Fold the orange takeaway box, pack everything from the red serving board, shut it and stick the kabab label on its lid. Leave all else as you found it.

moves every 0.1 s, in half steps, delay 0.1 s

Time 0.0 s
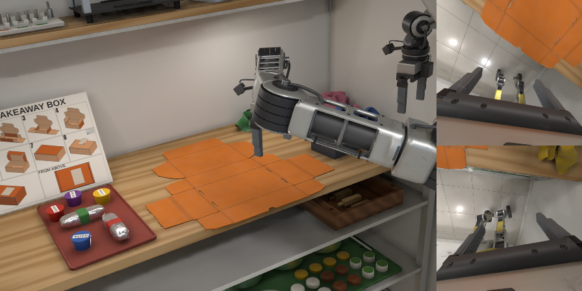C524 R621629584500600500566500575110e691557585 L524635546500600500566500575110e521582474

hold
B503500503
B509500512
B518500525
L496502500 B527501538
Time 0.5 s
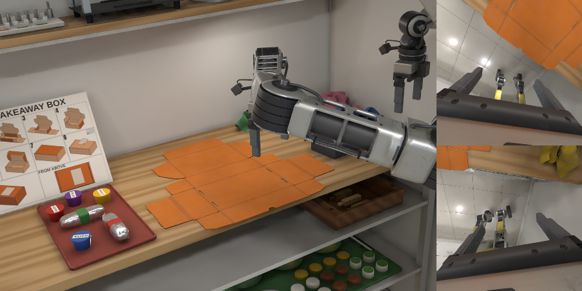C524 R617629585500600500564500576110e689557587 L521635545500600500565500576110e520582473

R496502500 B536502549
R496500500 B543502559
L499502498 B549503566
L499502498 B553503572
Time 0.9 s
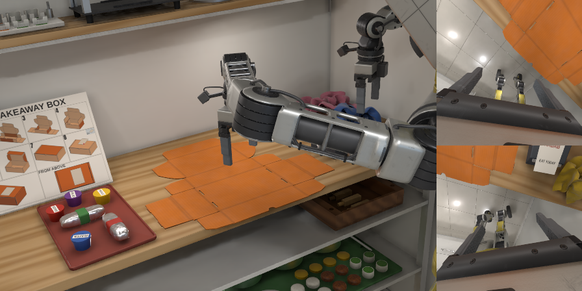C524 R589629591500600500552500585110e662557602 L500635536500600500552500585110e511582466

B556504576
B556504578
R499500498 B556504578
B554504575
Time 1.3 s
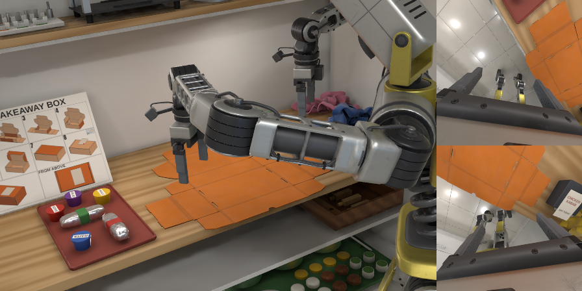C524 R546629591500600500531500595110e616557619 L472636518500600500532500595110e499582452

B551504570
B546503563
B540502555
B532501545
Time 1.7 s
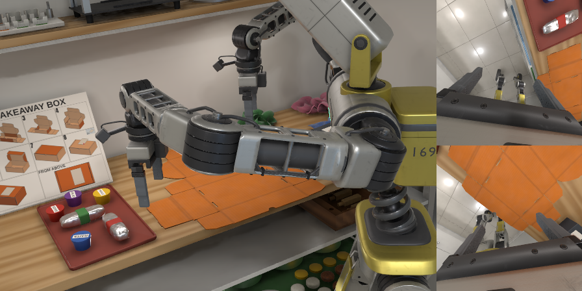C524 R509630583500600500512500599110e570557624 L451636496500600500512500599110e491582437

R503500501 B524501533
L501498502 B515500521
B507500508
R504500502 L502498503 B501500497
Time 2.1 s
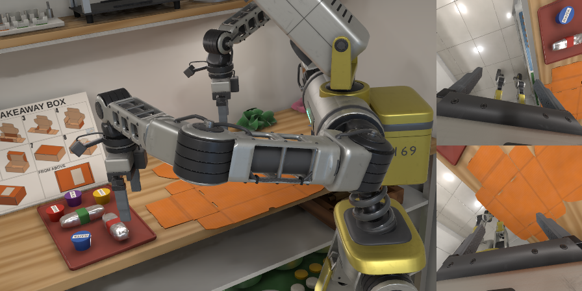C524 R493630578500600500503500600110e547557624 L443636486500600500503500600110e488582429

B498500486
B497500476
R501500502 L499500503 B497500467
B497500458
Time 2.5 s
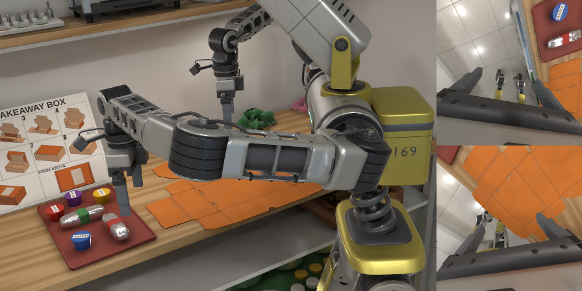C524 R498630581500600500508500600110e552557625 L444635493500600500508500600110e486582432

L501500502 B497500450
R501500502 L501500502 B496500442
B495501435
B495501430
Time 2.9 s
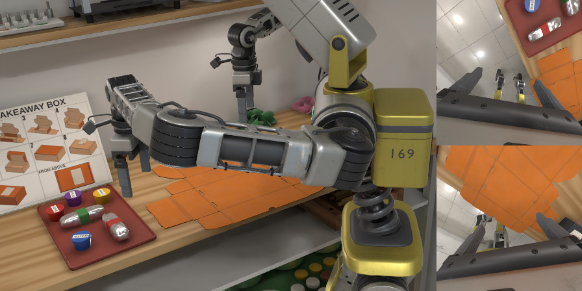C524 R512630592500600500523500597110e570557626 L444635513500600500523500597110e477582445

B494500425
B494500422
L501500502 B494500419
B494501418
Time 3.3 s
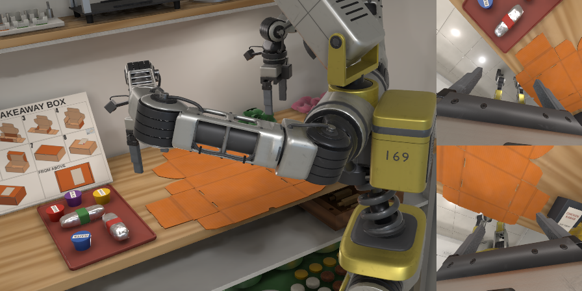C524 R534630602500600500544500590110e598557623 L450635540500600500545500589110e467582467

L500500500 B493501418
B493501419
B494500422
B494500426
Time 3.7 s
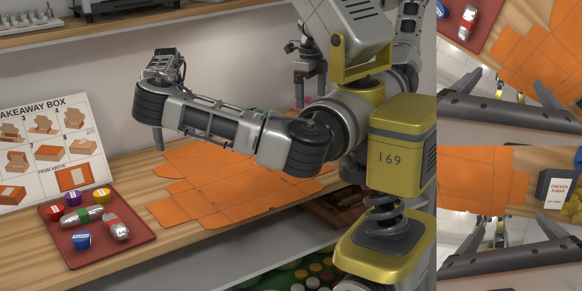C524 R560630607500600500565500576110e627557612 L464635568500600500565500576110e462582493

R500500500 B495500431
B495500436
B495500443
B496500451
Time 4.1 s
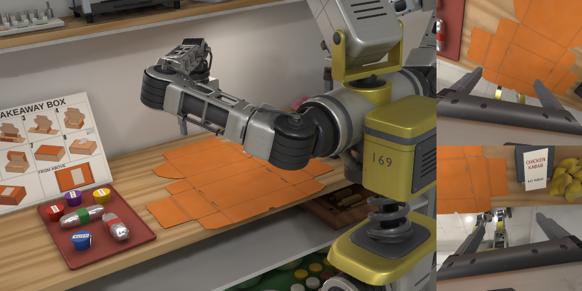C524 R580629607500600500577500563110e649557597 L478635586500600500578500563110e463582515

L499500498 B497501459
R497500499 B498501468
L497500499 B498500478
R498500501 B499499488
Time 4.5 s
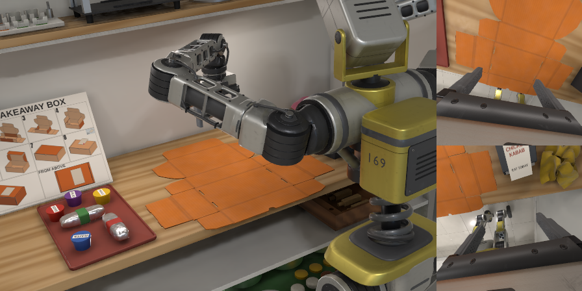C524 R594629604500600500585500552110e661557586 L490635597500600500585500552110e466582528

R498500501 L499500498
hold
hold
hold
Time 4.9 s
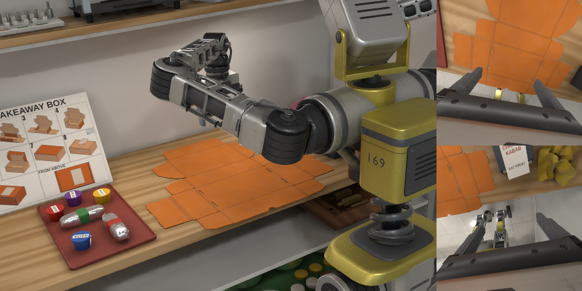C524 R595629604500600500586500551110e663557584 L491635598500600500586500551110e467582530

hold
hold
R496500498498504504500
R490500495495510510500
R483500492492518517500e515508493
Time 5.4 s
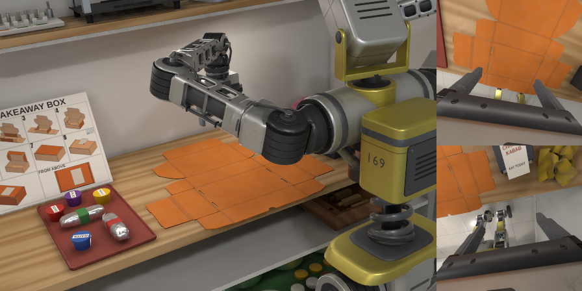C524 R595629604499600500586501550110e663557584 L491635598500600500586500551110e467582530

R475498487487526525500e519510488
R466492484483534532500e527516487
R456486483477542538500e533526488
R448480486471550544500e537532488
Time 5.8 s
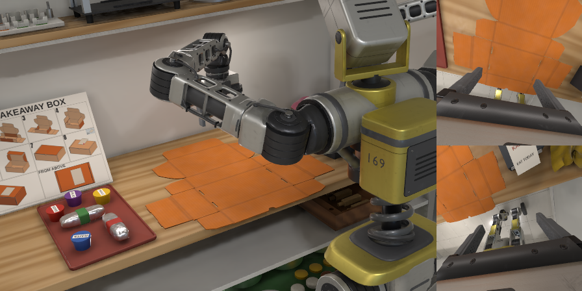C524 R590629602481598493592521533110e667560583 L491635598500600500586500551110e467582530

R441468490464556551500e539540487
R436452496457560556500e542546487
R435440506449564561500e540554489
R435428518438568563500e538560492
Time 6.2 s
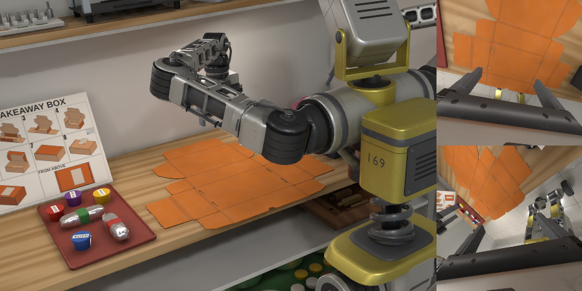C524 R578622599443580485582556486110e675568580 L491635598500600500586500551110e467582530

R444416531428570565500e533564496
R455412545417568567500
R467414559407564566500
R476424570399560565500
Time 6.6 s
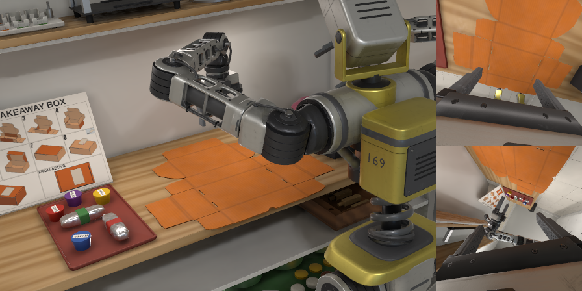C524 R566605605407536493528558423110e682581579 L491635598500600500586500551110e467582530

R486444578391556563500
R491470579385548557500
R489500576379540551500
R483530566376536544500e473572543
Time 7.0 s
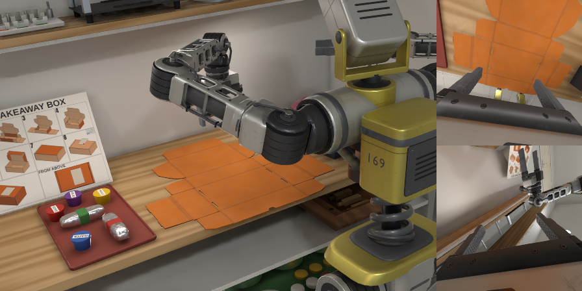C524 R562593621402497522479483404110e683597583 L491635598500600500586500551110e467582530

R472558546377530534500e464560547
R461580520380526524500e452546552
R454602494383522513500e448538552
R455614470388520500500e442526551
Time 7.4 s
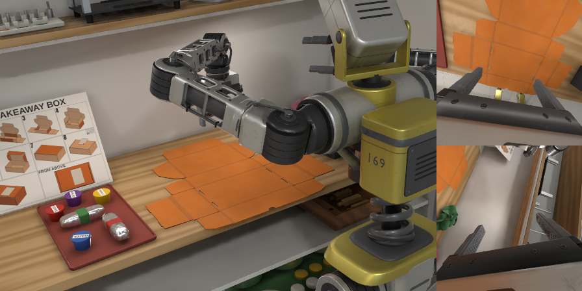C524 R556604631411504545477410463110e676611593 L491636598500600500586500551110e467583530

R460620445397518487500e441514549
R470618427408518475500e439506549
R487612416421518465500e439496546
R505604411434518459500e440490540
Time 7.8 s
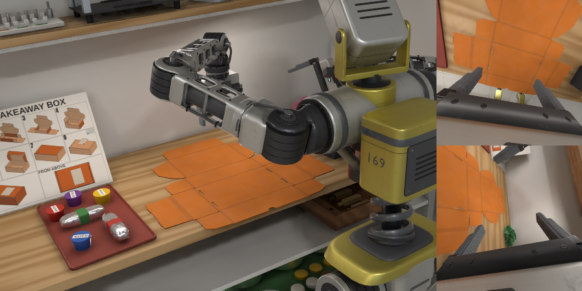C524 R548628621419544539471413539110e663615604 L491635598500600500586500551110e467582530

R522592415445518455500e440482536
R538578421457518451500e439476532
R548564434468516449500e446474527
R555552446479516452500e450472522
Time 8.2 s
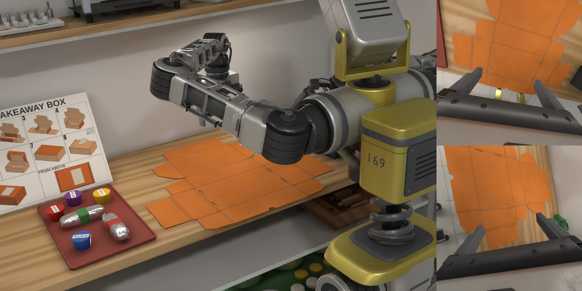C524 R550647604440577524458445572110e651611611 L491635598500600500586500551110e467583530

R556538457486514456500e456476516
R553528468491512460500e464476514
R548518479496510467500e473478510
R541512486500510474500e477482508
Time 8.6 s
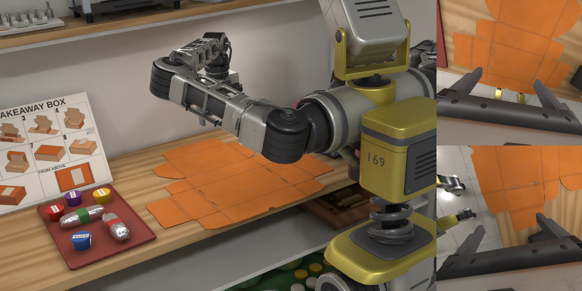C524 R563657593475596516452473584110e642606615 L491635598500600500586500551110e467582530

R529506489500506481500
R516504495500504488500
R506502498
hold
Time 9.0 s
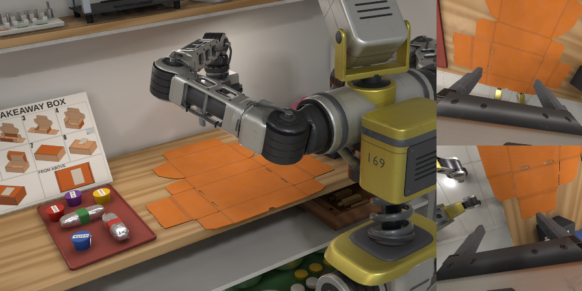C524 R570659591490598517454480586110e638603616 L491635598500600500586500551110e467582530

hold
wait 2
L504500500501498497500
L510502501501496494500
L517502501502494489500
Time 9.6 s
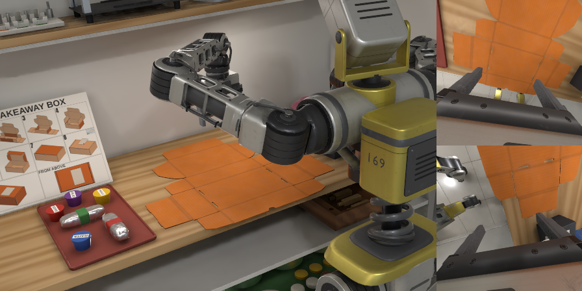C524 R570659590491598517454481587110e638603616 L492635598501600500586499551110e467583530

L527502502502492485500e498500497
L536502501501490480500e497500495
L544500503502486473500e496504498
L550498504503482467500e493504493
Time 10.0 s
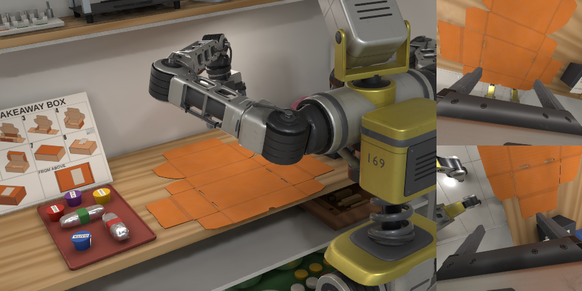C524 R570659590491598517454481587110e638603616 L497636598511599502582490556110e466583529

L557494504501478464500e492506491
L564486504500474460500e491506489
L568478506497470454500e490508488
L569470508494468449500e491508489
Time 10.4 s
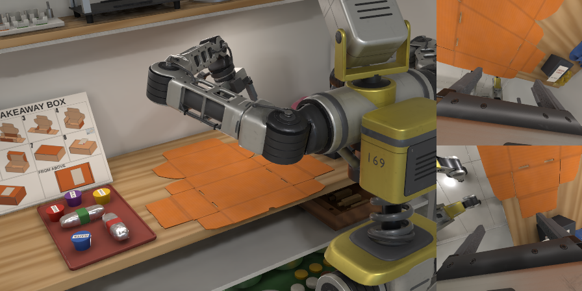C524 R570659590491598517454481587110e638603616 L509634599536593507567469568110e464584528

L570462510491464444500e489510486
L565452513487460442500e488516489
L558440517482456438500e487516487
L550432523477454434500e488512484
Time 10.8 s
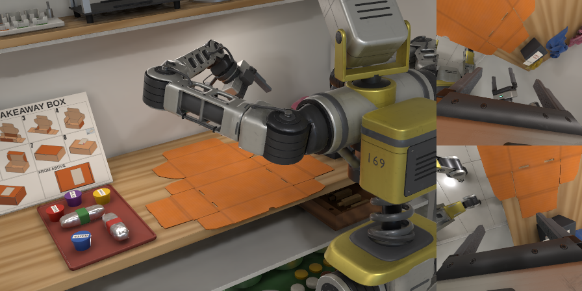C524 R570659590491598517454481587110e638603616 L524626601566573515530455584110e462586525

L537426528472450430500e486514483
L524422534465448427500e486516483
L508420538460448426500e487512480
L489424543453448423500e488512481
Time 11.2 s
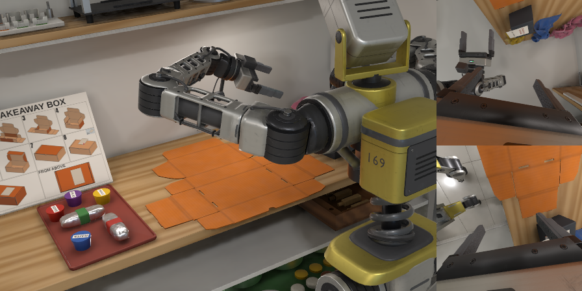C524 R570659590491598517454481587110e638603616 L532611607586538533477472593110e460589522

L469430548449448421500e487516480
L451438550448448419500e487516480
L432446550446448418500e488512477
L418450546447450417500e487508473
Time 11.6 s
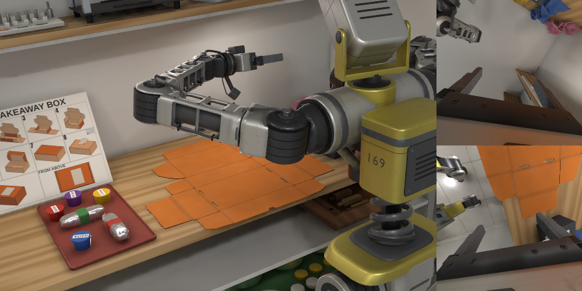C524 R570659590491598517454481587110e638603616 L527596617581505559443530577110e457591517

L405456541450452418500e488504470
L396462533451456420500
L392472524451458420500
L396486512451460420500
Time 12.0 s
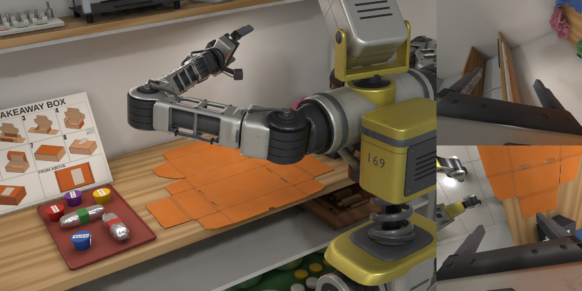C524 R570659590491598517454481587110e638603616 L507586626553491584459584535110e455592511

L405504499449464421500e490502466
L417516489449470421500e491502468
L432530479448474422500e492504469
L445552473442474421500e494506475
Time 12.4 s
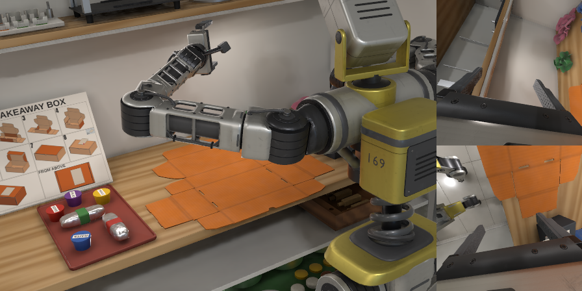C524 R570659590491598517454481587110e638603616 L488586627528500596504600499110e452592504

L457580470435472421500e495508482
L469606470428470428500e498510497
L476626470425468439500e500516512
L478634469428464451500e502516518
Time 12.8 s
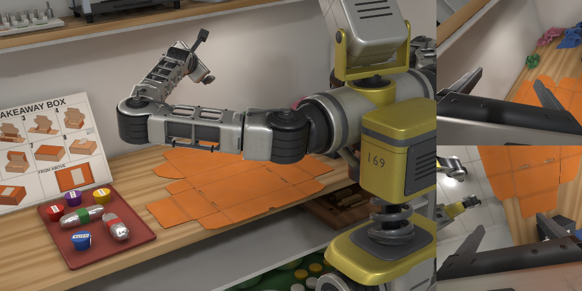C524 R570659590491598517454481587110e638603616 L477602620517536592566565463110e451594500

L479632464430462461500e503518524
L480624458434460471500e506514532
L483614451437458476500e506520527
L484602446440458481500e507522529
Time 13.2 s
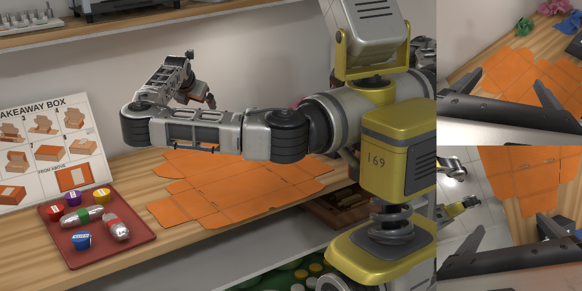C524 R570659590491598517454481587110e638603616 L473630612511573567591519463110e452598505

L487586442445460485500e506518525
L488574441449462490500e507516526
L492562443454464494500e506514520
L492552446457466496500e506514517
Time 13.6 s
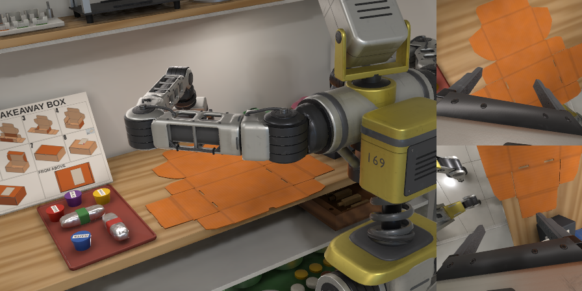C524 R570659590491598517454481586110e638603616 L470647602507592539599499486110e453602510

L494542449461470499500e507518519
L497534454467472500500
L499526461472476501500
L496522464475480502500
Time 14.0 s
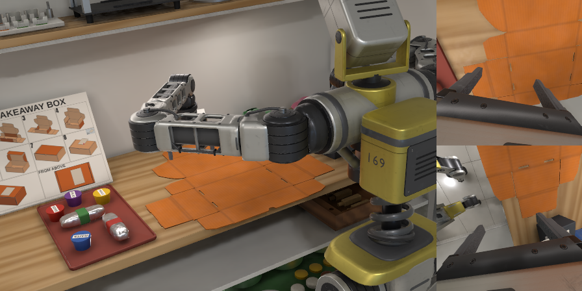C524 R570659590491598517454481586110e638603616 L469658590503599511599496511110e455606514

L498516471481486503500e504510510
L499512479485490502500e503512505
L500506486489492502500e502506503
L500502493e501502502
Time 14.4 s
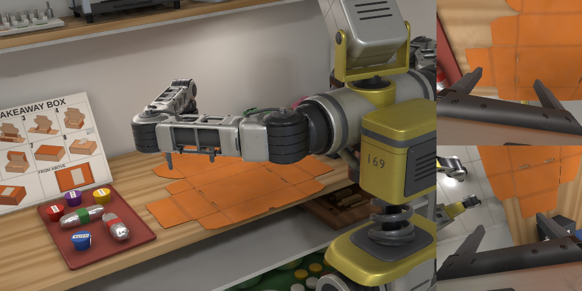C524 R570659590491598517454481587110e638603616 L468663583501600493597501526110e455607515

hold
hold
hold
R464510480500500500460 L533526519
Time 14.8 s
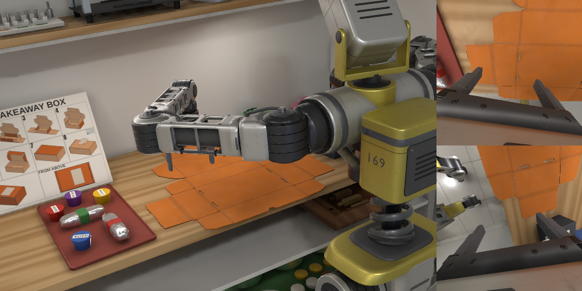C524 R570659590491598517454481587110e638603616 L468663582501600491596502528110e455608516

R425522460500500500460 L568552535
R408530452500498500460 L583566544
R412532454500500500483 L583562544
R423542457500500500500e396524490 L583560544500498500500
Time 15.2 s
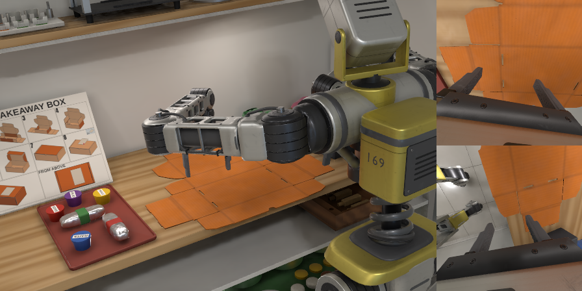C524 R555664583491598517453481586060e619606619 L482673589501600491596502528110e460612524

R431556463e414530484 L578558540e546526556
R442572468e433542481 L549538525
R453578475 L518512510
R474552486
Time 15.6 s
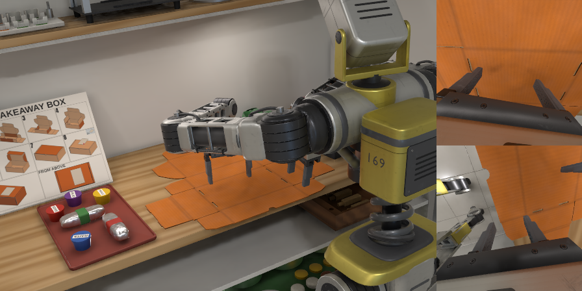C524 R541677575492598517453481586060e600613615 L495683596500600490596502529110e468618535

R492520495
hold
hold
R498508501 L497516499
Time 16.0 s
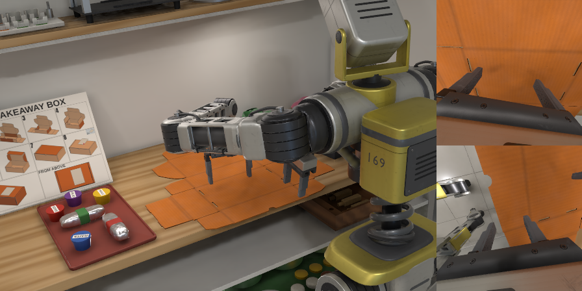C524 R539682574491598517453481586060e596617613 L495683596501600491596502529110e468618535

R497516499 L494530499
R497520499 L496534498
R497516499 L497526499
R500510500 L499522498
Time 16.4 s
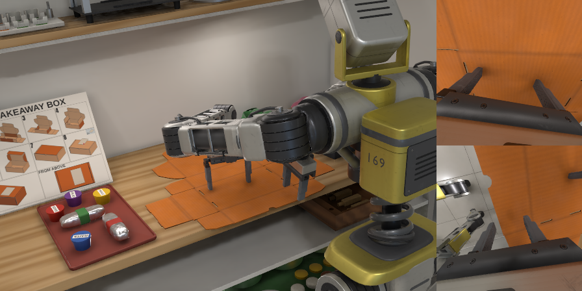C524 R539685574491598517453481586060e596619613 L494688596501600491596502528110e469620534

L497530499
R499502503 L496530498
hold
L496530498497500502500
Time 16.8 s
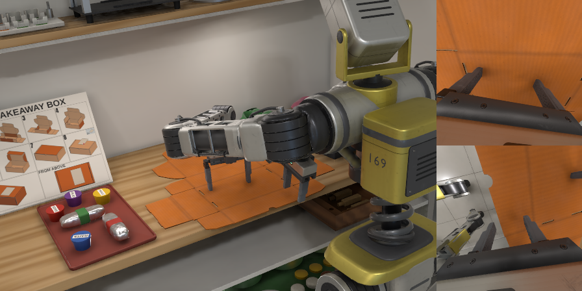C524 R539686573491598517453481586060e596620613 L494688596502600492596500528110e469621534

hold
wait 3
R496502505
hold
R496502505
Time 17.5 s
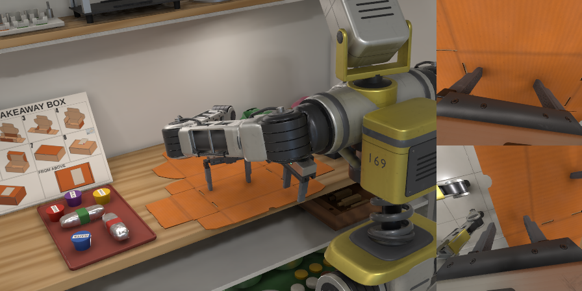C524 R539686574491598517453481586060e596620613 L494688596502600492596500528110e469621534

hold
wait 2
R499514503
R498526504
R493522512
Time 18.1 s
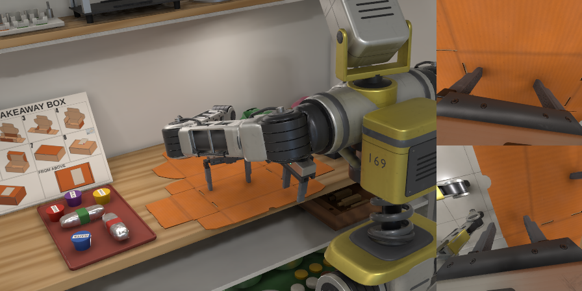C524 R539687574491598517453481586060e596620612 L494688596502600492596500528110e469621534

R489506519501500502500
R490482521512500507500
R489462519522500512500
R486452523520500513500
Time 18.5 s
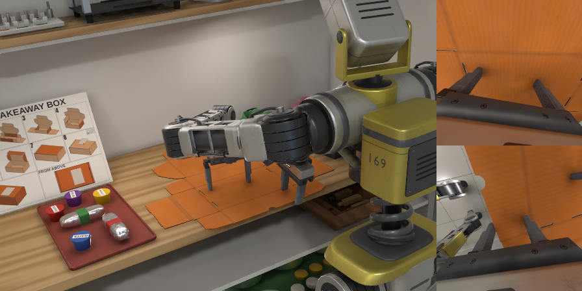C524 R538688576489597520454477586060e596621612 L494688596502600492596500528110e469621534

R484450527512498511500
R481452533504498510500
R477458538499498510500
R471464547498498511500e526472512 L500530493
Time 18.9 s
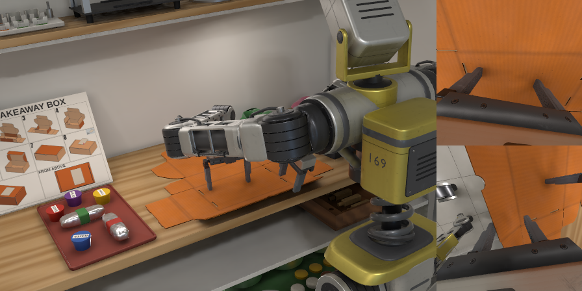C524 R536678579482594528454467582061e597615614 L494688597502600493596500529110e469621534

R466470558495498510500
R464484566488498508500
R465500568482498502500
R465516568480500499500
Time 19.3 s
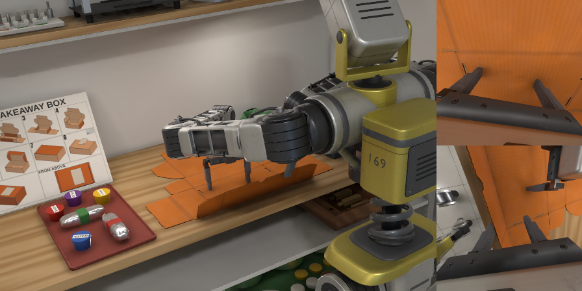C524 R530672589476595521454470583060e603611616 L494688597502600494596500529110e469621534

R465528565482500495500
R470542557486500493500
R475552547490500495500
R482550535493500497500
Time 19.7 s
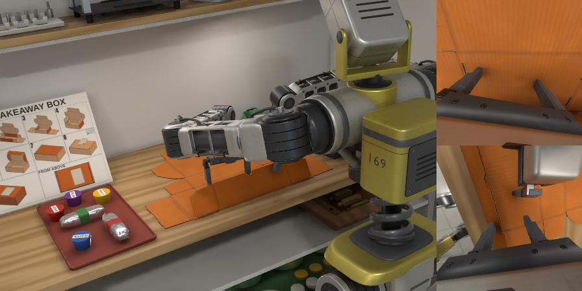C524 R524676600480598508453484587060e603614616 L494688597502600494596500529110e468621534

R489548524496500498500
R491544523
R493540519
hold
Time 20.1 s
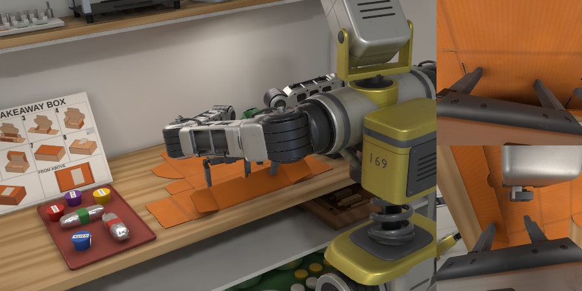C524 R522680604483599501452491587061e601616615 L494688597502600494596500529110e469621534

hold
hold
hold
hold
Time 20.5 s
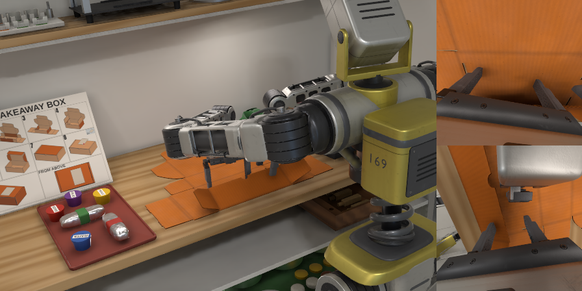C524 R522681604484599501452491587061e601617615 L494688597502600494596500529110e469621534

hold
hold
hold
hold
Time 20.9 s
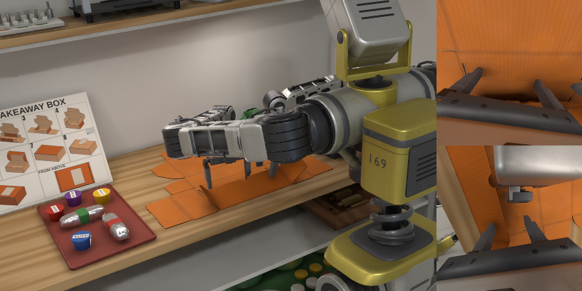C524 R522682604483599502452490587060e601617615 L494688597502600494596500529110e468621534

hold
hold
hold
hold
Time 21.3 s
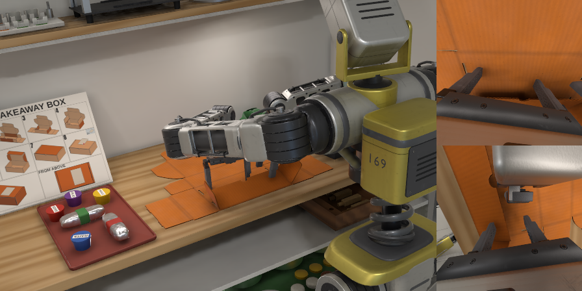C524 R522682605483598503452489587060e601617615 L494688597502600494596500529110e468621534

hold
hold
hold
hold
hold
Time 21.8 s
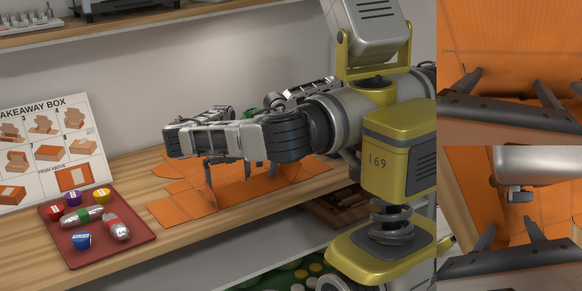C524 R522682605482598503452489587060e601617615 L494688597502600494596500529110e469621534

hold
R505484497507500503500
R514456481512498507500e518468510
R524448463518498510500
R532458449521500510500
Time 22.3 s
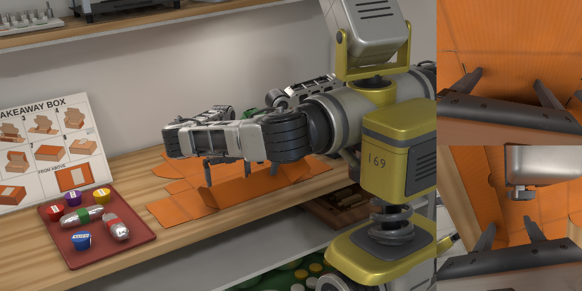C524 R523678602480598506452485586060e603614616 L494688597502600493596500529110e468621534

R537486436520500506500
R543512437517502501500
R547526463498502494500
R552528495478500488500
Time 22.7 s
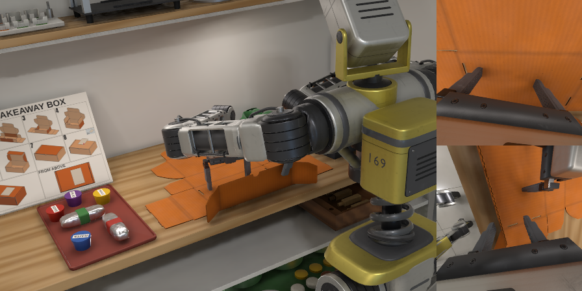C524 R531674590476595521453470583060e605612617 L494688597502600493596500529110e469621534

R554530513467498485500
R551530517465498487500
R548530526472500489500
R541528542481500493500
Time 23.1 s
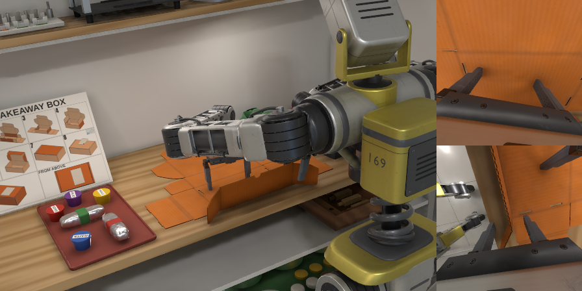C524 R542679590484599502451491587060e616615618 L494688597502600493596500529110e469621534

R524522560490500495500
R505514575494500499500e519496500
R477508576496500505500e498496501
R456506568495500510500e484502501
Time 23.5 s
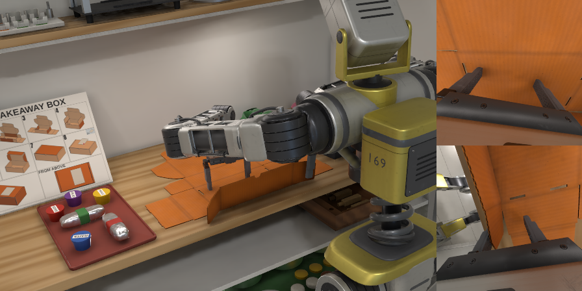C524 R548683599488599493451500587060e624615617 L494688597502600493596500529110e469621534

R436508548494500513500
R423512528494500513500
R419512500494500513500
R423510476495502510500
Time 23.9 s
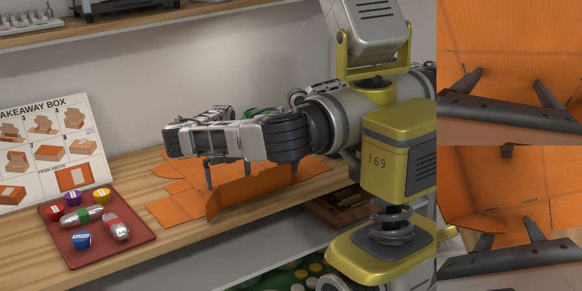C524 R536685612480597488451501587060e618618617 L494688597502600493596500529110e468621534

R440506455
R457502444499500503500
R477502446
R491502456
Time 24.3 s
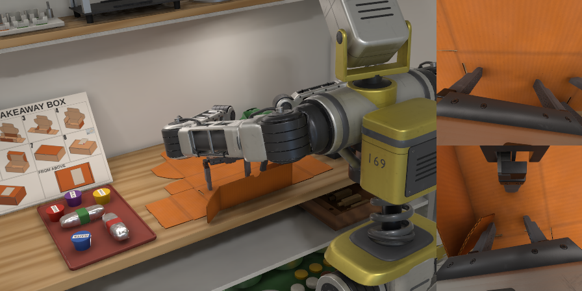C524 R524686604475596486451500587060e608621616 L494688597502600493596500529110e468621534

R497502476
hold
hold
hold
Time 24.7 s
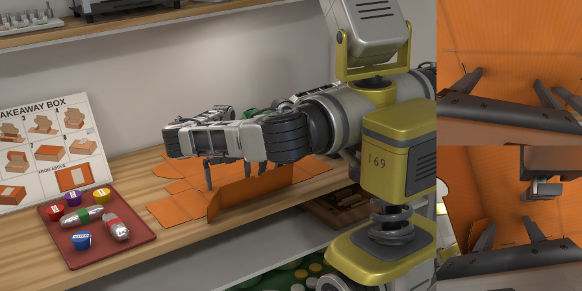C524 R522686597475596486451500587060e607621615 L494688597502600493596500529110e468621534

hold
hold
R498504501
R500504500
Re498494501
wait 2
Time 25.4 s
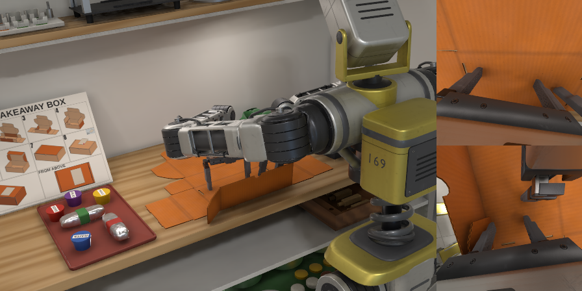C524 R523686597474596486451500587060e607621615 L494688597502600493596500529110e468621534

hold
R507488536499506498480
R517476567498516497500
R526472571497526495500
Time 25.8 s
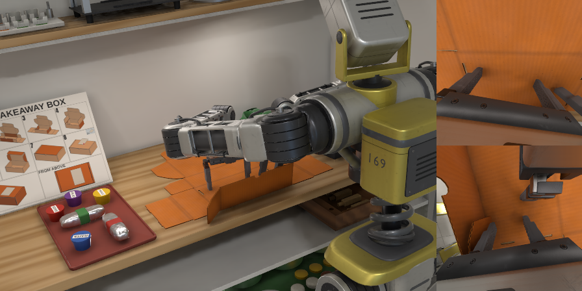C524 R523686597475596486451500587057e607620616 L494688597502600493596500529110e469621534

R532476553497532492500
R532482534498534489500
R530490521498536489500
R530494514498536489500
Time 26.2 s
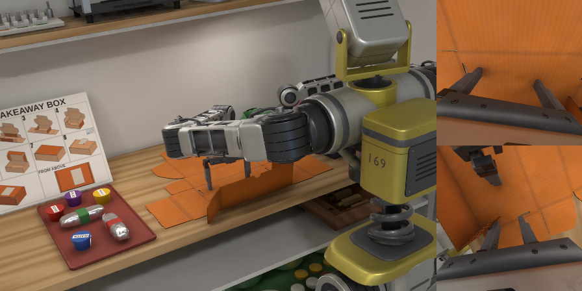C524 R530679611477597490472504596040e613616617 L494688597502600493596500529110e468621534

R530496514500536488500e517484504
R527498513498536489500e514484503
R525502513497536492500
R524506511496536493500
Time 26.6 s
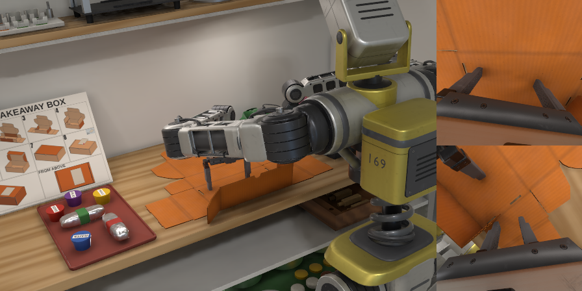C524 R536678613482598495500505600040e617613618 L494688597502600493596500529110e468621534

R524506511496536493500
R525506513497536492500
R524506511497536492500
R524506511496536493500
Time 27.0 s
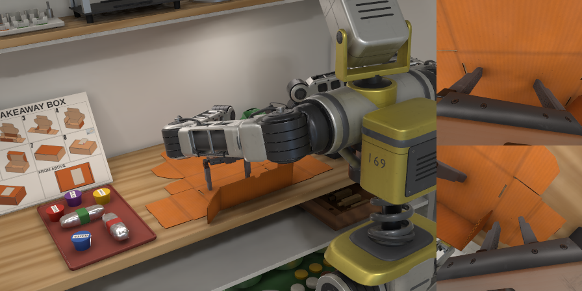C524 R542679616485599497527507596040e621613618 L494688597502600493596500529110e468621534

R524506511497536495500
R524506511497536495500
R523508514497536492500
R522510519497536492500
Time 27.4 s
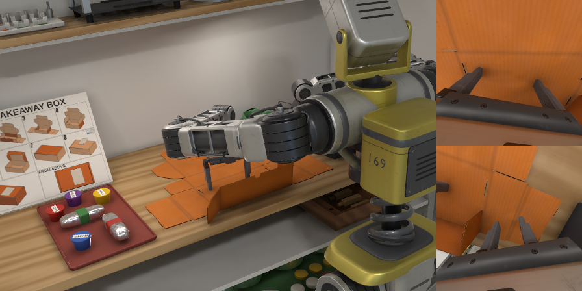C524 R547679617489599498552508585040e624614618 L494688597502600493596500529110e468621534

R521512522496536493500e512496500
R521516525497538495500
R518518529498538494500
R518520529497536492500
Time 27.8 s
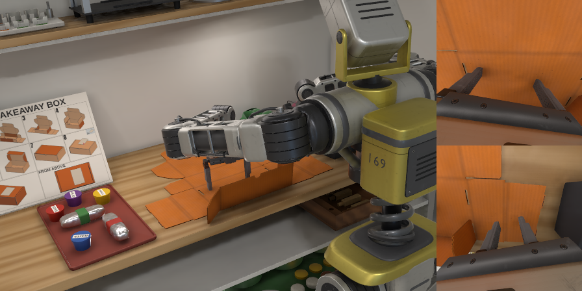C524 R552681622493600498573506568040e626613618 L494688597502600493596500529110e468621534

R515520531497532495500
R508514521498520497500
R504506510499508498500
hold
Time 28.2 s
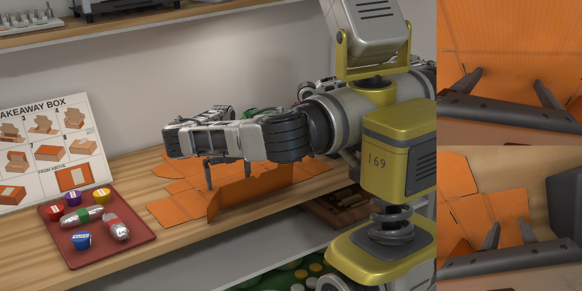C524 R555685627496600498587504550040e627615617 L494688597502600493596500529110e468621534

R498502501
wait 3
R497502502
hold
R498502501
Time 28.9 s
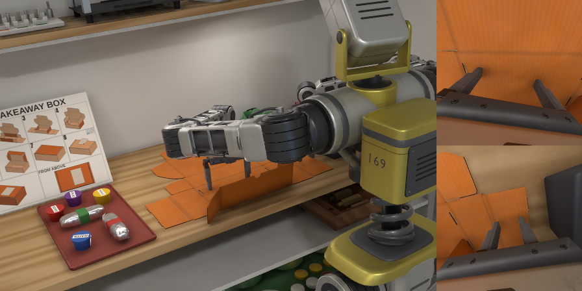C524 R555685627496600498587504549040e627615617 L494688597502600493596500529110e468621534

hold
hold
R498506501500500500540
R497510502500500500540
R497512502499500498540
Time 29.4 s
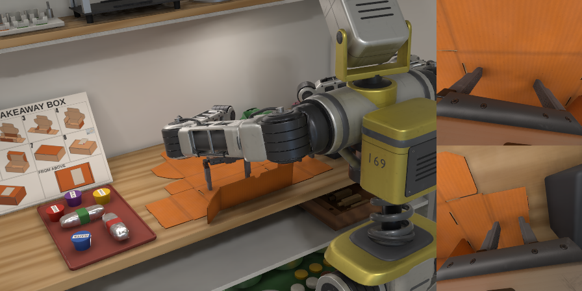C524 R555685627496600498587504549049e627615617 L494688597502600493596500529110e468621534

R497512502499500498522
R496516500500500500500
R494518499
R492514498
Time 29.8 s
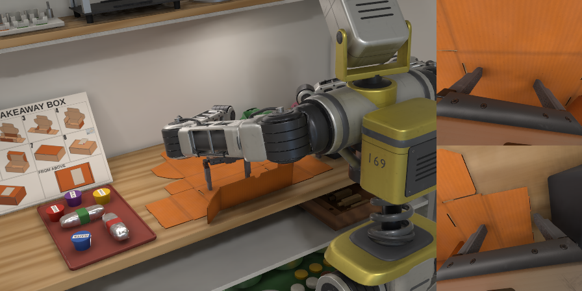C524 R555688626497600498587504549100e626616617 L494688597502600493596500529110e468621534

R489508498
R485508495
R484506494
R487502494496500505500
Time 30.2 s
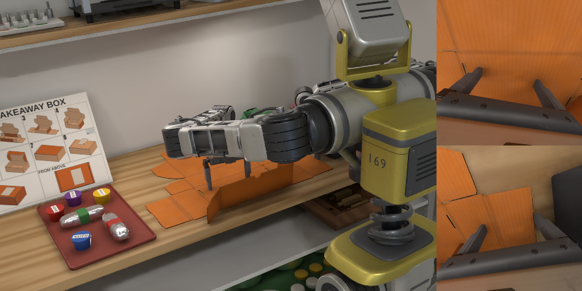C524 R554688626498600499587503549101e624617617 L494688597502600493596500529110e469621534

R488494496494500509500
R490488495493498514500
R490484495490498518500
R490482495487500520500
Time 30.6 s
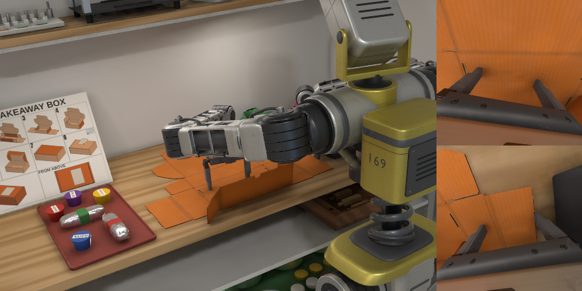C524 R554687626494600497587507549102e626617617 L494688597502600493596500529110e468621534

R488480496487500520500
R490480495487498520500
R487480494489498519500e526498496
R487478494490500518500e519496497
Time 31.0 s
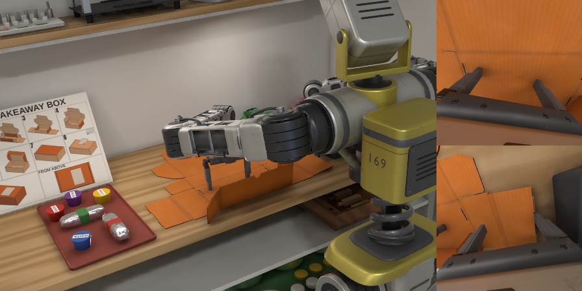C524 R554683626481598489585522548102e633617616 L494688597502600493596500529110e468621534

R484474494491500515500e515496498
R479470490e503494501
R473466487e495488503
R468466483
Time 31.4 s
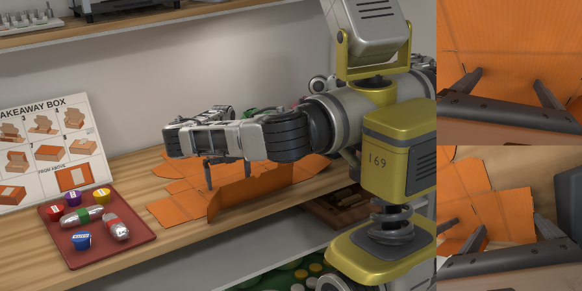C524 R553678626474595485583530546102e636616616 L494688597502600493596500529110e468621534

R464470480497498507500
R460474478
R460480478
R468492483
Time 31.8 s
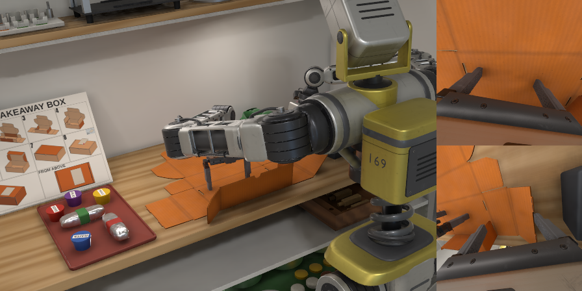C524 R549670623474595486583530546102e633613617 L494688597502600493596500529110e468621534

hold
hold
hold
R512510507
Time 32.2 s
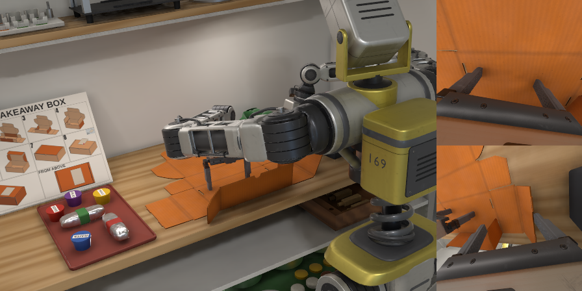C524 R546668622473595486583530546101e631612617 L494688597502600494596500529110e468621534

R531514518
R535530521
R526544519
R521558515
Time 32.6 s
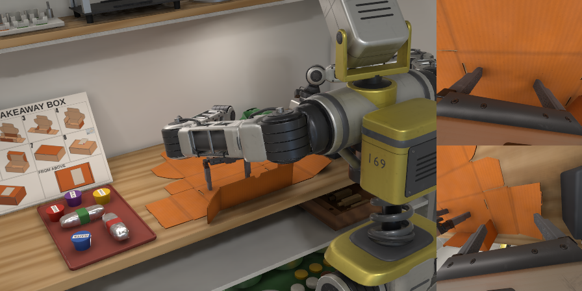C524 R551671624472595484582532547100e636613616 L494688597502600493596500529110e468621534

R515556512
R499534503
R480504491503500501500
R470478486e483486506
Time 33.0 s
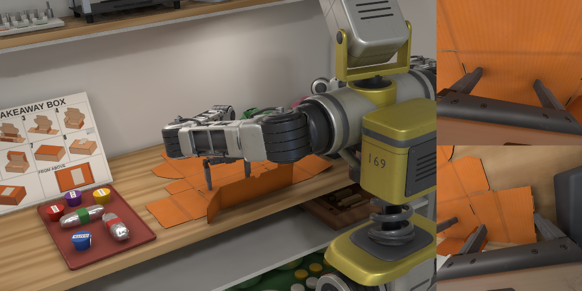C524 R554681626471594484582533547101e637618615 L494688597502600493596500529110e468621534

R466464484
R463462483
R458468479
R451478475
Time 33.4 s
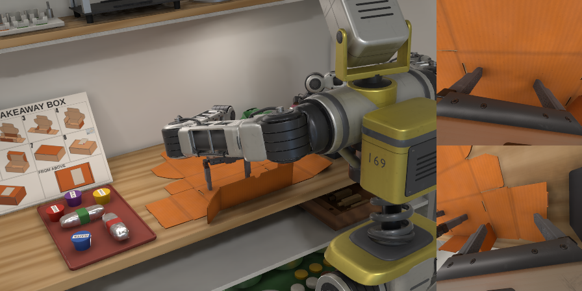C524 R547674622471595485582532547100e633615616 L494688597502600493596500529110e469621534

R445488473499500503500
R442504473497500507500
R444518472494500509500
R454530477494500509500e473516498
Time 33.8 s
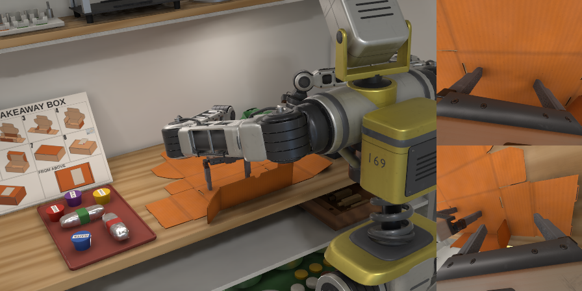C524 R536671616469594484581534547100e624615617 L494688597502600493596500529110e469621534

R466534484495500508500
R481524493
R493510500499500503500
R499502503
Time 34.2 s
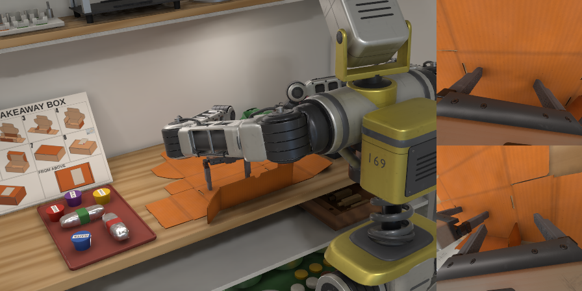C524 R529677612465592481579540546100e620619617 L494688597502600493596500529110e468621534

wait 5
R499502503
hold
hold
hold
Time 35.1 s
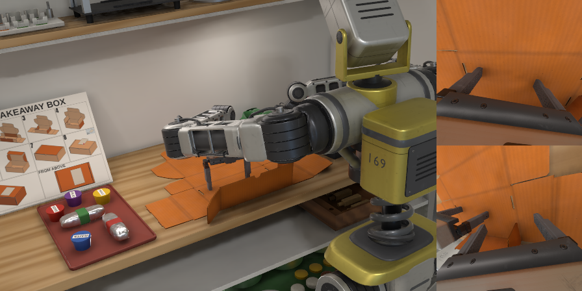C524 R529677612464591482579541546100e620619617 L494688597502600493596500529110e468621534

R530500521506500487500
R561498539512500474500
R575496547514500470500
R574498545514500470500
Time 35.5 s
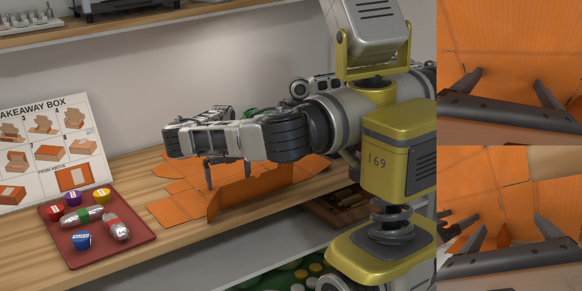C524 R538676617475596487583528548100e622616617 L494688597502600493596500529110e468621534

R573502544514500470500
R569510541513500473500
R551538532510500482500e512496500
R533562522504500491500
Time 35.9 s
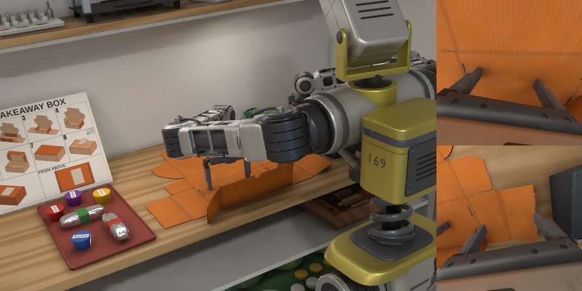C524 R551676625493600496587508549100e626612618 L494688597502600493596500529110e468621534

R515550512
hold
hold
R498502501
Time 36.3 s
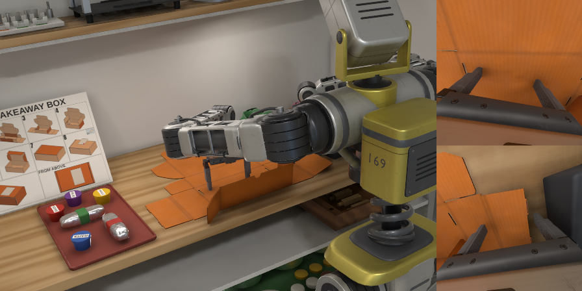C524 R556685627497600498587504549100e627614617 L494688597502600493596500529110e468621534

hold
R496510500
R494518499
R493522497
R493520497
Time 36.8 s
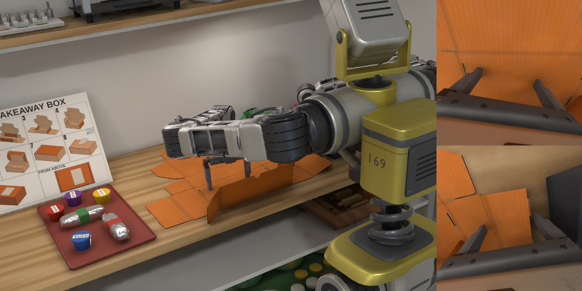C524 R555687627496600498587504549100e626615617 L494688597502600493596500529110e468621534

R489512498
R486508497
R484508494
R483506492
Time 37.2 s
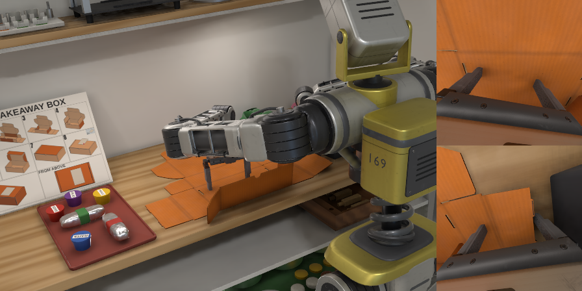C524 R554688626498600499587503549101e624616617 L494688597502600493596500529110e469621534

R487502494496500505500
R491496496494500509500
R493490497491500513500
R494486499491500515500
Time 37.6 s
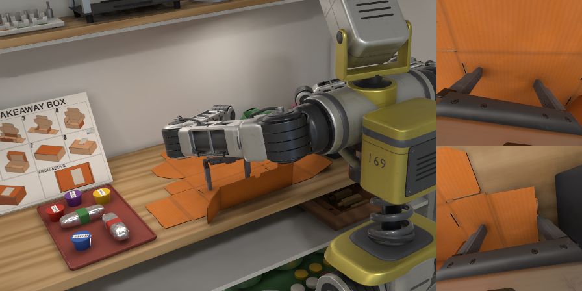C524 R553687625494600497587507549101e624616617 L494688597502600493596500529110e468621534

R496486500489500516500
R497486499489500516500
R498484501491500515500
R499484503493500514500
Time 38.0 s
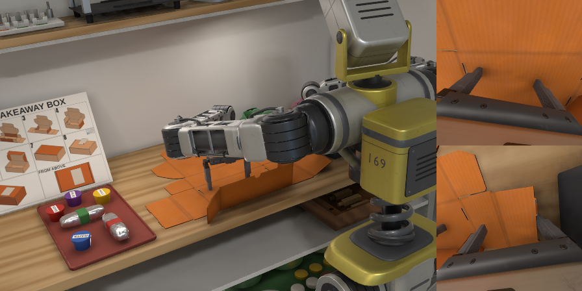C524 R552684625483598490585520548100e630617617 L494688597502600493596500529110e468621534

R498484504493500514500
R497484502493500514500
R493476500494500509500
R488468496498500504500
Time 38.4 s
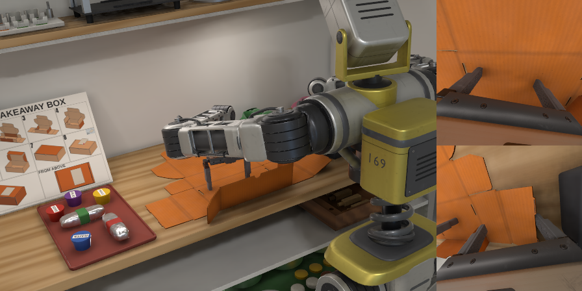C524 R552680625473595485583531546100e635617616 L494688597502600493596500529110e468621534

R480464491
R475466490e483482506
R470470486e478482507
R467474485498500501500e475488506
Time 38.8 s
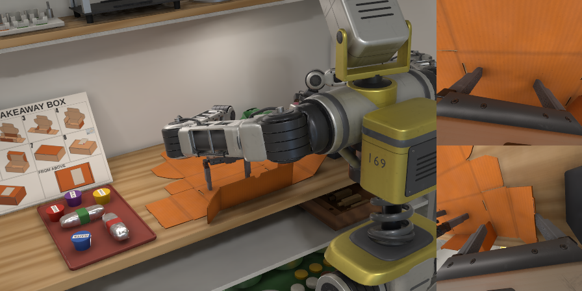C524 R548672623472595485583532546101e634614616 L494688597502600493596500529110e469621534

R477486491
hold
hold
hold
R476508489501500502500
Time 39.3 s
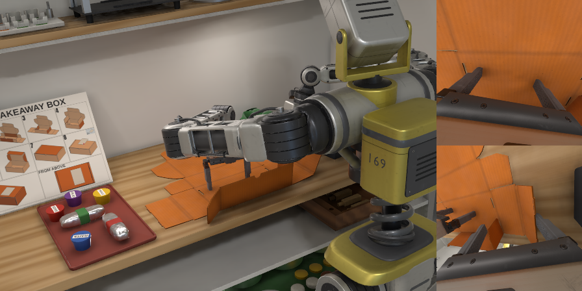C524 R545669621472595484582533546101e631612617 L494688597502600493596500529110e468621534

R453514475
R439518468499500506500
R436522467495498510500
R448532474495500510500
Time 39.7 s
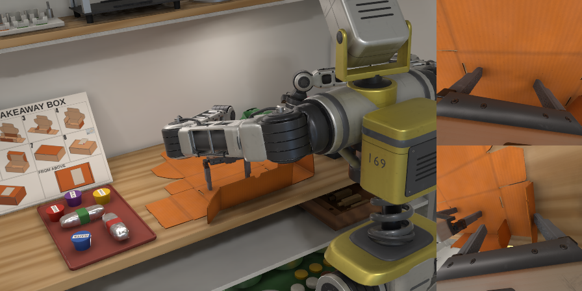C524 R536671616469594484582534546101e625614618 L494688597502600493596500529110e468621534

R459536481495500510500
R477524491495500508500
R492510498
hold
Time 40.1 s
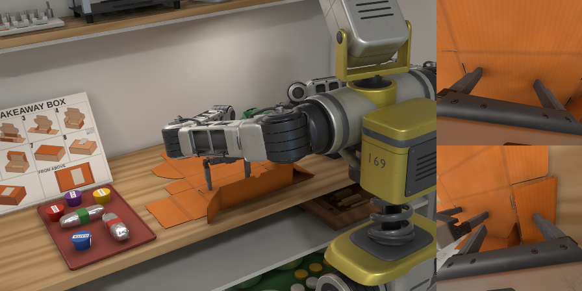C524 R529677612464592482579540546101e620619617 L494688597502600493596500529110e468621534

hold
R500486538502500496460
R504470573504500491500e484470505
R506472596505500490500
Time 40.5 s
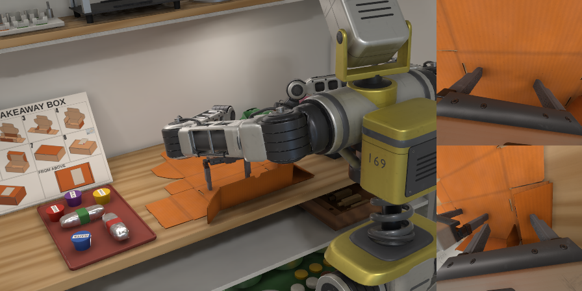C524 R530674617466592483580538546070e620618617 L494688597502600493596500529110e468621534

R509490599507500488500
R504518595511500484500
R494540584517502478500
R485564555519502474500
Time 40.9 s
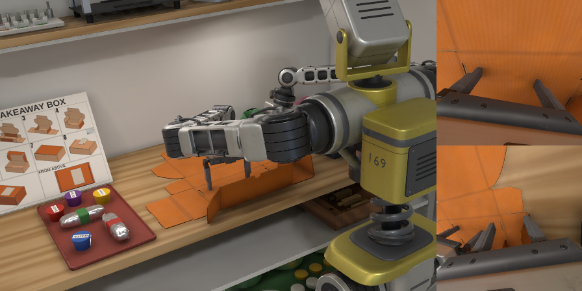C524 R531674636476596488584527548061e613614617 L494688597502600493596500529110e468621534

R481572526519500474500
R487550509513500482500
R493520504
R499506503
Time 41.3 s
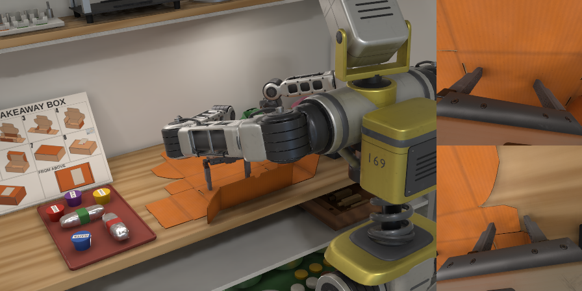C524 R528685641490600499587509549061e598617614 L494688597502600493596500529110e469621534

hold
R498506501
R493516500
R489526498
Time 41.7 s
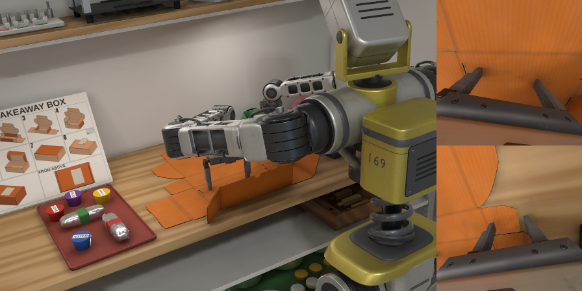C524 R528685641490600499587509549061e598617614 L494688597502600493596500529110e469621534

R485522495
R484510494
R479508490
R476506489
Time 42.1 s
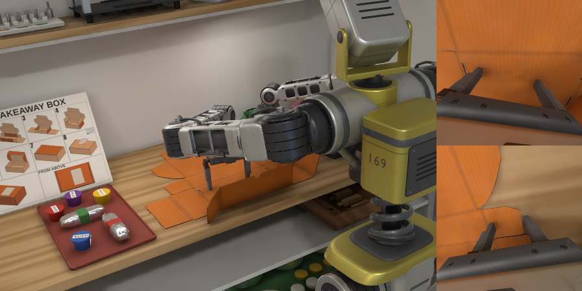C524 R527688640492600500587507549061e596619613 L494688597502600493596500529110e469621534

R480502491
R483494492495498508500e502490503
R483482492493498512500e512488507
R480468491493498514500
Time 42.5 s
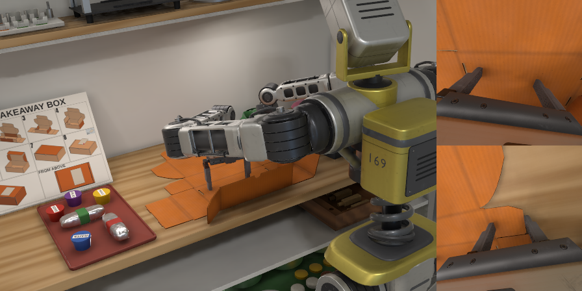C524 R526687640491600499587508549062e594618612 L494688597502600493596500529110e468621534

R475462487493498514500
R470460483491498513500
R457458478490498514500
R446462471491498515500
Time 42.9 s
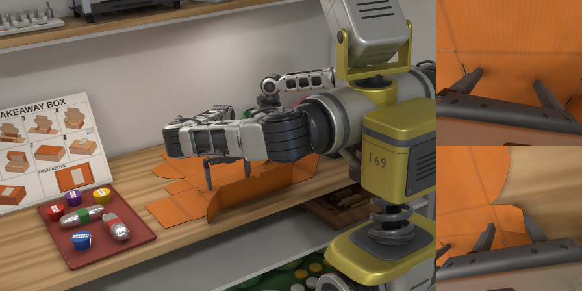C524 R524679639485599495586516549062e597615614 L493688597502600493596500529110e468621534

R433476462490498518500
R425496457489498519500
R420520454487498520500
R422548455485498521500
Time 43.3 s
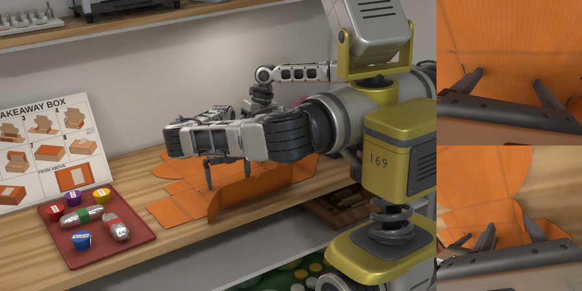C524 R514669634476597491584525548061e594612613 L494688596502600494596500529109e468621534

R437578464487498520500
R463598479489500516500
R468566487492500517500e492536488
R480538491
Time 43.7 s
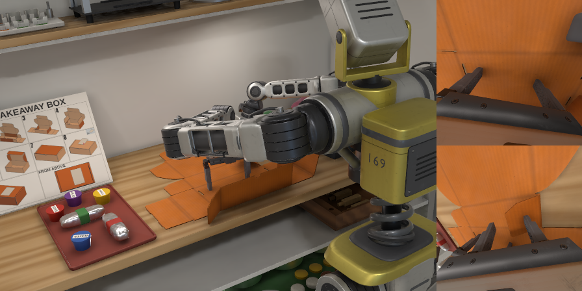C524 R502680626465592484580538546061e587620609 L493688596502600493596500529109e468621533

R488524496
hold
hold
R504468502501500497519 L501484497494502502460
R514428503503500493500 L500440496494498502460
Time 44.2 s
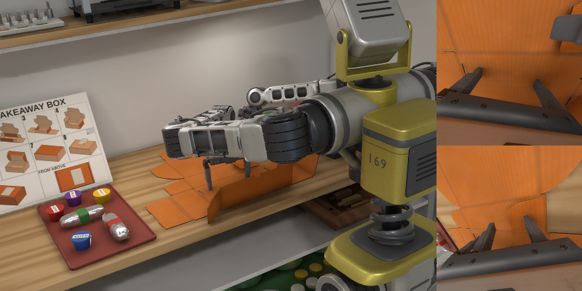C524 R501683626464592484579540546061e586622608 L493688596502600493596500529109e468621534

R531414499506500487500 L491408487502490503460
R544432484507500481500 L484408463507484503460e460452459
R553466468510500475500 L475420442508478502460
R557494456511500469500 L472432430508474502471
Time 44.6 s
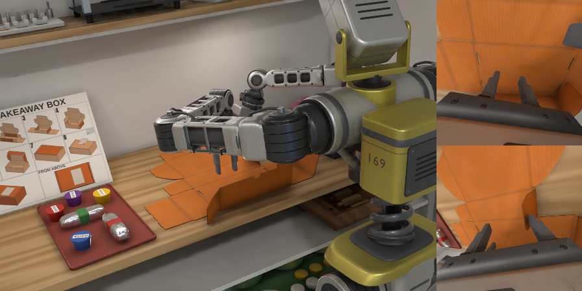C524 R506668625472595487582531547080e591613612 L492673593501600494594501535029e464614529

R545518448512500471500e501480502 L479452416508480502500
R526534443512500474500 L486474404506488501500
R504554443509500477500 L491492397
R488568448506500484500 L496504393
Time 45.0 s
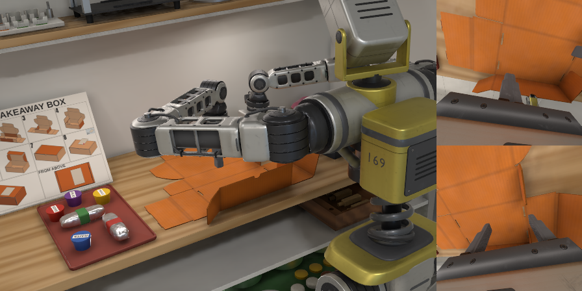C524 R515671614492600496587509549080e591609613 L488662575500600500588500548000e454609511

R488572467504500491500 L500518400498500497500
R495566484502500496500 L505536411
R500552496 L509562432497500492500
R499538498 L511580455498500489500
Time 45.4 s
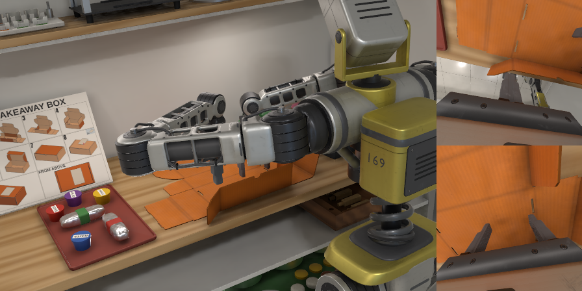C524 R514685607500600500587500549080e584615608 L487665554501600500587499549000e450610492

R498530501 L508558479497500492500
R500534500 L503522493
R500536500
hold
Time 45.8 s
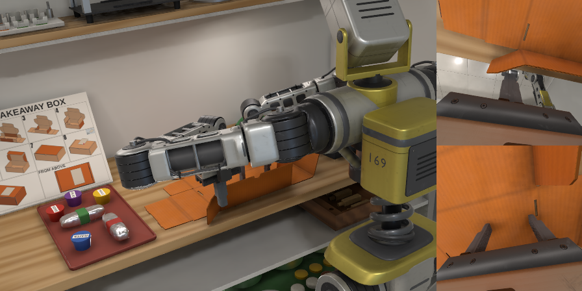C524 R514688606500600500587500549079e584617607 L489676548506600499587495549000e451613486

hold
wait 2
L494504506
L493504507
hold
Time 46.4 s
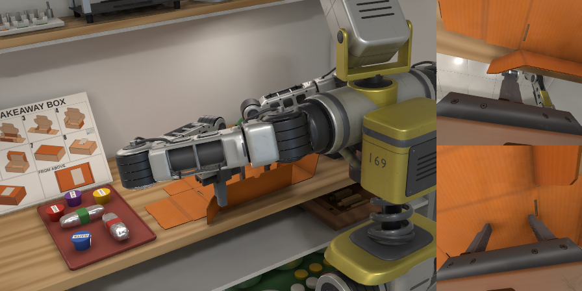C524 R514688606500600500587500549079e584618607 L489676548506600499587495549000e451613486

hold
L495506503
L477530501
L458552501500498500500
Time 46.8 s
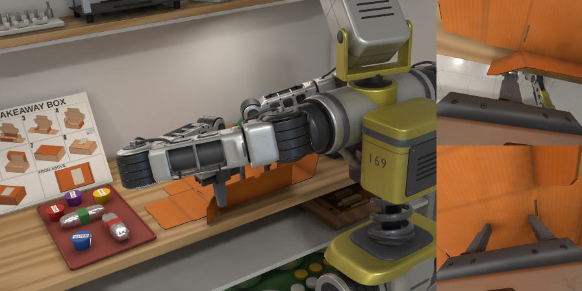C524 R514688606500600500587500549079e584618607 L488677548506600499587495549000e451614486

L442542513501498497500
L433522536e499498506
Re497510495 L442506558502500496500e497496528
L460506571505500492500
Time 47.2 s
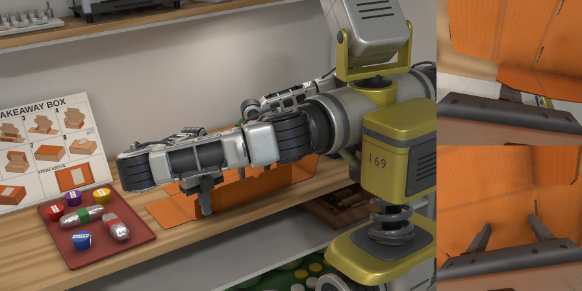C524 R514688606500600500587500549079e584618607 L478684551507600500587494550000e451615485

L486508578505500490500
L510512579505498490500
L536512572505498492500
L554510558505500492500
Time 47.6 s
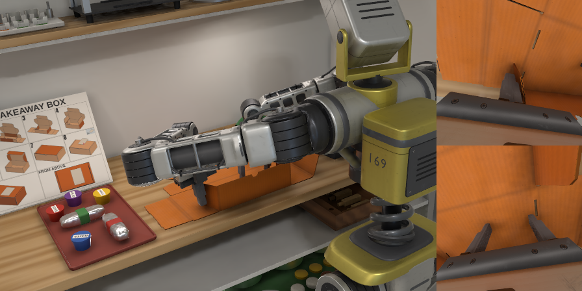C524 R514688606500600500587500549079e583617608 L476685568514599504586486550000e452617496

L566506536
L567504516
L557504497e503502512
L541506490e500498504
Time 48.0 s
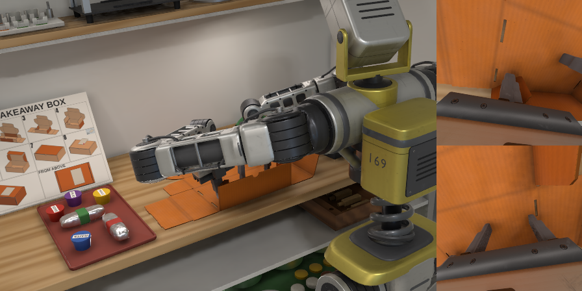C524 R514688606500600500587500549079e583617608 L490686574516599505585483549000e454620505

L522504493
hold
hold
L497504502
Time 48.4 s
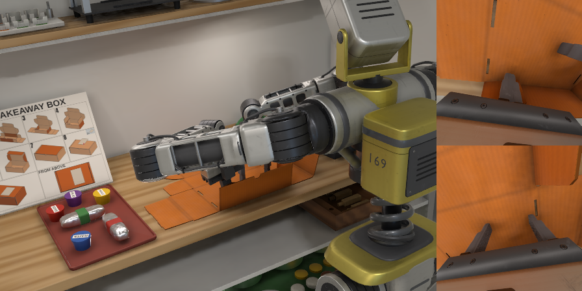C524 R514688606500600500587500549079e583617608 L494686572516599506585483549000e454620506

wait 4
L497506502
hold
hold
hold
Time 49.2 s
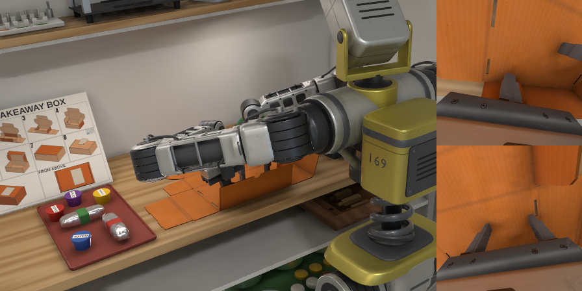C524 R514688606500600500587500549079e583617608 L494686572516598505585483549000e454620506

L463488509
L429472512
L415464497498500504500
L417470477496500509500
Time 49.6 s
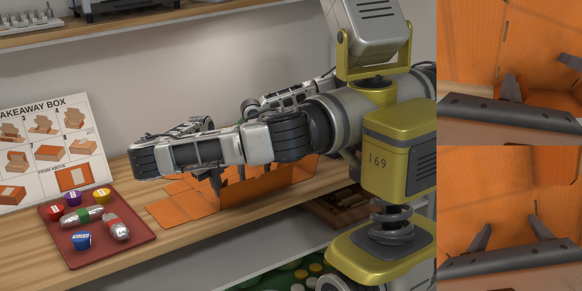C524 R514688606500600500587500549079e583617608 L487683573516598506585483549000e453618504

L412482471496500512500
L411498472495500510500
L407512481496500509500
L405522489498500508500
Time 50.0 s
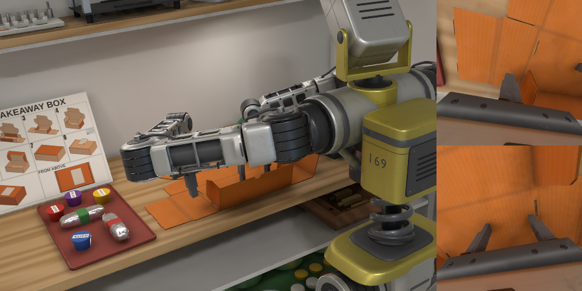C524 R514688606500600500587500549079e583617608 L467679567508600503586491550000e451615496

L408532497499500506500e499496498
L416536502499500506500e501504509
L447526506e502504506
hold
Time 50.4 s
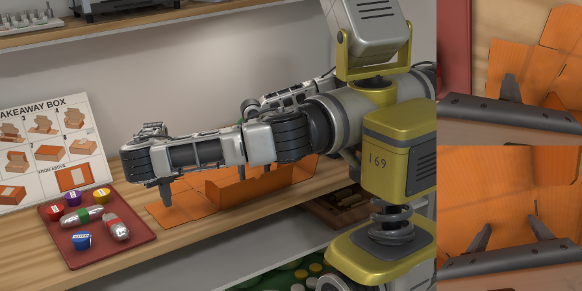C524 R514688606500600500587500549079e583617608 L449685566504600502587496550000e451615494

hold
hold
L497504502
hold
L497506502500500500540
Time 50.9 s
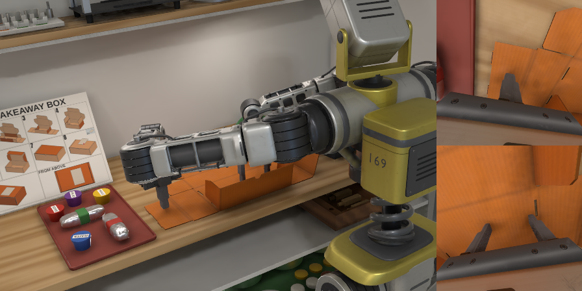C524 R514688606500600500587500549079e583617608 L448685566504600502587496550000e451615495

L499508503499500498540
L500510504497500499540
L500510504498500501540
L499510503500500500540
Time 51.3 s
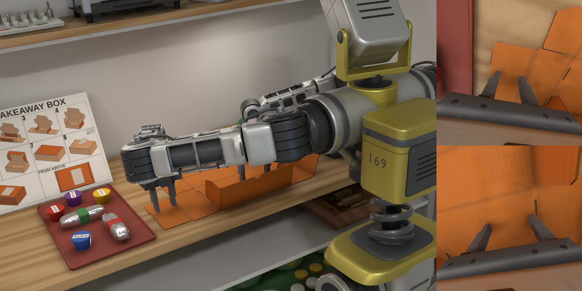C524 R514688606500600500587500549079e583617608 L448686566504600502587496550040e451615495

L499510503500500500532
L499512506
L502518506
L504518507
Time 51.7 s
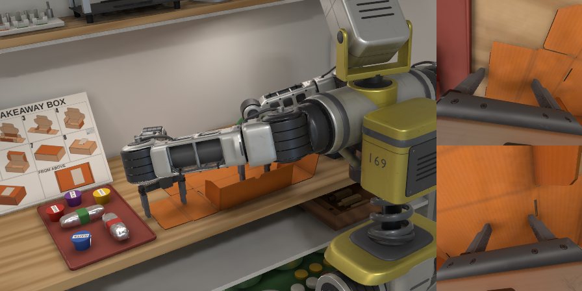C524 R514688606500600500587500549079e583617608 L449687566503600502587496550100e451616495

L507512507
L509508511
L512508511
L509504511501500494500
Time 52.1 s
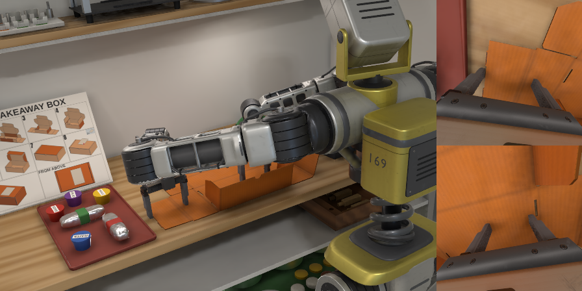C524 R514688606500600500587500549079e583617608 L450688567502600502587497550100e451616496

L507498507503500493500
L507492507505500490500
L505486508508500483500
L505484508510500479500
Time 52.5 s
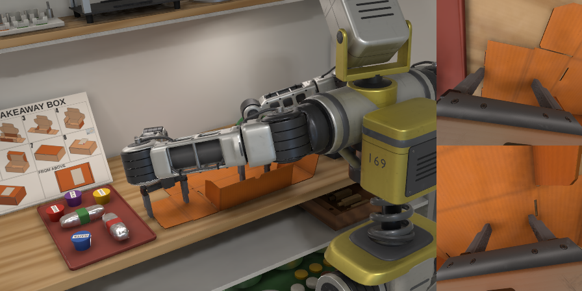C524 R514688606500600500587500549079e584617608 L450687567506600504586493550101e451616496

L504484507510502479500
L506484506511502481500
L507484507511500481500
L508482509510500482500
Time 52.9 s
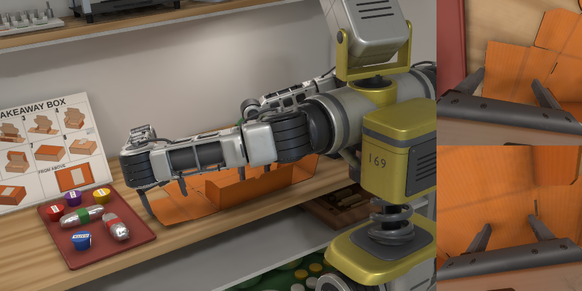C524 R514688606500600500587500549079e583617608 L450683567519598511585478549101e451616492

L508480509508500483500
L512474511506500487500
L519470514
L524468518
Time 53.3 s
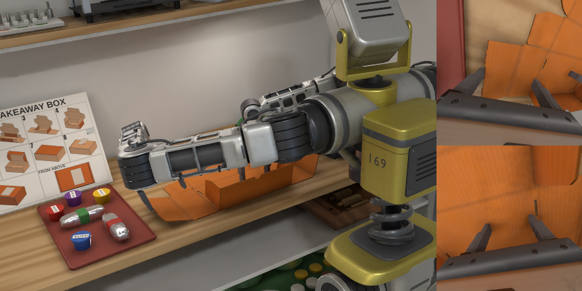C524 R514688606500600500587500549079e584617608 L451678567526595515582470548101e451615490

L527470521501502494500
L533474522
L537478524
L531488523
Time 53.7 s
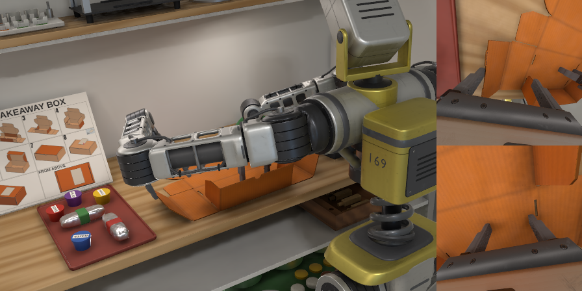C524 R514688606500600500587500549079e583617608 L455670570526595515582470548101e451613491

L520500516
hold
L507510507
hold
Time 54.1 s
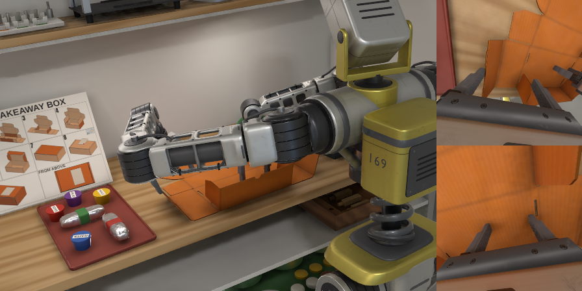C524 R514688606500600500587500549079e583617608 L458668571526595515582470548100e451613492

hold
L485510495
L467514485
L459532481
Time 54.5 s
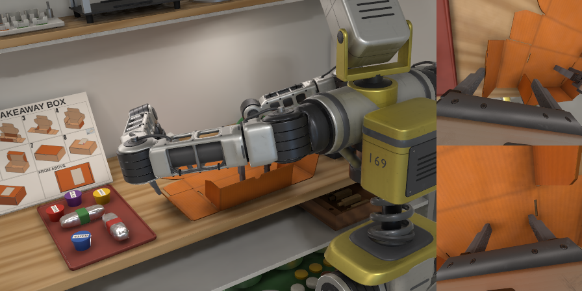C524 R514688606500600500587500549079e583617608 L456669570527595515582469547100e451613492

L464554485e501508490
L468570487
L476566492
L496544500
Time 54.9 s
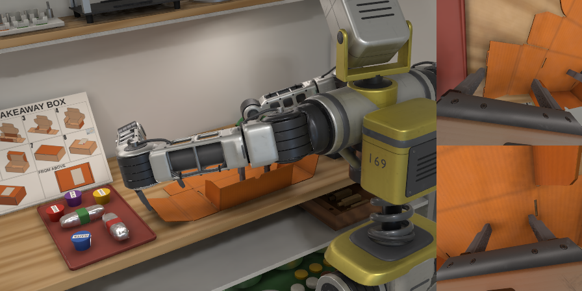C524 R514688606500600500587500549079e583617608 L449680566528595516582467547100e451615489

L511514510
L516492514501500502500
L514480515504500502500
L517470515
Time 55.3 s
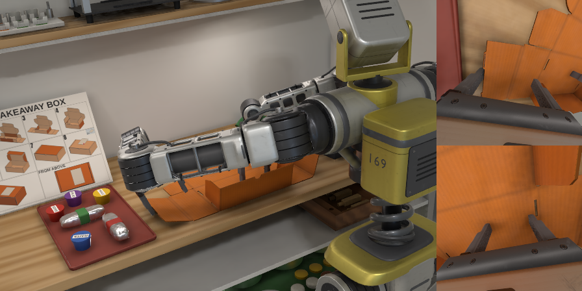C524 R514688606500600500587500549079e583617608 L452681568528595517582468547100e451616490

L526462519
L535462525
L542470528
L548480531
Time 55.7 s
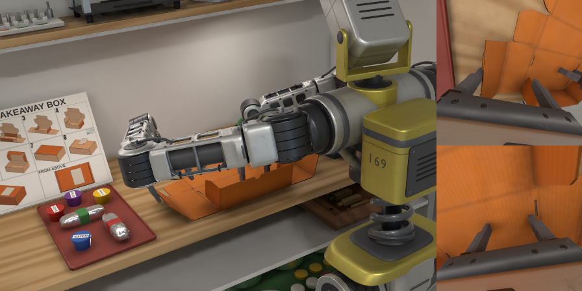C524 R514688606500600500587500549079e583617608 L458673571527595518583468547100e451614490

L553490535501500497500
L554506537503500493500e503502527
L553520535505500490500
L543532530506500487500
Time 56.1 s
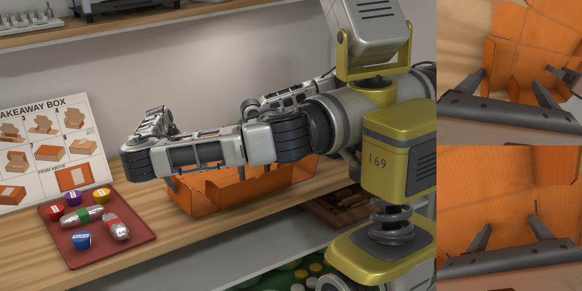C524 R514688606500600500587500549079e583617608 L469672577529594519582466546100e451614495

L531536523505500490500
L516526514503500493500
hold
hold
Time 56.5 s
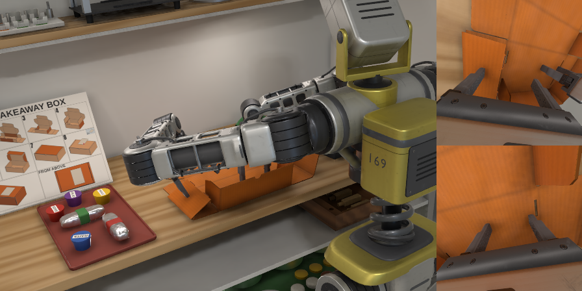C524 R514688606500600500587500549079e583617608 L475677581534592521580460545100e452617498

L498504504
hold
hold
L465486520498500504460
L433472536495500508500
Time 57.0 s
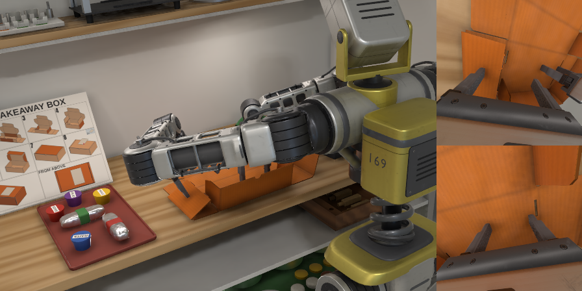C524 R514688606500600500587500549079e583617608 L475677581534592521580460545100e452618498

L412474544494500509500
L409494544493500512500
L414518548492500517500
L430542550487500525500
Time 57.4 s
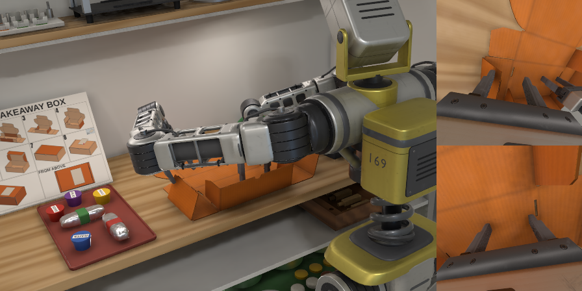C524 R514688606500600500587500549079e583617608 L459672588528594517582467547060e454615508

L458564541486500530500e531504571
L484574531486498530500e530510554
L496552517491498520500
L497522507
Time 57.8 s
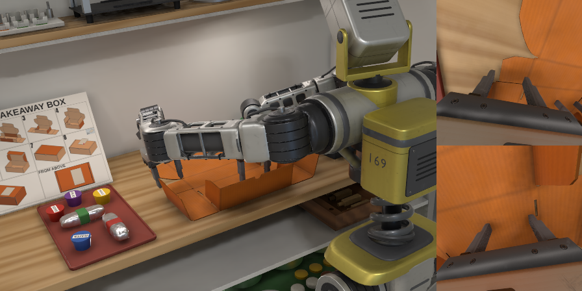C524 R514688606500600500587500549079e583617608 L450683596509599508586488549060e460617523

L494506502
hold
hold
hold
L500518504
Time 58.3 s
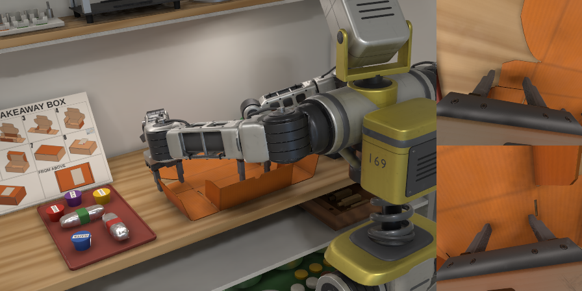C524 R514688606500600500587500549079e583617608 L450685597506600507587491549060e461617524

L502530506
L508524509
L512510511
L519510514
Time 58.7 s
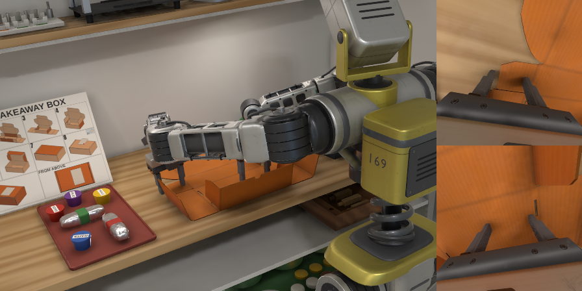C524 R514688606500600500587500549079e583617608 L451688597505600507586492550061e462619525

L519508514
L515504512502502496500
L508496509503502493500
L511484510505502490500
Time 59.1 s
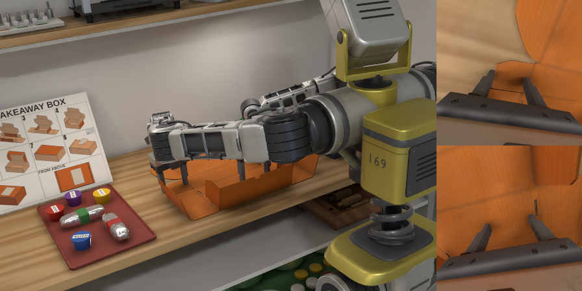C524 R514688606500600500587500549079e583617608 L453688598505600507587492550061e462619526

L512470511506502487500
L516464514506502487500
L522462517507500488500
L534462523509500487500
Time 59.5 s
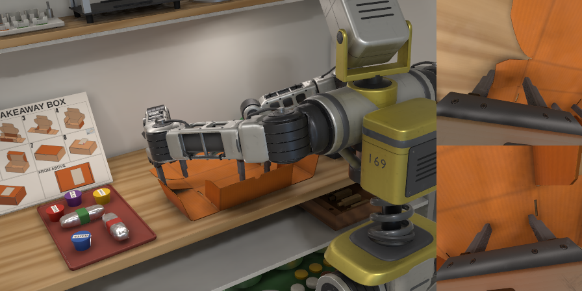C524 R514688606500600500587500549079e584617608 L453681599511599510586485549061e461617524

L548464531509502485500
L563478538508502483500
L571496545509502480500e512504519
L578522548509504477500e516516518
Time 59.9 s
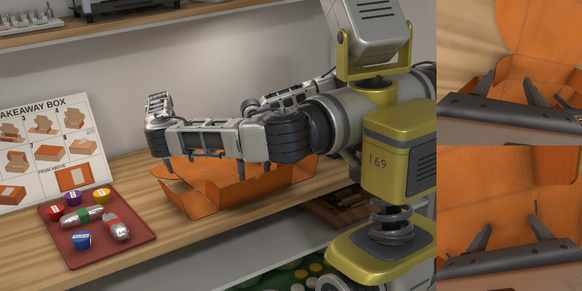C524 R514688606500600501587500549079e583617608 L460671603517597515584478549062e460614524

L575548547511504476500e517530520
L563578538509504477500e519550511
L537598524507502481500e517556504
L526570522509500485500
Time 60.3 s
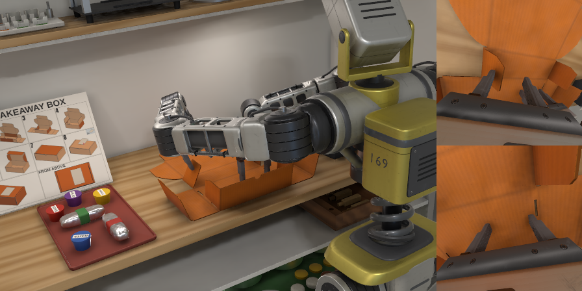C524 R514688606500600500587500549079e583617607 L474677610529594518582465546060e464617529

R500536500 L513538513507500493500
L505526508
hold
R500536500 L502512506
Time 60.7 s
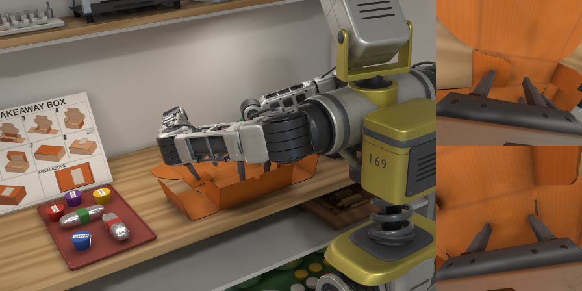C524 R514688606500600500587500549079e583617607 L477683612533592522580460544060e466623530

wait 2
L485476495498500504500
L468446487494500509500
L455456486486500516500
L454492487477502520500
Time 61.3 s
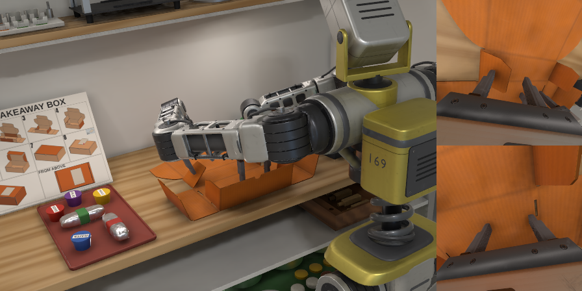C524 R514688606500600500587500549079e583617608 L473676610529594520582466546060e464619528

L455516493471502521500
L455520493471502521500
L458520494471500521500
L460520493472500520500
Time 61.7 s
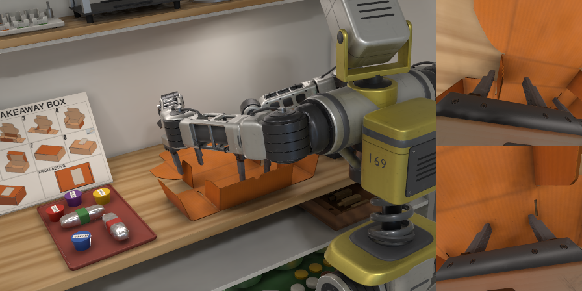C524 R514688606500600500587500549079e583617608 L464678608514599500586488549060e470615537

L475514497481502512500
hold
hold
L497504502
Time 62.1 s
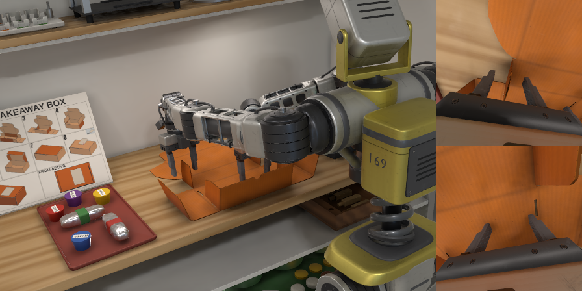C524 R514688606500600500587500549079e583617608 L460680606507599489587500549060e479615545

hold
hold
L497506502500500500460
L497506502500500500460
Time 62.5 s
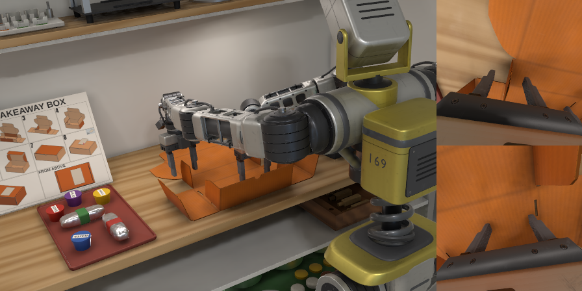C524 R514688606500600500587500549079e583617608 L460679606506599489587500549060e478615545

L498506504500500500460
L498504504500500500480
hold
hold
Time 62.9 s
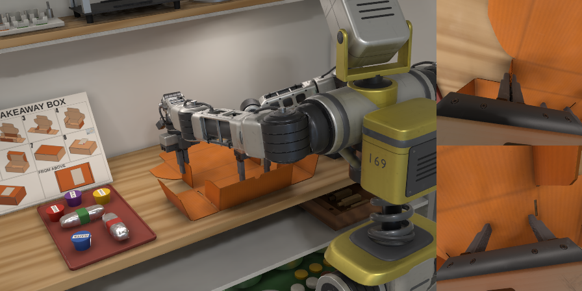C524 R514688606500600500587500549079e583617608 L460680606506599490587500549002e478615544

hold
hold
L496500500508500505500
L498496497516500511500
L498494494523500514500e432482434
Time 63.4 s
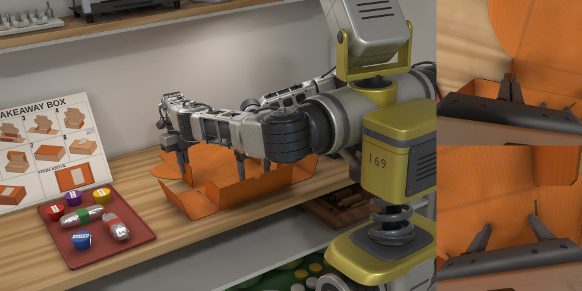C524 R514688606500600500587500549079e583617607 L460680606506599490587500549002e475615542

L500494493526500514500
L501494490528500518500
L501494490531500518500
L502494489530500517500
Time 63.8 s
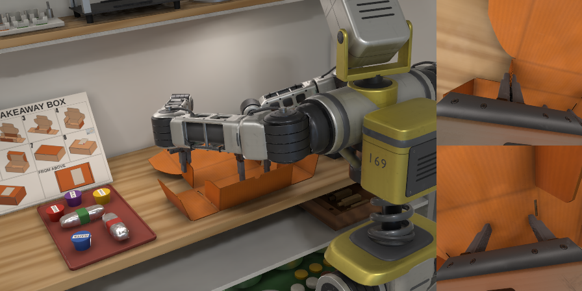C524 R514688606500600500587500549079e583617607 L462677604494599511587500550002e462612528

L502496489530500517500
L502496489531500518500
L503498486531500518500
L503498486531500518500
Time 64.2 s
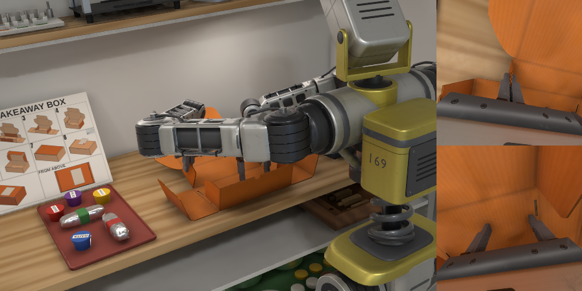C524 R514688606500600500587500549079e583617607 L463675601482593532587500550002e456611515

L503500486528500518500
L503500486528500518500
L503502486530500517500
L504502488526500514500
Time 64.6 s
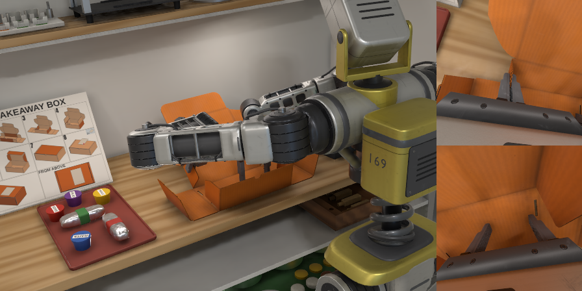C524 R514688606500600500587500549079e583617607 L465673598470580552587500549002e453613506

L501502494515500509500
hold
hold
R497490499499500498460
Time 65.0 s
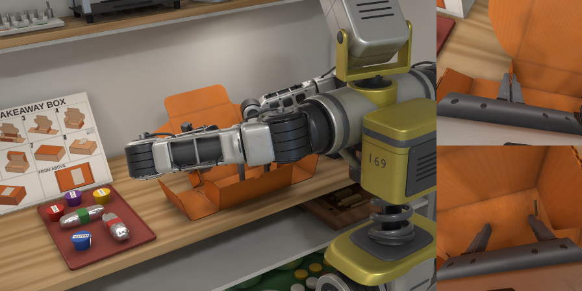C524 R514688606500600500587500549079e583617608 L466673596466571562587500549002e452616501

R496446500499498498460
R494410513497498499460
R501404531494500499489e505448508 L497504499
R506414553491500496500
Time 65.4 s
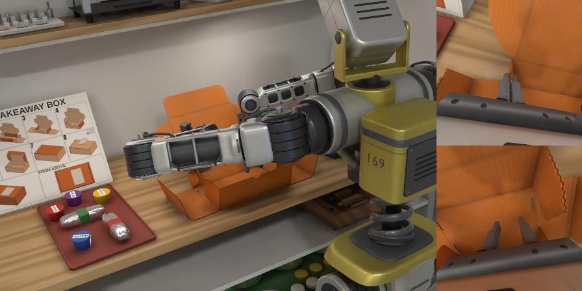C524 R513681607501600500587499550039e584612609 L466673596466571561587499549002e452616501

R509430570488500493500
R516456570488500493500
R524484560491500494500
R526524538
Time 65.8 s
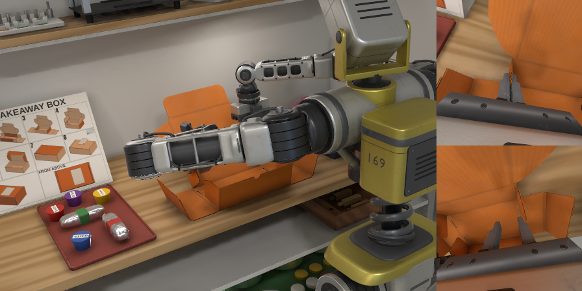C524 R515663620505600492587500550035e583605608 L466673596466571561587500549002e452616501

R521558515
R514574500500500500500
R507568496
R502542496
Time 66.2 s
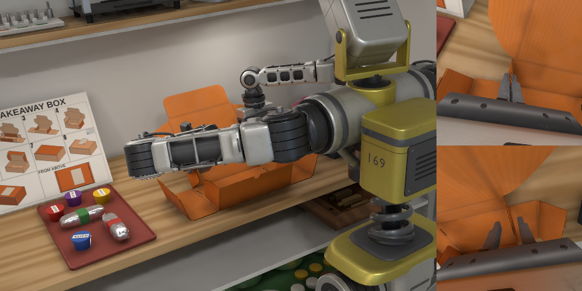C524 R520672625506599490587500550035e585610609 L466673596466571561587500549002e452616501

hold
hold
hold
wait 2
R502500499
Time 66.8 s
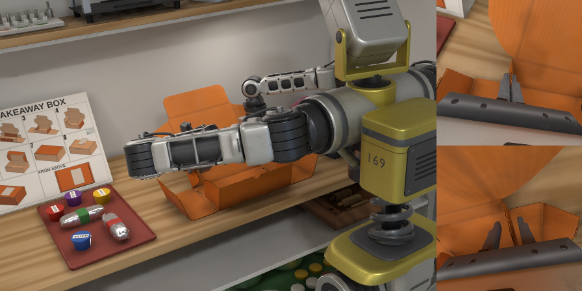C524 R520677624506599490587500550035e585613609 L466673596466571561587500549002e452616501

hold
R500500500
hold
hold
R500500500500500500465
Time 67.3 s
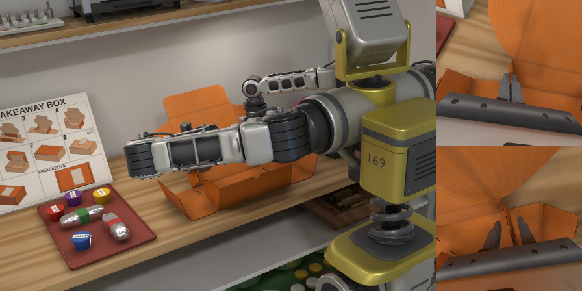C524 R520677624506599490587500549035e585613609 L466673596466571561587500549002e452616501

hold
hold
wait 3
L500500500500500500500
hold
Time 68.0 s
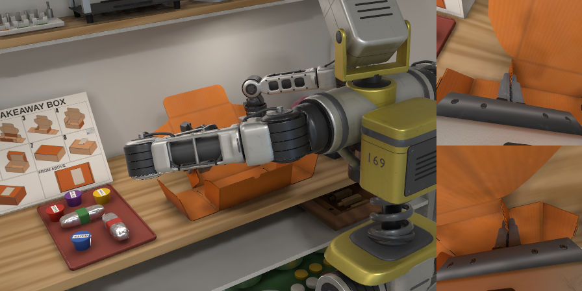C524 R520677624506599490587500550002e585613609 L466673596466571561587500549002e452616501

hold
hold
L500500500500500500538
hold
hold
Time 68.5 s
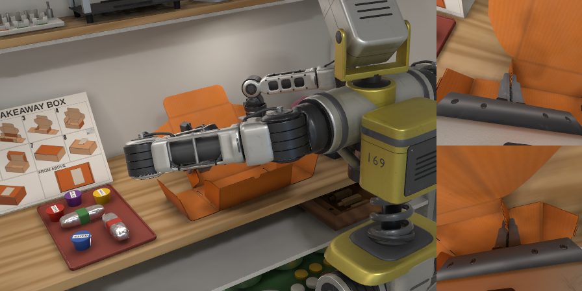C524 R520677624506599489587500550002e585613609 L466673596466571561587499549008e452616501

hold
R499502498505500504500 L505490492501500502500
R501504494518500510500 L517466468
R505506492527500516500 L523448450499500498500
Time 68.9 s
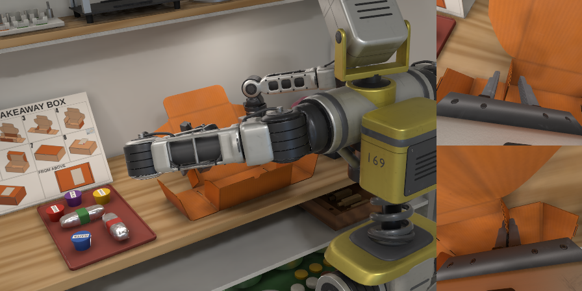C524 R520677624506599490587500550002e586613609 L466673596465571561587500549040e452616500

R508506490531500518500 L509452447492502491500
R507506488531500518500 L490466454483504485500
R507508488532500517500 L476478458478506481500
R505508490531500518500 L470484460478506476500
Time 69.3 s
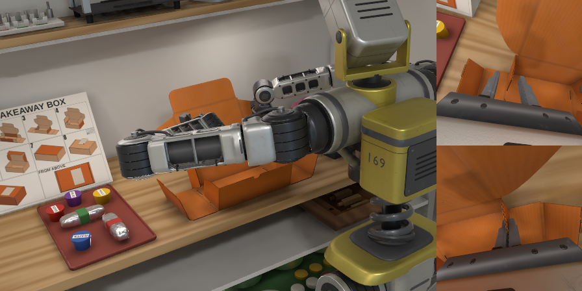C524 R522678622494599511587500549002e596611614 L468663585470576557588498548040e450610491

R505508490530500517500 L468486461477506475500
R505510490530500517500e515494505 L469490463478506474500
R505512492526500514500e511502502 L468498461480506472500
R504510495519498511500e508504502 L466508462483506473500
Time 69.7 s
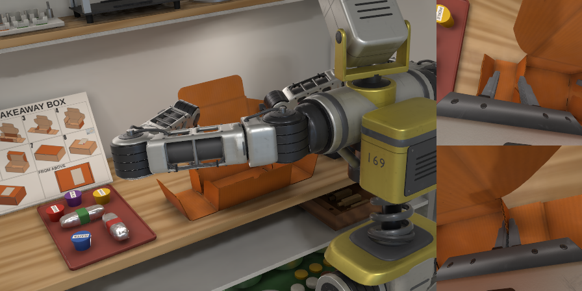C524 R523679620483594530587500549002e601611616 L462660578485587547589491545040e450606483

R502506496510500505500e503502501 L466516462486508471500
R502504499503500501500 L466526462488508470500
R500502500 L464532462490506469500
L471532469492506472500
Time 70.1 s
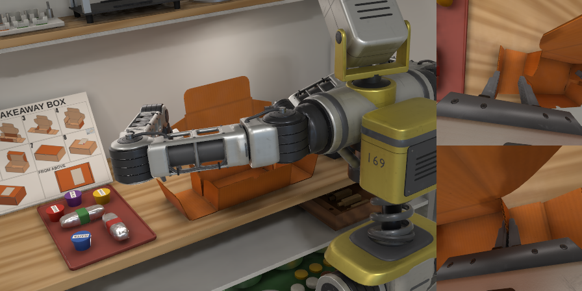C524 R523681619476588541587500550002e602611616 L454663569509593535587475542040e450606477

L485518484
L497506495
hold
hold
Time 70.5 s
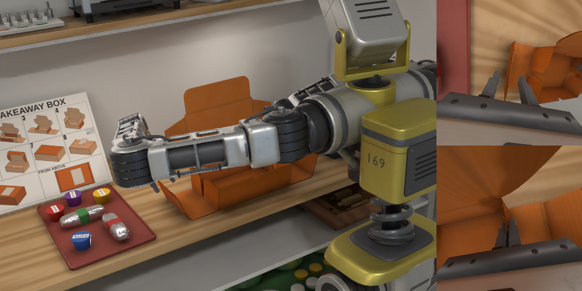C524 R523680619476588541587500550002e602611616 L450667564522592532585466541040e451607477

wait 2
L502498499
L503498498499500498500
L502498499
hold
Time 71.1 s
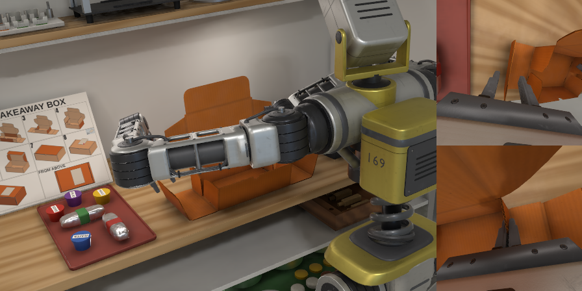C524 R523680619476588541587500550002e602611616 L451667564522592531585466541040e451607476

hold
R498506501 L506526506
R498510501 L513552513498500504500e497504518
R497512502 L520560516493498514500e497506533
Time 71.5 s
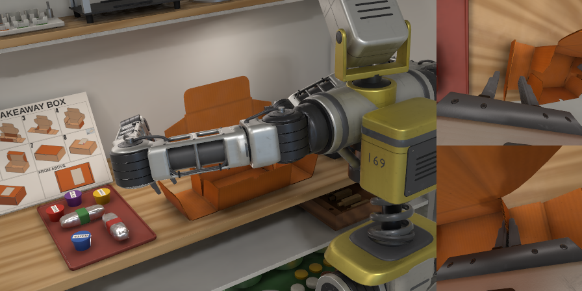C524 R523681619476588541587500549002e602611616 L452671565522593531584466541040e451608477

R495516503 L521546518489496524500
L515528509490496518500
L505512504
hold
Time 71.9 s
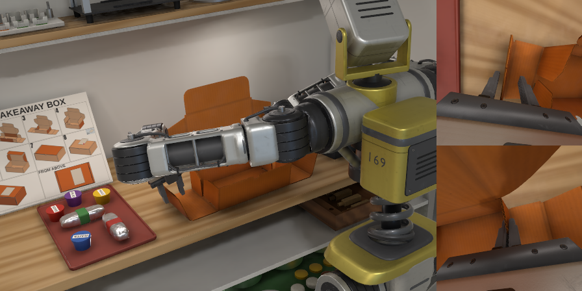C524 R523681619476587543587500549002e602611616 L455679567510596525587479545040e450609483

hold
L498500501500500500460
hold
hold
hold
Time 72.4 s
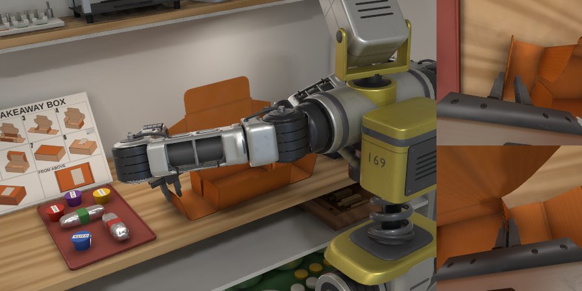C524 R523681619476587543587500549002e602611616 L455679567510596525587480545007e450609483

hold
hold
L510484505492502510500
L515468509487500520500
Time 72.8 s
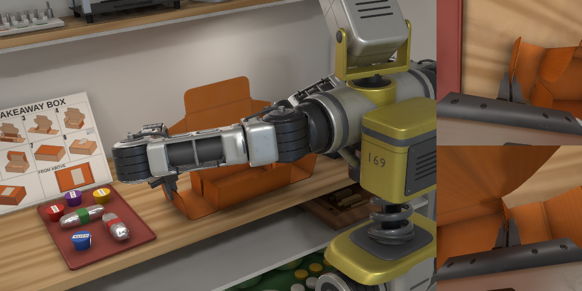C524 R523681619476587543587500549002e602611616 L455679567509596525586480547002e450609484

L522456512488500522500
L525456517491500515500
L530456521495500510500
L534458523495500508500
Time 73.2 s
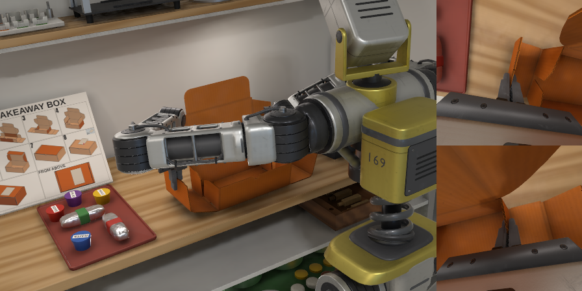C524 R523681619476587543587500549002e602611616 L458671569493599515586499550002e450606490

L539464525495500508500
Re500506500 L542470528495500508500e507480548
L545478530495500508500
L545484530495498508500
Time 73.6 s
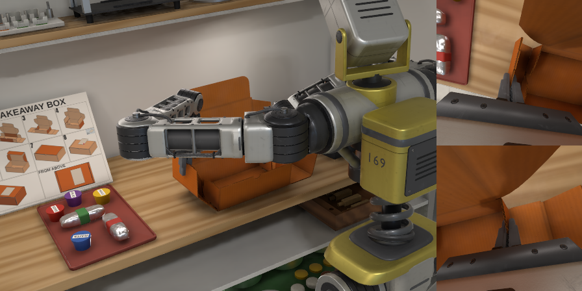C524 R523681619476587543587500549002e602612616 L465662572483598510586509551002e451602499

L543492527497498507500
L537500524498498504500
L522504517
hold
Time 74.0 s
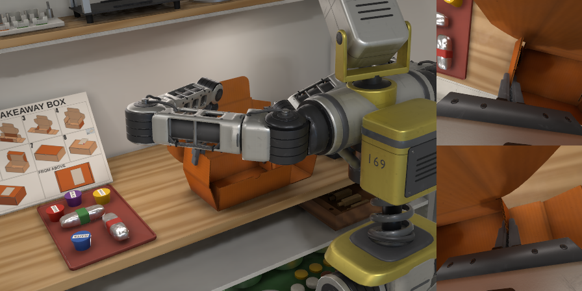C524 R523681619476587543587500549002e602612616 L473658577476597506584518551002e454599511

hold
hold
R500512500 L483498492507502486540
R500510500 L465488482514504474540
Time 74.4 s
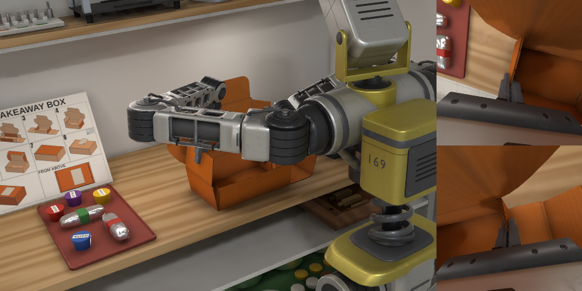C524 R523681619476587543587500549002e602612616 L474658578476597506584518551002e454599511

R500506500 L454478477518504469539
R500504500496500498500 L454476477518504469500
R500500500 L454482477517506468500
R500498500496500498500 L453488475517506468500
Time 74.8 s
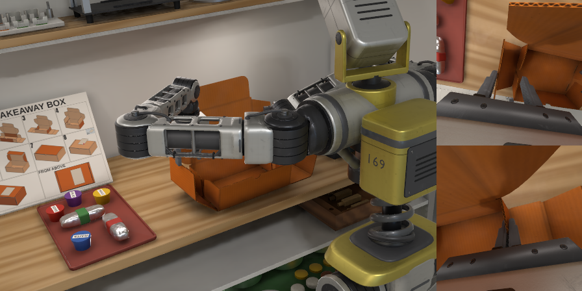C524 R523681619476588542587500550002e602611616 L466654574496598518587495549050e450601494

L455490474518506469500
L457496473518506469500
L458506475518506469500
L460516478519506471500
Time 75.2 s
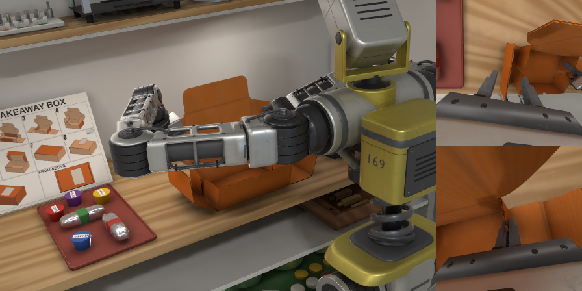C524 R523680619477589540587500550002e602611616 L456652568520593530585468542050e450604480

L461524480518506472500
L464528480518506472500e501506487
L469534482519508471500e503512493
L477538486519508471500
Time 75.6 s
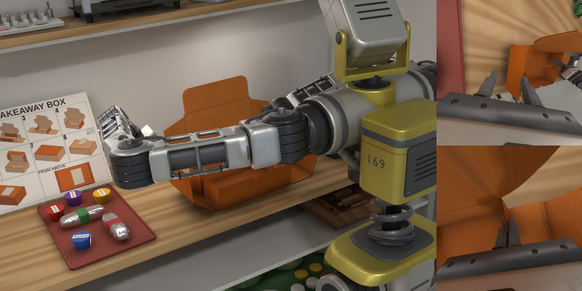C524 R523680619477589540587500550002e602611616 L448656563541582541577445533050e451606474

L490546492521508473500
L502548499522506474500
L525546510520506475500
L549540521515506476500
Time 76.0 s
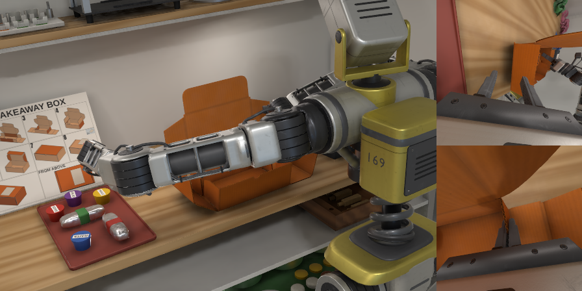C524 R523680619477589540587500550002e602611616 L445665562558564549565427519050e451612476

L565530532511504484500
L571518537506502491500
L572510539e499504510
L565506535e497500514
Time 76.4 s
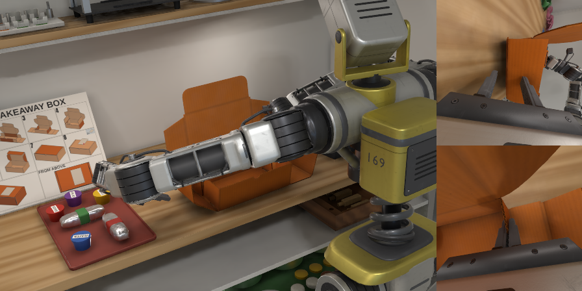C524 R523680619478589540587500550002e602611616 L456672567567552553556418510050e452618479

L540502522
hold
hold
hold
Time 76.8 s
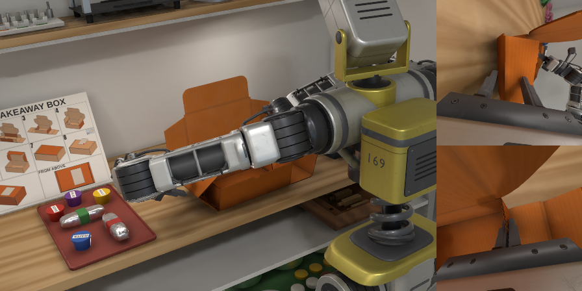C524 R523680619478589540587500549002e602611616 L467673573568552553555417510050e452618480

L514492507493498512500
L530482517485494524500
L538478523482492531500
L536484522483492530500
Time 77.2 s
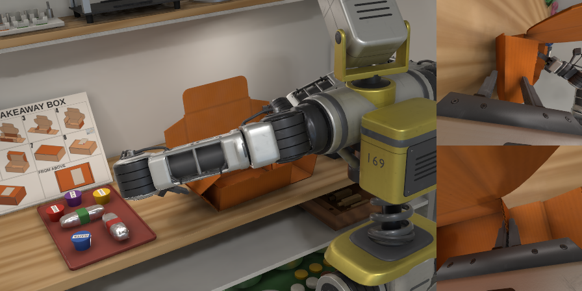C524 R522680619478589540587500549002e602611616 L470671574562560551562423515050e451615480

L536490522488494522500
L535496521492496517500
L524504515490496518500
L515512509487494525500
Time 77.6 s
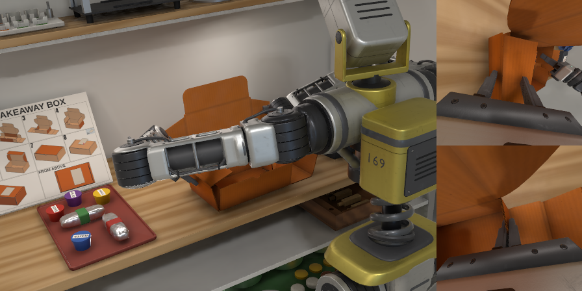C524 R523680619478589540587500549002e602611616 L477668579548574547573437525050e450610483

L508512505485492529500e498474530
L505512504484492531500e499478536
L500514504487490532500e500482533
L500518504490490533500
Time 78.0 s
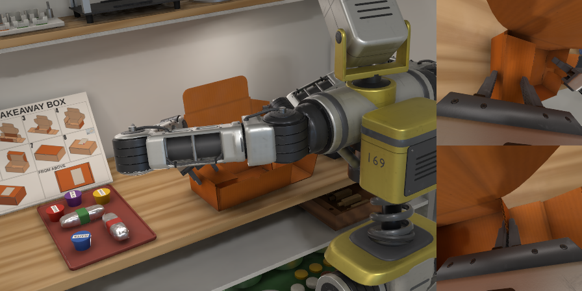C524 R523680619478589540587500549002e602611616 L479670580529587541583456535050e450606489

L499518506491490534500
L499518506491490534500
L498522504495490534500
L498526504500490533500
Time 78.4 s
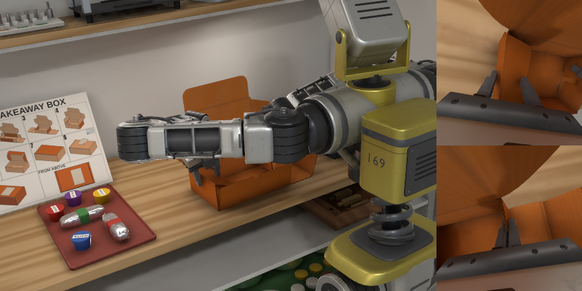C524 R523680619478589540587500549002e602611616 L479674581504593535588480543050e450604497

L495534503503490531500
L495536503507492526500
L497524502507496515500
hold
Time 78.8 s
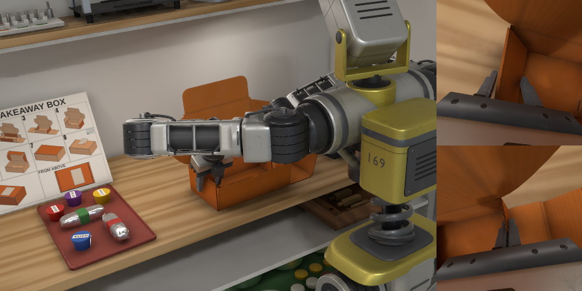C524 R523680619477589540587500550002e602611616 L479680582483592536587497549050e452607505

hold
hold
L492504495498500501473
L485508491
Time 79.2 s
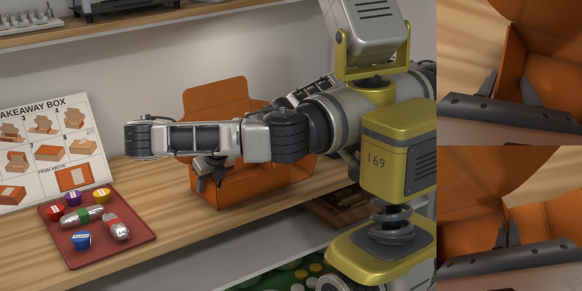C524 R523680619477589540587500550002e602611616 L479681582479590538587499550050e452607505

L481508489
L484512489e497498488
Le497498492
L490510492
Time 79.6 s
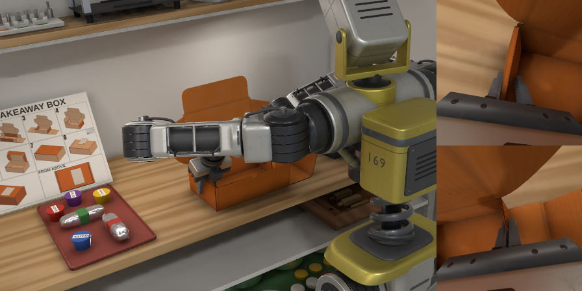C524 R522680619477589539586500550002e601611616 L476682581479590539587499549026e451607503

hold
hold
L494518494
L495528496498500501503
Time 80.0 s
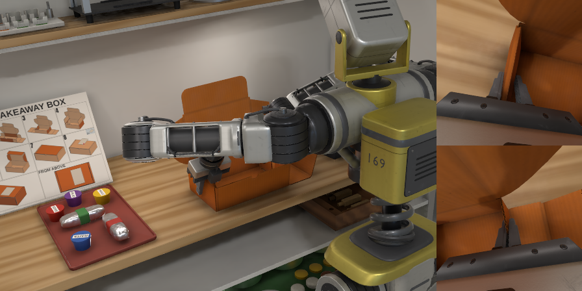C524 R522680619477589539586500550002e601611616 L476682581479590539587499549024e451607502

L495532496
L495530496
R500500504 L495530496
hold
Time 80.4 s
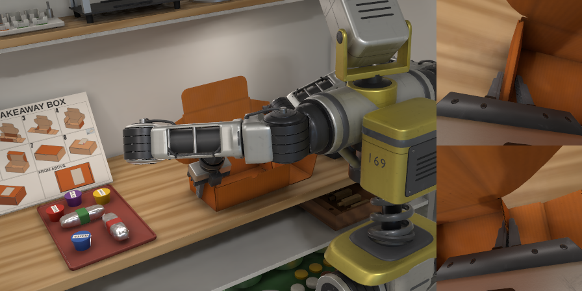C524 R523680619477589539586500550002e601611616 L476685580479590539587499549027e451608502

L493528497
hold
hold
hold
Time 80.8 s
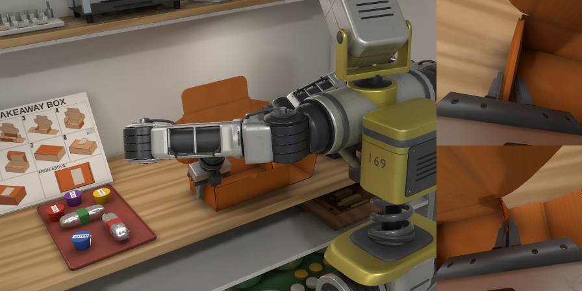C524 R523680619477589539586500550002e601611616 L476685580479591537587500549027e452609503

L491516501503500501481
L488506500
L488498503
L494492506
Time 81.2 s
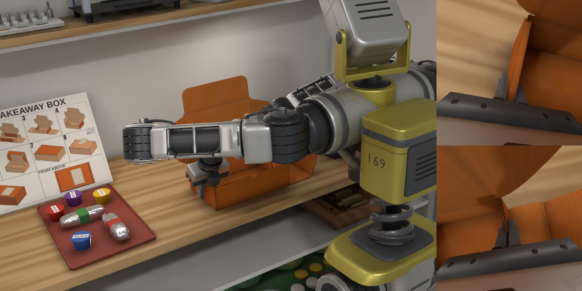C524 R523680619478589540587500549002e602611616 L475685580480591536587500550009e451608503

hold
L498492504
hold
L498496501503500501500
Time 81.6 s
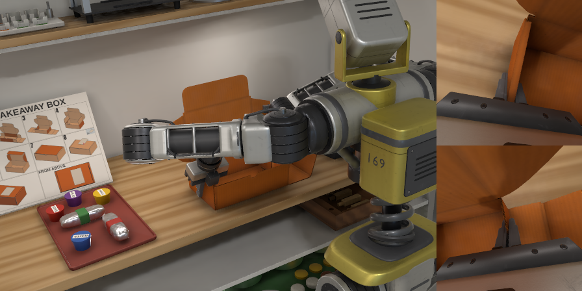C524 R522680619476588540587501550002e602611616 L474685580479591537587500549009e451608502

L500498500
L498506501e499496498
L497514499
R502504499499500498500 L497518499
L496524498
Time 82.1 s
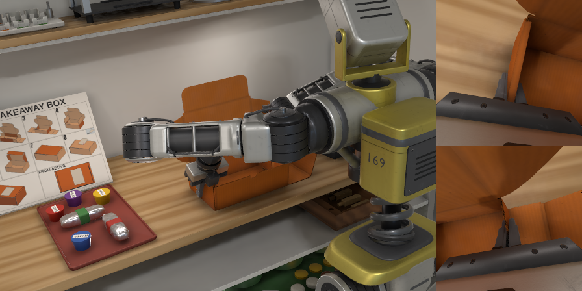C524 R522680619477589540587500550002e602611616 L474685581479590538587500549009e451607502

L495530496
L494534494
R497500502 L494534494
hold
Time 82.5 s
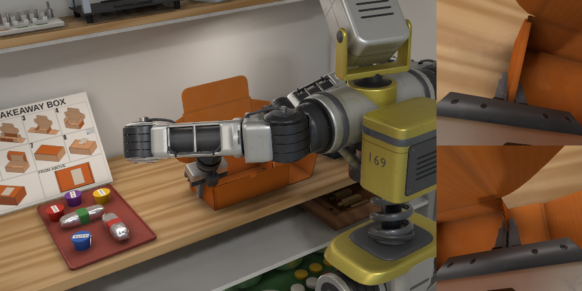C524 R523680619477589540587500550002e602611616 L474685581480590538588499548009e451608503

hold
L497538495
L497540495
hold
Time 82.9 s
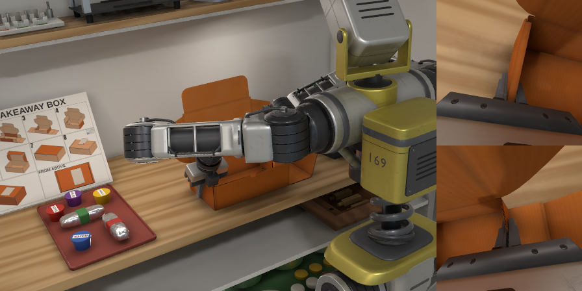C524 R523680619477589540587500550002e602611616 L474686581480590538588499548010e452608503

hold
hold
L496526498501500502497
L496514500
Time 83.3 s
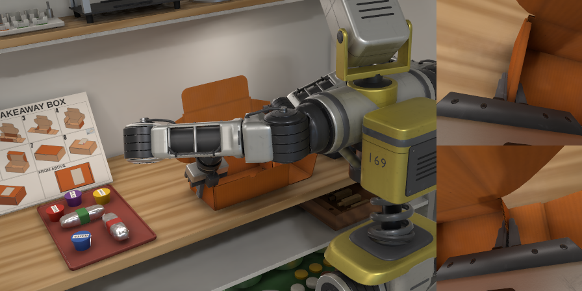C524 R523680619477589540587500550002e601611616 L474686581480590538587499548009e452608503

L496502505501502502500
L495492508
L499488506
hold
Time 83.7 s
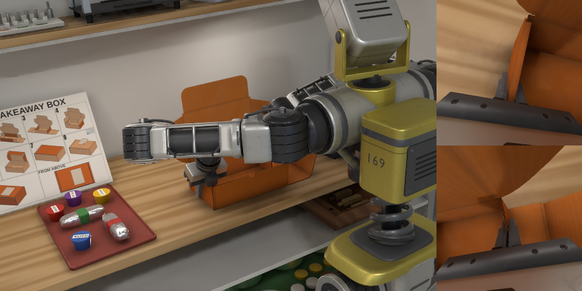C524 R522680620477589540587500550002e602611616 L473685582479590538588500548009e452608503

hold
hold
L501508502
L500514500
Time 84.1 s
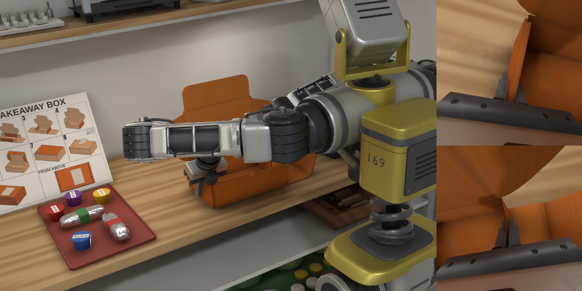C524 R522680620477589540587501549002e602611616 L473684582479590538588501548009e451608503

L499518498
L497520499
L497528499
L496534498
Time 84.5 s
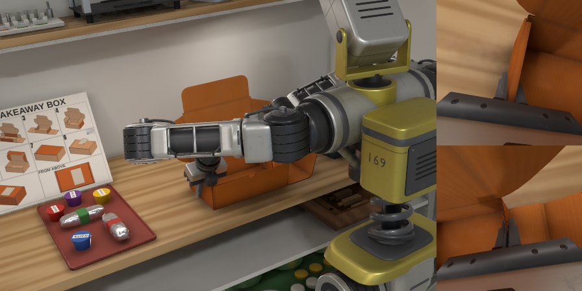C524 R523680619478589540587500549002e602611616 L473686582480590538588500547009e452608503

L496534498
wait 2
L496538498
L495540496
Le503510508
hold
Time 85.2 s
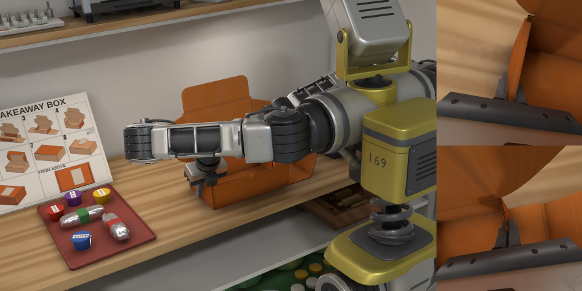C524 R523680619478589540587500549002e602611616 L473686582480590538588500547009e452609503

hold
hold
L496526500501500502514
L495510503
L496494505
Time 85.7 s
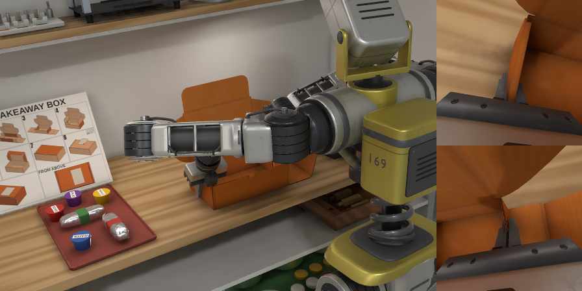C524 R523680619478589540587500549002e602611616 L473686582480590538589500547015e452607504

L495482508504500502500
L498484504503502501500
hold
hold
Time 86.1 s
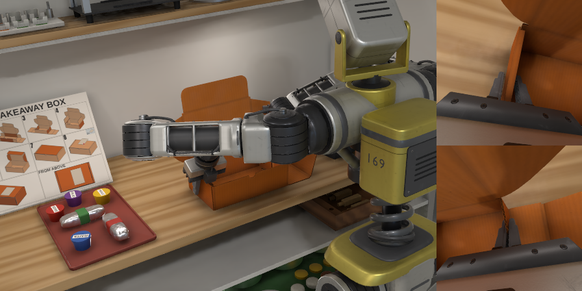C524 R522680619477589539587500550002e602611616 L473683583480590538589500546023e451607503

hold
L500512500500500500503
L500522500
L500526500
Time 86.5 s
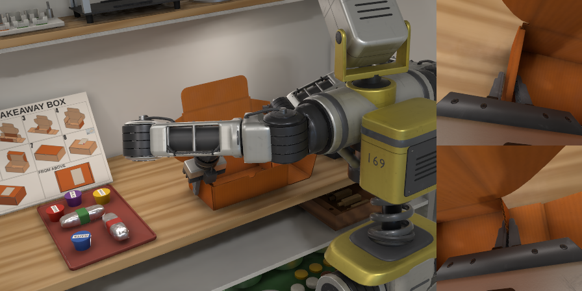C524 R522680619477589540587500550002e602611616 L473684583480590539589500546026e451607503

L500524500
hold
L499522498
hold
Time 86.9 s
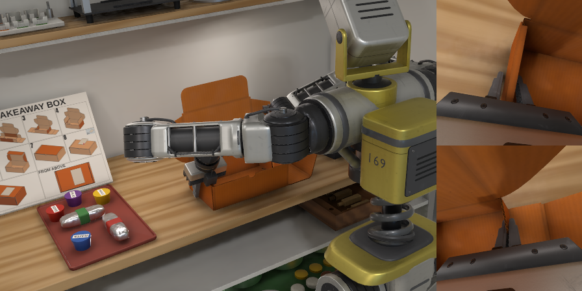C524 R523680619477589539587500550002e602611616 L473686583481590538589499545026e452608504

hold
L496512498502498503482
L496504498
L499496498
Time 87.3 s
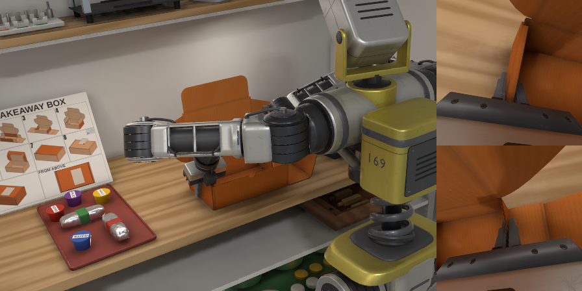C524 R523680619477589539587500550002e602611616 L473686583481591537589500546010e452608504

L500490500
L500488500
L500492500503502501497
hold
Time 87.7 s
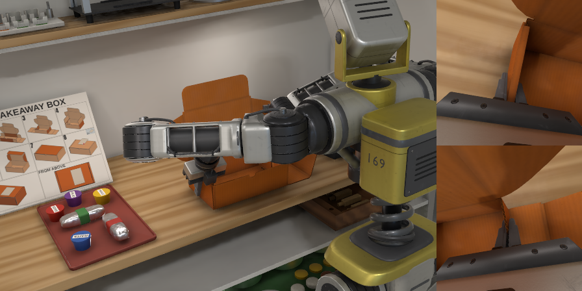C524 R522680619476589540587501550002e602611616 L472685582479590538588501547009e452608503

L501498502
L501500502
L500506500
L499514498
L499518498
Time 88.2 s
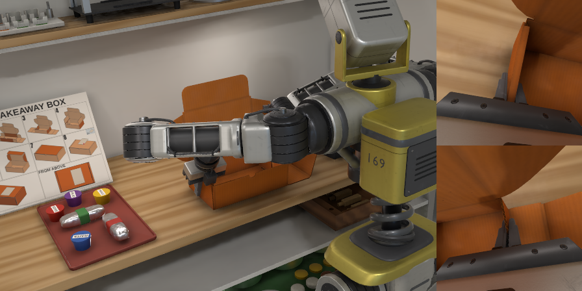C524 R522680619477589540587500550002e602611616 L472685583480590538589500547009e452608503

L498522497
L496528498
L495534496
L495534496
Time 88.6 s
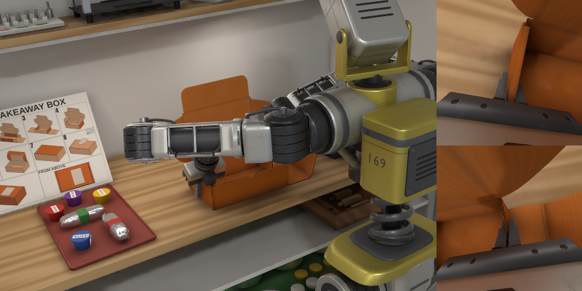C524 R523680619477589539587500550002e602611616 L473686583481591538589500546009e452608503

hold
hold
L495538496
L495540496
Le501512502
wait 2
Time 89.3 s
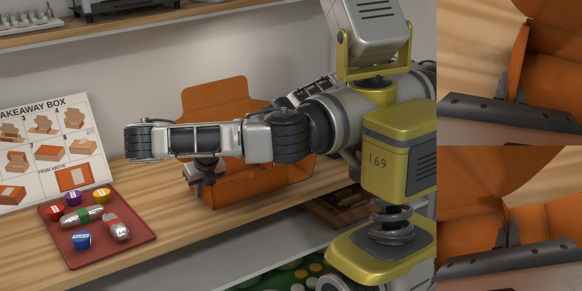C524 R523680619477589539587500550002e601611616 L473686583481591538589499546009e452608503

hold
L495528496
L498514497
L499502498
L499490498
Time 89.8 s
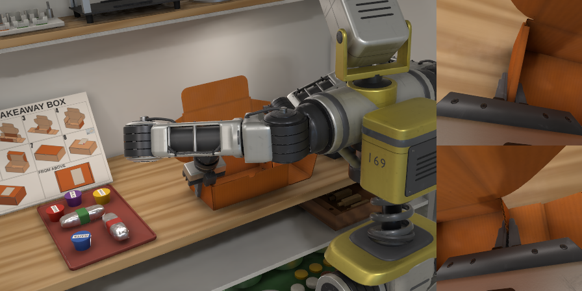C524 R523680619477589539587500550002e602611616 L472686583481591538589500546009e452608503

L502488499
hold
hold
hold
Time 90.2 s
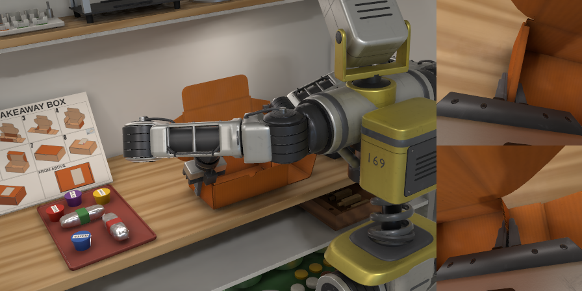C524 R522680619476589540587501550002e602611616 L472684582479590538588501547009e452607503

L500506500
L499514498
L497520499
L496522498
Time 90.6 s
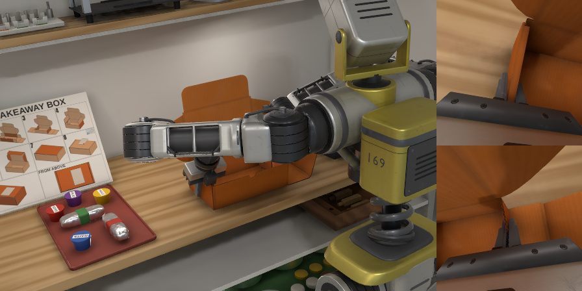C524 R522680619477589540587500550002e602611616 L472686583480590538588500547009e452608503

L496530498
L495536496
hold
hold
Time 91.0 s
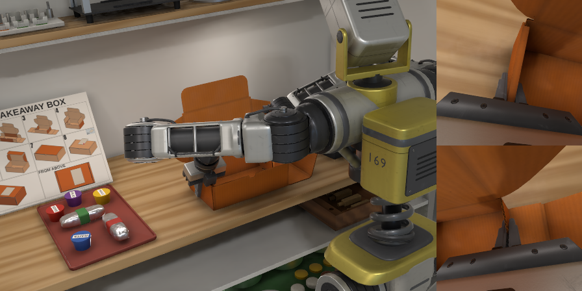C524 R523680619478589539587500550002e602611616 L473686583481590538589499546009e452608503

hold
L495540496
L495542496
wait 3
L497504502500500500500
hold
hold
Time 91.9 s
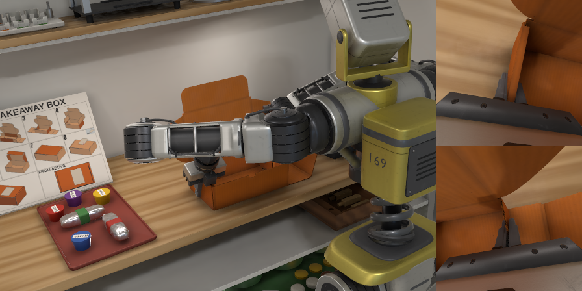C524 R523680619477589539587500550002e602611616 L473686583481591537589500546009e452608503

hold
hold
L500500500500500500500
hold
hold
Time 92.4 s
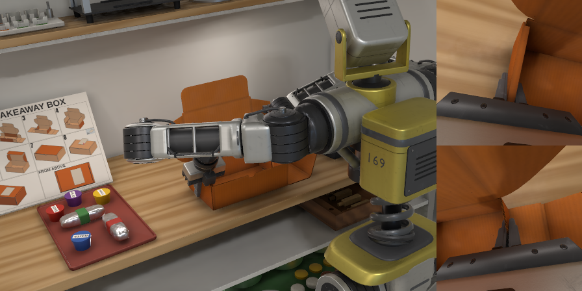C524 R523680619477589539587500550002e602611616 L472686583481591537589500546009e452608503

hold
L500500500500500500495
hold
hold
L500500500500500500514
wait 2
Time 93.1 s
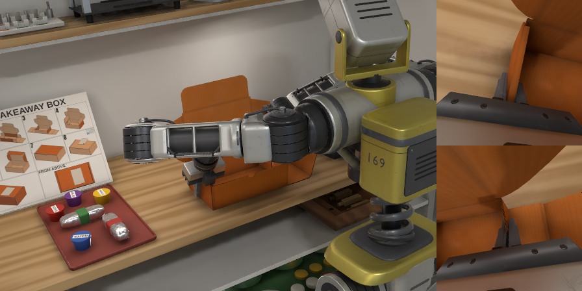C524 R523680619477589540587500550002e602611616 L472685583481591538589500546023e452608503

L500504500500500500486
hold
hold
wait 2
L498532497501500502500
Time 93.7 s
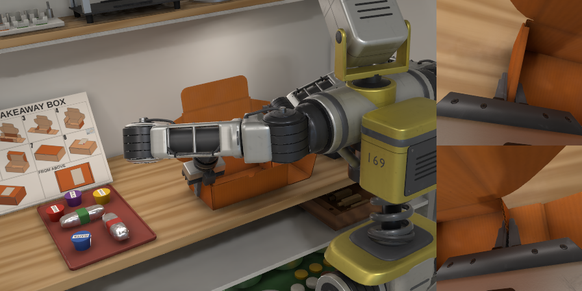C524 R523680619477589539587500550002e602611616 L472685583481591538589500546010e452608503

L497556492504500502500
L497566488501498502500
L496574483498498501500
L496580483
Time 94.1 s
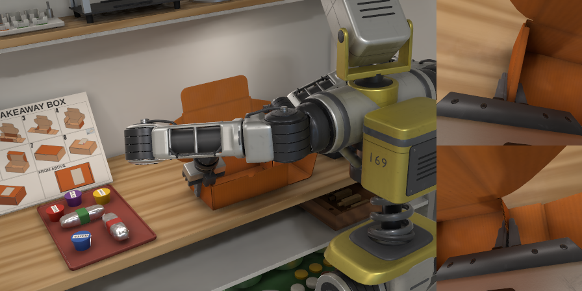C524 R523680619477589540587500550002e601611616 L472686583480590539589499546010e452609503

R495504503499500498500 L495504503500500500500
hold
hold
hold
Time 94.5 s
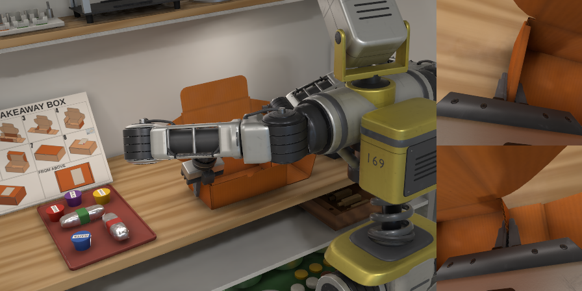C524 R522680620478589539587500549002e602611616 L472686584482591536589500546010e452609504

hold
R500502500500500500538 L503504498507500503510
R502494496 L506500498507500503500
R511462484 L508498497507500503500
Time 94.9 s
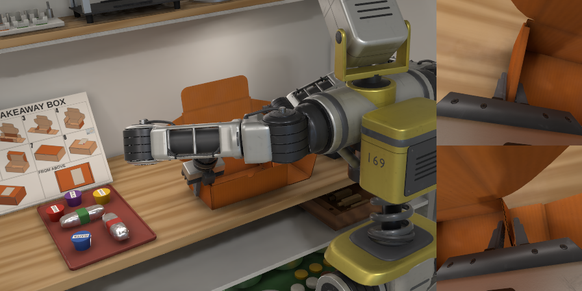C524 R523680619477589539587500549035e602611616 L472685584481590538589500545020e452609503

R519430471499500498500 L504496495507500503500
R530422473493500500500e531454508 L491498489e501502490
R540434484485498502500 L474500486e494494473
R551456498477498505500 L466500484e494494468
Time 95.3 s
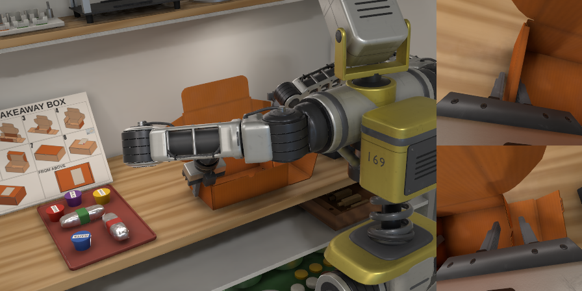C524 R527667614477590536587502550040e606605617 L471685582480589541589500545020e451609501

R559476510469498508500 L469500484e496494474
R560494516466498510500 L488500493
R560510519468496513500 L507502503
R558524520469494515500 L510510505
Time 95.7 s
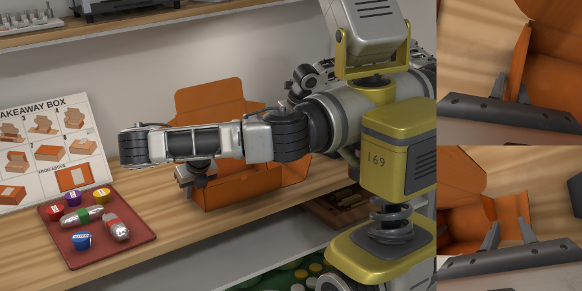C524 R538662616472594519585516549040e624603618 L467685580480589541589499545020e451608496

R552528522472494516500 L505516504
R531518516482496509500 L501518502
R512508507
hold
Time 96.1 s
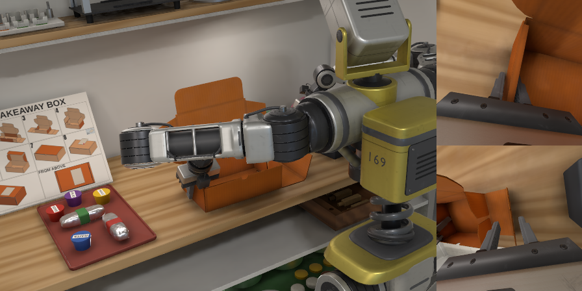C524 R549666620462592499581534548040e640608615 L468685580480589541589499545020e451609498

R498502501500500500500
hold
R498506501
R497526495498500501500
R492550491
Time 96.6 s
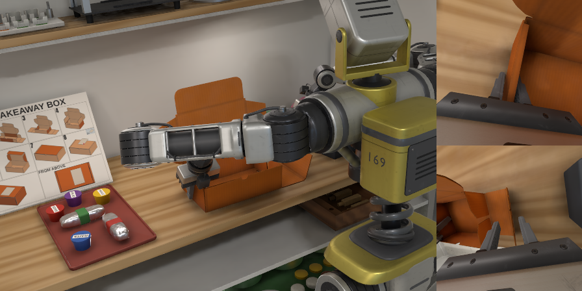C524 R549667620462592499581534548040e641608615 L468685580480589541589499545020e451609498

R482558487505502490500
R475550487512504478500e431502515
R480528491510504482500e445496511
R493510500 L498514501
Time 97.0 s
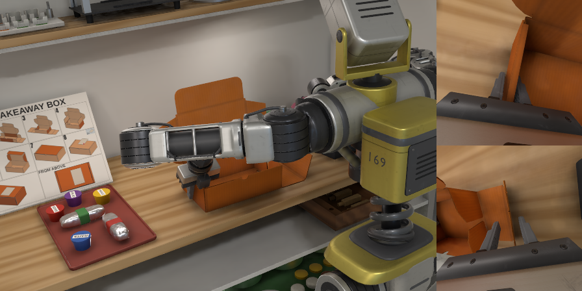C524 R546676617466594501583529548040e633611617 L468685580481589541589499545020e451609498

hold
hold
R500500500500500500460
hold
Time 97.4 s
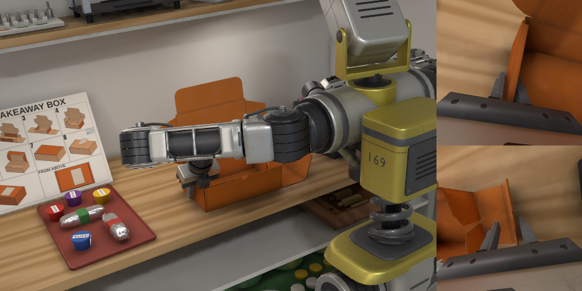C524 R545679617472596505585523548040e630611617 L468685580480589541589499545020e451609498

hold
hold
hold
hold
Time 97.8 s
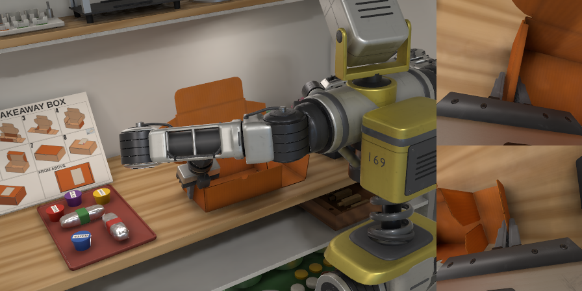C524 R545679617472596505586523546002e631611617 L468685580480589541589499545020e451609498

R491486496506498487500
R483470492513500475500
R476460489513500475500
R474458488508502483500
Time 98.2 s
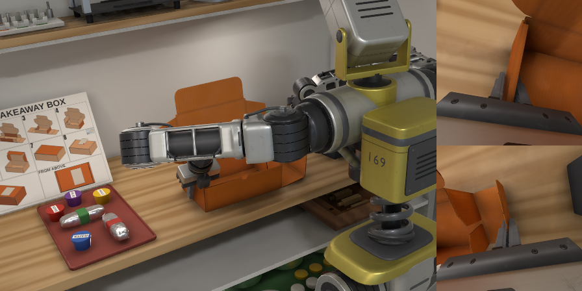C524 R543674616485598512588508546002e624608618 L468685580480589541589499545020e451609498

R469456484507502488500
R462458482505502490500
R457462478505502492500
R453468475505502492500
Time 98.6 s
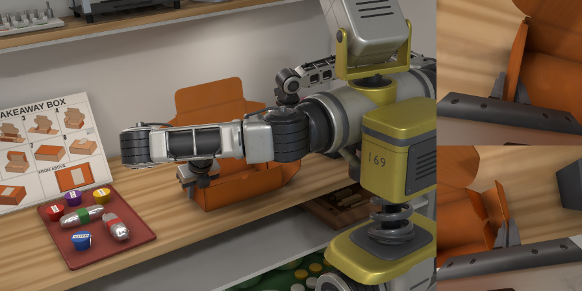C524 R538665613498598518589494545002e611602618 L468685580480589541589499545020e451609498

R451476475505502492500e433478484
R449484476505504492500
R452494476503504493500
R458500479502504496500
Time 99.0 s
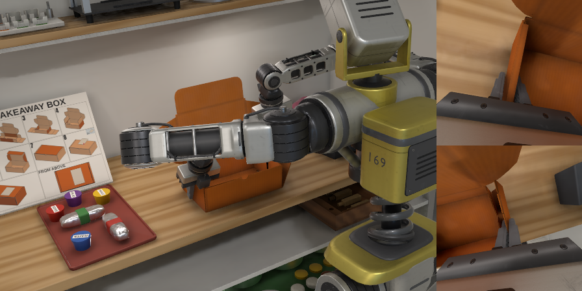C524 R530659609506597522589485544002e596597614 L468685580480589541589499545020e451609498

R475506487
R490510495
hold
hold
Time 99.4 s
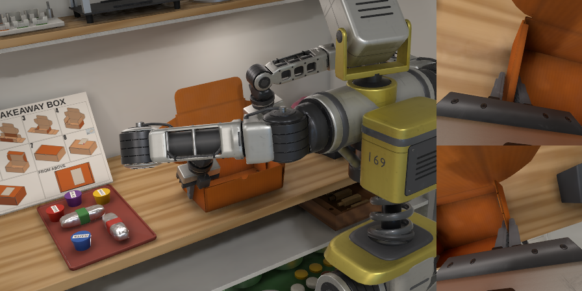C524 R525658607509597524588481543002e589597612 L468685580480589541589499545020e451609498

R514500507493500514540
R534488516487498527540
R545478526484498534540
R545476526483496532515
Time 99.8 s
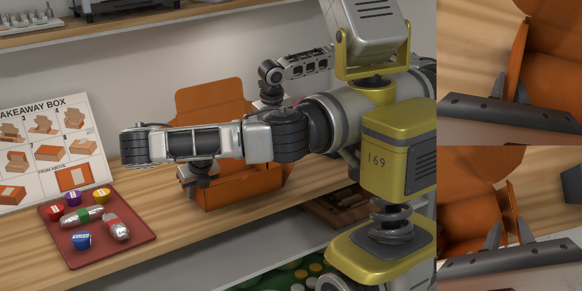C524 R530656609496598518589495545043e598597615 L468685580480589541589499545020e451609498

R544482524484494531500
R544488524484494531500
R545492526483494532500
R545496526483494530500e606518487
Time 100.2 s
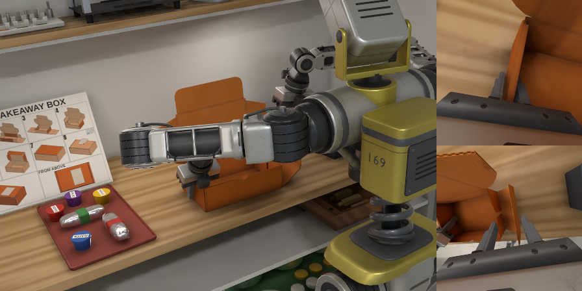C524 R538652613475597507586518548051e623601618 L468685581480589541589499545020e451609498

R541506524484494531500
R540518522484494531500
R540526522484494531500
R536528520484494531500
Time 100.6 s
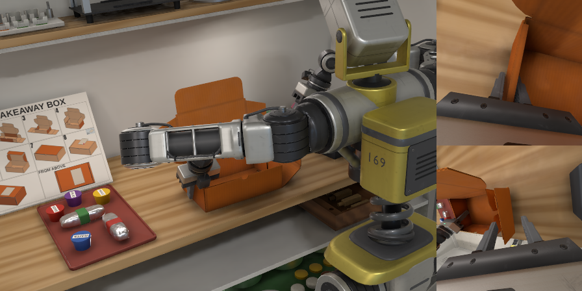C524 R549654618451587493575546548051e645606614 L468685581480589541589499545020e451609498

R530534517487492532500
R522540512487492532500
R512546507487494532500
R499548503490494533500
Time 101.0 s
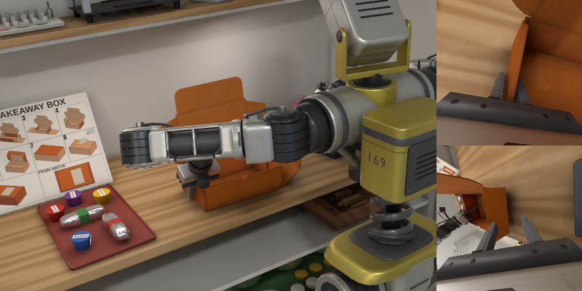C524 R555661621433572482559567545051e658613607 L468685581480589541589499545020e451609498

R478546488491494530500
R455540474490494525500
R436532463492496517500
R429520460495498510500e454526517
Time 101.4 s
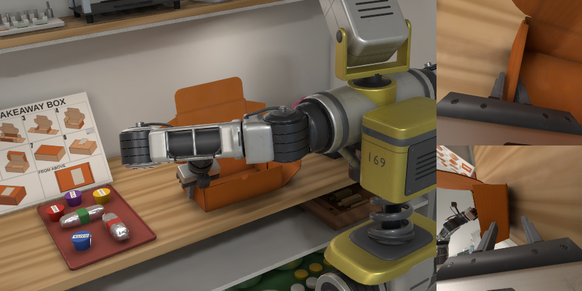C524 R548670618421555474542581542051e658622605 L468685580480589541589499545020e451609498

R429512463
R435508468
R458506479
R484502494500498500500
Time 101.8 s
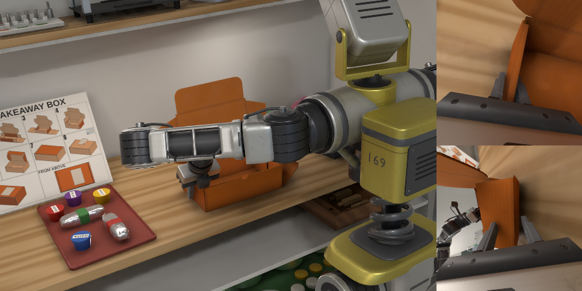C524 R536672611419552473539583541051e648626609 L468685580480589541589499545020e451609498

R497502499
hold
R500502500
hold
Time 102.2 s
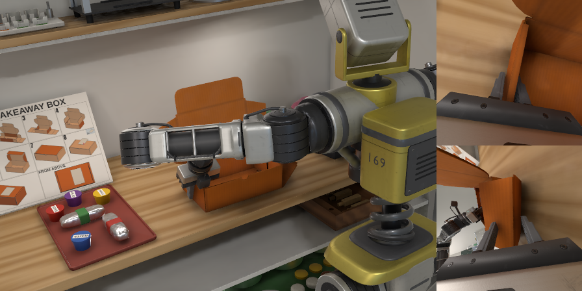C524 R534672610419552472539583541051e646627610 L468685581480589541589499545020e451609498

R491496496505502492500
R476488489509504480500
R463480483513506473500
R459482484516508469500
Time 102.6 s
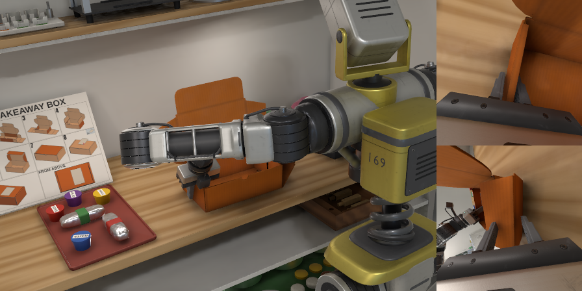C524 R531671608424560476547577544051e644623612 L468685581480589541589499545020e451609498

R460488485513508473500e429442526
R460494485509506480500
R468502487510506482500
R480510491512506478500
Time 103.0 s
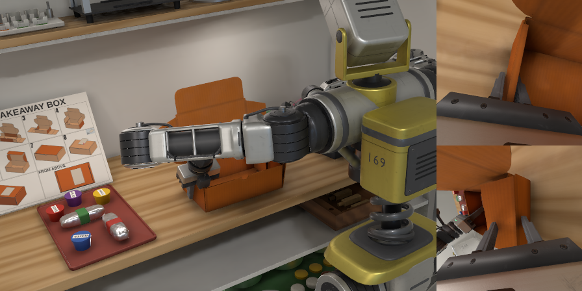C524 R523668604435574486561563548051e630611617 L468685581480589541589499545020e451609498

R488512496516508473500
R493514500517508470500
R494514502518508469500
R495516503519510471500
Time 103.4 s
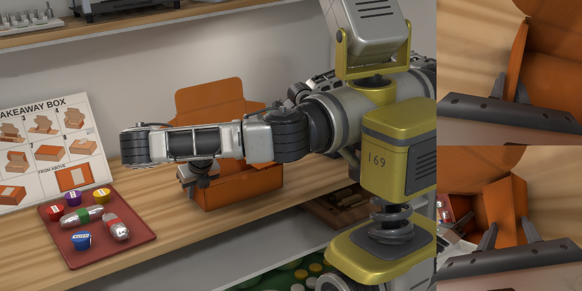C524 R520671603450587499575543550051e618607618 L468685581480589541589499545020e451609498

R495518503523510473500
R495520503524510475500e433478488
R496522505524510475500
R494524506526510478500
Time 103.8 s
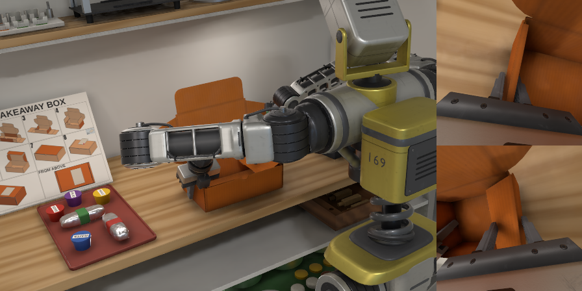C524 R520674604468593517585519550051e604602617 L468685581480589541589499545020e451609498

R496530505528510484500
R499536506527508490497
R499534506520504494503
hold
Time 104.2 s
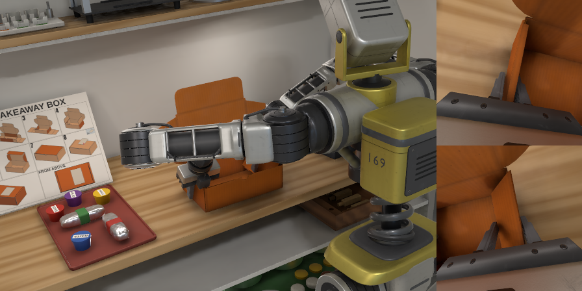C524 R519680605480591537589501546052e591602613 L468685580480589541589499545020e451609498

R498506501502500499496
hold
hold
hold
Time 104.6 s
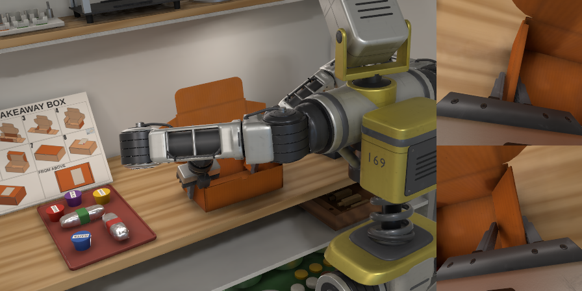C524 R519682605480590539589499546050e589604612 L468685581480589541589499545020e451609498

hold
R509502506500502500473
R516504511
R513508506
R517510508
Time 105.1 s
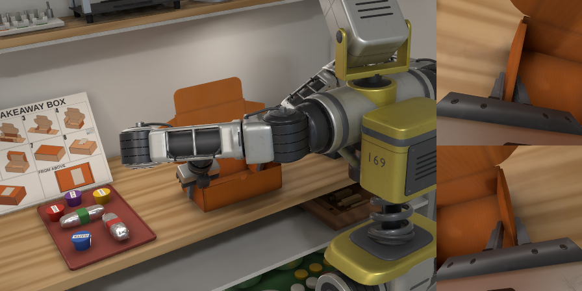C524 R521682606480590539589500545025e591604613 L468685581481589541589499545020e451609498

R517508508
R512506507
hold
R505504504501500497500
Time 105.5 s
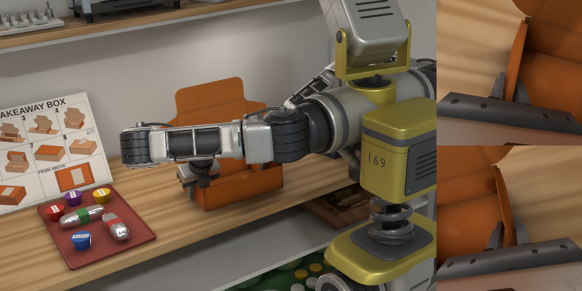C524 R522682606480590539589501545024e593604613 L468685581480589541589499545020e451609498

R505506504501500497503
R505514504
R503526505e493508497
R502530503
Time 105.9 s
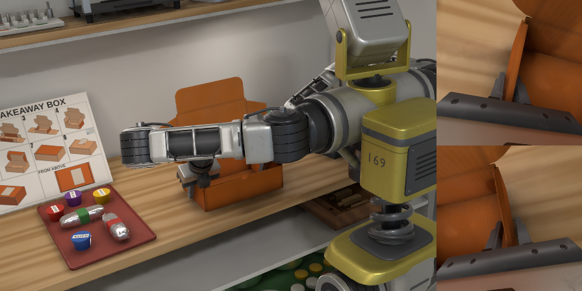C524 R523684607480590539589500545027e593604613 L468685581480589540589500545020e451609498

R504530502
R504530502
hold
hold
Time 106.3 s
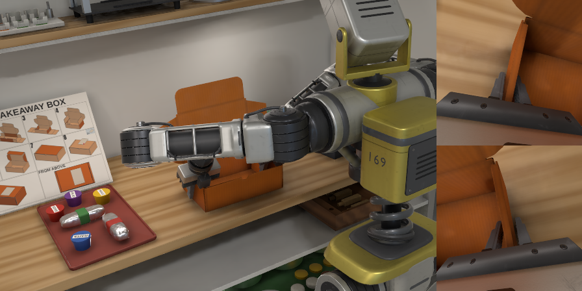C524 R523686606480590538589500545027e592605613 L468685581480589541589499545020e451609499

hold
R503514505503500501482
R503506505
R504498507504502500500
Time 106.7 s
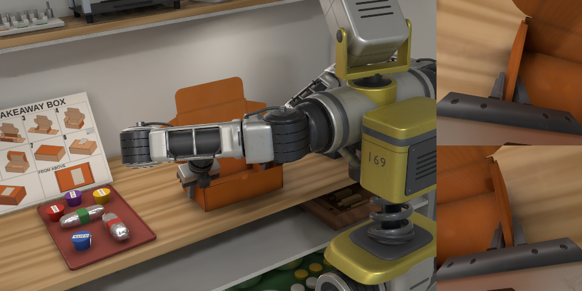C524 R523686606480591537589501545015e592605613 L468685581480589541589499545020e451609499

R499492503
R498492504
R498494504506500501497
hold
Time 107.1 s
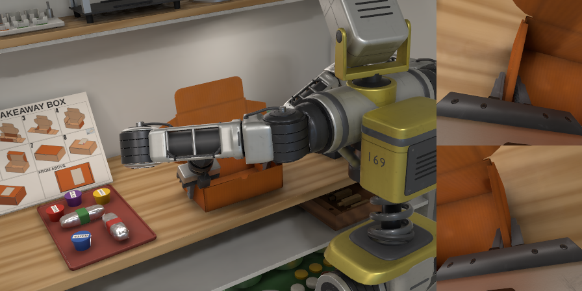C524 R523685607482591538590499544009e593605613 L468685581480589540589500545020e451609498

hold
R500510504
R500520504
R502526503
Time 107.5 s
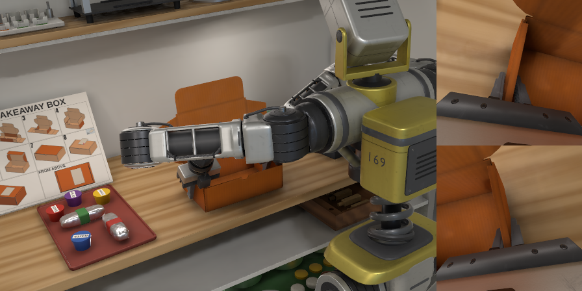C524 R523685607481590538590500545009e592605613 L469685581480589541589499545020e451609498

R503532505503500501500
R503538505
R503542505
hold
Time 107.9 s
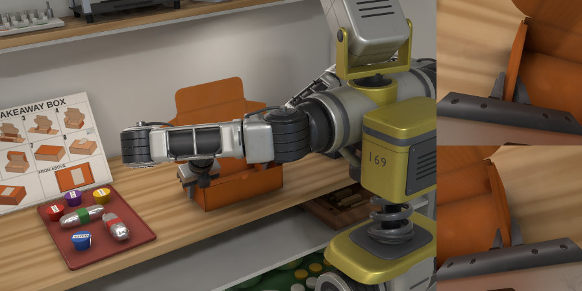C524 R523685607481591538590500544009e593606613 L468685581480589541589500545020e451609499

hold
hold
hold
hold
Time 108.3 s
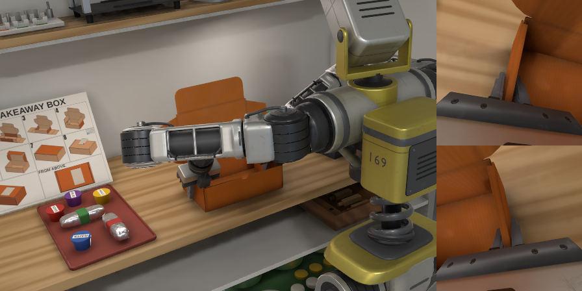C524 R523685607481590538590500544009e593606613 L468685581480589541589500545020e451609499

R504542502
hold
R504544502503500501495
R504548502
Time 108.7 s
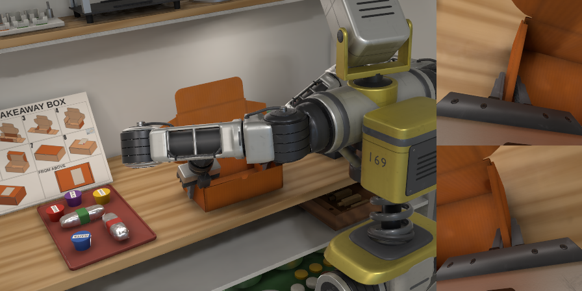C524 R523685607481590538590500544009e593606613 L468685581480589541589500545020e451609499

R504550502e490518495
R504550502503500501514e490518495
Re492526495
R505550504
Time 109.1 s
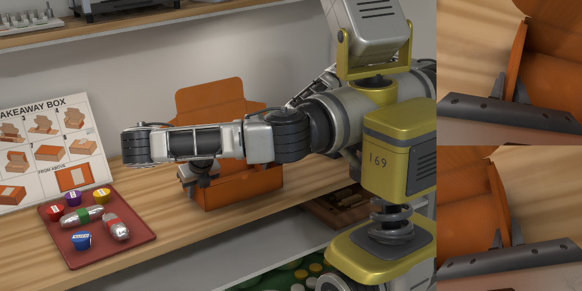C524 R523686607481590538590500544011e592605613 L468685581480589541589500545020e451609499

R506546506506500498497
hold
R504544507507500500497
hold
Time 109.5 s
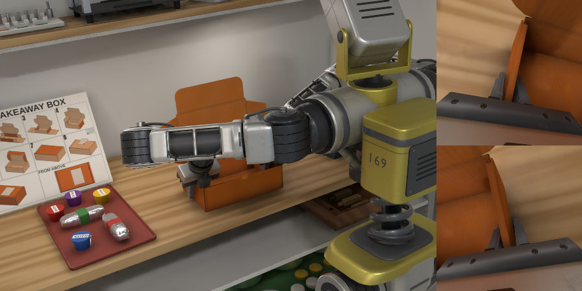C524 R523686606481591536590501545017e592606613 L468685581480589541589500545020e451609499

R504544507510500501497
hold
R504544507507500500497
hold
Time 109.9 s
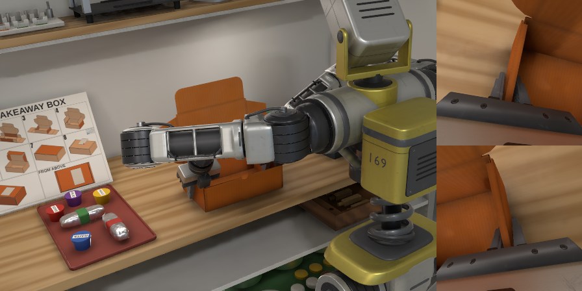C524 R523686606481591536589501545011e593606613 L468685581480589541589500545020e451609499

R504544507
R503538508510500501529
R502524506
R500512504508500502500
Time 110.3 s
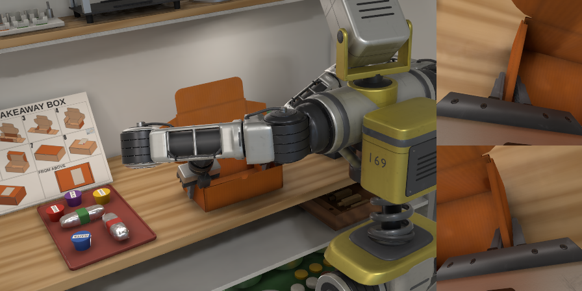C524 R523686606481591537589500545029e593606613 L468685581480589541589500545020e451609499

R498500504
R498480504
R497458502
R498436497e506456501
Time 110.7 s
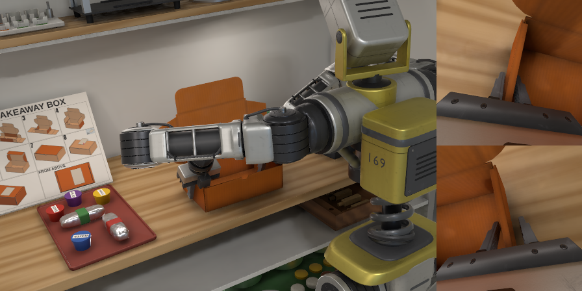C524 R523683607481590539589500545040e593605613 L468685581480589540589500545020e451609498

R502420489e507446500
R514418481497496499500e521448503
R528424477489490498500e543452508
R542434476483484496500
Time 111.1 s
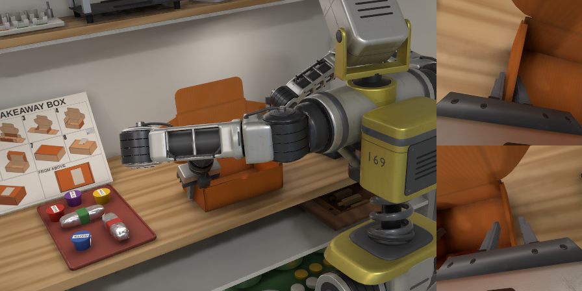C524 R525666604480591537588500547040e596594614 L468685581480589541589500545020e451609498

R550440475479478497500
R555446472477476498500
R555446472476476496500
R544458479481480496500
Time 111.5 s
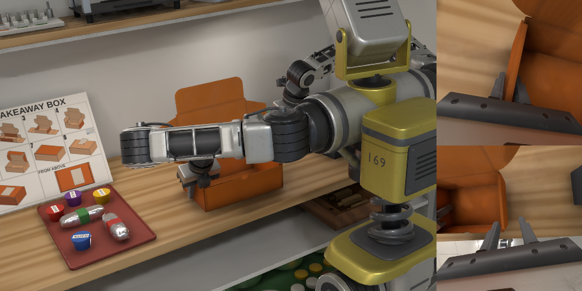C524 R536653598477595520580507559040e611588616 L468685581480589541589500545020e451609498

R521480489
hold
hold
hold
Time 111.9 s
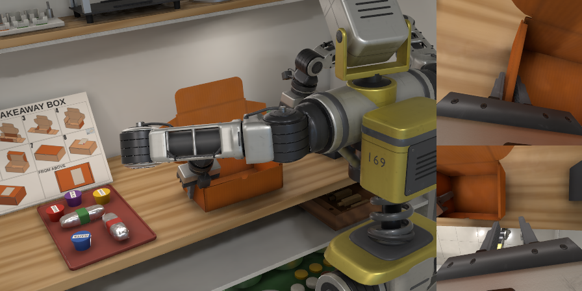C524 R541649596477596513576509564040e619586617 L468685581480589541589499545020e451609498

hold
hold
R499504503
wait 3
L498524497
L498534497503502501500
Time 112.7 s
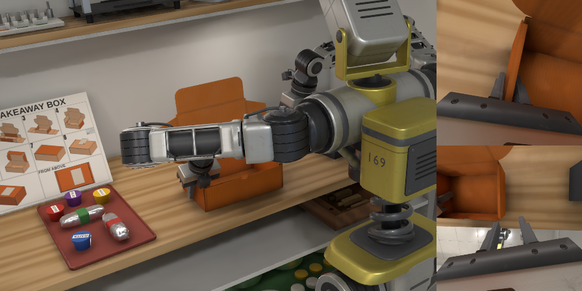C524 R541649596477597513576509564040e619586617 L468685581480589541589500545020e451609498

L498540497
L497546495
hold
L495546496
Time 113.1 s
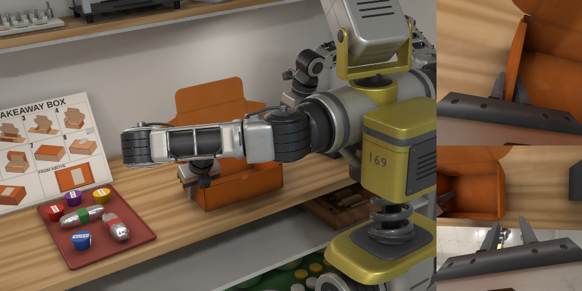C524 R541649596477596513576509564040e619586617 L469686581481589540590499544020e451609499

R495502503
hold
hold
hold
L493522497505498504520
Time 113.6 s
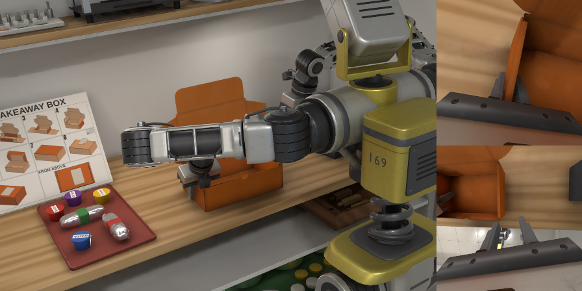C524 R541649596477596513576509564040e619586617 L469686581482590540590499544020e451609499

L495498496
L496474498e496490483
L499448498e496476483
L502426492e496468474
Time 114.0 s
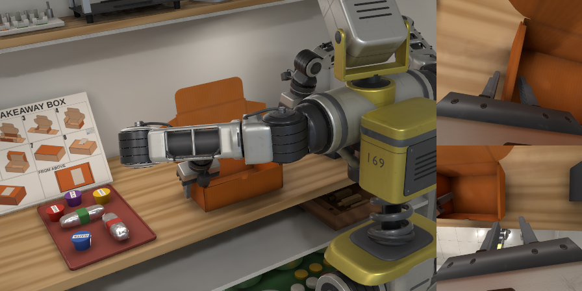C524 R540649596478597513576509564040e619587617 L469682580481590540589500545040e451608498

L504416483e493468464
Re500498500 L492428462500498500500e497472447
L479446445499496498500
L464466428496492498500
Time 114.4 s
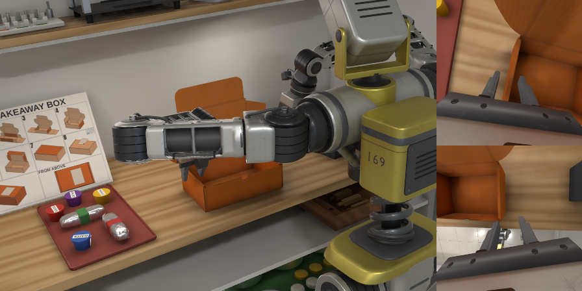C524 R541649597477597513576509564040e619586617 L468666574480589541589500546040e450601490

L454476420493490497500
L451482415492490495500
L451482415494490494500
L451480415495490496500
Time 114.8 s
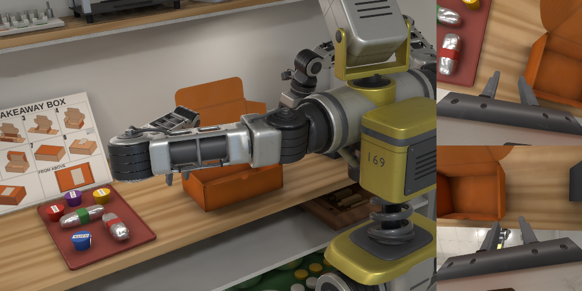C524 R541649596477597513576509564040e619586617 L458661557480591536586499552040e452601470

L451480415493490497500
L451482415493490497500
L451482415493490497500
L451480415493490497500
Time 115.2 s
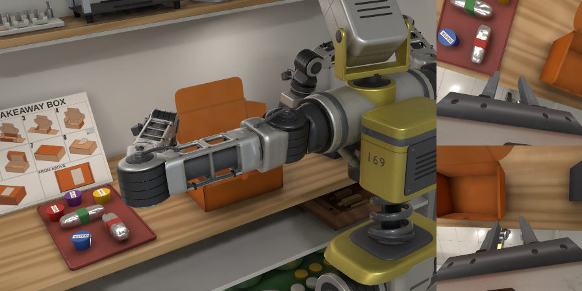C524 R541649596477597513576509564040e619586617 L448657539480593531582499558040e459603452

L454482420495490496500e541522445
L472490449496494498500e524514468
L489498483e508506490
hold
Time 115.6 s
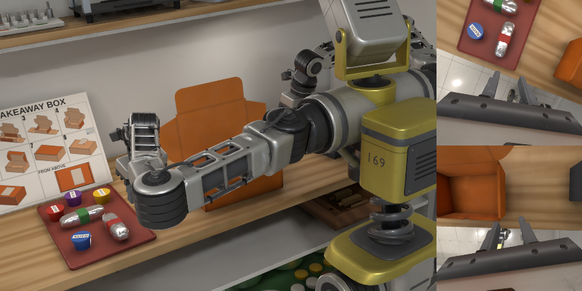C524 R541649596477597513576509564040e619586617 L441653525480594527578499562040e467607440

hold
B500500499
B503500489
B507500472
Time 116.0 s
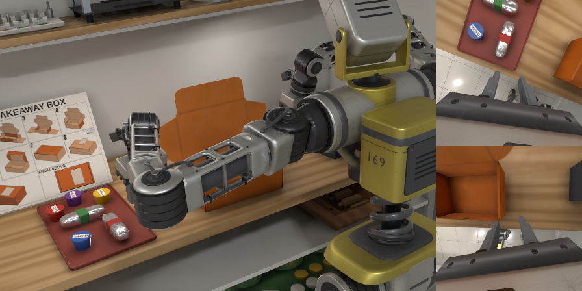C524 R541649596477597513576509564040e619586617 L440653525480594527578499562040e467607440

L500500504 B512500455
R502502503 B514499445
B514499445
B511499455
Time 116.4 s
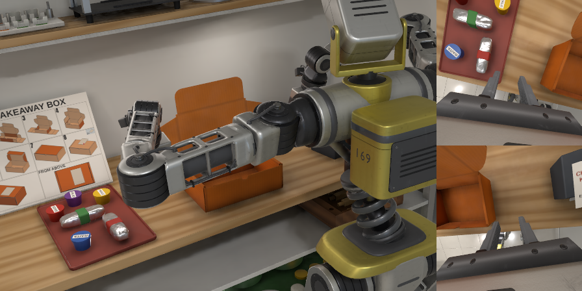C524 R551649606479597516584509553040e630586615 L442653549484594529586499551040e458607458

B507500471
hold
R498500497 L500500496
hold
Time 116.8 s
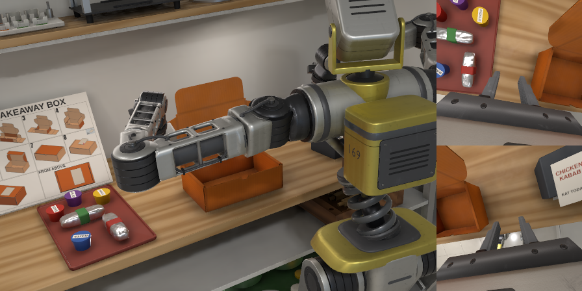C524 R558649609481597517588509547040e639586613 L445653561486594530590499544040e452607473

hold
R499500503
hold
hold
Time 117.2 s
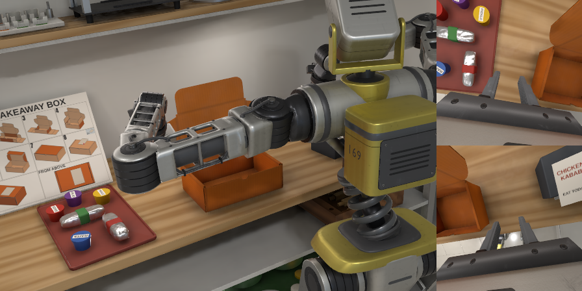C524 R557649609481597517588509547040e638586613 L445653560486594530590499545040e453607472

L461510513501490502536
L422520526501480502500
L404524533501476502500
L404524533502476503500
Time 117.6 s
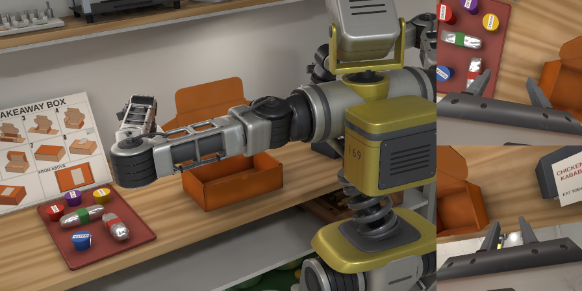C524 R557649609481597517588509547040e638586613 L434656564483594529585499553076e451606475

L406522531503476505500
L405524530505476504500
L403524531504476502500
L404522533502476503500
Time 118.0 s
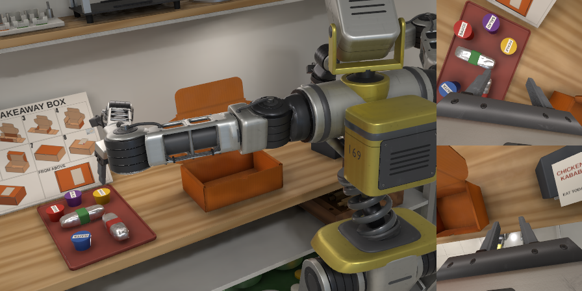C524 R557649609481597517588509547040e638586613 L414661570476593528575500567076e447603485

L404522533502476503500
L406522531503476505500
Re500500500 L405524530503476505500e495494581
L412522530502478503500
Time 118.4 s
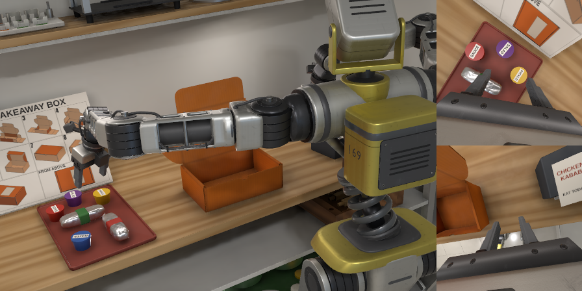C524 R557649609481597517588509547040e638586613 L394666577469592524562500578076e444602499

L444510519502486503500
L481504507
L497498499501498502500
hold
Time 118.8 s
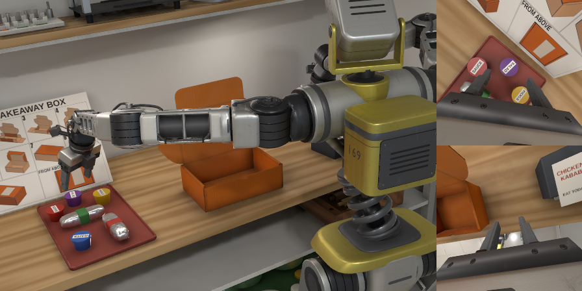C524 R557649609481597517588509547040e638586613 L384668580466591522555500583076e444602511

hold
L487530509
L474556514
L471566518
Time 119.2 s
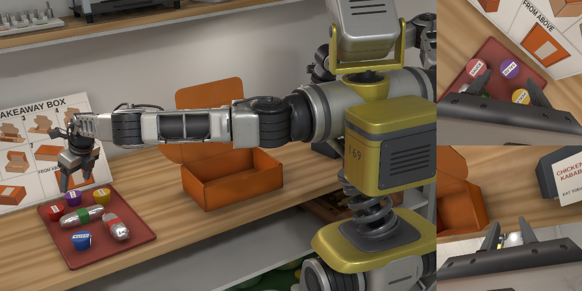C524 R557649609481597517588509547040e638586613 L382672581466591522555500584076e444603513

L477556517
L484542512
L488528508
L493516504
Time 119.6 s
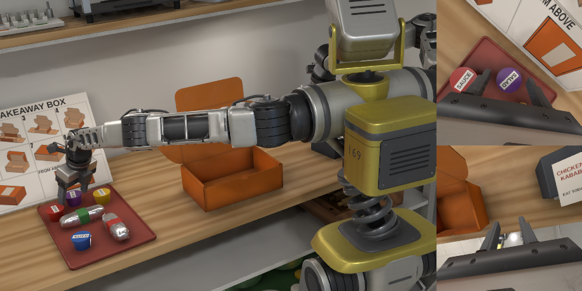C524 R557649609481597517588509547040e638586613 L378683584466591522555500584076e447610525

L498506501
hold
hold
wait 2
L502498499
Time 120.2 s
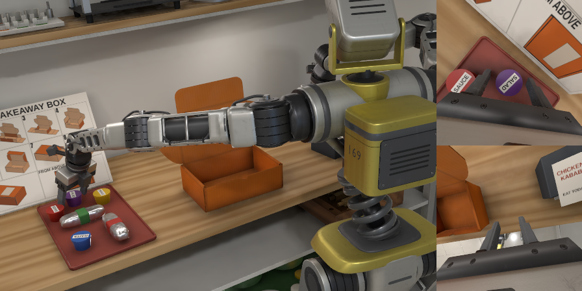C524 R557649609481597517588509547040e638586613 L377684585466591522555500584076e448612527

hold
L499500498
hold
L500500500
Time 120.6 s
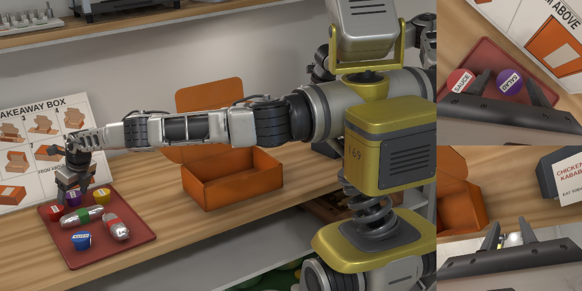C524 R557649609481597517588509547040e638586613 L377684584466591522555500584076e448612526

L501500502500500500467
L500500500
hold
hold
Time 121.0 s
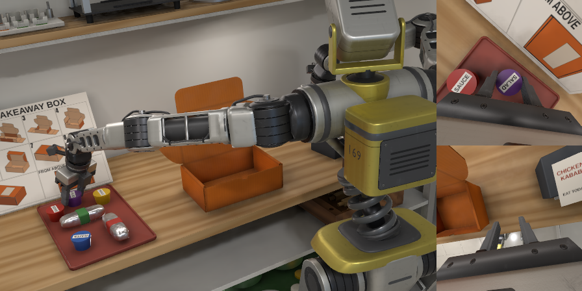C524 R557649609481597517588509547040e638586613 L378684584466591522555500584048e448612526

hold
L500500500500500500493
L500500500500500500504
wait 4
L502468499
L505436497
L516416492500502500500
Re500500500 L534418486e487450435
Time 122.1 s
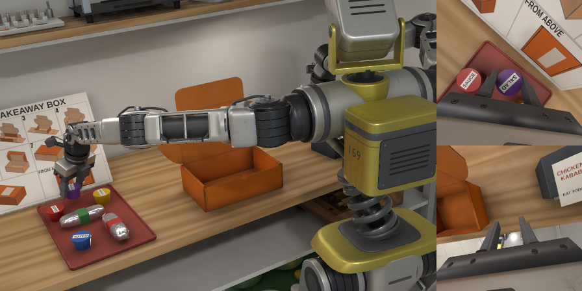C524 R557649609481597517588509547040e638586613 L378675584466591522555500584048e446608523

L558438479502506499500
L583464473501510497500
L598482468501512497500
L605486468501512497500
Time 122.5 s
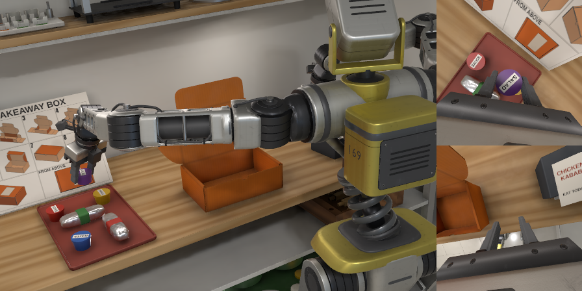C524 R557649609481597517588509547040e638586613 L392664579467591525559499580048e444601506

L607488467501514497500
L605490468501514497500
L605492475501514497500
L606492484501512497500
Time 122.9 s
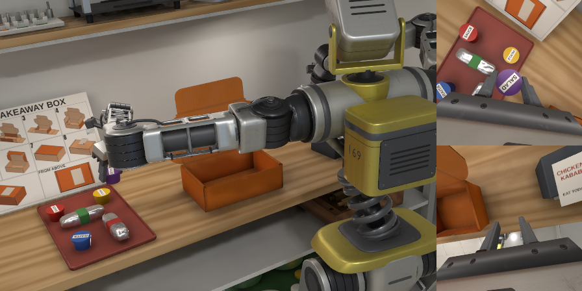C524 R557649609481597517588509547040e638586613 L415661572471591529567498574048e446603488

L606494503501512497500
L604498521501514497500
L605502538501514497500
L603502546501514497500
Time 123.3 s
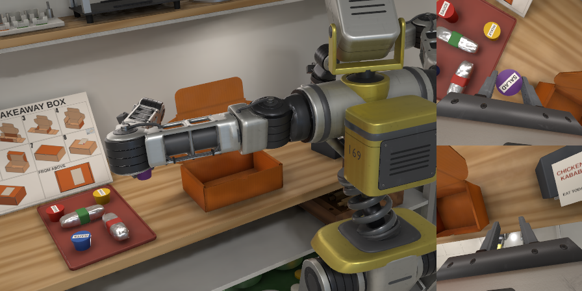C524 R557649609481597517588509547040e638586613 L437660574474591532573497568048e447604484

L602502549501514497500
Re500502500 L601502547501514497500e488482570
L604502548501512497500
L602500549502512499500
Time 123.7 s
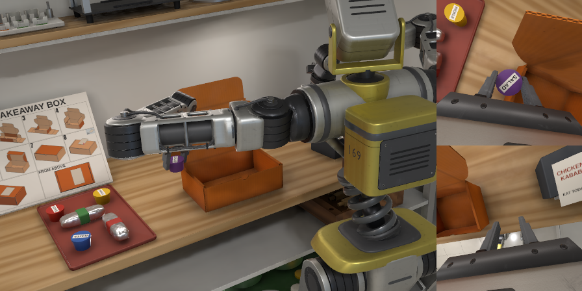C524 R557649609481597517588509547040e638586613 L459661584479591535580496560048e445601497

L603502546502514499500
L601500547503514498500
L603502546501514497500e515484597
L601502547501514497500e524484601
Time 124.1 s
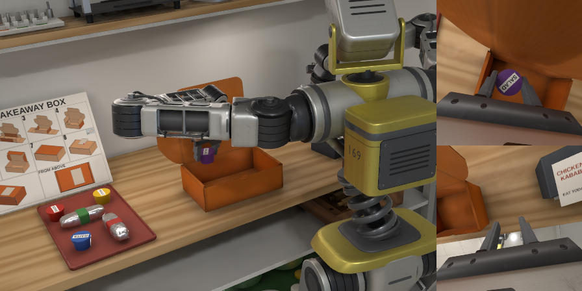C524 R557649609481597517588509547040e638586613 L481661595483591537585494552048e445598516

L602500549502512499500e530488599
L599504548502512499500e537496595
L582514547502512499500e542502585
L561528547501508497500
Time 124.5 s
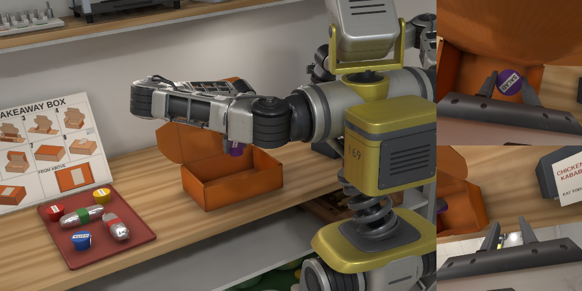C524 R557649609481597517588509547040e638586613 L502662605487591539589493544048e452596538

L530548540501504497500
L506566532502502499500
L496576517
L496572505
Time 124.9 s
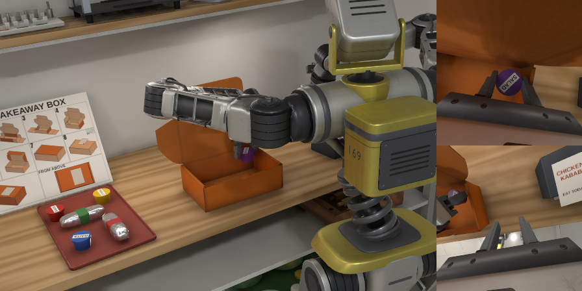C524 R557649609481597517588509547040e638586613 L507673613489591540591492542048e458601549

L497556499e507526507
L499538498e506516506
L500520500e501506502
hold
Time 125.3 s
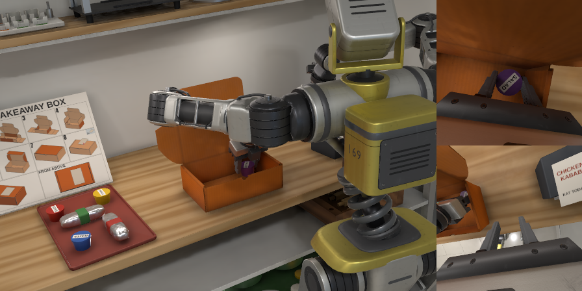C524 R557649609481597517588509547040e638586613 L507683613489591540591492542048e459607551

hold
hold
L500498500500500500515
L500498500500500500507
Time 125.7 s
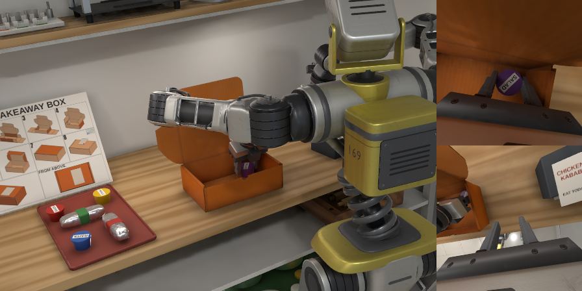C524 R557649609481597517588509547040e638586613 L507684613489591540591492542054e459607551

L502494499
L499470498
L501440497
L504416483
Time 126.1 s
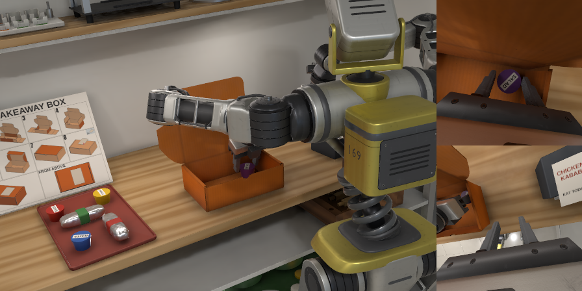C524 R557649609481597517588509547040e638586613 L507680613490591540591492542055e459606550

L502408470e484448475
L484424456498500501500e476456458
L458450446
L434478438496500500500
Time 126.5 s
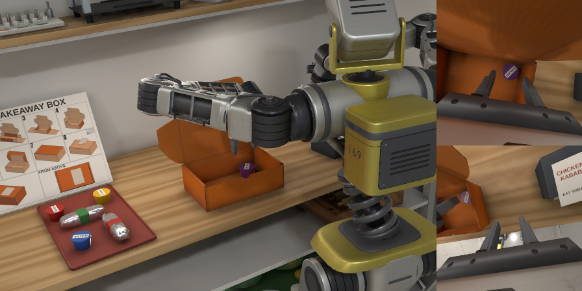C524 R557649609480597517588509547040e638586613 L505663606489591540591492541055e455597544

L419494433494498499500
L414500432494498499500
L414500432496500500500
L414498432494500502500
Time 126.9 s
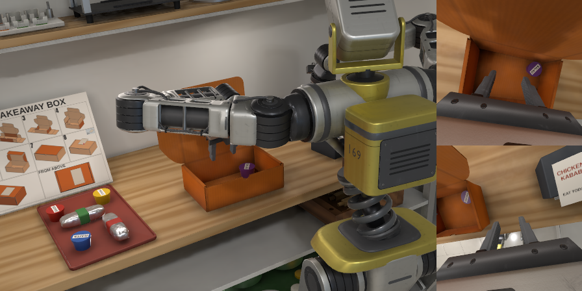C524 R557649609481597517588509547040e638586613 L488661591490592537590493542055e446597522

L414498432
L415498433494498499500
L414500432494498499500
L412502433494498502500
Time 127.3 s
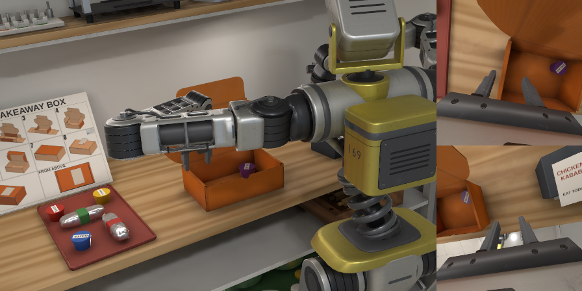C524 R557649609481597517588509547040e638586613 L470660577490593534590494543055e445601496

L412504433494500502500e531524407
L413506435496500500500e533528417
L413508435496500500500e533524429
L411512436494498502500e530516443
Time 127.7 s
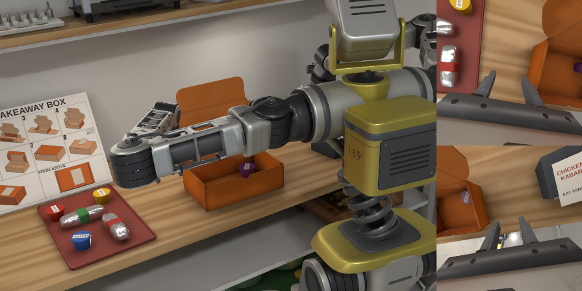C524 R557649609481597517588509547040e638586613 L451661562490594531590496543055e451606475

L411512436494498502500e528514454
L411510436496500500500e526512459
L411510436496500500500e521508470
L411510436496498500500e517506478
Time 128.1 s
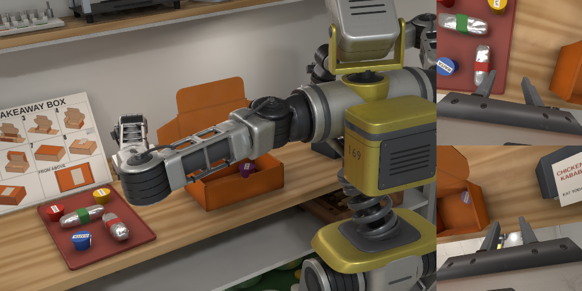C524 R557649609481597517588509547040e638586613 L432664548489595528590497544055e457610464

L413510435494498502500e510504486
L411510436494500502500e504502495
L411510436496500500500e500502500
L411510436496498500500e498502504
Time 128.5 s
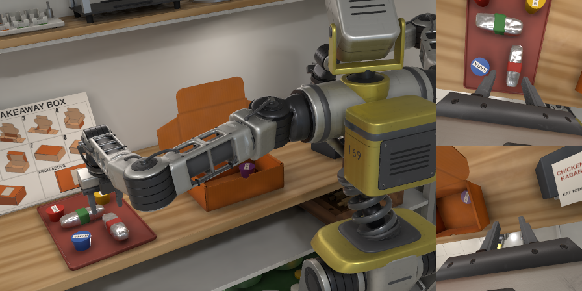C524 R557649609481597517588509547040e638586613 L414666534489596524590499544055e460611461

L419508440496498500500
L450504463
L481502486
hold
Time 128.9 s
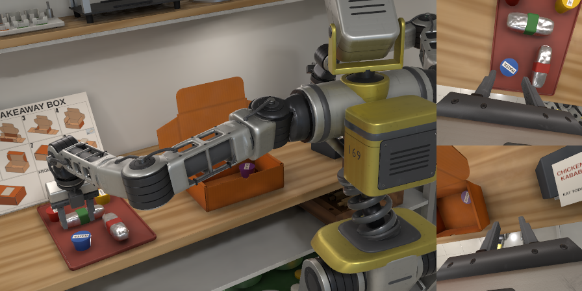C524 R557649609481597517588509547040e638586613 L400667524490597522589499545055e459611463

L499500503498500501500
hold
hold
L497530507500500500521
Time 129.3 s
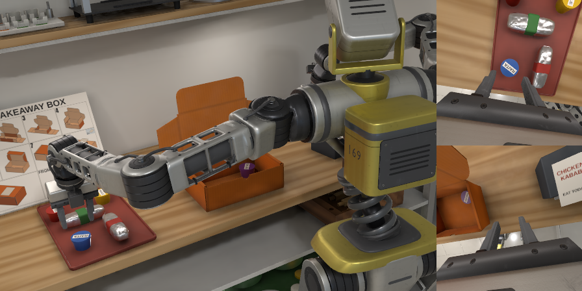C524 R557649609481597517588509547040e638586613 L400667524489597522589500545055e458610463

L494560516
L492570517
L493560514
L495544510
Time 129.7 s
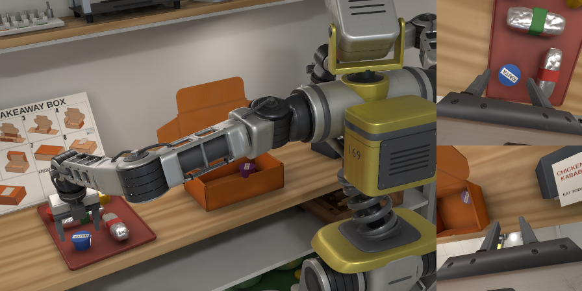C524 R557649609481597517588509547040e638586613 L399679527489597521589500545076e456610466

L497530507
L498516504
hold
hold
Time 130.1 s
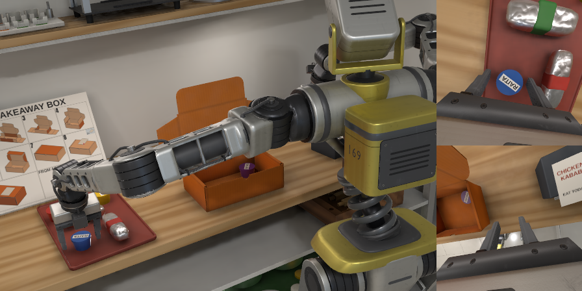C524 R557649609481597517588509547040e638586613 L398685529489597522589500545076e454609470

hold
L500498500500500500467
hold
hold
hold
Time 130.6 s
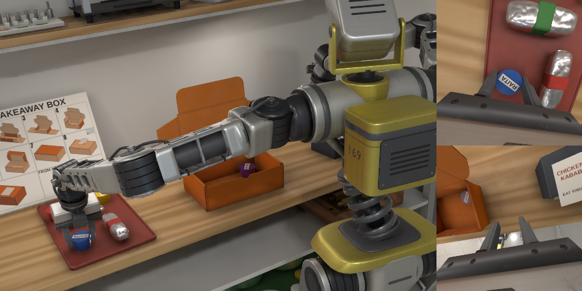C524 R557649609481597517588509547040e638586613 L398684529489597522589500545049e454609470

hold
L500500500500500500492
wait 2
L502470499
L503438498
L510420501e513508480
L521422508
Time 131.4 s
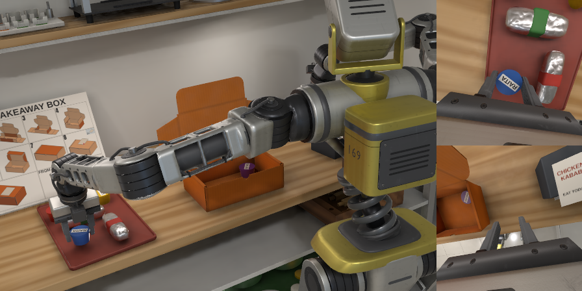C524 R557649609481597517588509547040e638586613 L398678528489597522589500545049e455609468

L544442524
L568466540
L581482553501502497500
L587488558e500502500
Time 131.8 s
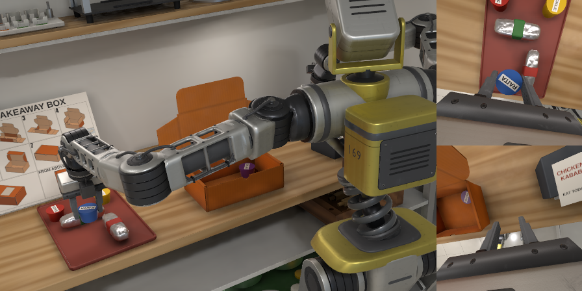C524 R557649609481597517588509547040e638586613 L407665533489597521589500545049e457610464

L591492561e496502505
L591494561502500496500e491500513
L590494559
L590492559
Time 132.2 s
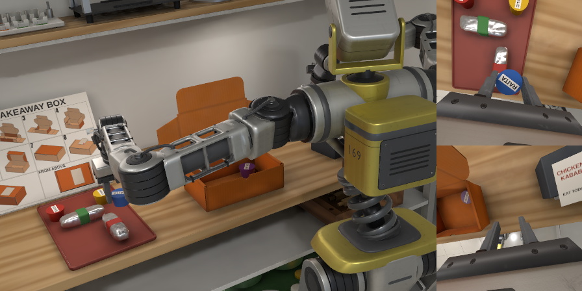C524 R557649609481597517588509547040e638586613 L424663544490597522590499544049e456610466

L591492561501502497500
L591492561
L590494559
L592494558503500498500
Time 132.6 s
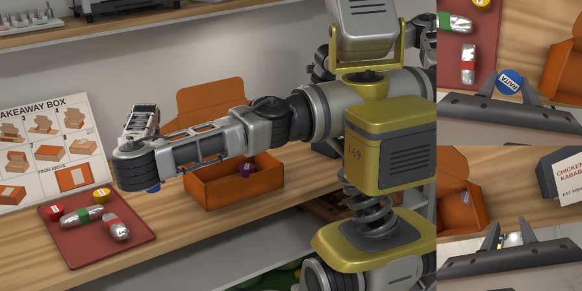C524 R557649609481597517588509547040e638586613 L445662558492597523590497544049e452606474

L593494557502500496500
L594496554
L594498551501502497500
L597500547e488478593
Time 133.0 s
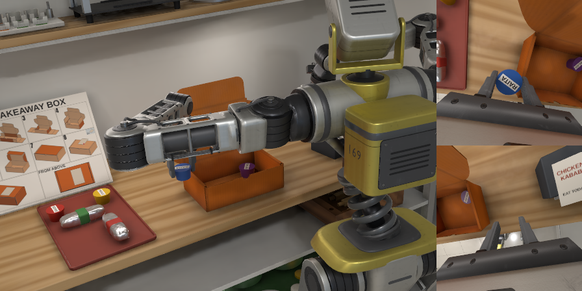C524 R557649609481597517588509547040e638586613 L465661571493597523590496544049e446602489

L597502545e494472601
L597500545503500498500
L598500546502500496500
L598502546
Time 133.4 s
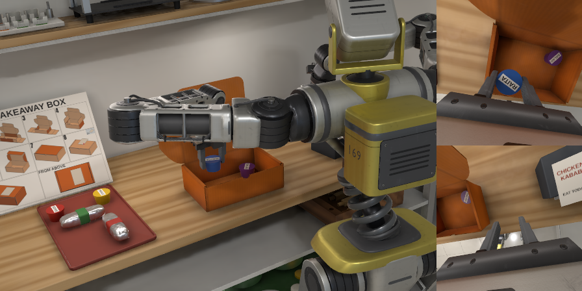C524 R557649609481597517588509547040e638586613 L486661581494597524590494543049e445597511

L598502546501500497500
L596504546e538488608
L585514540e543494596
L571528533502502499500e541506578
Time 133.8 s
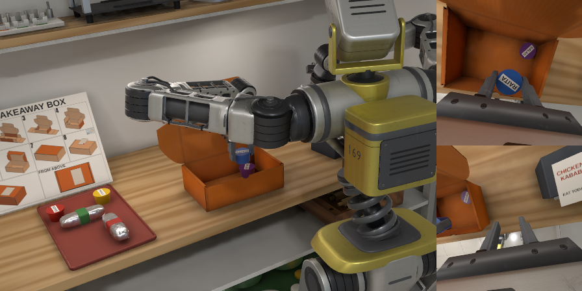C524 R557649609481597517588509547040e638586613 L507662591496597525590493543049e451595536

L543550520e527524549
L519570507501500497500e513536525
L504576502
L500570500
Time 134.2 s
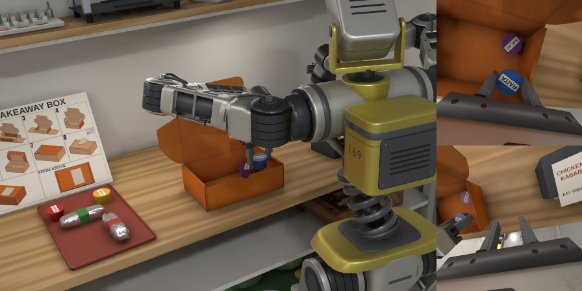C524 R557649609481597517588509547040e638586613 L517672595497597525590492543049e458599548

L500554500
L499538498
L497518499
hold
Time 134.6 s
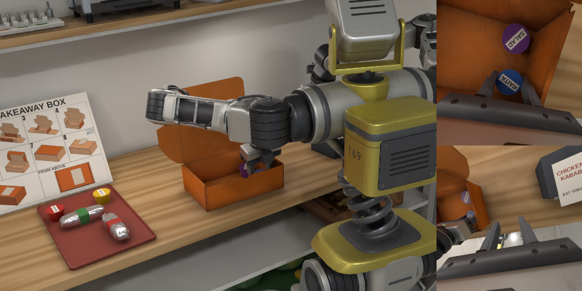C524 R557649609481597517588509547040e638586613 L517684595497597525590492543049e459606550

L500500500
hold
L500500500500500500515
L500500500500500500507
hold
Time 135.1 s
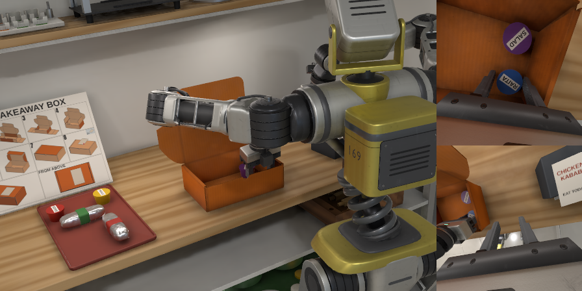C524 R557649609481597517588509547040e638586613 L517685595497597525590492543064e459606550

hold
L500496500
L500470500
Re500498500 L500440500e496462493
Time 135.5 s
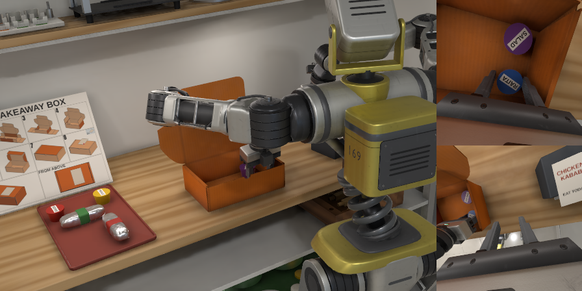C524 R557649609481597517588509547040e638586613 L517684595497597525590492543056e459606550

L496416498e491450487
L490406495e488448477
L467424490501498502500
L443450484501494502500
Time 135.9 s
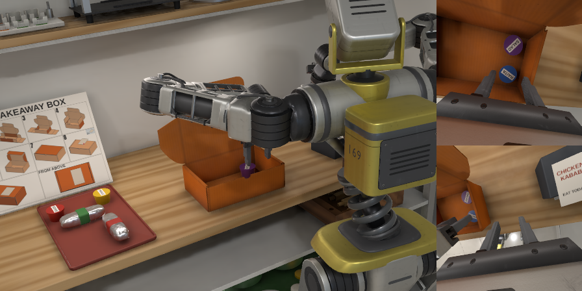C524 R557649609481597517588509547040e638586613 L515666595497597526590491543056e457597547

L419476478499490503500
L405490473500488504500
L398498470500488504500
L395500470500488504500e474506403
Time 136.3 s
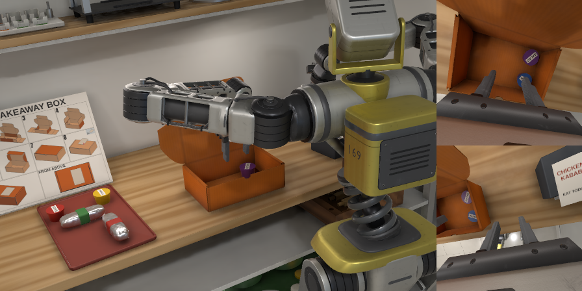C524 R557649609481597517588509547040e638586613 L498661590493596526587493549056e449595531

L395500470502488506500
L396498471503488505500
L396498471502488503500
L396498471500488504500
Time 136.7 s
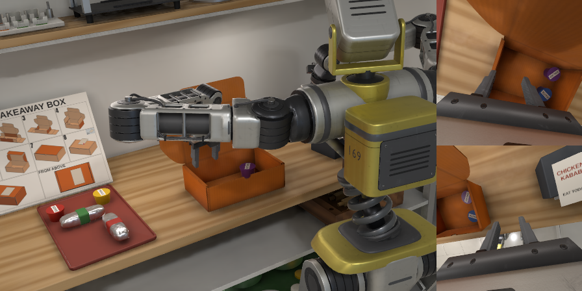C524 R557649609481597517588509547040e638586613 L475661583488596527582495556056e444598510

L399500472500488504500
L399500472500488504500
L396498471502488506500
L396498471502488506500
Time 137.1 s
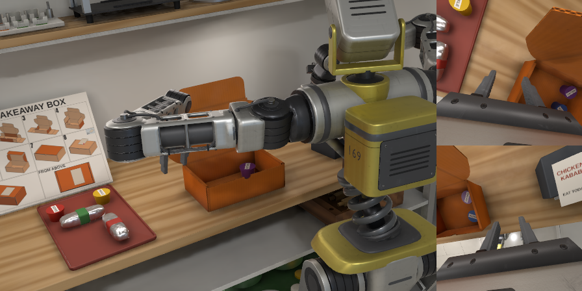C524 R557649609481597517588509547040e638586613 L453661577483595526577496563056e445602494

L398500470502488503500
L398500470502488503500
L396502474500488504500
L395506477502488506500
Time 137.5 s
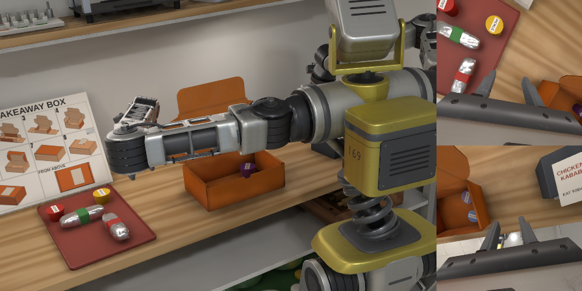C524 R557649609481597517588509547040e638586613 L431660571478594526572497570056e447604485

L397512480502488506500
L396514481502488503500
L395514484502488503500
L396516486502488506500
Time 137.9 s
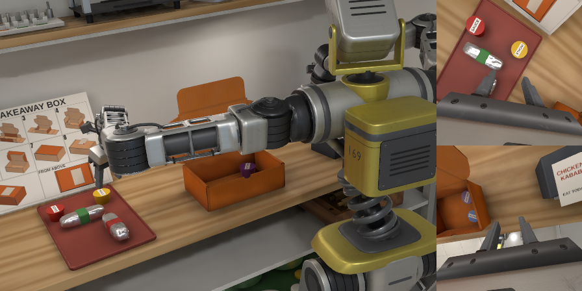C524 R557649609481597517588509547040e638586613 L409663566474593525565498576056e447604485

L398516485502488506500
L397516483500488504500e491492539
Re497496499 L395516484502488503500e491488549
L403516486503490505500
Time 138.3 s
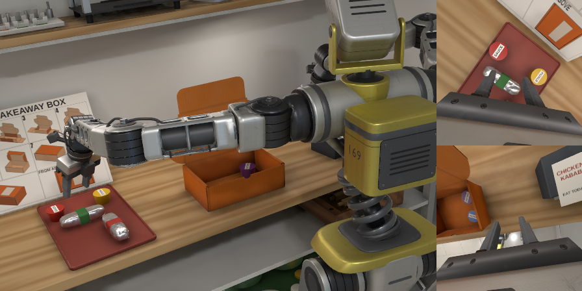C524 R557649609481597517588509547040e638586613 L387666562469592523558500581056e446603491

L438506492502492506500
hold
L499500503
hold
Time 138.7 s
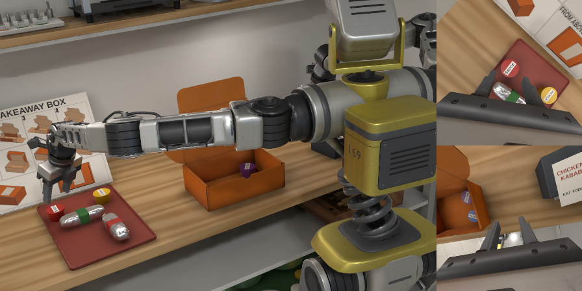C524 R557649609481597517588509547040e638586613 L376668561466591522555500584056e445602499

L498506501500500500521
L489530509
L479554516
L477562520
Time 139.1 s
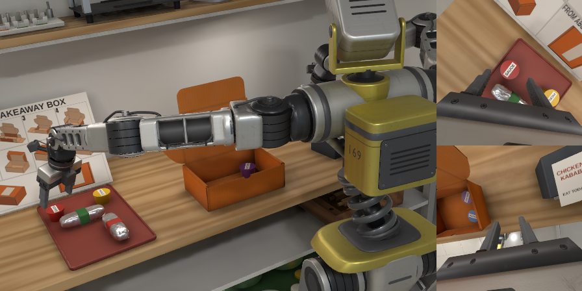C524 R557649609481597517588509547040e638586613 L374672562466591522555500584077e444603501

L479556516
L485542510
L490528506
L493514504
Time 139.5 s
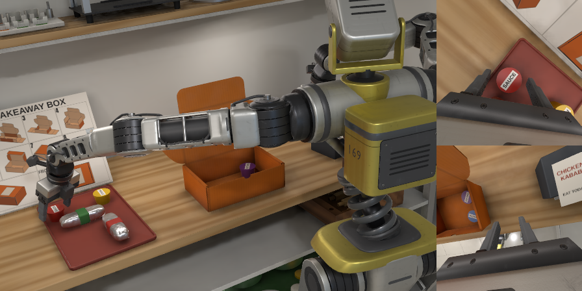C524 R557649609481597517588509547040e638586613 L370683565466591522555500584077e445608513

hold
L500500500
hold
L500500500500500500467
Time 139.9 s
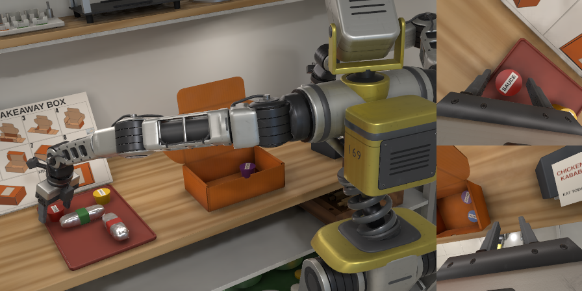C524 R557649609481597517588509547040e638586613 L370684565466591522555500584077e445610515

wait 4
L500500500500500500492
hold
hold
L502468499
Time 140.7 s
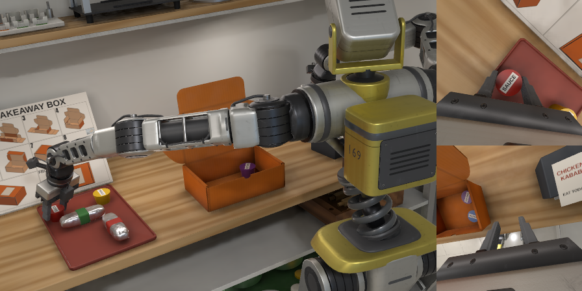C524 R557649609481597517588509547040e638586613 L370684565466591522555500584049e445610515

L505436497
L516418495500502500500
Re500500500 L533420496500504500500e498460442
L559440500499506498500
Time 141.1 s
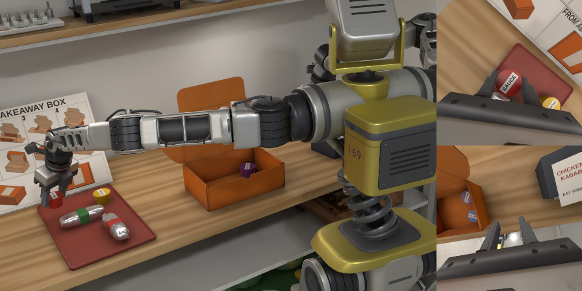C524 R557649609481597517588509547040e638586613 L372671565465591523556500583049e444605508

L583464504497510499500
L597480507498512501500
L605488509498512501500
L610492508498514501500
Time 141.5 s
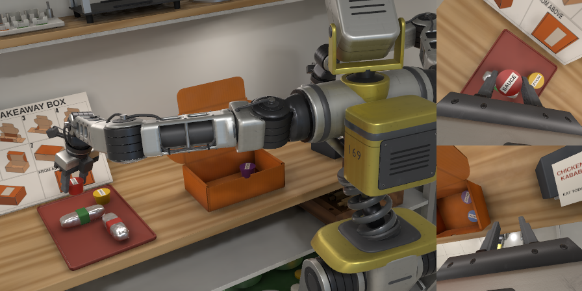C524 R557649609481597517588509547040e638586613 L390663566466591524561502579049e445602493

L611492510498514501500
L610490508500514500500
L608492509497514499500
L608494514497514499500
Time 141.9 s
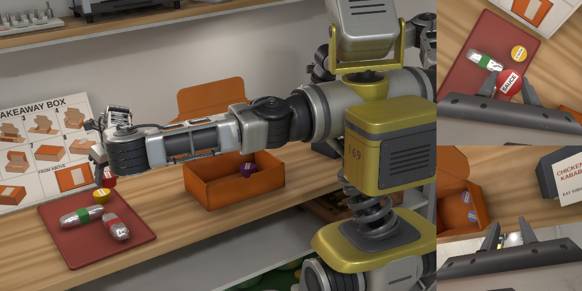C524 R557649609481597517588509547040e638586613 L413661567467591527569503572049e448604483

L608496521497514499500
L605498530498514501500
L603502539498514501500
L601502542498514501500
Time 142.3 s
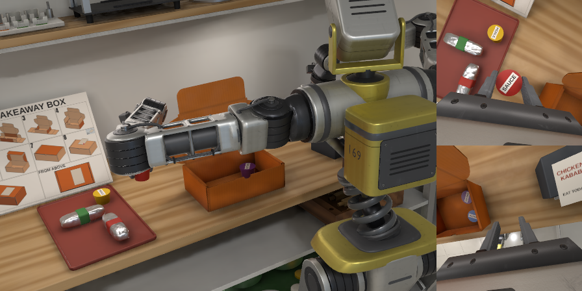C524 R557649609481597517588509547040e638586613 L433660572469591528575505566049e447604484

L600502545497514499500e486480568
Re502496499 L600502545498514501500e488476579
L600504545498514501500e494474587
L598502546498514501500
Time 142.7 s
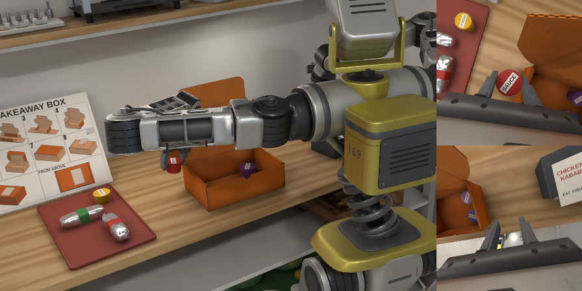C524 R557649609481597517588509547040e638585613 L457661582471591530582507557049e445600498

L596504546498512501500
L575516543500510500500
L546532542500508500500
L514552534
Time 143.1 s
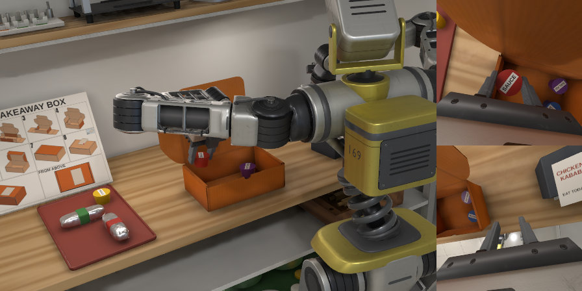C524 R557649609481597517588509547040e638585612 L475663592473591532586508550049e445596518

L493568523
L489572512e503520519
Re501506502 L495570503
L500554500
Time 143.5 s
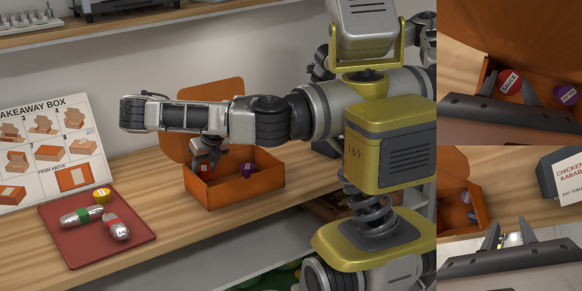C524 R557649609481597517588509547040e638585613 L474677596473591532587508549049e447600526

L499538498e501512509
L500516500
hold
hold
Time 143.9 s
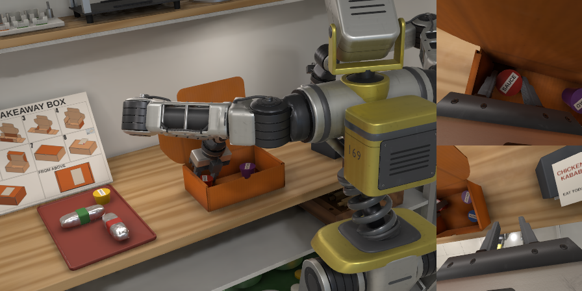C524 R557649609481597517588509547040e638586613 L475684596473591532587508549049e448603528

hold
L499500498500502500515
L500500500500502500507
L500500500
hold
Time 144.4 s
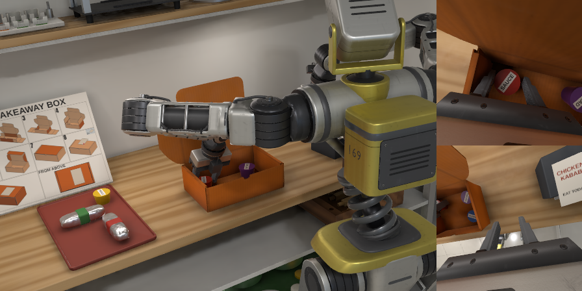C524 R557649609481597517588509547040e638586613 L475684596473591532587508548056e448603528

L500484500
L500456500
L506428494
L514410481
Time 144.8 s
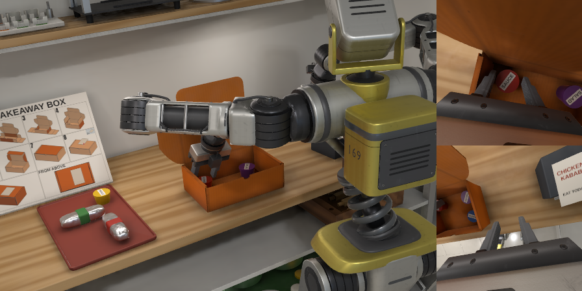C524 R557649609481597517588509547040e638586613 L475678596474591532587508548056e447602527

L506414472499500498500
L481436467
L449462461496500498500
L421484458495500496500
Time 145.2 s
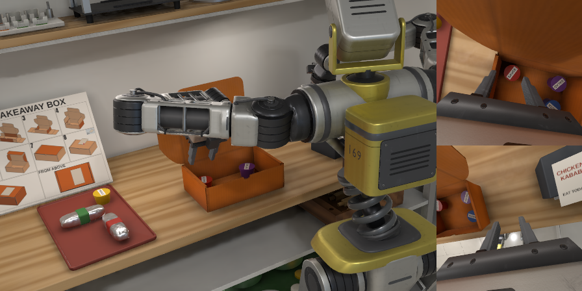C524 R557649609481597517588509547040e638586613 L473662590475591532587507548056e445597518

L407496458496500493500
L405500456496500493500
L404500454495500496500
L403500455495500496500
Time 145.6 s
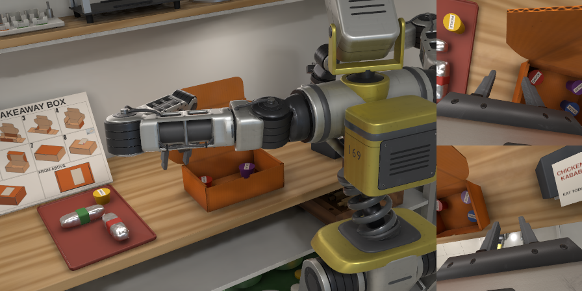C524 R557649609481597517588509547040e638586613 L454661580479593529588505548056e445600498

L404500457495502496500
L404500462497502495500
L405504473497500495500
L406508494495500496500
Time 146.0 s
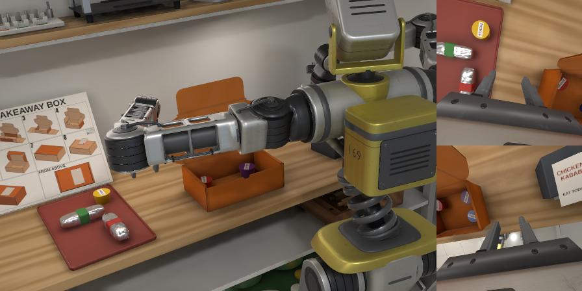C524 R557649609481597517588509547040e638586613 L433661572483595527588503547056e447603486

L407516514495502496500
Re500502500 L407522533495502496500e485480566
L407524540495500496500
L406518546495500496500
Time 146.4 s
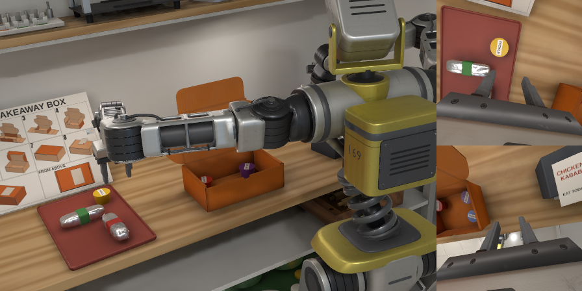C524 R557649609481597517588509547040e638586613 L413665575487596523589501546056e445602493

L430518535
L467508519
L493502504
hold
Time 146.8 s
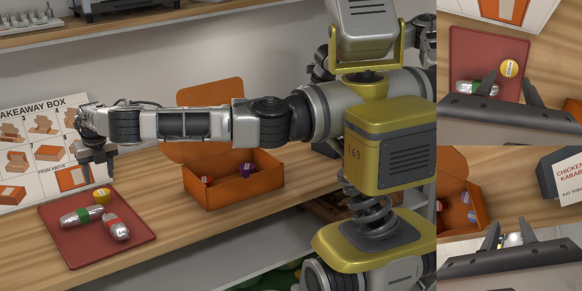C524 R557649609481597517588509547040e638586613 L401667581489597521589500546056e444599509

L501500502500500500500
hold
L500500500
L498518501500500500521
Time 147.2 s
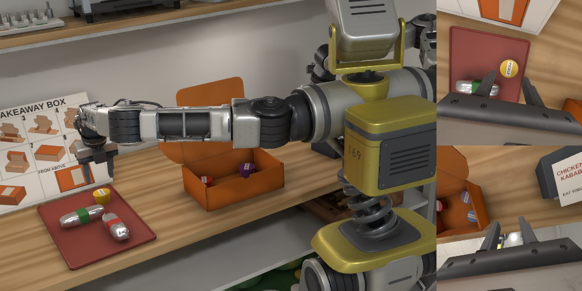C524 R557649609481597517588509547040e638586613 L402667581489597522589500546056e444599509

L494548509
L493566514
L493564514
L495550510
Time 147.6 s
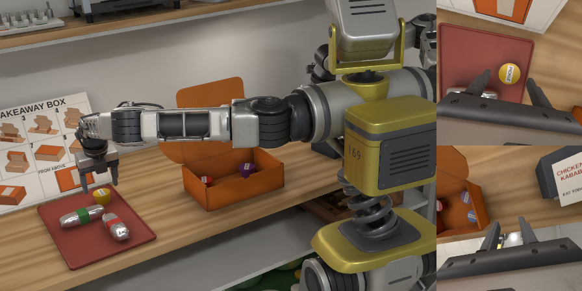C524 R557649609481597517588509547040e638586613 L400677583489597521589500546077e444602513

L495538508
L497524507
L499510503
hold
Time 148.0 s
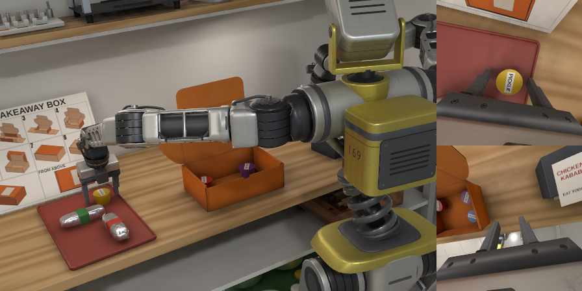C524 R557649609481597517588509547040e638586613 L400685585489597522589500546077e445606518

hold
L500498500500500500467
L500500500
hold
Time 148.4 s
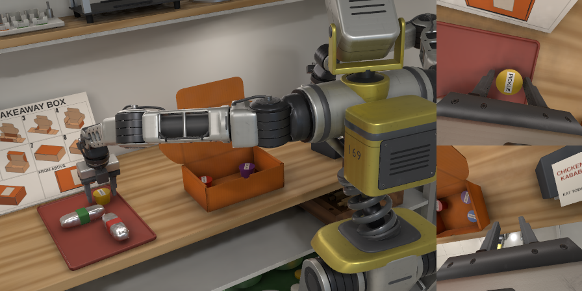C524 R557649609481597517588509547040e638586613 L400684585489597522589500546049e445606518

hold
hold
L500500500500500500492
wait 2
L499470498
Re500500500 L502436496e497470481
L511416491
L525418484
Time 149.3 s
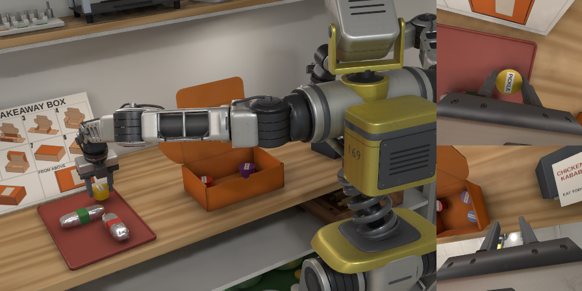C524 R557649609481597517588509547040e638586613 L400678584489597522589500546049e445603516

L547436470498500501500
L568458459
L585474451498498501500
L591482449498498501500
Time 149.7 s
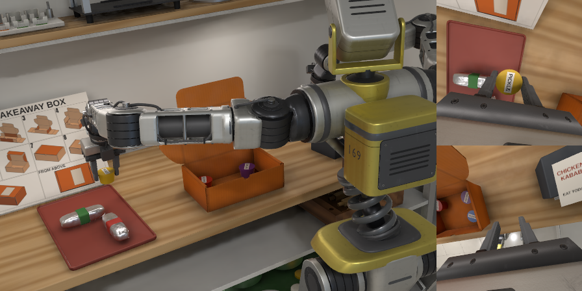C524 R557649609481597517588509547040e638586613 L409664579488597521589501546049e444599501

L595486459498500501500
L598490471498500501500
L602494489497500502500
L605500504497500502500
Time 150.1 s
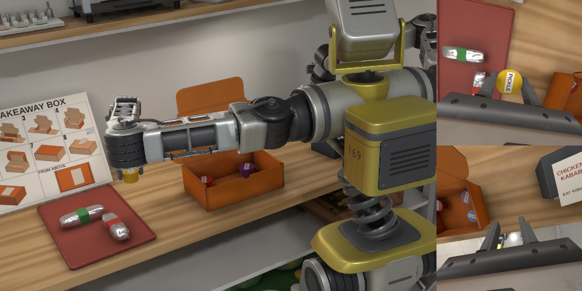C524 R557649609481597517588509547040e638586613 L429661570486597521588503547049e447603487

L607502515498500501500
L607502519498498501500
L607504519
Re500500500 L607504519498500501500e492474565
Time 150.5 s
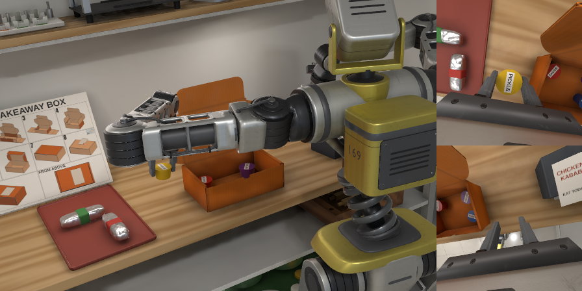C524 R557649609481597517588509547040e638586613 L451661572483597519588506547049e446602491

L607502519498500501500e496468579
L603502520499500503500
L591514516
L572528513500500500500
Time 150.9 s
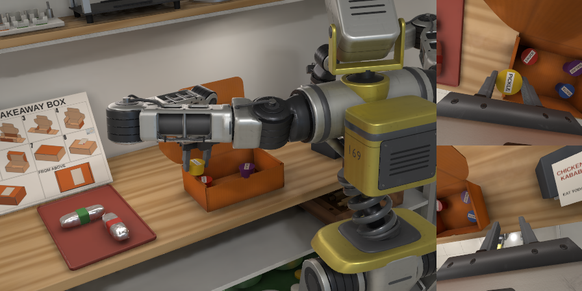C524 R557649609481597517588509547040e638587613 L471661576482597518588508547049e444596507

L539550506
L510570501
L496578498e502520518
L497572499500500500500e505522523
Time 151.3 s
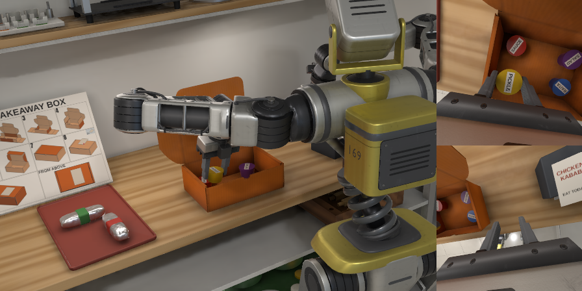C524 R557649609481597517588509547040e638586613 L484671578481597518588508548049e446597519

L500554500e505520518
L500538500e503518512
L497518499e499504503
hold
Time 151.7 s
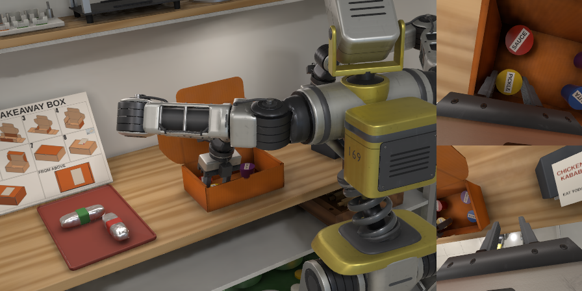C524 R557649609481597517588509547040e638587613 L483684578481597517588509548049e446601523

hold
hold
L500498500500500500515
L500498500500500500507
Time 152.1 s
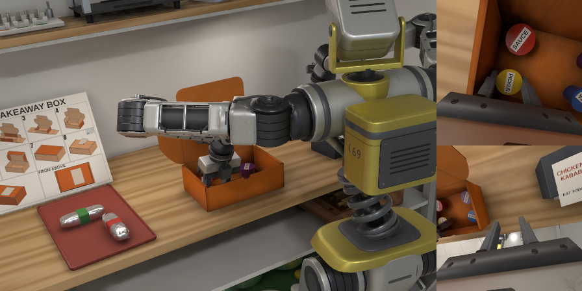C524 R557649609481597517588509547040e638586613 L483685578481597518588508548049e446601523

hold
hold
L502496499
L502470499
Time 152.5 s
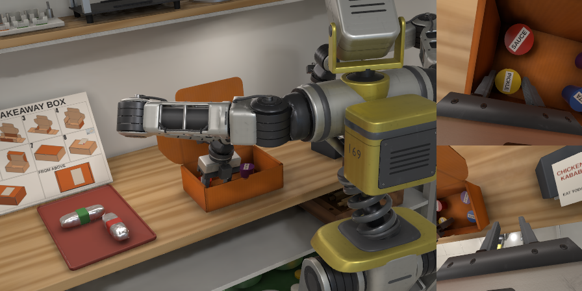C524 R557649609481597517588509547040e638586613 L483684578481597518588508548056e446601523

L501438502
L502414503
L501404502
L476424489
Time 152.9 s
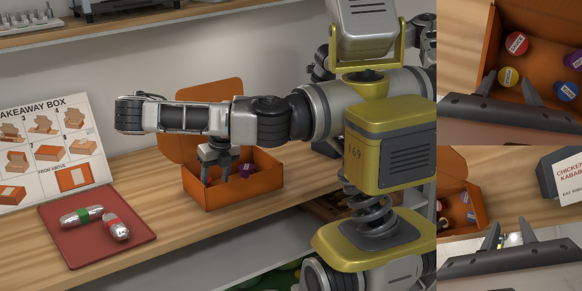C524 R557649609481597517588509547040e638586613 L484673578481597518588508548056e446598519

L446452475499500498500
L420478463500500496500
L407492458
L403502453501500497500
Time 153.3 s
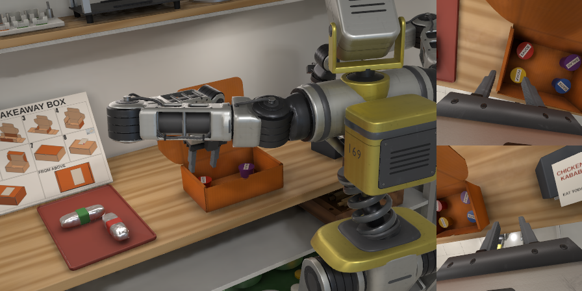C524 R557649609481597517588509547040e638586613 L474661573483597518588507547056e444597504

L406506449
L408512445499502498500e528538411
L408516442500502496500e529540420
L410518441e531536433
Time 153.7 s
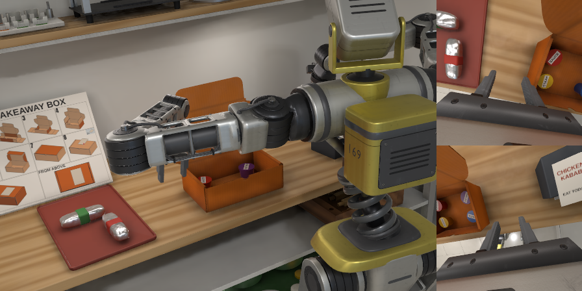C524 R557649609481597517588509547040e638586613 L453662563485597518588505547056e448605482

L410518441499500498500
L411518443499500498500
L410518441501502497500
L412518440501502497500e519514471
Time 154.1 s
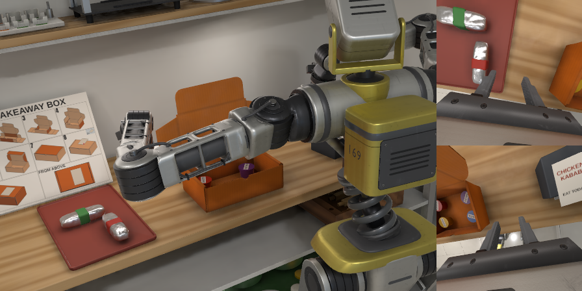C524 R557649609481597517588509547040e638586613 L434666550488598518589502546056e454611469

L417514444501500497500e513512482
L448510467e506506491
L481504489
hold
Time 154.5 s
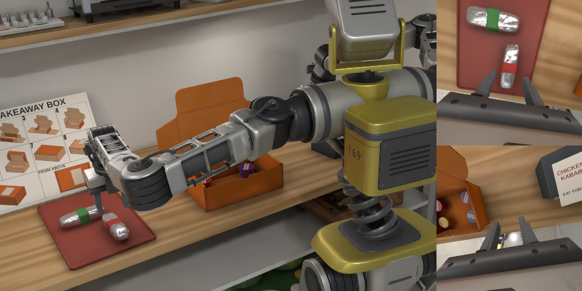C524 R557649609481597517588509547040e638586613 L418669539491598519589499546056e457613465

hold
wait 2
L501500502
hold
L501500502
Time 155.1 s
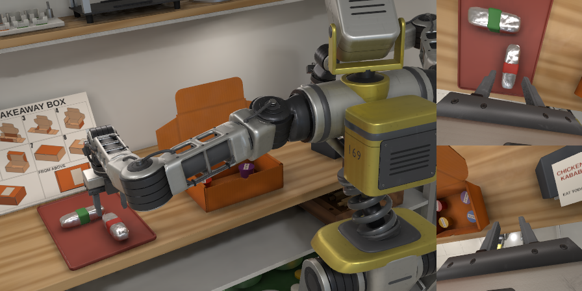C524 R557649609481597517588509547040e638586613 L418669539490598519589500546056e457613465

hold
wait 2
L499530506500492500510
L499560513500484500500
L497570514500486500500
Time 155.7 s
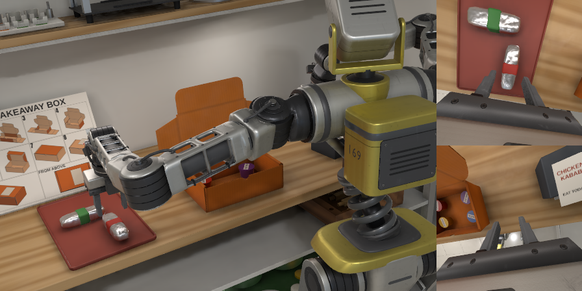C524 R557649609481597517588509547040e638586613 L418671540490598519588500548065e457612466

L493560512
L494546506
L496530505
L499514503
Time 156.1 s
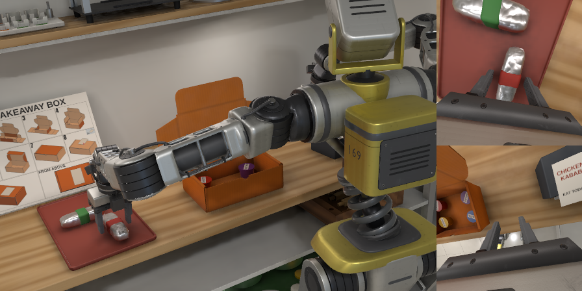C524 R557649609481597517588509547040e638586613 L417684542489598518585500553066e454610470

L500504500
hold
hold
L500500500500500500467
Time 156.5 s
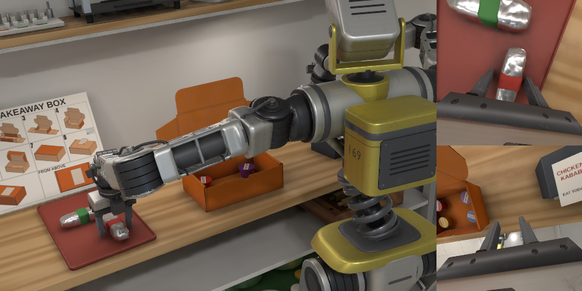C524 R557649609481597517588509547040e638586613 L417686543489598518585500553066e453610471

hold
hold
hold
hold
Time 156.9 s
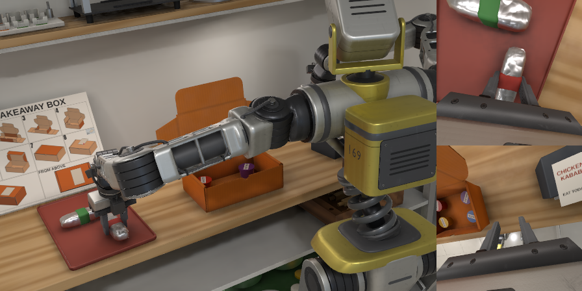C524 R557649609481597517588509547040e638586613 L417686543489598518585500553039e453610471

hold
L500470500500500500490
L503438501
L509418504
L523418509
L545438526e499504503
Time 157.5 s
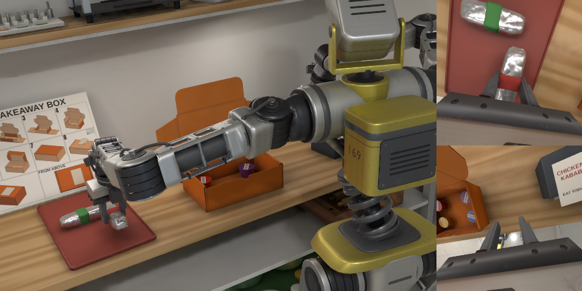C524 R557649609481597517588509547040e638586613 L418675543489598518585500553039e455610468

L566462543500502500500e493502514
L578480555
L585488559499504498500
L589490562
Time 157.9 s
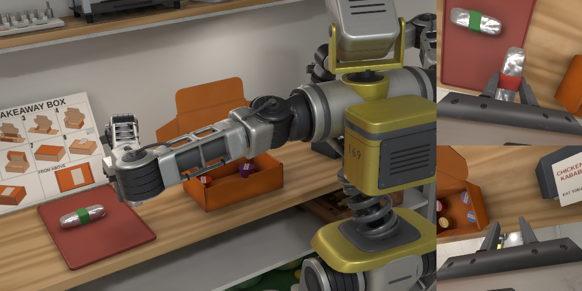C524 R557649609481597517588509547040e638586613 L430666551489598518585500553039e453610471

L589488562500504500500
L588488563
L588490560
L589492562502504499500
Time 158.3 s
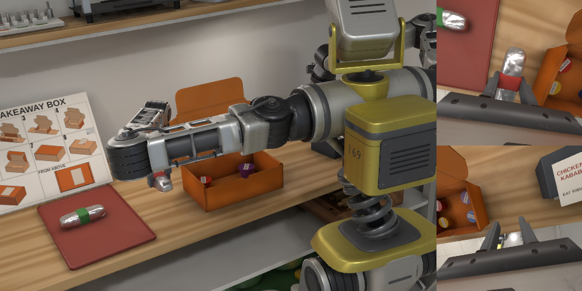C524 R557649609481597517588509547040e638586613 L449664564489598518586501550039e448604483

L588496560
L590498559e490466596
L590500559499502498500
L590500559500504500500
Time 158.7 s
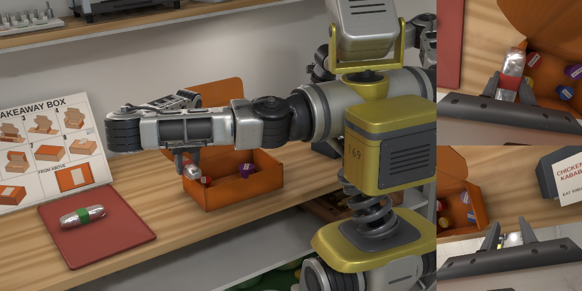C524 R557649609481597517588509547040e638586613 L468663577489598518587500549039e444598502

L590502559
L590502559502504499500e528476610
L589504557
L578512552
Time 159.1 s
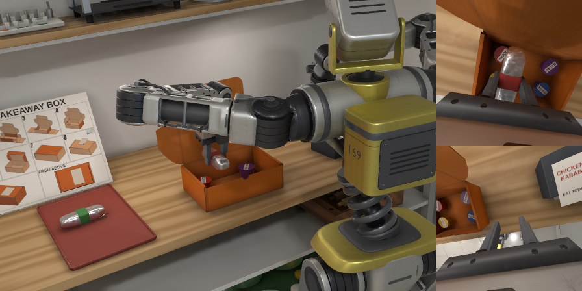C524 R557649609481597517588509547040e638586613 L487663589490598518588501547039e448593526

L565528542500502500500
L537550524
L514570507
L500576500
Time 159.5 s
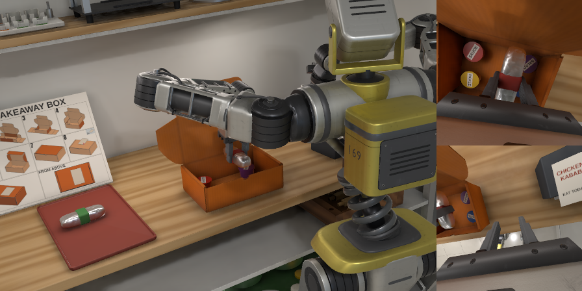C524 R557649609481597517588509547040e638586613 L501669598490598518589501546039e455594543

L499570498e507528515
L500554500
L500536500
L500518500
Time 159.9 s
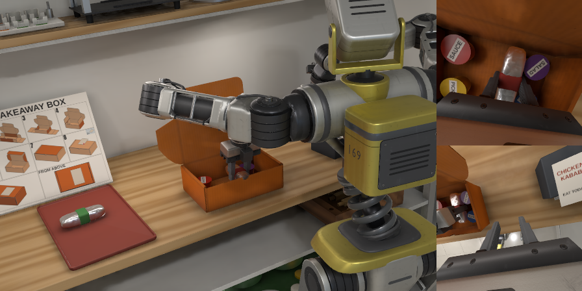C524 R557649609481597517588509547040e638586613 L501684598490598518589501546039e456600547

L499504498
hold
hold
hold
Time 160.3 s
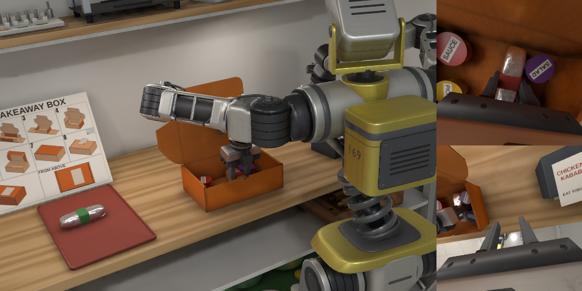C524 R557649609481597517588509547040e638586613 L501686598490598518589500546039e456602547

hold
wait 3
L500500500500500500514
L500500500500500500507
hold
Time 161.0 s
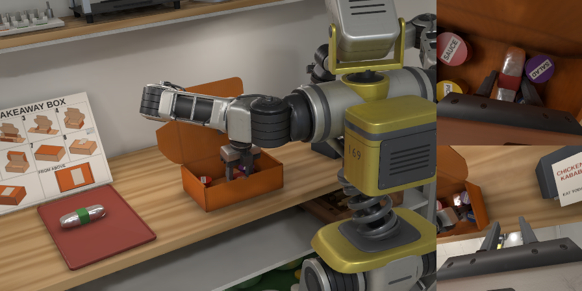C524 R557649609481597517588509547040e638586613 L501686598490598518589500546048e456602547

hold
L499484498
L500454500
L500424500
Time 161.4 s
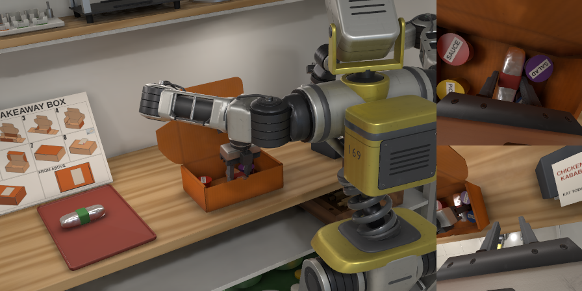C524 R557649609481597517588509547040e638586613 L501684598490598518589501546046e456601546

L497406499
L483412492499506498500e487456465
L458438482497516499500
L434468471496526500500
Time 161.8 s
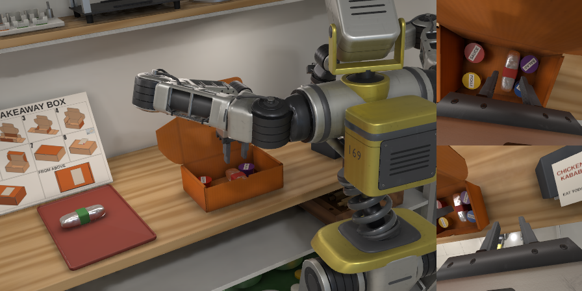C524 R557649609481597517588509547040e638587613 L498666597491598519590500543046e454593541

L418488465494534502500
L409498461494536502500
L406500460495536503500
L408500459495538503500e485512417
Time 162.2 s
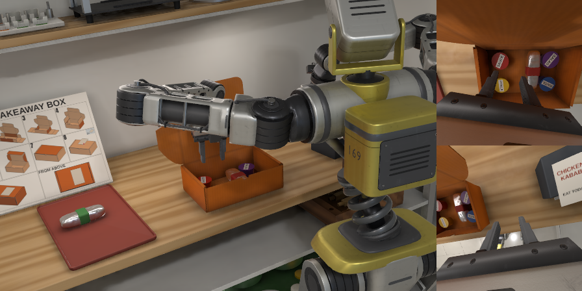C524 R557649609481597517588509547040e638587613 L481663590495598517598502520046e447593523

L408500459492538503500
L406498460494538502500
L406498460494538502500
L406498460495538503500
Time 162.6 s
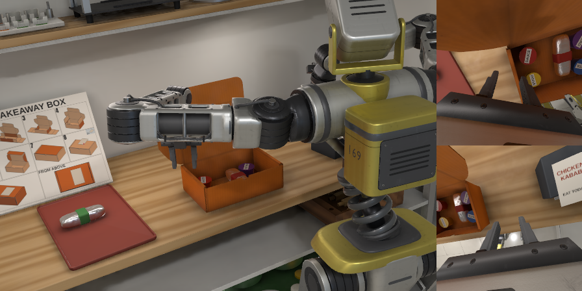C524 R557649609481597517588509547040e638586613 L461663581498599514600503492046e444597506

L408500459493538504500
L408500459493536504500
L406500460494536502500
L404502462494538502500
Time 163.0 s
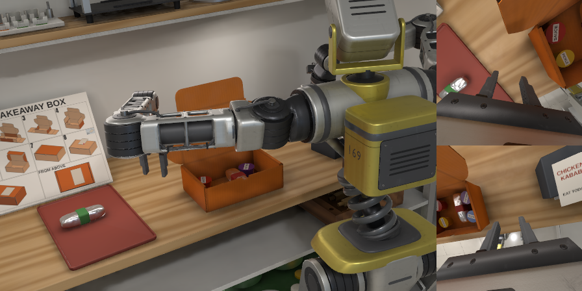C524 R557649609481597517588509547040e638587613 L441663572499599510594504466046e445600496

L405504463495538503500
L404508469495538503500
L403512474494538502500
L402516477492538503500e498488534
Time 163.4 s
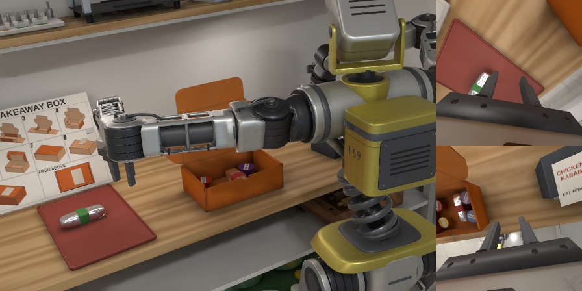C524 R557649609481597517588509547040e638586613 L420664565501600506581503441046e445601494

L403516479495538503500e496486543
L402514480495538503500
L401516478495538503500
L423514483495530503500
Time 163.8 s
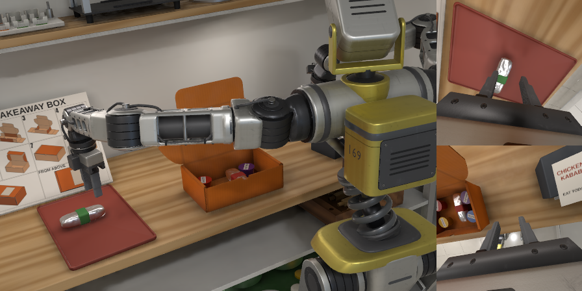C524 R557649609481597517588509547040e638586613 L399667560501600501562500421046e444599503

L462508493
L493500500499504503500
hold
L500500500
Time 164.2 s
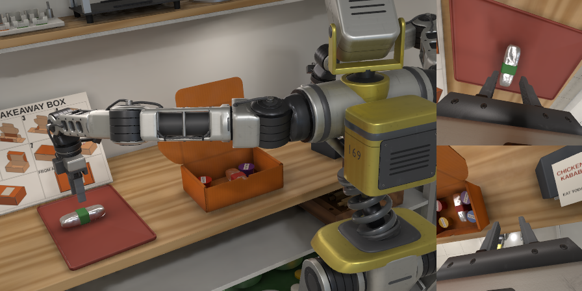C524 R557649609481597517588509547040e638586613 L392668558500600500553500415046e444600510

L498518501500500500520
L497548499
L498568497
L499568498
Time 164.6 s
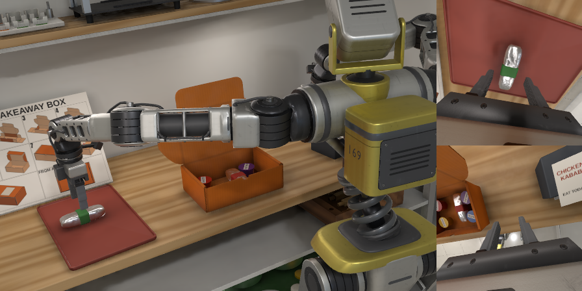C524 R557649609481597517588509547040e638586613 L392673558500600500553500415066e444602511

L500554500
L500538500
L500522500
L500510500
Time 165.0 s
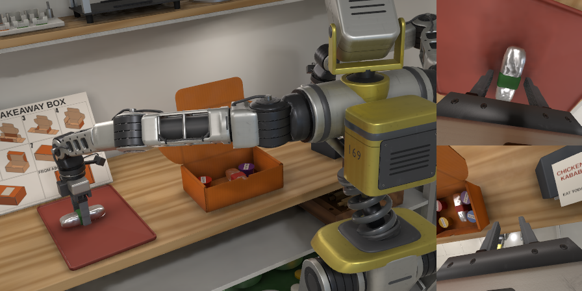C524 R557649609481597517588509547040e638586613 L392685558500600500553500415066e445607515

L500502500
hold
hold
L500500500500500500466
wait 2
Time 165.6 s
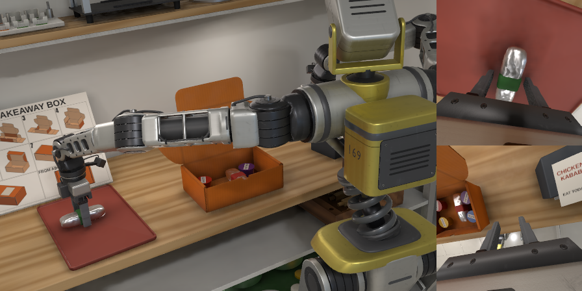C524 R557649609481597517588509547040e638586613 L392686558500600500553500415051e445607515

hold
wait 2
L500468500500500500490
L500438500e496468479
L508418502500496500500e497464473
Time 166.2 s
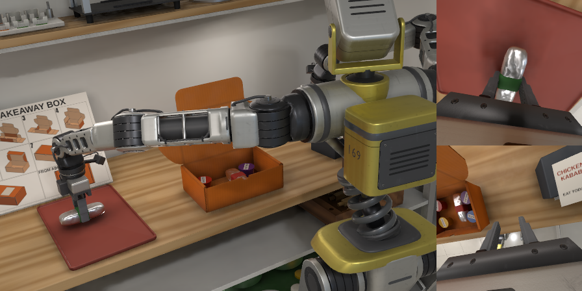C524 R557649609481597517588509547040e638586613 L392684558500600500553500415039e445606514

L519418504500492500500e499466465
L543438511500482500500
L564462514500474500500
L578478519500468500500
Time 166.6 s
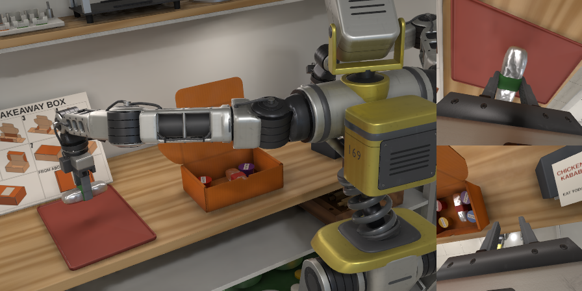C524 R557649609481597517588509547040e638586613 L398667559499600500561500421039e444599506

L586484519499464498500
L588488519499462498500
L588488519502462499500
L588490522502462499500
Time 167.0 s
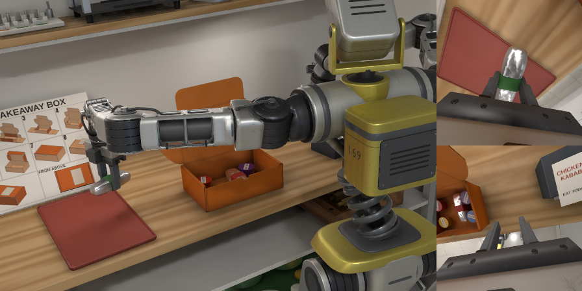C524 R557649609481597517588509547040e638586613 L414664563499600499577500437039e445600498

L587492525501462497500
L588496529499462498500
L587498532499464498500
L585500533500464500500e499484529
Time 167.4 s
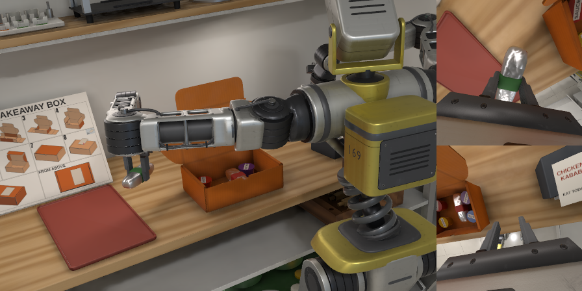C524 R557649609481597517588509547040e638586613 L435663569499600500593501464039e445600497

L584500534502462499500
L582500535502462499500
L584502534499462498500
L585500536499462498500
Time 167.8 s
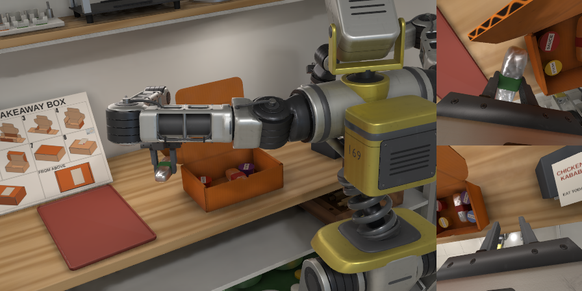C524 R557649609481597517588509547040e638586613 L450663575499600500599501487039e444597504

L585500536500462500500
L584502534502462499500e509480558
L584502534502464499500
L584500534500464500500
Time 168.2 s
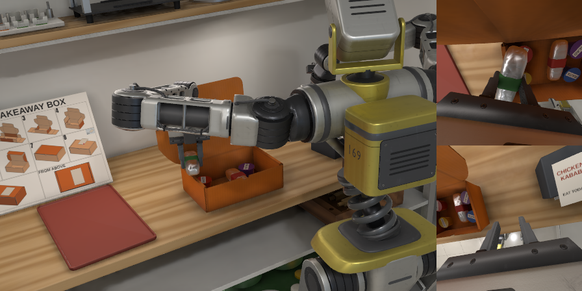C524 R557649609481597517588509547040e638586613 L471663584500600500598500518039e445594516

L584502534500464500500
L572512530502466499500
L554528522502472499500
L529550512e514510536
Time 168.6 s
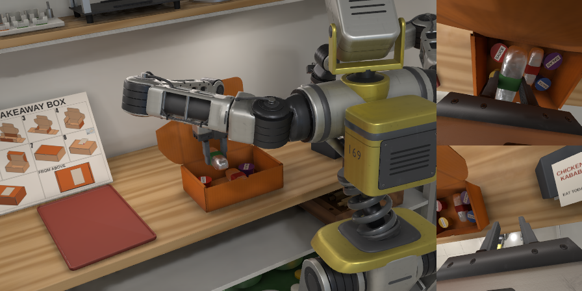C524 R557649609481597517588509547040e638586613 L486664590499600500592501539039e449591531

L509570504
L500576500
L499570498
L497554499500498500500
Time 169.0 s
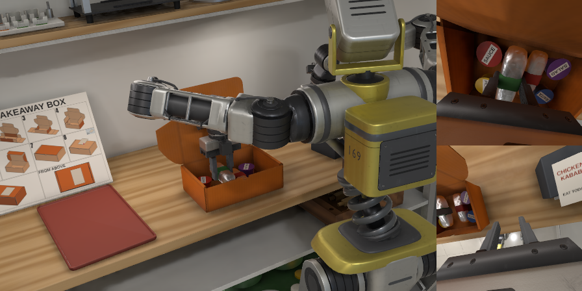C524 R557649609481597517588509547040e638587613 L489678592500600500589500545039e451596537

L500536500
L500516500
L500504500
hold
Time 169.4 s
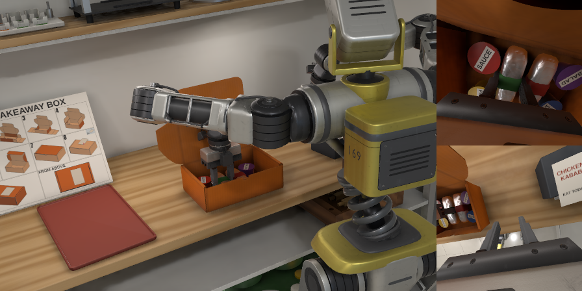C524 R557649609481597517588509547040e638587613 L489686592500600500589500546039e452600539

hold
R484500534494498509516 L500500500500500500514
R468500568489494519500 L500496500500500500507
R461502584485492524500e512534504 L500472500
R460500582485492524500e499532506 L500442500
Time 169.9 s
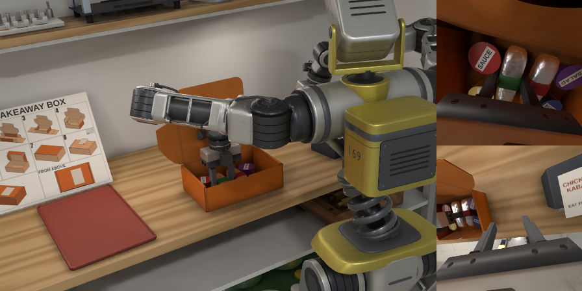C524 R553649618472595511585520548056e640590613 L489686591500600500589500546046e452600539

R459498581486494523500e490532506 L501418502
R455498578488494522500e477532508 L499408498
R443498567491496515500 L485414488504502500500
R436500553495498508500 L467430471508502497500
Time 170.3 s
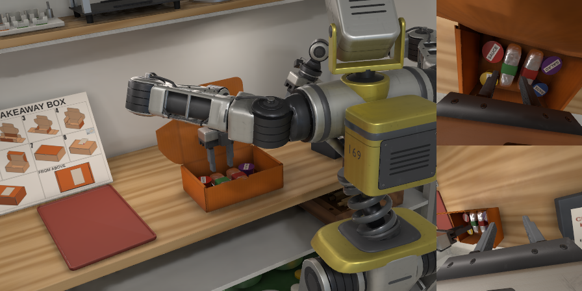C524 R544649636457590499578538549056e637597614 L489668591500600501589500546046e451593535

R453500527 L447450453512500497500
L434462445517500496500
R500498500 L429466441519502497500
L429466441519502497500
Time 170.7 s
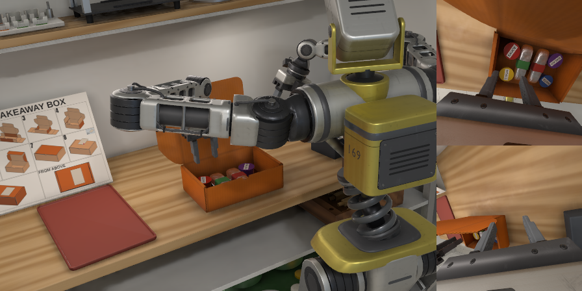C524 R536649641455589498577540549056e628599616 L477657581502599512589493545046e445593514

L428466444517502496500
L426468450516502495500
L423476469516502492500
L421484491514502489500
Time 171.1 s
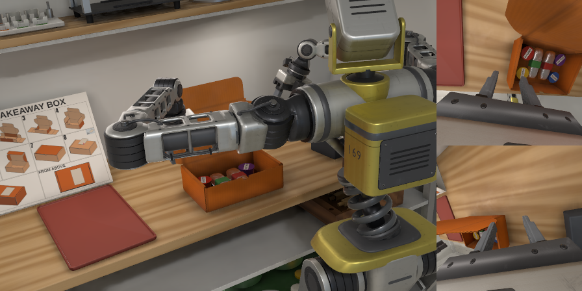C524 R536649641455589498577540549056e628599616 L462650570506597525590484541046e446602488

L415492516511504484500
L413498534509504480500
L415500545509504480500
L422500550508504483500
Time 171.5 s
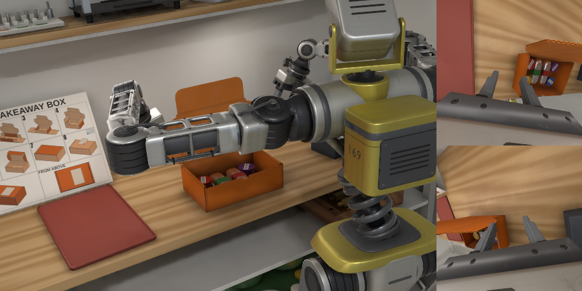C524 R536649641455589498577540549056e628599616 L443649574519593533587469537046e447603484

L448500564506504487500e488468574
L476502574e491466579
L494500554502500499500
L500500522
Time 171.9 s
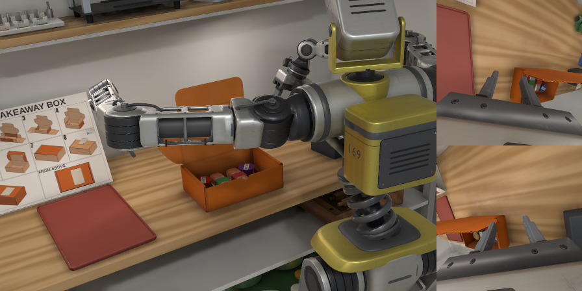C524 R536649641455589498578540549056e628599616 L434649588528589535585460534046e445597499

hold
hold
hold
hold
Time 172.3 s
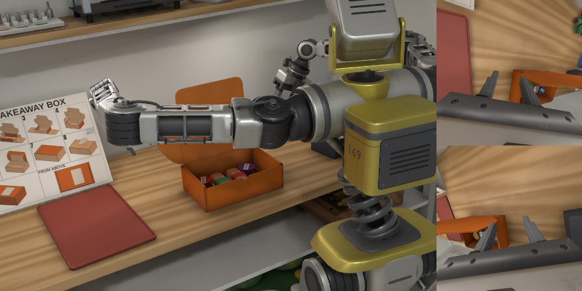C524 R536649640455589498577540549056e628599616 L434649589528589535585460534046e445596502

hold
R502498499
hold
R500498500
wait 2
R493500497 L507500503500500500510
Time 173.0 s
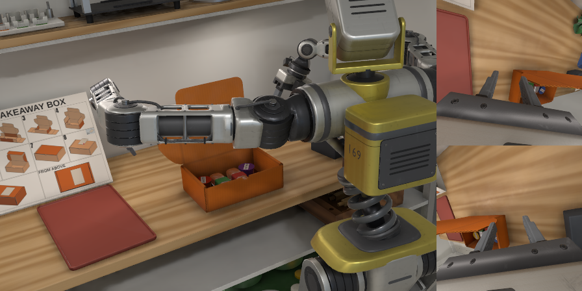C524 R536649640455589498577540549056e628599616 L434649589528589536585460534046e445596502

R486500493 L513500506
R482500490 L517500508
R485500488 L519500507
R495500482 L518498495
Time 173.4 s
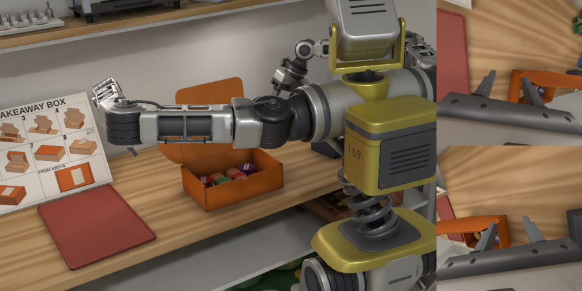C524 R534649639455589498577540549056e626599616 L436649590527589536585460534056e445596502

R499498469 L525498484
R501498461 L531496478
R499496458 L535496477
R493496452 L541496479
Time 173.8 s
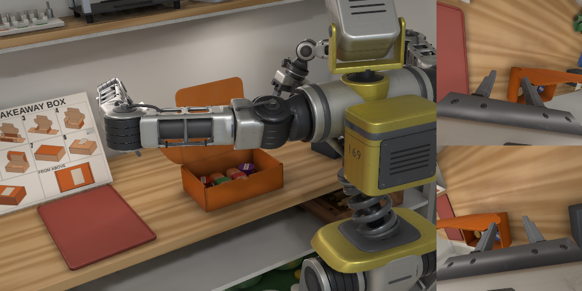C524 R535648635456590499578539549055e628598616 L440648586527590536585461535055e445598497

R487496449e499484498 L549496483
R479500452 L552498488
R471502454 L553500497
R465504463 L550504508
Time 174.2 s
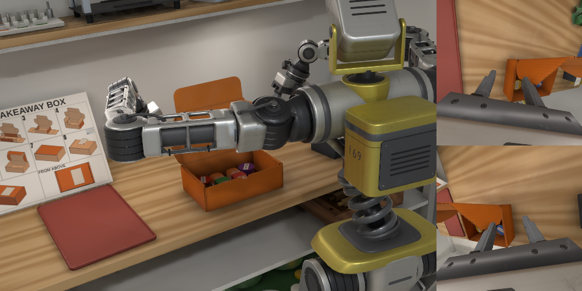C524 R533647625455589499578540549056e629595615 L449647582527589536585460534056e446600492

R459504469 L547506515
R458504479 L542504521
R466504488498502501500 L529504519499498498500
R500504504493510500500 L495502503494492494500
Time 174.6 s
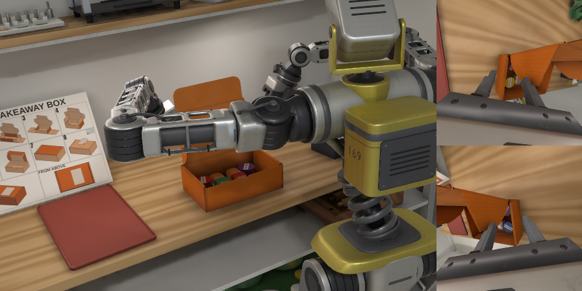C524 R525647618455589498577540549056e622595615 L458647585528589535585460534056e445600493

R533502522486516500500 L463502486491484489500
R544500531480520499500 L451500484489480486500
R535498532478522500500 L456500490486478483500
R519500533477524498500 L463498505486476483500e500484522
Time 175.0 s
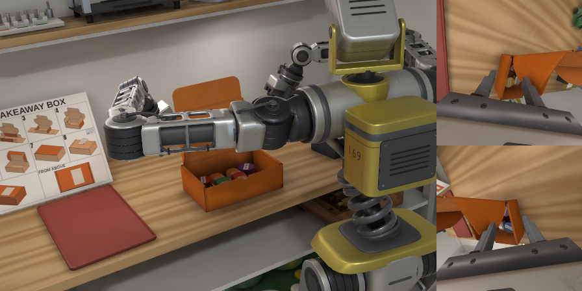C524 R529647622455589494582544537056e625597616 L453648583530589533579457544056e445600493

R507498533477526498500 L469498515484474482500
R498496530477526498500 L477494520484474482500
R495494525476526499500 L485496517484474482500
R484486515476526499500 L497486521486474483500
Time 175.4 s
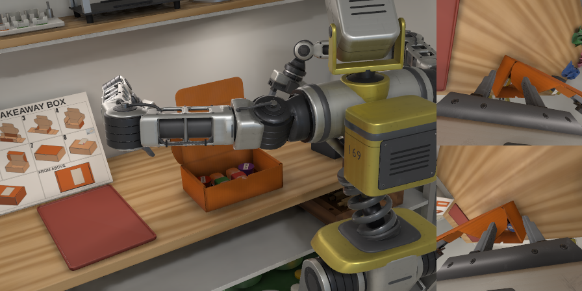C524 R532647628455588488587547514056e626599616 L447647585537588529562453563056e445597500

R474480507476526499500e471492499 L509480525484474482500
R469478503476526499500 L514478529484474482500
R468478502477526498500 L517480527484474482500
R467484497477526498500 L521484525485474481500
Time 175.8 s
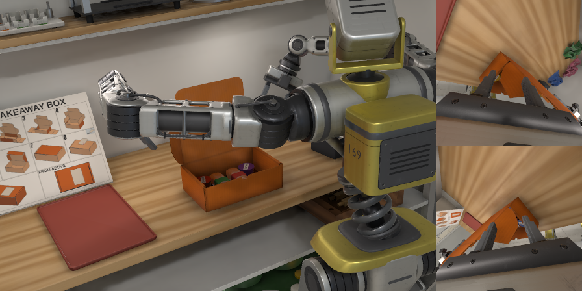C524 R527643631452586480588546488056e620598616 L448643591544586527542454578056e445594507

R467488493476526499500 L527488523485474481500
R465496487476526499500 L530494521485474481500
R466498484478524500500 L532500517486476483500
R479500490486516500500 L520502509491484489500
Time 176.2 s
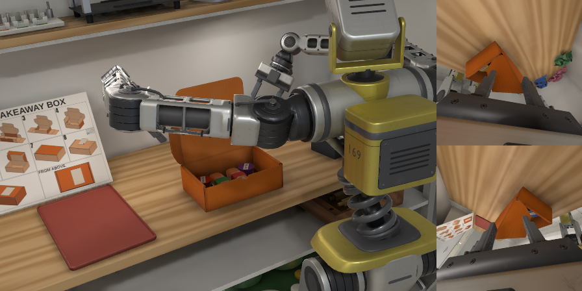C524 R521641630450583475585541466056e614598615 L452641595549583526522459588056e445592512

L508500502
R500500500
hold
R498500497 L503500501
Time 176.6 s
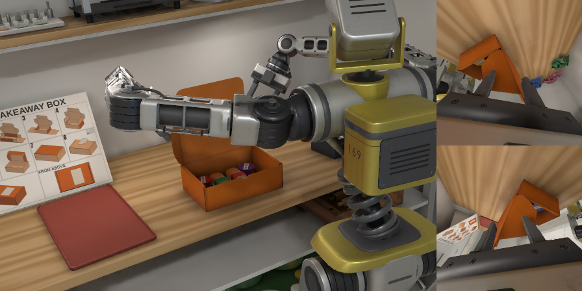C524 R517641628448581473581538455056e612599615 L456641597552581527511463592056e445592512

R495500477 L522500493
R488502455 L544500484
R486504445e504486500 L553502478
R485508443e502486499 L553508478
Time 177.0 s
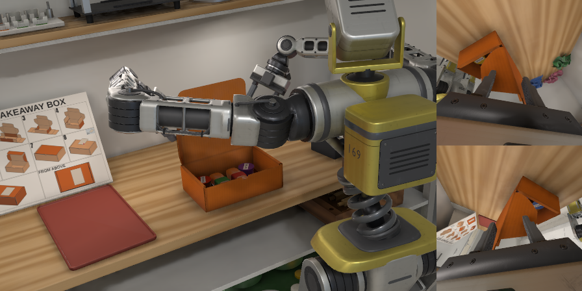C524 R516641623448581473581538455056e613599615 L460641595552581527511462592056e445593510

R494514447e506498501 L547516473
R504518447 L538520464
R514526448 L532526458
R520532454 L525534458
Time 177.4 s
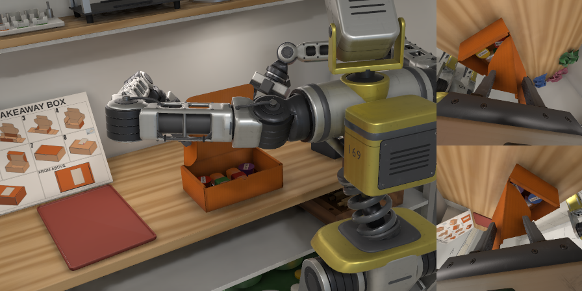C524 R515643612448581473581538455057e615597615 L470644589552581527511462592056e445595502

R522540460500500500497 L519540459
R522544467499500498496 L513542461
R524548475 L505546466
R526552486499500498503 L496548472
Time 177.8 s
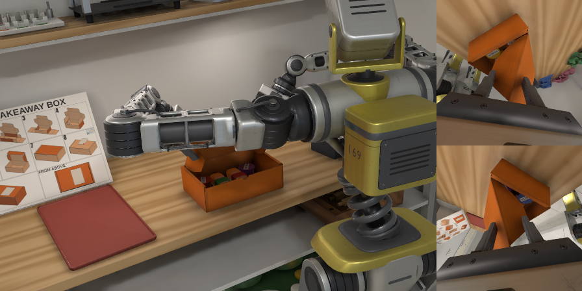C524 R519651603447581474581538455053e620600616 L474651581552581527511462592056e445600494

R525550498e520516501 L487548480
R521544508500500500500 L483544485
R514528507 L486528493
hold
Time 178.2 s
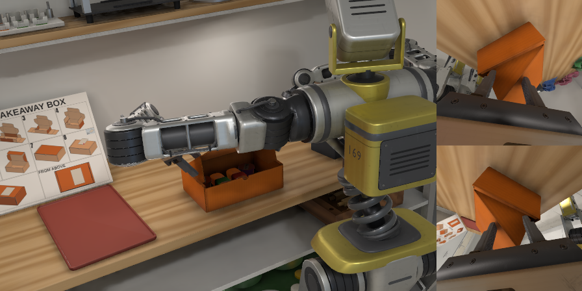C524 R524661602447581473581538455057e624604616 L472661576553581527512462592056e446603490

hold
hold
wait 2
R516480506510488496500 L485480491499506503500
R532458513517478494500 L472458482500512507500
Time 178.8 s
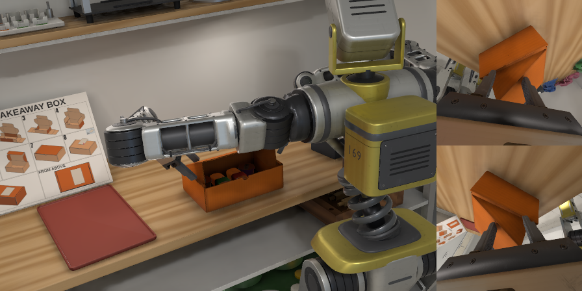C524 R525662602447581473581538455057e625604616 L471662576552581527511462592056e446603490

R537448514520472494500 L466450484501514509500
R534452512519472493500 L469458496501518509500
R520454506519472493500 L476476525500522512500
R506458498522470493500 L482494554501528516500
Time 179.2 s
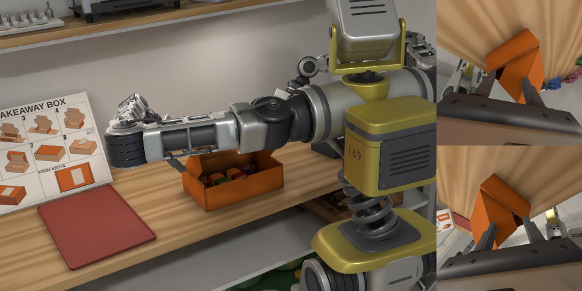C524 R532653605455586476589539476056e628598616 L465653573550584522523462590056e446602489

R496460493522470493500 L487506572502530518500
R490460492522470493500e468458494 L489510583502532518500e501462609
R489460490521470492500 L495514581502532518500
R490460492521472492500 L501514580502532518500
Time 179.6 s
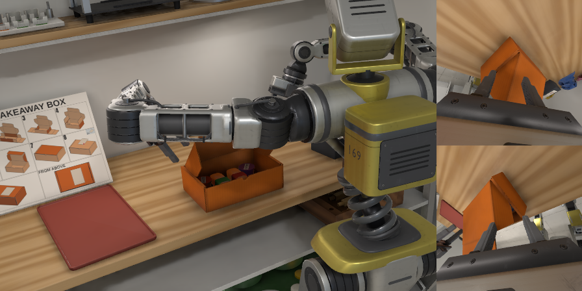C524 R532644604465592482593536503056e623590615 L462654587544589512546466582056e445596509

R490460492520472494500 L517518572502532518500
R490460492520470494500 L536518565503532519500
R490460492522470493500 L555520557505532518500
R490460492522472493500 L566520551504532517500e531488571
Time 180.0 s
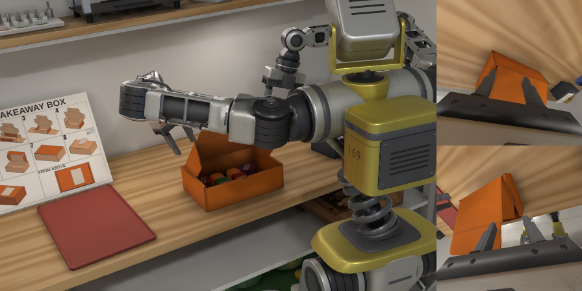C524 R530635602473596489591529528056e617583613 L465657602534594504569473567056e449592529

R490460492520472494500 L573522548502532518500
R490460492520470494500 L571520545502530518500
R489464490522470493500 L546514528502518511500
R486468490522470493500
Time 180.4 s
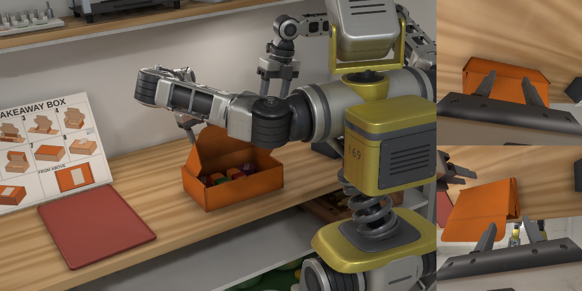C524 R528626601479598499584519551056e611576610 L480661613521598498585482549056e456591545

R484472486522472493500
R485476484522472493500e474470478
R485482484522470493500e474472478 L501500502
R484484482522470493500
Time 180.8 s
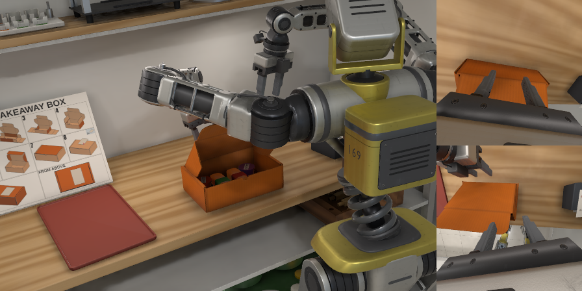C524 R525620598483598511571505570056e605570606 L482662614520598499587483547056e457591546

R482490479520472494500 L500500500
R480494477520472494500
R480496477522470493500
R479496475522470493500
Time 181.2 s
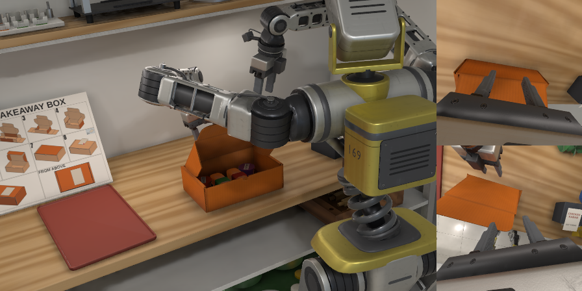C524 R522618594483596521557492582056e599566602 L482662614520598499587483547056e457591546

R478498474522470493500
R479498475522472493500
R479496475520472494500
R478496476520470494500
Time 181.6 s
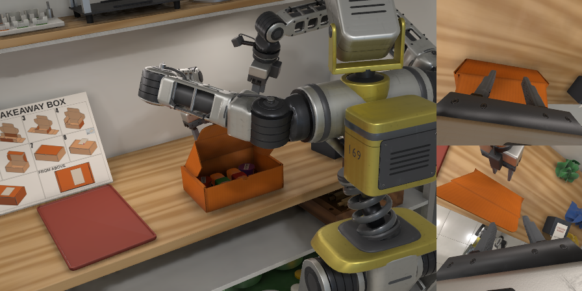C524 R517617588482592534534473590056e593564597 L482662614520598499587483547056e457591546

R477496475522470493500
R479496475520474494500e477484472
R488498484512484497500
hold
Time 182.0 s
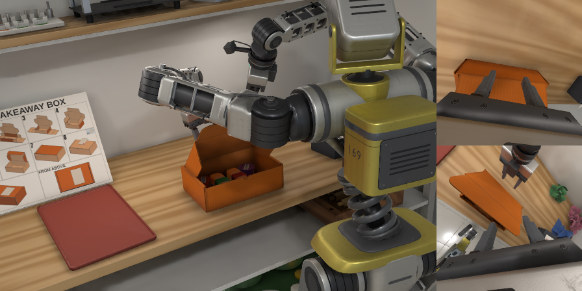C524 R512616583478587544513458590056e588561592 L482662614520598499587483547056e457591546

R500500500500498500500
hold
R500500500
R498500504500500500540 L499504498
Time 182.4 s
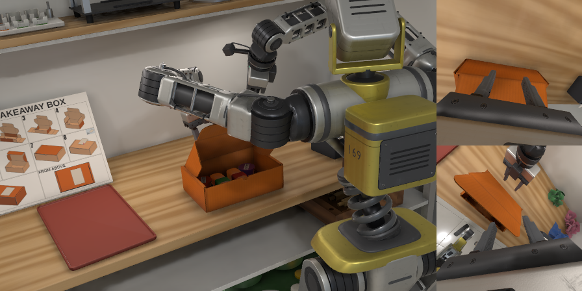C524 R511616582477586545510456589056e587561591 L482662614520598499587483547056e457591546

R488502522500500500540 L503526493
R480506539500500500540 L506550487
R482512538500502500523 L507556486
R487516527 L506544487500502500500e498514501
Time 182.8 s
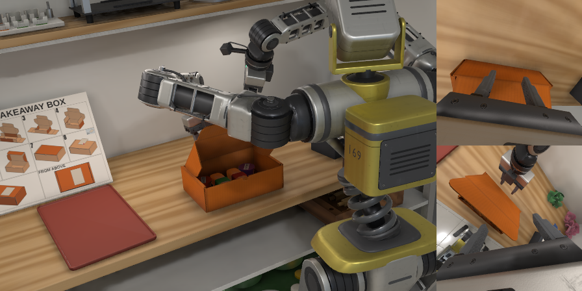C524 R509617586477586545510456589096e587562592 L483667613520598499587483547056e457593546

R494512513500500500500 L505524492e501504502
L502506499500500500500
R500500500 L500500500
hold
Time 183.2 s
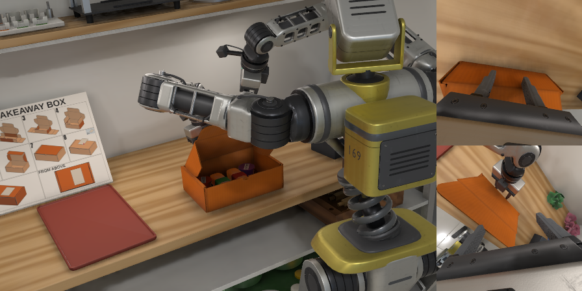C524 R508619590478587545511457589110e586564593 L484673611520598498587483546056e456595546

hold
hold
R502508496
R505516492
R505522490
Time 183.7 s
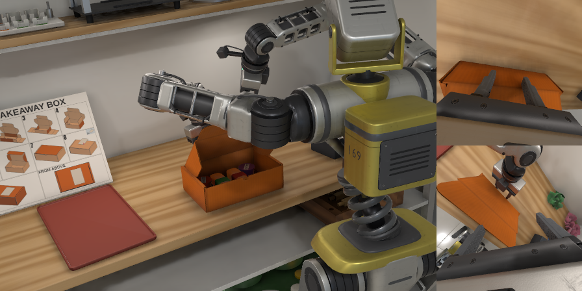C524 R508620589478587545511457589110e586565593 L483673611520598498587483546056e456595546

R505522490
R505522492
R503524493
R503532493e494502499
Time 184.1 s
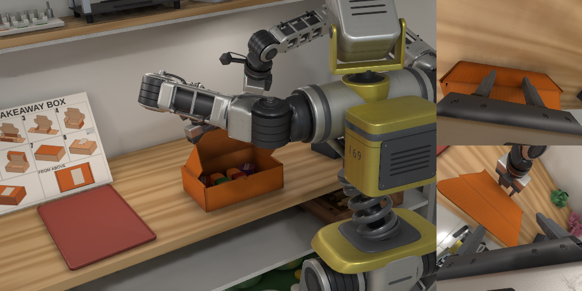C524 R509623587477587544510457590110e586566593 L484673611520598499587483546056e456595546

R503540493
R505548492502502499500
R505556492
R502562499502504499500
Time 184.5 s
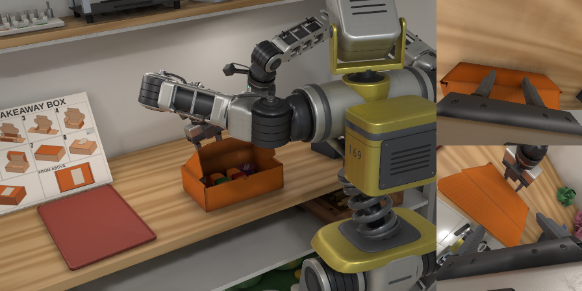C524 R511631583478588542509459591110e585567594 L483673612519598500587483546056e456595546

R499562506
R495562515
R495562518e481520496
R493556519
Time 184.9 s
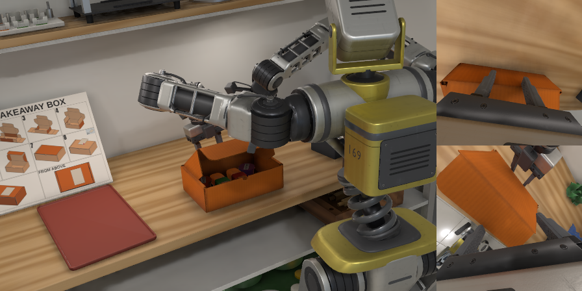C524 R511644582478589541509460591110e582572595 L483673612519598500587483546056e456595546

R491552520
R489548524495502496500
R487542525483502492500
R489534524476500489500
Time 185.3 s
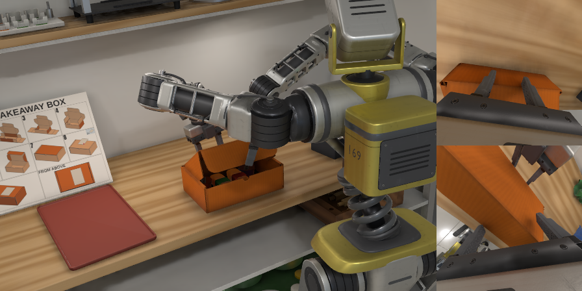C524 R510654586481590539509463592110e580578596 L483673611520598499587483546056e456595546

R491530520475500487500
R492526517474502486500
R494524516475502487500
R495516510483500492500
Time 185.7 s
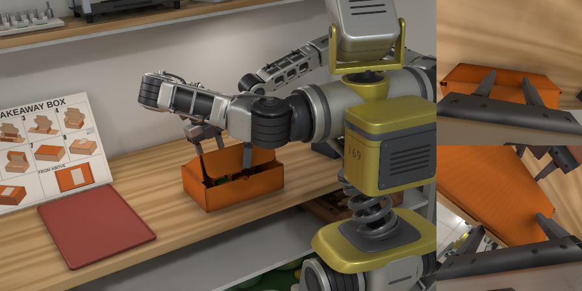C524 R508659589489597522507478597110e580587599 L483673611520598499587483546056e456595546

hold
hold
hold
R500510500
R501518497
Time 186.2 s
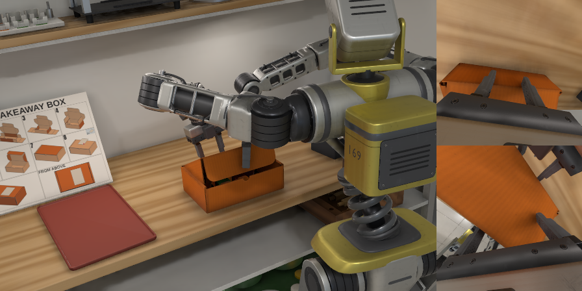C524 R507661590493599515505485599110e579590600 L483673611520598499587483546056e456595546

R503524493496500498500
R504524491491500496500e498512501
R506524487480500494500e500522504
R509522480472500489500e498532504
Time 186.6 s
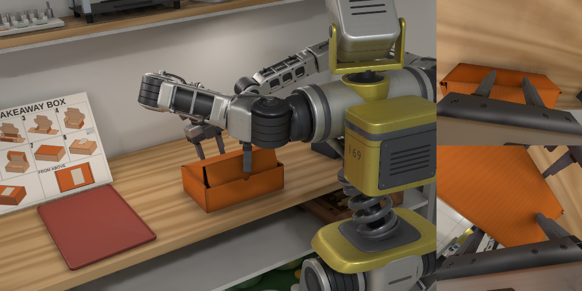C524 R508664589494599514505487599110e579591599 L483673611520598499587483546056e456595546

R511520476474500488500e497532502
R511518476480500491500
R508522483494500499500
R503524493508502505500
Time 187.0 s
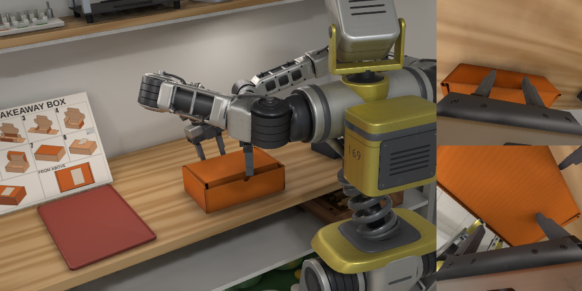C524 R510668585501600498504502600110e578597600 L484673611520598498587483546056e456595546

R498518501510502505500 L500500500
R495514508 L501500497
R491514515 L498502497
R490512521506500501500 L498502497
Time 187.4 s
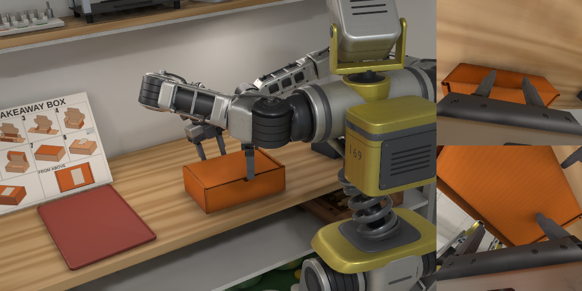C524 R510669585498600501505499600110e579597600 L484673611520598498587483546056e456595546

R493512514
R494512509507502500500
hold
hold
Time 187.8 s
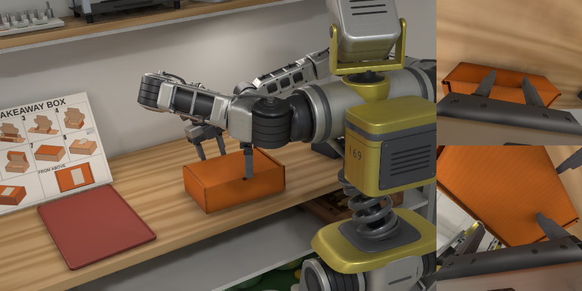C524 R509669587498600501504500600110e578597600 L484673610520598498587483546056e456595545

hold
hold
L497502502
L497504502
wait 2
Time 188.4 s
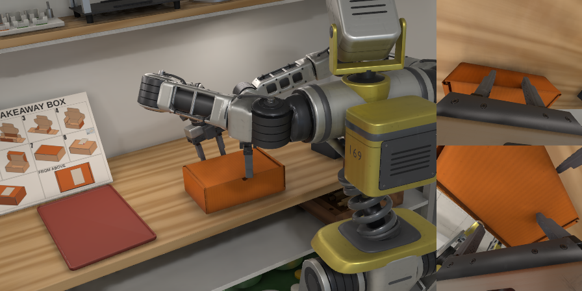C524 R509669587499600500504500600110e578597600 L484673610520598498587483546056e456595545

hold
R502494499 L491492513
R508472495 L486478519
R514438496e515454505 L481448507
R519418504507500503500e523440507 L479422492
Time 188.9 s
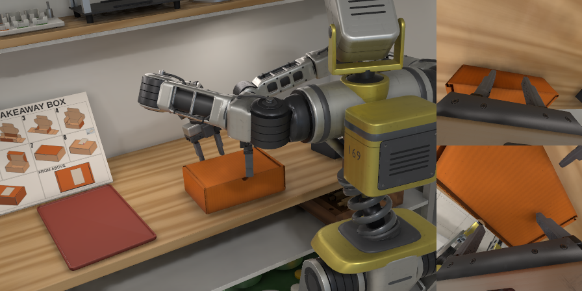C524 R510667586499600502504498600110e579595600 L482671612520598498587483546056e457595546

R529422512512494504500 L476422492503506501500
R540440522518490503500 L474440500507514500500
R550454530522486505500 L473460510510522501500
R557462533526484507500 L472474516513528501500
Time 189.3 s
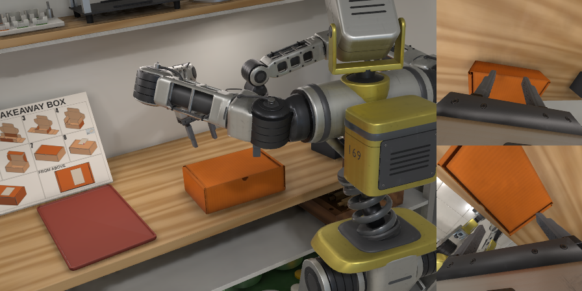C524 R516651589496599511501489599110e586584603 L477656611520598500589482541056e455589542

R559466536529482508500 L474482519513532501500
R554468532528484506500 L472484520514532500500
R533480522517490504500 L472484520515532502500
R512494507e511486498 L472482520515532502500e502498499
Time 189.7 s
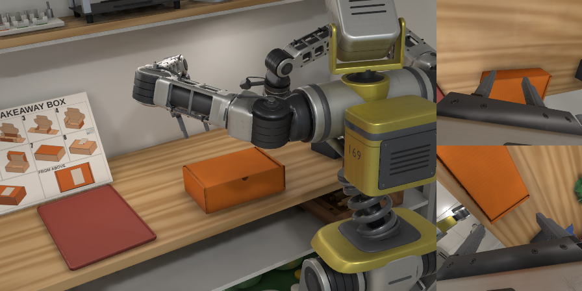C524 R528643596488595529490469595110e599575606 L471651615520598505596479519056e454589541

L471482521515530502500e502496503
L474482522515530502500e502498503
L475482521514532500500
L475482521514532500500
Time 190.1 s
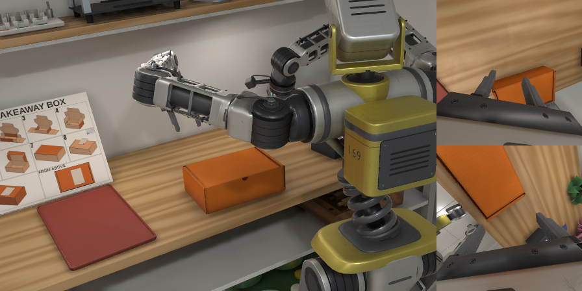C524 R529643597487594531489467594110e601573606 L465647619521597512598480494056e454589541

L472482520515532502500
L472482520515532502500
L474482519515532502500
L476482518513530501500
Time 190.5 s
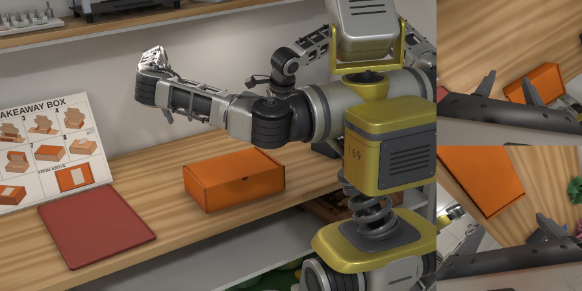C524 R529643597487594531489467594110e601573606 L460643624524596517593483469056e455590543

L486488511508518502500
L496496505
hold
hold
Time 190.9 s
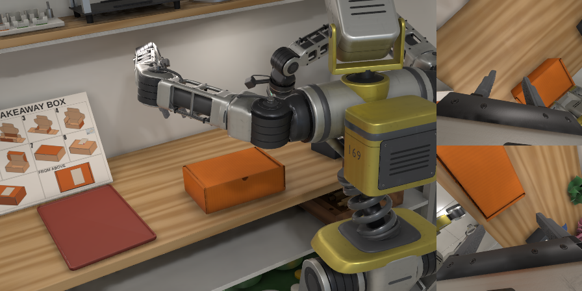C524 R529643597487594531489467594110e601573606 L456641626525595520588486455056e456591545

hold
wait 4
B496500502
B484500506
L502498499 B468500511
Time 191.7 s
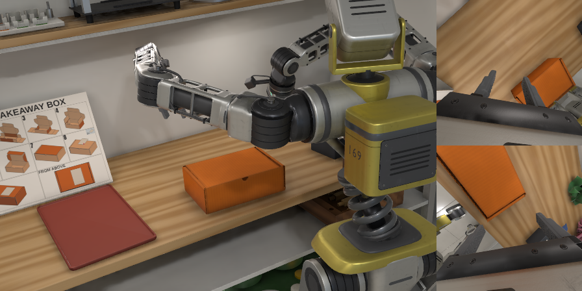C524 R529643596487594531488468594110e601573605 L456641625525595520588486455056e456591544

B455499515
B447499518
B445499519
L500500500 B450499517
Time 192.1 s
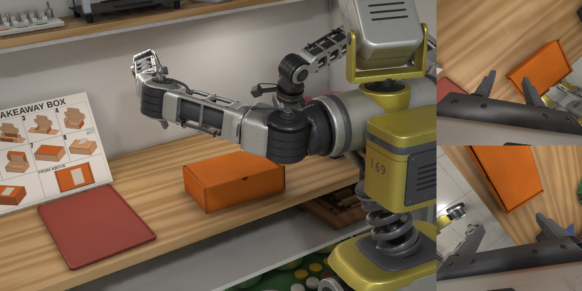C524 R532643575485594530484467593110e603573590 L458641601524595521590486460056e461591523

B461500513
B477500508
hold
hold
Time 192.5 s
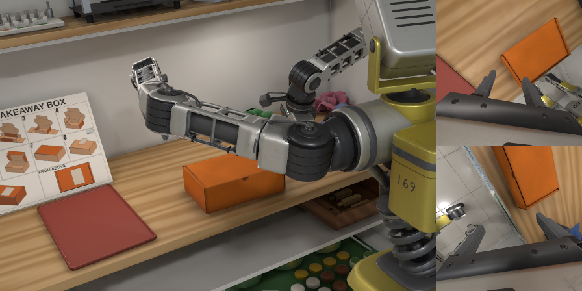C524 R535642559484594530481467592110e606573575 L460640582523595522592486463056e466591502

hold
hold
hold
hold
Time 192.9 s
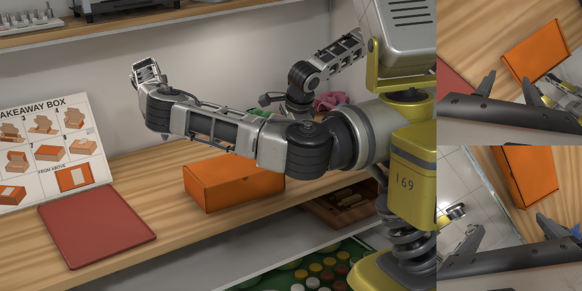C524 R535643560484594530481467593110e605573575 L460641584523595522592486463056e466591502

hold
R531500530509496504460
R564498559520490506460
R580496573523488507460
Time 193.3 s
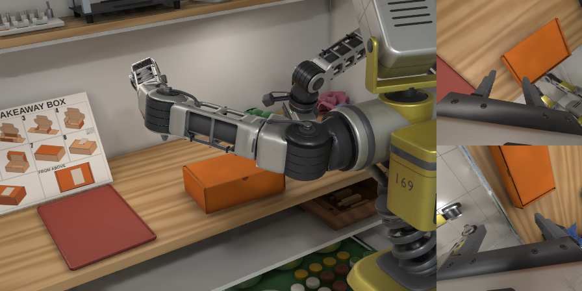C524 R539643565482592534480463590089e608572576 L459641584523595522592486463056e466591502

R578496574523488507467e598490516
R575498573523488507500e599494510
R576498570523490507500e601502506
R576496570523490507500e608510502
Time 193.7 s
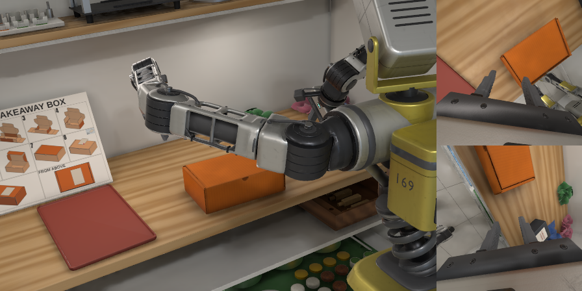C524 R555642580474584547474447580040e629571580 L460641584523595522592486463056e466591502

R576496570524488508500e613520494
R576498570523488507500e615528486
R576502570523490507500e613536480
R572514568523490507500e605550475
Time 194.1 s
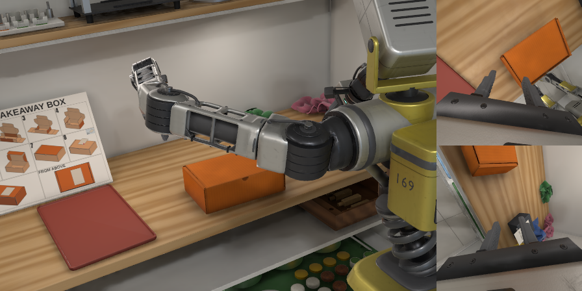C524 R571641595464573558471432568040e653575579 L460641584523595522592486463056e466591502

R569526563520490506500e600576471
R565540558518492505500e597594466
R564550559518494505500e584586461
R562556556518494505500e567572457
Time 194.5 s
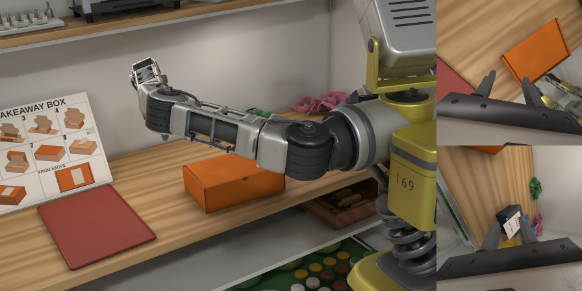C524 R586648609457562565471422555040e676590573 L460641584523595522592486463056e466591502

R559558555518492505500
R561560554516492506500
R558558551515494505500
R537536531508496502500
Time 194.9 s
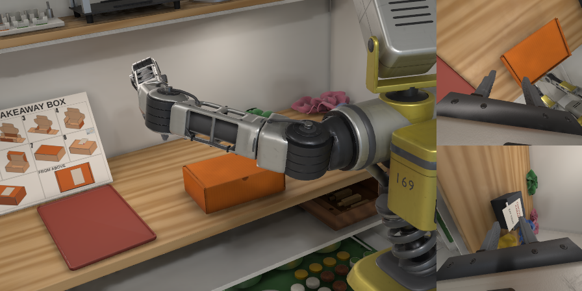C524 R599661620451552570471415544040e688602564 L460641584523595522592486463056e466591502

R512512511503498501500
hold
hold
hold
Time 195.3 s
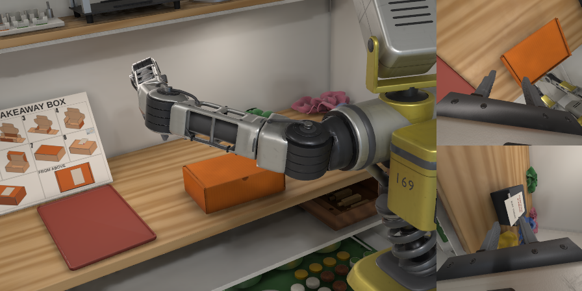C524 R602664623450550571471413541040e690604562 L460641584523595522592486463056e466591502

R499500498
R493506507
R480516525
R472522534
R472522534
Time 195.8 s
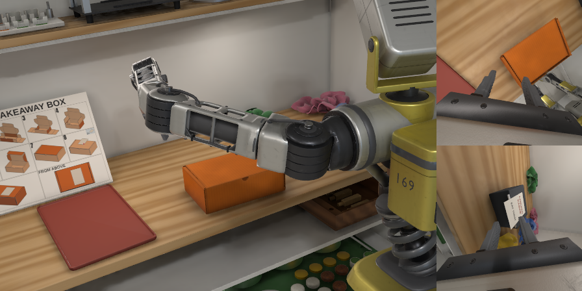C524 R599666626450550571471413541040e688605565 L460641584523595522592486463056e466591502

R479516530
R482510528
R487506520
hold
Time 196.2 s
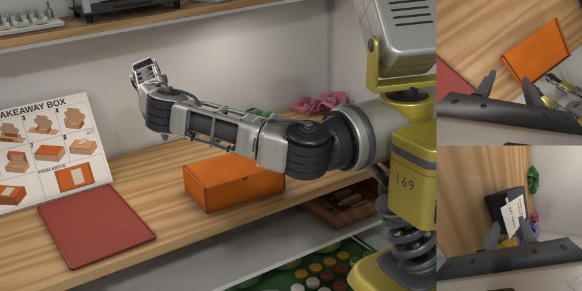C524 R594669633450550571471413541040e681606571 L460641584523595522592486463056e466591502

hold
hold
R500498500500500500460
R500496500
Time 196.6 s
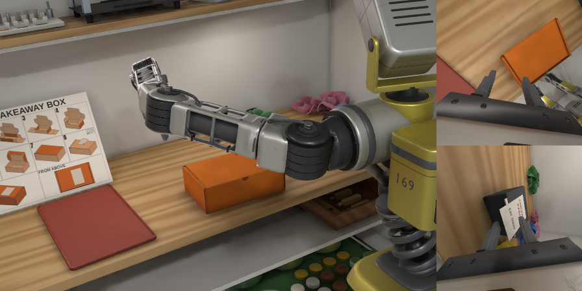C524 R594669633450550571471413541039e680606571 L460641584523595522592486463056e466591502

R500496500
R502502499
hold
hold
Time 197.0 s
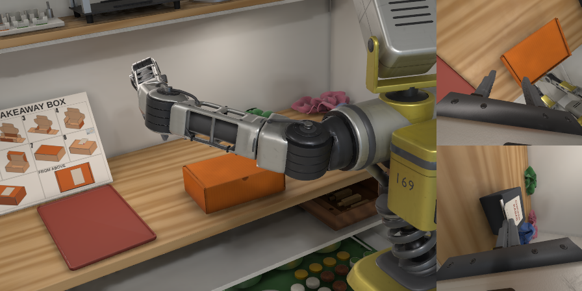C524 R593667634449549571472413540000e680606571 L460641584523595522592486463056e466591502

hold
R506490494 L519512511500500500460
R506466491 L537524521500500500460
R508434490 L547528525500500500460
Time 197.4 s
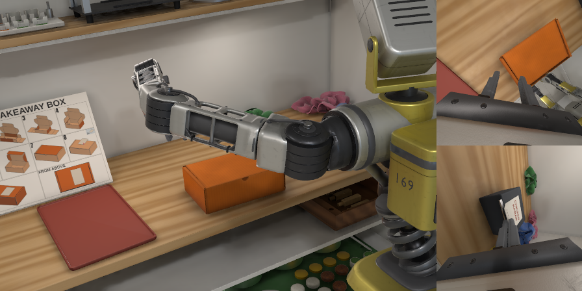C524 R594665633450550571471413541000e680605571 L462643585524595522592486463026e466591502

R505416492 L546526523
R492420488 L545530526
R478432483 L545530526
R455452474500502500500 L545528526
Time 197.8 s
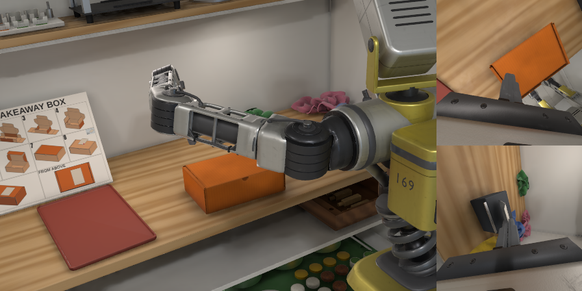C524 R593649631450550571471413541000e685599567 L472649591523595522592486463000e468594506

R432470468500504500500 L540526522e513504520
R413488461500506500500 L526516514502500499500
R404496454500506500500
R401500452500506500500 L500500500
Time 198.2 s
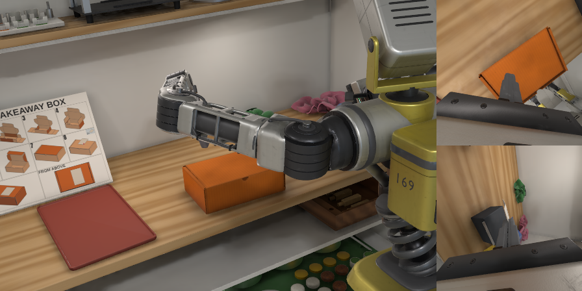C524 R578644623452550572472414542000e676595574 L479653594524595522592486463000e470595510

R399500453500506500500e389492549
R400500455e383492539
R402500454502504499500e381494529
R401500452500506500500e377502519
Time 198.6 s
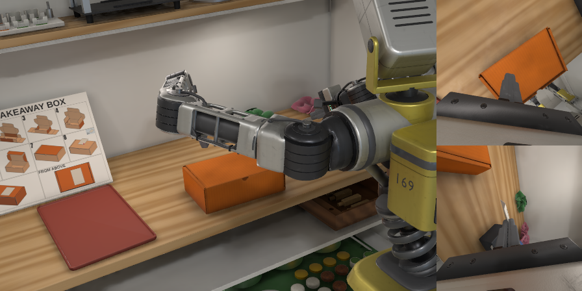C524 R557644613455550574474414543000e652594585 L479653594524595522592486463000e470595510

R401500452500506500500e381506510
R402498454500504500500e379504497
R402500454500504500500
R402500454501506502500
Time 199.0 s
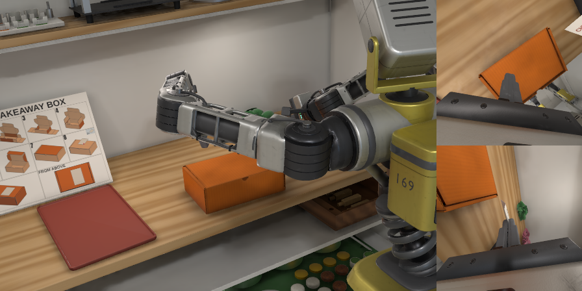C524 R536644603458550576475414544000e626595587 L479653594524595522592486463000e470595510

R402500454501506502500
R401500452500504500500
R401500452500504500500e395510451
R402500454500504500500e398506441
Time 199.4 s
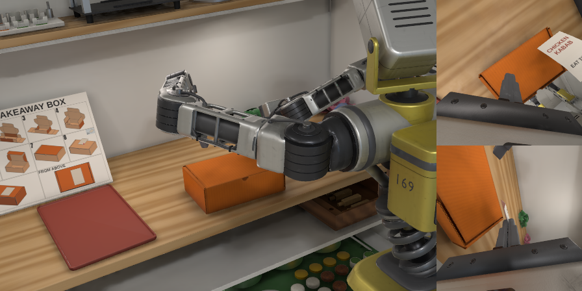C524 R515644593461550577477414545000e602598580 L479653594524595522592486463000e470595510

R408498457500504500500
R444500472
R479500490
R499500503501500502500
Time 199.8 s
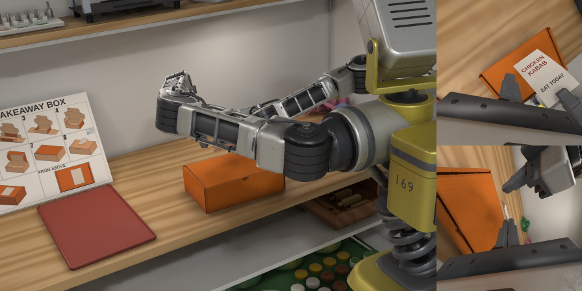C524 R499644585464550578478414546000e585600569 L479653594524594522592486463000e470595510

hold
hold
hold
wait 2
R499498503 L501500502
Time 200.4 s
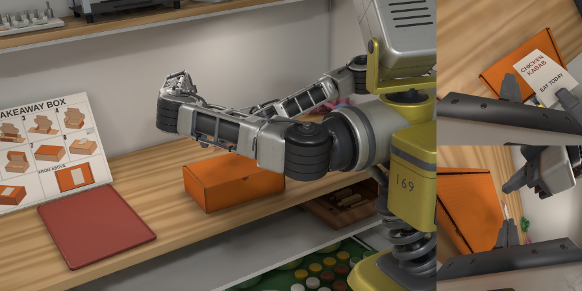C524 R499644586463550579479413545000e585600569 L479653594524595522592486463000e470595510

hold
hold
hold
R499528503
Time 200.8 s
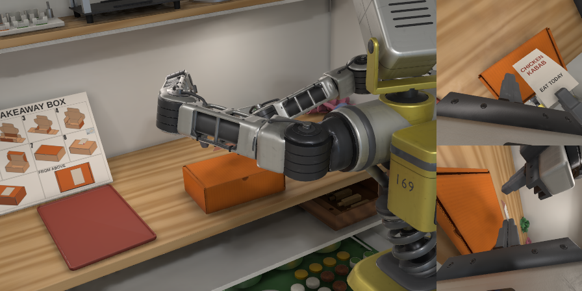C524 R499644586463550579479413545000e585600569 L479653595524595522592486463000e470595510

R499554506 L503502501
R500562500 L521506510
R504556491 L542510521
R507550481 L555512527
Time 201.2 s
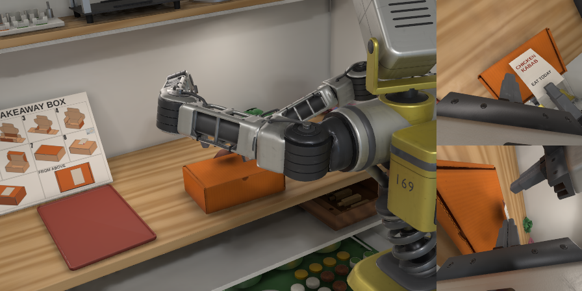C524 R499652587463550579479413545000e584605568 L481654595524594522592486463000e471595511

R509546480 L554514525e521498529
R510542482 L546520520
R507536486 L537524517
R504524491 L523536509
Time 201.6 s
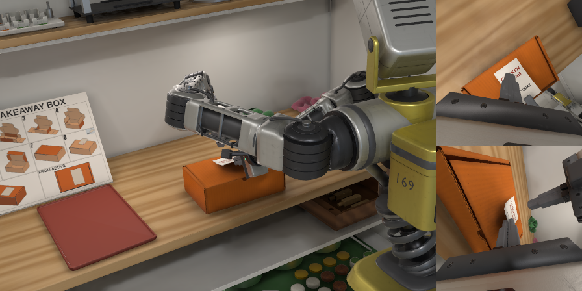C524 R501661583463550579479413545000e583611567 L490656600524595522592486463000e475596517

L510538505
L503526501
L500508500
hold
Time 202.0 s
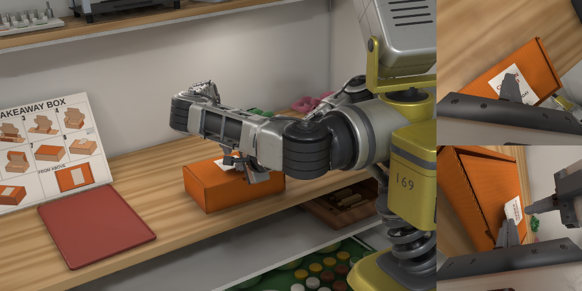C524 R501665582463550579479413545000e583613567 L495664602524595522592486463000e477599519

hold
L503514501
L506528501
L504532502
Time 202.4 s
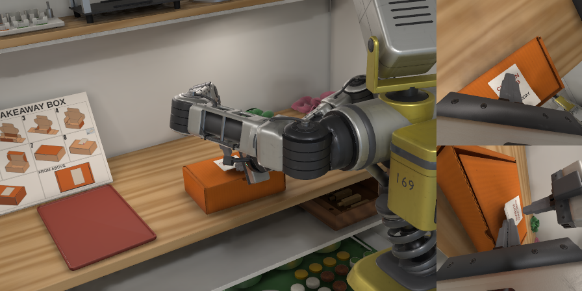C524 R501665582463550579479413545000e583613567 L495666602524595522592486463000e477600519

L501524502
L500516500
hold
hold
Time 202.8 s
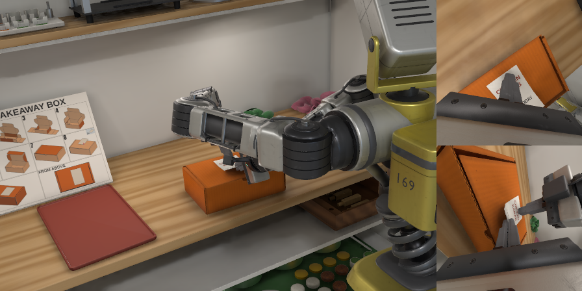C524 R501665582463549579479413545000e583613567 L495668602524594523592486463000e477602519

R500502500499500498514
R500502500499500498513
hold
hold
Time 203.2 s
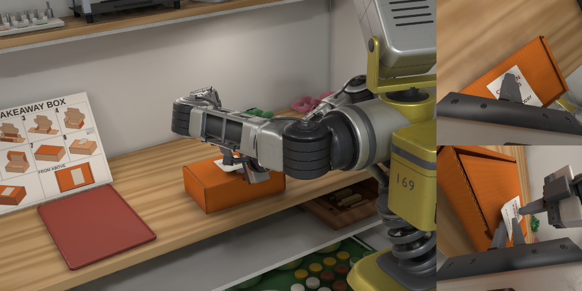C524 R501665582463550579479413545013e583613567 L495668602524594523592486463000e477602519

R504496491
R511492476
R526484478
R548474498e528470529
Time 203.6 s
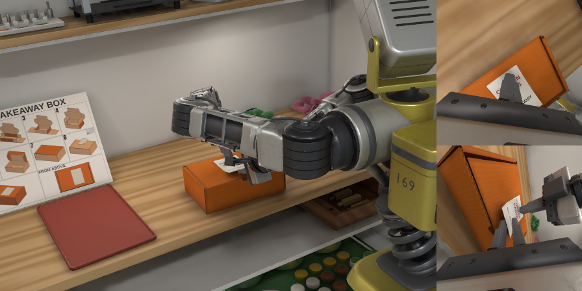C524 R503664578463550578479413545013e583612567 L495668602524594523592486463000e477602519

R566466517
R577462531
R582462540
R584466546
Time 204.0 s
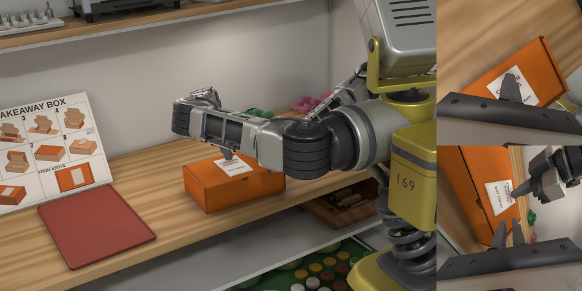C524 R515658581463550578479413545013e592606575 L495668602524594523592486463000e477602519

R583470549e588464541
R583472552e591464534 Le502500503
R584472553e597468529
R584470553e598468520
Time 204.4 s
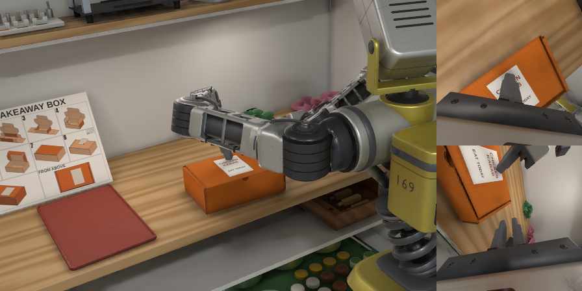C524 R535650592463550578479413545013e610599584 L495668602524594523592486463000e477602519

R565480539
R532490520
hold
hold
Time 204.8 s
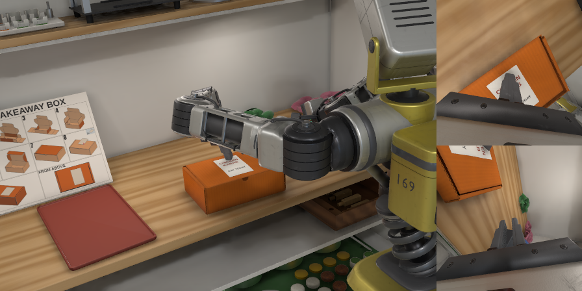C524 R546646598463550578479413545013e626594587 L495668603524594523592486463000e477602519

hold
hold
R497502502
hold
hold
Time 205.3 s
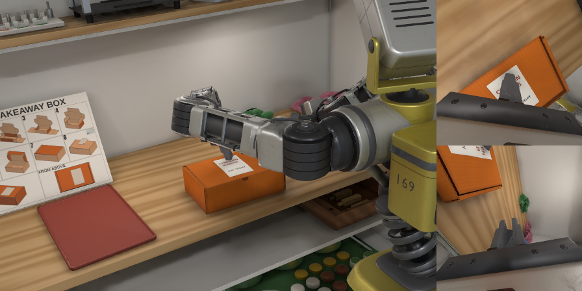C524 R546646598464550579479413545013e626594587 L495668603524594523592486463000e477602519

hold
L505502492
L507492486
L512492471
R500500500 L517496463
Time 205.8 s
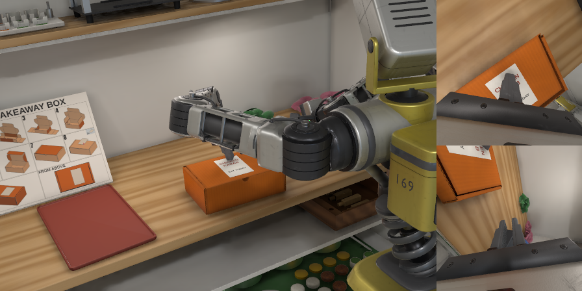C524 R546646598464550579479413545013e626594587 L496667601524595522592486463000e476601518

L513512473
L505522490
L501518497
L501512497
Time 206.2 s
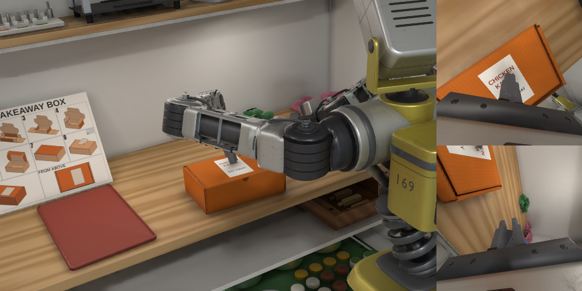C524 R546646598464550579479413545013e626594587 L498668596524594523592486463000e473600514

L503502493
L507492486
L514492470e487480480
L517496463
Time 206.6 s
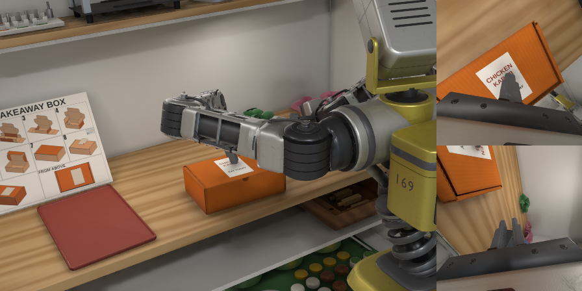C524 R546646598464550579479413545013e626594587 L499667594524594523592486463000e472600513

L512512474
L504522491
L502516499
L502512499
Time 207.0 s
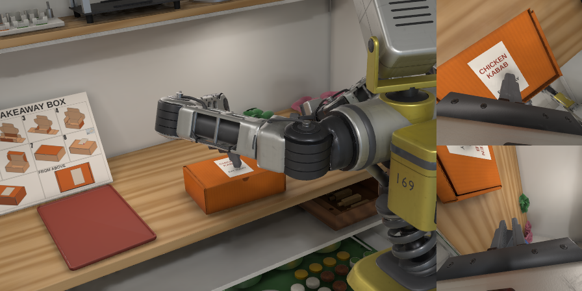C524 R546646598464550579479413545013e626594587 L501668590524594523592486463000e470598510

L504502495
L507492486
L515490471
L517496463
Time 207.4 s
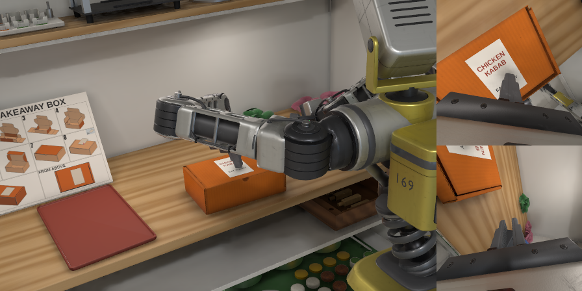C524 R546646598464550579479413545013e626594587 L502668588524595522592486463000e469597509

L512512474
L504522491
L502518499
hold
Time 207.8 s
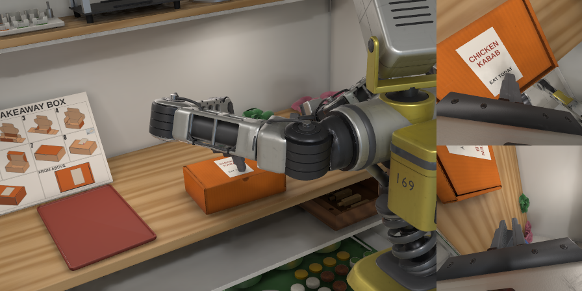C524 R546646598464550579479413545013e626594587 L504669583524594523592486463000e467597506

hold
R500502500500500500540 L499476498497500499540
R500502500500500500540 L492440495497500499540e497470488
R500500500500500500540 L466424488500500500540e489466471
R500498500500500500527 L440438472500500500540e480478454
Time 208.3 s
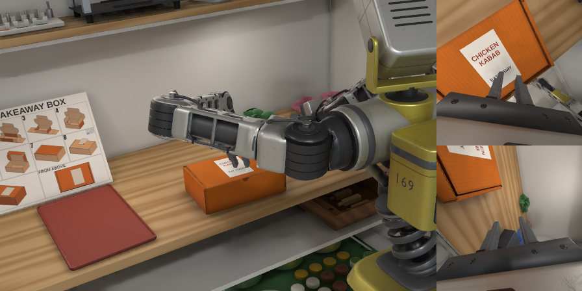C524 R546647598464550579479413545053e626594587 L504663583524595522592486463039e467594505

L418450465500500500530e476488444
L409456461e477492439
L405456459e480496439
L405458456e484498446
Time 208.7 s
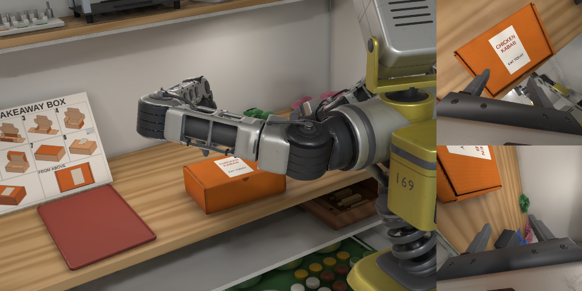C524 R546646598464550579479413545080e626594587 L488651576523595522592486463080e462591493

L407458458e489496453
L413462461e492498465
L444476476e496498479
L480492491
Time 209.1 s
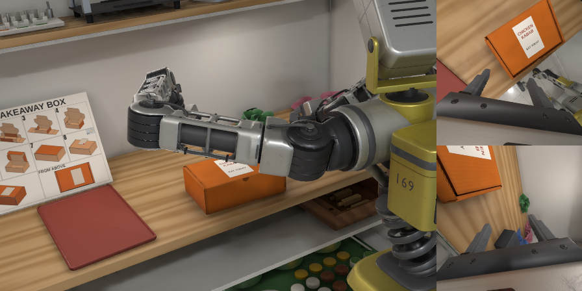C524 R546646598464550579479413545080e626594587 L470643568524595522592486463080e460590482

L500500500500500500500
hold
hold
hold
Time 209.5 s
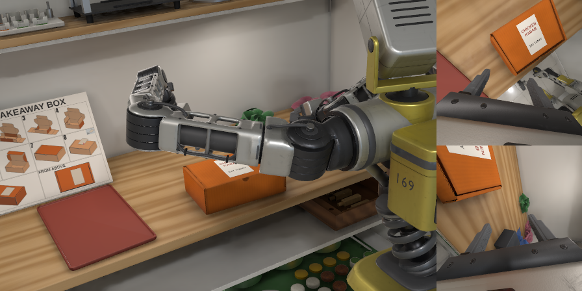C524 R546646598464550579479413545080e626594587 L466641566524594522592486463080e459590481

R501498497
hold
hold
hold
hold
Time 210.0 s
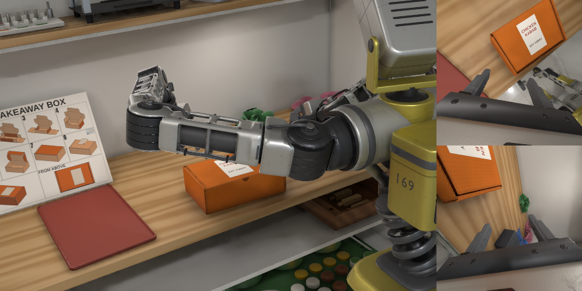C524 R546646598464550579479413545080e626594587 L466641566524595522592486463080e459590481

hold
hold
hold
hold
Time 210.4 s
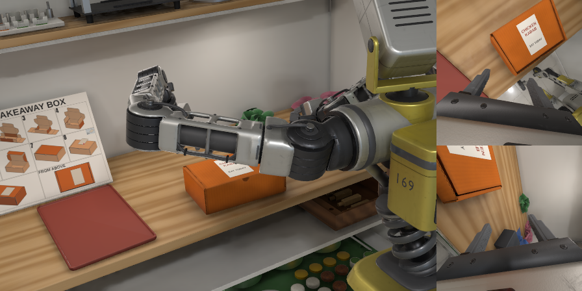C524 R546646598464550579479413545080e626594587 L466641566524595522592486463080e459590481

hold
hold
hold
hold
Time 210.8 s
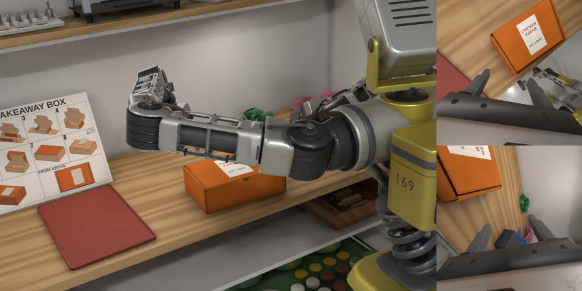C524 R546646598464550579479413545080e626594587 L466641566524595522592486463080e459590481

done
